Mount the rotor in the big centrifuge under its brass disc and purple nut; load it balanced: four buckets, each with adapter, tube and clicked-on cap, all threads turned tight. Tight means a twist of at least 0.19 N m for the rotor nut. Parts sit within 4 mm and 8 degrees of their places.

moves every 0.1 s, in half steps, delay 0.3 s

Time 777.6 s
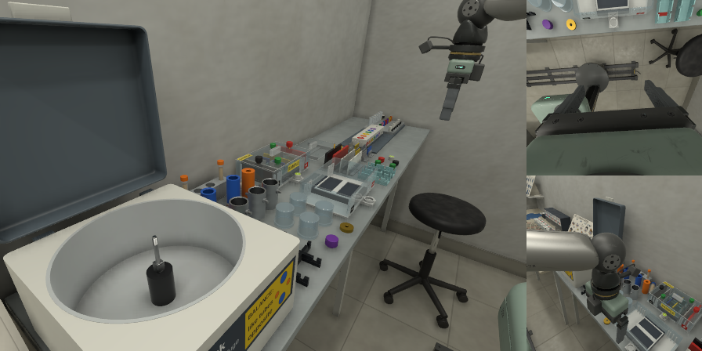C526 R617545431500600500557500582110e662480353

hold
B500505500
B500518500
B501534501
B501544501
B500544500
B501535500
B501520500
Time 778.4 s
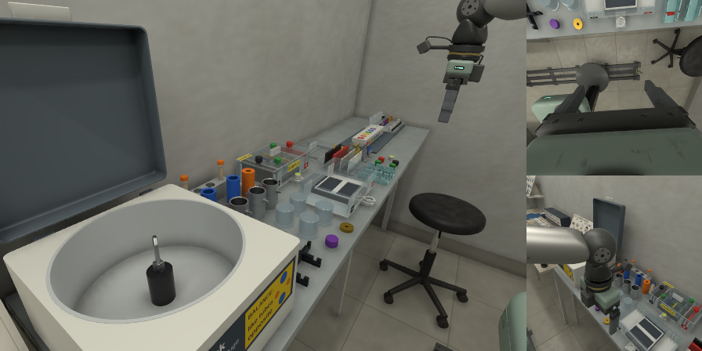C526 R609545421500600500557500582110e654480343

hold
hold
hold
hold
hold
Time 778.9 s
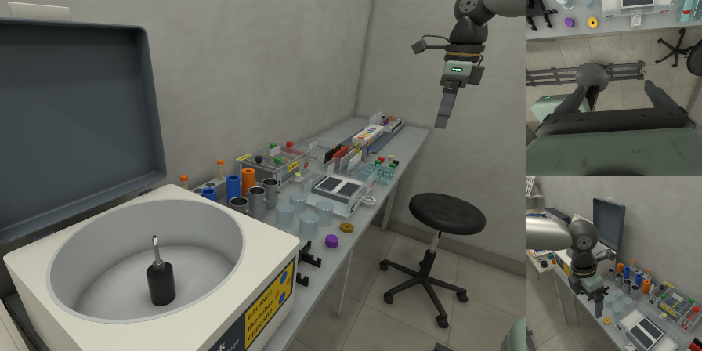C526 R604545413500600500557500582110e648480334

hold
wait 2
R498498501
R496492500504500498500
R490484498506500500500
R485478495510500498500
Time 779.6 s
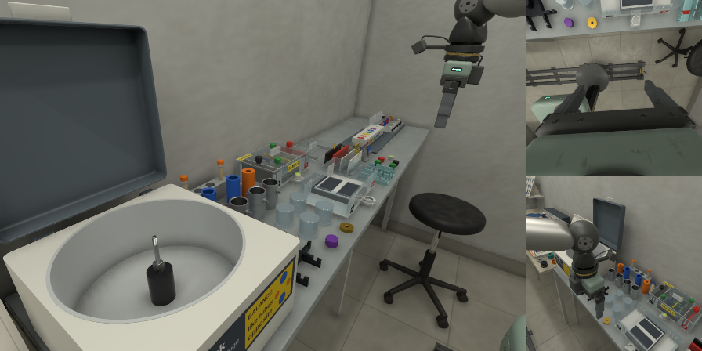C526 R604544413500600500557500582110e649480335

R481472497512502497500e486490478
R474466496514502496500e483490475
R468464496518500497500
R460462493519500494500
R452464490519500494500e461484464
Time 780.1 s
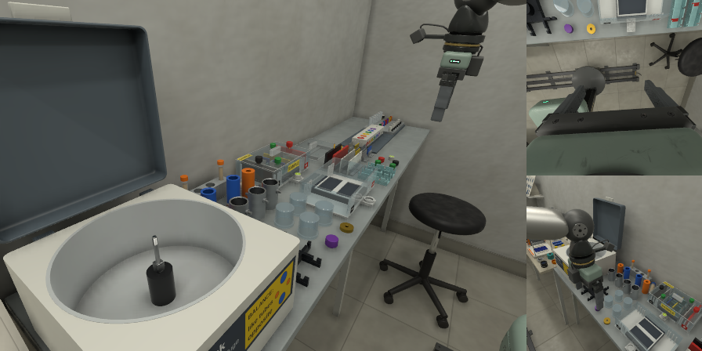C526 R599538412502599510557491581110e645477329

R443468489521498493500e454484463
R436474488520498491500e446486464
R430482488520498490500e437490470
R422492489518498490500e433492474
R417506489515496489500e429496480
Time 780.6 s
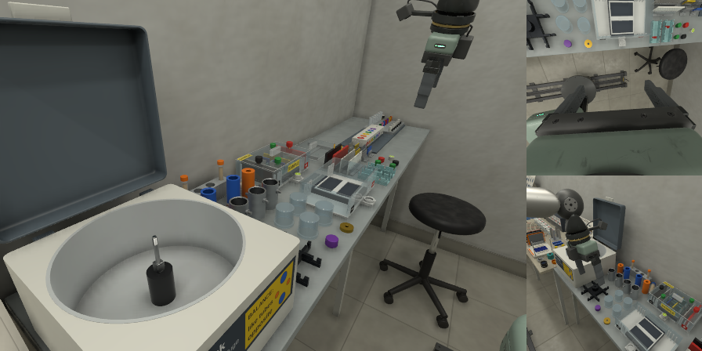C526 R585528410508595529555471578110e633473319

R413524489513494490500e426498488
R411542490511494489500
R411558494506492489500
R408572493502490490500e423514517
R416586490499492492500e429516528
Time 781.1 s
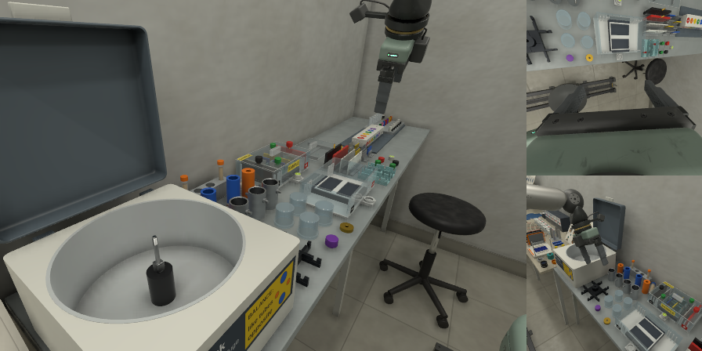C526 R565531407516590541549457575110e617472315

R425600492496494495500e435520536
R428608489492492497500e438524543
R436614486488492498500e446528551
R444614480485494500500e452528557
R451612475484496503500e463530561
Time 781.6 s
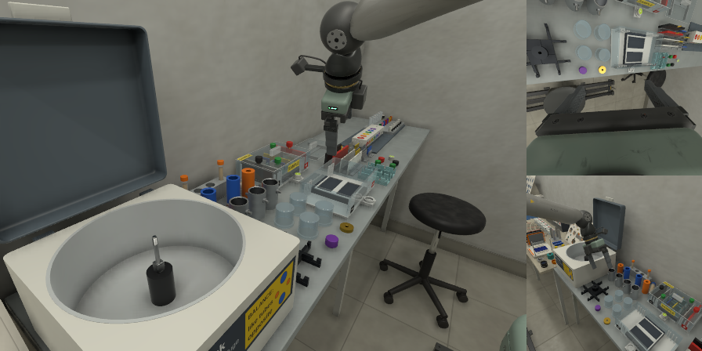C526 R539557405520589542539454580110e592477324

R455608471481498506500e471532564
R461600469480498509500e479532563
R462588466480498509500e487532562
R466578465479500511500e492532560
R470566465479502511500e498528557
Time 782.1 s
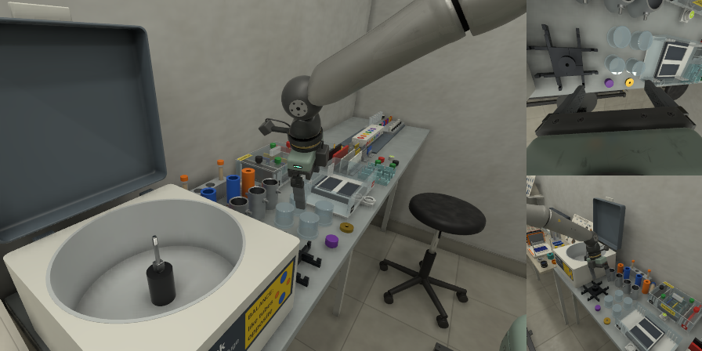C526 R526588398517595527537468587110e582486340

R473554466481502512500e503526553
R473544468483502511500e507526547
R478534473485504511500e508524540
R480524478487504510500e509518533
R485516480490502508500e509514527
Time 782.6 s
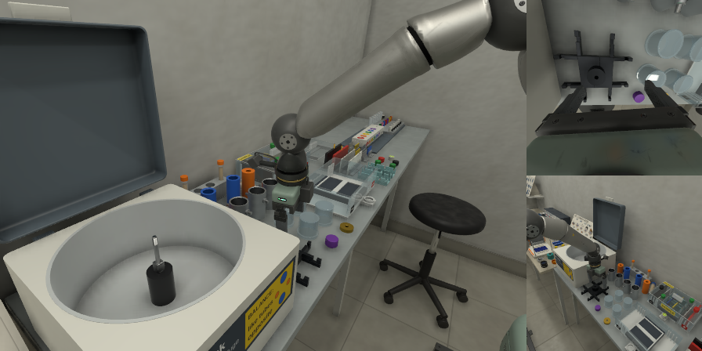C526 R517605388507599509541489591110e582494356

R489512485492502506500e507512521
R492506490e504508514
R495504498497500503500
R499502498
R502500499500500500500
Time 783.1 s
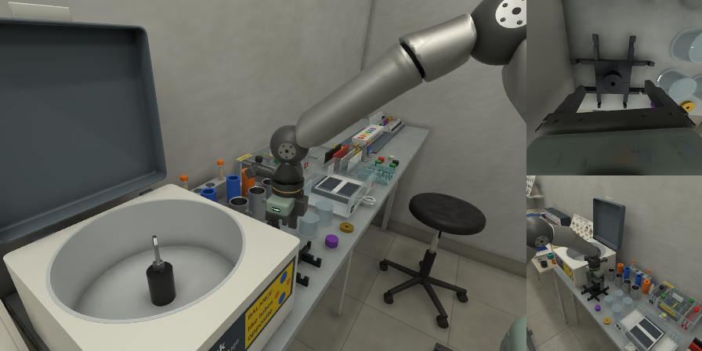C526 R513609384501600501543499590110e583498362

hold
hold
hold
R500512500500500500460
R500522500500498500460
R500528500500498500460
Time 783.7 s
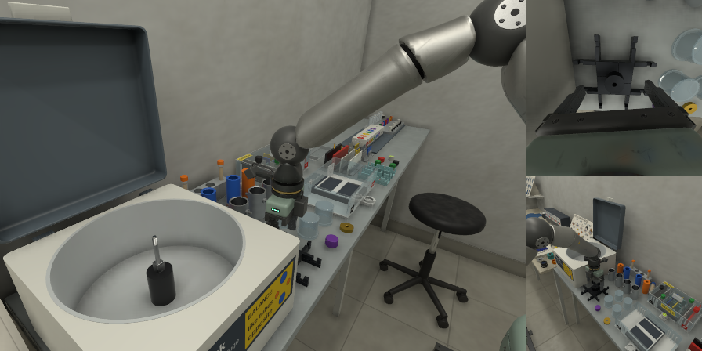C526 R513610384500600500543500590110e584498362

R500528500500500500478
R498524501
R500516500
R501508502
R501504502500500500460
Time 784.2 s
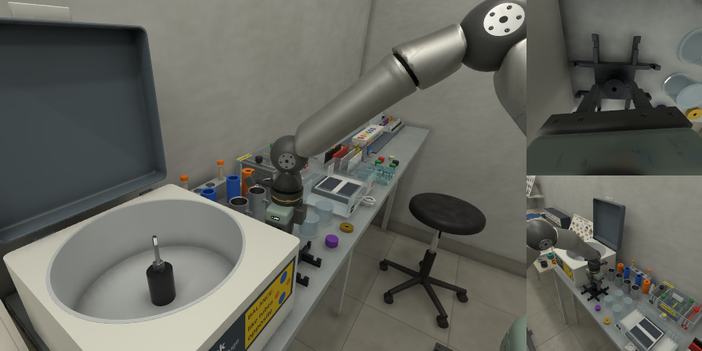C526 R513616384500600500543500590056e581501364

R500502500500500500460
R500502500500500500490
R500502500500500500490
R500502500500500500490
hold
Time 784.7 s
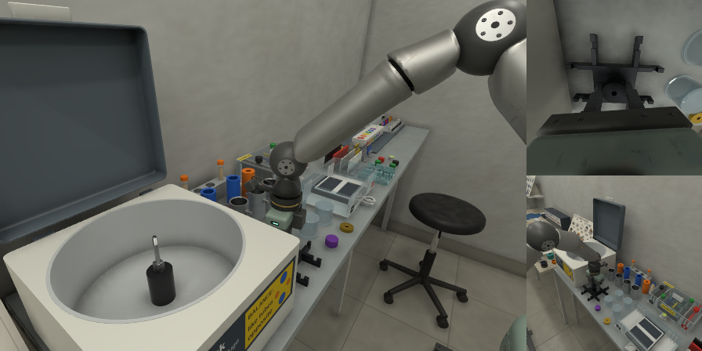C526 R513618384500600500543500590040e581502365

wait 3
R500484500
R501462502
R504428514
R506402524
R508392534
R505392537500502500500
R491394530e520484491
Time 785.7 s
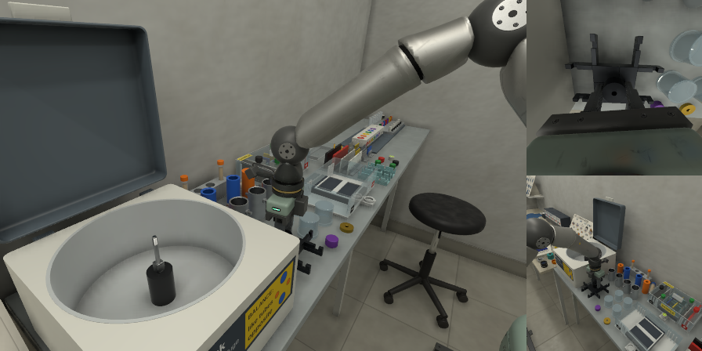C526 R514604386500600500543500590040e586496362

R475396513500502500500
R456408488
R436422462
R425438445500502500500
R422452437
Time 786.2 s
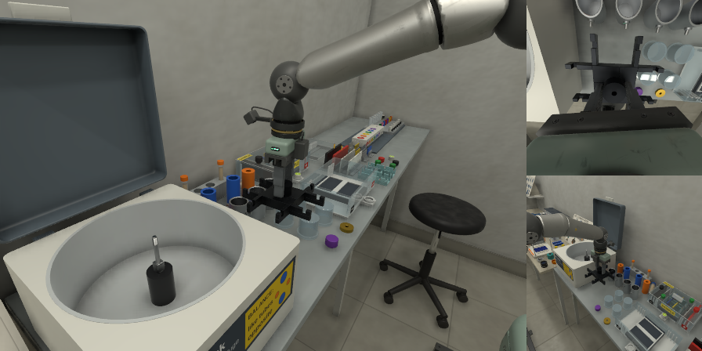C526 R510577391500600500544500590040e589492357

R420466434
R419476430501502502500
R418484428
R418490428
R418496428e431546479
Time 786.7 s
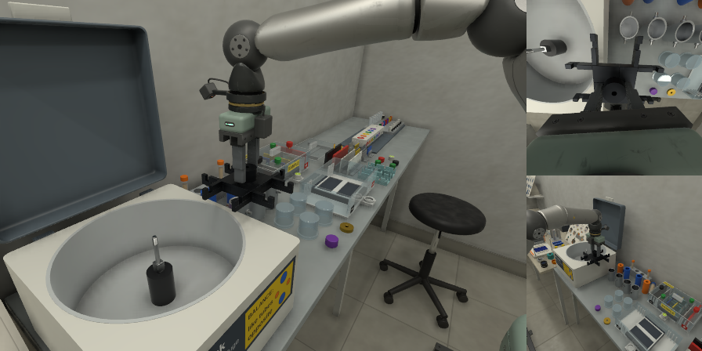C526 R488565374500600500546500589040e575496352

R418498428498502501500e426552475
R420500429
R426500431
R444506450
R465512469
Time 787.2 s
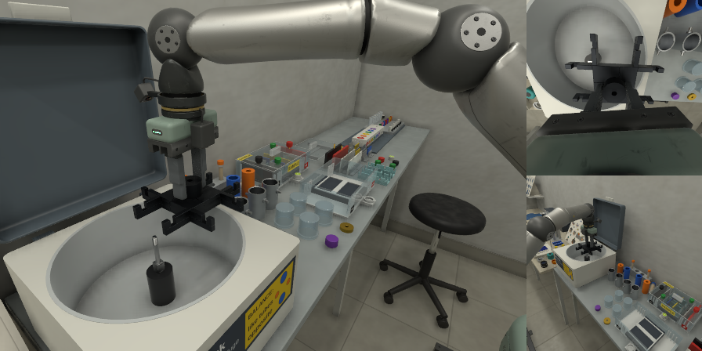C526 R465564355500600499547501588040e555508344

R486516486
R496516495
R500510500
R501504502
hold
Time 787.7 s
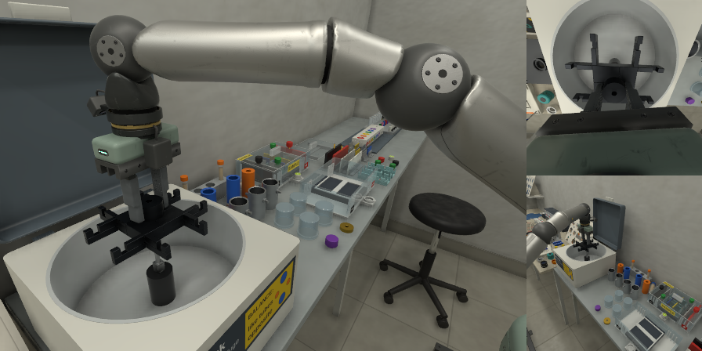C526 R456569346500600499547501588040e546516339

hold
R502496499
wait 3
R500504500502502499500
R500512500
R501520497
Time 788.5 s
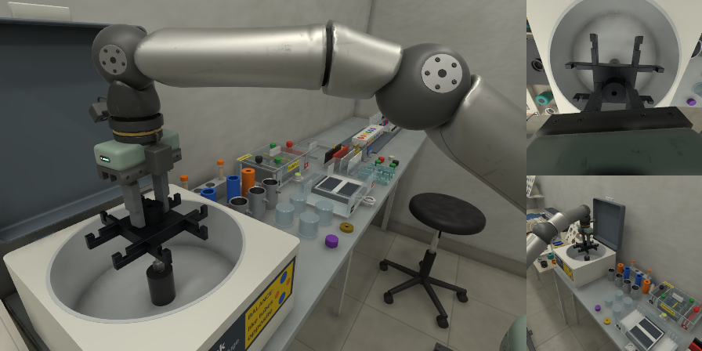C526 R456570347500600499547501588040e546516339

R502524499
R500536500
R500546500
R502546499
R502538499
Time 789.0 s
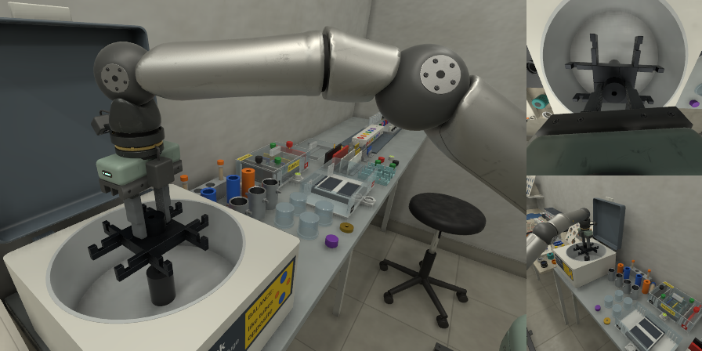C526 R456577347500600500548500588040e546517340

R500528500
R500522500
R502518499
R502516499
hold
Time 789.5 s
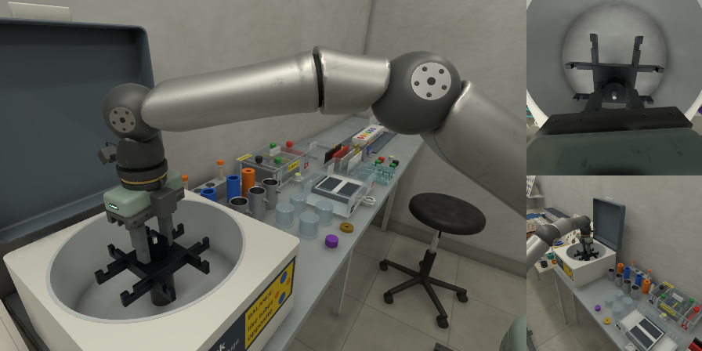C526 R456588346500600500547500588040e546519341

R500498500
hold
hold
R500502500500500500512
hold
hold
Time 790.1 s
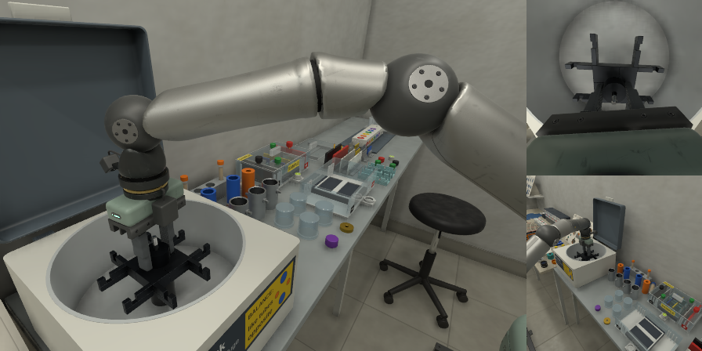C526 R456591346500600500547500588040e545519342

hold
R500492500e502500506
R500476500e503496503
R504452505e512486497
R512426508501502502500e520470496
R533424521502508504500e542448506
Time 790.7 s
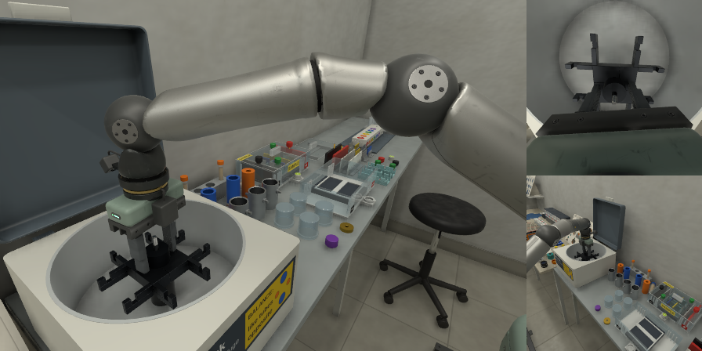C526 R456589346500600500547500588052e546519342

R559442538505516507500e569426519
R578468552506522508500
R585488558506522508500
R586502561505522507500
R587510563505520507500
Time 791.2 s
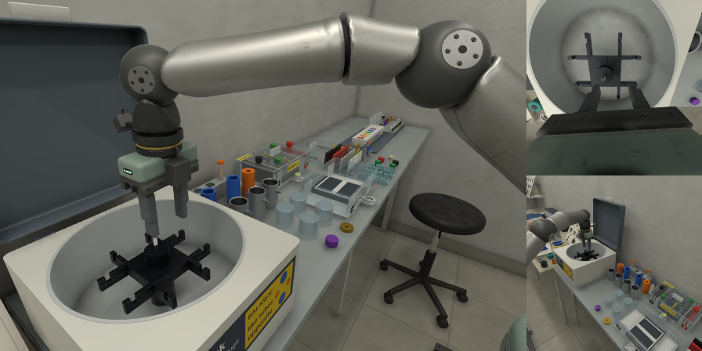C526 R463574351497600502553500585052e555508344

R586514561505518507500
R586520561506518504500
R584524560506518504500
R585526562506518504500
R584528560506518504500e551478498
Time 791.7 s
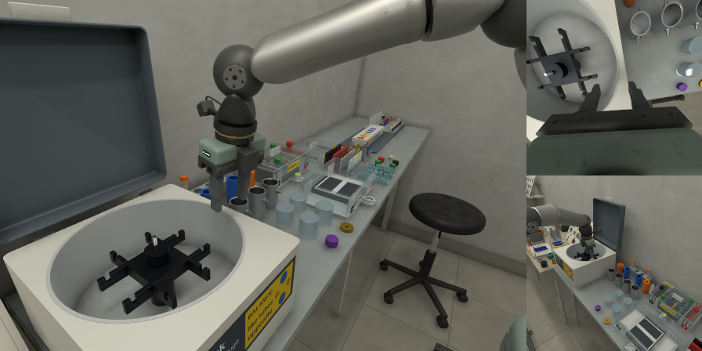C526 R490575369490599509570500571052e581489345

R584532560506518504500
R584534560507518506500
R585536558507518506500
R582538557506518504500
R582540557508518503500
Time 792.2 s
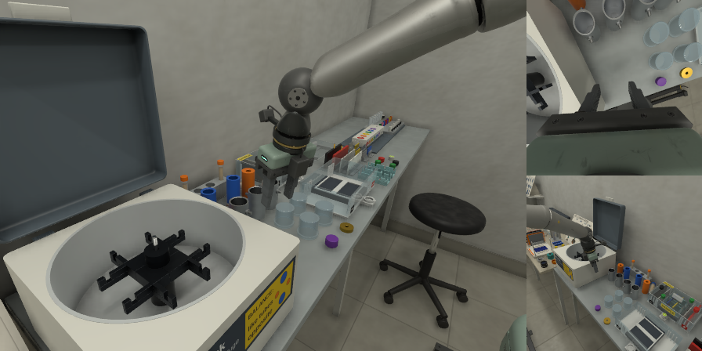C526 R511582384488598516580500559052e592483344

R582540557508518503500
R582540557508518503500
R580544557508518503500
R580546557507518501500
R579548554505514502500
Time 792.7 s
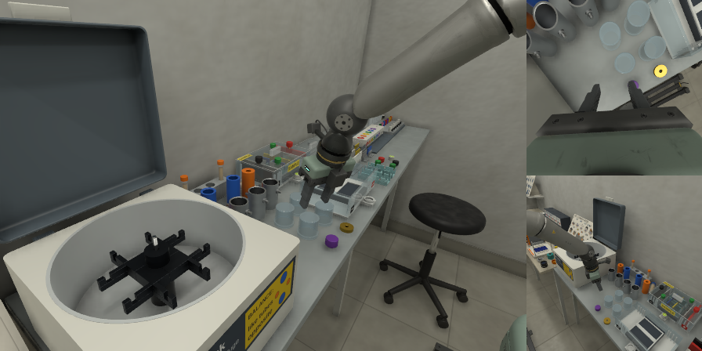C526 R536594402487596526590500543052e600481344

R576552551504510500500
R561554542503506501500e501520539
R537554526e494522537
R519546514e483520527
R503534503502500499500e478514516
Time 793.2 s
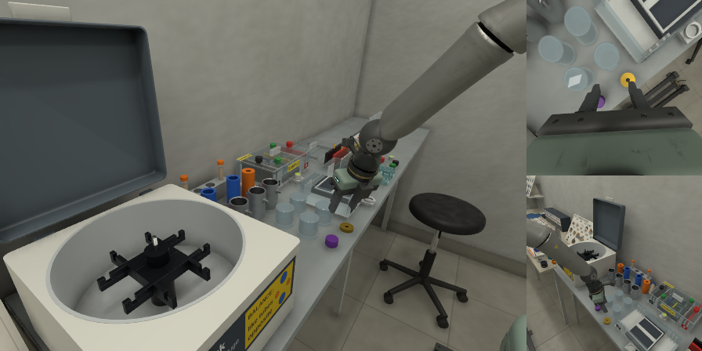C526 R558608416490594532595500531052e601485352

R500520500
R500510500
hold
R500500500
hold
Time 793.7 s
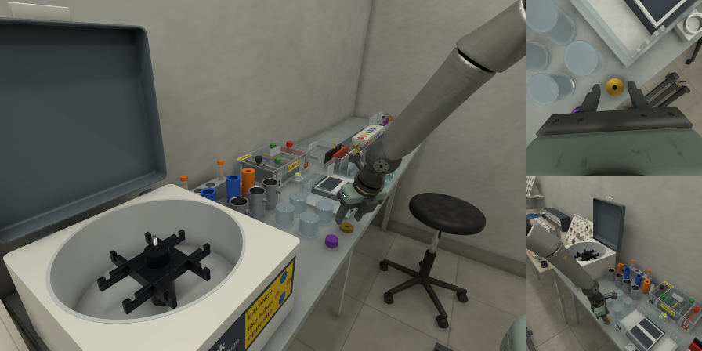C526 R561617419489594533595500530052e598488357

hold
R500510500
R502520499
R500522500
R502516499
R500508500
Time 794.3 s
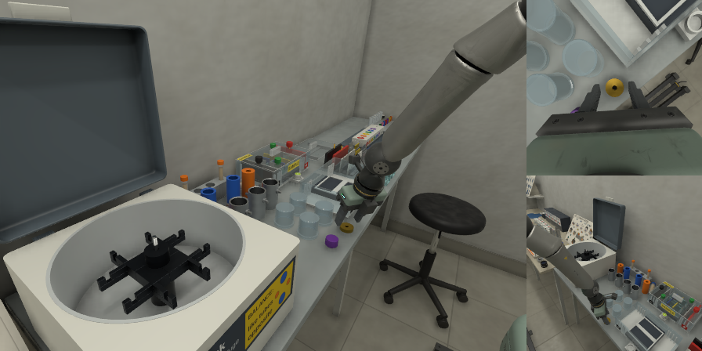C526 R562618419489594533595500530052e597489357

R500504500498500501460
R500504500497500499460
R500504500499500498464
hold
hold
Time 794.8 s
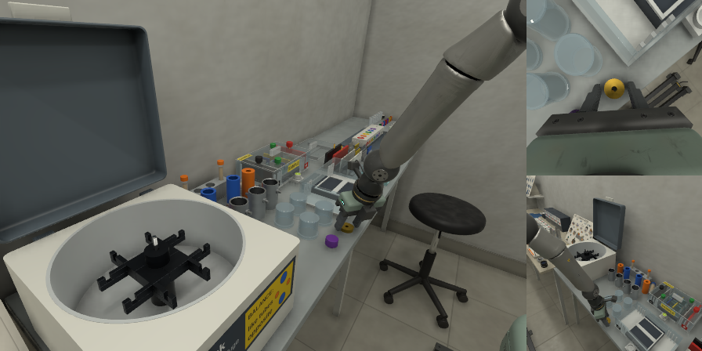C526 R562622419489594532595500530037e595491359

R497486499
R493466494500498500500
R473444481500494500500
R449434465500492500500
R429434454500490500500
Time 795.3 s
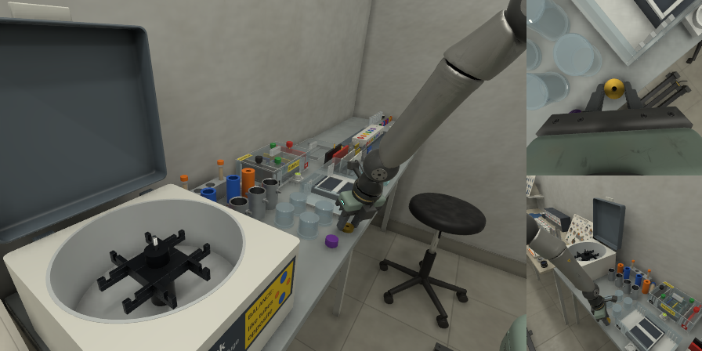C526 R561621419490594532595500530036e595490358

R422440448500488500500
R418446445500486500500
R418448445501486502500
R418450445500488500500
R417448446500488500500
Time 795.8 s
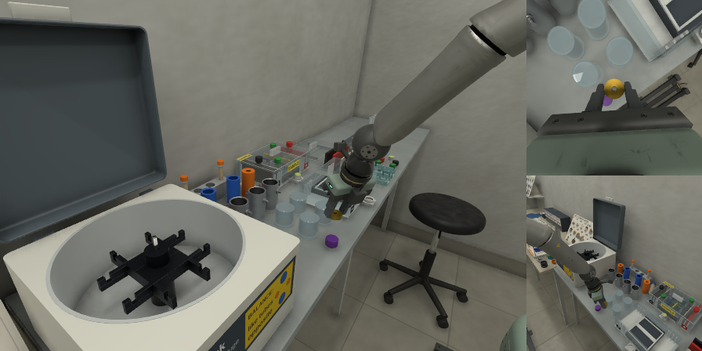C526 R545603408487594531592500539036e598482346

R416450444498486501500
R418450443498486501500e491500489
R416452444500488500500
R416456444500488500500
R414460441501486502500
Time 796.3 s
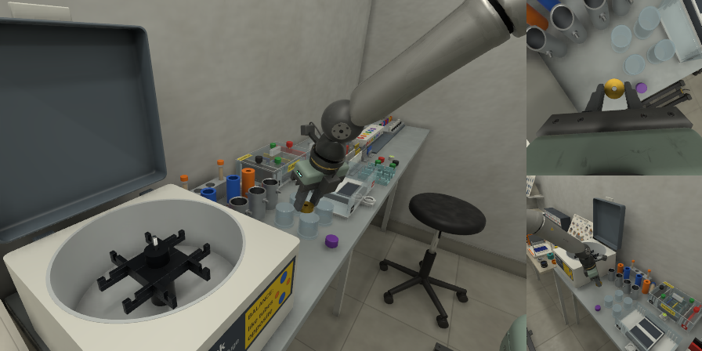C526 R522589392483594529586500551036e595481339

R414464441501486502500
R412468441500486500500
R412472439500486500500
R411476438500486500500
R411478438500488500500
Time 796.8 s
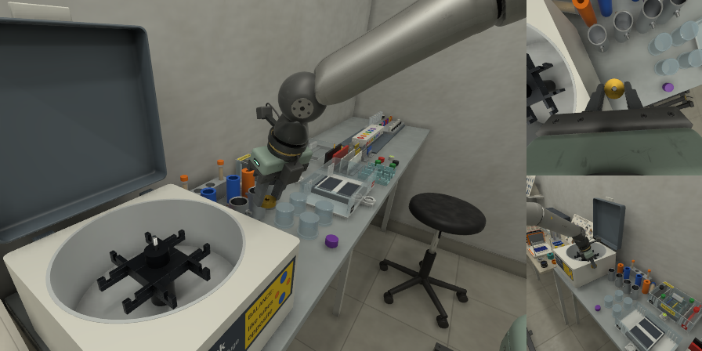C526 R498578376479594527579500561036e587483337

R410482436501488502500e445530504
R410484436501486502500e442534501
R412488439498488501500e437540494
R417494442498492501500e436542488
R438502455501496502500e449534487
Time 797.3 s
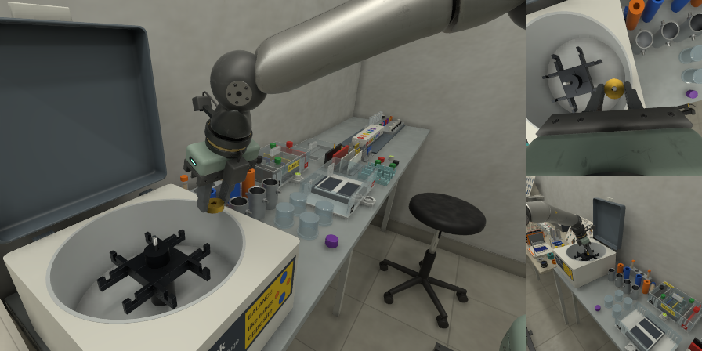C526 R473572359476594524571500570036e571491337

R462510471
R482516488
R494520496
R500514500
R500508500
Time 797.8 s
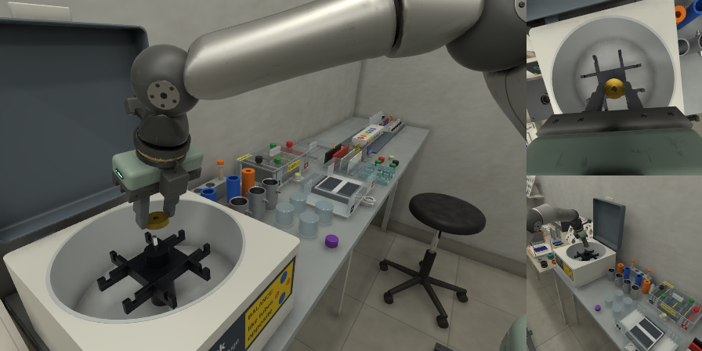C526 R456572347475594523567500574036e559499335

hold
hold
hold
R500506500
R500512500
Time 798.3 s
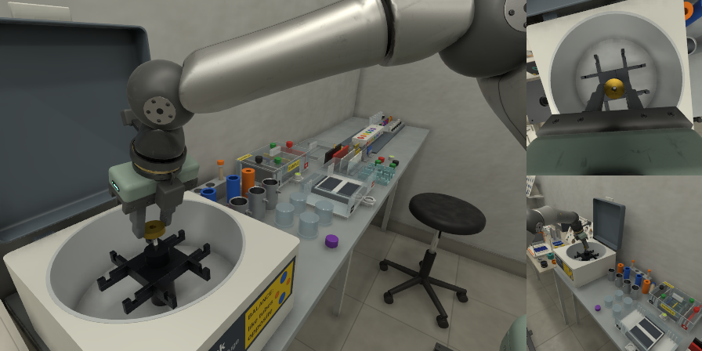C526 R456575347475594523567500574036e559500335

R502518499
R502520499
R500526500
R500528500
R500522500
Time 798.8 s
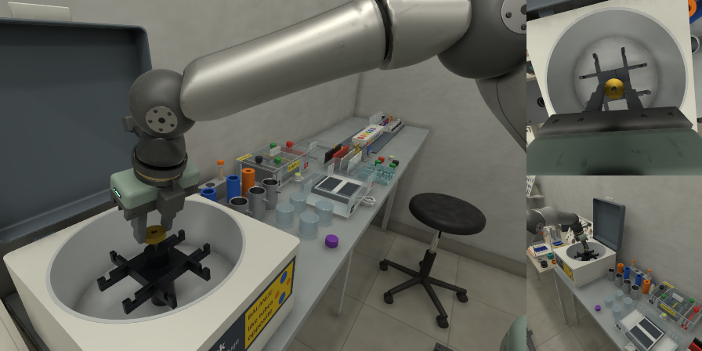C526 R456579347475594523567500574036e558500335

R500514500
R500508500
hold
R500502500499500498500
hold
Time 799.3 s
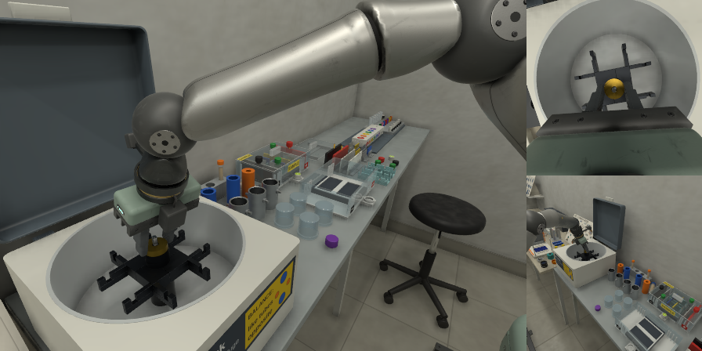C526 R456584347474594523567500574036e557501335

hold
R500502500500500500513
hold
hold
hold
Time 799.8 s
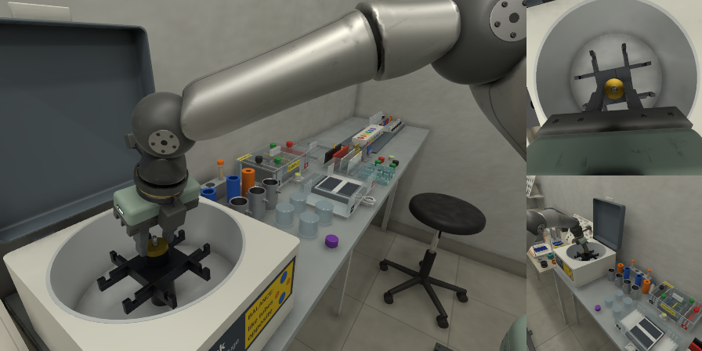C526 R456584347475594523567500574050e557502335

R500496500
R500484500
R503468503500498500497
R522456512499494498500
R543454525496488495500
R566466538493482494500
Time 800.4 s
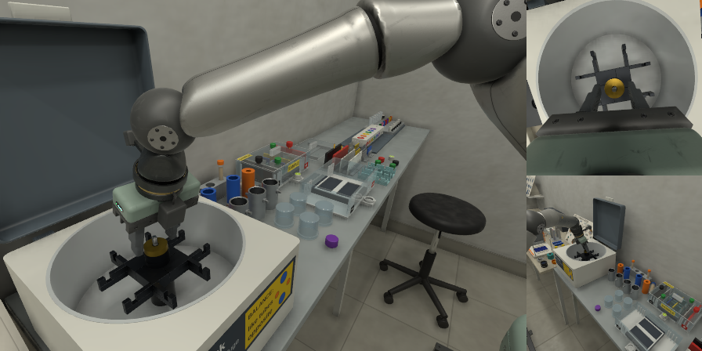C526 R456580347475594523567500574049e558501335

R583482548494476492500
R592492553494474490500e573468539
R590502553494476490500e567476537
R589510556494478492500e564480529
R590514553496478491500e560484525
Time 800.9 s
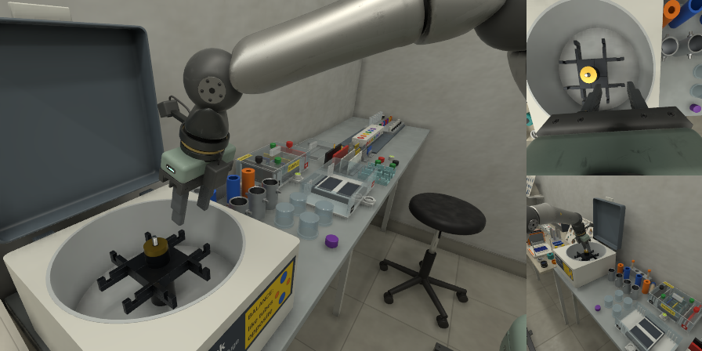C526 R475573357478596514552500585046e575491342

R590520555495478489500
R588526554495478489500
R587532552498478490500
R586536551498478490500
R584542549498478490500
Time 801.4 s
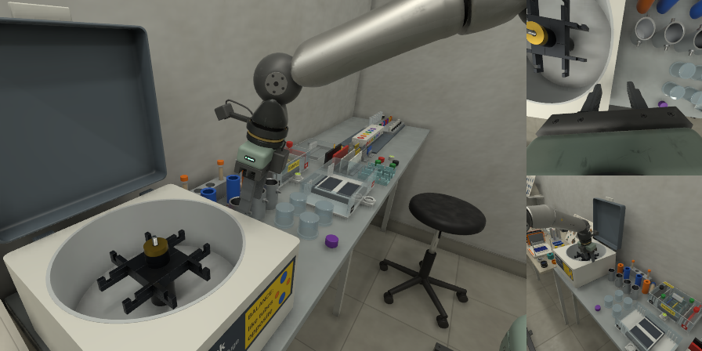C526 R499577372484599505533500594046e591487349

R584546549498478490500
R584548549498478490500e533508532
R581550548498478490500e532512534
R580552547500480489500e527514532
R578554545501480491500
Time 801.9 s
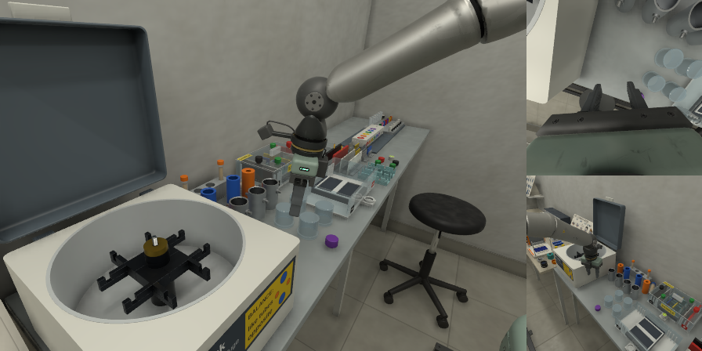C526 R523589386492600501512500599046e601487356

R572560543501484493500
R566562538500490496500
R545560524500494496500
R523552514
R506540504
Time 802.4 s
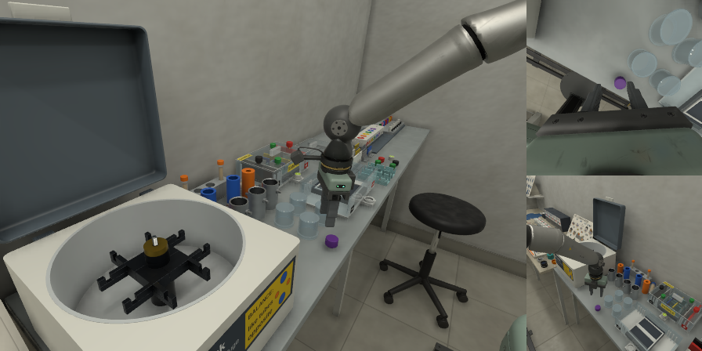C526 R544605398499600500496500600046e608491364

R503526501
R500514500
R498506501
hold
R500500500
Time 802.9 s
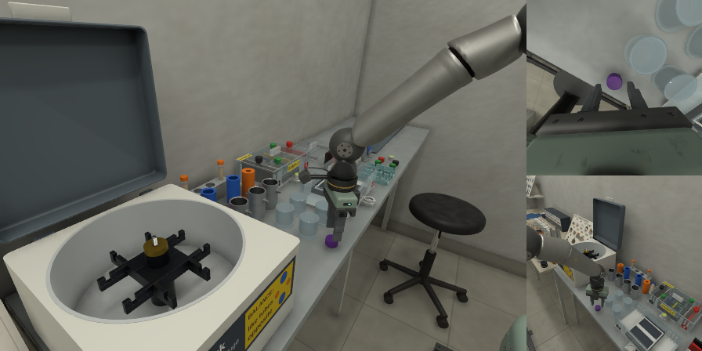C526 R547615400500600500494500600046e606495369

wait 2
R500510500
R500522500501502502500
R498530501
R498528501
R500522500
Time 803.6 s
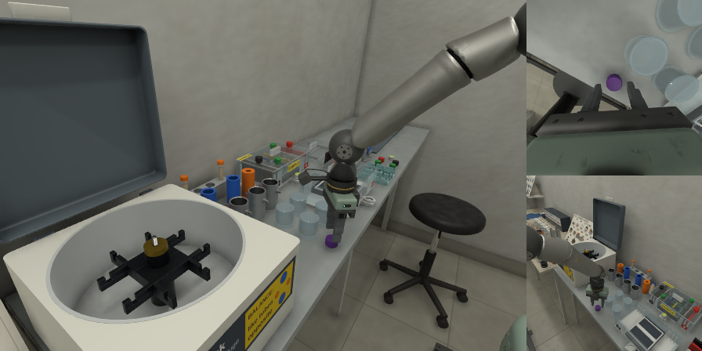C526 R547616400500600500495500600046e605496370

R500516500
R500508500
R500504500500500500460
R500502500500500500460
R500502500500500500460
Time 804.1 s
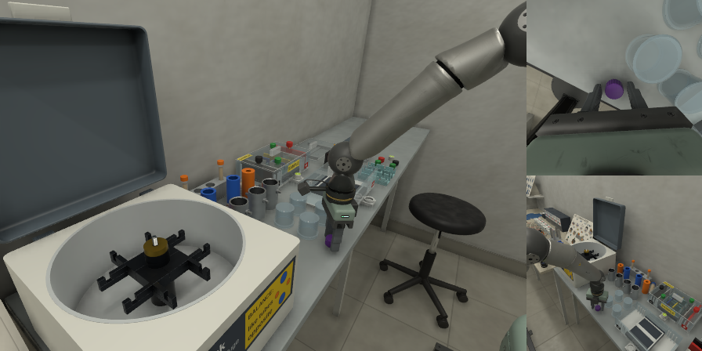C526 R547623400500600500495500600046e603499372

R500500500500500500490
R500500500500500500490
R500500500500500500490
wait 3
R500484500
R497466497500496500500
R480442484500484500500
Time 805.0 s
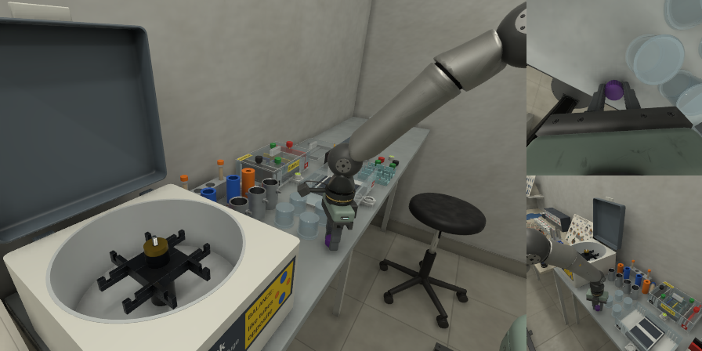C526 R547623400500600500496500600031e603499372

R461426473500470500500e512478478
R445422462500458500500
R437430457498450501500
R429436454497448499500
R427438455500448500500
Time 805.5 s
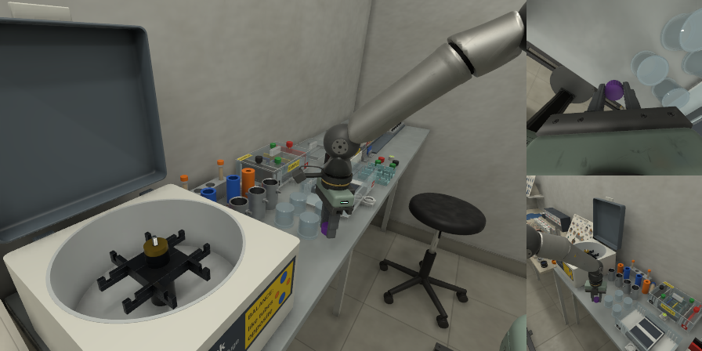C526 R539607394500600500475499597031e606493367

R424438454500448500500
R425440456500450500500
R421444457500450500500
R419446456500448500500
R418450454500446500500
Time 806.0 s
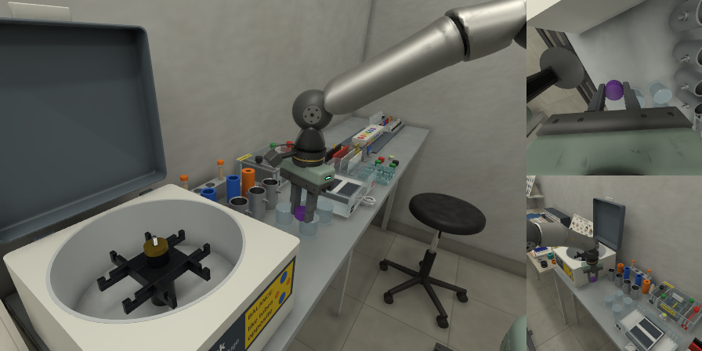C526 R519589382500600500432500573031e599493364

R417456452500446500500e445530508
R414462449500444500500
R412470450498444501500
R411478448499444503500
R408482447501442502500
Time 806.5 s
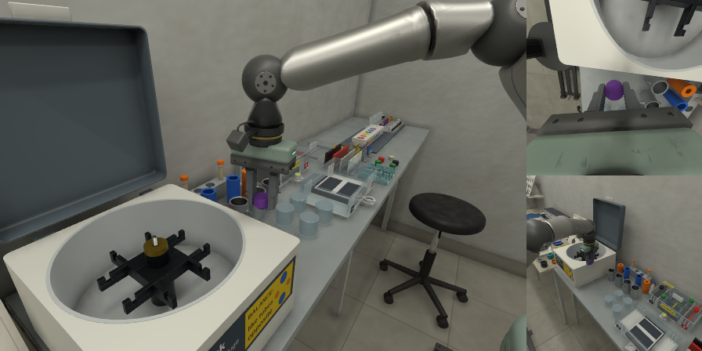C526 R496576369501600500404501529031e584500365

R408486445500442500500
R408490445500444500500
R414494449501452502500
R420498453501462502500
R440506466501478502500
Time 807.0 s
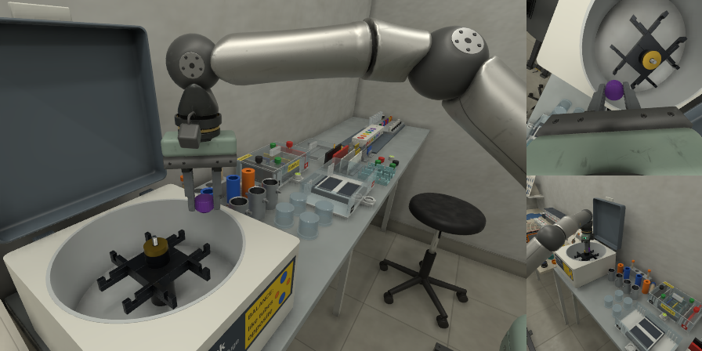C526 R470571355501600499403501475031e560514359

R463512479
R484516492
R495520498
R500514500
R501506502
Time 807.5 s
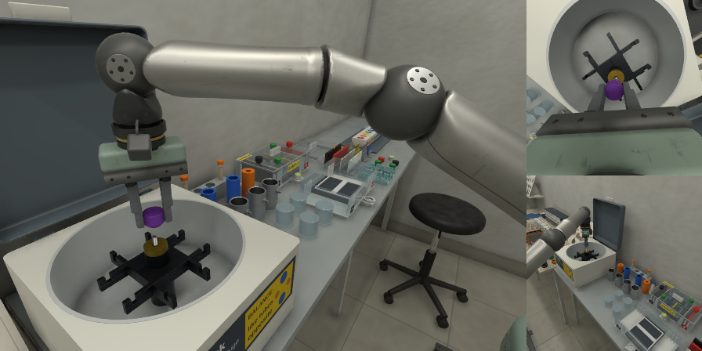C526 R456573347500600500410500457031e546523348

R500502500
R500502500
hold
hold
hold
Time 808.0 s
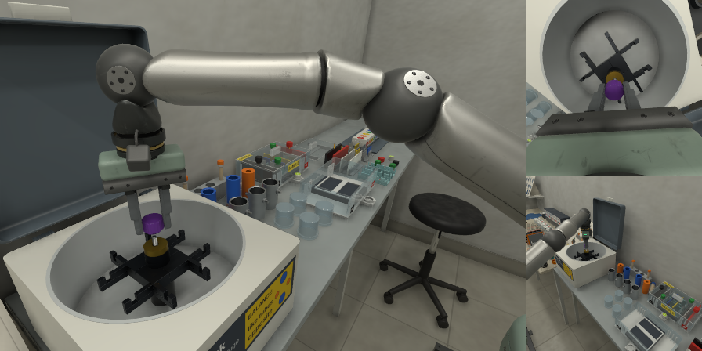C526 R456576347500600500410500457031e546524349

R501508497
R501514497e499508509
R499518498
R500520500
R500516500
R501514502
hold
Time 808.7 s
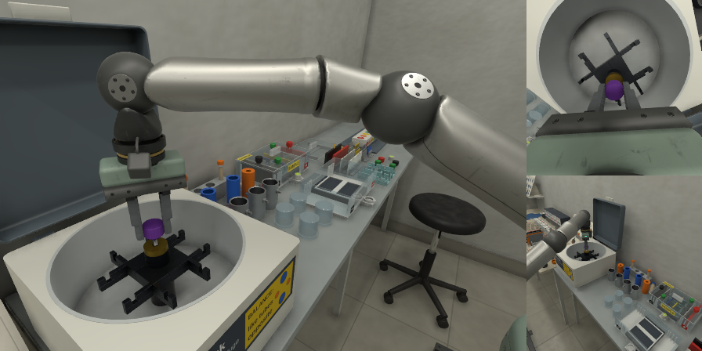C526 R456579346500600500410500457031e546525351

hold
R500504500500522500500
R500504500500550500500
R500504500500578500500
R500504500499598498500
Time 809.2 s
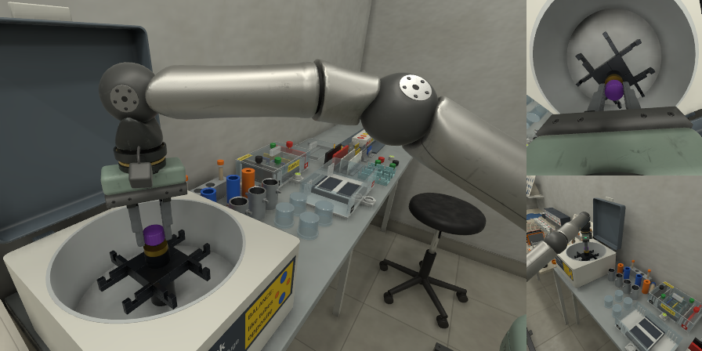C526 R456581346500600500409500459031e547525351

R500504500499608498500e499494492
R500504500500612500500
R500504500500612500500
R500504500499610498500
R500504500499610498500
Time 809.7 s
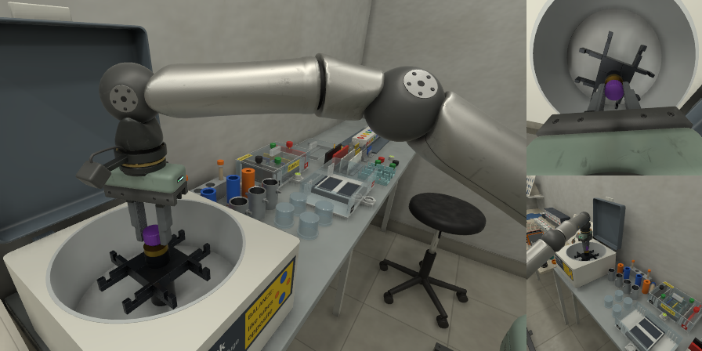C526 R456581346500600500408500540031e547522349

R500504500499612498500e501494491
R502504499499612498500
R502504499499610498500
R502504499499610498500
R502504499498606501500
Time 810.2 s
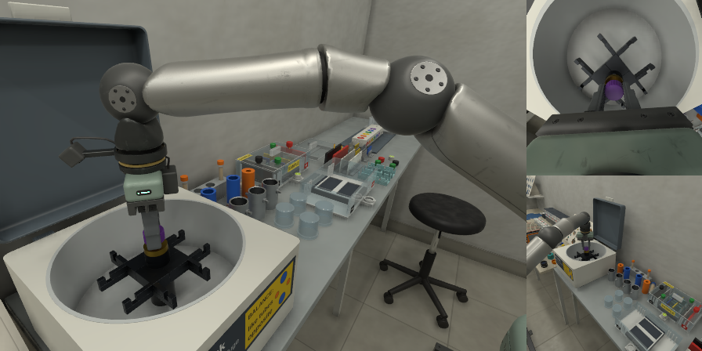C526 R456581346500600500479500598031e547520346

R502504499498580501500
R502504499499552498500
R502504499499538498500e498504501
R502504499498536501500
R500504500498538501500
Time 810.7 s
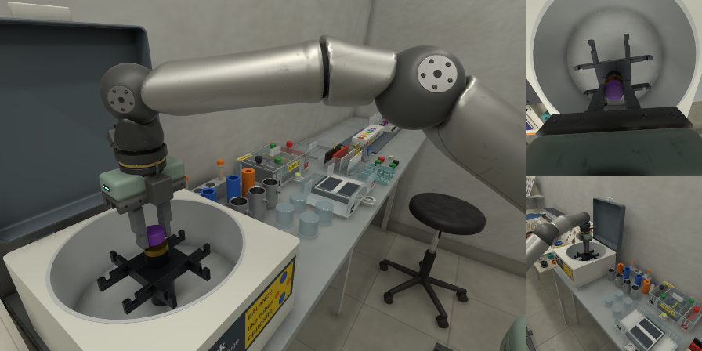C526 R456581346499600500570500571031e547517341

R502504499499542498500
R500504500500566500500
R502504499500594500500
R500504500500608500500
R500504500500610500500
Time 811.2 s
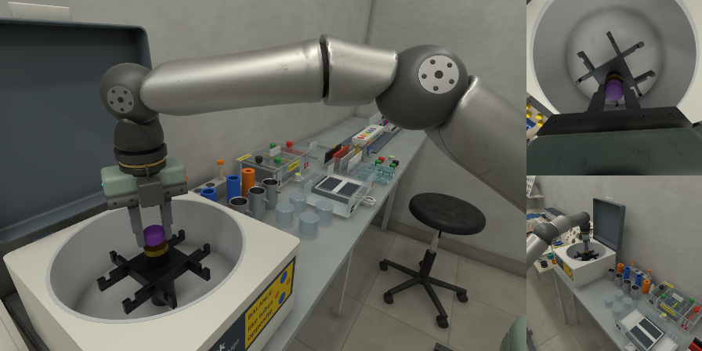C526 R456581346500600500592500539031e546516340

R500504500500612500500e497498488
R500504500500608500500
R500504500498588501500
R500504500500562500500
R500504500500534500500
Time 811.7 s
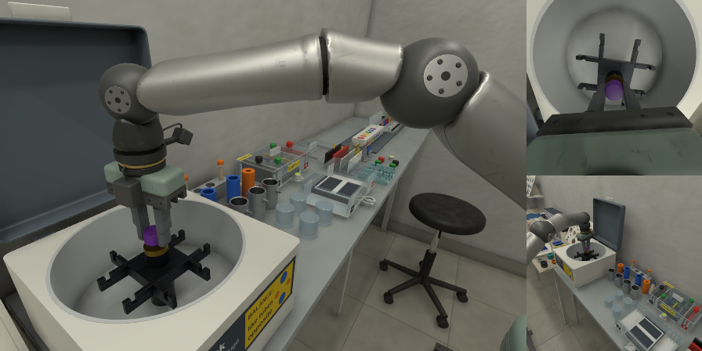C526 R456581346500600501587500451031e546515336

hold
hold
R500500500
hold
hold
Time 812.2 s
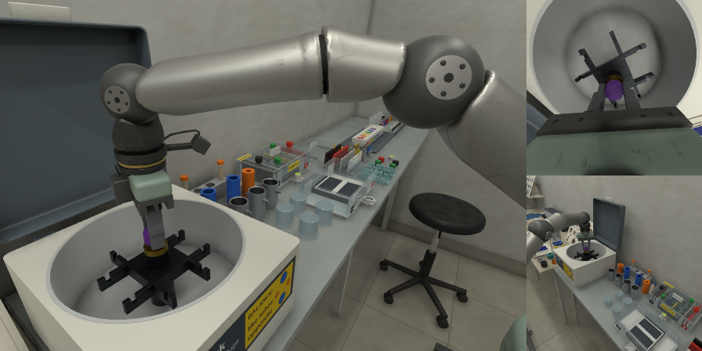C526 R456581346500600500554500416031e546514334

hold
R500500500500500500511
hold
R500500500500498500500
R500502500500482500500
R500504500500460500500
R501504502500432500500
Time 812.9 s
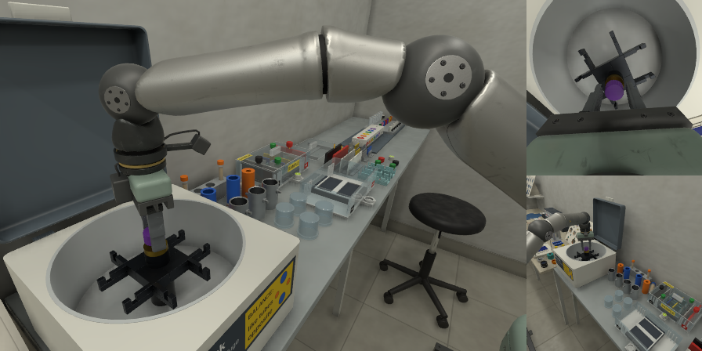C526 R456581346500600500554500416042e546514334

R500502500500408500500
R500500500500398500500
R500500500500396500500
R500500500500394500500e502508521
R499500498500394500500
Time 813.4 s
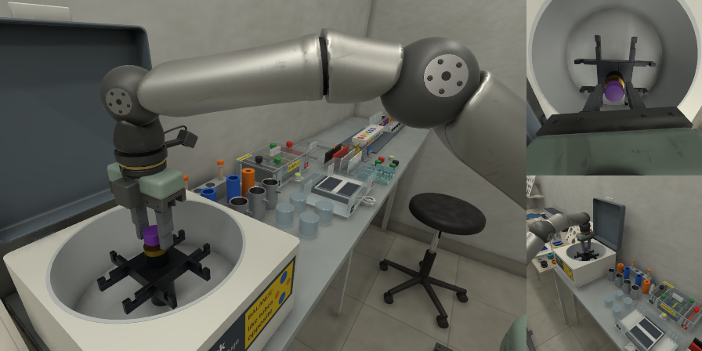C526 R456581346500600500595500470042e546515337

R500500500500396500500
R502500499500396500500
R500500500500394500500
R500500500500394500500
R500500500500394500500e500514520
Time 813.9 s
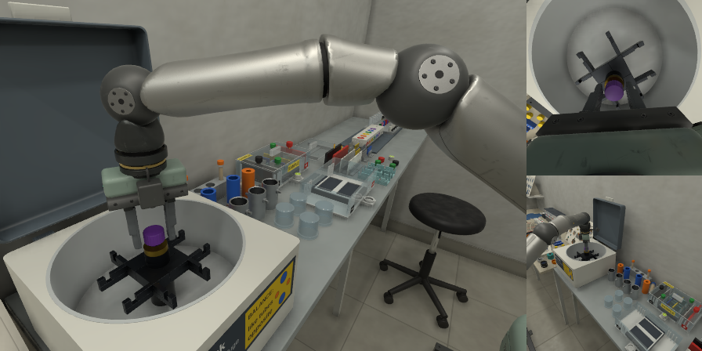C526 R456581346499600500577500564042e547517341

R500500500500394500500
R500502500500396500500
R500500500500396500500
R500500500500394500500
R500500500500394500500
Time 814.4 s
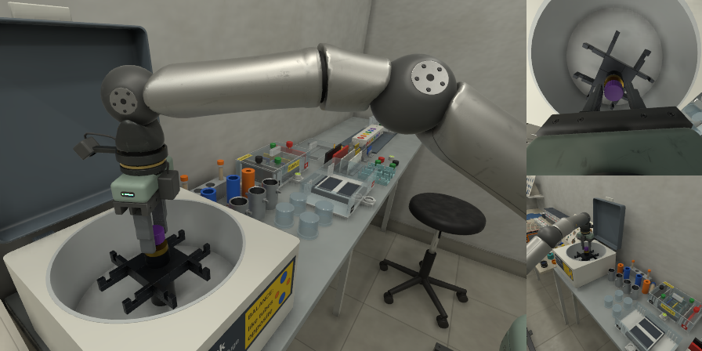C526 R456581346500600499487501599042e547520345

R500500500500394500500e500514515
R500500500501394502500
R500500500501394502500
R500500500500396500500
R500500500500396500500
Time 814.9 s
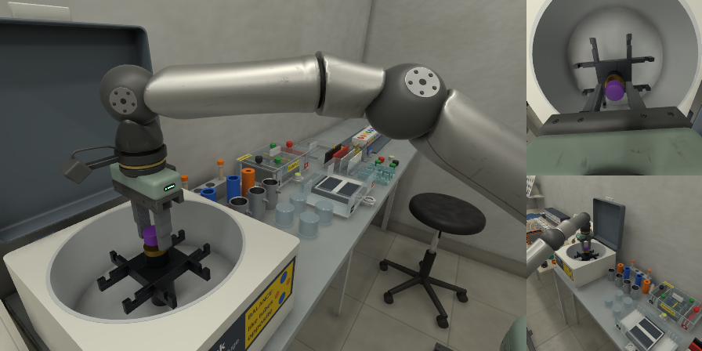C526 R456581346500600500409500541042e547523349

R500500500500394500500e498516512
R500500500500394500500
R498502501500396500500
R500498500500414500500
R500500500500436500500
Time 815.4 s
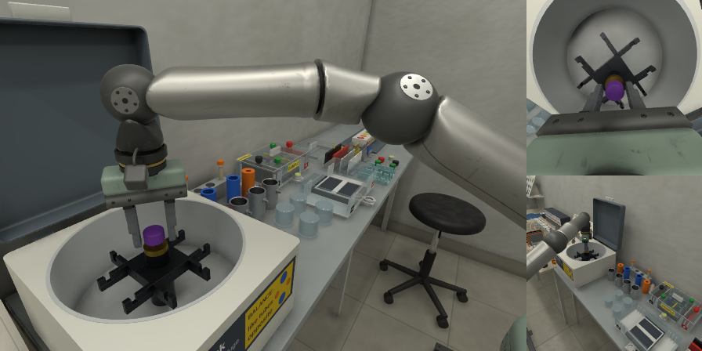C526 R456582346501600500416500445042e546526351

R500502500500462500500
hold
hold
R500500500500500500460
R500500500500500500460
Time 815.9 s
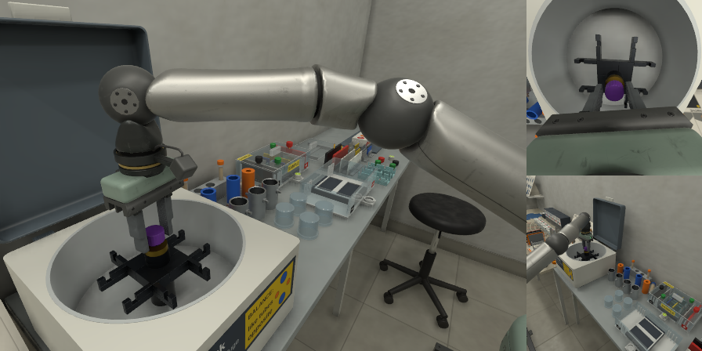C526 R456581346501600500454500411042e546527352

R500500500500500500460
hold
R501500502500502500500
R501500502500520500500
R501500502500542500500e501500502
R500500500500568500500
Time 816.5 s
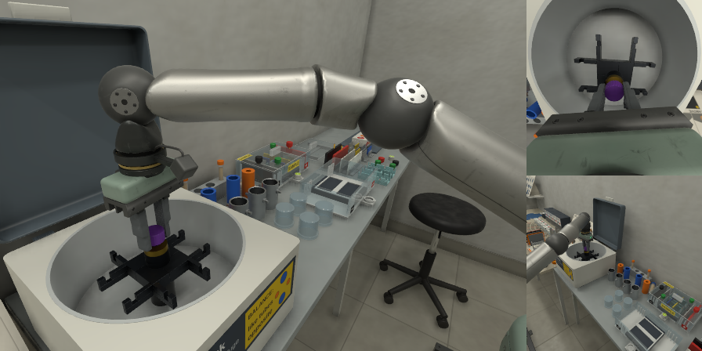C526 R456581346501600500454500411031e546527352

R500500500500592500500
R500500500500604500500
R501500502500606500500
R501500502500604500500e502492495
R501500502500606500500
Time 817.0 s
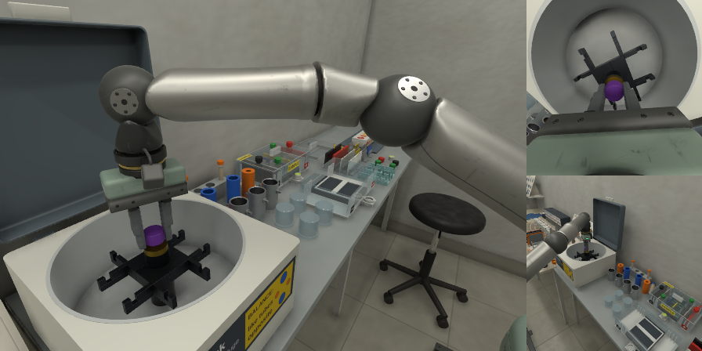C526 R456582346500600500408500462031e546525351

R501500502500606500500
R501500502500606500500
R501500502500606500500
R503500501500606500500e500490494
R503500501500606500500
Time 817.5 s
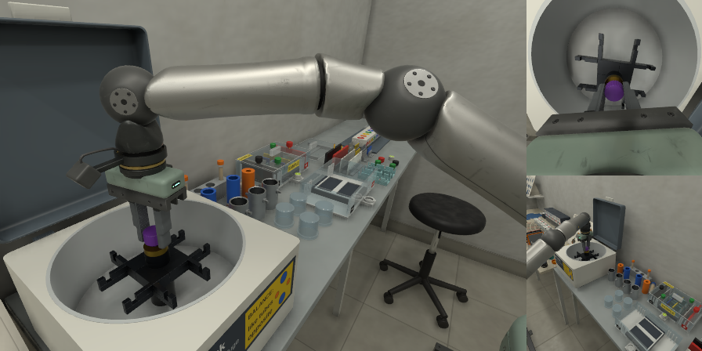C526 R456582346500600499418500557031e547522348

R503500501499606498500
R503500501499606498500
R503500501500604500500
R502500499500604500500e500490489
R502500499499606498500
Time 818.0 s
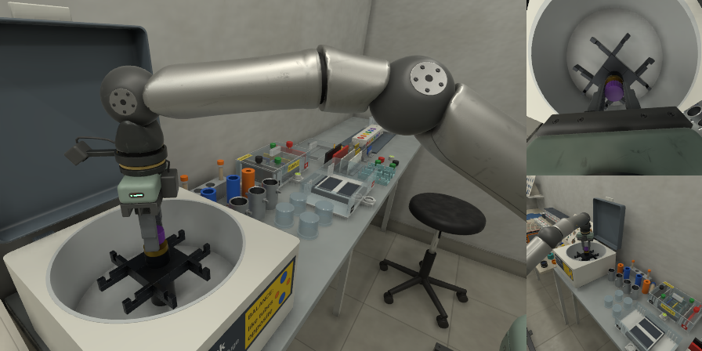C526 R456582346499600500505500600031e547519345

R502500499499606498500
R502500499500604500500
R502500499500606500500
R502500499500606500500
R502500499500606500500e498496490
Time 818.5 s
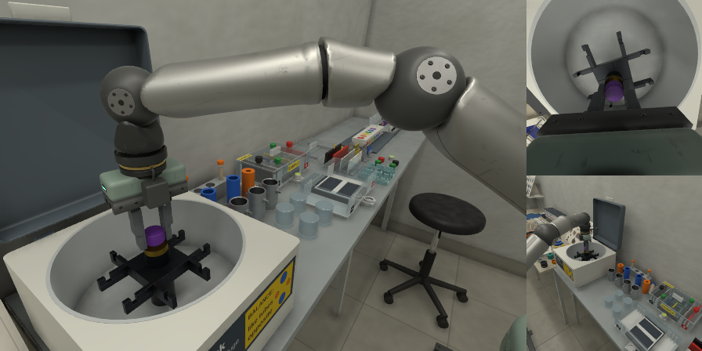C526 R456582346499600500587500550031e547516340

R502500499500604500500
R500500500500606500500
R500500500500604500500
R500500500500588500500
R500500500500564500500
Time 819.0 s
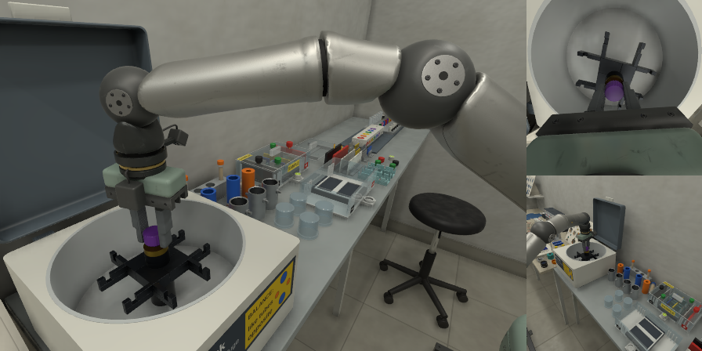C526 R456582346500600501593500462031e546515337

R500500500500536500500
R500500500500514500500
hold
hold
R500500500500500500511
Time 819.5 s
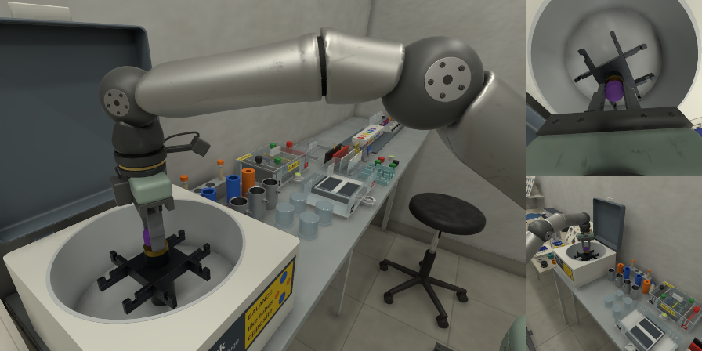C526 R456582346500600501554500416031e545514333

hold
hold
hold
R500500500500490500500
R500500500500470500500
R500500500500446500500
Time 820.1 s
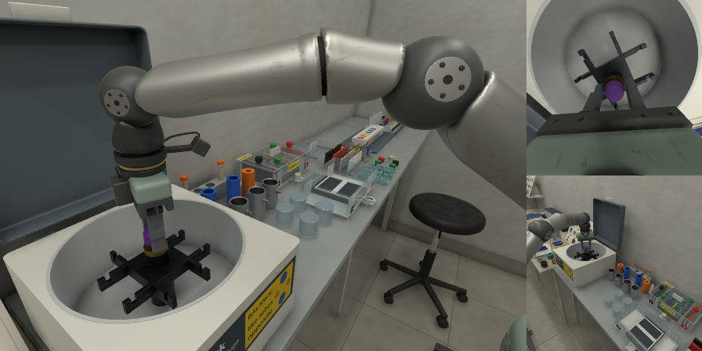C526 R456582346500600501553500415042e545514333

R500500500500420500500
R501500502500402500500e506504524
R500500500500396500500
R500500500500394500500
R501500497500394500500
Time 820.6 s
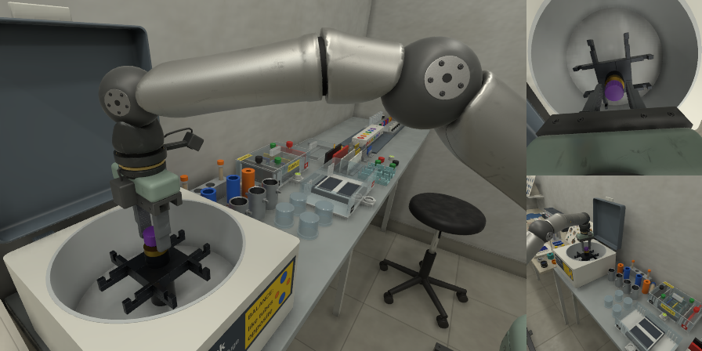C526 R456582346500600501587500451042e546515336

R500500500500394500500
R500500500500394500500
R500500500500396500500
R500500500500396500500e500514522
R500500500500394500500
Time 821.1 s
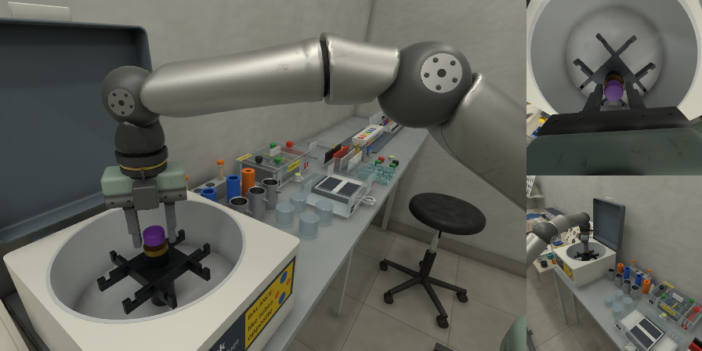C526 R456582346499600500588500548042e547516341

R501500502500394500500
R500500500500394500500
R500502500500394500500
R500500500502394499500
R500500500502394499500e497516514
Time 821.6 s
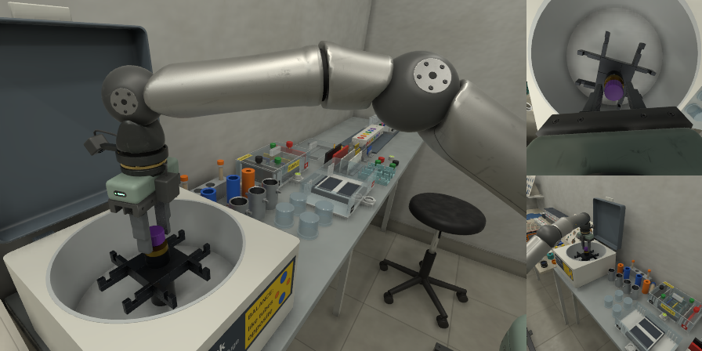C526 R456582346499600500507500600042e547519345

R500500500500396500500
R501500502500396500500
R500500500500394500500
R499502498500394500500
R500500500500396500500
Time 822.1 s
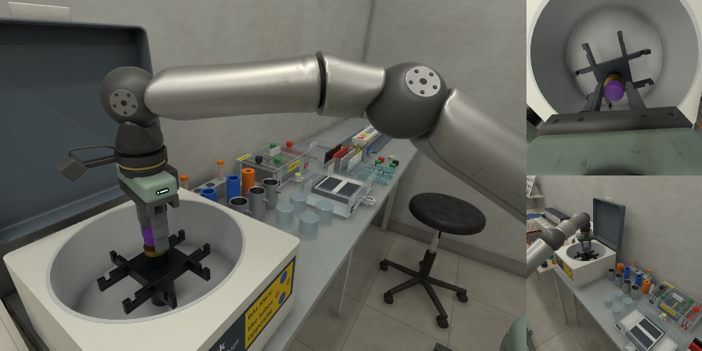C526 R456582347500600500419500559042e547522349

R500498500500394500500e498514512
R500500500500394500500
R500502500500394500500
R500500500500404500500
R498500501500424500500
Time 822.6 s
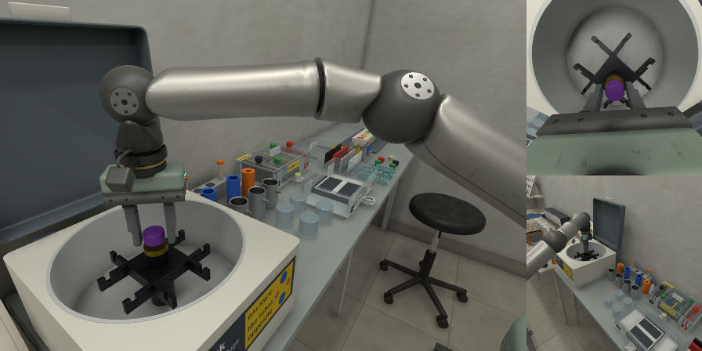C526 R456582346500600500407500463042e546526351

R500500500500448500500e499510507
R500500500500476500500
R500500500500494500500
hold
R500500500500500500460
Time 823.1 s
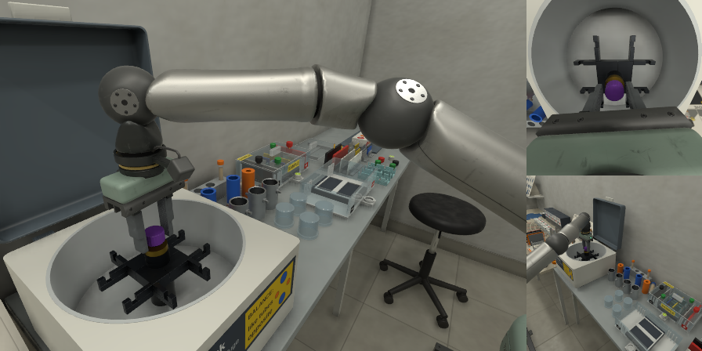C526 R456582346501600500453500412042e546528353

R500500500500500500460
R500500500500500500466
hold
R501500502500510500500
R501500502500530500500
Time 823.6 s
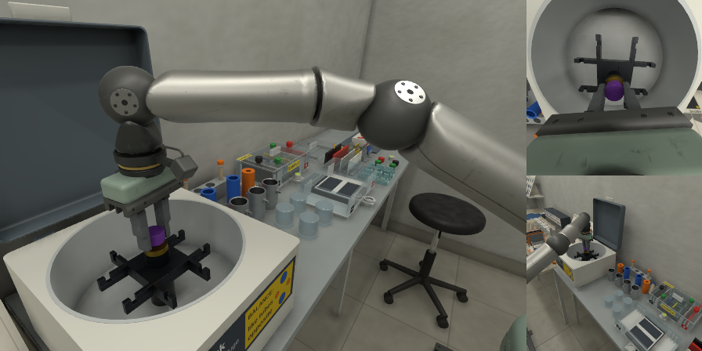C526 R456582346501600500454501411031e546528353

R500500500500554500500
R500500500500582500500
R500500500500600500500
R501500502500604500500e502492495
R501500502500604500500
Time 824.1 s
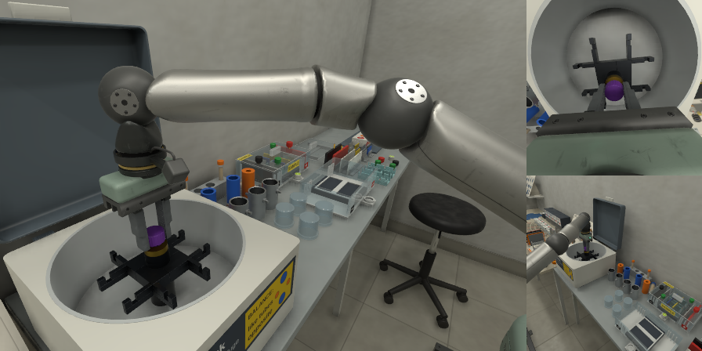C526 R456582346501600500429500429031e546526352

R501500502500606500500
R500500500500606500500
R500500500500606500500
R501500502500606500500e501490493
R501500502500606500500
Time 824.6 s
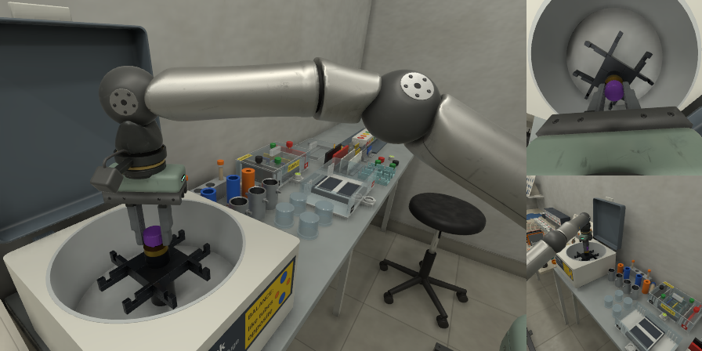C526 R456582346500600500402500521031e546523349

R501500502500606500500
R502500499500606500500
R502500499500606500500
R502500499500604500500e501492491
R503500501500604500500
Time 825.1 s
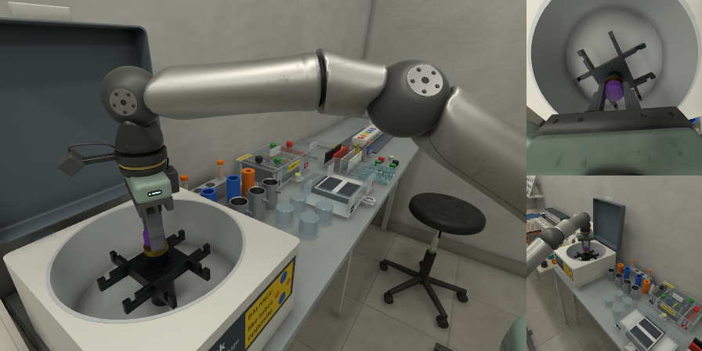C526 R456582346500600500465500594031e547520346

R503500501500606500500
R502500499500606500500
R502500499499606498500
R502500499499606498500
R502500499500606500500e500492489
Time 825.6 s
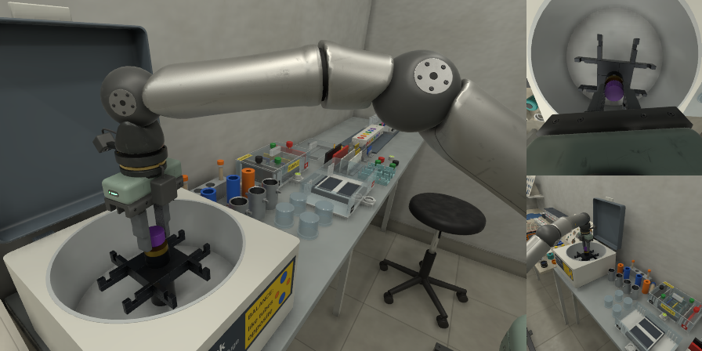C526 R456582346499600500560500580031e547517342

R502500499500606500500
R502500499500604500500
R502500499500606500500
R500500500500606500500
R500500500500598500500
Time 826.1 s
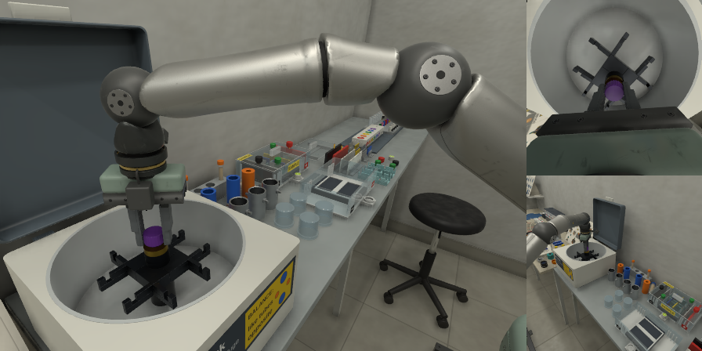C526 R456582346500600500600500491031e546515338

R500500500500576500500
R500500500500550500500e499500498
R500500500500524500500
hold
hold
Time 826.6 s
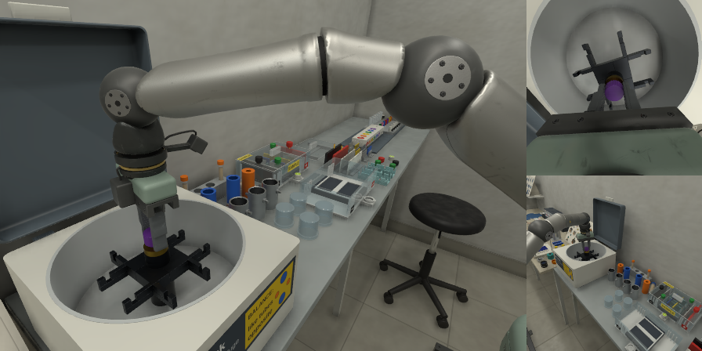C526 R456582346500600501559500419031e545514334

R500500500500500500511
hold
R500500500500498500500
R500500500500482500500
R500500500500460500500
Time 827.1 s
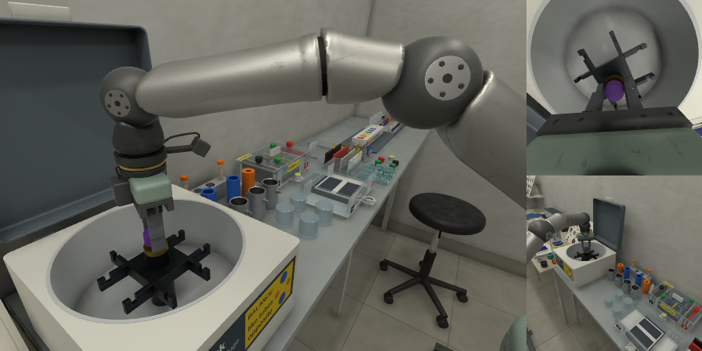C526 R456582346500600501554500416042e545514334

R500502500500432500500
R502502499500408500500
R500500500500396500500
R500498500500394500500
R500500500500394500500e503508523
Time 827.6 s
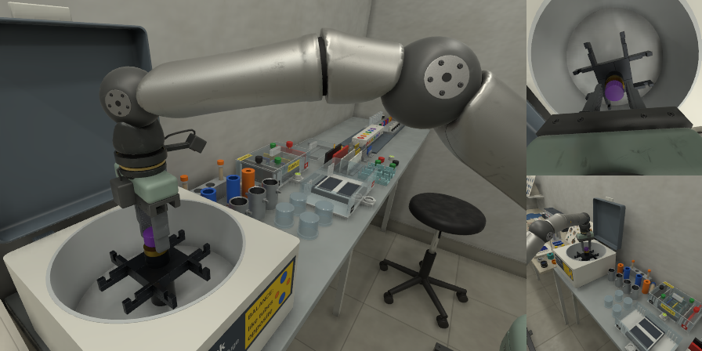C526 R456582346500600501582501443042e546515336

R500500500500396500500
R500500500500394500500
R500500500500394500500
R500500500500396500500
R501500502500396500500
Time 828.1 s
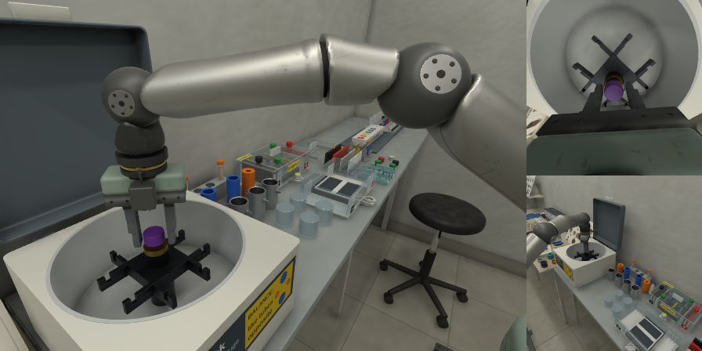C526 R456582347499600500592501539042e547516341

R500500500500394500500e499514518
R499500498500394500500
R500502500500396500500
R502500499500396500500
R500500500500394500500
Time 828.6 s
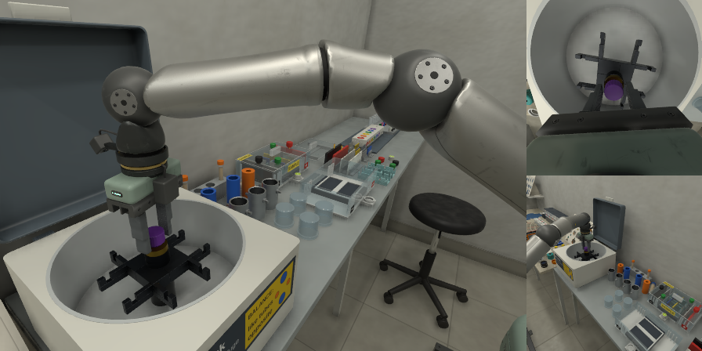C526 R456582346499600499517501599042e547519345

R498500501502394499500e500516515
R500500500500394500500
R501500502500394500500
R500500500501396502500
R499500498500396500500
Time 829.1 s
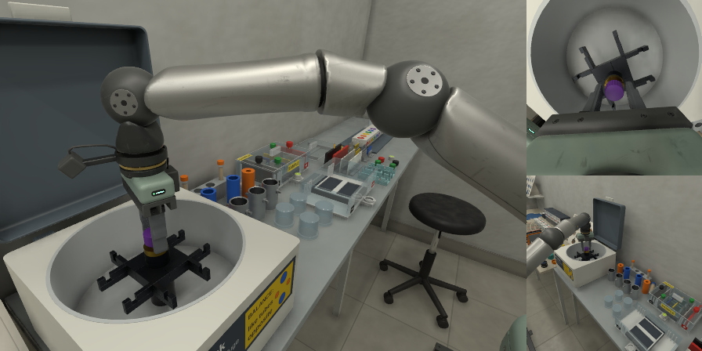C526 R456582346500600500433500574042e547522348

R500500500500394500500
R500500500500394500500e499516513
R500500500500396500500
R501500502500396500500
R500500500500412500500
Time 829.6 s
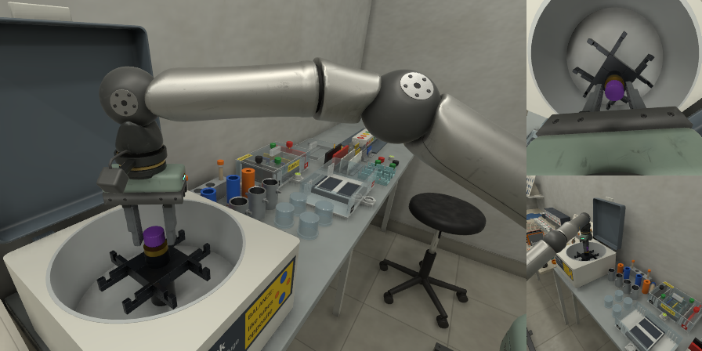C526 R456582346500600500402500483042e546524350

R500500500500434500500
R500502500500462500500
R500500500
hold
R499500498500500500460
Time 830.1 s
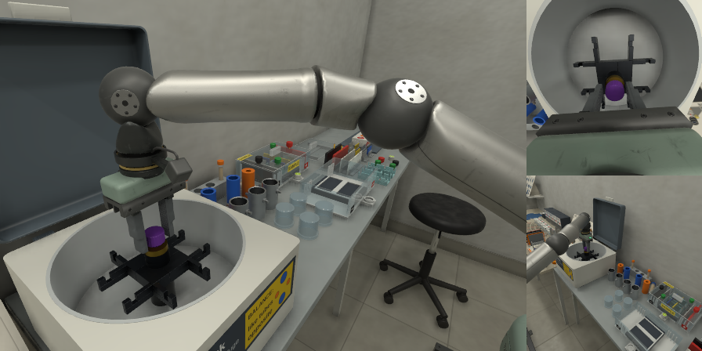C526 R456582346501600500452501412042e546527353

R500500500500500500460
R500500500500500500466
hold
R500500500500502500500
R501500502500520500500
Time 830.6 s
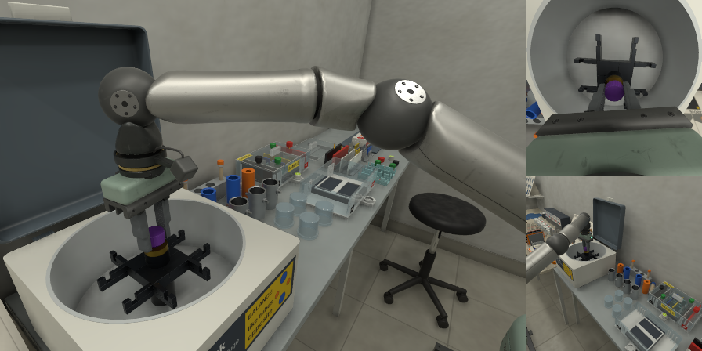C526 R456582346501600500454500411031e546528353

R501500502500542500500
R501500502500568500500e502496499
R500500500500592500500
R500500500500604500500
R501500502500606500500
R501500502500606500500e502492495
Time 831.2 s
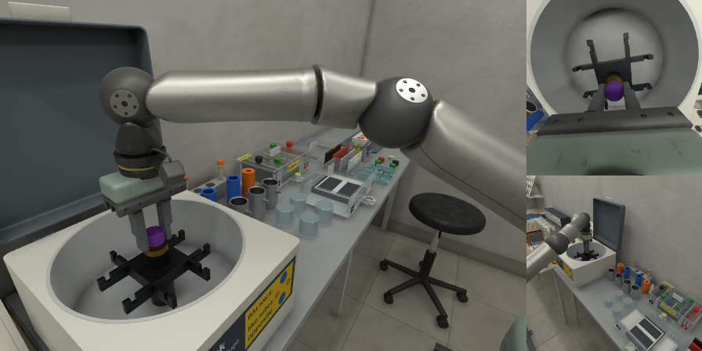C526 R456582346501600500430500429031e546527352

R501500502500606500500
R501500502500606500500
R501500502500606500500
R501500502500606500500
R503500501500604500500
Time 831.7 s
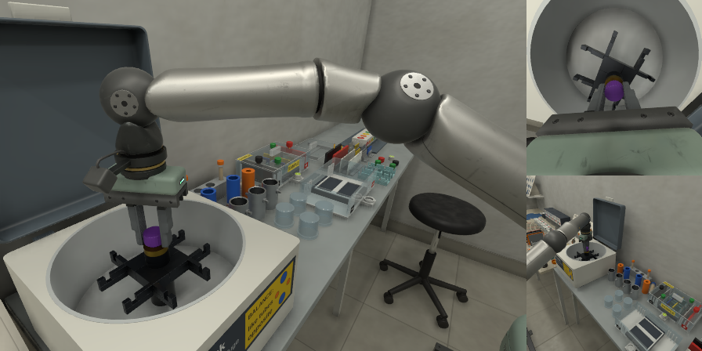C526 R456582346500600499405500530031e547523349

R503500501500606500500e499490492
R503500501499606498500
R503500501499606498500
R503500501500604500500
R502500499499604498500
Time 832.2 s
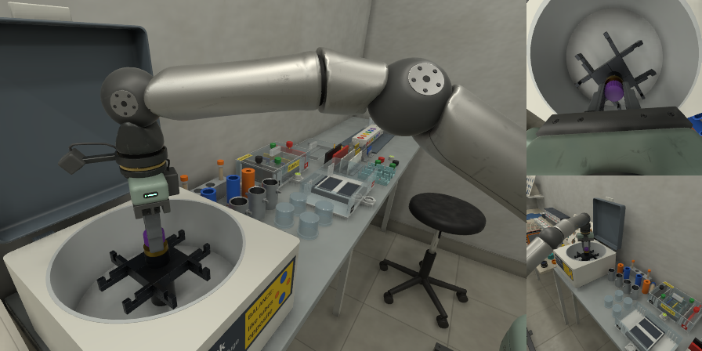C526 R456582346499600499475500597031e547520346

R502500499499606498500e497494488
R502500499500606500500
R502500499500606500500
R502500499500606500500
R502500499500606500500
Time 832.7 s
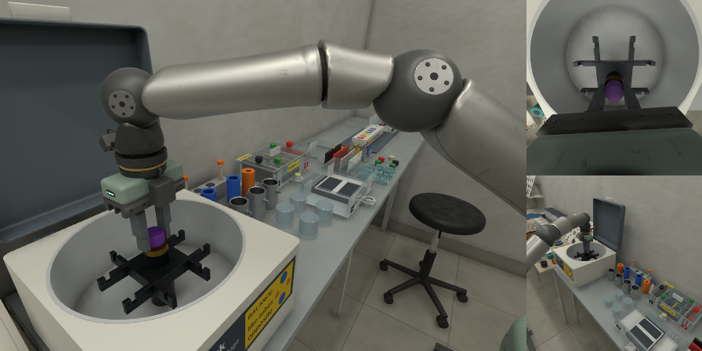C526 R456582346499600500568500573031e547517342

R502500499500604500500e497498488
R502500499500604500500
R502500499500606500500
R500500500500604500500
R500500500500588500500
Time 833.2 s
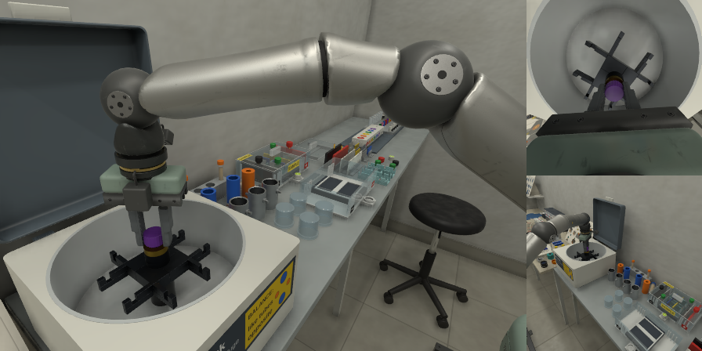C526 R456582346500600501598500482031e546516337

R500500500500566500500
R500500500500538500500
hold
hold
R500500500500500500511
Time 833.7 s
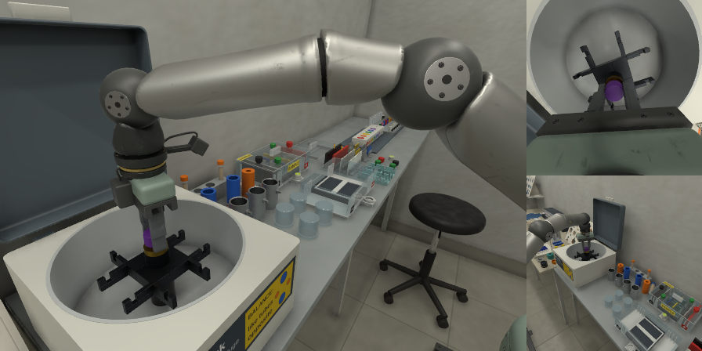C526 R456582346500600501559500419031e545515334

hold
R500500500500498500500
R500500500500482500500
R500500500500460500500
R500500500500432500500
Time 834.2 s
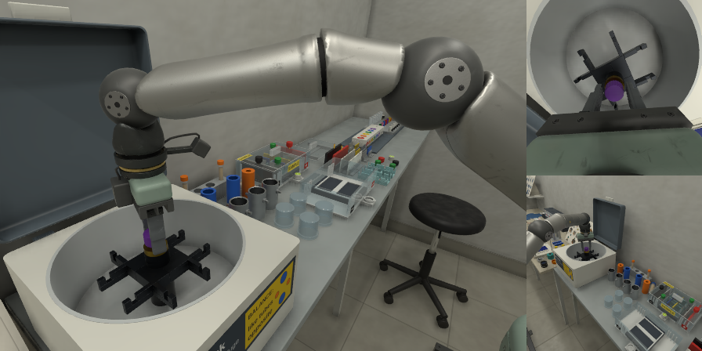C526 R456582346500600501554500416042e545515334

R500500500500408500500e505504522
R500500500500396500500
R501500502500394500500
R501500497500394500500
R500500500500394500500
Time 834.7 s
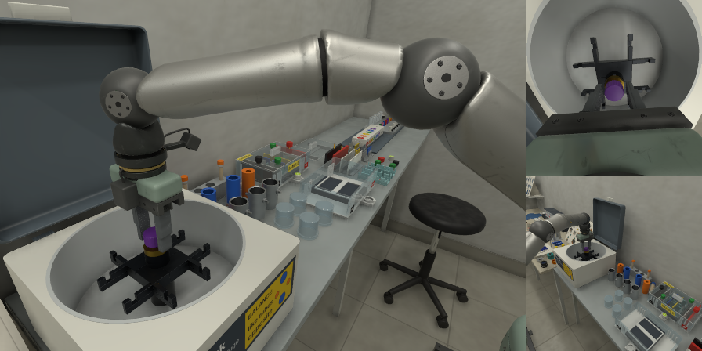C526 R456582346500600501592501460042e546515337

R500500500500396500500
R500500500500396500500
R500500500500394500500e500512520
R500500500500394500500
R501500502500396500500
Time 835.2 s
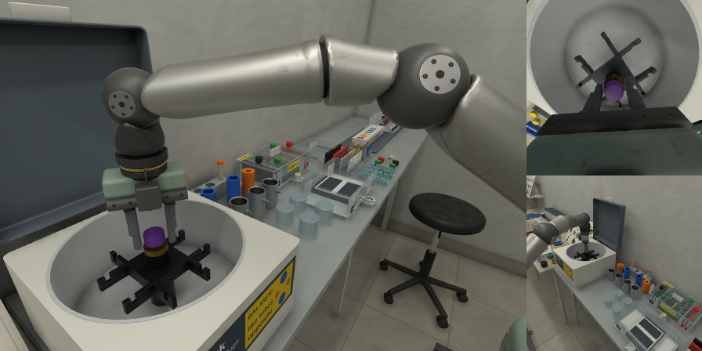C526 R456582346499600500583500556042e547517341

R500500500500394500500
R498500501500394500500
R499500498500396500500e498516516
R502500499502396499500
R501502502502394499500
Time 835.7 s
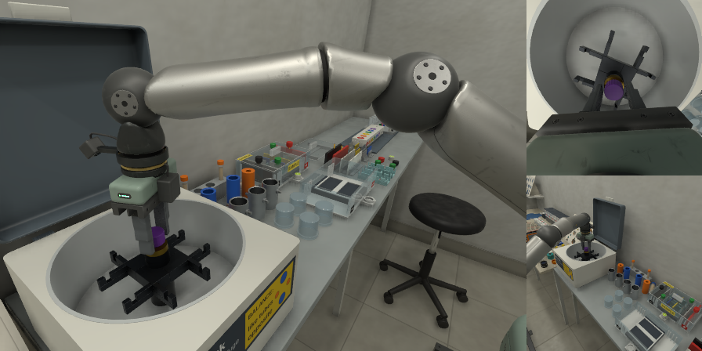C526 R456582347499600499496501600042e547520346

R499500498500394500500
R500500500500394500500
R501500502500396500500e500514515
R500500500500396500500
R500500500500394500500
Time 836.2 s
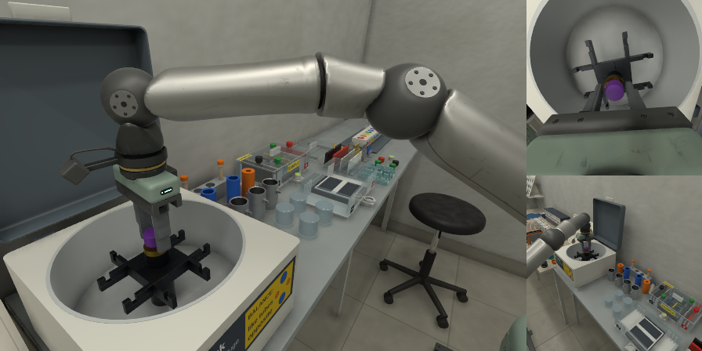C526 R456582346500600500414500550042e547523349

R499500498500394500500
R500500500500394500500
R501500502500396500500e499514513
R500500500500414500500
R498502501500436500500
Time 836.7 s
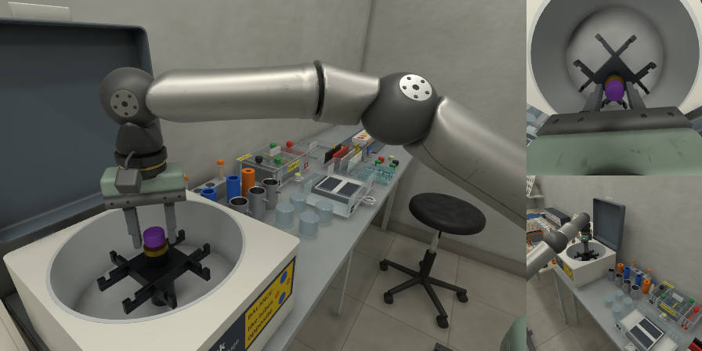C526 R456582346501600500407501463042e546526351

R499500498500462500500
hold
hold
R500500500500500500460
R500500500500500500460
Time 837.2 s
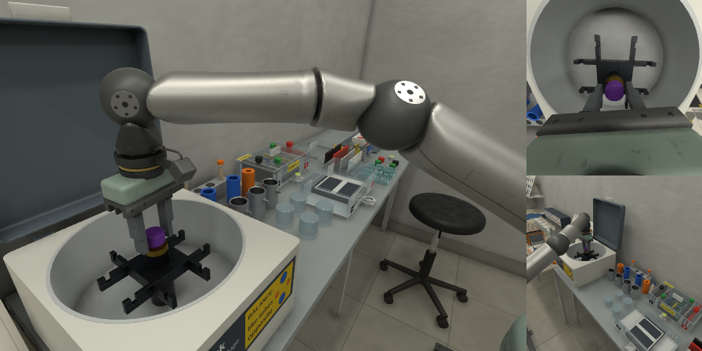C526 R456582346501600500454501411042e546528353

R500500500500500500463
hold
R501500502500502500500
R501500502500518500500
R500500500500542500500
R500500500500570500500
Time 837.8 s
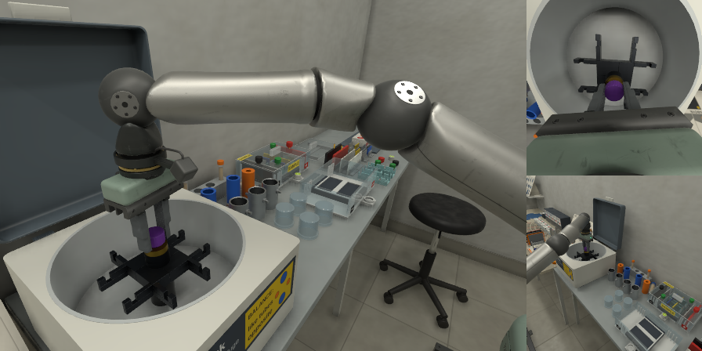C526 R456582346501600500454501411031e546528353

R500500500500592500500
R501500502500602500500e503494497
R501500502500606500500
R501500502500606500500
R500500500500606500500
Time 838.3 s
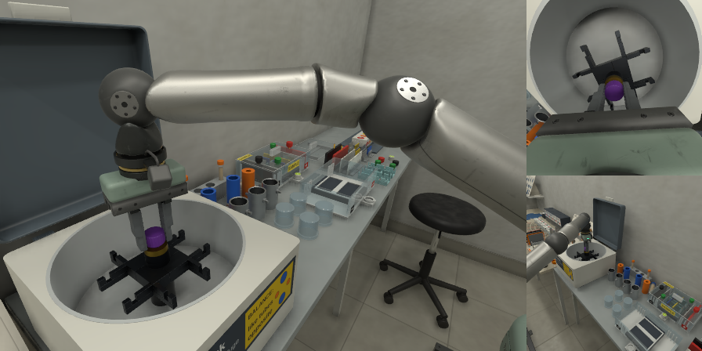C526 R456582346501600500412501453031e546526351

R500500500500606500500
R501500502500606500500e503490492
R501500502500606500500
R501500502500606500500
R500500500500606500500
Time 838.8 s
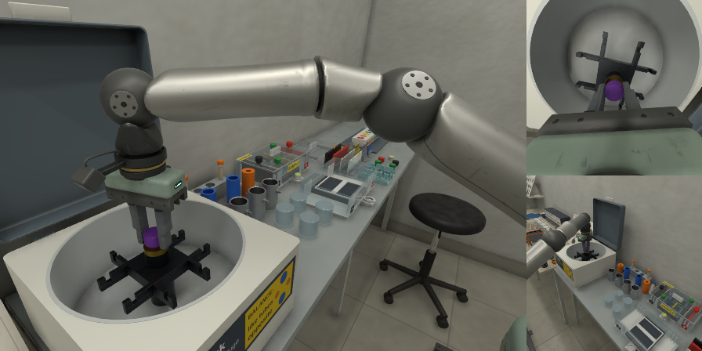C526 R456582346500600500413500549031e547523349

R502500499500606500500e501488491
R502500499500606500500
R503500501500606500500
R503500501500606500500
R502500499500606500500
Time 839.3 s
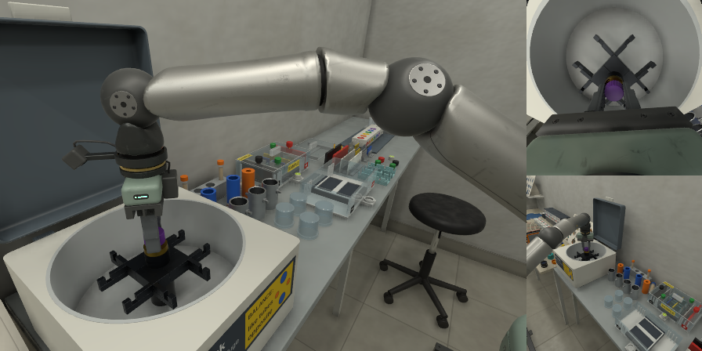C526 R456582346500600500496500600031e547519345

R502500499500608500500e497494488
R502500499499606498500
R502500499500604500500
R502500499500604500500
R502500499500588500500
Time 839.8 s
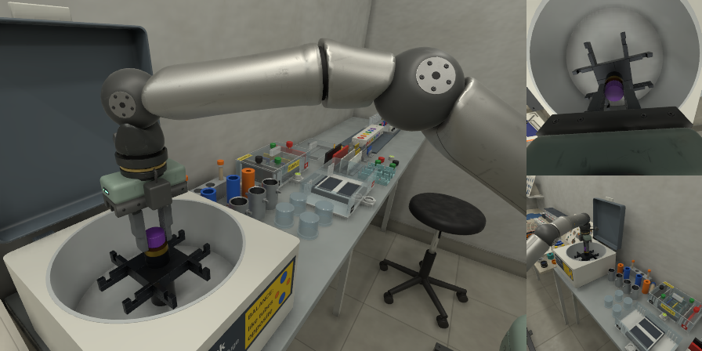C526 R456582346499600500582500557031e547517341

R500500500500568500500
R500500500500556500500
R500500500500552500500
R500500500500550500500
R500500500500550500500e500498500
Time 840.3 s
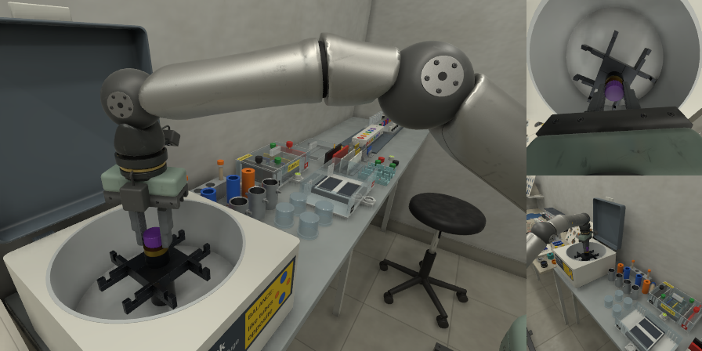C526 R456582346500600500598500479031e546515337

R500500500500542500500
R500500500500528500500
R500500500500520500500
R500500500500520500500
R500500500500520500500
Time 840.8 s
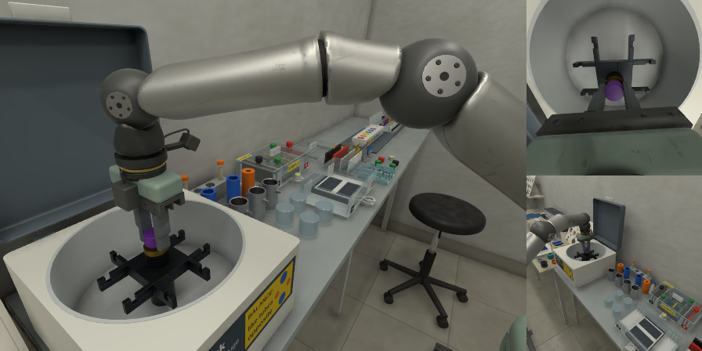C526 R456582346500600501581500441031e546515336

R500500500500520500500
R500500500500518500500
R500500500500518500500
R500500500500518500500
R500500500500518500500
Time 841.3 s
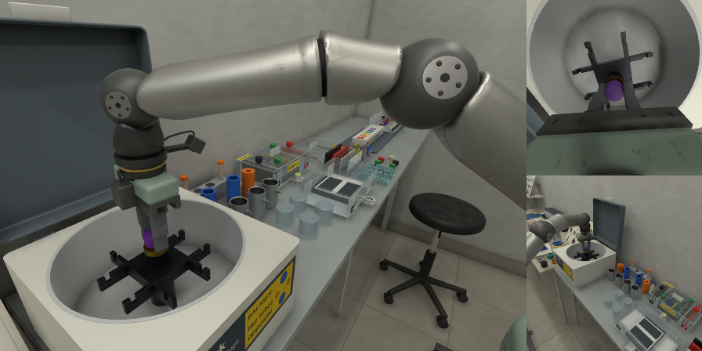C526 R456582346500600500570500428031e545515335

R500500500500518500500
R500500500500520500500
hold
R500500500500508500500
R500500500500500500500
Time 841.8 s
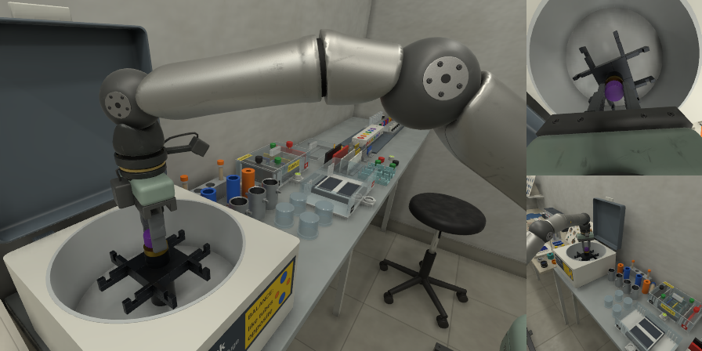C526 R456582346500600500558500419031e545515334

hold
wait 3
R500500500500500500512
hold
hold
hold
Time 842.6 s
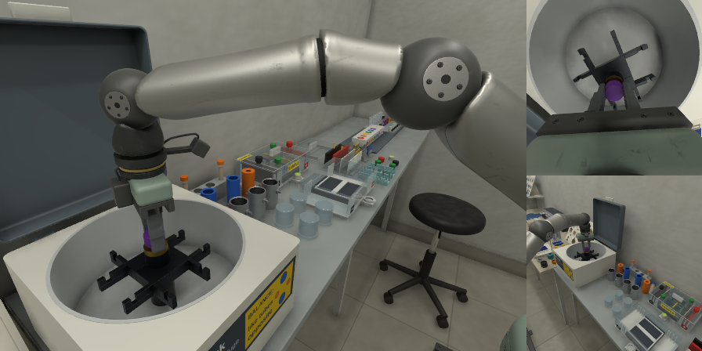C526 R456582346500600500556500417033e545515334

R500494500
R500480500
R501468502500498500500
R502462506
R509466516501494497525
R521478539505482496500
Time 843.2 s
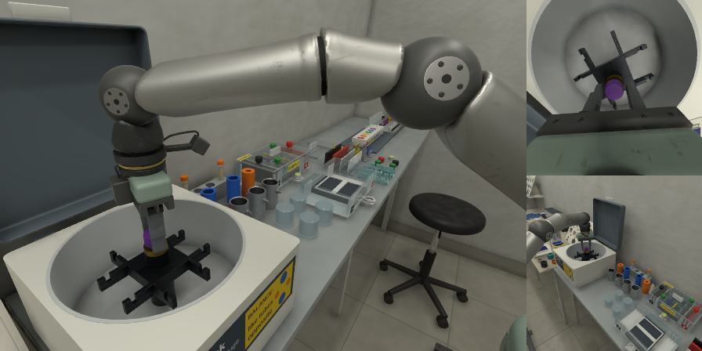C526 R456579346500600500556500417043e546514334

R533490562506474493500
R540496579506470493500
R542502589508468492500
R542506595510468492500
R541512598510468492500
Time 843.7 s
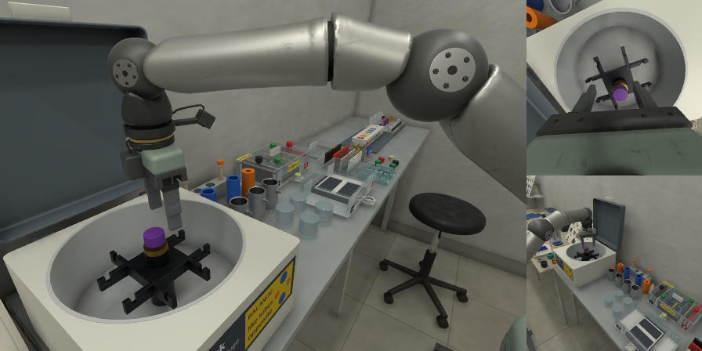C526 R462573357504600504568500427068e549512338

R539518599508468494500e521500541
R538522597508470494500e524500542
R536526596509470496500
R535532594509470496500
R535538594511470495500
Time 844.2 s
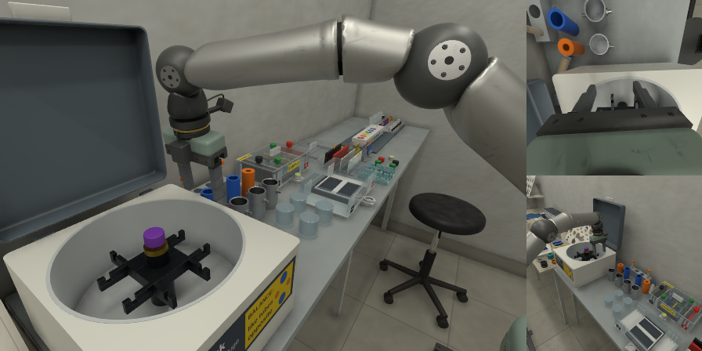C526 R473576383508599514587500451068e555511348

R533542590510470498500
R531546585510474498500
R526548572508482499500
R516550543504490498500
R509544520
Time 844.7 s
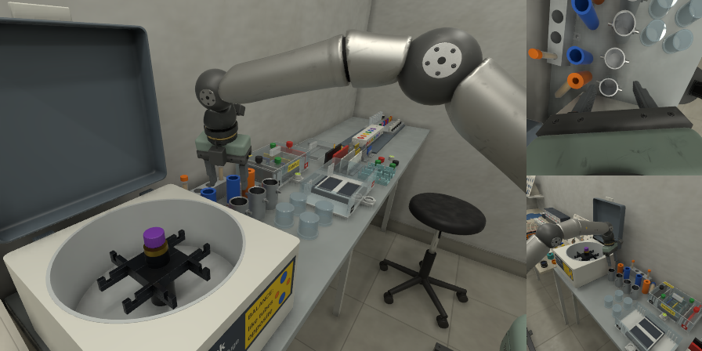C526 R483586409505597524597500477068e560512357

R503532507
R501522502
R500510500
R498504501
hold
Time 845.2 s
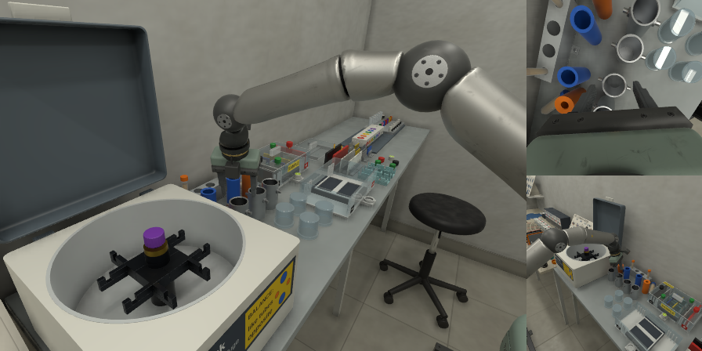C526 R486598417505596527599500484068e560516361

hold
hold
R500512500500498500500e506504508
R502524499
R500528500
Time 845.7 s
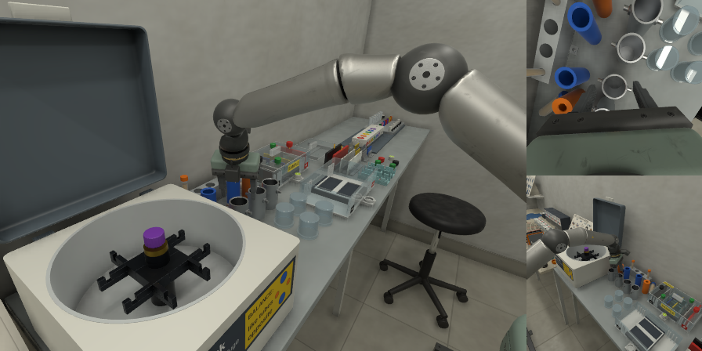C526 R486599417505596527599500484068e560516361

R499522498
R499514498
R500506500501500502460
R500502500501500502460
R500500500500500500460
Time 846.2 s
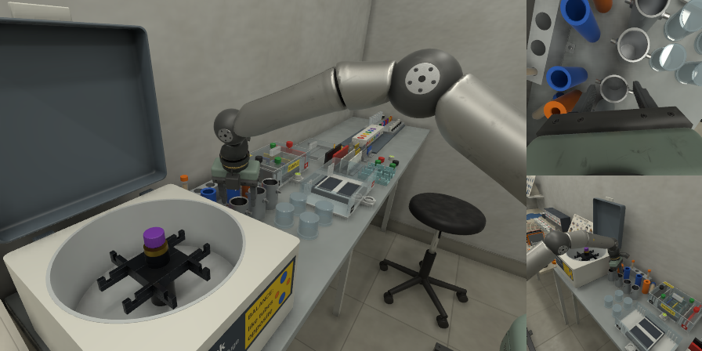C526 R486604417505596527599500485068e559518363

R500502500500500500490
R500502500500500500490
R500502500500500500490
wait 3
R500484500
R500462500498498501500
R497428497500492500500
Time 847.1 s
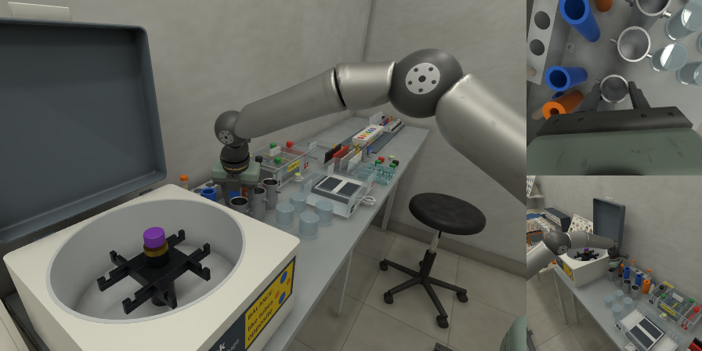C526 R486605417504596527599500485052e560518362

R491404495500484500500
R484392487500470500500
R477394481500458500500
R467402468500452500500
R459410454500448500500
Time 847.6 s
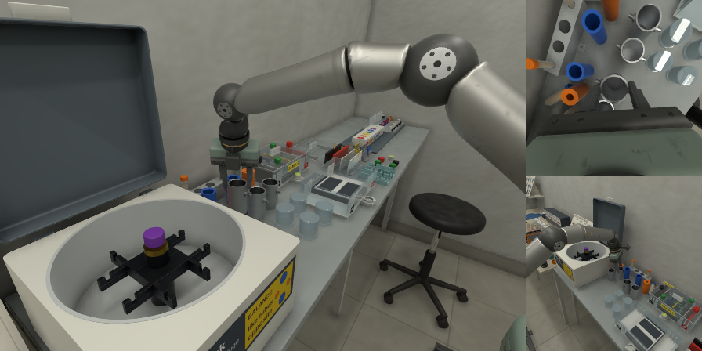C526 R484585416500596527600500498052e563511360

R452424438500446500500e503486486
R447436425501444502500e498490486
R442456418501444502500
R439468411500446500500
R437484407500446500500
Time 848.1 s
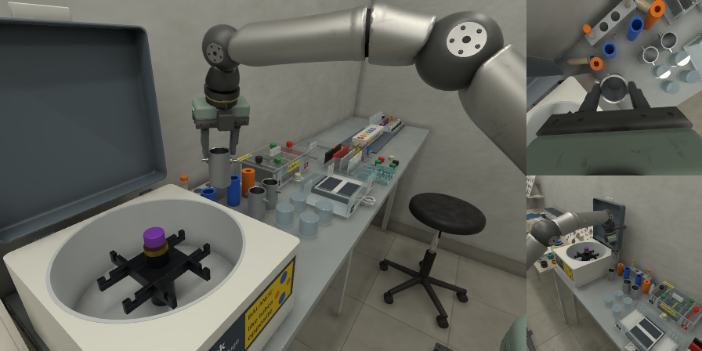C526 R472562402487596524589500547052e565506355

R437496407500444500500
R437508407500444500500
R437514407500444500500
R439520411500450500500
R444524417500458500500
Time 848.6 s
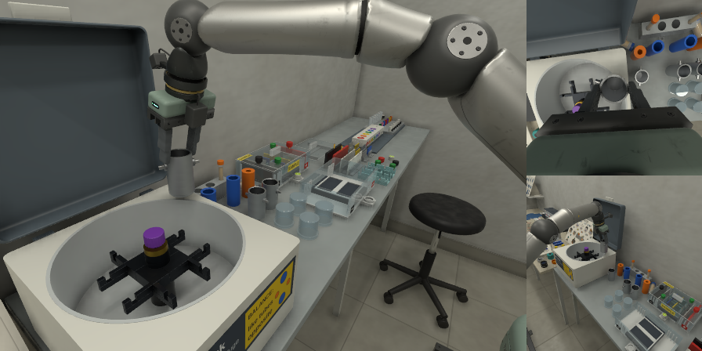C526 R457558379478596515557500582052e559508350

R458528437500474500500
R475526461501488502500
R489524483
R498522494
R502516499
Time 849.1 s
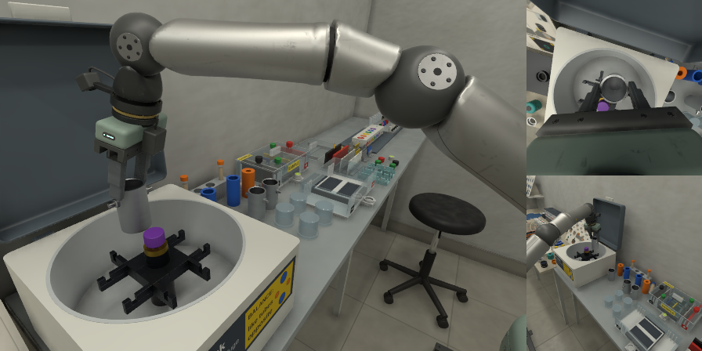C526 R442566357474596507522500597052e547517343

R501506502
hold
R500500500
R502500499
hold
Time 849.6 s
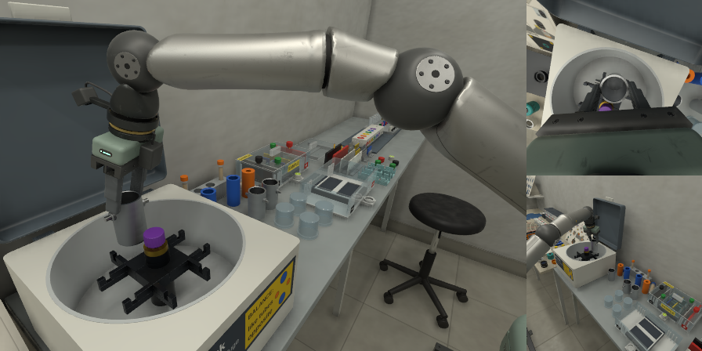C526 R442569357473596506522500598052e547518343

hold
hold
R500508500498502501500e502506510
R500520500498504501500e504506514
R501542502
R499556498
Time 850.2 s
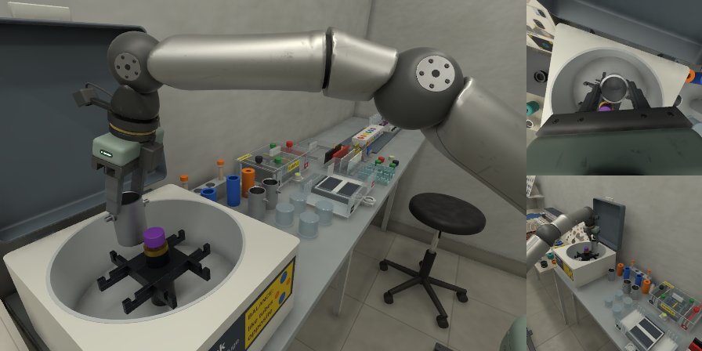C526 R442569357473596506522500597052e547517344

R500558500
R501550502
R503538501
R500528500
R500522500
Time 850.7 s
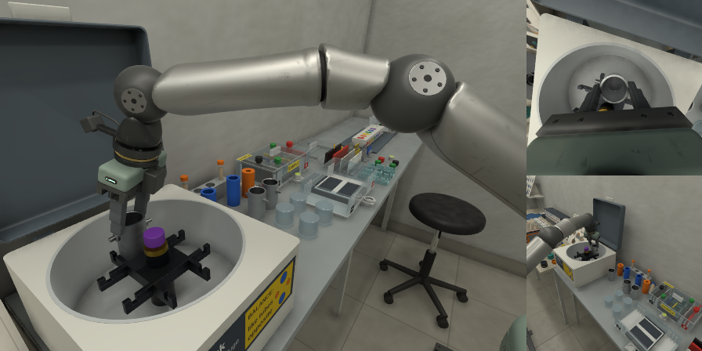C526 R442582357473596506524501597052e548520347

R502520499
R502510499
R500500500
hold
hold
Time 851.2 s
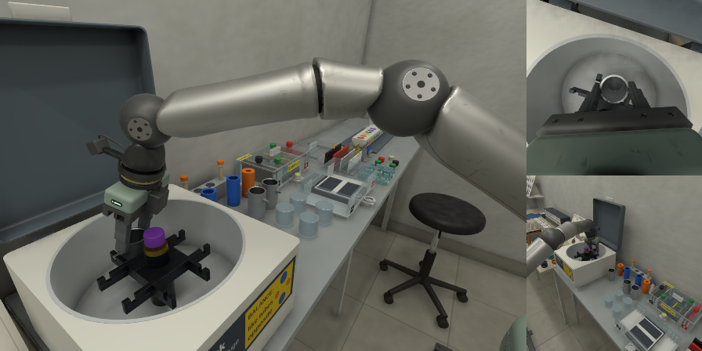C526 R442590357473596506524500597052e547521348

R500500500500500500512
hold
hold
hold
R499498498
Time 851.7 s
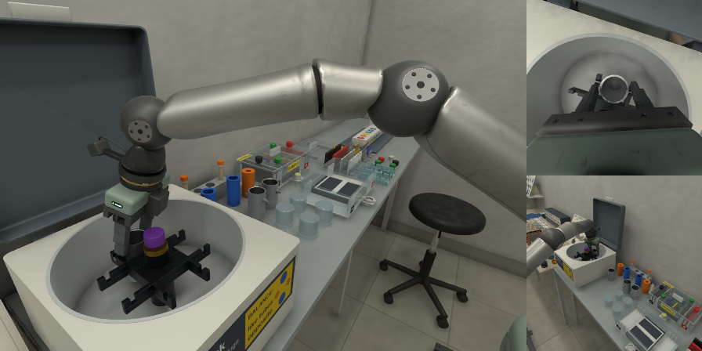C526 R442590357473596506524500597064e547521348

R499484498
R501468502
R512460514500498500500
R523460529499494498500
R541462552499490498500
R557470574498488496500
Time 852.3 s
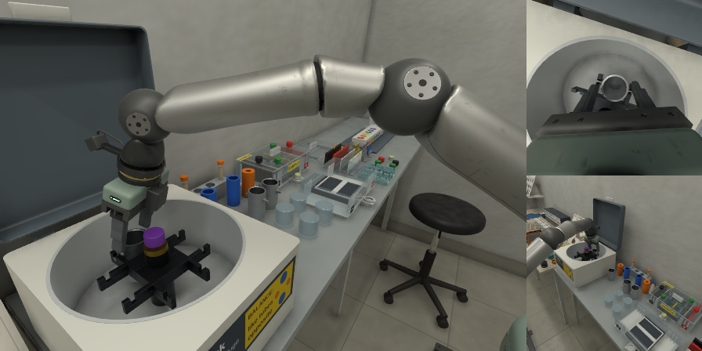C526 R442585357473596506524500597064e548519348

R566476585500486496500
R564482586500486496500e551486550
R565488588498488496500
R564498590498488496500
R562510585500486496500
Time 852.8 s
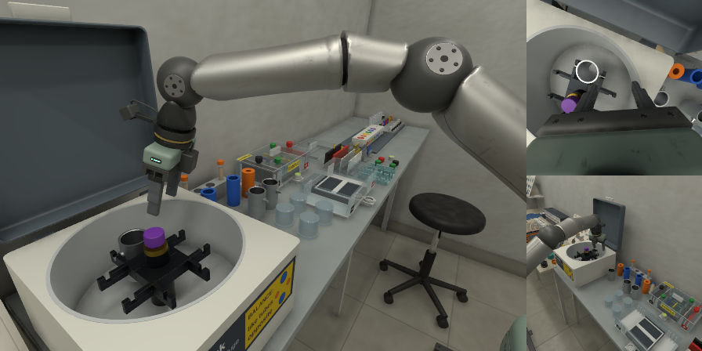C526 R456577375475597503513500599064e561513359

R557526580500486496500
R543556560500488496500
R525578535501488497500
R511578515e505528526
R504566505
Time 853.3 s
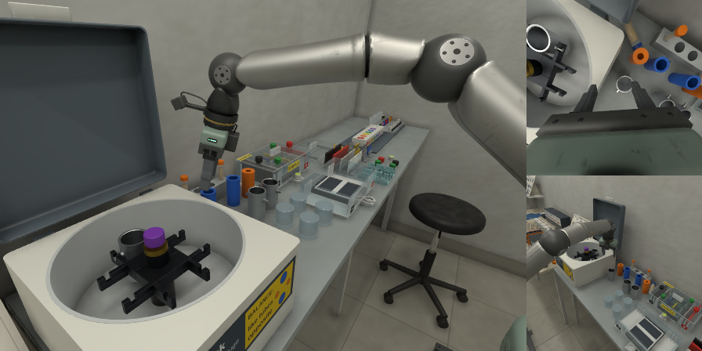C526 R473580398478598500501500600064e571514370

R500548500
R499530498
R500516500
R500508500
hold
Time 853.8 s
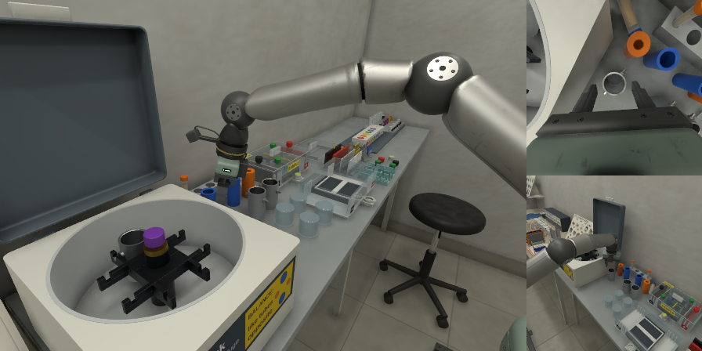C526 R475597401479598499497500600064e571520374

hold
R497512499499498498500
R497526499
R498528501500498500500
R500520500
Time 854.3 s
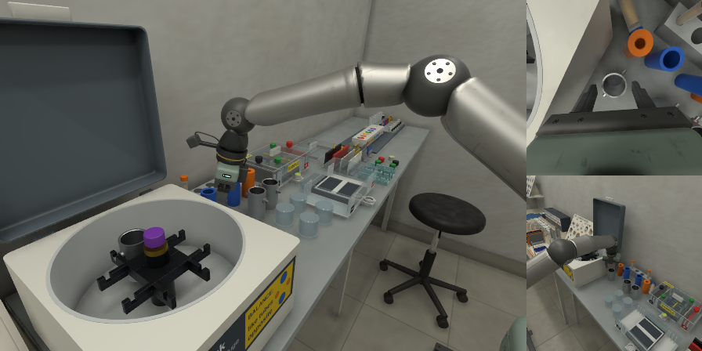C526 R475599401479598499496500600064e571521375

R502512499
R500506500500500500460
R501502502500500500460
R500504500500500500460
R500504500500500500490
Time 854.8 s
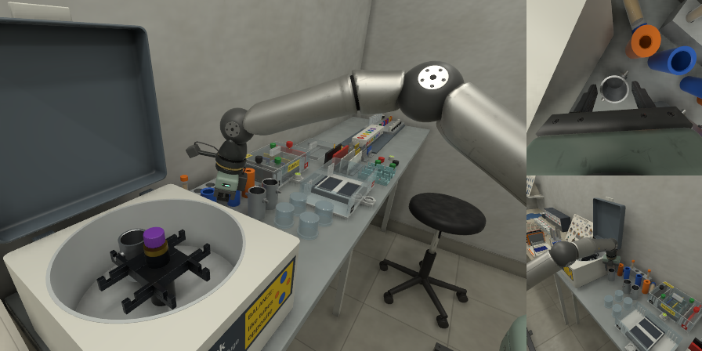C526 R475605401480598499495500600064e570523375

R500504500500500500490
R500504500500500500490
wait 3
R500488500
R500466500
R502432499
R504408498
R505396496
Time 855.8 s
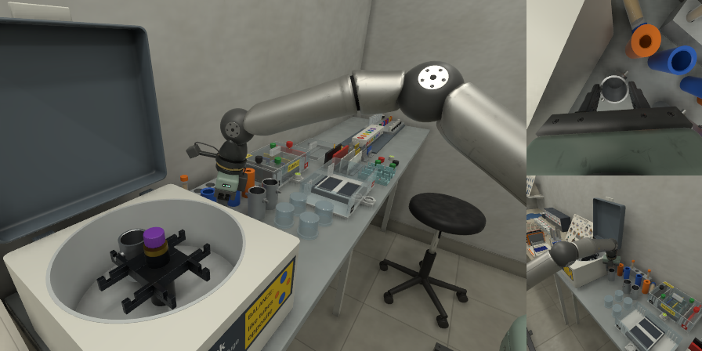C526 R475603401480598499495500600052e570521375

R505392491500498500500e514468486
R505394485500496500500
R501398478
R491406458500496500500
R480414443500496500500
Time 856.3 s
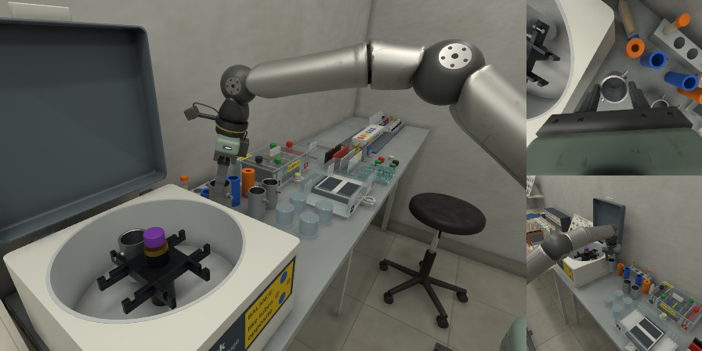C526 R476580400480598499494500600052e573514371

R472430429500496500500
R466444419
R461460412500496500500
R457470407
R454480406500498500500
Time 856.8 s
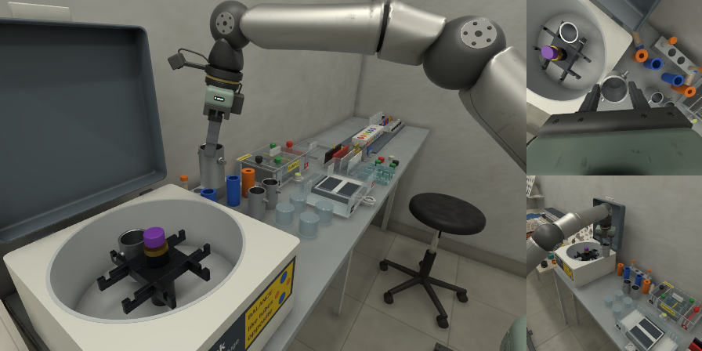C526 R471554385480598498491500600052e569506360

R454488406500496500500
R453496405e459516463
R453504405498496501500e458520461
R455518408498496501500e459520459
R457530412500496500500e461522460
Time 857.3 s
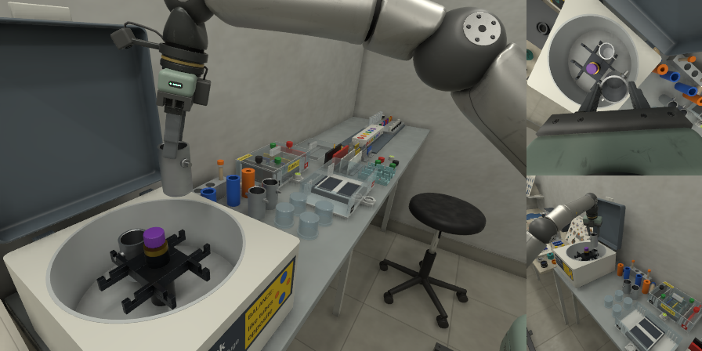C526 R460548362480598498488500599052e560506350

R462548425e468522470
R470564439e477520481
R482566462e490514496
R491556484
R499538498
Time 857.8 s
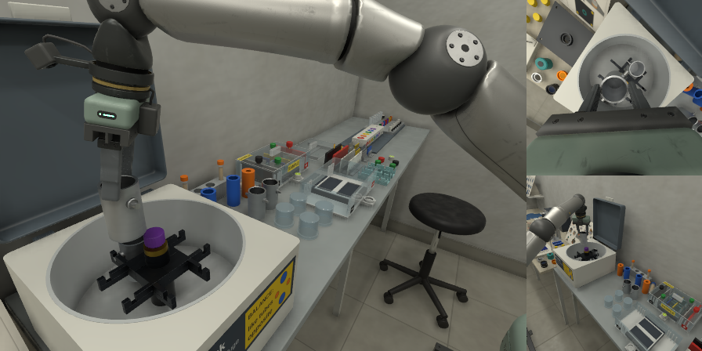C526 R447557336480598497485500599052e548513339

R500526500
R500512500
R500504500
hold
R501500502
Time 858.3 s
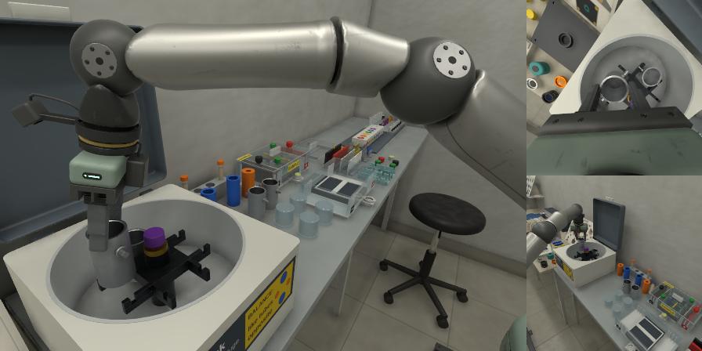C526 R445569332480598496485500599052e547515340

hold
R500500500
hold
hold
R500508500501500502500
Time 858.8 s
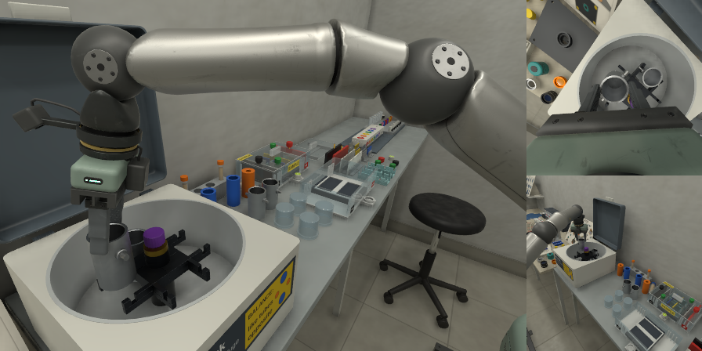C526 R445570332480598496485500599052e547515340

R499522498
R499540498
R500554500
R500556500
R502550499
R502538499
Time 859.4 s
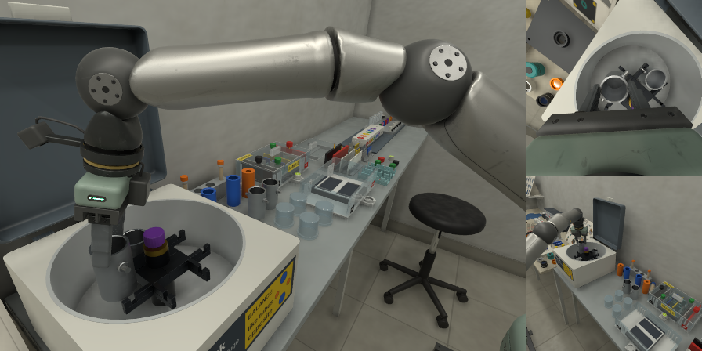C526 R445578332479598497485500599052e547516342

R501528502
R501522502
R500518500
R500510500
hold
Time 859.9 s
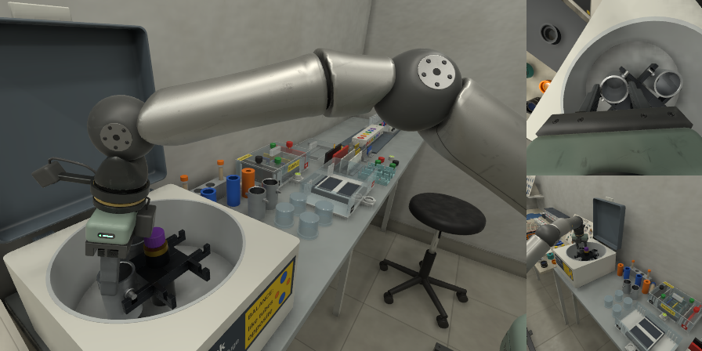C526 R445589332479598497485500599052e547518343

hold
R500500500500500500512
hold
hold
hold
R500498500
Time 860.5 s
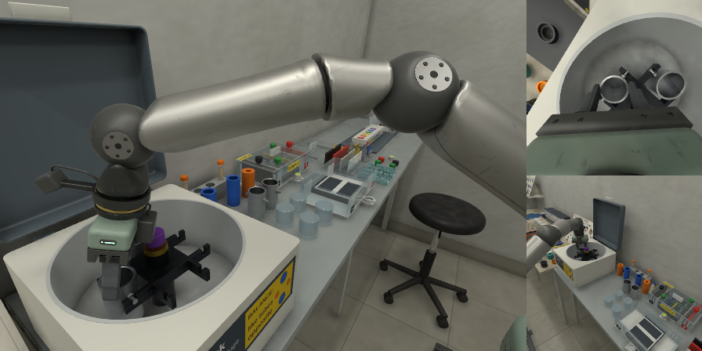C526 R445590332479598497485500599064e546518343

R500484500
R501466502
R504446520e508490503
R507434543501500497500e509494511
R517440571500500496500e510496520
R524456588501500493500e513500525
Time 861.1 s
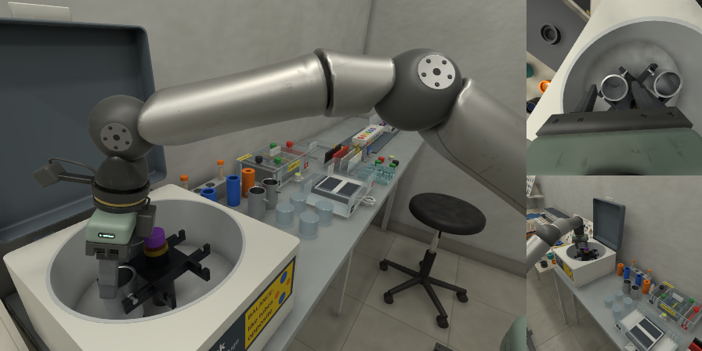C526 R445585333479598497485500599064e548517343

R533474599501500493500
R541486598501500493500
R549498596501500493500
R553508595501500493500
R555514594
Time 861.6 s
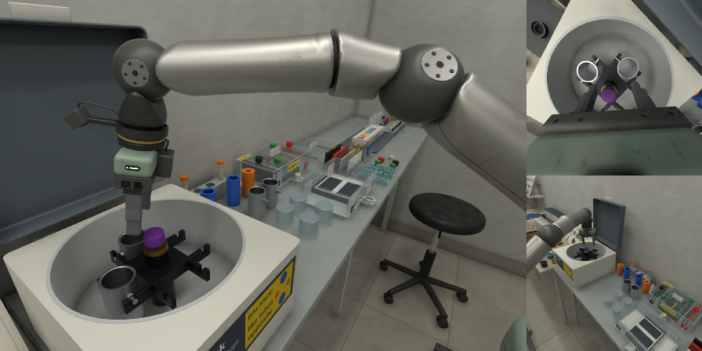C526 R452572355484599498485500599064e553516351

R557516593500500496500
R556520592501500493500
R553522590501500493500e529512542
R556524592501500493500e529516544
R557526593e527514539
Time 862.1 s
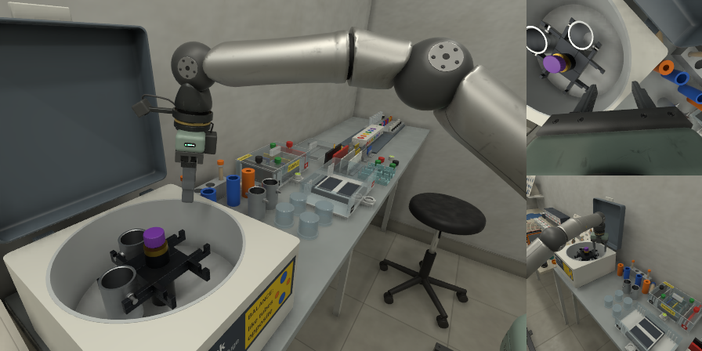C526 R467575381490599498485500599064e562514362

R551526591500500496500e522518532
R551526591501498493500e516526532
R551530591501498493500
R553534590502500495500
R551538589502500495500
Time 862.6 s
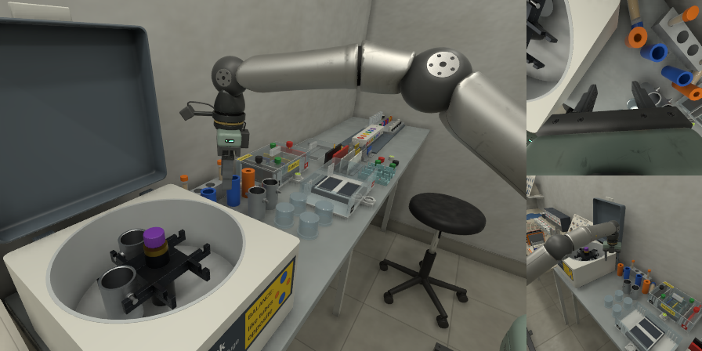C526 R482582406495600499484500599064e569520373

R545540581
R534544560
R523542538
R509536516
R504526505
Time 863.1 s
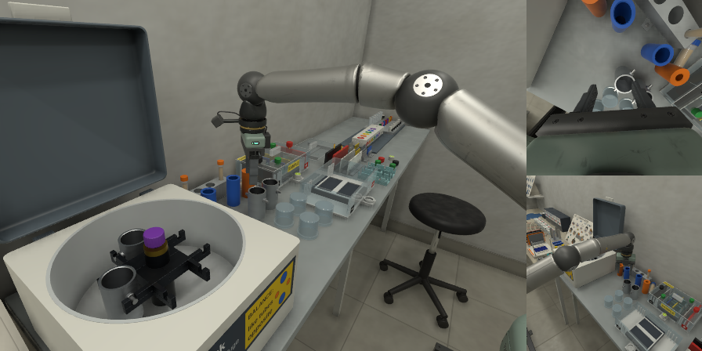C526 R496592430499600500484500599064e572529381

R500514500
R499508498
hold
R500500500
hold
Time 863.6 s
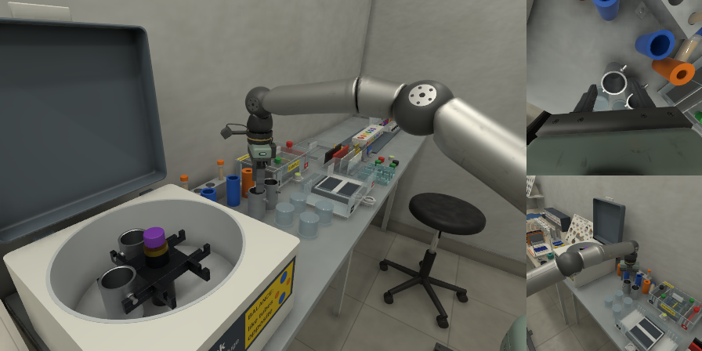C526 R498599433499600500484500599064e573531382

hold
R498512501499500498500
R498524501
R498528501
R500520500
R500512500
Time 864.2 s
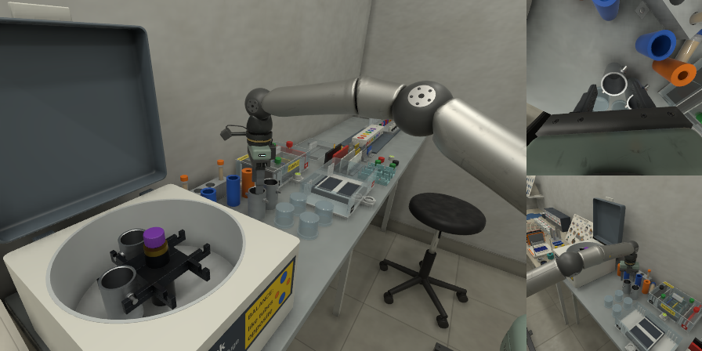C526 R498601433500600500484500599064e572533382

R500506500
hold
R500502500502500499460
R500500500502500499460
R500500500500500500460
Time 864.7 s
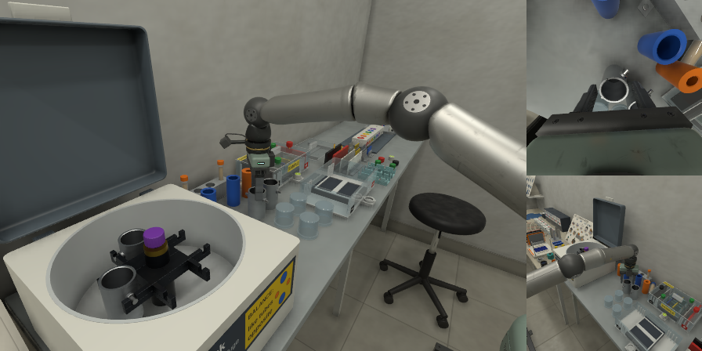C526 R498605433500600500484500599064e572534383

R500500500500500500490
R500500500500500500490
R500500500500500500490
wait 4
R500484500
R498464496
R492438482
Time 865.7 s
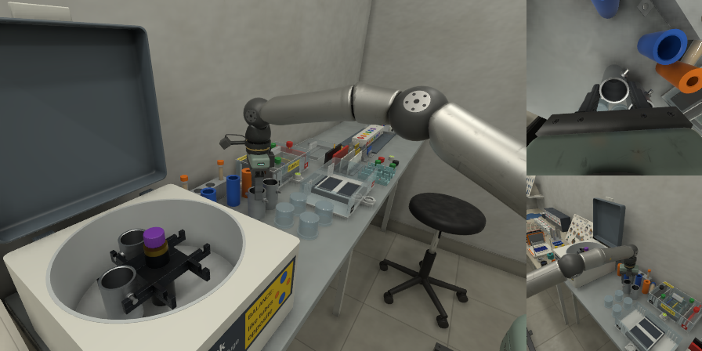C526 R498606433500600500484500599052e572533383

R485420463e501464482
R477416445
R473420435
R470426428500502500500
R469428426
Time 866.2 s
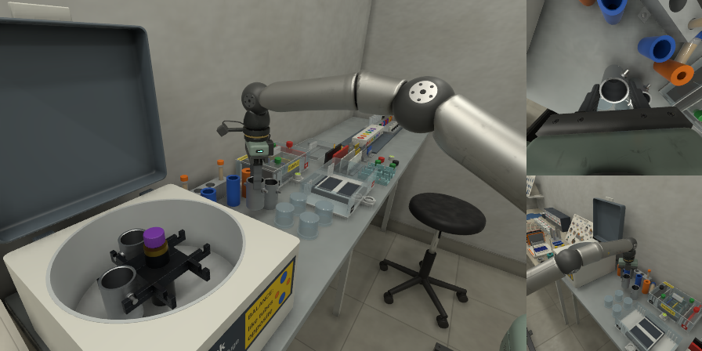C526 R495591427500600500484500599052e572526379

R468430424
R467434423
R466440419
R463446418
R463456411498500501500
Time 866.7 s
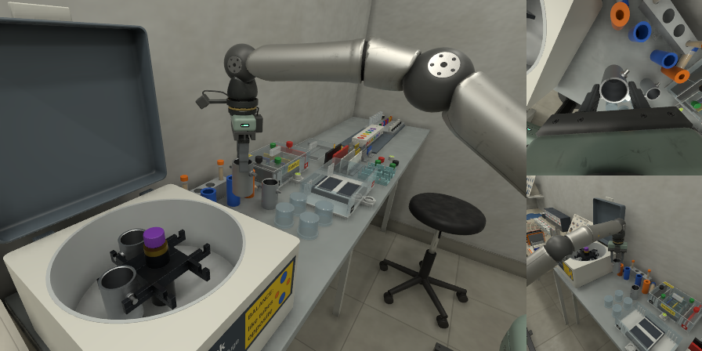C526 R487571407500600500485500599052e568515368

R461466408e477490466
R461480406e476494469
R461496406500502500500
R461512406
R464526413
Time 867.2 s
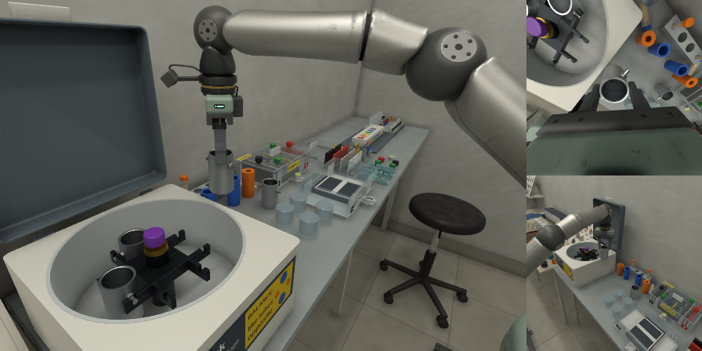C526 R476559383500600500485500599052e562511358

R474536437
R485538465
R494532485
R498524496
R501512502
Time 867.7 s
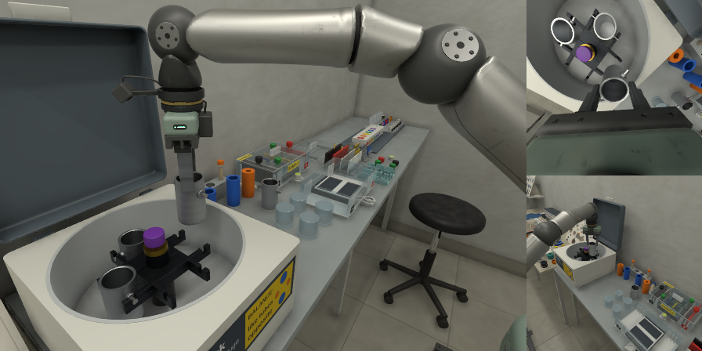C526 R467565362500600500486500599052e557511351

R501506502
hold
hold
R500498500
hold
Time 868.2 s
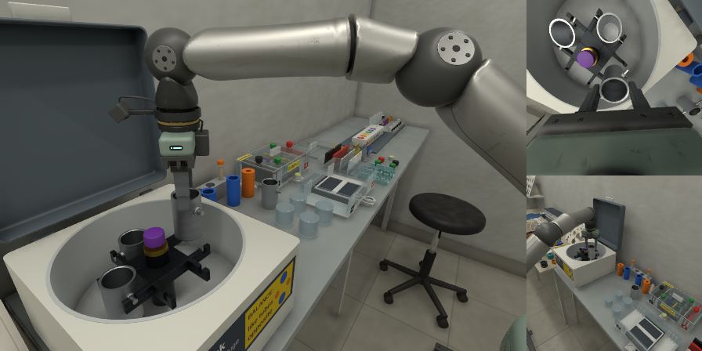C526 R467570361500600500486500599052e557511352

hold
R500510500
R499522498
R500542500
R500556500
R500556500
R501548497e496514512
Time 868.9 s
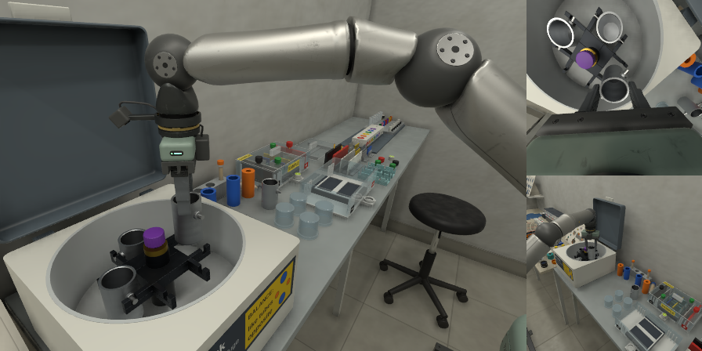C526 R466573360500600500486500599052e557512352

R502538499e496514512
R500528500
R500522500
R500518500
R500510500
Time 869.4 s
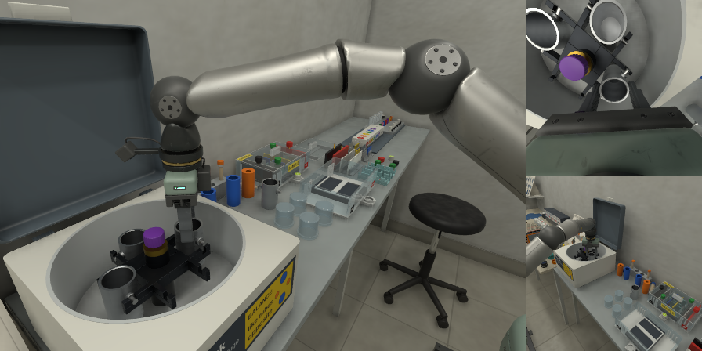C526 R467587360500600500486500599052e556516355

hold
hold
hold
R500500500500500500512
hold
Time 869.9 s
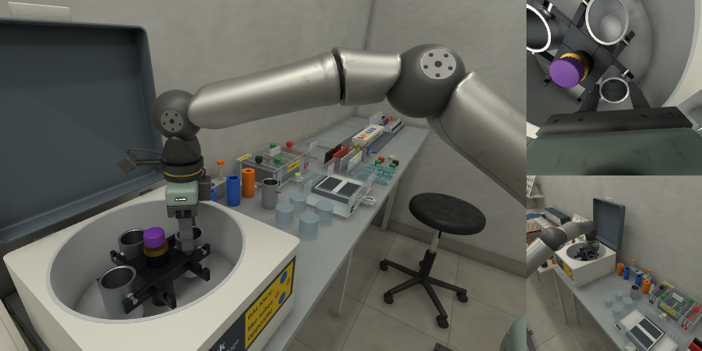C526 R467591360500600500486500599052e556516356

hold
hold
R500498500
R500482500
R502464504500502500504
R506450515500508500500
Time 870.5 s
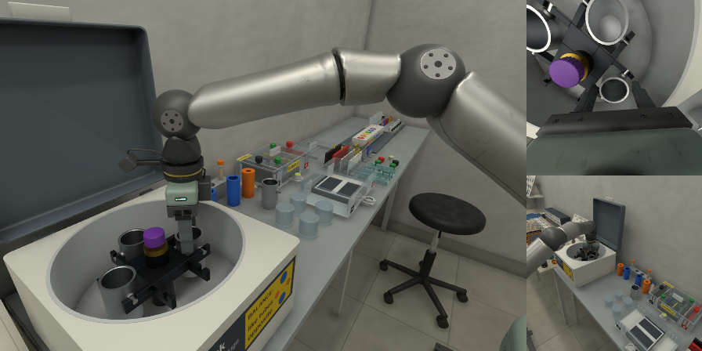C526 R467591360500600500486500599064e556516356

R513446527500516500500
R520456542500528500500
R525472555500536500500
R530486566501538502500
R534492570499538503500
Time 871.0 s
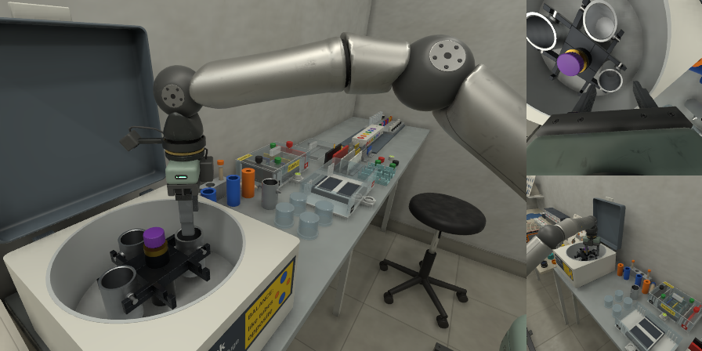C526 R469579365500600500495500600068e559512355

R536500576499538503500e529494529
R535508579501538502500e528500530
R539512581501538502500e525502529
R537516584501536502500e522504527
R539518588503538501500e520506526
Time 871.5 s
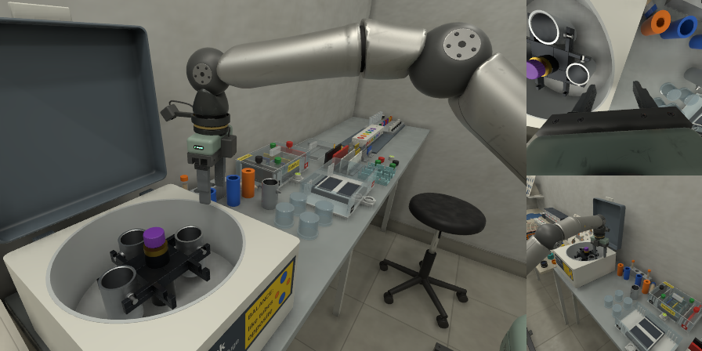C526 R478577384498600500531500595068e567509362

R541520587503538501500
R540522585501538502500
R540522585501538502500
R539522583501538502500
R539520581503538501500
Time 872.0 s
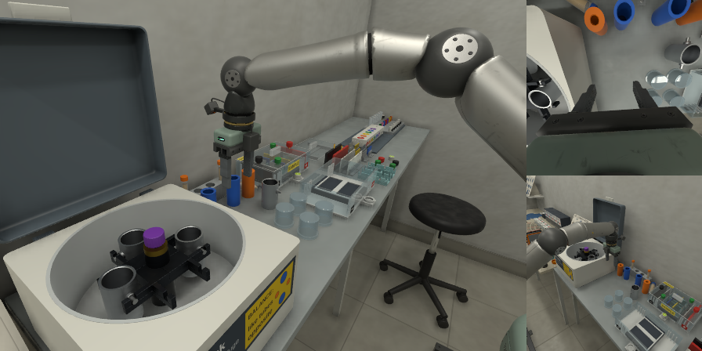C526 R487581405497600502560500580068e571511367

R539522581503538501500
R537524582503536501500
R540526585503534501500
R539530583502532499500
R532532565500520500500
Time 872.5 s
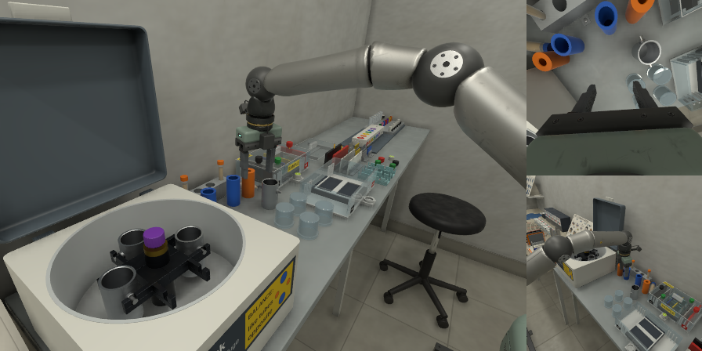C526 R499588430497600505587500550068e574518376

R520536542500508500500
R509532520e508524514
R502526506
R500516500
hold
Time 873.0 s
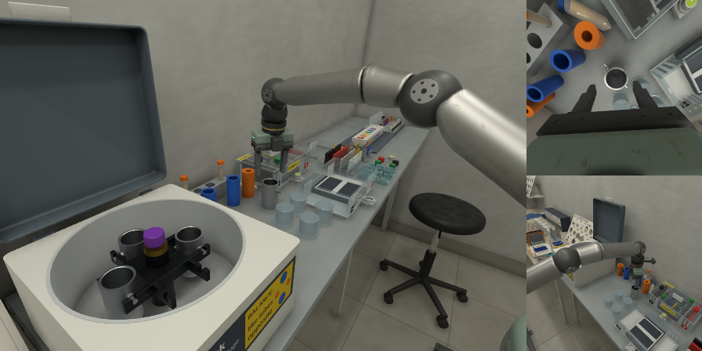C526 R508596447498600506595500532068e575528382

hold
R500500500
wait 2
R500514500
R500526500503498501500
R501528502
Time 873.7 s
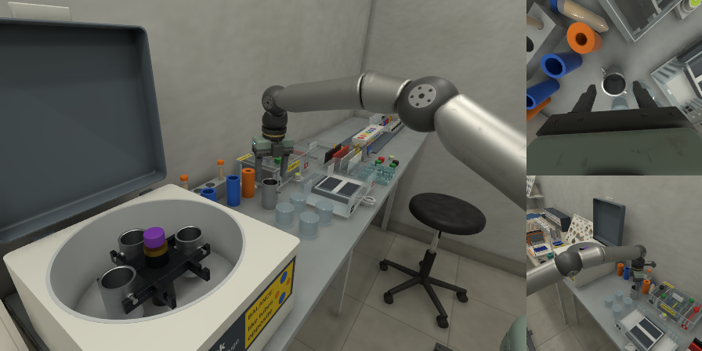C526 R508599447498600506595500532068e575529383

R502520499
R500514500
R500506500500500500460
R500504500500500500460
R500502500500500500460
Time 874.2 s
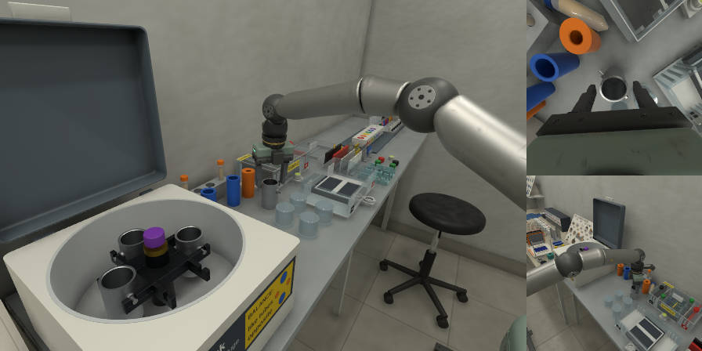C526 R508605447497600507594500533068e575530383

R500502500500500500490
R500502500500500500490
R500502500500500500490
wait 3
R499486498
R498466494500498500500
R491438473500488500500
R483422449500478500500
R477424429500470500500
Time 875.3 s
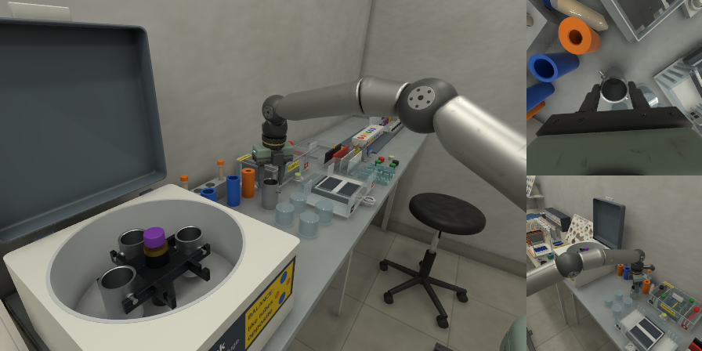C526 R508604447498600507594500533051e575528382

R473434420500464500500
R471440415500462500500
R470440413500464500500
R471440410498464501500e508458468
R470440408498462501500e507464471
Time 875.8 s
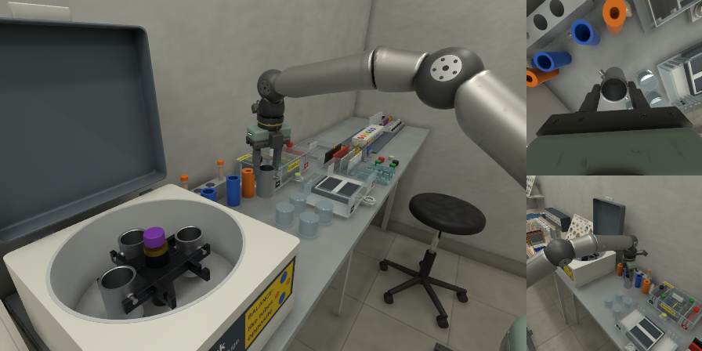C526 R502585430496600507583500556051e578512373

R471442410500462500500e502468469
R469446411500464500500e497470467
R470452408499464498500e496476469
R470456408500462500500
R468466409500462500500
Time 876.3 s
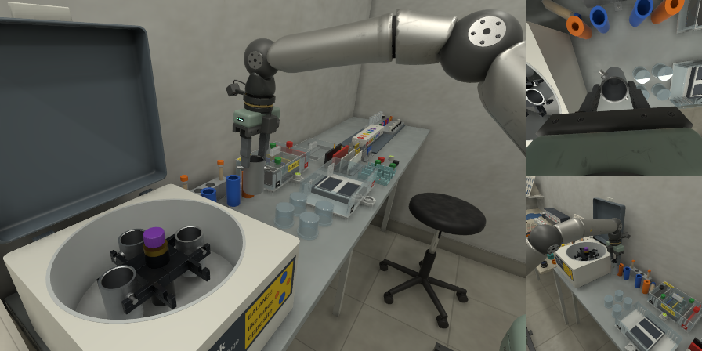C526 R493569405494600504557500582051e579502364

R470472408500462500500
R468482409500462500500
R470488408500462500500
R470498408500464500500
R469502407498462501500
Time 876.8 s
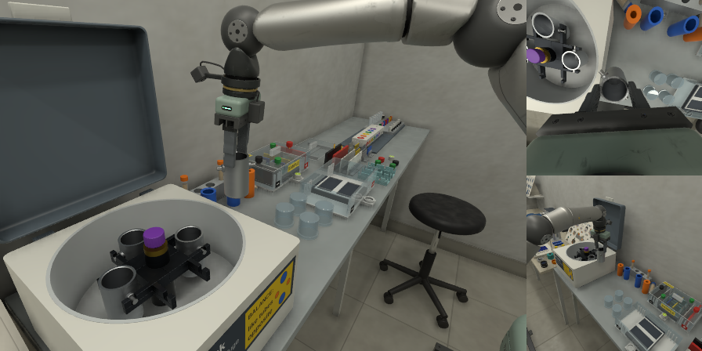C526 R485559380493600502525500597051e576497356

R469508407498462501500e475508487
R470512408500464500500e471512488
R469518407500468500500
R470522408500474500500
R478526431500484500500
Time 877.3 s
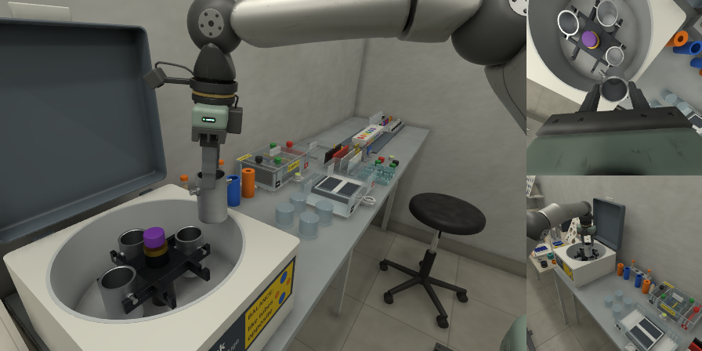C526 R476560355493600499489500599051e570498351

R487526458
R494526481
R498524494
R500516500
R501506502
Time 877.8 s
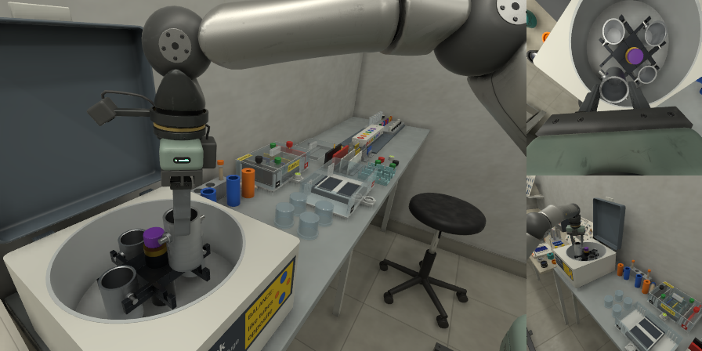C526 R470567336493600498473500596051e564501347

hold
hold
R500500500
hold
hold
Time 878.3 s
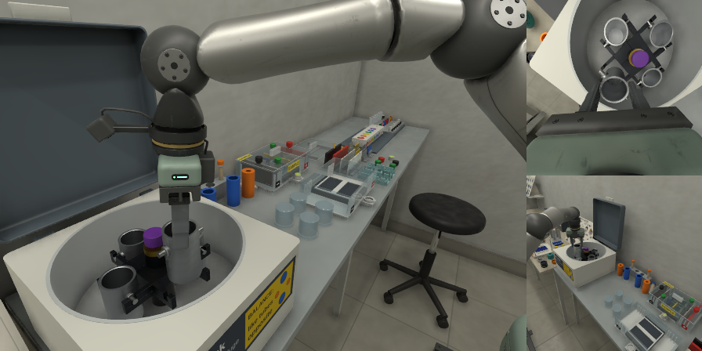C526 R470570336493600498473500596051e564501347

hold
R500508500500498500500
R502520499498498501500
R500540500
R500554500
R499558498
R502550499
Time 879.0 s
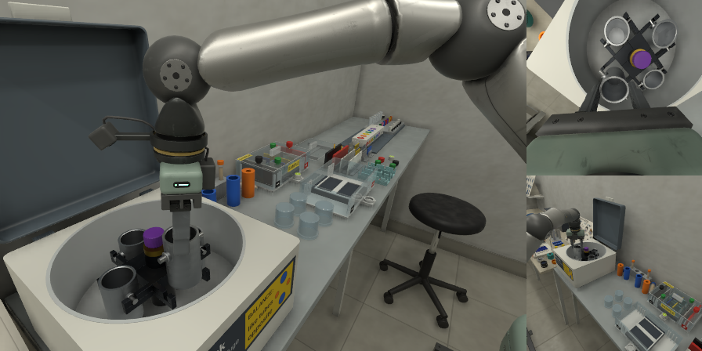C526 R470575336493600497472501596051e563502348

R500538500e494514511
R500528500
R500522500
R500518500
R500510500
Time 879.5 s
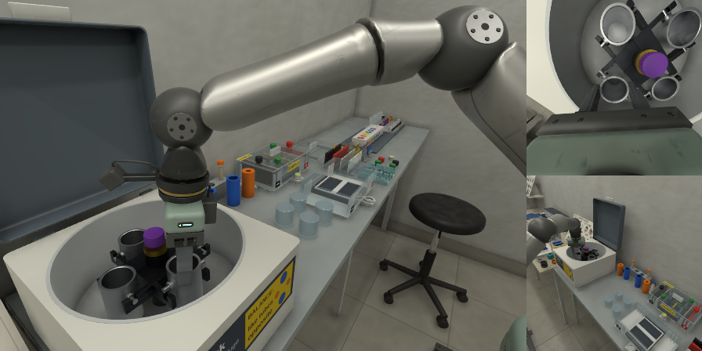C526 R470587336493600497472501596051e561505350

hold
hold
hold
hold
R500500500501500502512
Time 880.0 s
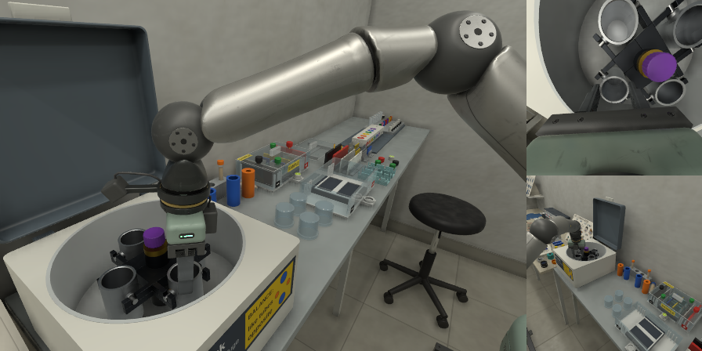C526 R470590336493600497472501596051e560507351

hold
hold
hold
R500492500
R500478500
R500468506
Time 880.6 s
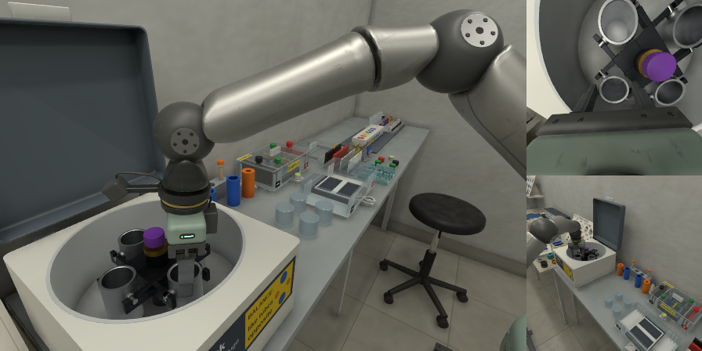C526 R470590336492600498472500596063e561506351

R498468516499500503500
R495472539498498505492
R492476568496498510500
R489478592495500515500
R488480600495500515500
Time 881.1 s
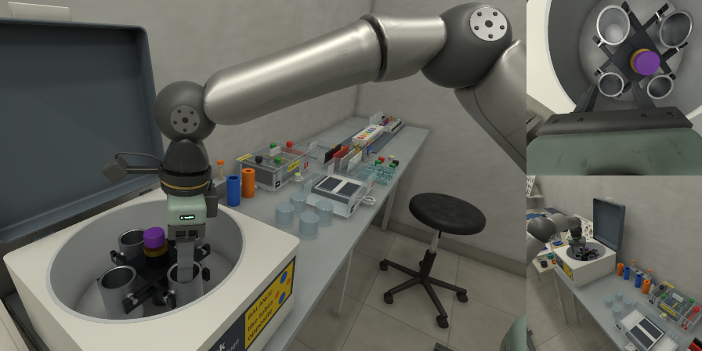C526 R470583340490599497471500596055e563505352

R488484600495498515500e523522549
R488488605495498515500e518528549
R488488605497500514500e514530544
R489490602497500514500
R489496602495500513500
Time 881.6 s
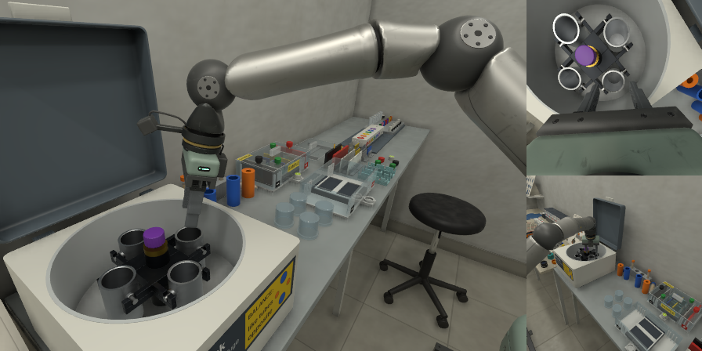C526 R467578364478597493470500595055e569507361

R486502606495500513500
R482510601495500515500
R477520596496500517500
R471538586497498514500
R467556570496498512500
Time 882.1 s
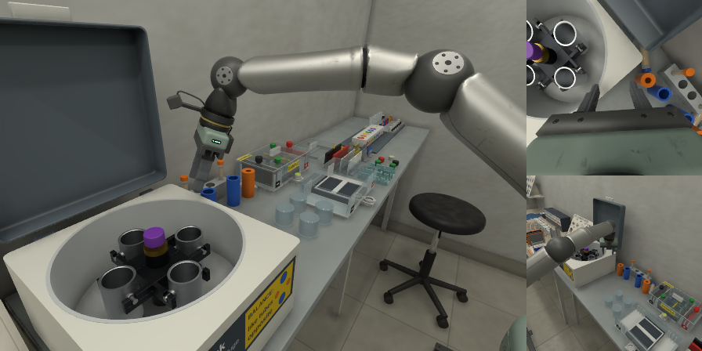C526 R463577396464592488470501595055e570521374

R471564549498500510500
R483562527
R492548508
R499532503
R501518502
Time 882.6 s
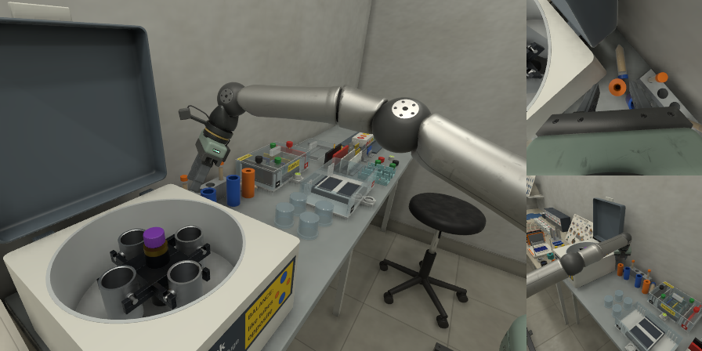C526 R456592412455588485469501595055e562540378

R500510500
hold
R500502500
hold
hold
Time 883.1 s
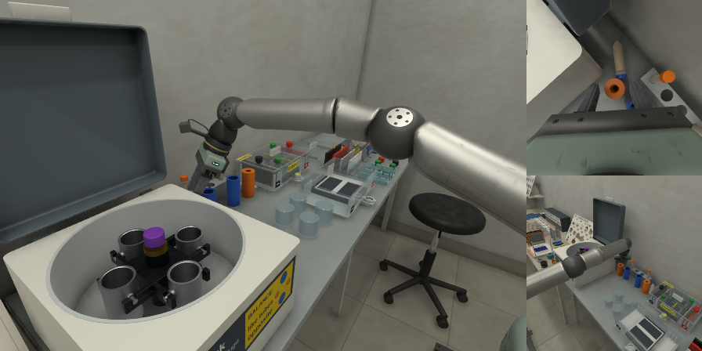C526 R456597413455588485469500595055e562542379

R499512498
R499522498
R500524500
R500518500
R500512500
R498506501502500499460
R500502500502500499460
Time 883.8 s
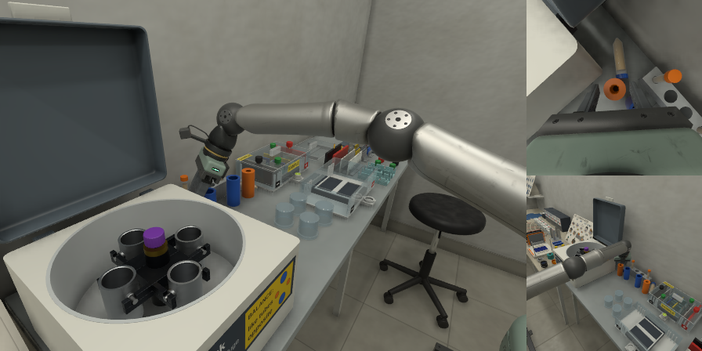C526 R456601413455588485469500595055e562543380

R499502498500500500460
R500502500500500500490
R500502500500500500490
R500502500500500500490
hold
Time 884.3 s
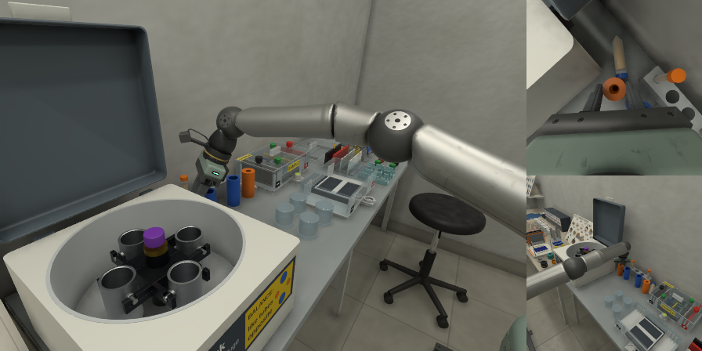C526 R456602413455588486469499595042e562544380

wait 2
R500486500
R500466500
R502432499500502500500
R507408497500504500500
R513396495500506500500e515454494
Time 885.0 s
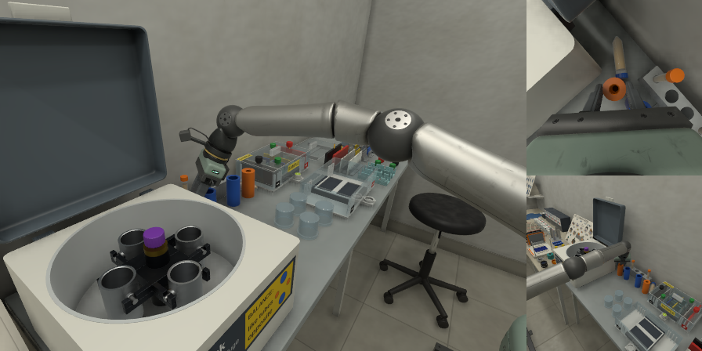C526 R456599413455588486469500595042e562542379

R513396490498508501500e516452491
R515400483498510501500e518442486
R512400471500514500500e520436481
R503408455500516500500
R492422438500516500500
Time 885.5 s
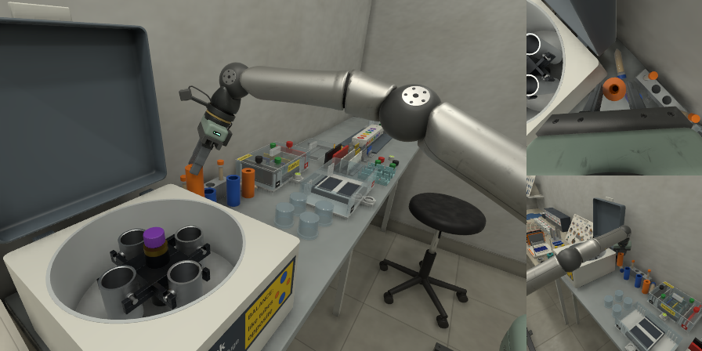C526 R459572410454588488476500597042e566529376

R479444420500516500500
R473464409500516500500
R467484405498516501500
R463498403498516501500
R462508403500514500500
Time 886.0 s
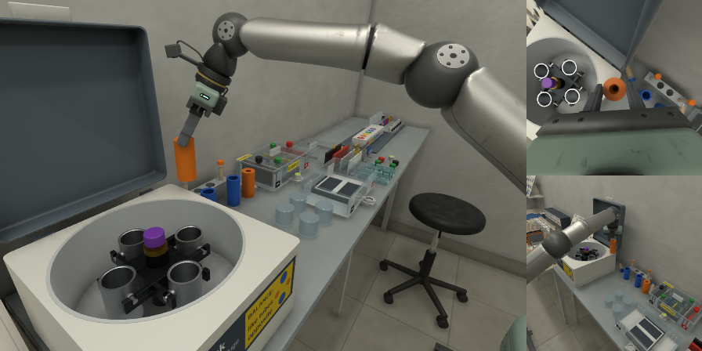C526 R456554392453588496491500600042e568513366

R462512405500514500500e474488459
R462516410500512500500e472494460
R465518417500510500500e471498462
R476522438e478500474
R489526468500502500500
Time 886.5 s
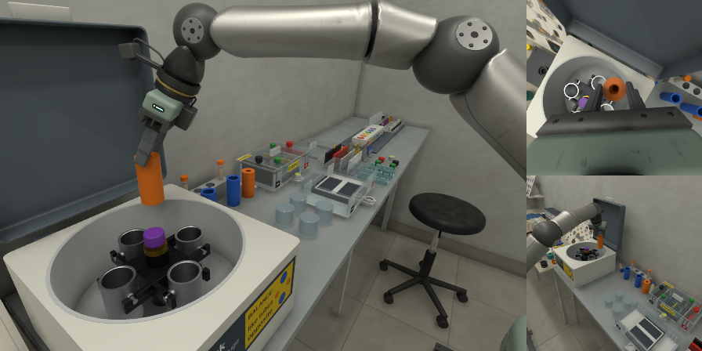C526 R446555368453588502504500600042e564508357

R495524487
R498520494
R500514500
hold
hold
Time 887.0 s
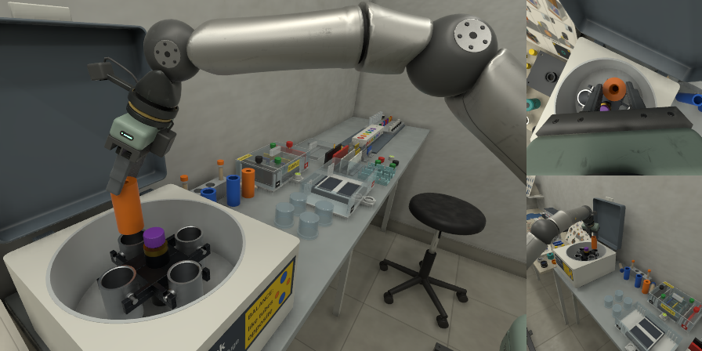C526 R441562357453588503508500600042e559508351

R500500500
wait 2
R500506500
R500514500
R501520502
R501522502
R500536500
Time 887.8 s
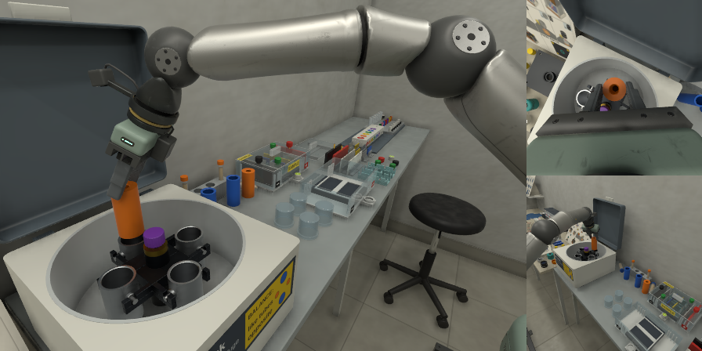C526 R441564357453588503508500600042e559508351

R500552500
R500560500
R502560499
R501550497
R500536500
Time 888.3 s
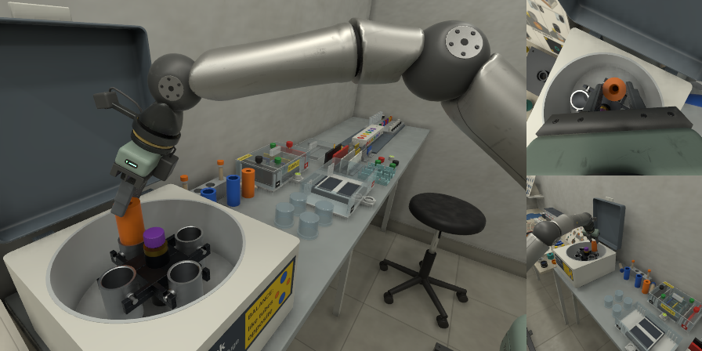C526 R441573357453588503508500600042e559510352

R500522500
R500514500
R500508500
hold
hold
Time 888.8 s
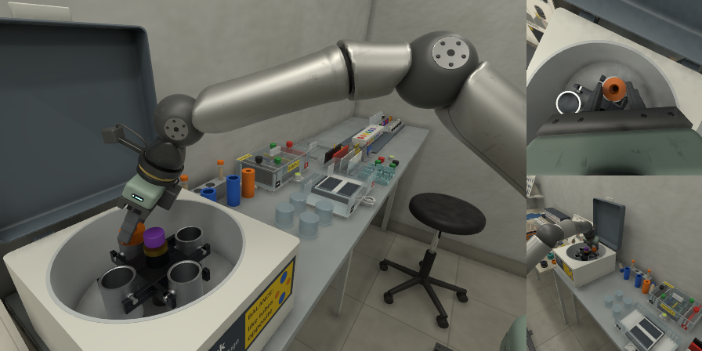C526 R441585357453588503508500600042e557513354

hold
R500500500500500500512
hold
hold
hold
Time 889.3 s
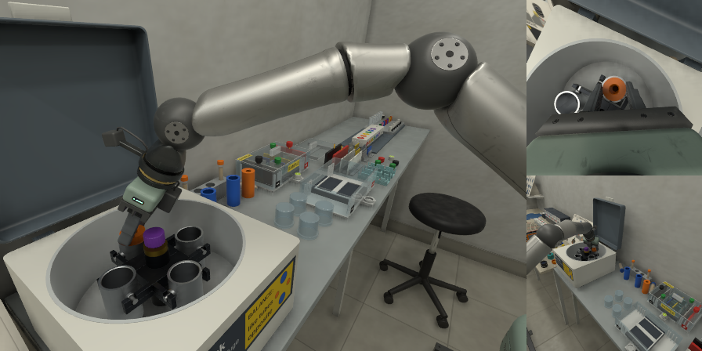C526 R441586357453588504508500600042e557513354

R500492500
R500478500
R503470507502502499504
R509470520502504499500
R517474545499510498500e515496515
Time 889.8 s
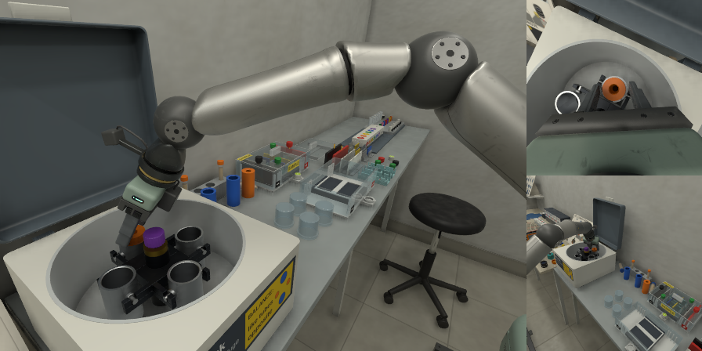C526 R441584357453588503508500600054e557512353

R528478577498516494500
R534484596500516494500
R534484601500516494500
R533490603498516494500
R533498605498516494500
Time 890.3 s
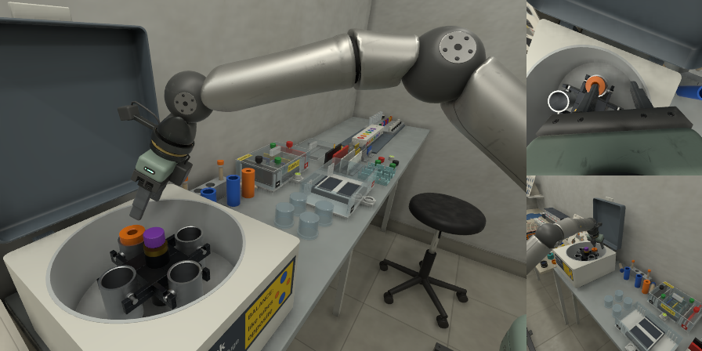C526 R447577373457590508518500598058e562511357

R533504603500516494500
R530510602500516494500
R528520603498516494500
R529528601498516494500e492548534
R526540593498516494500e490556532
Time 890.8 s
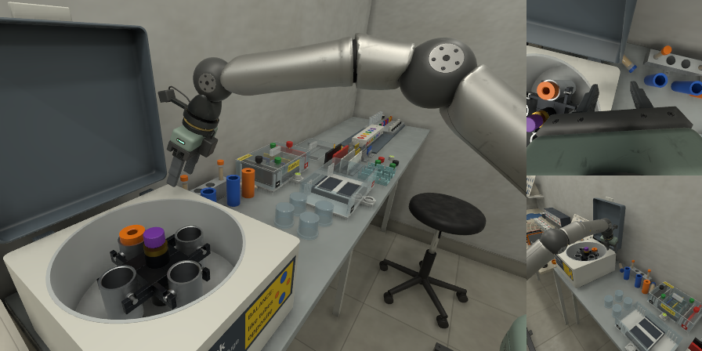C526 R456577401463592513533500594058e563516365

R521554587498516496500
R515560567499510498500
R508558540501504497500
R503546518502502499500
R500534504
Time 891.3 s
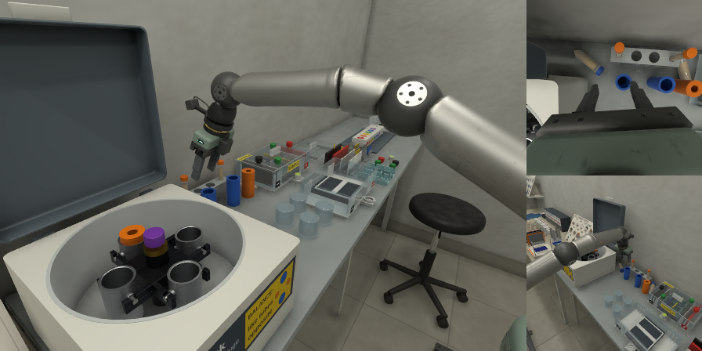C526 R463587424469594515545501589058e561528371

R503520501
R500510500
R499504498
hold
R500500500
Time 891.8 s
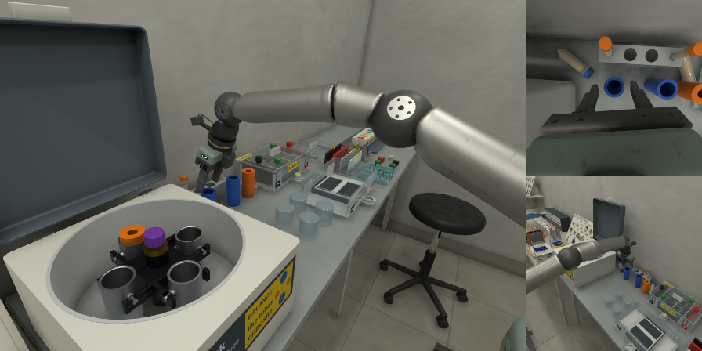C526 R463597428470594516546500589058e560534374

hold
hold
R500512500
R500522500
R500524500
R500518500
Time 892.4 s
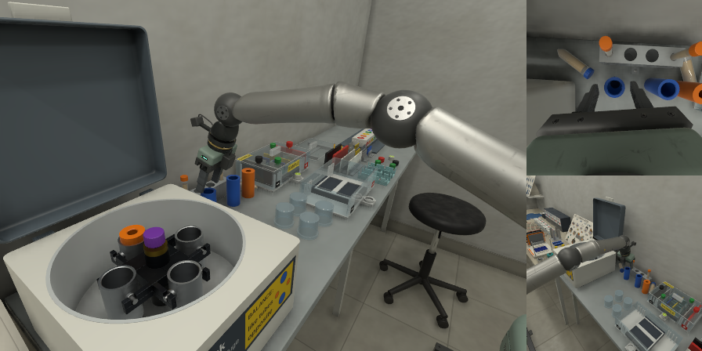C526 R463597427469594516546500589058e560534374

R500512500
R500506500498500501460
R500502500498500501460
R500502500500500500460
R500502500500500500490
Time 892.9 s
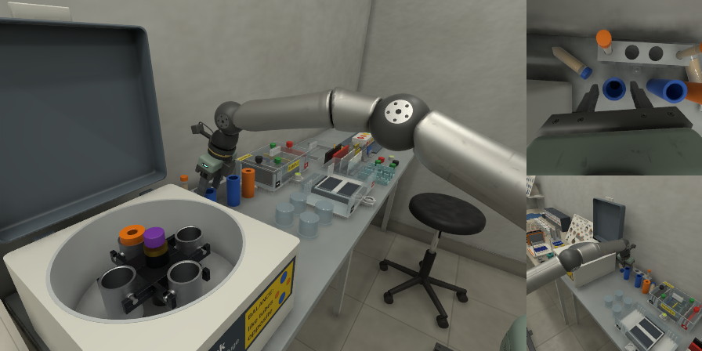C526 R463602427470594516546500589058e560536375

R500502500500500500490
R500502500500500500490
hold
hold
hold
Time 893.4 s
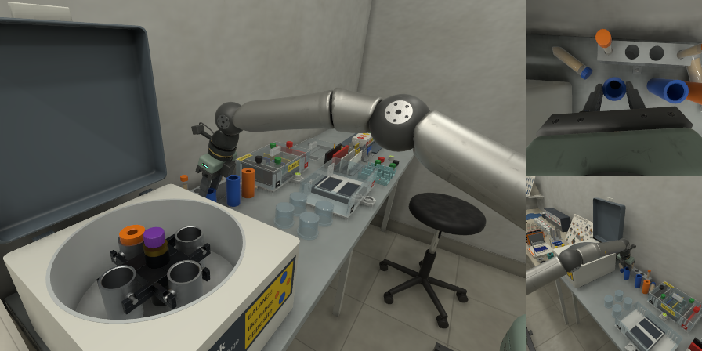C526 R463602427469594515546500589042e560536375

R500484500
R499462498
R498430490
R498410479
R495400467
R494400455499502498500
R492406445499504498500
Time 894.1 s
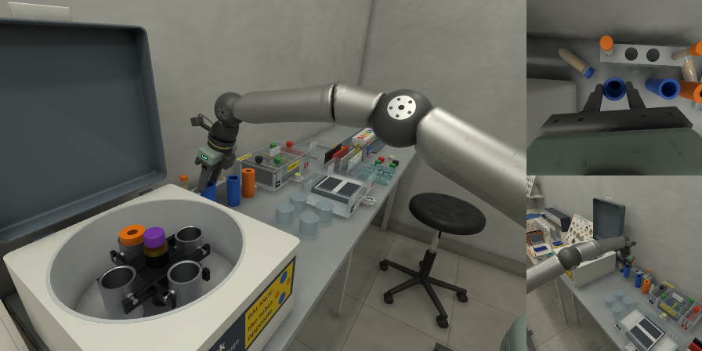C526 R463595427469594515546501589042e560533373

R492412438500504500500e505454470
R490420428500504500500e506456467
R486426421500504500500
R483436412
R484446409500504500500
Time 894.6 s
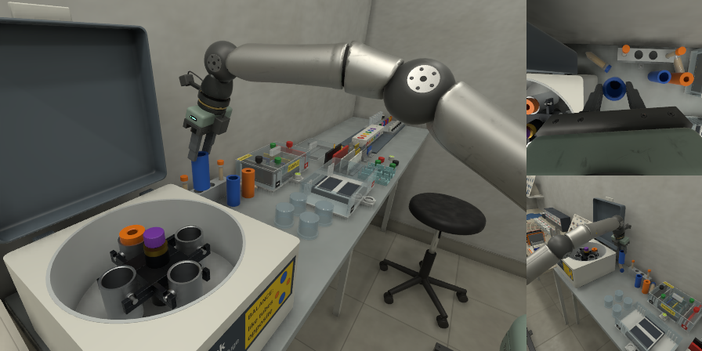C526 R461566412470594516548500588042e561518363

R479458405500504500500
R474466398500504500500
R474476396
R476486395500504500500
R476494395500504500500
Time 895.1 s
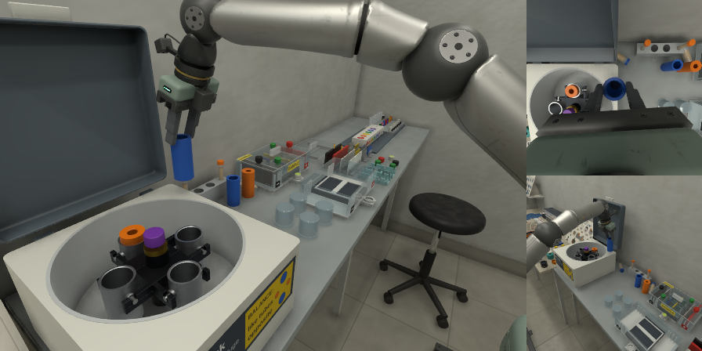C526 R457551390470594518551500586042e560509353

R476502395500504500500e482496462
R477508395500504500500
R479516394500504500500
R484524396
R488534405498502501500
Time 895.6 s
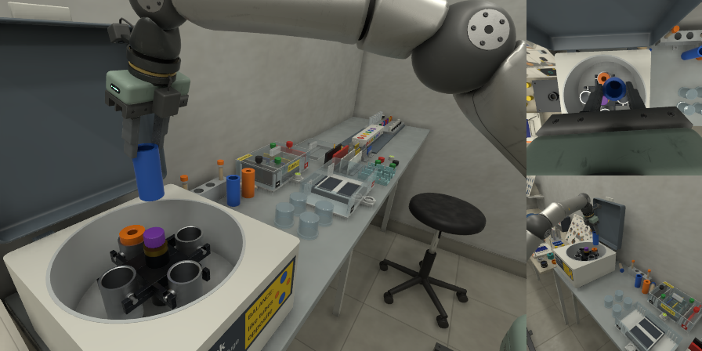C526 R449549358471594519555500584042e555505338

R494542433
R496548460
R500540485
R500528496
R500514500
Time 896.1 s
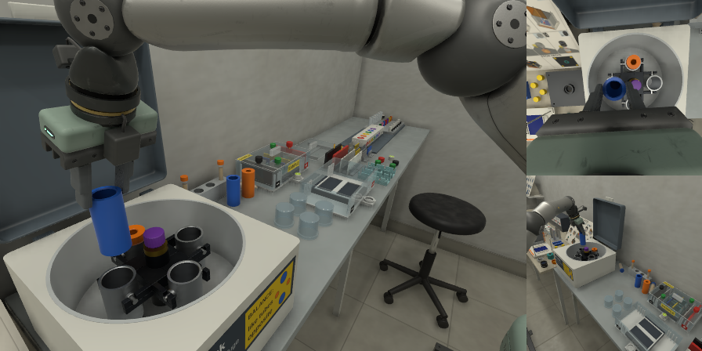C526 R445557334472594519557500582042e552504330

R500508500
hold
hold
hold
R501506502502500499500
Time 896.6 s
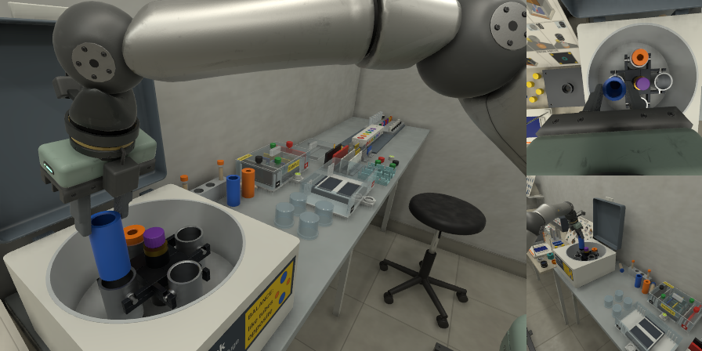C526 R445563333471594519556500583042e552505330

R501514502
R500520500
R500524500
R500536500
R500552500
R500560500e492514512
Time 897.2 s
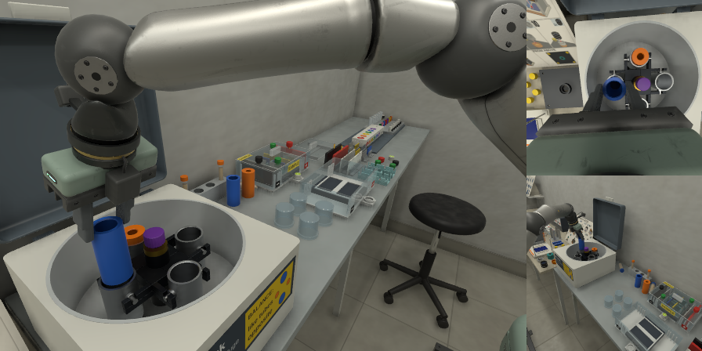C526 R445566333472594520556500583042e552505331

R500560500
R500550500
R500536500
R500524500
R500516500
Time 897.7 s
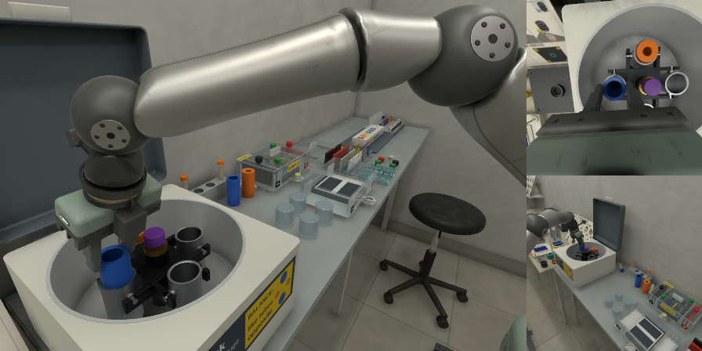C526 R445580333472594520557500582042e550508333

hold
hold
hold
hold
R500500500500500500513
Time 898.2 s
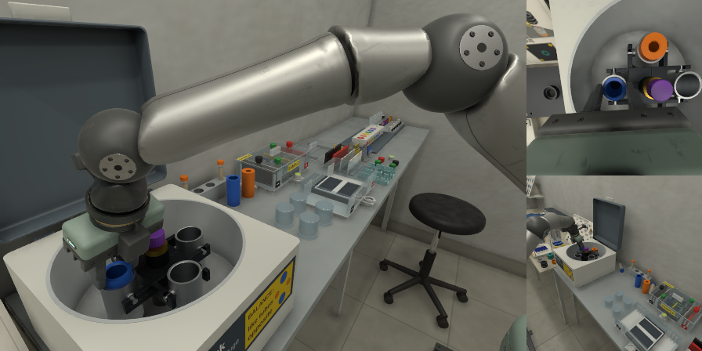C526 R445586333472594520556500583042e549509333

hold
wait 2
R500492500
R500476500
R500448504500502500504
R501420513
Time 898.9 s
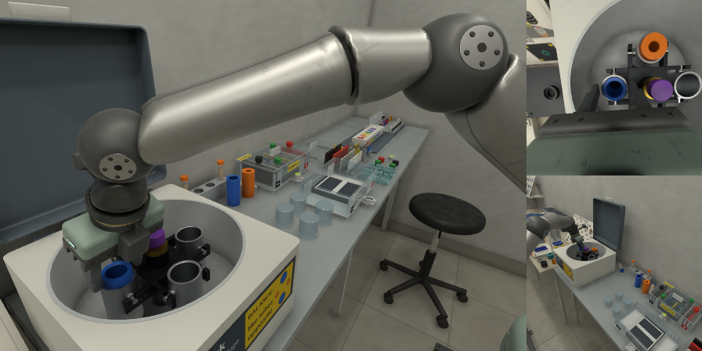C526 R445586333472594520556500583055e549509333

R505418533500502500500
R509438563501504502500
R513468588501504502500
R521492602501504502500e524494546
R527508606501504502500e528496551
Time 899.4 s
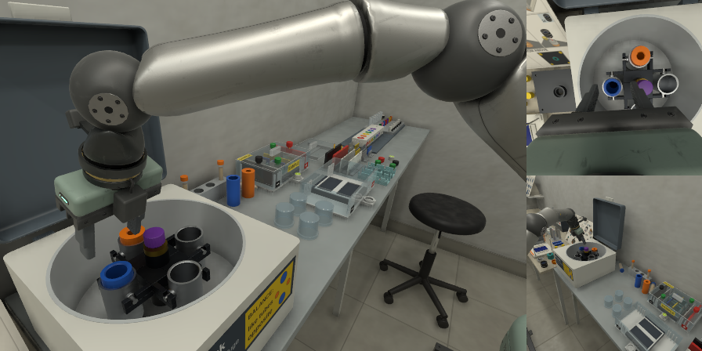C526 R446569338472594520558500582059e553505334

R530516607503504501500e526498547
R530518602503504501500
R530520602
R533522603501502502500
R533524603501504502500
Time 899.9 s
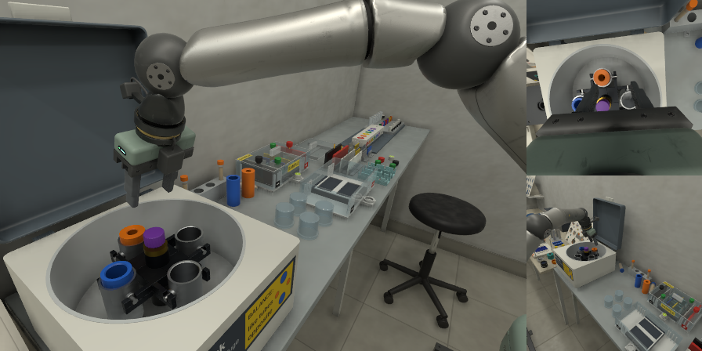C526 R453569366471593523561499579059e560504346

R530524602501504502500
R530524602503504501500
R530524602e516526548
R530526602501504502500
R531526604
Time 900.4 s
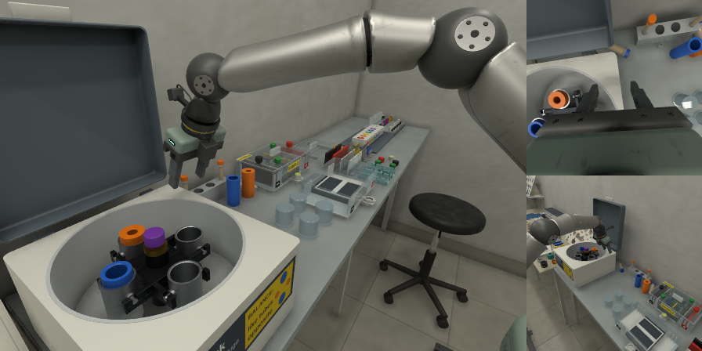C526 R462575395471592524563500577059e566507358

R529526601503504501500
R529528601
R530528602501502502500
R532528602501504502500
R530530598
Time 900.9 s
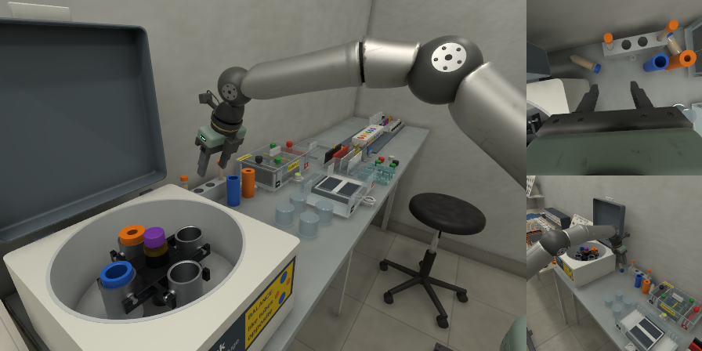C526 R470582423471592527566499575059e568517370

R523534581
R517538556
R508534529
R503528512
R501520502
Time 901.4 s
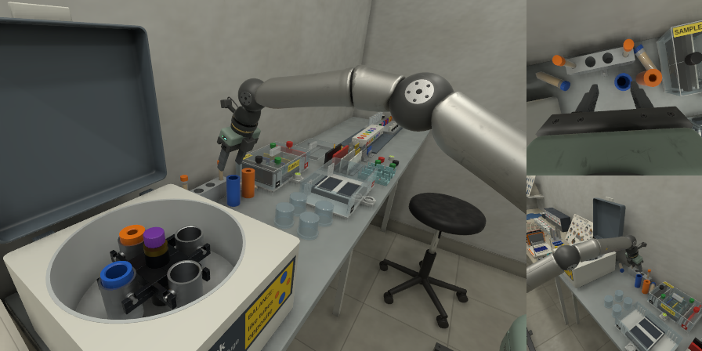C526 R478591448471592527567500574059e568531379

R500510500
hold
R500502500
hold
hold
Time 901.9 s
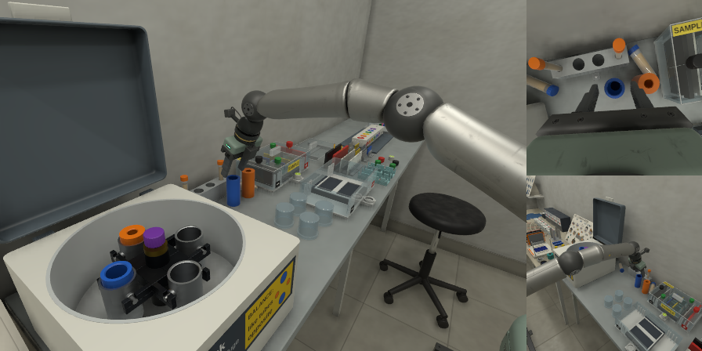C526 R479597450470592527567500574059e568533380

R500512500
R499522498501500502500
R499524498
R500518500
R500514500
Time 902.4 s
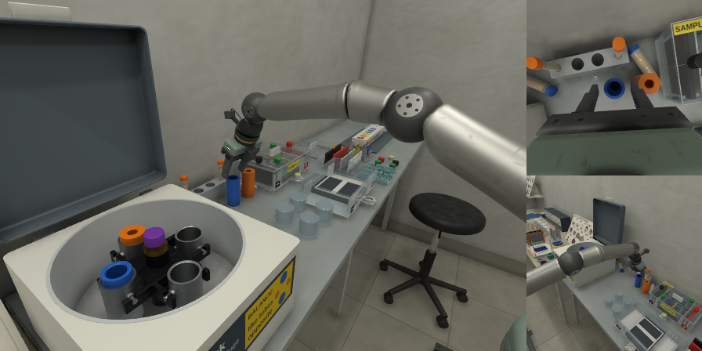C526 R479599450470591528567500574059e568534380

R500506500500500500460
R500502500500500500460
R500502500500500500460
R500502500500500500490
R500502500500500500490
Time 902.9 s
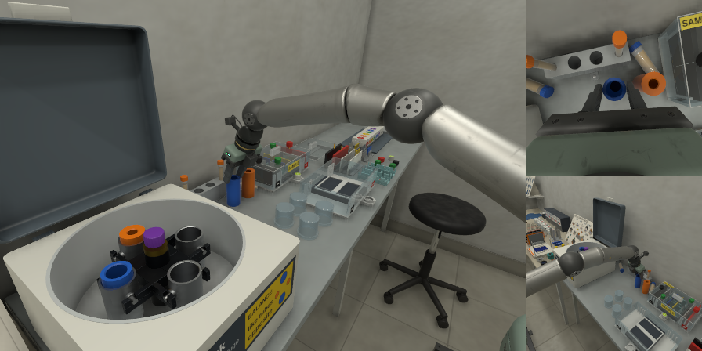C526 R479602450470591528567500574042e568534381

R500502500500500500490
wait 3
R500486500
R498468496e504492500
R497442477500498500500
R495426457500496500500
R490422435500494500500
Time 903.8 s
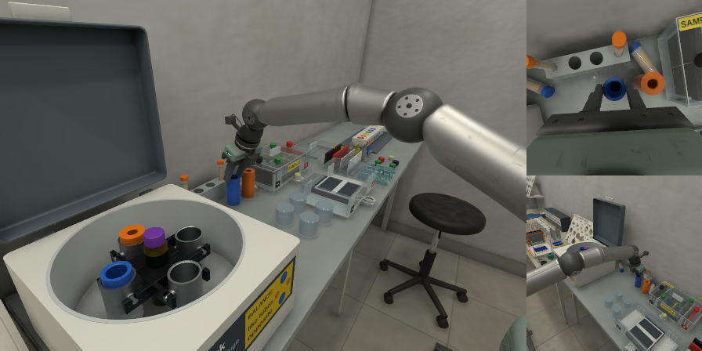C526 R479599450470591528567500574042e569533381

R490428424500492500500
R489434418500492500500
R489436416498492501500
R489438416497492499500
R489440416499492498500
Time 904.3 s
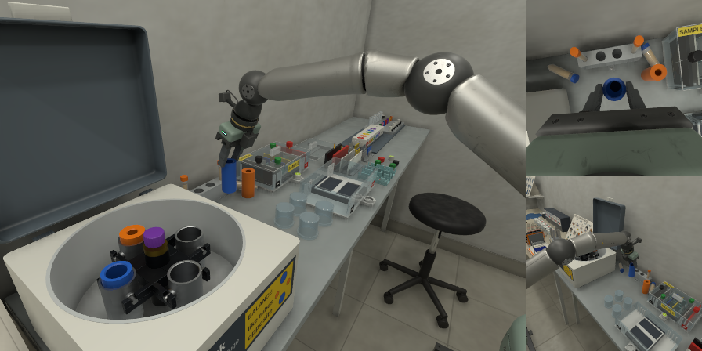C526 R476579433468591527563500578042e573515373

R488442414500492500500
R488446410500492500500e514460466
R489452407500492500500
R487458406500492500500
R485466402498492501500
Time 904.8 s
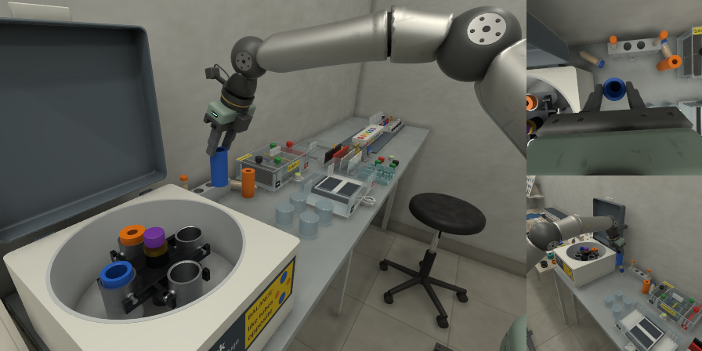C526 R473563408466591524557500582042e577502362

R486476400498492501500
R486486400500490500500
R485494398500490500500
R485506402499492498500
R487516412499494498500
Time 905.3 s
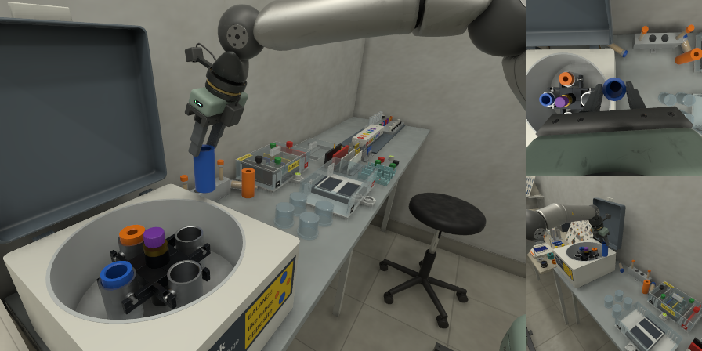C526 R469555384464591521551500586042e578494353

R492524438e495496487
R497524467
R499524487
R498522494
R500514500
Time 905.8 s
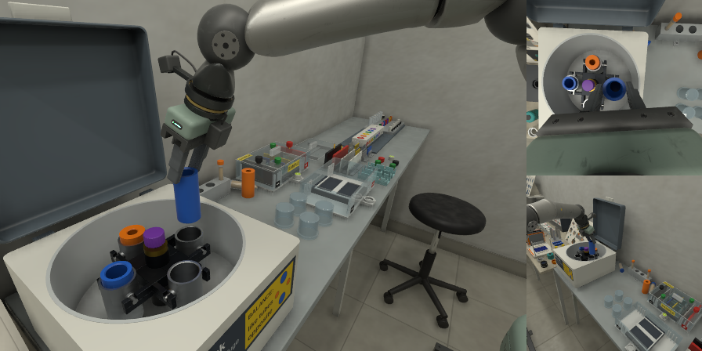C526 R466560362464591519546500589042e576491345

R500506500
hold
hold
hold
R500506500501500502500
R500514500
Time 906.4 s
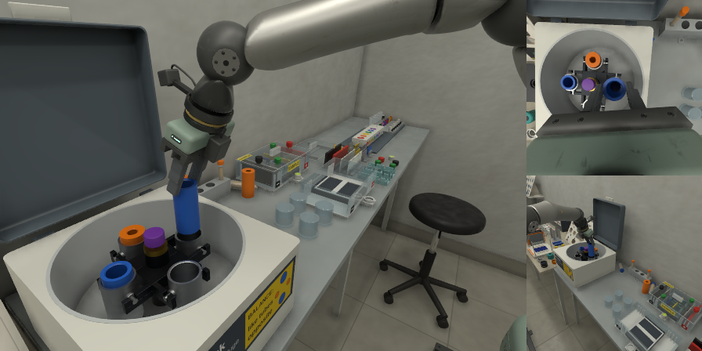C526 R466563361464591519546500589042e576491345

R500520500
R500524500
R500538500
R500552500
R500560500
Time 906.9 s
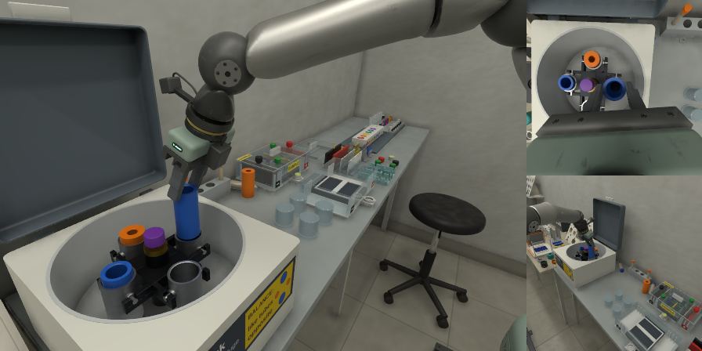C526 R466567361463591519546500589042e575492345

R500560500
R500550500
R502536499
R502522499
R500516500
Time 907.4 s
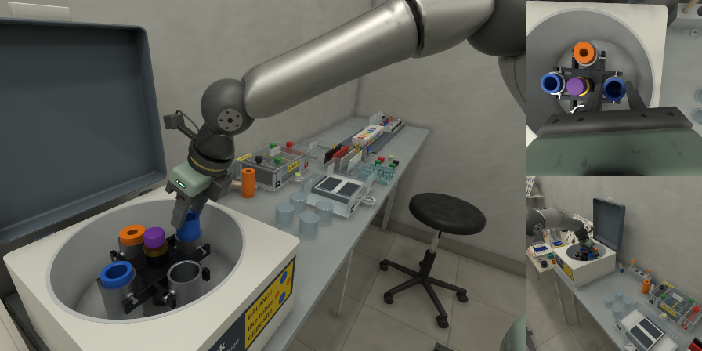C526 R466582361463591519546500589042e571495346

R500508500
hold
hold
hold
R500502500500500500512
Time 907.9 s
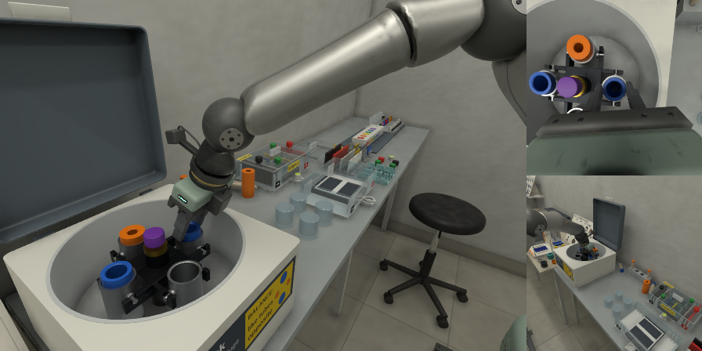C526 R466586361463591519546500589042e570496347

hold
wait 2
R500496500
R500482500e507500506
R500468504500500500504
R506462524
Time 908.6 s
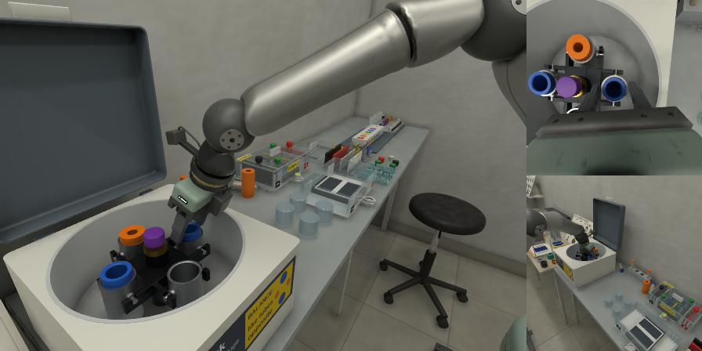C526 R466586361463591519546500589054e570496347

R508464544501502502500
R515472576
R519484598501504502500
R522494608501504502500
R523502607501504502500
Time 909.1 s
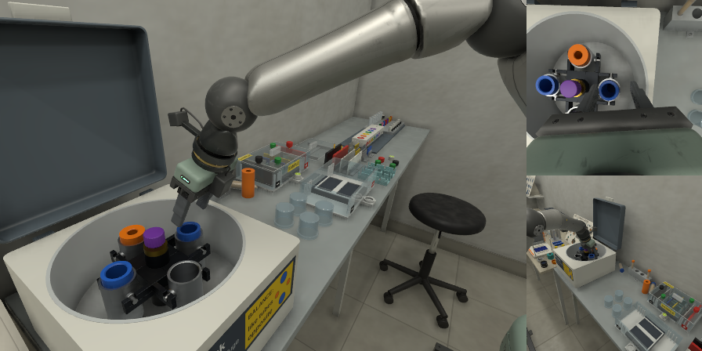C526 R467578368463591520547500588058e575495350

R524508609501504502500
R524512609503504501500e516526549
R524516605503504501500
R525518607501504502500
R524518605501504502500
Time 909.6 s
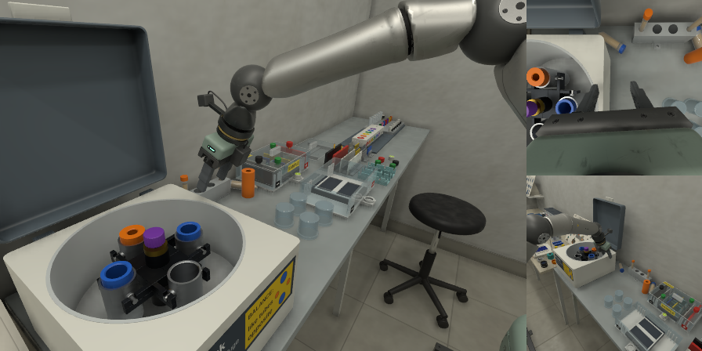C526 R474577398462590522550500587058e580500362

R523520607501504502500
R525520607503504503500
R525522607503504503500
R524522605501504502500
R522522604501504502500e499566544
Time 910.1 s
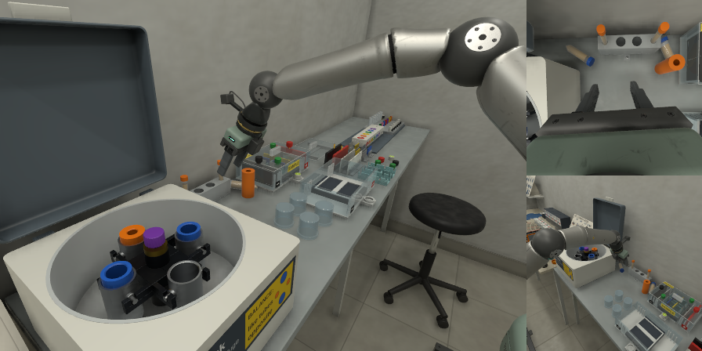C526 R481582427462589524553500585058e582510374

R524524603503504501500
R523528597503504501500
R515530572501502502500
R508530544
R504528520
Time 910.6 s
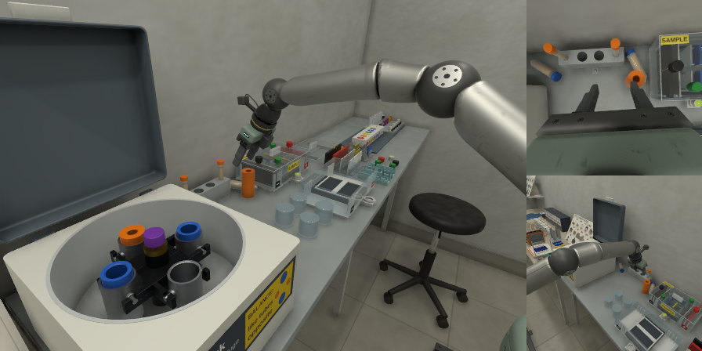C526 R488589456461588526556500583058e581528385

R500524506
R501516502
R500508500
hold
hold
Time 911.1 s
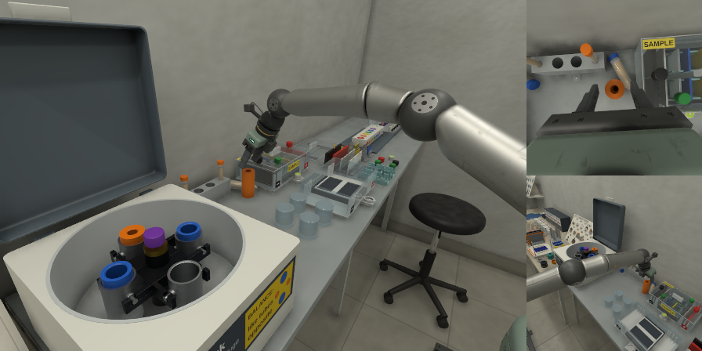C526 R490596464461588527556500583058e579536388

hold
R499512498
R499522498
R500524500499502498500
R500518500
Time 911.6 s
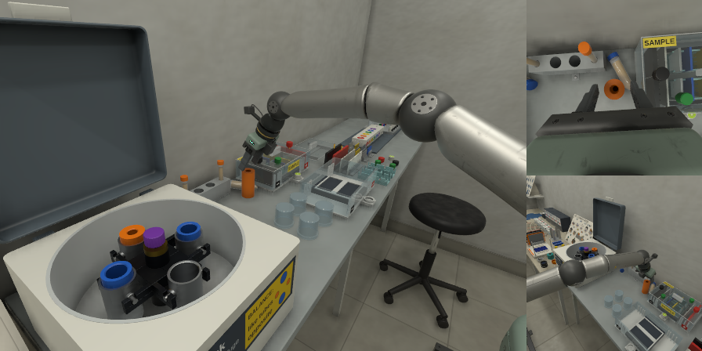C526 R490598464461588527556500583058e579536388

R500512500500500500500
R500506500500500500460
R500504500500500500460
R500504500500500500460
R500502500500500500490
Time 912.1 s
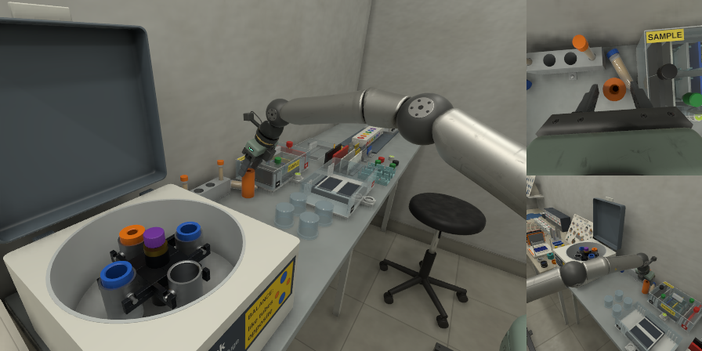C526 R490602464462588527557500582057e579537388

R500502500500500500490
R500502500500500500490
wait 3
R500488500
R500468496
R496440476500498500500
R493426453500496500500
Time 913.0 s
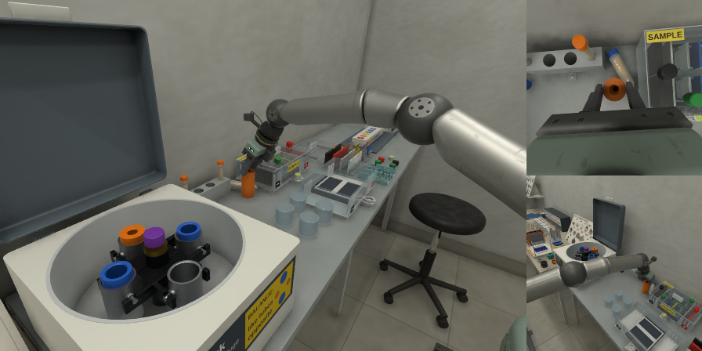C526 R490601464462588527557500582042e579537388

R491428432500496500500e525426477
R487438418500494500500e525426472
R486444410500494500500e520428465
R487450406500494500500
R487452406500494500500
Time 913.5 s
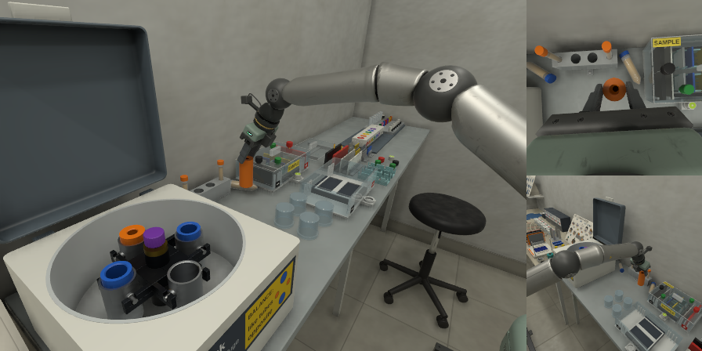C526 R488586452461588526555500584042e582525384

R487452406500494500500
R487450406499494498500
R487452406499494498500
R486454404498494501500
R486456404498492501500e512462460
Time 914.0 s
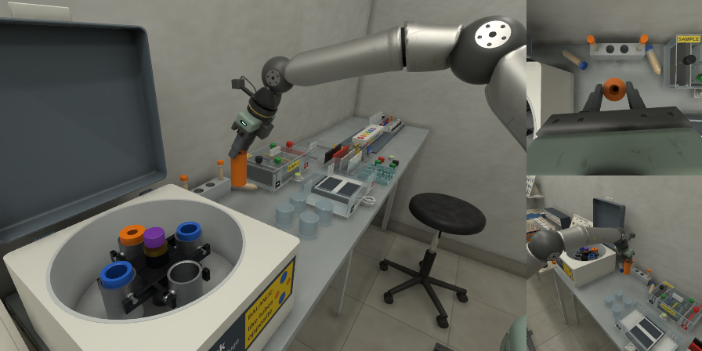C526 R484571424459588524550499587042e587503370

R487460406500492500500e508468462
R485466402500494500500e504468457
R483470399500494500500e501470456
R483476399500494500500
R485484398500492500500
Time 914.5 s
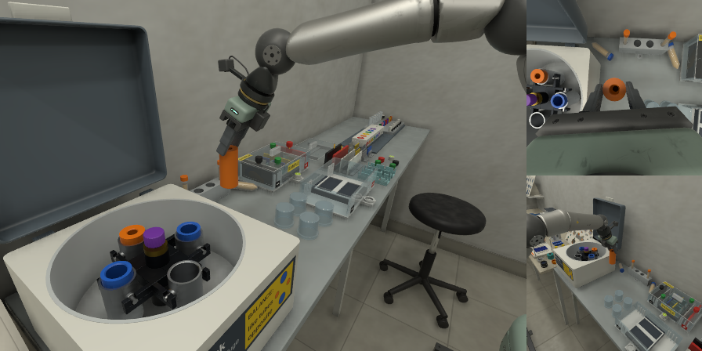C526 R479559397458588521544500590042e589492358

R484488396500492500500
R482492395500494500500
R483496397499494498500
R484502396499494498500
R485506398498494501500e488494472
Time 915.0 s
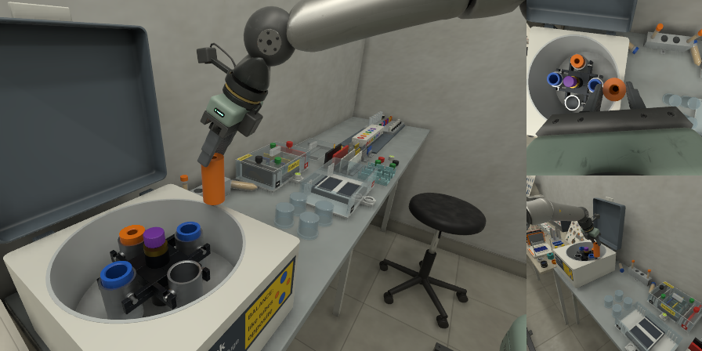C526 R475555369456588519539499592042e588486346

R484512400498494501500e485496476
R487514412500496500500e481498475
R490518435
R495520461
R498522486
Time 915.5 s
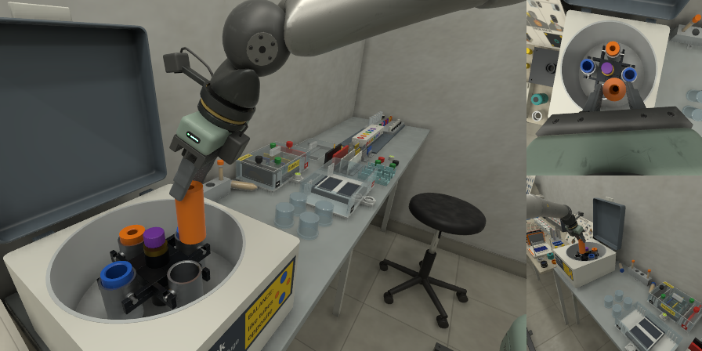C526 R471557344456588516534500594042e585484339

R498520496
R500512500
R500506500
hold
hold
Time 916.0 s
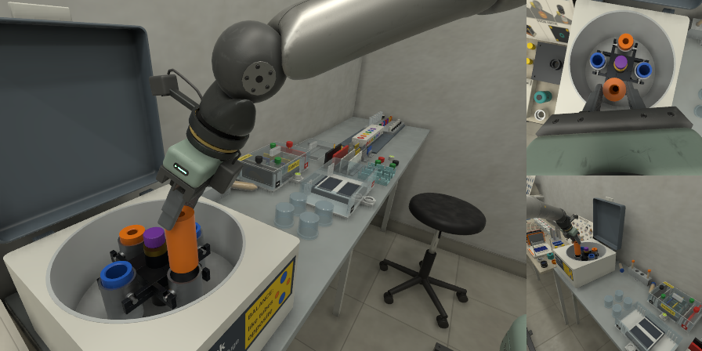C526 R469562336456588516534500594042e582485336

hold
R500506500
R500514500
R500520500498500501500
R500524500
R500538500
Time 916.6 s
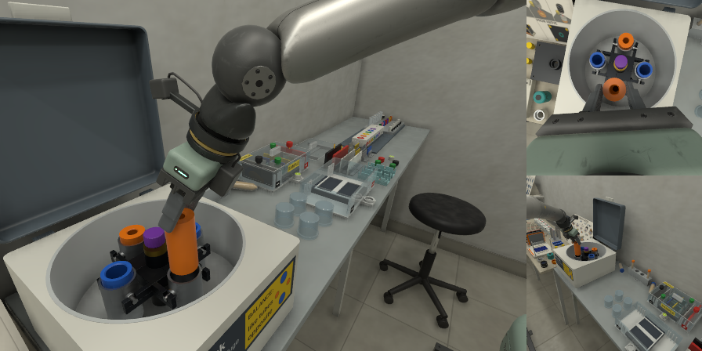C526 R469564336456588516534500594042e581485336

R500550500
R500560500
R500560500
R502550499
R502534499
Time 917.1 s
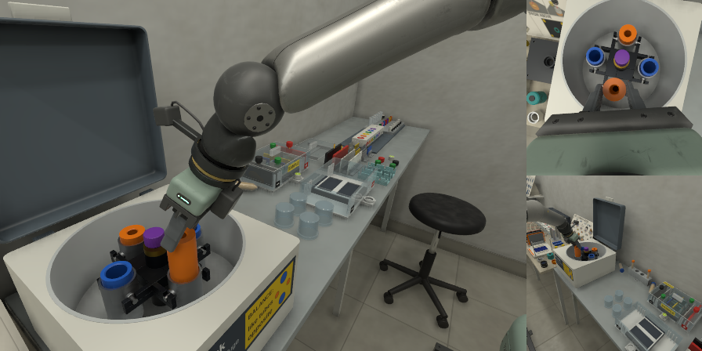C526 R469574337456588515534500594042e577487337

R500524500e492508506
R500516500e493506505
Re498502501
hold
hold
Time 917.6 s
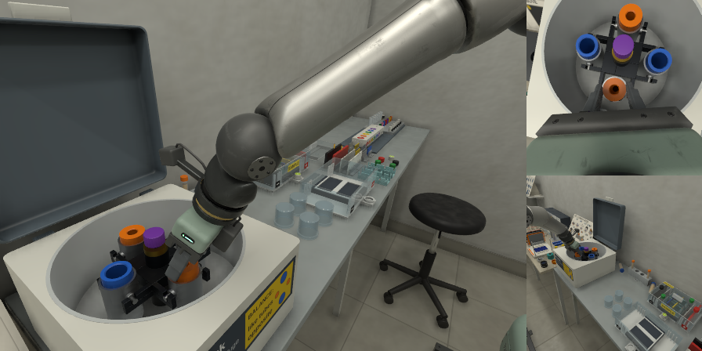C526 R469585336456588515534500594042e574489338

hold
R500502500500500500512
hold
hold
hold
R500492500
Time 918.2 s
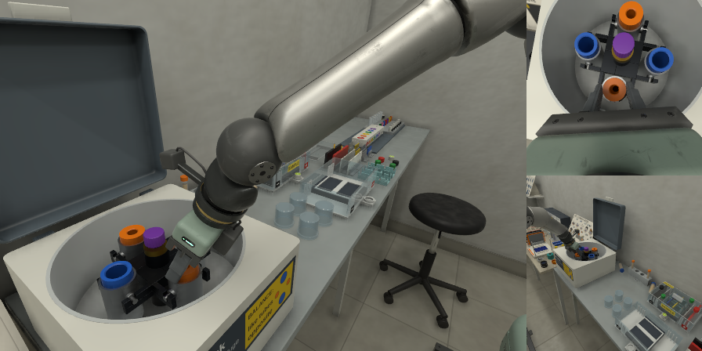C526 R469586336456588516534500594054e574489338

R500476500
R499468509501500502482
R499468524
R499474550502502504500
R497478580503504507500
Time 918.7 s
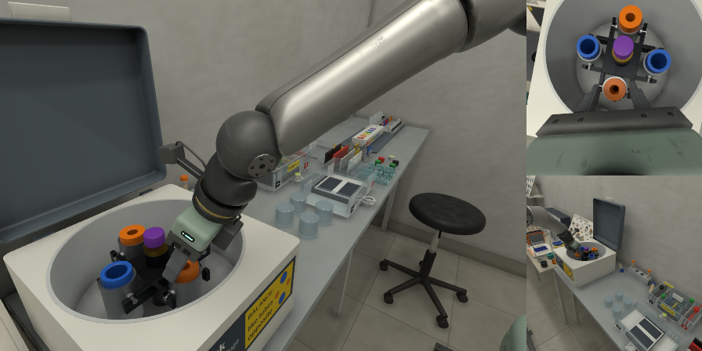C526 R469582336455588516534500594054e575489337

R492480599504504509500
R487486608503504507500e508514544
R482492607503504507500e501522549
R478496607504504509500e498526546
R475498606504504509500e493530546
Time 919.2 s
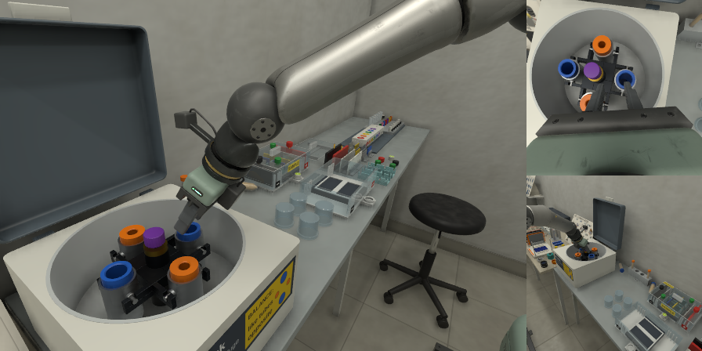C526 R468576359451585519536500593036e579489345

R473502607504504509500e489536546
R471504606504504509500e485540547
R470504604504506509500e483546546
R470508604504506509500
R469510602503504507500
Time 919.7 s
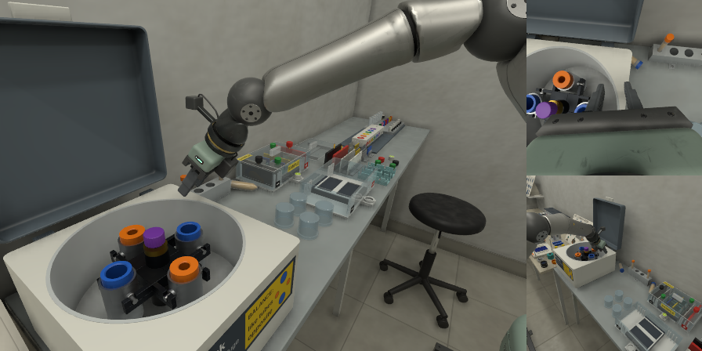C526 R461576388445580524540500592036e577499358

R467512603506504508500
R465516602506504508500
R463518598504504509500
R463522593503504507500
R469526576502502506500
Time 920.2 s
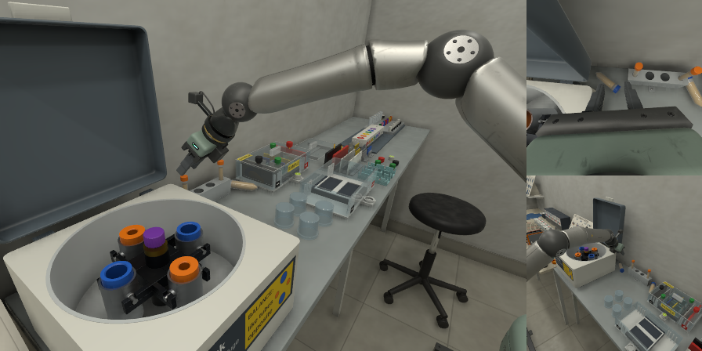C526 R453578414441575529544500590036e572511368

R480532550
R489530526
R495524509
R499518503
R500510500
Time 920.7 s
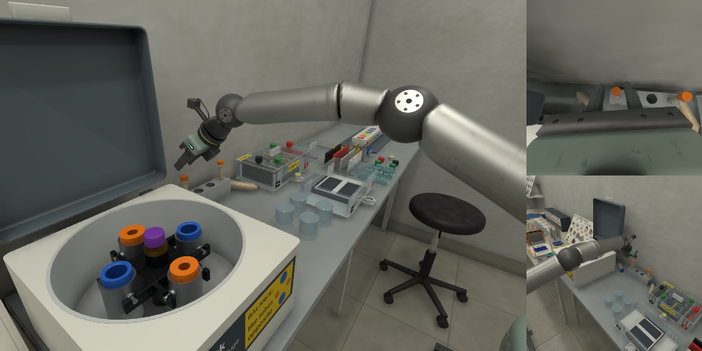C526 R446586435438572531545501589036e563534376

hold
R500500500
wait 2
R499514498502502499500
R497526499
R497530499
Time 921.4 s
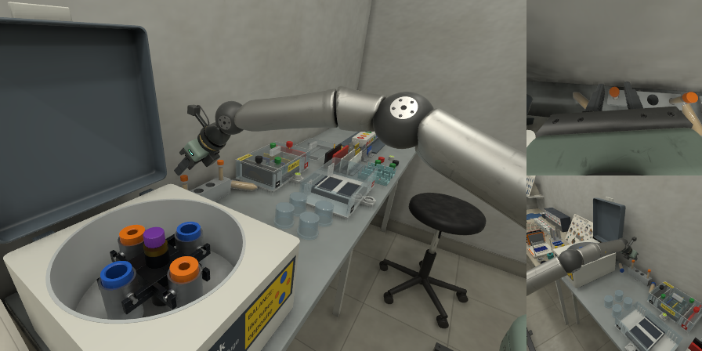C526 R445589435438572531545500589036e562535376

R500524500
R499514498
R500508500500500500464
hold
R500502500
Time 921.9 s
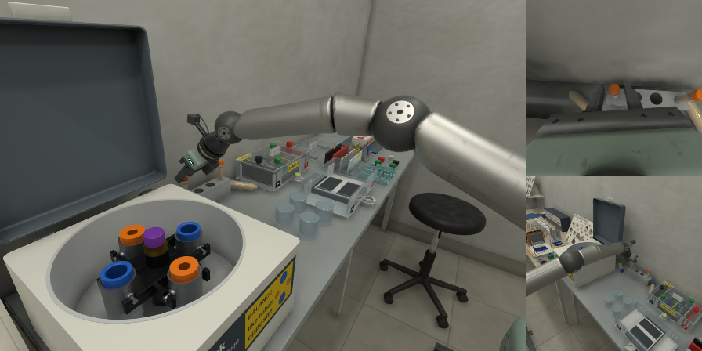C526 R445595435438572532546500589036e561537376

hold
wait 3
R500486500
R500466500
R500434500
R501414497e507474495
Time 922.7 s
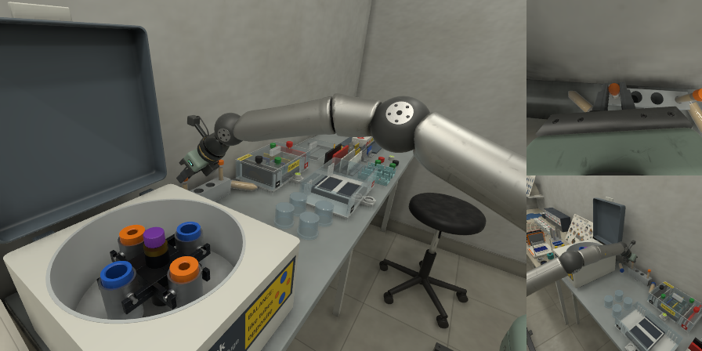C526 R445595435438572532546500589020e561537376

R507406486
R515410474500498500500
R523418451500496500500
R529428434500494500500
R528436423500494500500
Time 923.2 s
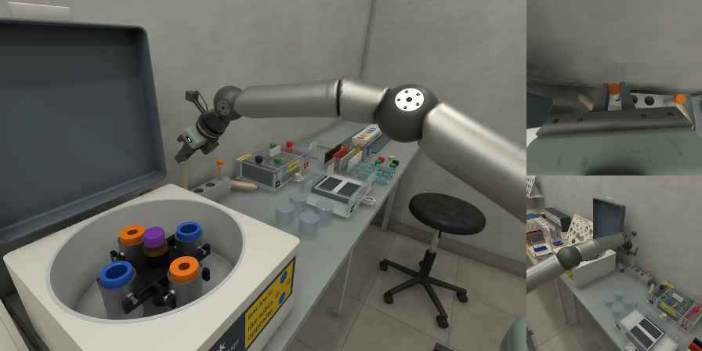C526 R446575433438572532546500589020e565527374

R523440416498494501500
R517446411497494499500
R509454407499496498500
R496466402500496500500e511458459
R488476399500494500500e503470462
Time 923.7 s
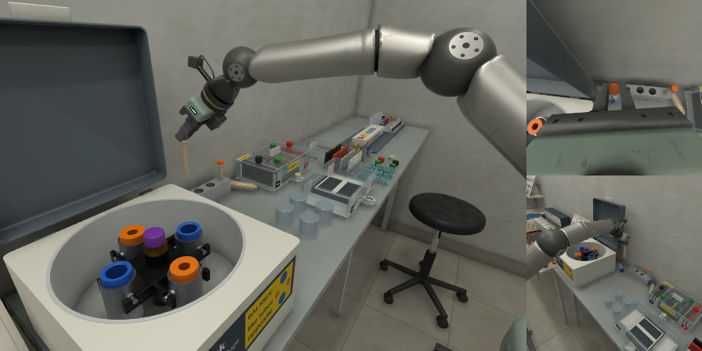C526 R453556413436571529541500591020e576505366

R480486400e492476460
R474490396500496500500
R470496398500494500500
R469500400
R471502406500496500500
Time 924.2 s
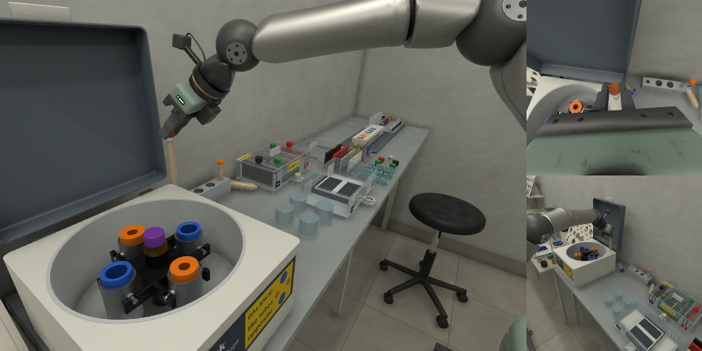C526 R450549386435572526538500593020e576496354

R473504414500496500500
R481512439
R488518466
R496520486
R498520496
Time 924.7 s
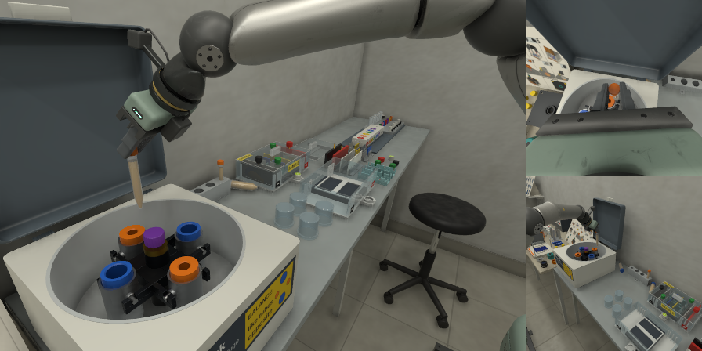C526 R442549360434572524534500594020e570494343

R500514500
hold
R500502500
hold
hold
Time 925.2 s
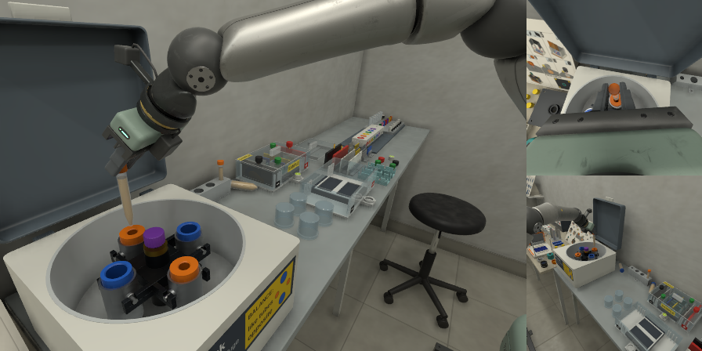C526 R441554357434572524534500594020e569495342

hold
R500506500
R500516500498500501500
R500526500
R501532502
R502544499e492510506
R501556497
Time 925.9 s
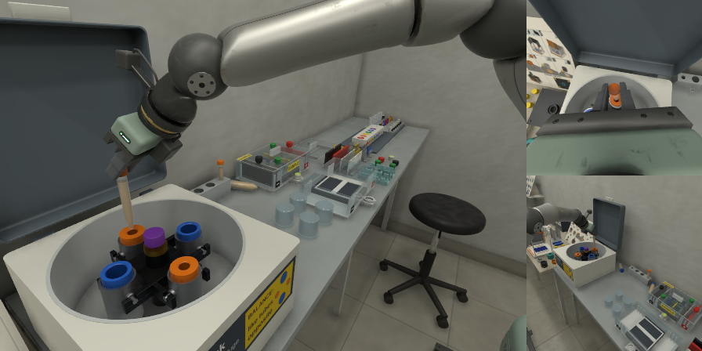C526 R441556357434572523534501594020e568495343

R500564500
R500562500
R500552500
R499538498
R500526500
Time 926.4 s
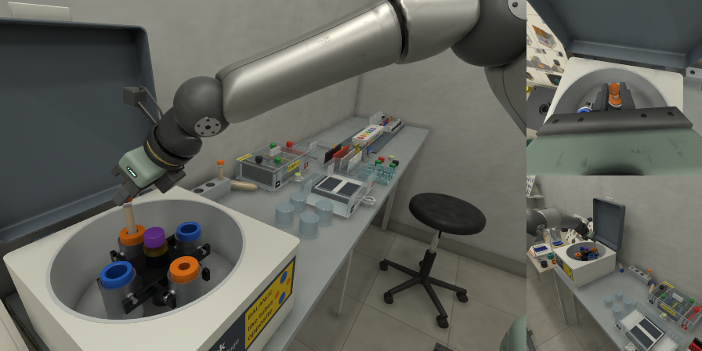C526 R441571357434572523534501594020e565498343

R500516500
R500508500
hold
hold
R501500502500500500512
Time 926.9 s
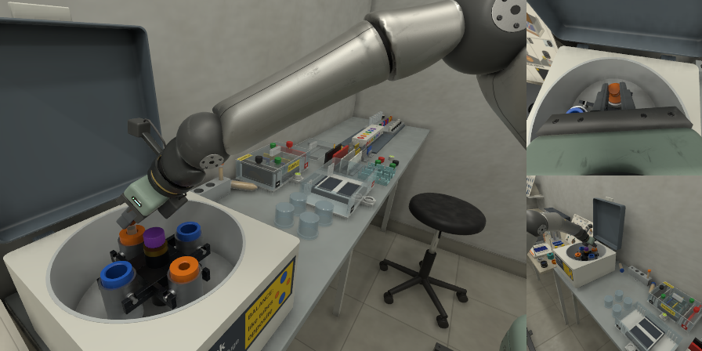C526 R441579357434572523534501594020e562499341

hold
R500500500
hold
R500492500
R500476500
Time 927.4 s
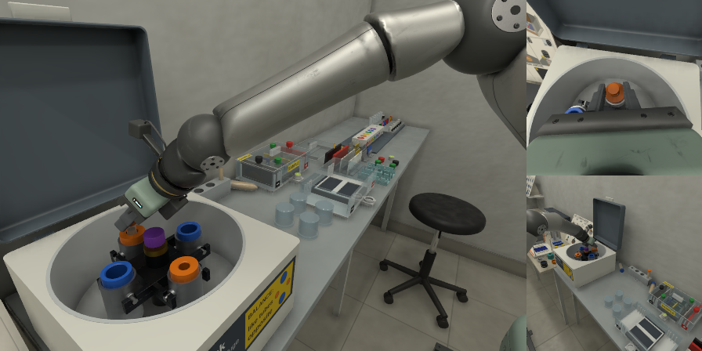C526 R441579357434572523534501594032e562499341

R502464506499498498513
R504462516501496497500
R512468538503488497500
R521478565502478495500
R527490591502472495500e543534601
R528498597502472495500e542546604
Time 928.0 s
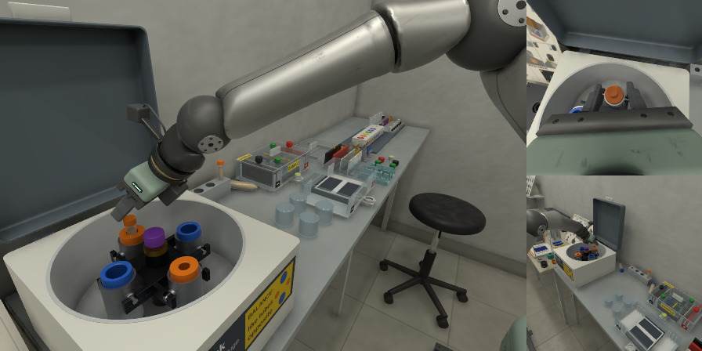C526 R442571360434572522531500595045e567498346

R528504597504474494500e537554593
R525512596505474496500
R521518597505472496500
R517524597507472495500
R511536593507472495500
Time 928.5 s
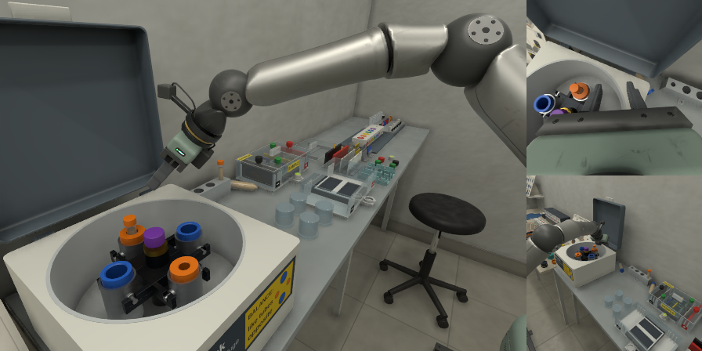C526 R449570381435575509510496599045e575508367

R501548586507470495500
R491564571507470497500
R477580549507472497500
R471590529507478497500
R470596512506486498500
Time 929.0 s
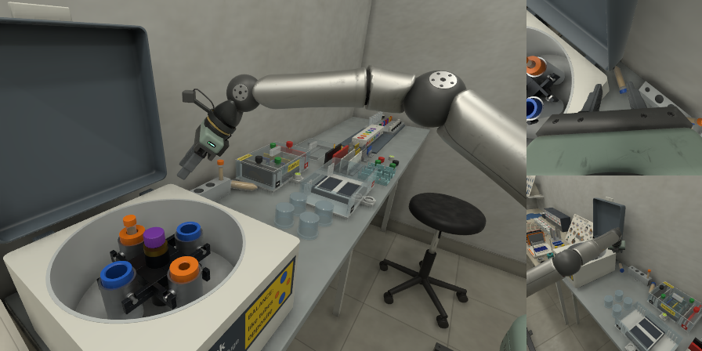C526 R453580409438578494479491597045e574534384

R480584504504492498500
R489568500
R496548500
R498532501
R500518500
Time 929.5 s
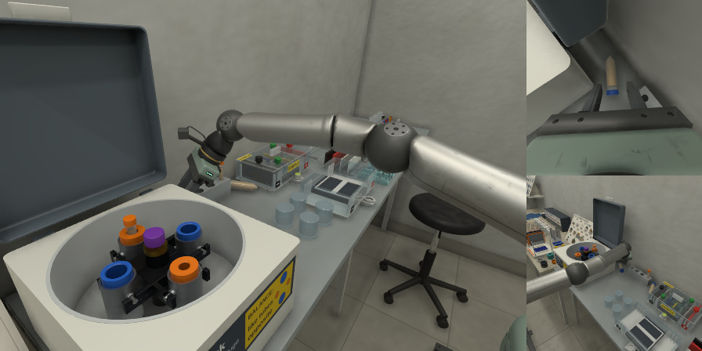C526 R447602415441580488464488593045e562551382

R500508500
hold
R500502500
hold
hold
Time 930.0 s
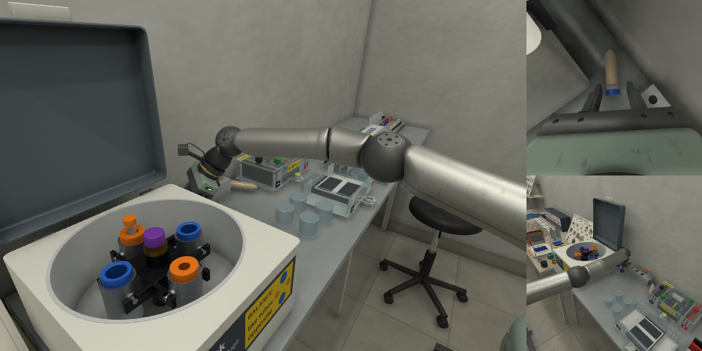C526 R446610415441580488464487593045e562555382

hold
R500512500e503512503
R499526498
R499538498
R500540500
R500532500
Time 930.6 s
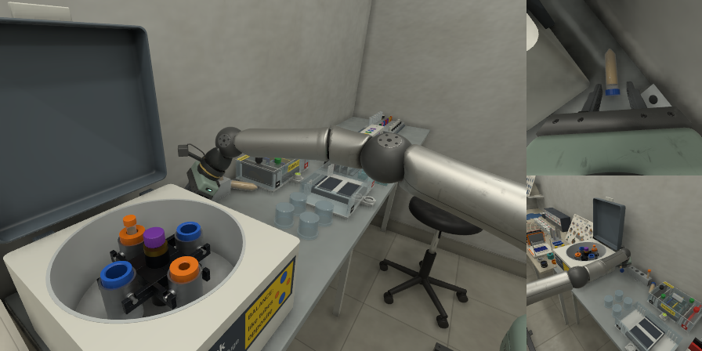C526 R446612415441580488464487593045e562557383

R500520500
R500510500
R500504500500500500460
R500502500500500500460
R500502500500500500464
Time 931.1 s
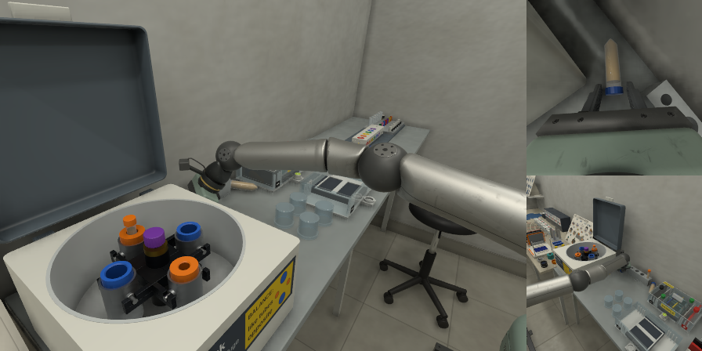C526 R446620415441580488464487593045e561561383

hold
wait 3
R501486502
R505466502502498499500
R520436507508496494500
R538418512512492488500
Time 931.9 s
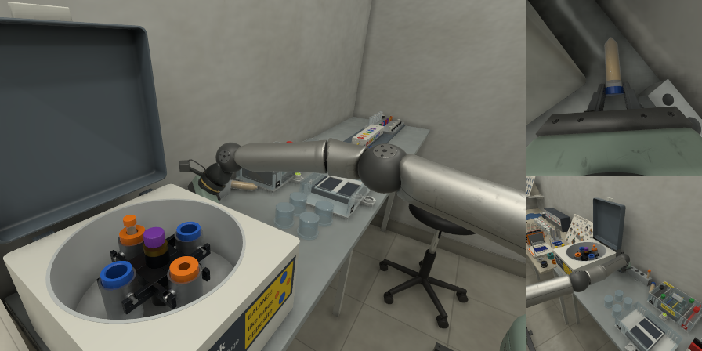C526 R446620415441580488464487593032e562561383

R547406515515488485500
R550406516516486482500e518438497
R552406515518486481500
R549406514518488481500
R546402507521486483500
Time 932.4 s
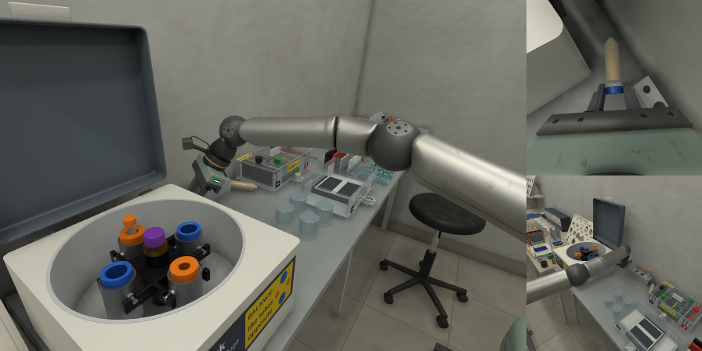C526 R455600417450586493456482588032e567544383

R540404496521484483500
R529410475520480481500
R510418450520478481500
R493436427520476481500
R483452412520474481500
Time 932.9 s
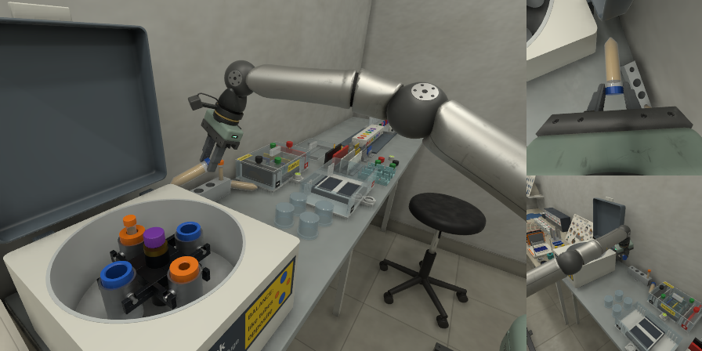C526 R467574419465594504441475577032e569527377

R476466406520474481500e463478448
R473470405521476483500e460482447
R472476408521476483500e461484443
R472478408523476484500e462486440
R474478411523476484500
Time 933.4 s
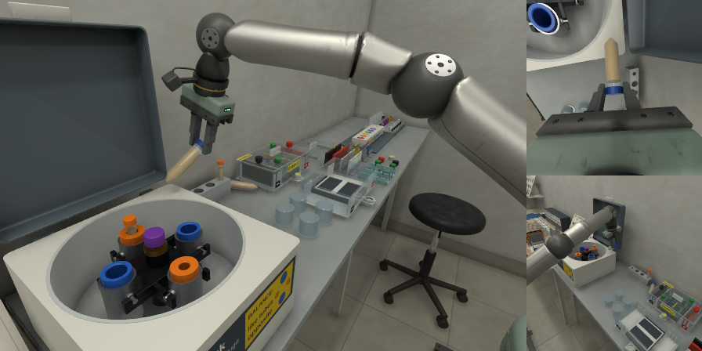C526 R464559397481597516420475555032e560518363

R477480414523478484500
R477482419524478485500
R478484422527478487500
R480486426528480488500
R481488428528480488500
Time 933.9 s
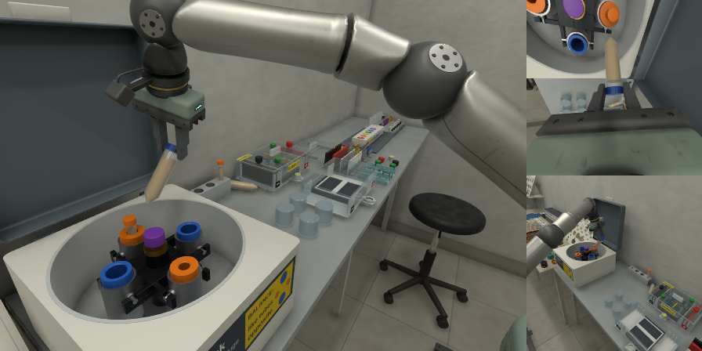C526 R457554375490594532408479533032e552515349

R482488432530480488500
R483490433530478488500
R482492436528480488500e484508451
R483494438528480490500e482510453
R483500438528480490500e487506453
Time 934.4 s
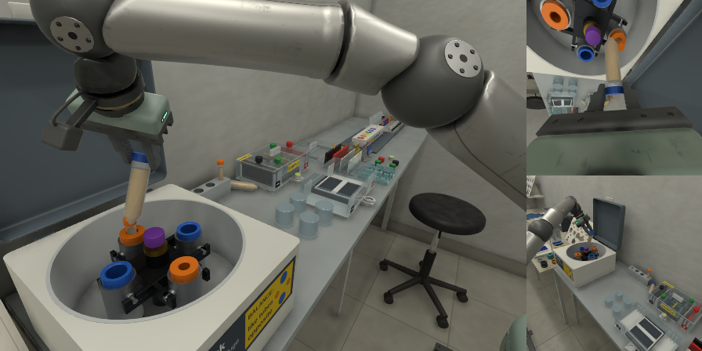C526 R451549352492582557401486506032e544514329

R487504443528480490500e489504459
R488518455523484493500
R491530469516490496500
R496530484
R500524496
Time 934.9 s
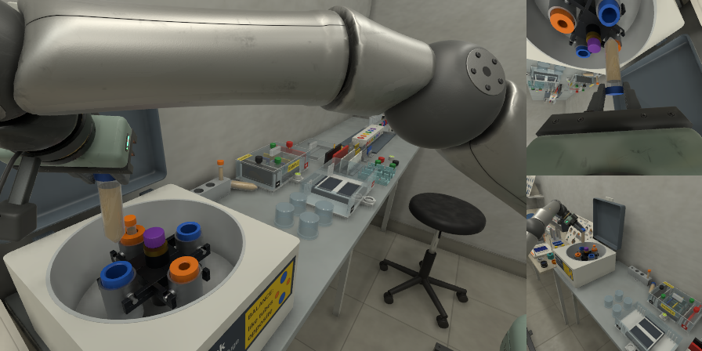C526 R447549336487565575401497485032e540516318

R501516502
R500508500
R500502500
hold
hold
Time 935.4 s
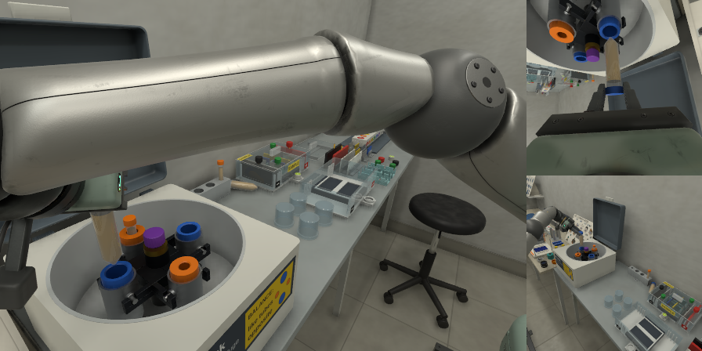C526 R446556333485562577402499482032e540517318

R500508500501500497500
R500516500
R500524500
R500532500
R500544500
R500556500
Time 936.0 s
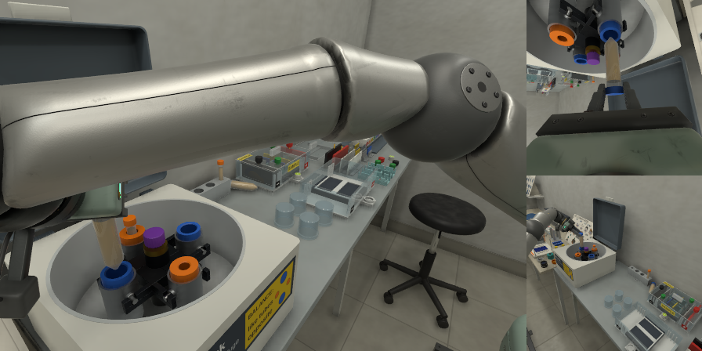C526 R446559333486562577402501482032e539518318

R500562500
R500564500e490522513
R500554500
R501540502
R502524499
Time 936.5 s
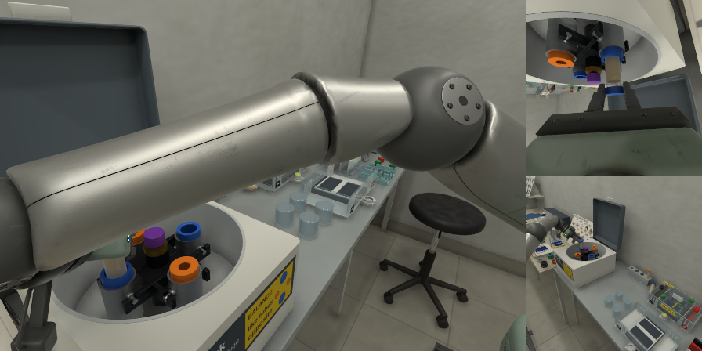C526 R446574333486562577402501482032e537523320

R500516500
hold
hold
R500502500500500500512
hold
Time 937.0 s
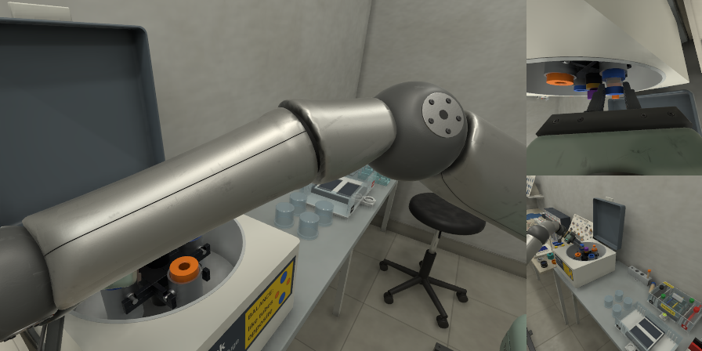C526 R446581333486562577402501482032e536525321

hold
hold
R500496500
R500482500
R501466502498500501492
R508460514494508500500
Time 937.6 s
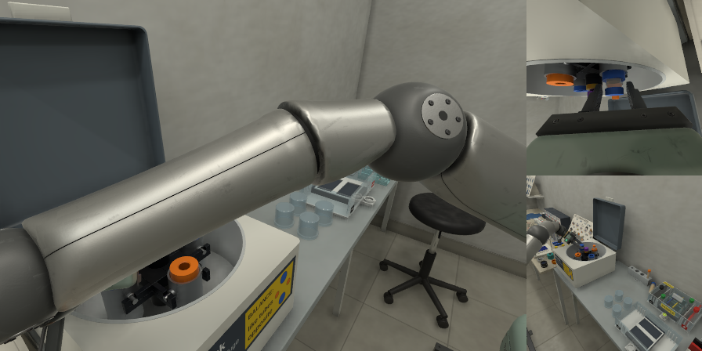C526 R446581333486562577402501482044e536525321

R516462532486518497500
R528472556473534498500
R538482575463546500500e500516546
R541494587460552502500e500524556
R540502590459554506500e501524558
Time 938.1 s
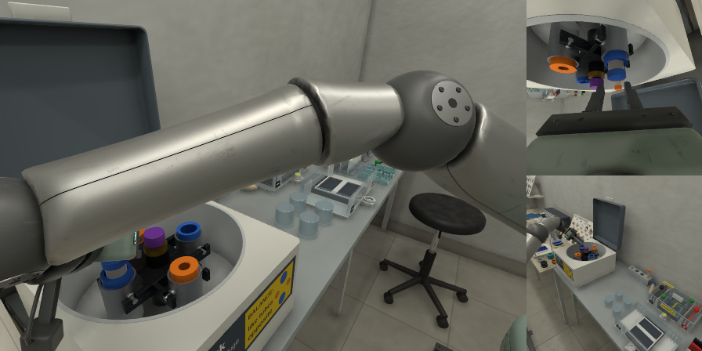C526 R448573337491566575401500488036e537522322

R535506589460554513500
R532510593459554515500
R529514594462554518500
R524518594466554523500
R521518595469552528500
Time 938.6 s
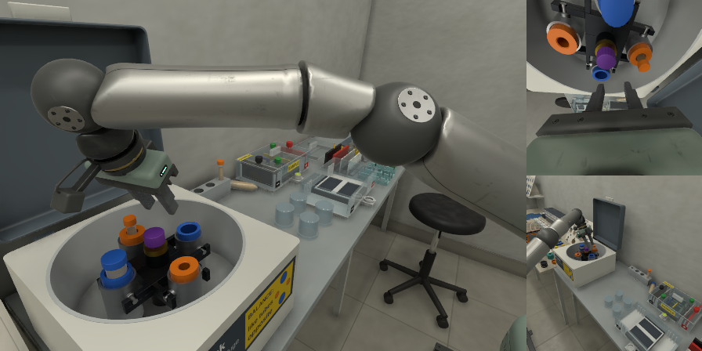C526 R459572362516591538409499541036e540528340

R517518597469552530500
R511516599473552533500
R506514602478554535500
R505512604483554537500e566508581
R501512606486552538500
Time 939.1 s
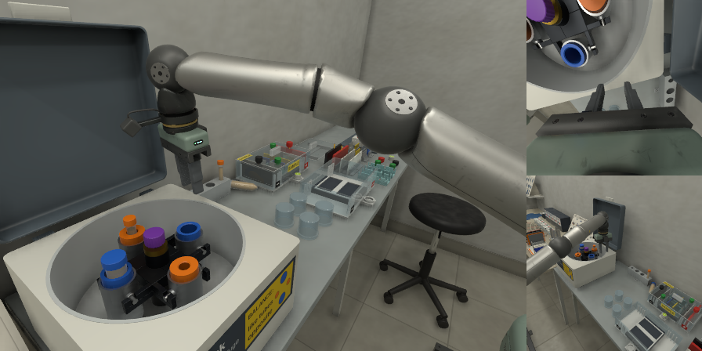C526 R465577388502600501441500581036e551531362

R499510611489552541500
R497508612494552542500
R498508614498550542500
R499506616503550542500
R499506617508550540500
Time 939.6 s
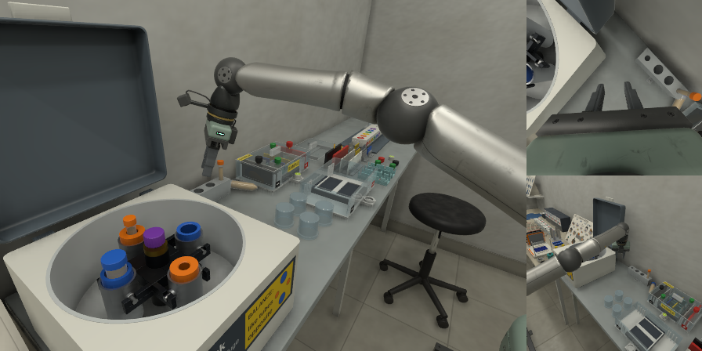C526 R466580418464593496489500599036e569533381

R501506617511548537500
R502510614511540530500e516522517
R505512604510530524500e500536515
R502520577507518512500e486542508
R500522548
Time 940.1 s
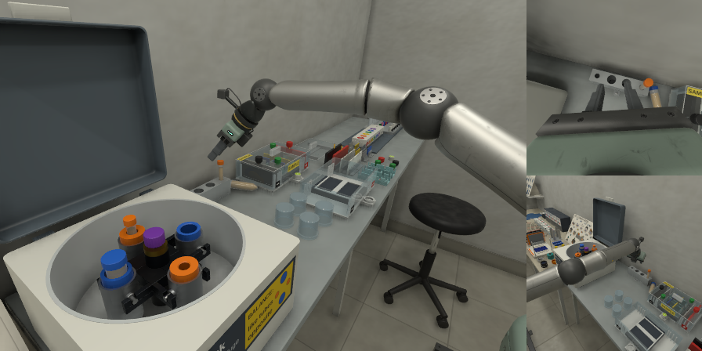C526 R466581447438576521531500595036e580534388

R499524522
R500524506
R499516498
R499508498
hold
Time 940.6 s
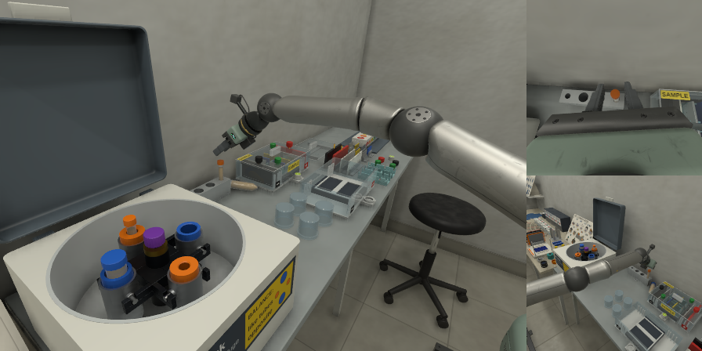C526 R467587466434567533545500589036e577545390

R500500500501500502500
hold
R500500500500500500500
R500502500
R498514501
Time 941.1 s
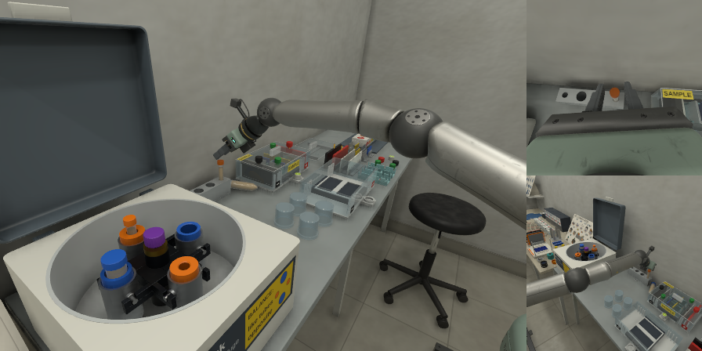C526 R467589465434567534545500589036e578545390

R497526499
R497528499498502501500
R500524500
R500516500500500500500
R500508500502500499464
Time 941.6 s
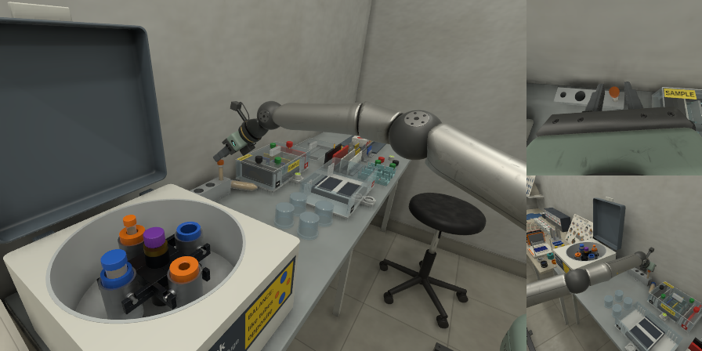C526 R467592465434567534545500589036e577547391

R502502499
hold
R500502500
hold
hold
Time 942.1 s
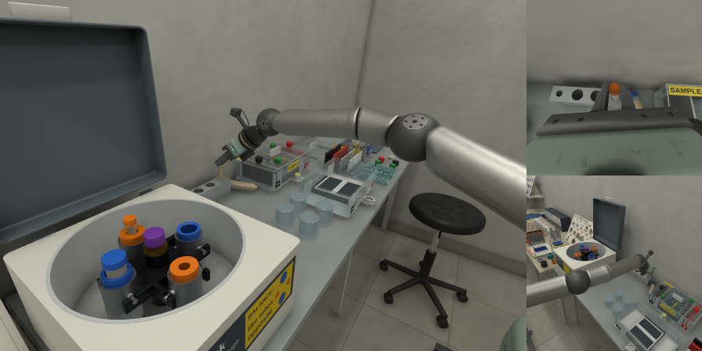C526 R467595465434567534546500589020e578547391

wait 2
R500484500
R500462500
R500432500
R499416498
R500420480499498498500
R501434461
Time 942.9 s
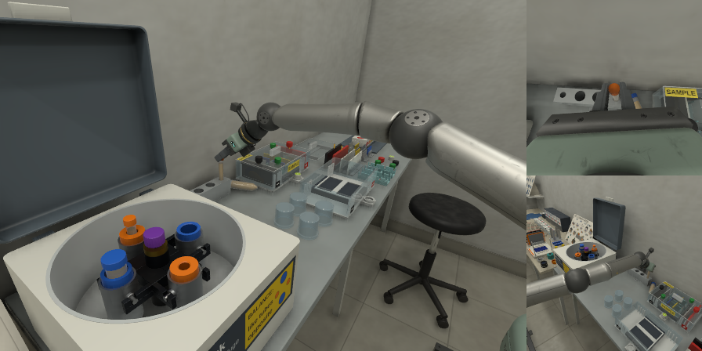C526 R467587465434567534546500589020e577544390

R503446434500498500500
R504452407500496500500e552414485
R506458396498496501500
R505462394498496501500
R505464394500496500500
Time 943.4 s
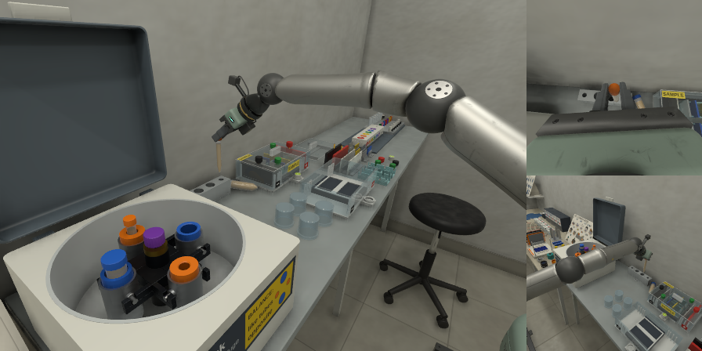C526 R467569451434567533544499590020e584526386

R505464394499496498500
R503464394499496498500
R503464394500496500500e518440449
R504466392500496500500
R504470392498496501500
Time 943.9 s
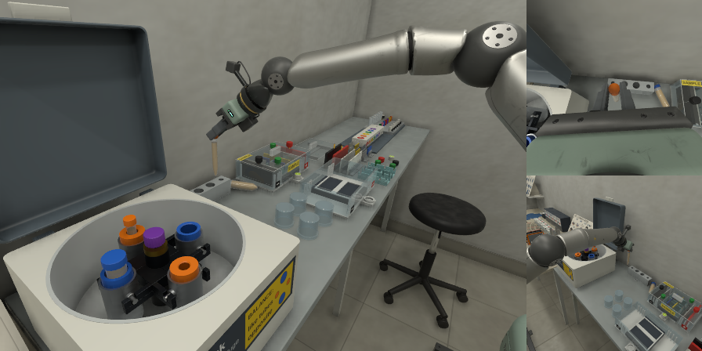C526 R469559422433567531542500591020e592504373

R502474391497496499500
R502478391499496498500
R502484391500496500500
R501486389500496500500
R501488389500496500500
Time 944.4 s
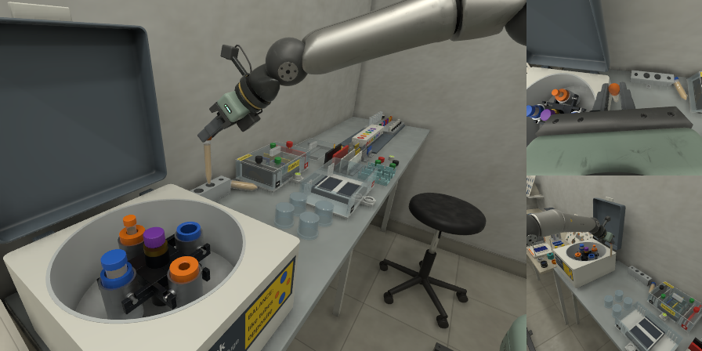C526 R469551392432567528538500592020e595489356

R501492389e503474440
R500496387500496500500e501478445
R499498390
R499500390499496498500
R500504398
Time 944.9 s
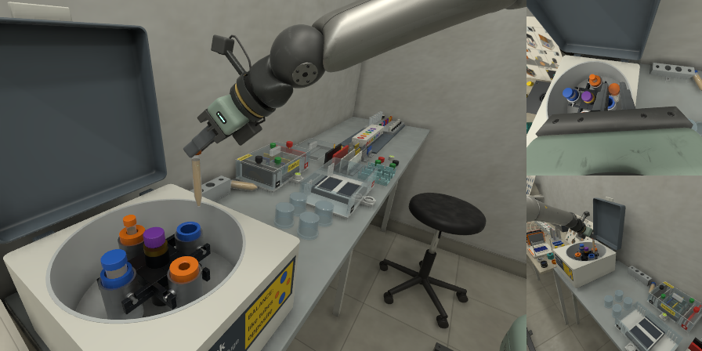C526 R470549361430567526535500594020e596480338

R500510422
R500514448
R501520476
R500522494
R500516500
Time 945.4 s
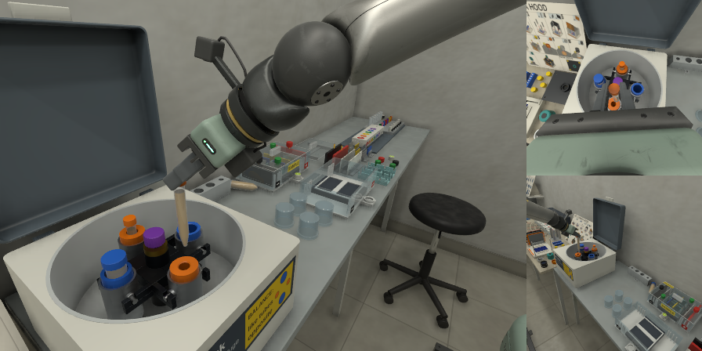C526 R469550337430567525534500594020e594477327

R500508500
R500502500
hold
hold
hold
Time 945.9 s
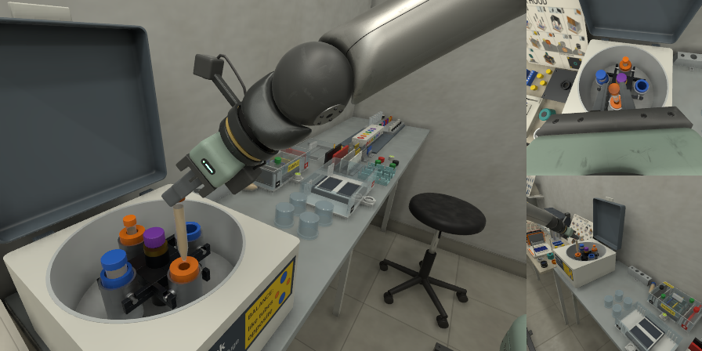C526 R469554336430567525534500594020e593478327

R500506500501500502500
R500516500
R500524500501500502500
R500532500
R500544500
R500556500e474512511
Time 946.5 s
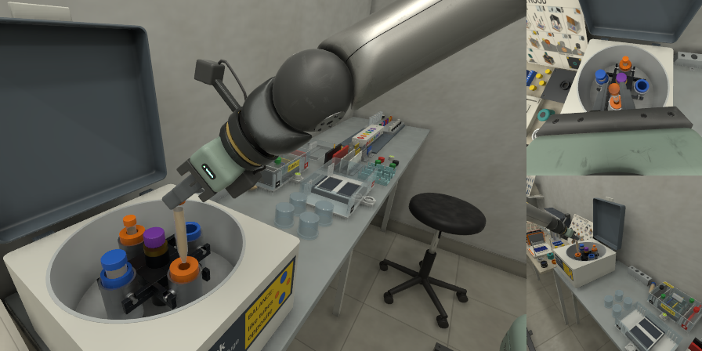C526 R469556336430567525534500594020e592478326

R500564500
R500564500
R502554499
R500538500
R500524500
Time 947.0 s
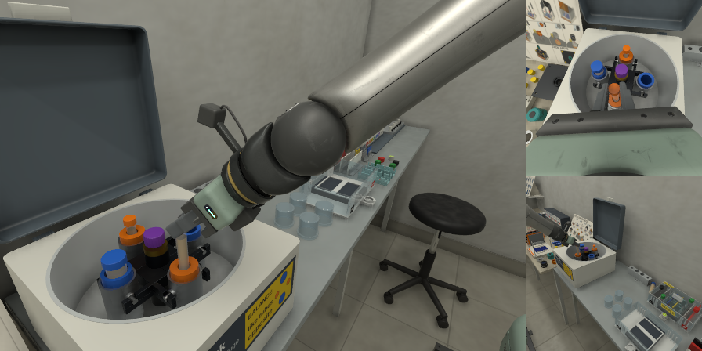C526 R469568337430566525534500594020e586480328

R500518500
hold
hold
hold
R500500500500500500512
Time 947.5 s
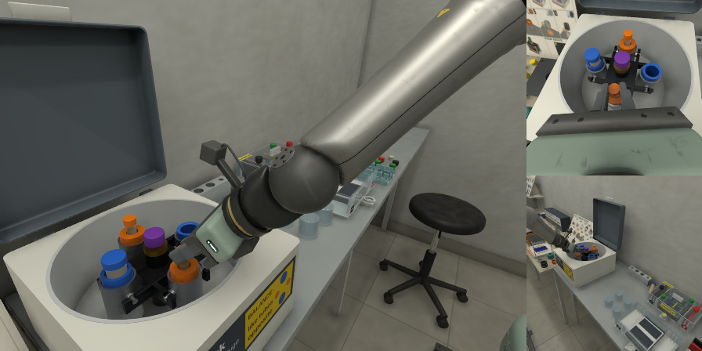C526 R469579336429566525534500594020e581483331

hold
hold
hold
R500498500
R500484500
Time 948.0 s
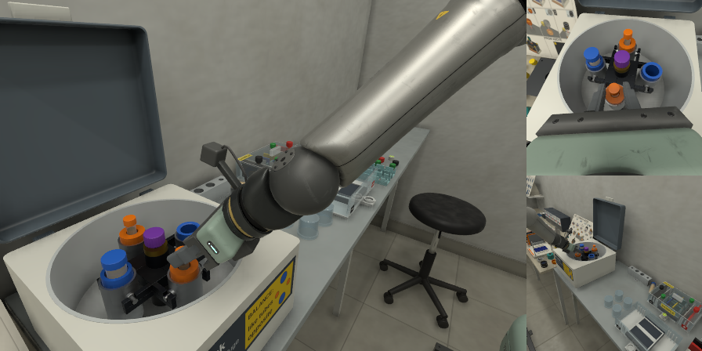C526 R469579336429566525534500594032e581483331

R501468502500500500510
R501454519
R504450542501502497500
R507466573504502494500
R510490596503502492500
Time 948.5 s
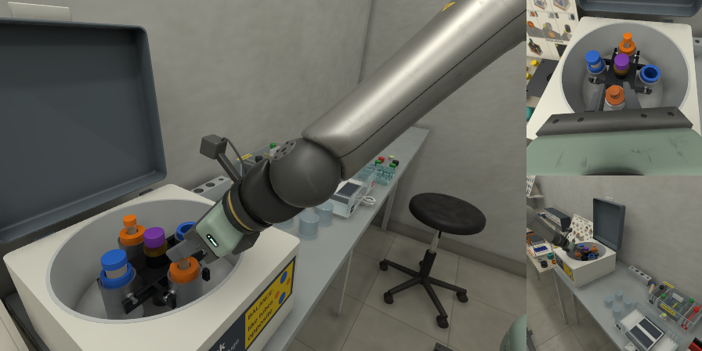C526 R470574337430566525534500594042e585481329

R509506609502504490500
R510514606505502491500
R509520605505502491500
R509522605505504491500e498526564
R512524606505504491500
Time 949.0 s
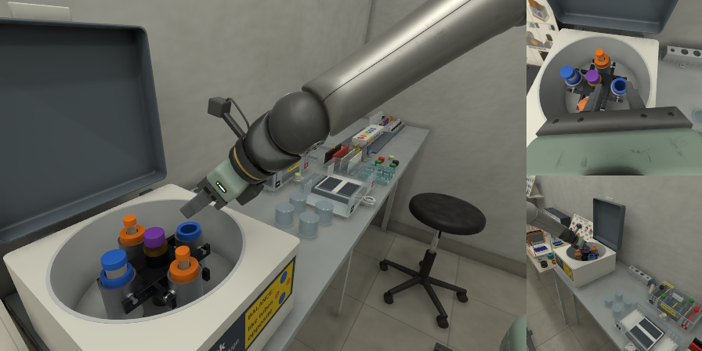C526 R472569360435570529536496593042e588482337

R512526606503502492500
R511528604503502492500
R509530605505504491500
R510530602505504491500
R510530602505502491500
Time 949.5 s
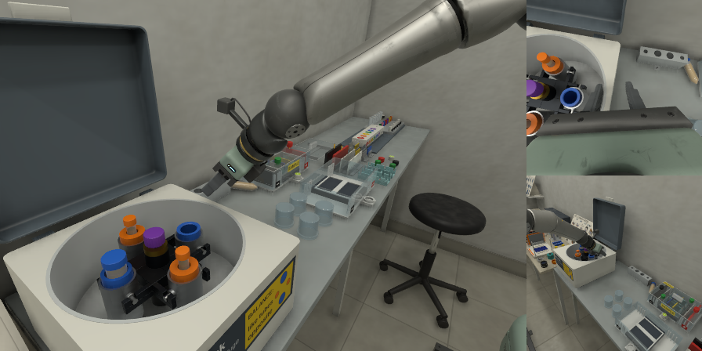C526 R475576389441574533538489592042e587491355

R511532604505504491500e497550560
R509532600505504491500
R510532602506502493500
R510534602506502493500
R510534602505504491500
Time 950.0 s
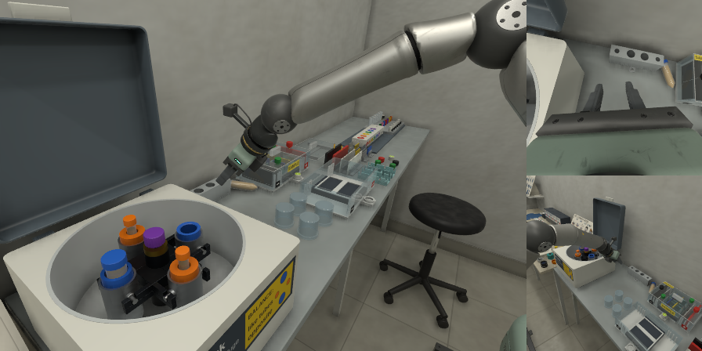C526 R478584418449577538539482590042e586504371

R509534600505504491500
R509536600505504491500
R509538600503504492500
R507542595504502494500e480586535
R507544588506502493500
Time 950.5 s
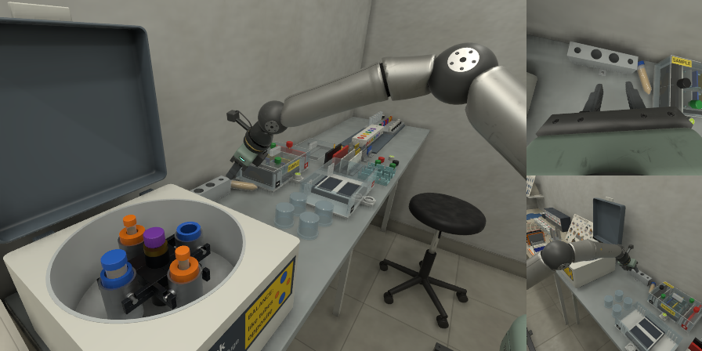C526 R481594446457579542540475588042e582521382

R505546569
R502542545
R500532526502502499500
R496524512
R498514505
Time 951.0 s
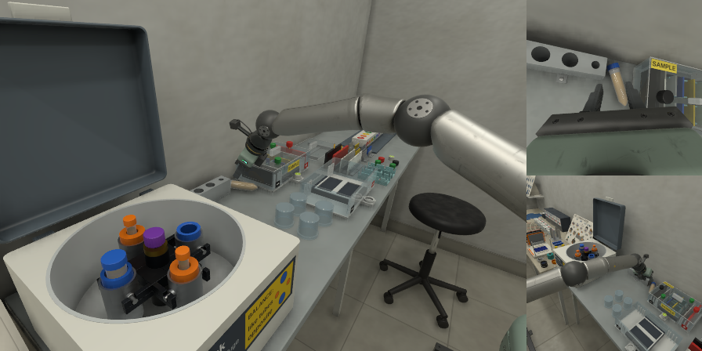C526 R483606469462581545540470587042e576543389

R502506504
hold
hold
R500512504
R498524510500498500500
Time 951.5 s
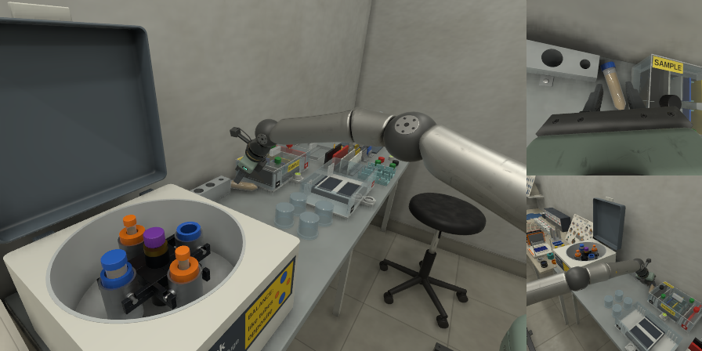C526 R483611471463581546540469586042e574546389

R496532512
R498534512
R498528510
R499520507
R500510504
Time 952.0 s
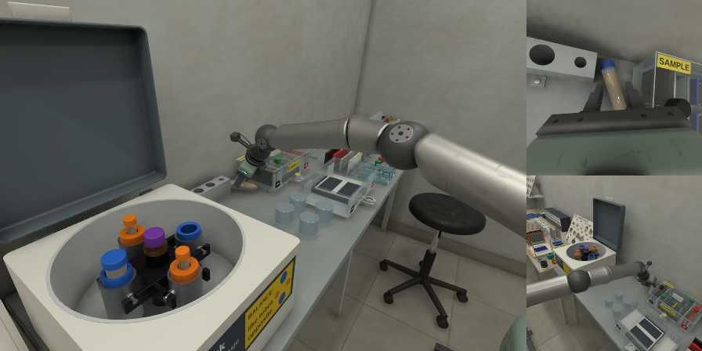C526 R483617474462581546539469587042e572553389

hold
R501500502
R500500500502500499460
R500502500
hold
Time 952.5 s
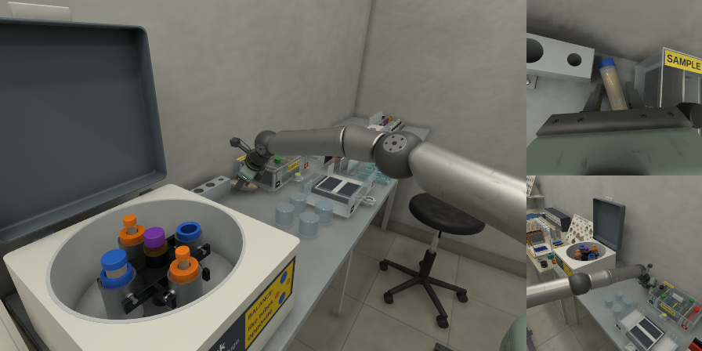C526 R482620475462581546539469587042e571556389

hold
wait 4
R500488500
R505476496498500501500
R522472475497500499500
R539482453496498500500e563414515
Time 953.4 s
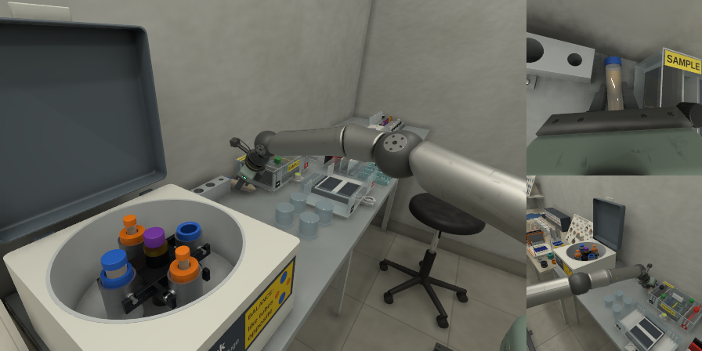C526 R482619475463580546539469586027e571555389

R544486438494498500500e565412510
R540490429491498499500
R529492414490498502500
R521494400489496505500
R511496391487496505500
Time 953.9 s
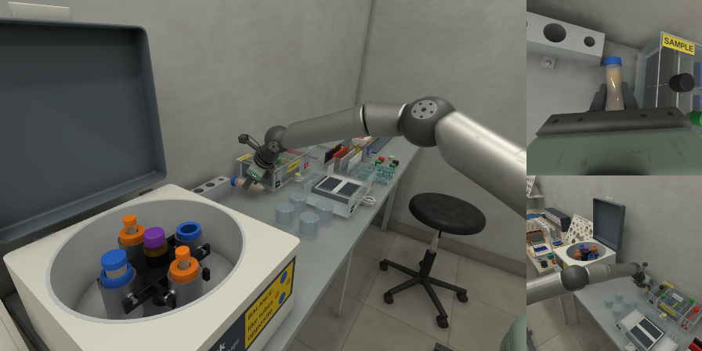C526 R491614462462582542539472588027e584535390

R504496390487496505500e518444475
R500498392487496505500e513452475
R504500396487496505500e510454472
R510502394488496507500e508452468
R518502393488494507500e509450464
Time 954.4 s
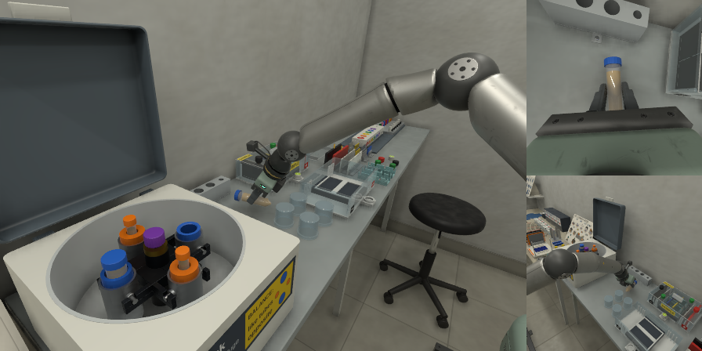C526 R494613434457584532537484591027e591516383

R523506395489494505500e503452462
R524510401488496503500e496458458
R522516419490496502500e487466460
R516520439493498503500e478476464
R508524468e471490473
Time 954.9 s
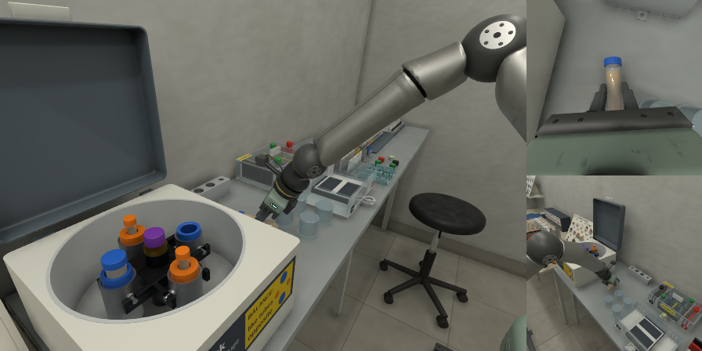C526 R499614405451584521534496594027e591503372

R502522488e471500482
R499516498e481502491
R501508502500498500510e490502496
R501502502500498500504
hold
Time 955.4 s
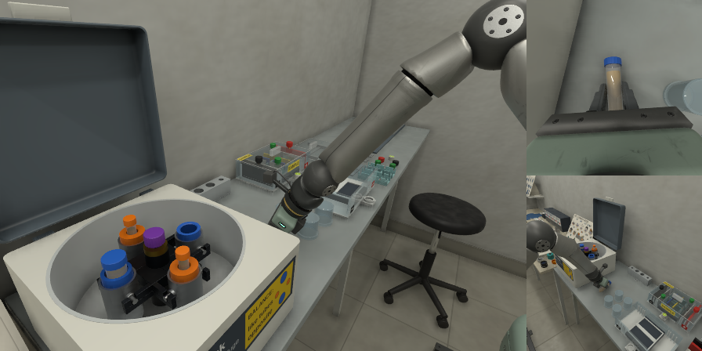C526 R501619397449584518533500594027e585500365

hold
hold
hold
R500500500500500500509
hold
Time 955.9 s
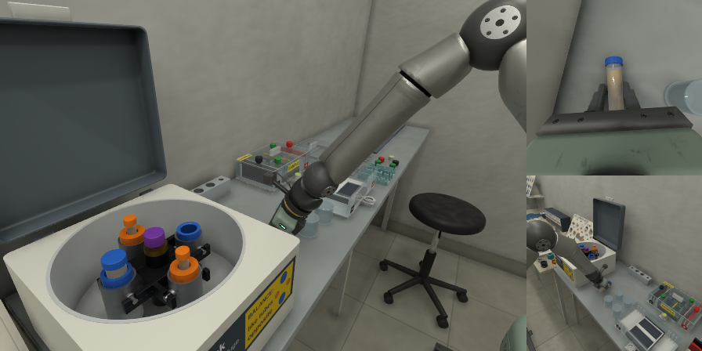C526 R502620397449584518532500595031e584500365

hold
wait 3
R500484500
R500468500
R501464502498502496500
R496470502496502491505
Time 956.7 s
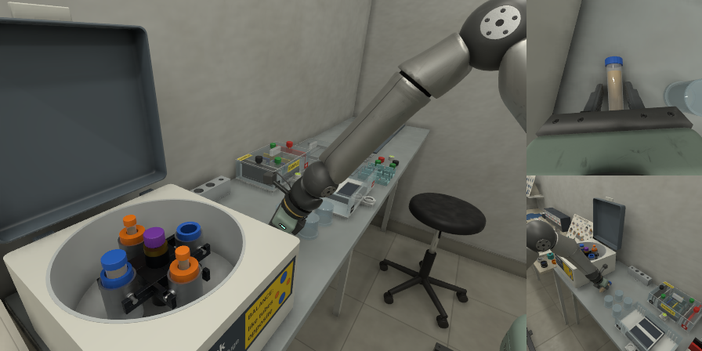C526 R501618397449584518532500595040e586500366

R494478502495500483500
R493484503491500473500
R491488504488500466500
R489490505487500464500
R486490504487502464500
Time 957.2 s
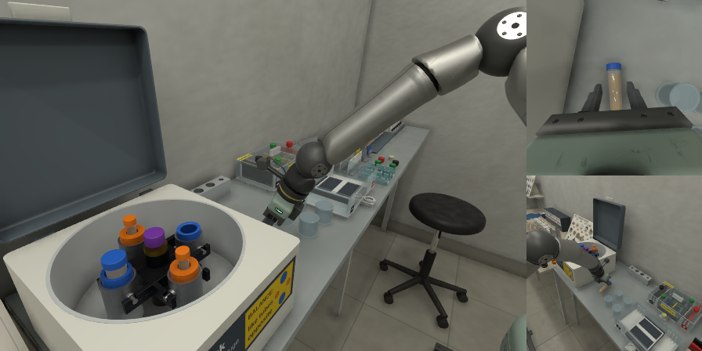C526 R501611397461591514533499594045e596505376

R485492506487502464500
R486492508489500463500
R485492506489500463500
R484492504489502463500
R485496506487502464500
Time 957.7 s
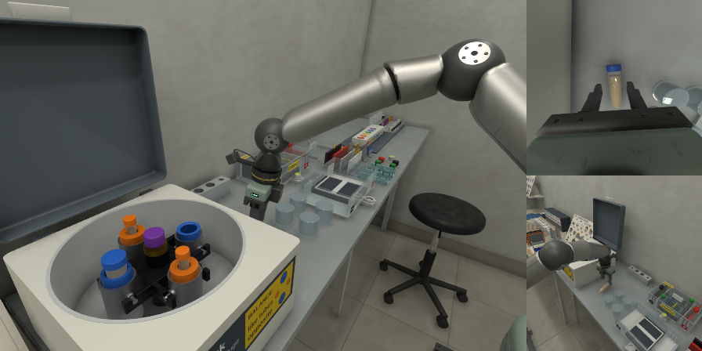C526 R497608399494600502534500594045e583516379

R488498507487502464500
R492500506489500468500
R491506504493500477500
R493514503496500486500
R496520502
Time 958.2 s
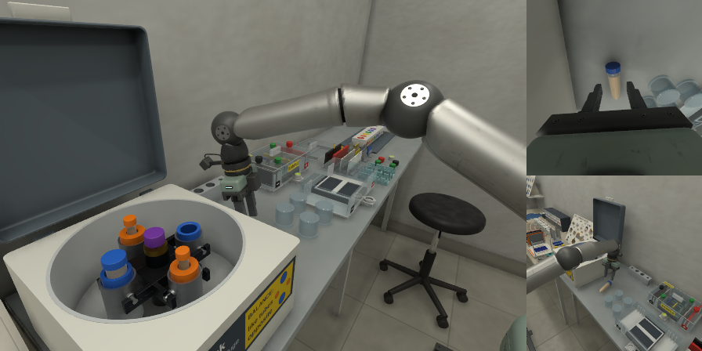C526 R493607400524597491535500594045e565530376

R499522503
R501516502
R500508500
hold
hold
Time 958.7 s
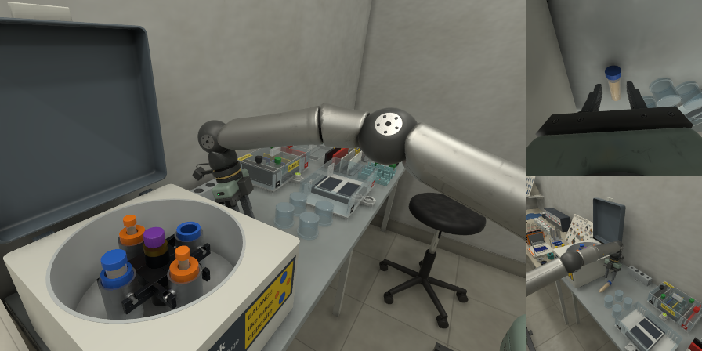C526 R492612401532594488535500594045e555542373

R499512498
R499524498500502500500
R500532500e499520507
R500534500e501522508
R500526500
R500518500
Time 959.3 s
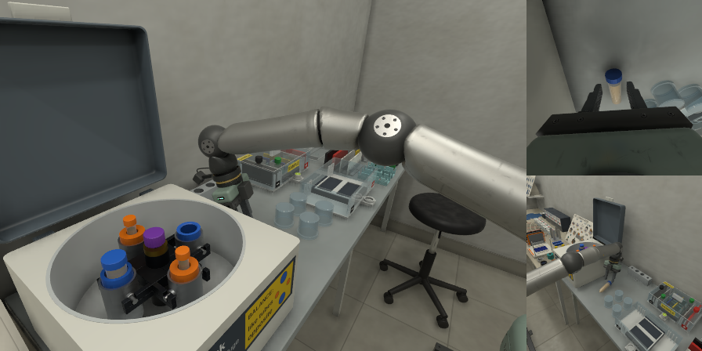C526 R492615401532594488535500594045e555544374

R500510500
R500504500500500500460
R500500500500500500460
R500502500500500500460
hold
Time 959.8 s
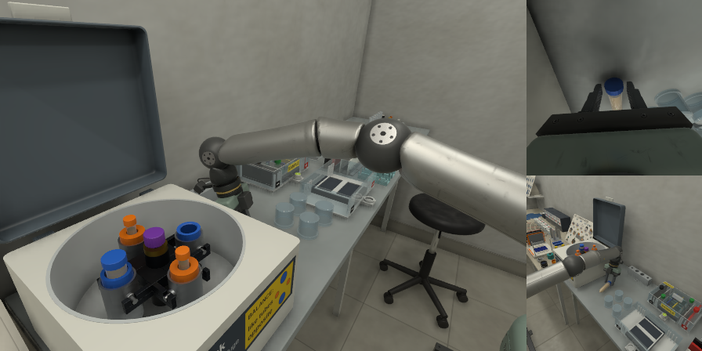C526 R492621401532594488535500594045e555547374

hold
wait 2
R500486500
R497466499501498502500
R496436495504496509500
R492414492505492517500
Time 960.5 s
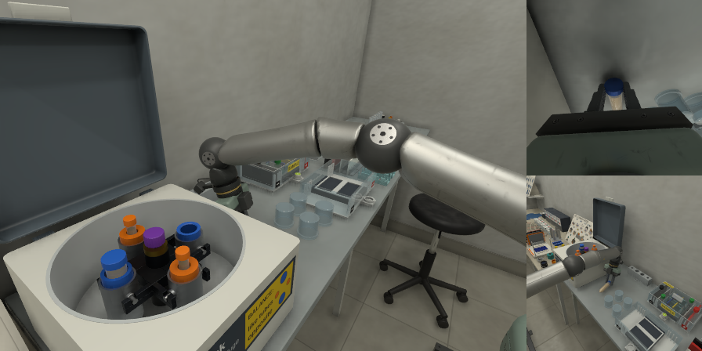C526 R492621401532594488535500594032e555547374

R488400488508486529500
R481400480511480541500e581392507
R478400474511478547500e591398505
R477398471508476551500e591410499
R475398465506476550500e588424493
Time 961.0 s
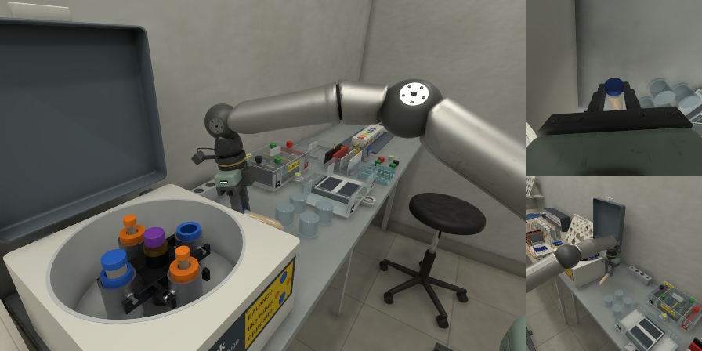C526 R489597398512599497525500597032e568524375

R474400463504476550500e585438495
R470402460504474555500e587452500
R468404455500474556500e584470508
R465414447496474558500e576494520
R463426442492472560500e567516535
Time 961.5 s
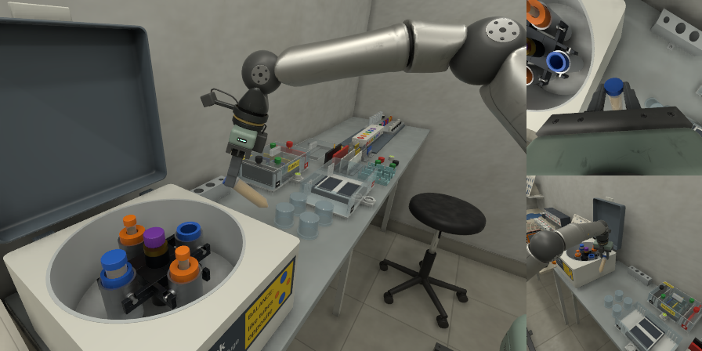C526 R483572389468595502504500600032e587506374

R464442439488472559500e553542549
R463456437485472558500e537568563
R463476433486474556500e518590568
R464492435485478547500e499600565
R474512453489486531500e487574542
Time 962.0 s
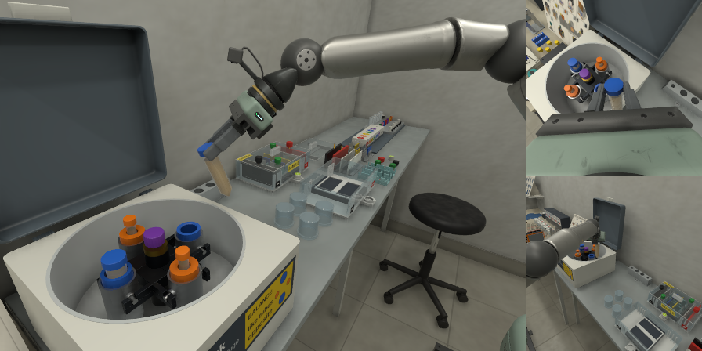C526 R472551372422560481476500597032e608510383

R483526470495494513500
R494528485
R497522497
R500514500
R500508500
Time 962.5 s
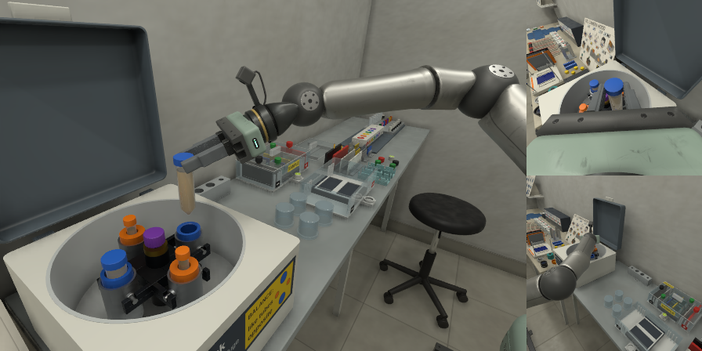C526 R466554360413537468465499594032e606524392

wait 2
R500500500
hold
R500502500
R502508499
R501516497497498499500
R500522500
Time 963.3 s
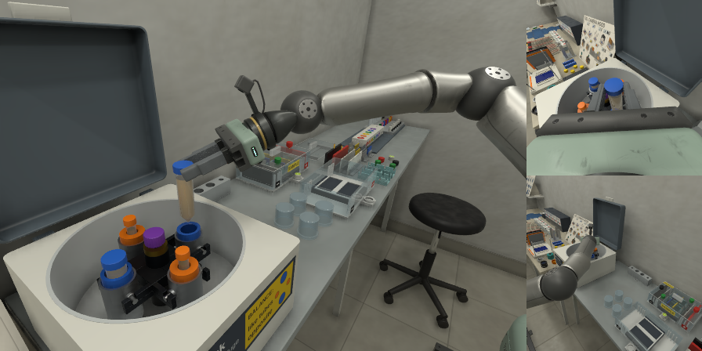C526 R466556360413538468465500594032e606525392

R498530501
R500544500
R500558500
R500564500
R502564499
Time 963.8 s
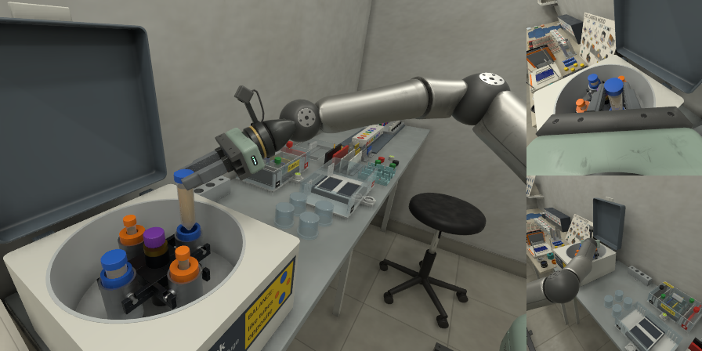C526 R466562360413538467465501594032e605529394

R500554500
R500538500
R500526500
R500516500
hold
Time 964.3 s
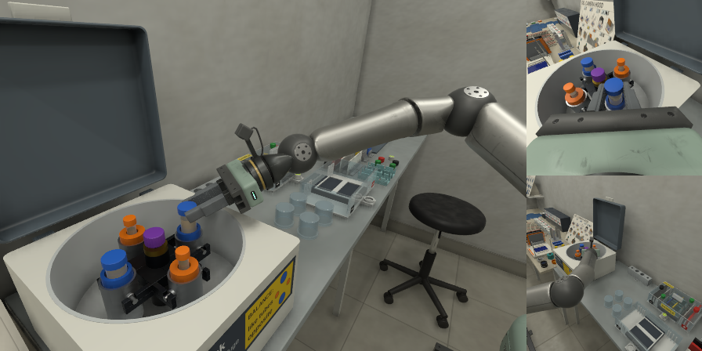C526 R466578360413538467465501594032e603536397

hold
R501500502
hold
R500500500500502500513
hold
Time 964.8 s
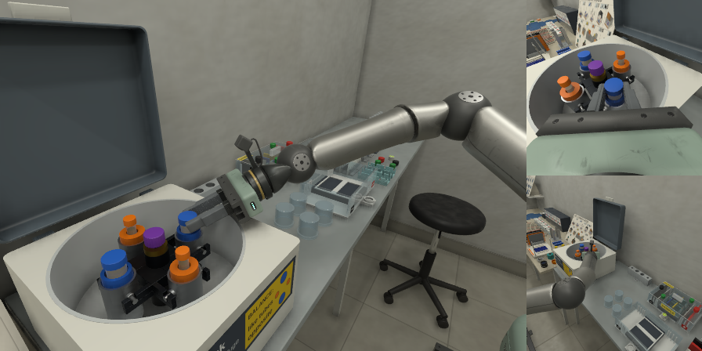C526 R466581360413538467465501594032e603537397

hold
hold
R500498500
R500484500
R503470501
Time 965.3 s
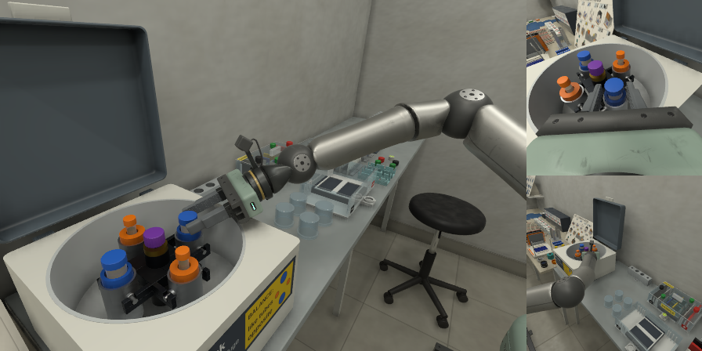C526 R466581360413538468465501594045e603536396

R509468505501500497500
R519476514503500492524
R540484529506502482500
R562494545508506473500
R576504557511506469500
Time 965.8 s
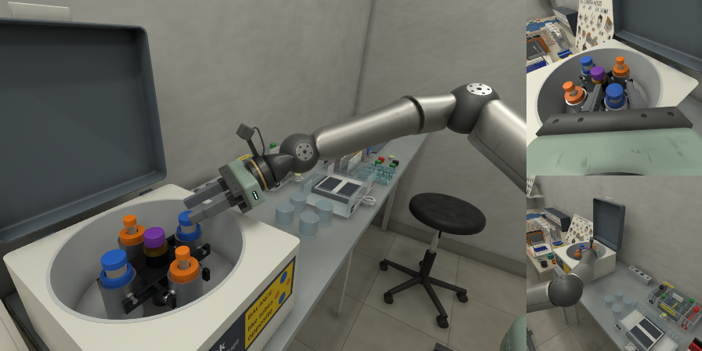C526 R467575361414539468466501594045e604533396

R582512565510506468500
R586518570510506468500e549468484
R586522570510506468500e543472484
R584530571510506468500e535476485
R583536569510506468500e526478485
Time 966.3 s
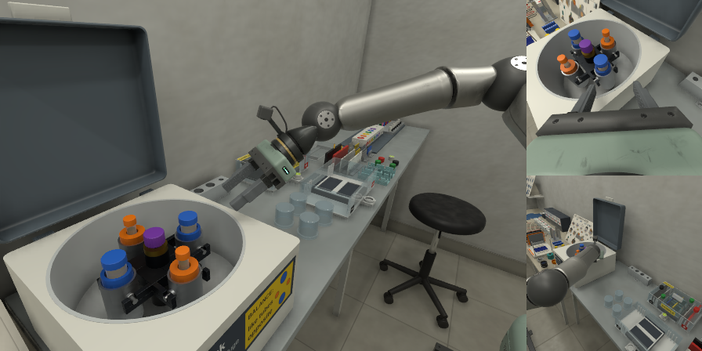C526 R489576377428565478471501596069e620518390

R582540567509506466500e520480485
R582542565508506466500
R581546564508506466500
R580548562508506466500
R576550561509506470500
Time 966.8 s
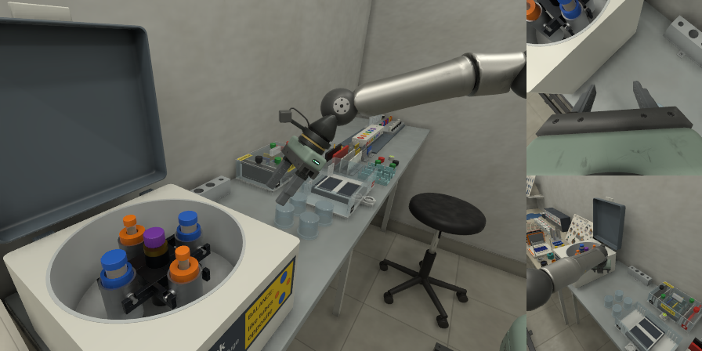C526 R510585394448584487477501597069e626514387

R571552555507504475500e502504504
R550552537505502485500e505516511
R527548523
R510538509501500497500
R503526503
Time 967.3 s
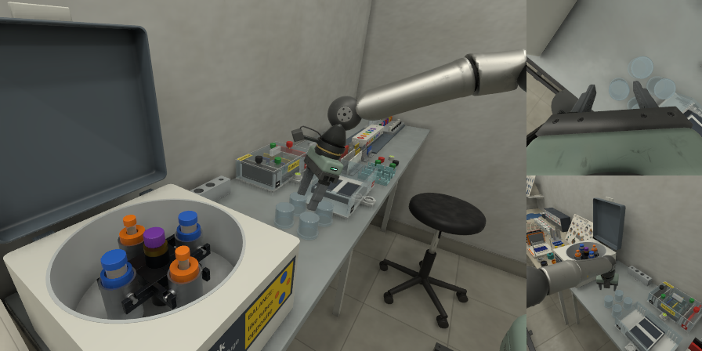C526 R531600411472596495482500598069e628513386

R500514500
R500506500
hold
hold
hold
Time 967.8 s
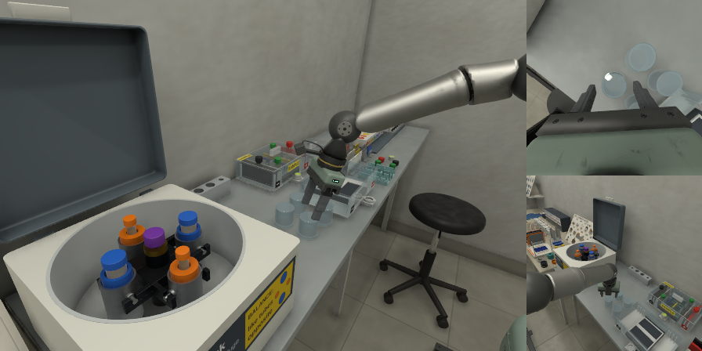C526 R533606412473596495482500598069e628515388

R497510499
R497524499498502501500
R499540498
R502548499500500500500
R500544500
R500536500
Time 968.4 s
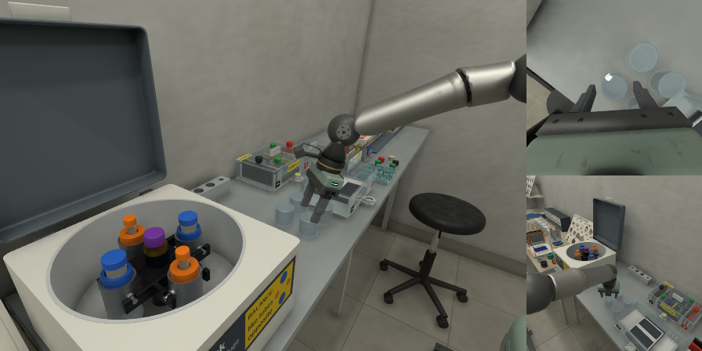C526 R532610412473596494482501598069e626517389

R500526500
R500516500
R500508500
R500504500500500500460
R500502500500500500460
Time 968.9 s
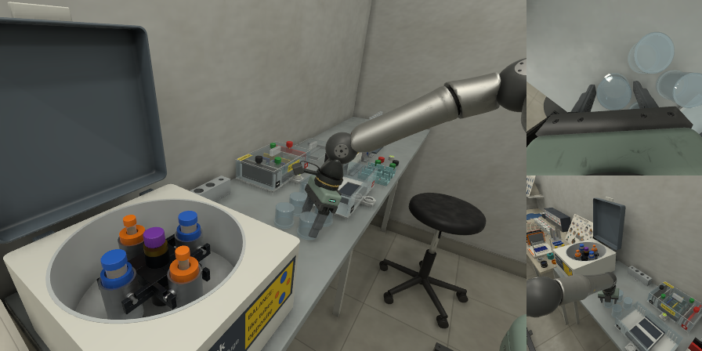C526 R532620412473596494482501598069e624521391

R500502500500500500460
R500502500500500500490
R501502502500500500490
R501502502500500500490
hold
R500502500
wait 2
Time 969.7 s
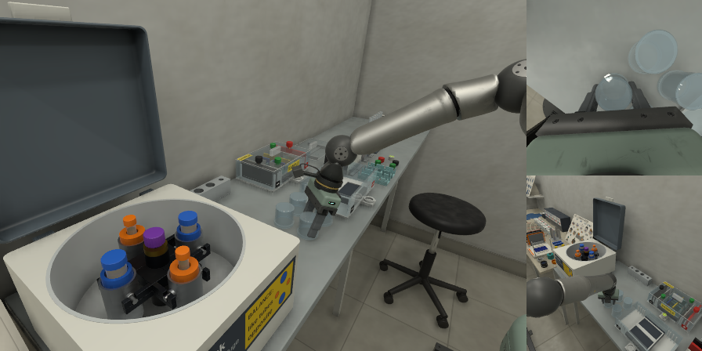C526 R532621412473596495482500598052e624521391

R500484500e506498500
R497464497e510488494
R486436486500502500500e503470481
R474418474500504500500
R460414461500506500500
R446420453500506500500
R433428450500506500500
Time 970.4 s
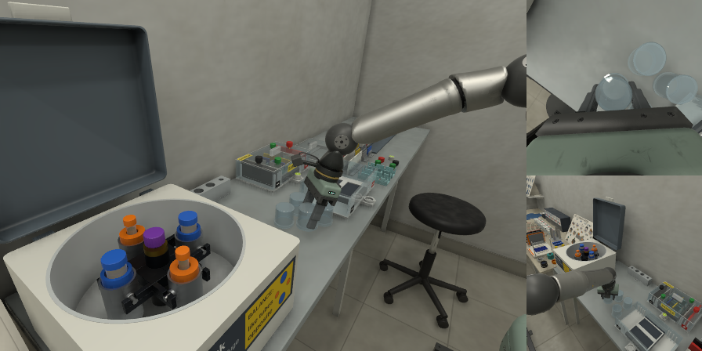C526 R530608409473596495484500599052e625515387

R426434449500508500500e449472478
R423440452500508500500
R420444455500506500500
R416448455500506500500
R412450455500508500500
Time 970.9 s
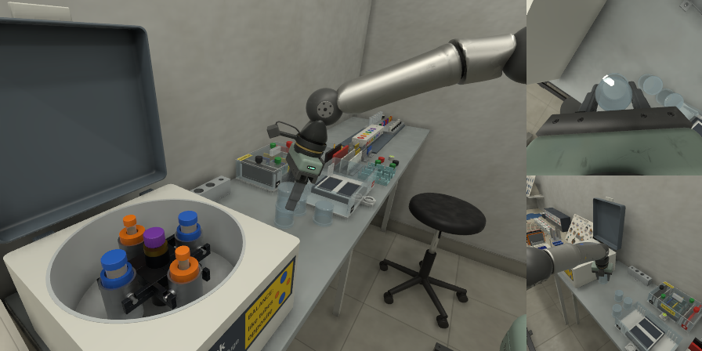C526 R511588396473596497490500600052e612505380

R412456455501508502500
R411462453501508502500e426510479
R410466451500508500500
R407472448500506500500
R408476445501506502500
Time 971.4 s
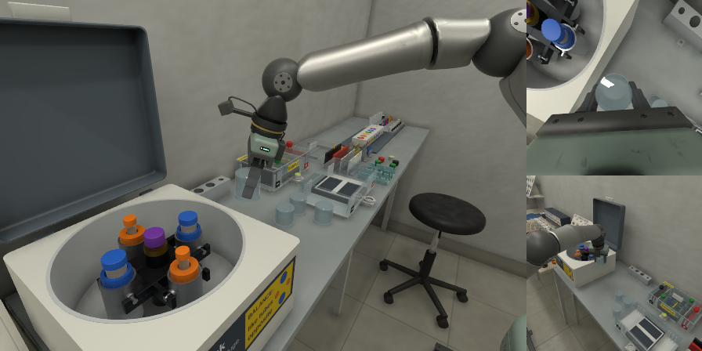C526 R487575383472596499498500600052e592504373

R408478445501508502500
R408482445500508500500
R408484445500508500500e412540455
R411486448501506502500e412546450
R417490452501504502500e415548442
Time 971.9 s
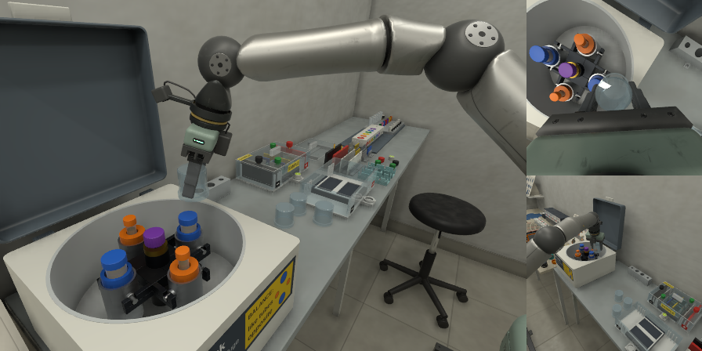C526 R461569368473596501504500600052e568510363

R436500462
R459508476
R481514491
R495520498
R501516502
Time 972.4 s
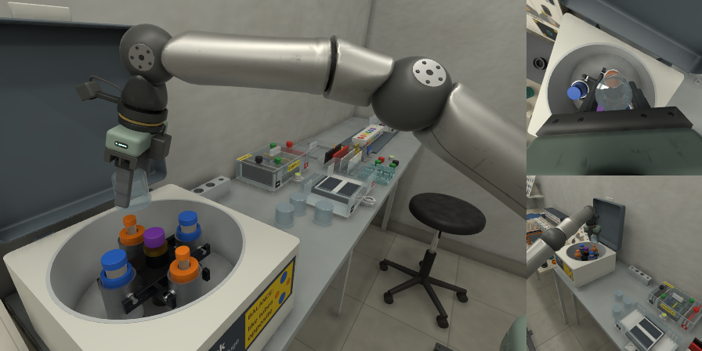C526 R442568357472596502508500600052e548521350

R501506502
R500502500
hold
R500500500500502500500
hold
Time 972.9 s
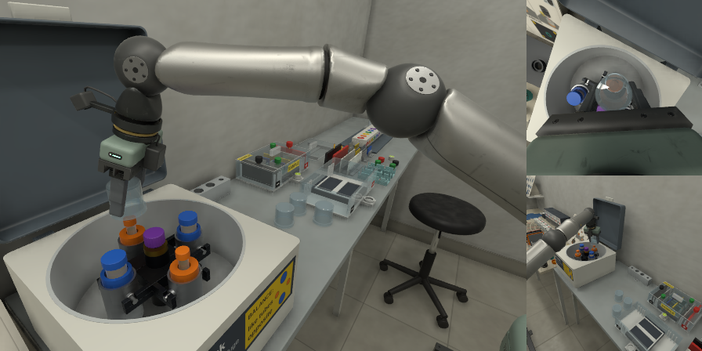C526 R442571357472596502508500600052e548522351

hold
hold
R500506500
R500516500
R500530500
R500542500
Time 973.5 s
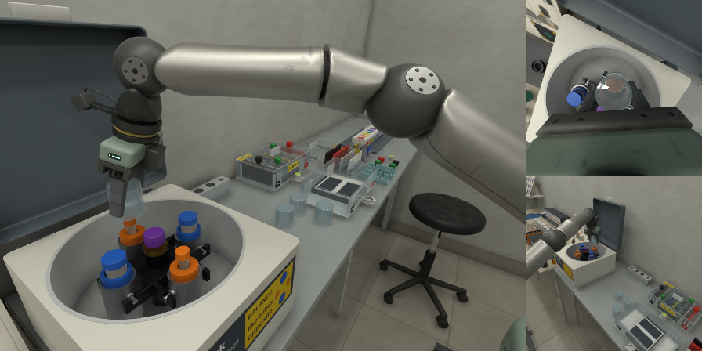C526 R442571357472596502509500600052e548522351

R500542500
R500536500
R500526500
R500520500
R500518500
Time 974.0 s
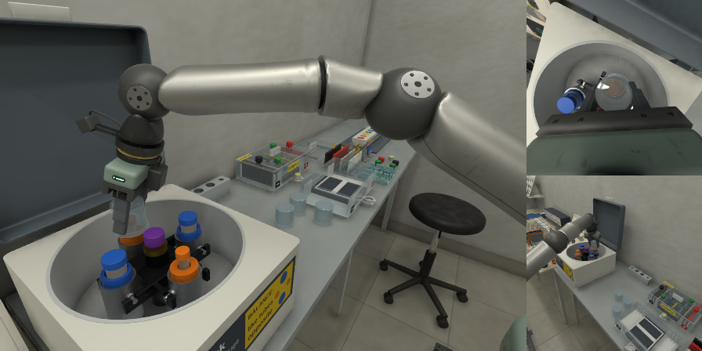C526 R441581357472596502509500600052e548524353

R500516500
R500510500
hold
hold
R500508500
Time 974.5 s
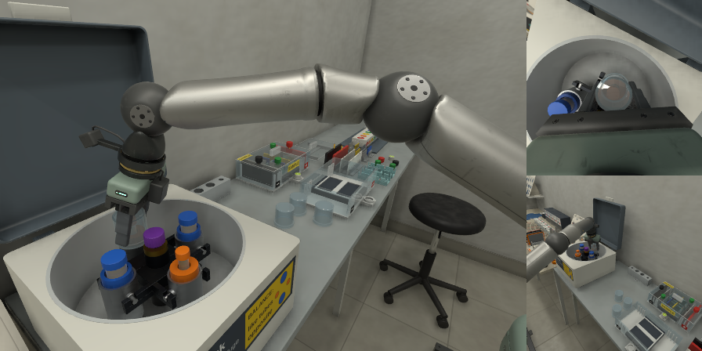C526 R441585357472596502509500600052e548525354

R500516500
R500524500
R500530500e498516510
R500530500
hold
hold
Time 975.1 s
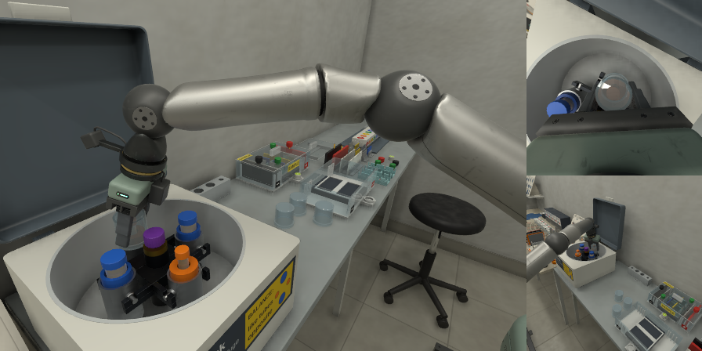C526 R442586357471596503509500600052e549525354

R498522501
R498514501
R500506500
R500498500499498498513
hold
hold
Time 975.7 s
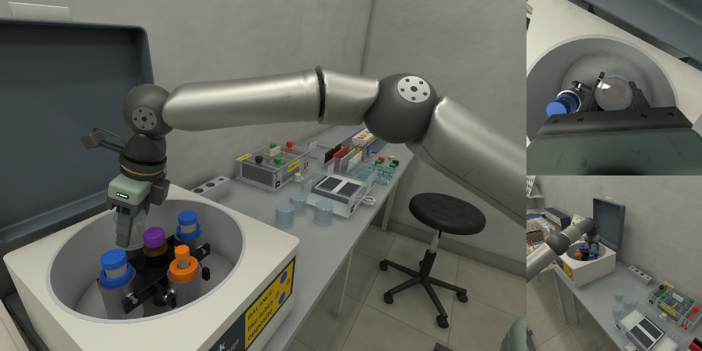C526 R441586357472596503509500600052e548526355

R499498498
R500496500
R500482500
R500464500
R499444498
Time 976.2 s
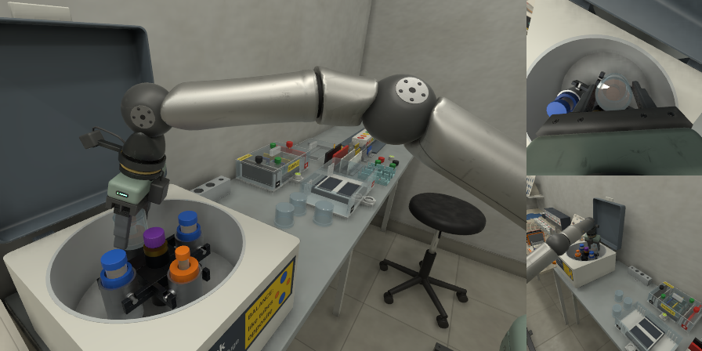C526 R441586357472596502508500600065e548526354

R503432503
R514446512
R530468524499498498504
R554490547498494496500
R573500565500490496500e565472562
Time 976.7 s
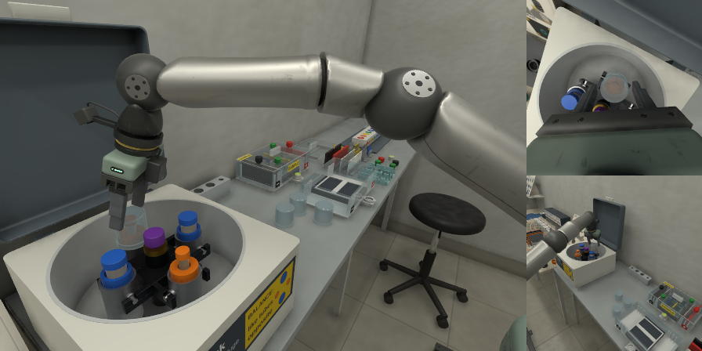C526 R442572357472596502508500600065e549522352

R582508572500490496500
R583516574500492496500
R582522572500492494500
R580526573500492494500
R579530573500492496500e562498545
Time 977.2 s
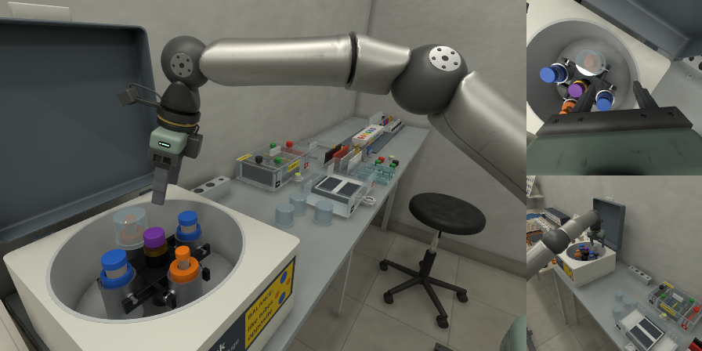C526 R460571372475597500501500600069e566514366

R579530573500492496500
R578534571500492496500
R577536570500492496500
R577538570500492496500
R577540570500492494500e551516535
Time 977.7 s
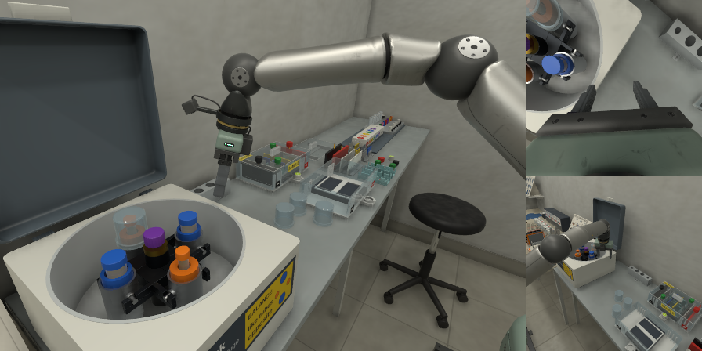C526 R482579392480598499493500600069e584512377

R576540568500492494500e551520535
R576544568500492496500
R574546567501492497500
R568550563501494497500
R550552546
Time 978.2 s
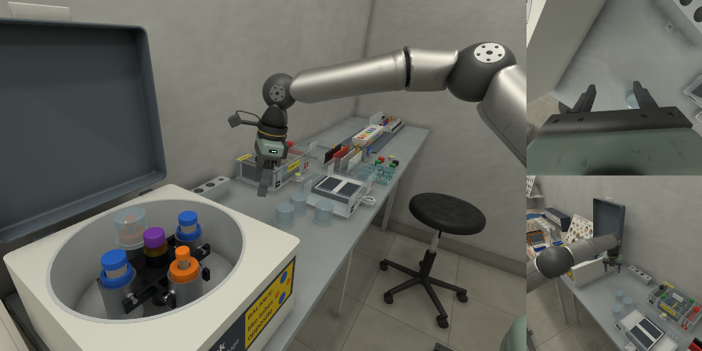C526 R503590411484599497486500599069e598516386

R531550528
R514540514e508522514
R504528505
R500516500
R499508498
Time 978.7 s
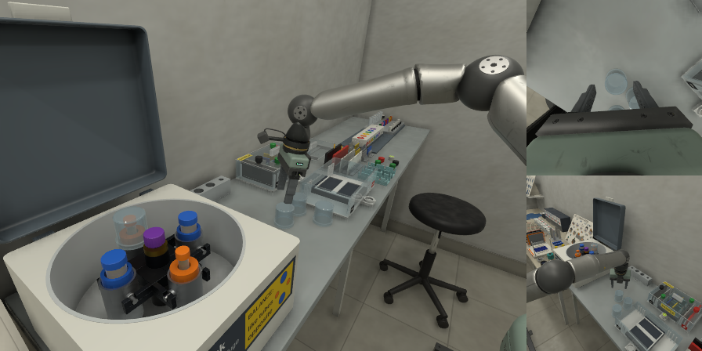C526 R517603424486599497482500598069e606522391

hold
R500500500
hold
hold
R500512500499498498500
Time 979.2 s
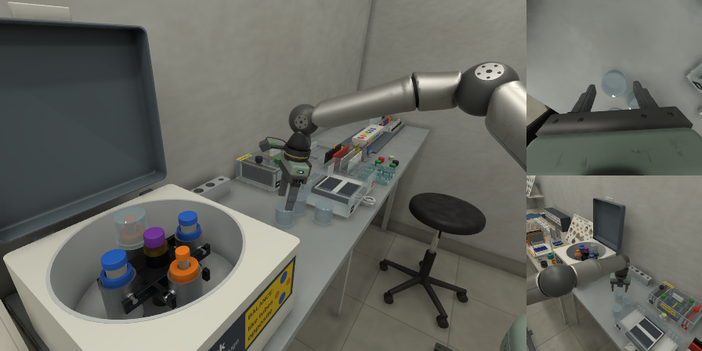C526 R517607424486599497482500598069e605523391

R500526500501498497500
R498538501
R499546498
R500546500
R500536500
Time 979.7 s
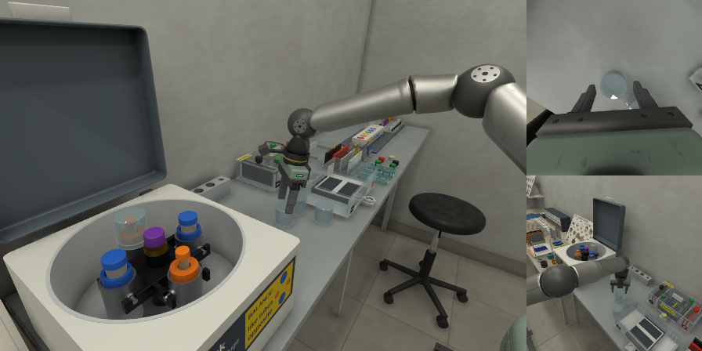C526 R517611424487599498481500598069e604525392

R500526500
R500518500
R500508500
R500502500500500500460
R500502500500500500460
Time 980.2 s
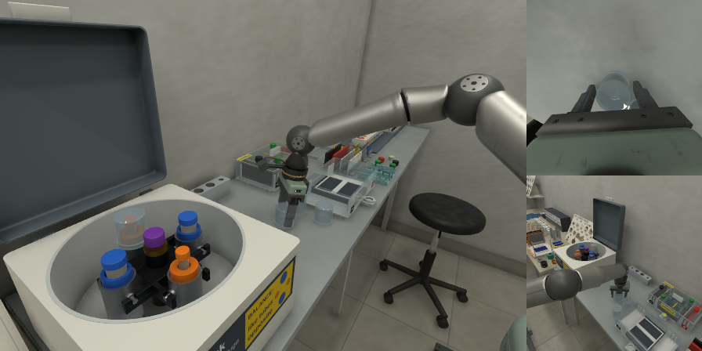C526 R517621424487599498481500598069e603529393

R500502500500500500460
R500502500500500500490
R500502500500500500490
R500502500500500500490
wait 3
R500486500e506498500
R497466497e507490497
R487438484500502500500
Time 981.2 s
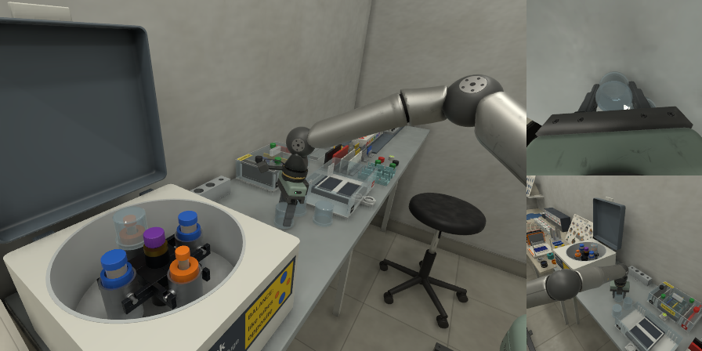C526 R517621424487599498481500598052e603529393

R475420467
R461418449500502500500
R453426440
R449432435500502500500e471468471
R448434433500504500500e469472472
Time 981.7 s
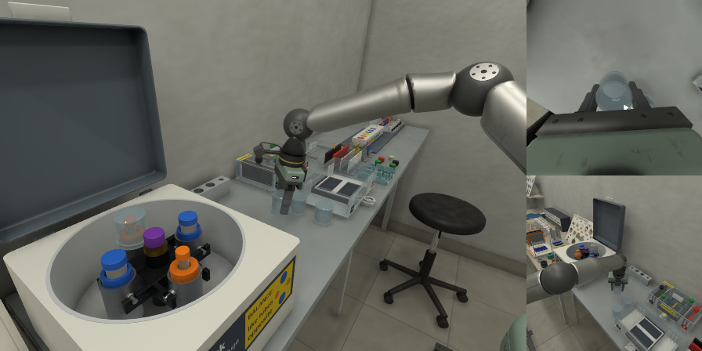C526 R512604417487599498483500598052e601520389

R447436431498504501500
R446440429
R446442427500502500500
R444444428500504500500
R443450426e454490467
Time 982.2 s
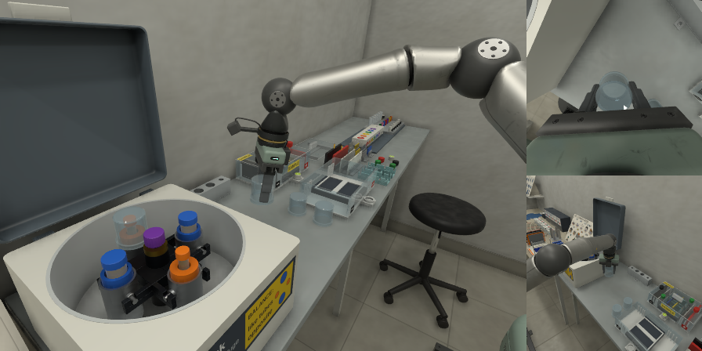C526 R499588401487599498485500599052e594513382

R440454425500504500500e450496469
R439460422500504500500
R437468418500504500500
R435476417
R435482417500502500500
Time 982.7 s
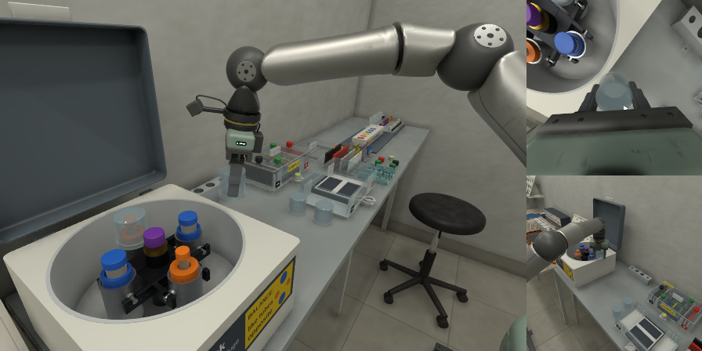C526 R481573378487599498489500599052e579508370

R435488417500504500500e437518459
R434492415e436524455
R434494415501504502500e434524447
R434492415
R436492420500502500500
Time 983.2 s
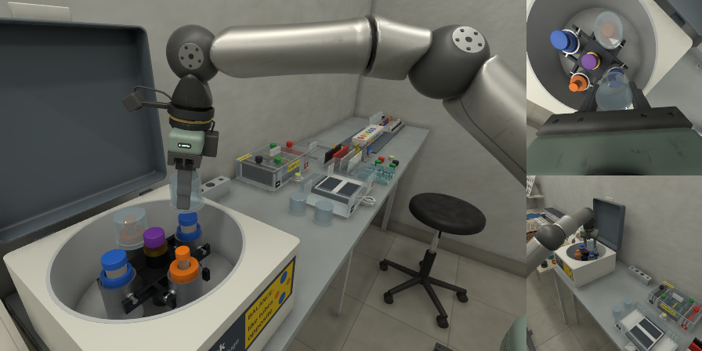C526 R463568355487599499492500600052e561512358

R442498424498502501500
R457504444
R475510467
R488518486
R496520495
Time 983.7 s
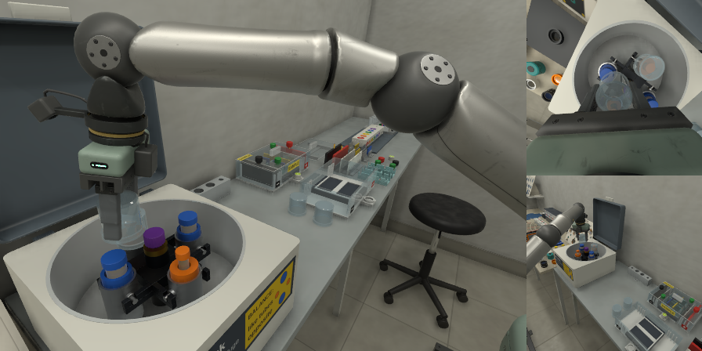C526 R448567335487599499494501600052e547518344

R500514500
hold
R500502500
hold
hold
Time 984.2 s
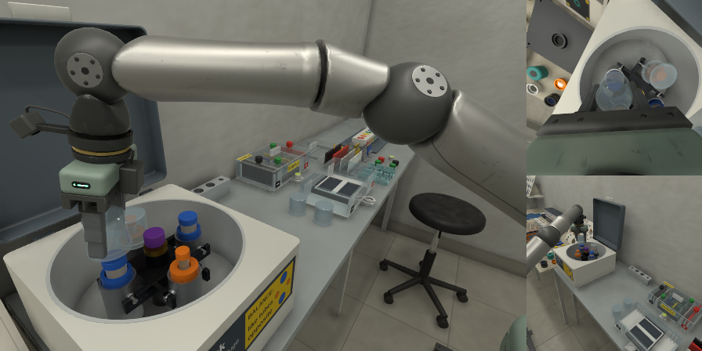C526 R446571332486599499494501600052e543521340

hold
R500508500502500499500
R500518500
R500532500
R501540502
R501540502e498512516
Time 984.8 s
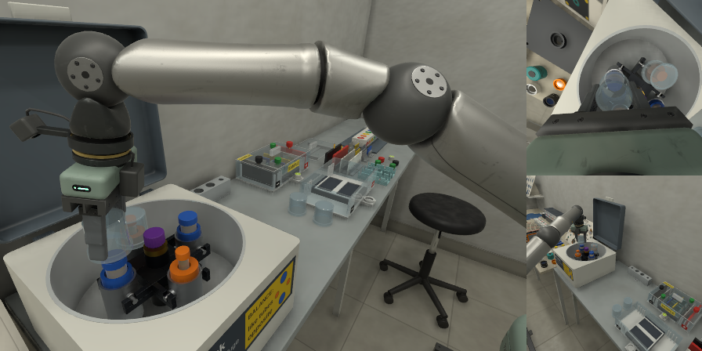C526 R445573332487599499494500600052e543522341

R500536500
R499528498
R500520500
R500516500
R500516500
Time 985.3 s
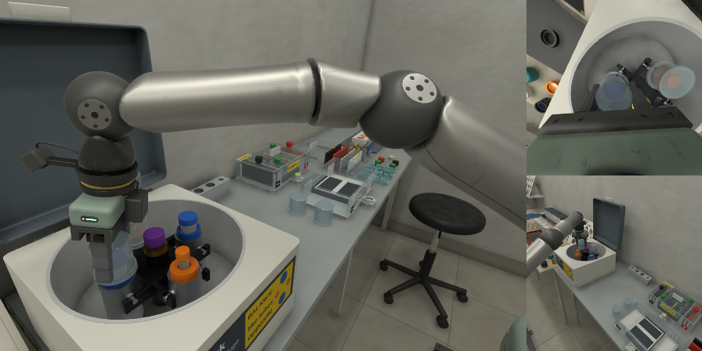C526 R446583332487599499494500600052e543524344

hold
hold
hold
hold
hold
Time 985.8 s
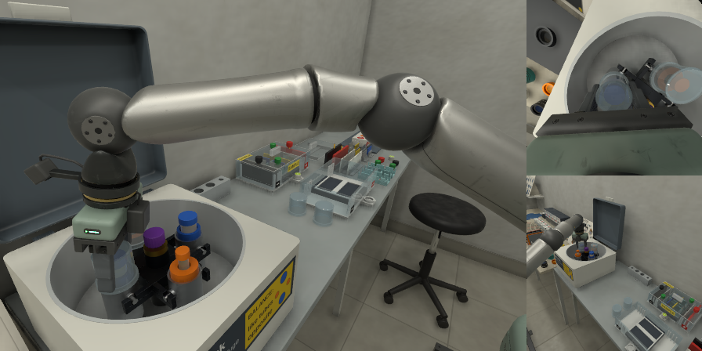C526 R446586332487599499494500600052e543525344

R500510500
R500518500
R500524500
R501530502
hold
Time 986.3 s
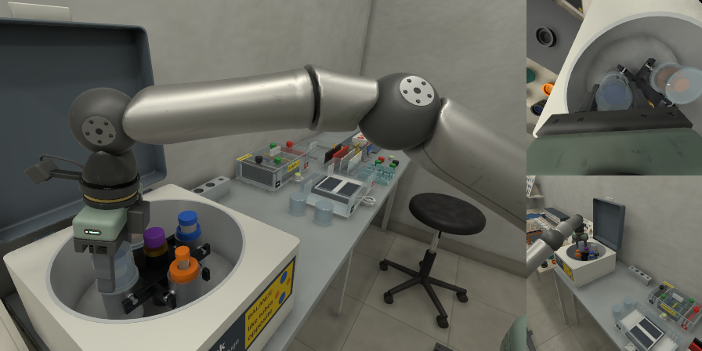C526 R446586332486599499494500600052e543525344

hold
R500530500
hold
hold
hold
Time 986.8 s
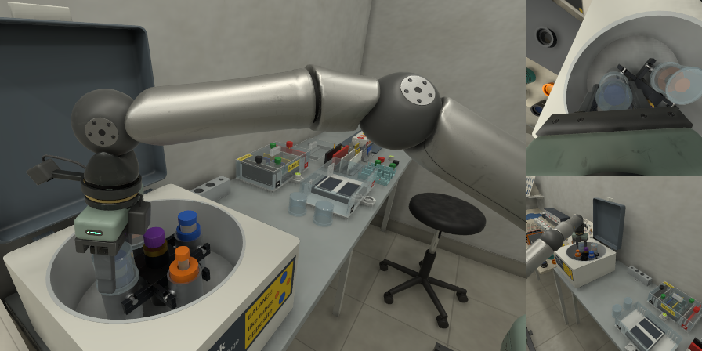C526 R446586332486599499494500600052e543525345

R500522500
R500514500
R500506500
R501500502501500497512
R500500500
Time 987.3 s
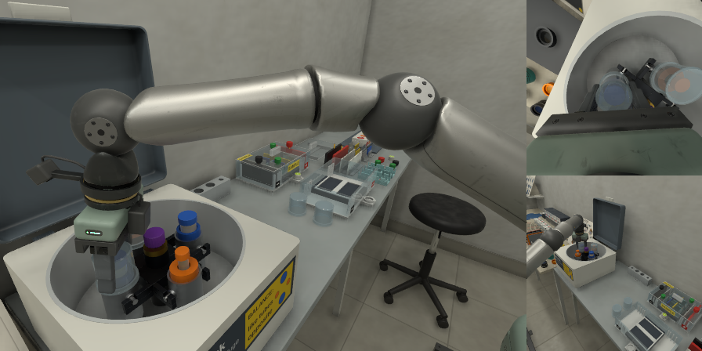C526 R446586332486599499494500600052e543525345

R500498500
R500498500
R500496500
R500484500
R500466500
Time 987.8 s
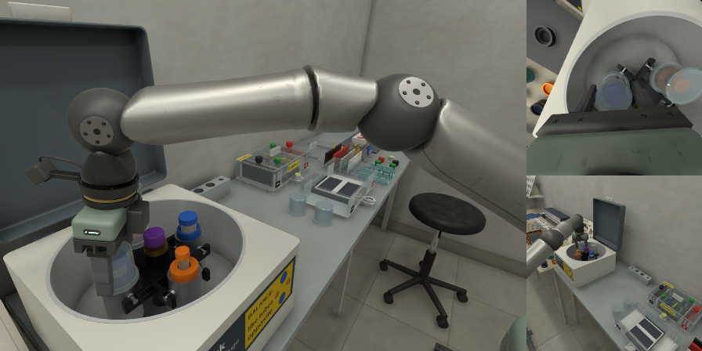C526 R446586332487599500494500600064e543525344

R500444500
R501434502
R509446511
R521470528500498500500e521484524
R540488555499494498500e539478551
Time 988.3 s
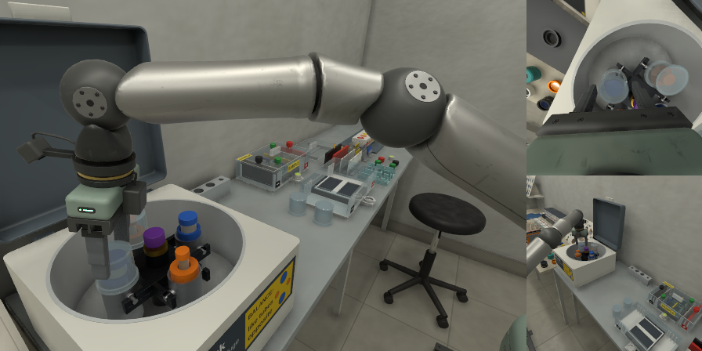C526 R446575333487599500494500600064e543522341

R557496574501490497500e555470564
R565502583500490496500
R566508585500490496500
R567512587500490496500
R567514587501492497500e560486555
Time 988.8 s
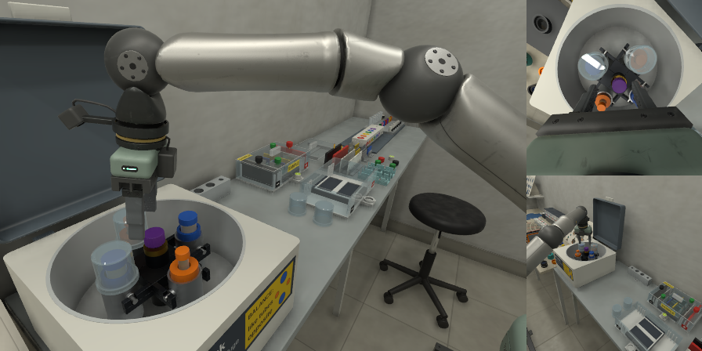C526 R458571348489599499488499599064e554515353

R566518585501492497500
R566518585500490496500
R563520584500490496500
R563524584500492496500e550504542
R564524586500492496500
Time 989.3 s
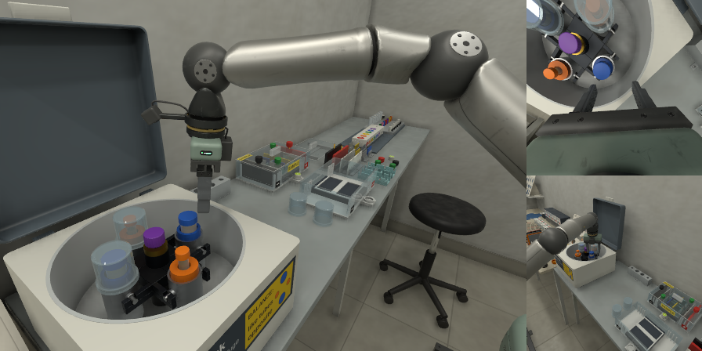C526 R476575372492600499479499598064e571511367

R564526586501490497500
R563528584501490497500
R565528583501492497500e545514535
R563530584501492497500
R563532584501490497500
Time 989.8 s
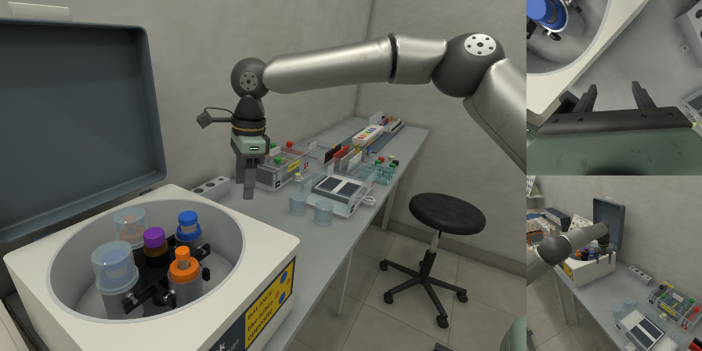C526 R494582395495600499470500596064e585512377

R563532582500490496500
R563530582502492495500
R563532582503492497500e535524527
R563532582501492497500e536530528
R562536580501494497500e532530525
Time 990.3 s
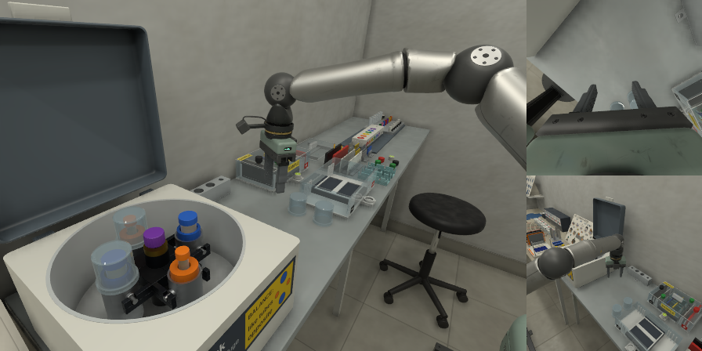C526 R512590418499600499462500593064e596517385

R557540574502496499500e527530523
R543544556
R526544537
R511536515
R503524503
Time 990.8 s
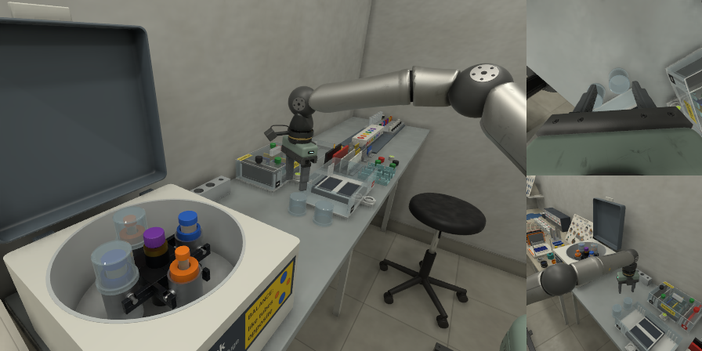C526 R528601438500600500458500591064e604525392

R500514500
R500508500
hold
hold
hold
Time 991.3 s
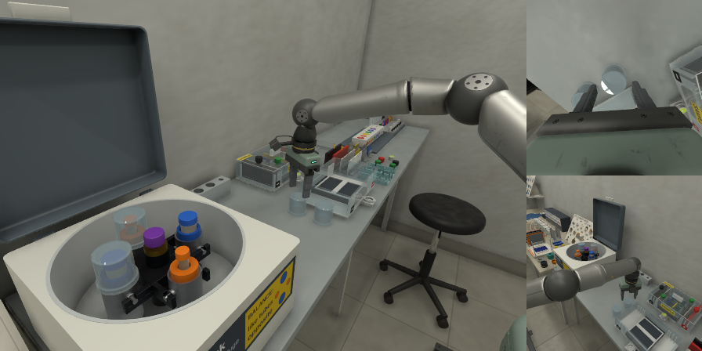C526 R529607440500600500458500591064e604528393

R500510500500498500500
R499524498
R497540499
R498546501
R500544500e498526512
R502538499
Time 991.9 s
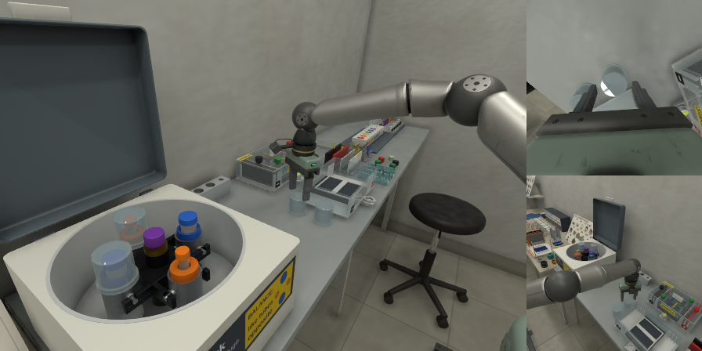C526 R529611440500600500457500590064e604530394

R502526499
R500516500
R498508501
R500504500499500498460
R500502500499500498460
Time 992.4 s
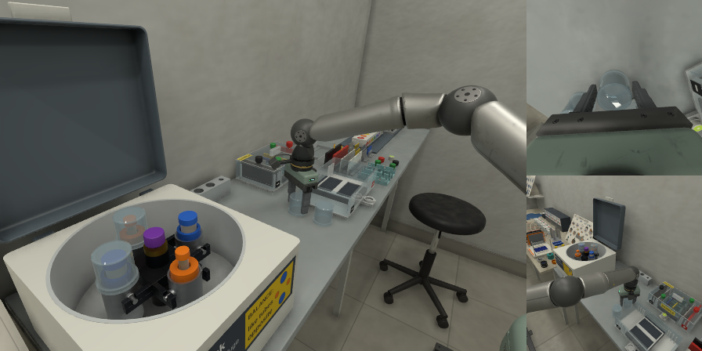C526 R529621440500600500457500590064e604534396

R499502498500500500460
R500502500500500500490
R500502500500500500490
R500502500500500500490
hold
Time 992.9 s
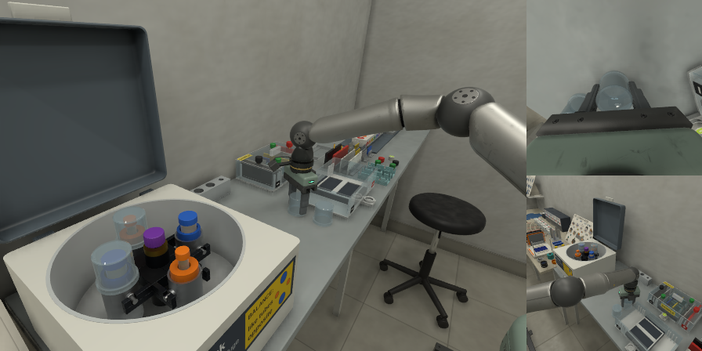C526 R529621440501600500457500590052e603535396

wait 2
R499486498
R495466493
R478442474500504500500
R462432451500508500500
R449434435500510500500e479458476
R444438428500512500500e474464474
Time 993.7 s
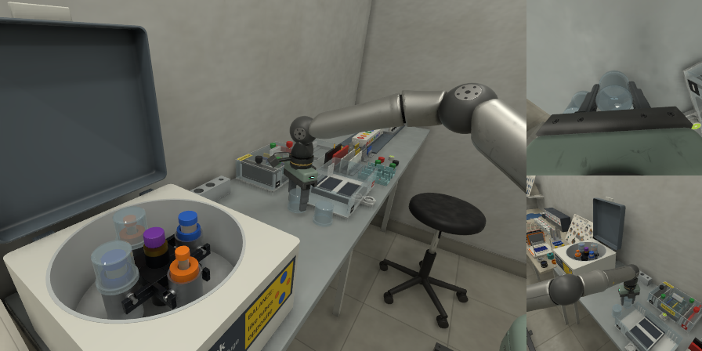C526 R527614437500600500458500591052e602531394

R440444423500512500500e469466472
R440444423500512500500
R442444424498512501500
R442446424498512501500
R440446423500512500500
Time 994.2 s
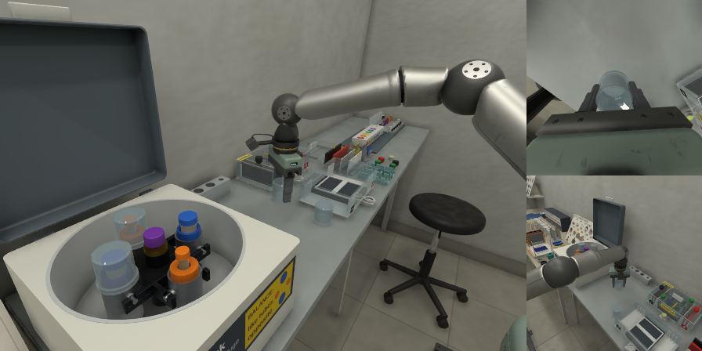C526 R512597418500600501468499595052e594520387

R440448423500512500500e456482467
R439450422500510500500e456488467
R439452422500510500500e452488464
R438456420500512500500e449490461
R438458420500512500500e446494460
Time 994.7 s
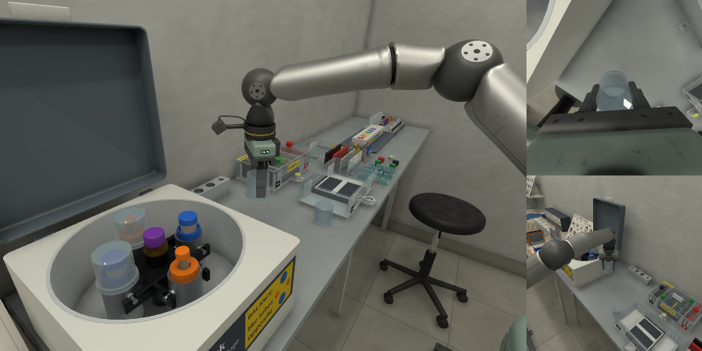C526 R495583397500600500479500598052e583513377

R435460419500512500500e445500456
R437464418500512500500
R438468420500510500500
R440474423498508501500
R454488441
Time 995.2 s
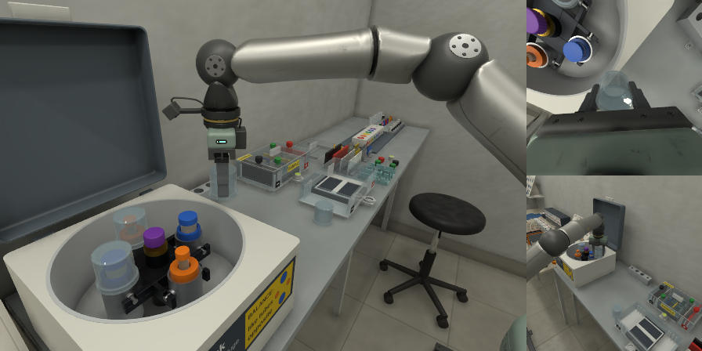C526 R477571374501600500491500600052e567512365

R471500462500502500500
R486512482
R495520493
R501516502
R501508502
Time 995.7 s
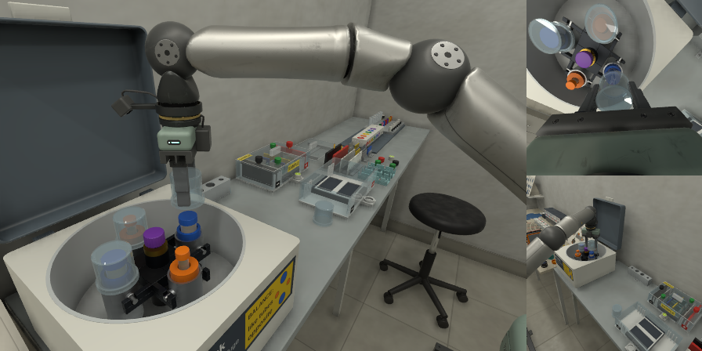C526 R467569360501600500495500600052e557515356

hold
R500502500
hold
hold
hold
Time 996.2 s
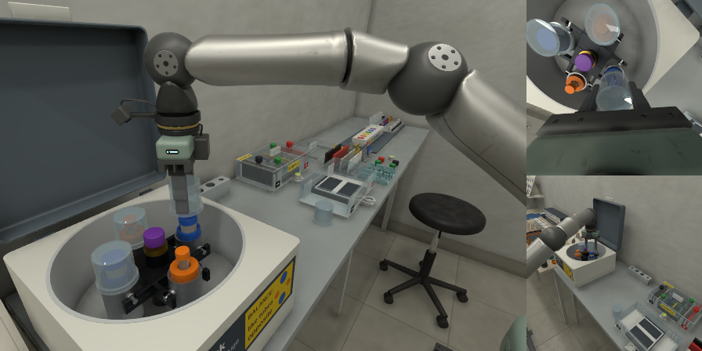C526 R467572361500600500495500600052e557516357

R500506500
R500516500
R500530500e501510513
R500540500e502514514
R500542500e500512511
R499536498e499510509
R500528500
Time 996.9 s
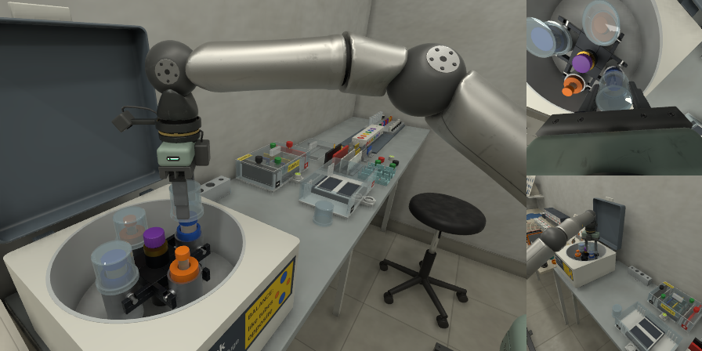C526 R467576361500600500495500600052e557517359

R500522500
R500518500
R500514500
R500508500
hold
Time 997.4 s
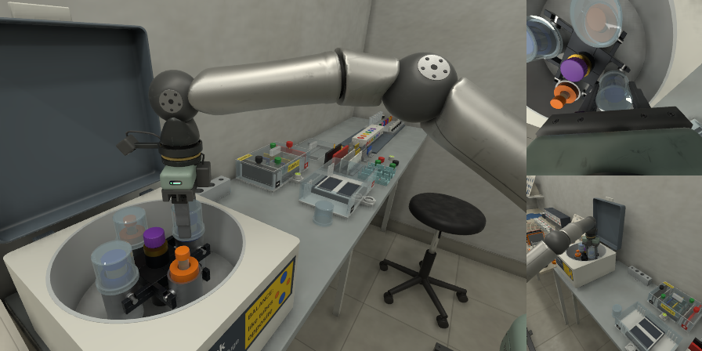C526 R467585360500600500495500600052e557519360

hold
hold
R500510500
R500518500
R500524500
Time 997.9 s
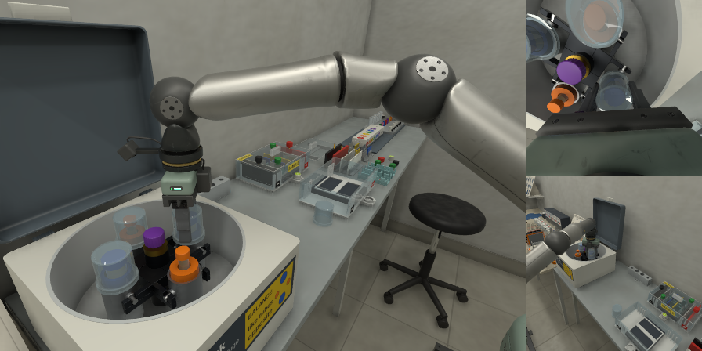C526 R467586360500600500495500600052e557520361

R500528500
R500530500
hold
hold
R500522500
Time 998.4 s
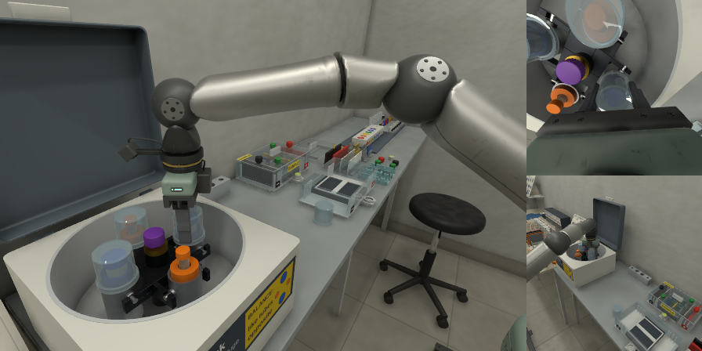C526 R467587360500600500495500600052e556520361

R500514500
R500506500
R500500500500500500513
R500498500
hold
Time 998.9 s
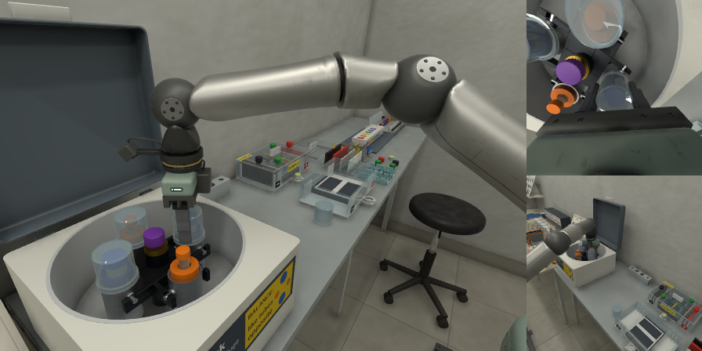C526 R467586360500600500495500600052e557520361

hold
R500498500
R500484500
R500466500
R500446500
R501434502
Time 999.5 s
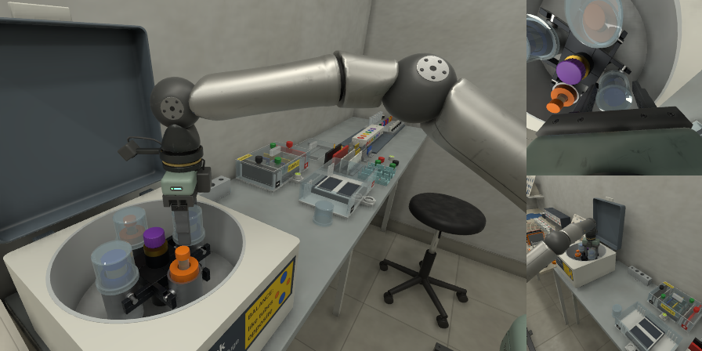C526 R467586361500600500495500600065e557519360

R509446507500498500500e509486496
R522468517500496500500e520488511
R545484540500492500500e544478527
R564494555500490500500e565470540
R577506565500488500500e573470545
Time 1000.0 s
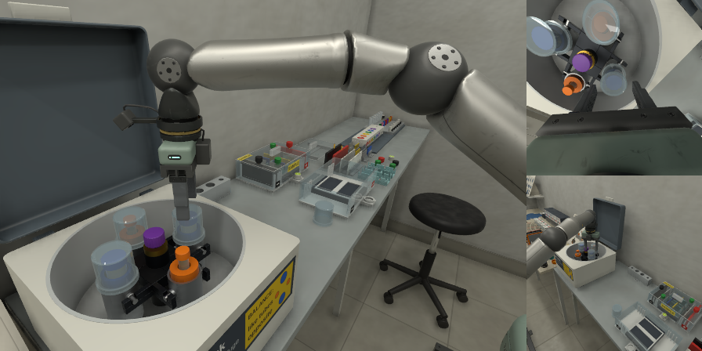C526 R468572362500600500494500600065e559515359

R578514567500488500500e574476543
R578520567500488500500
R577526565500488500500
R577530565500488500500
R575530566500490500500e565498531
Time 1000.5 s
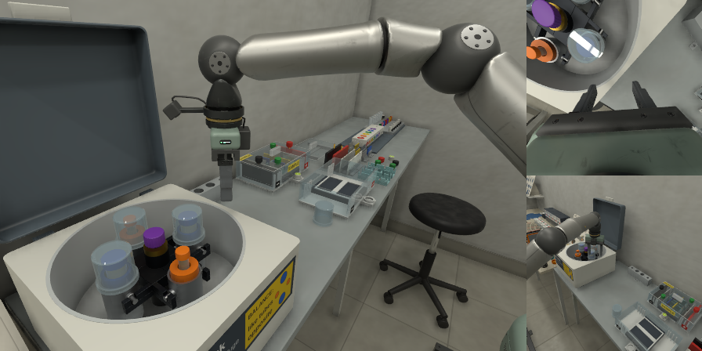C526 R487573378500600500484500599065e579507370

R575534564499490498500e563504530
R575536564499488498500e559504527
R575534564500488500500e560504525
R575534564500490500500e559508523
R575534564500490500500e557510522
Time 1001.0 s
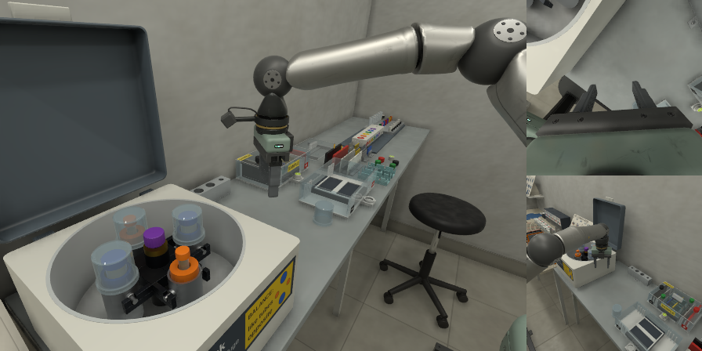C526 R508581395500600500473500596065e597506378

R575534564500490500500e556512520
R575534564500490500500e554514521
R575536564500490500500e552518520
R571540561502490499500e546520517
R566542555502492499500e542524517
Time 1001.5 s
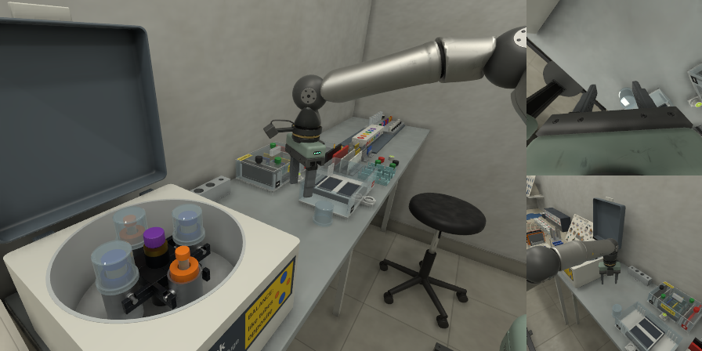C526 R527590411499600500464500593065e610509383

R547544541500496500500
R527544523
R511536511
R503524503
R500514500
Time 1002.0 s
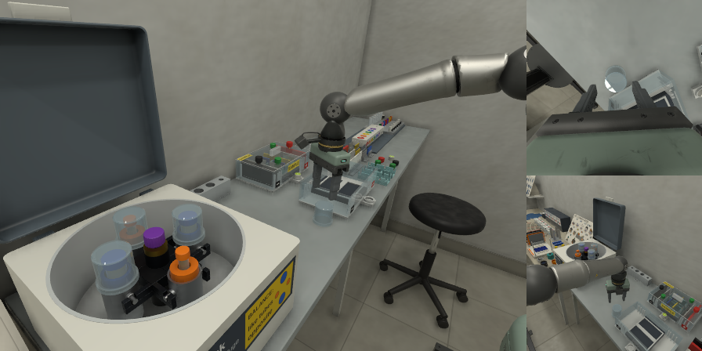C526 R545601426499600500457500590065e622515388

hold
hold
R500500500
hold
hold
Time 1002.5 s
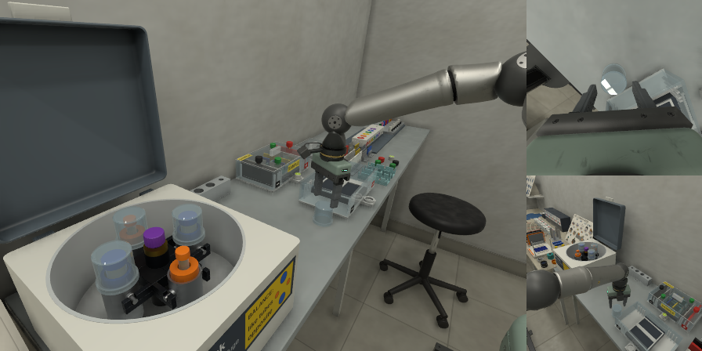C526 R546607428500600500457500590065e622517389

R499512498
R499526498
R498538501
R498546501
R500546500
R500538500e496520512
R500526500e498516510
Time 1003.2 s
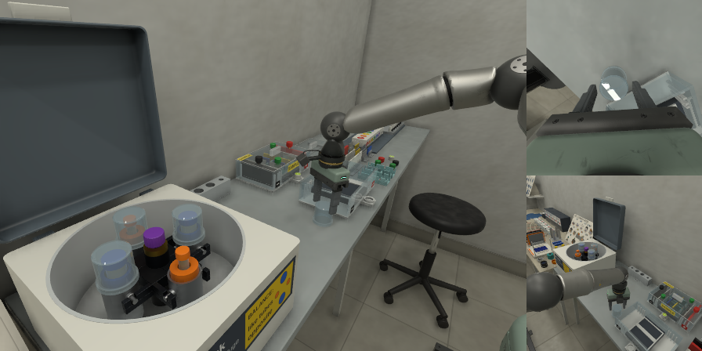C526 R546615428500600500457500590065e621520391

R500516500e498510505
R500508500e498504501
R500504500502500499460e498502501
R500502500502500499460
R500502500500500500460
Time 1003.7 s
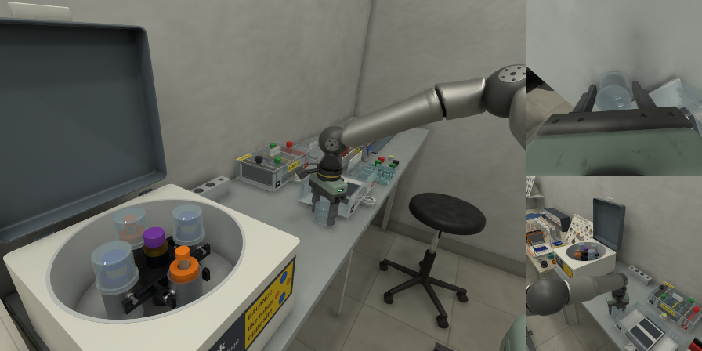C526 R546621428500600500457500590065e620524393

R500502500498500501490
R500502500500500500490
R500502500500500500490
hold
hold
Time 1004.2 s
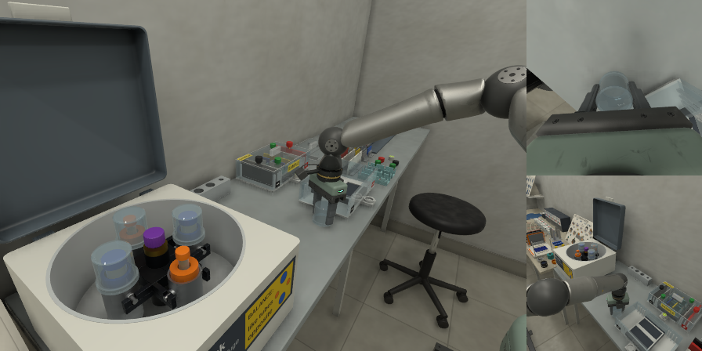C526 R546622428500600500457500590052e620524393

hold
R500486500
R498466494
R482444477500502500500
R464434456500504500500
R450434438499506498500e474460474
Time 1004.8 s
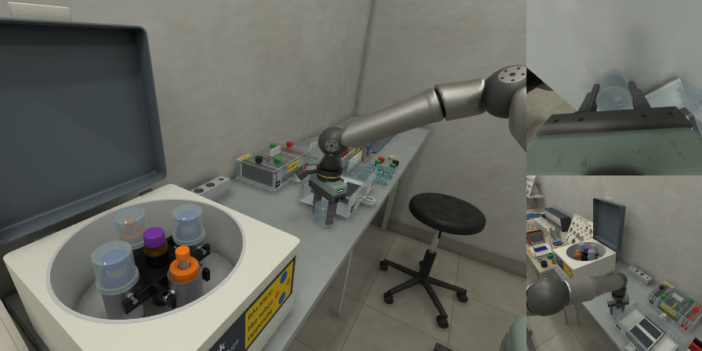C526 R546620427500600500457500590052e621522392

R445440432499508498500e468466476
R440446430500506500500
R442448429500506500500
R441446427500506500500
R442446429500506500500e463476474
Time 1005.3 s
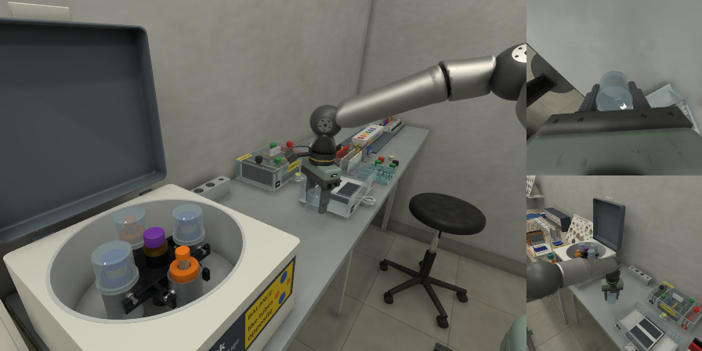C526 R536604415500600500461500592052e615513386

R440448430498506501500
R439450428498506501500
R439452426500506500500
R439452426500508500500
R439458426500508500500e452492474
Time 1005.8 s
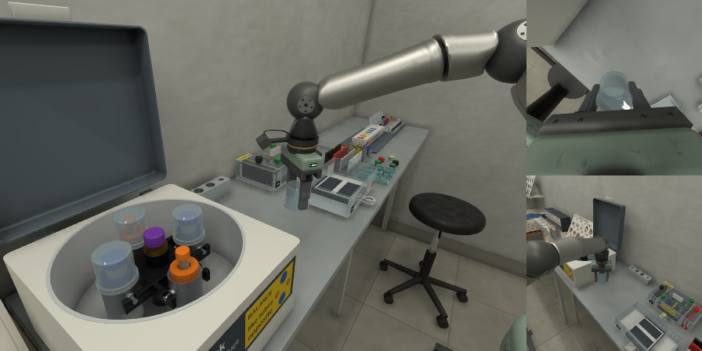C526 R518588394500600500467500594052e602504377

R438462424500506500500
R437466422500506500500
R436468420500506500500
R436472420498506501500e440508471
R434476421498506501500e437514470
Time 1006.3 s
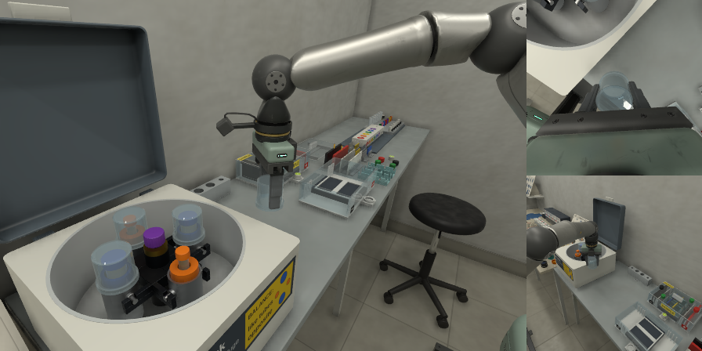C526 R501576373500600500473500596052e588501368

R434480419500506500500e435514464
R434482419500506500500e433516459
R437486422501506502500e435518458
R442492429501504502500
R456500447
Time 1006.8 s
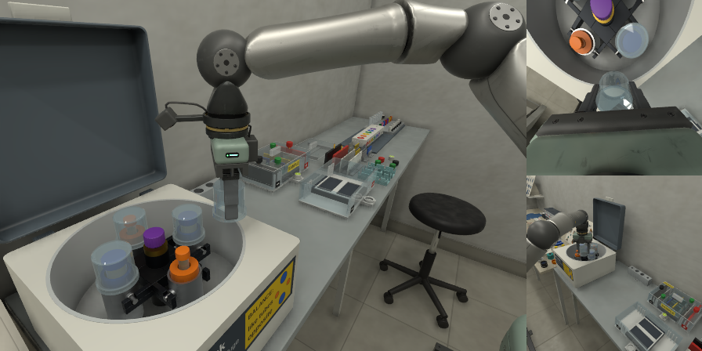C526 R482569351501600500479500598052e570504359

R473510468
R488516486
R496518495
R500514500
R501506502
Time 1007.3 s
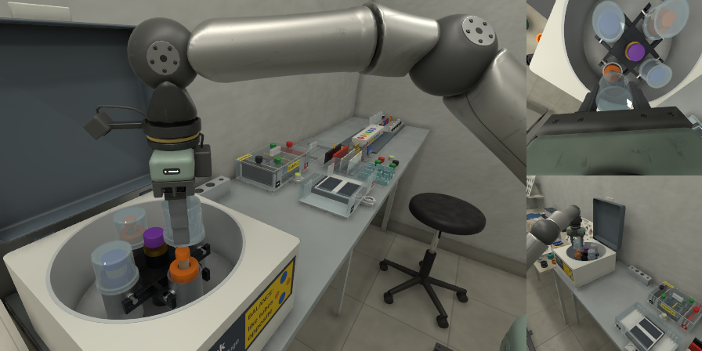C526 R470569336500600500482500598052e559508352

hold
R500502500
hold
hold
hold
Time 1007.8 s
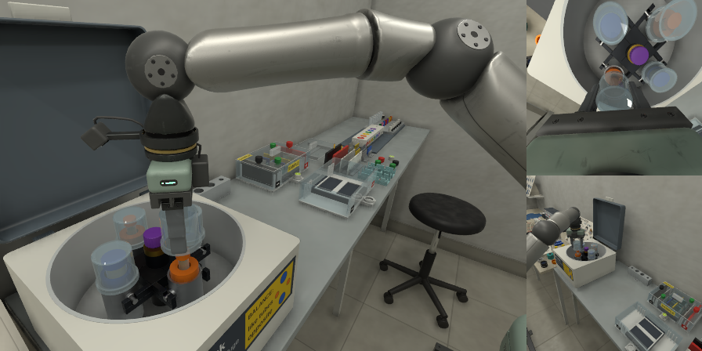C526 R470572336500600500482500598052e559509352

R502508499
R502516499
R500530500
R498542501
R500542500
R499534498e496514510
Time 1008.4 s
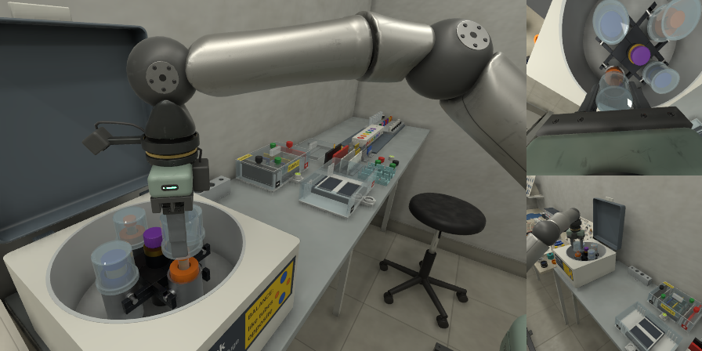C526 R470574336500600500482500598052e559509353

R500526500500502500500
R500522500
R500516500
R500514500
R500510500
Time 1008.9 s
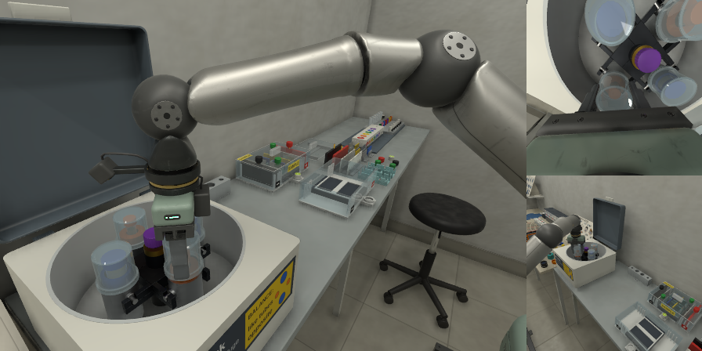C526 R470584336500600500482500598052e558512355

hold
hold
hold
R500510500
R500516500
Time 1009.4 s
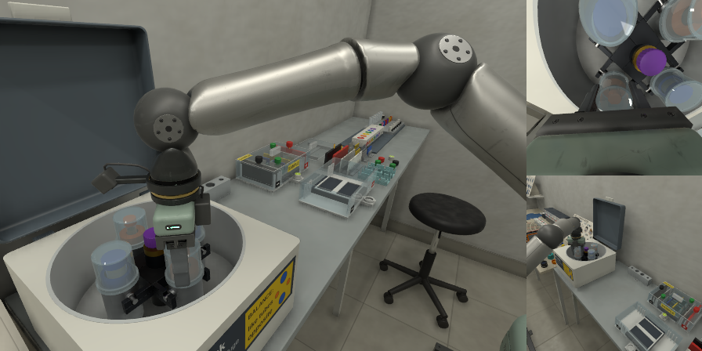C526 R470586336500600500482500598052e558513355

R500524500
R500530500
R500530500
hold
hold
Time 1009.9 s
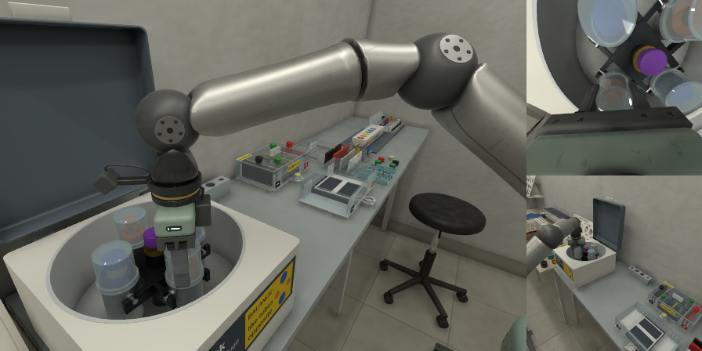C526 R470587336499600500482499598052e557513355

R500522500
R500514500
R500506500
R500500500499500498513
R500498500
hold
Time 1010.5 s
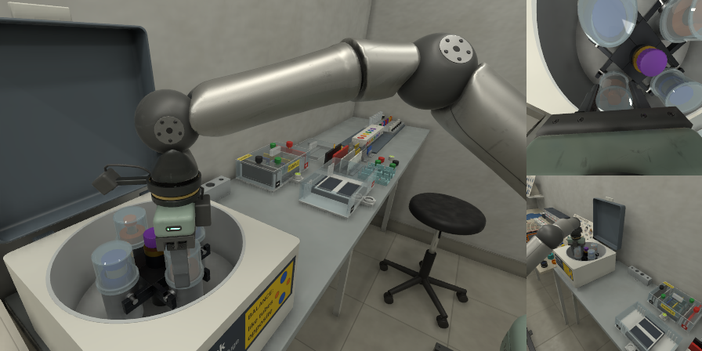C526 R470587336500600500482500598052e558513355

hold
R500496500
R500482500
R500464500
R500434500e508484492
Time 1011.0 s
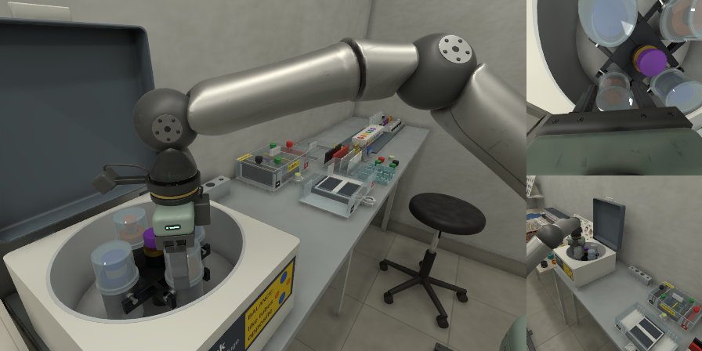C526 R470586336500600500482500598065e557513354

R502410499e510478487
R508398494e514470481
R518400486500500500515e519466479
R544422471e540454486
R568446454e559444490
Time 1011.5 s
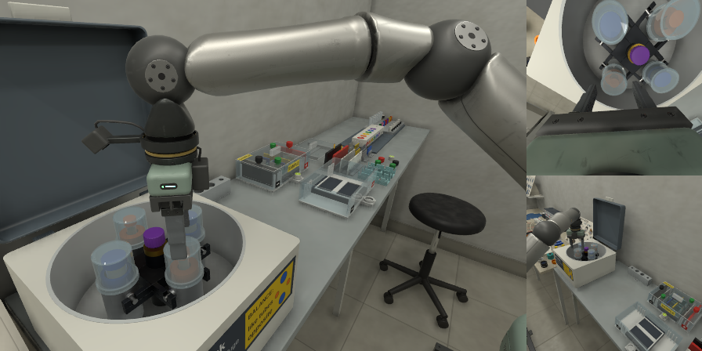C526 R471567335500600500483500598065e560507351

R583462444e570440490
R586476440
R586482442
R581482444
R561486459
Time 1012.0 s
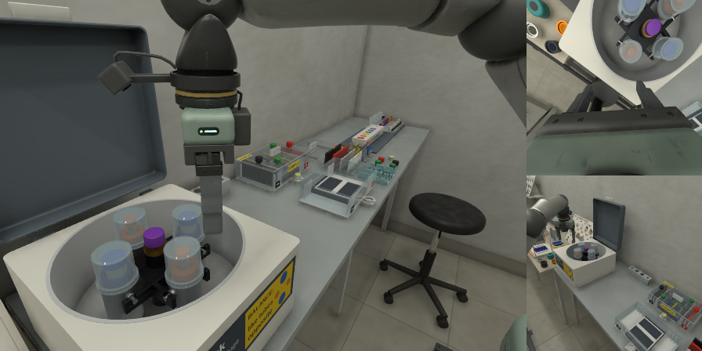C526 R489552323500600500482500598080e576492347

R540492472e532482489
R519498488
R506500498
hold
hold
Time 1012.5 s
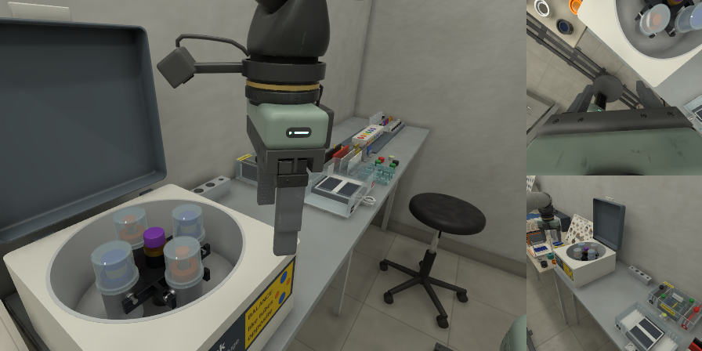C526 R503549313500600500483500598080e588484342

hold
hold
hold
hold
hold
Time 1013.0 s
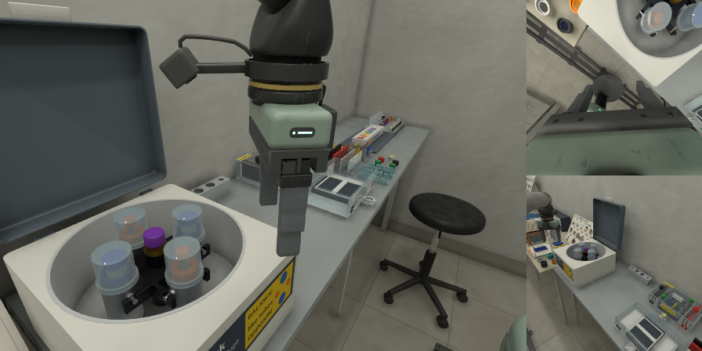C526 R503549313500600500483500598080e589484342

hold
hold
hold
hold
hold
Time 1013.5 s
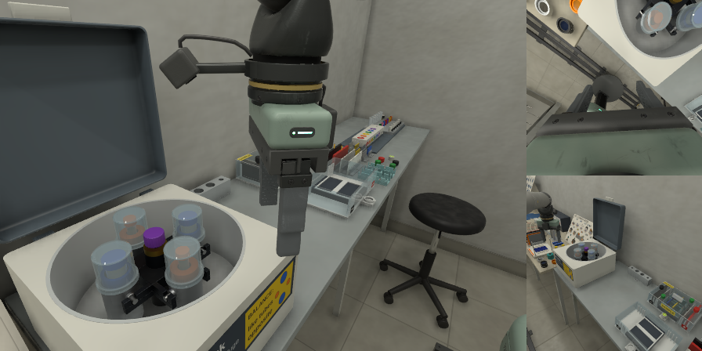C526 R503549313500600500483500598080e589484342

done
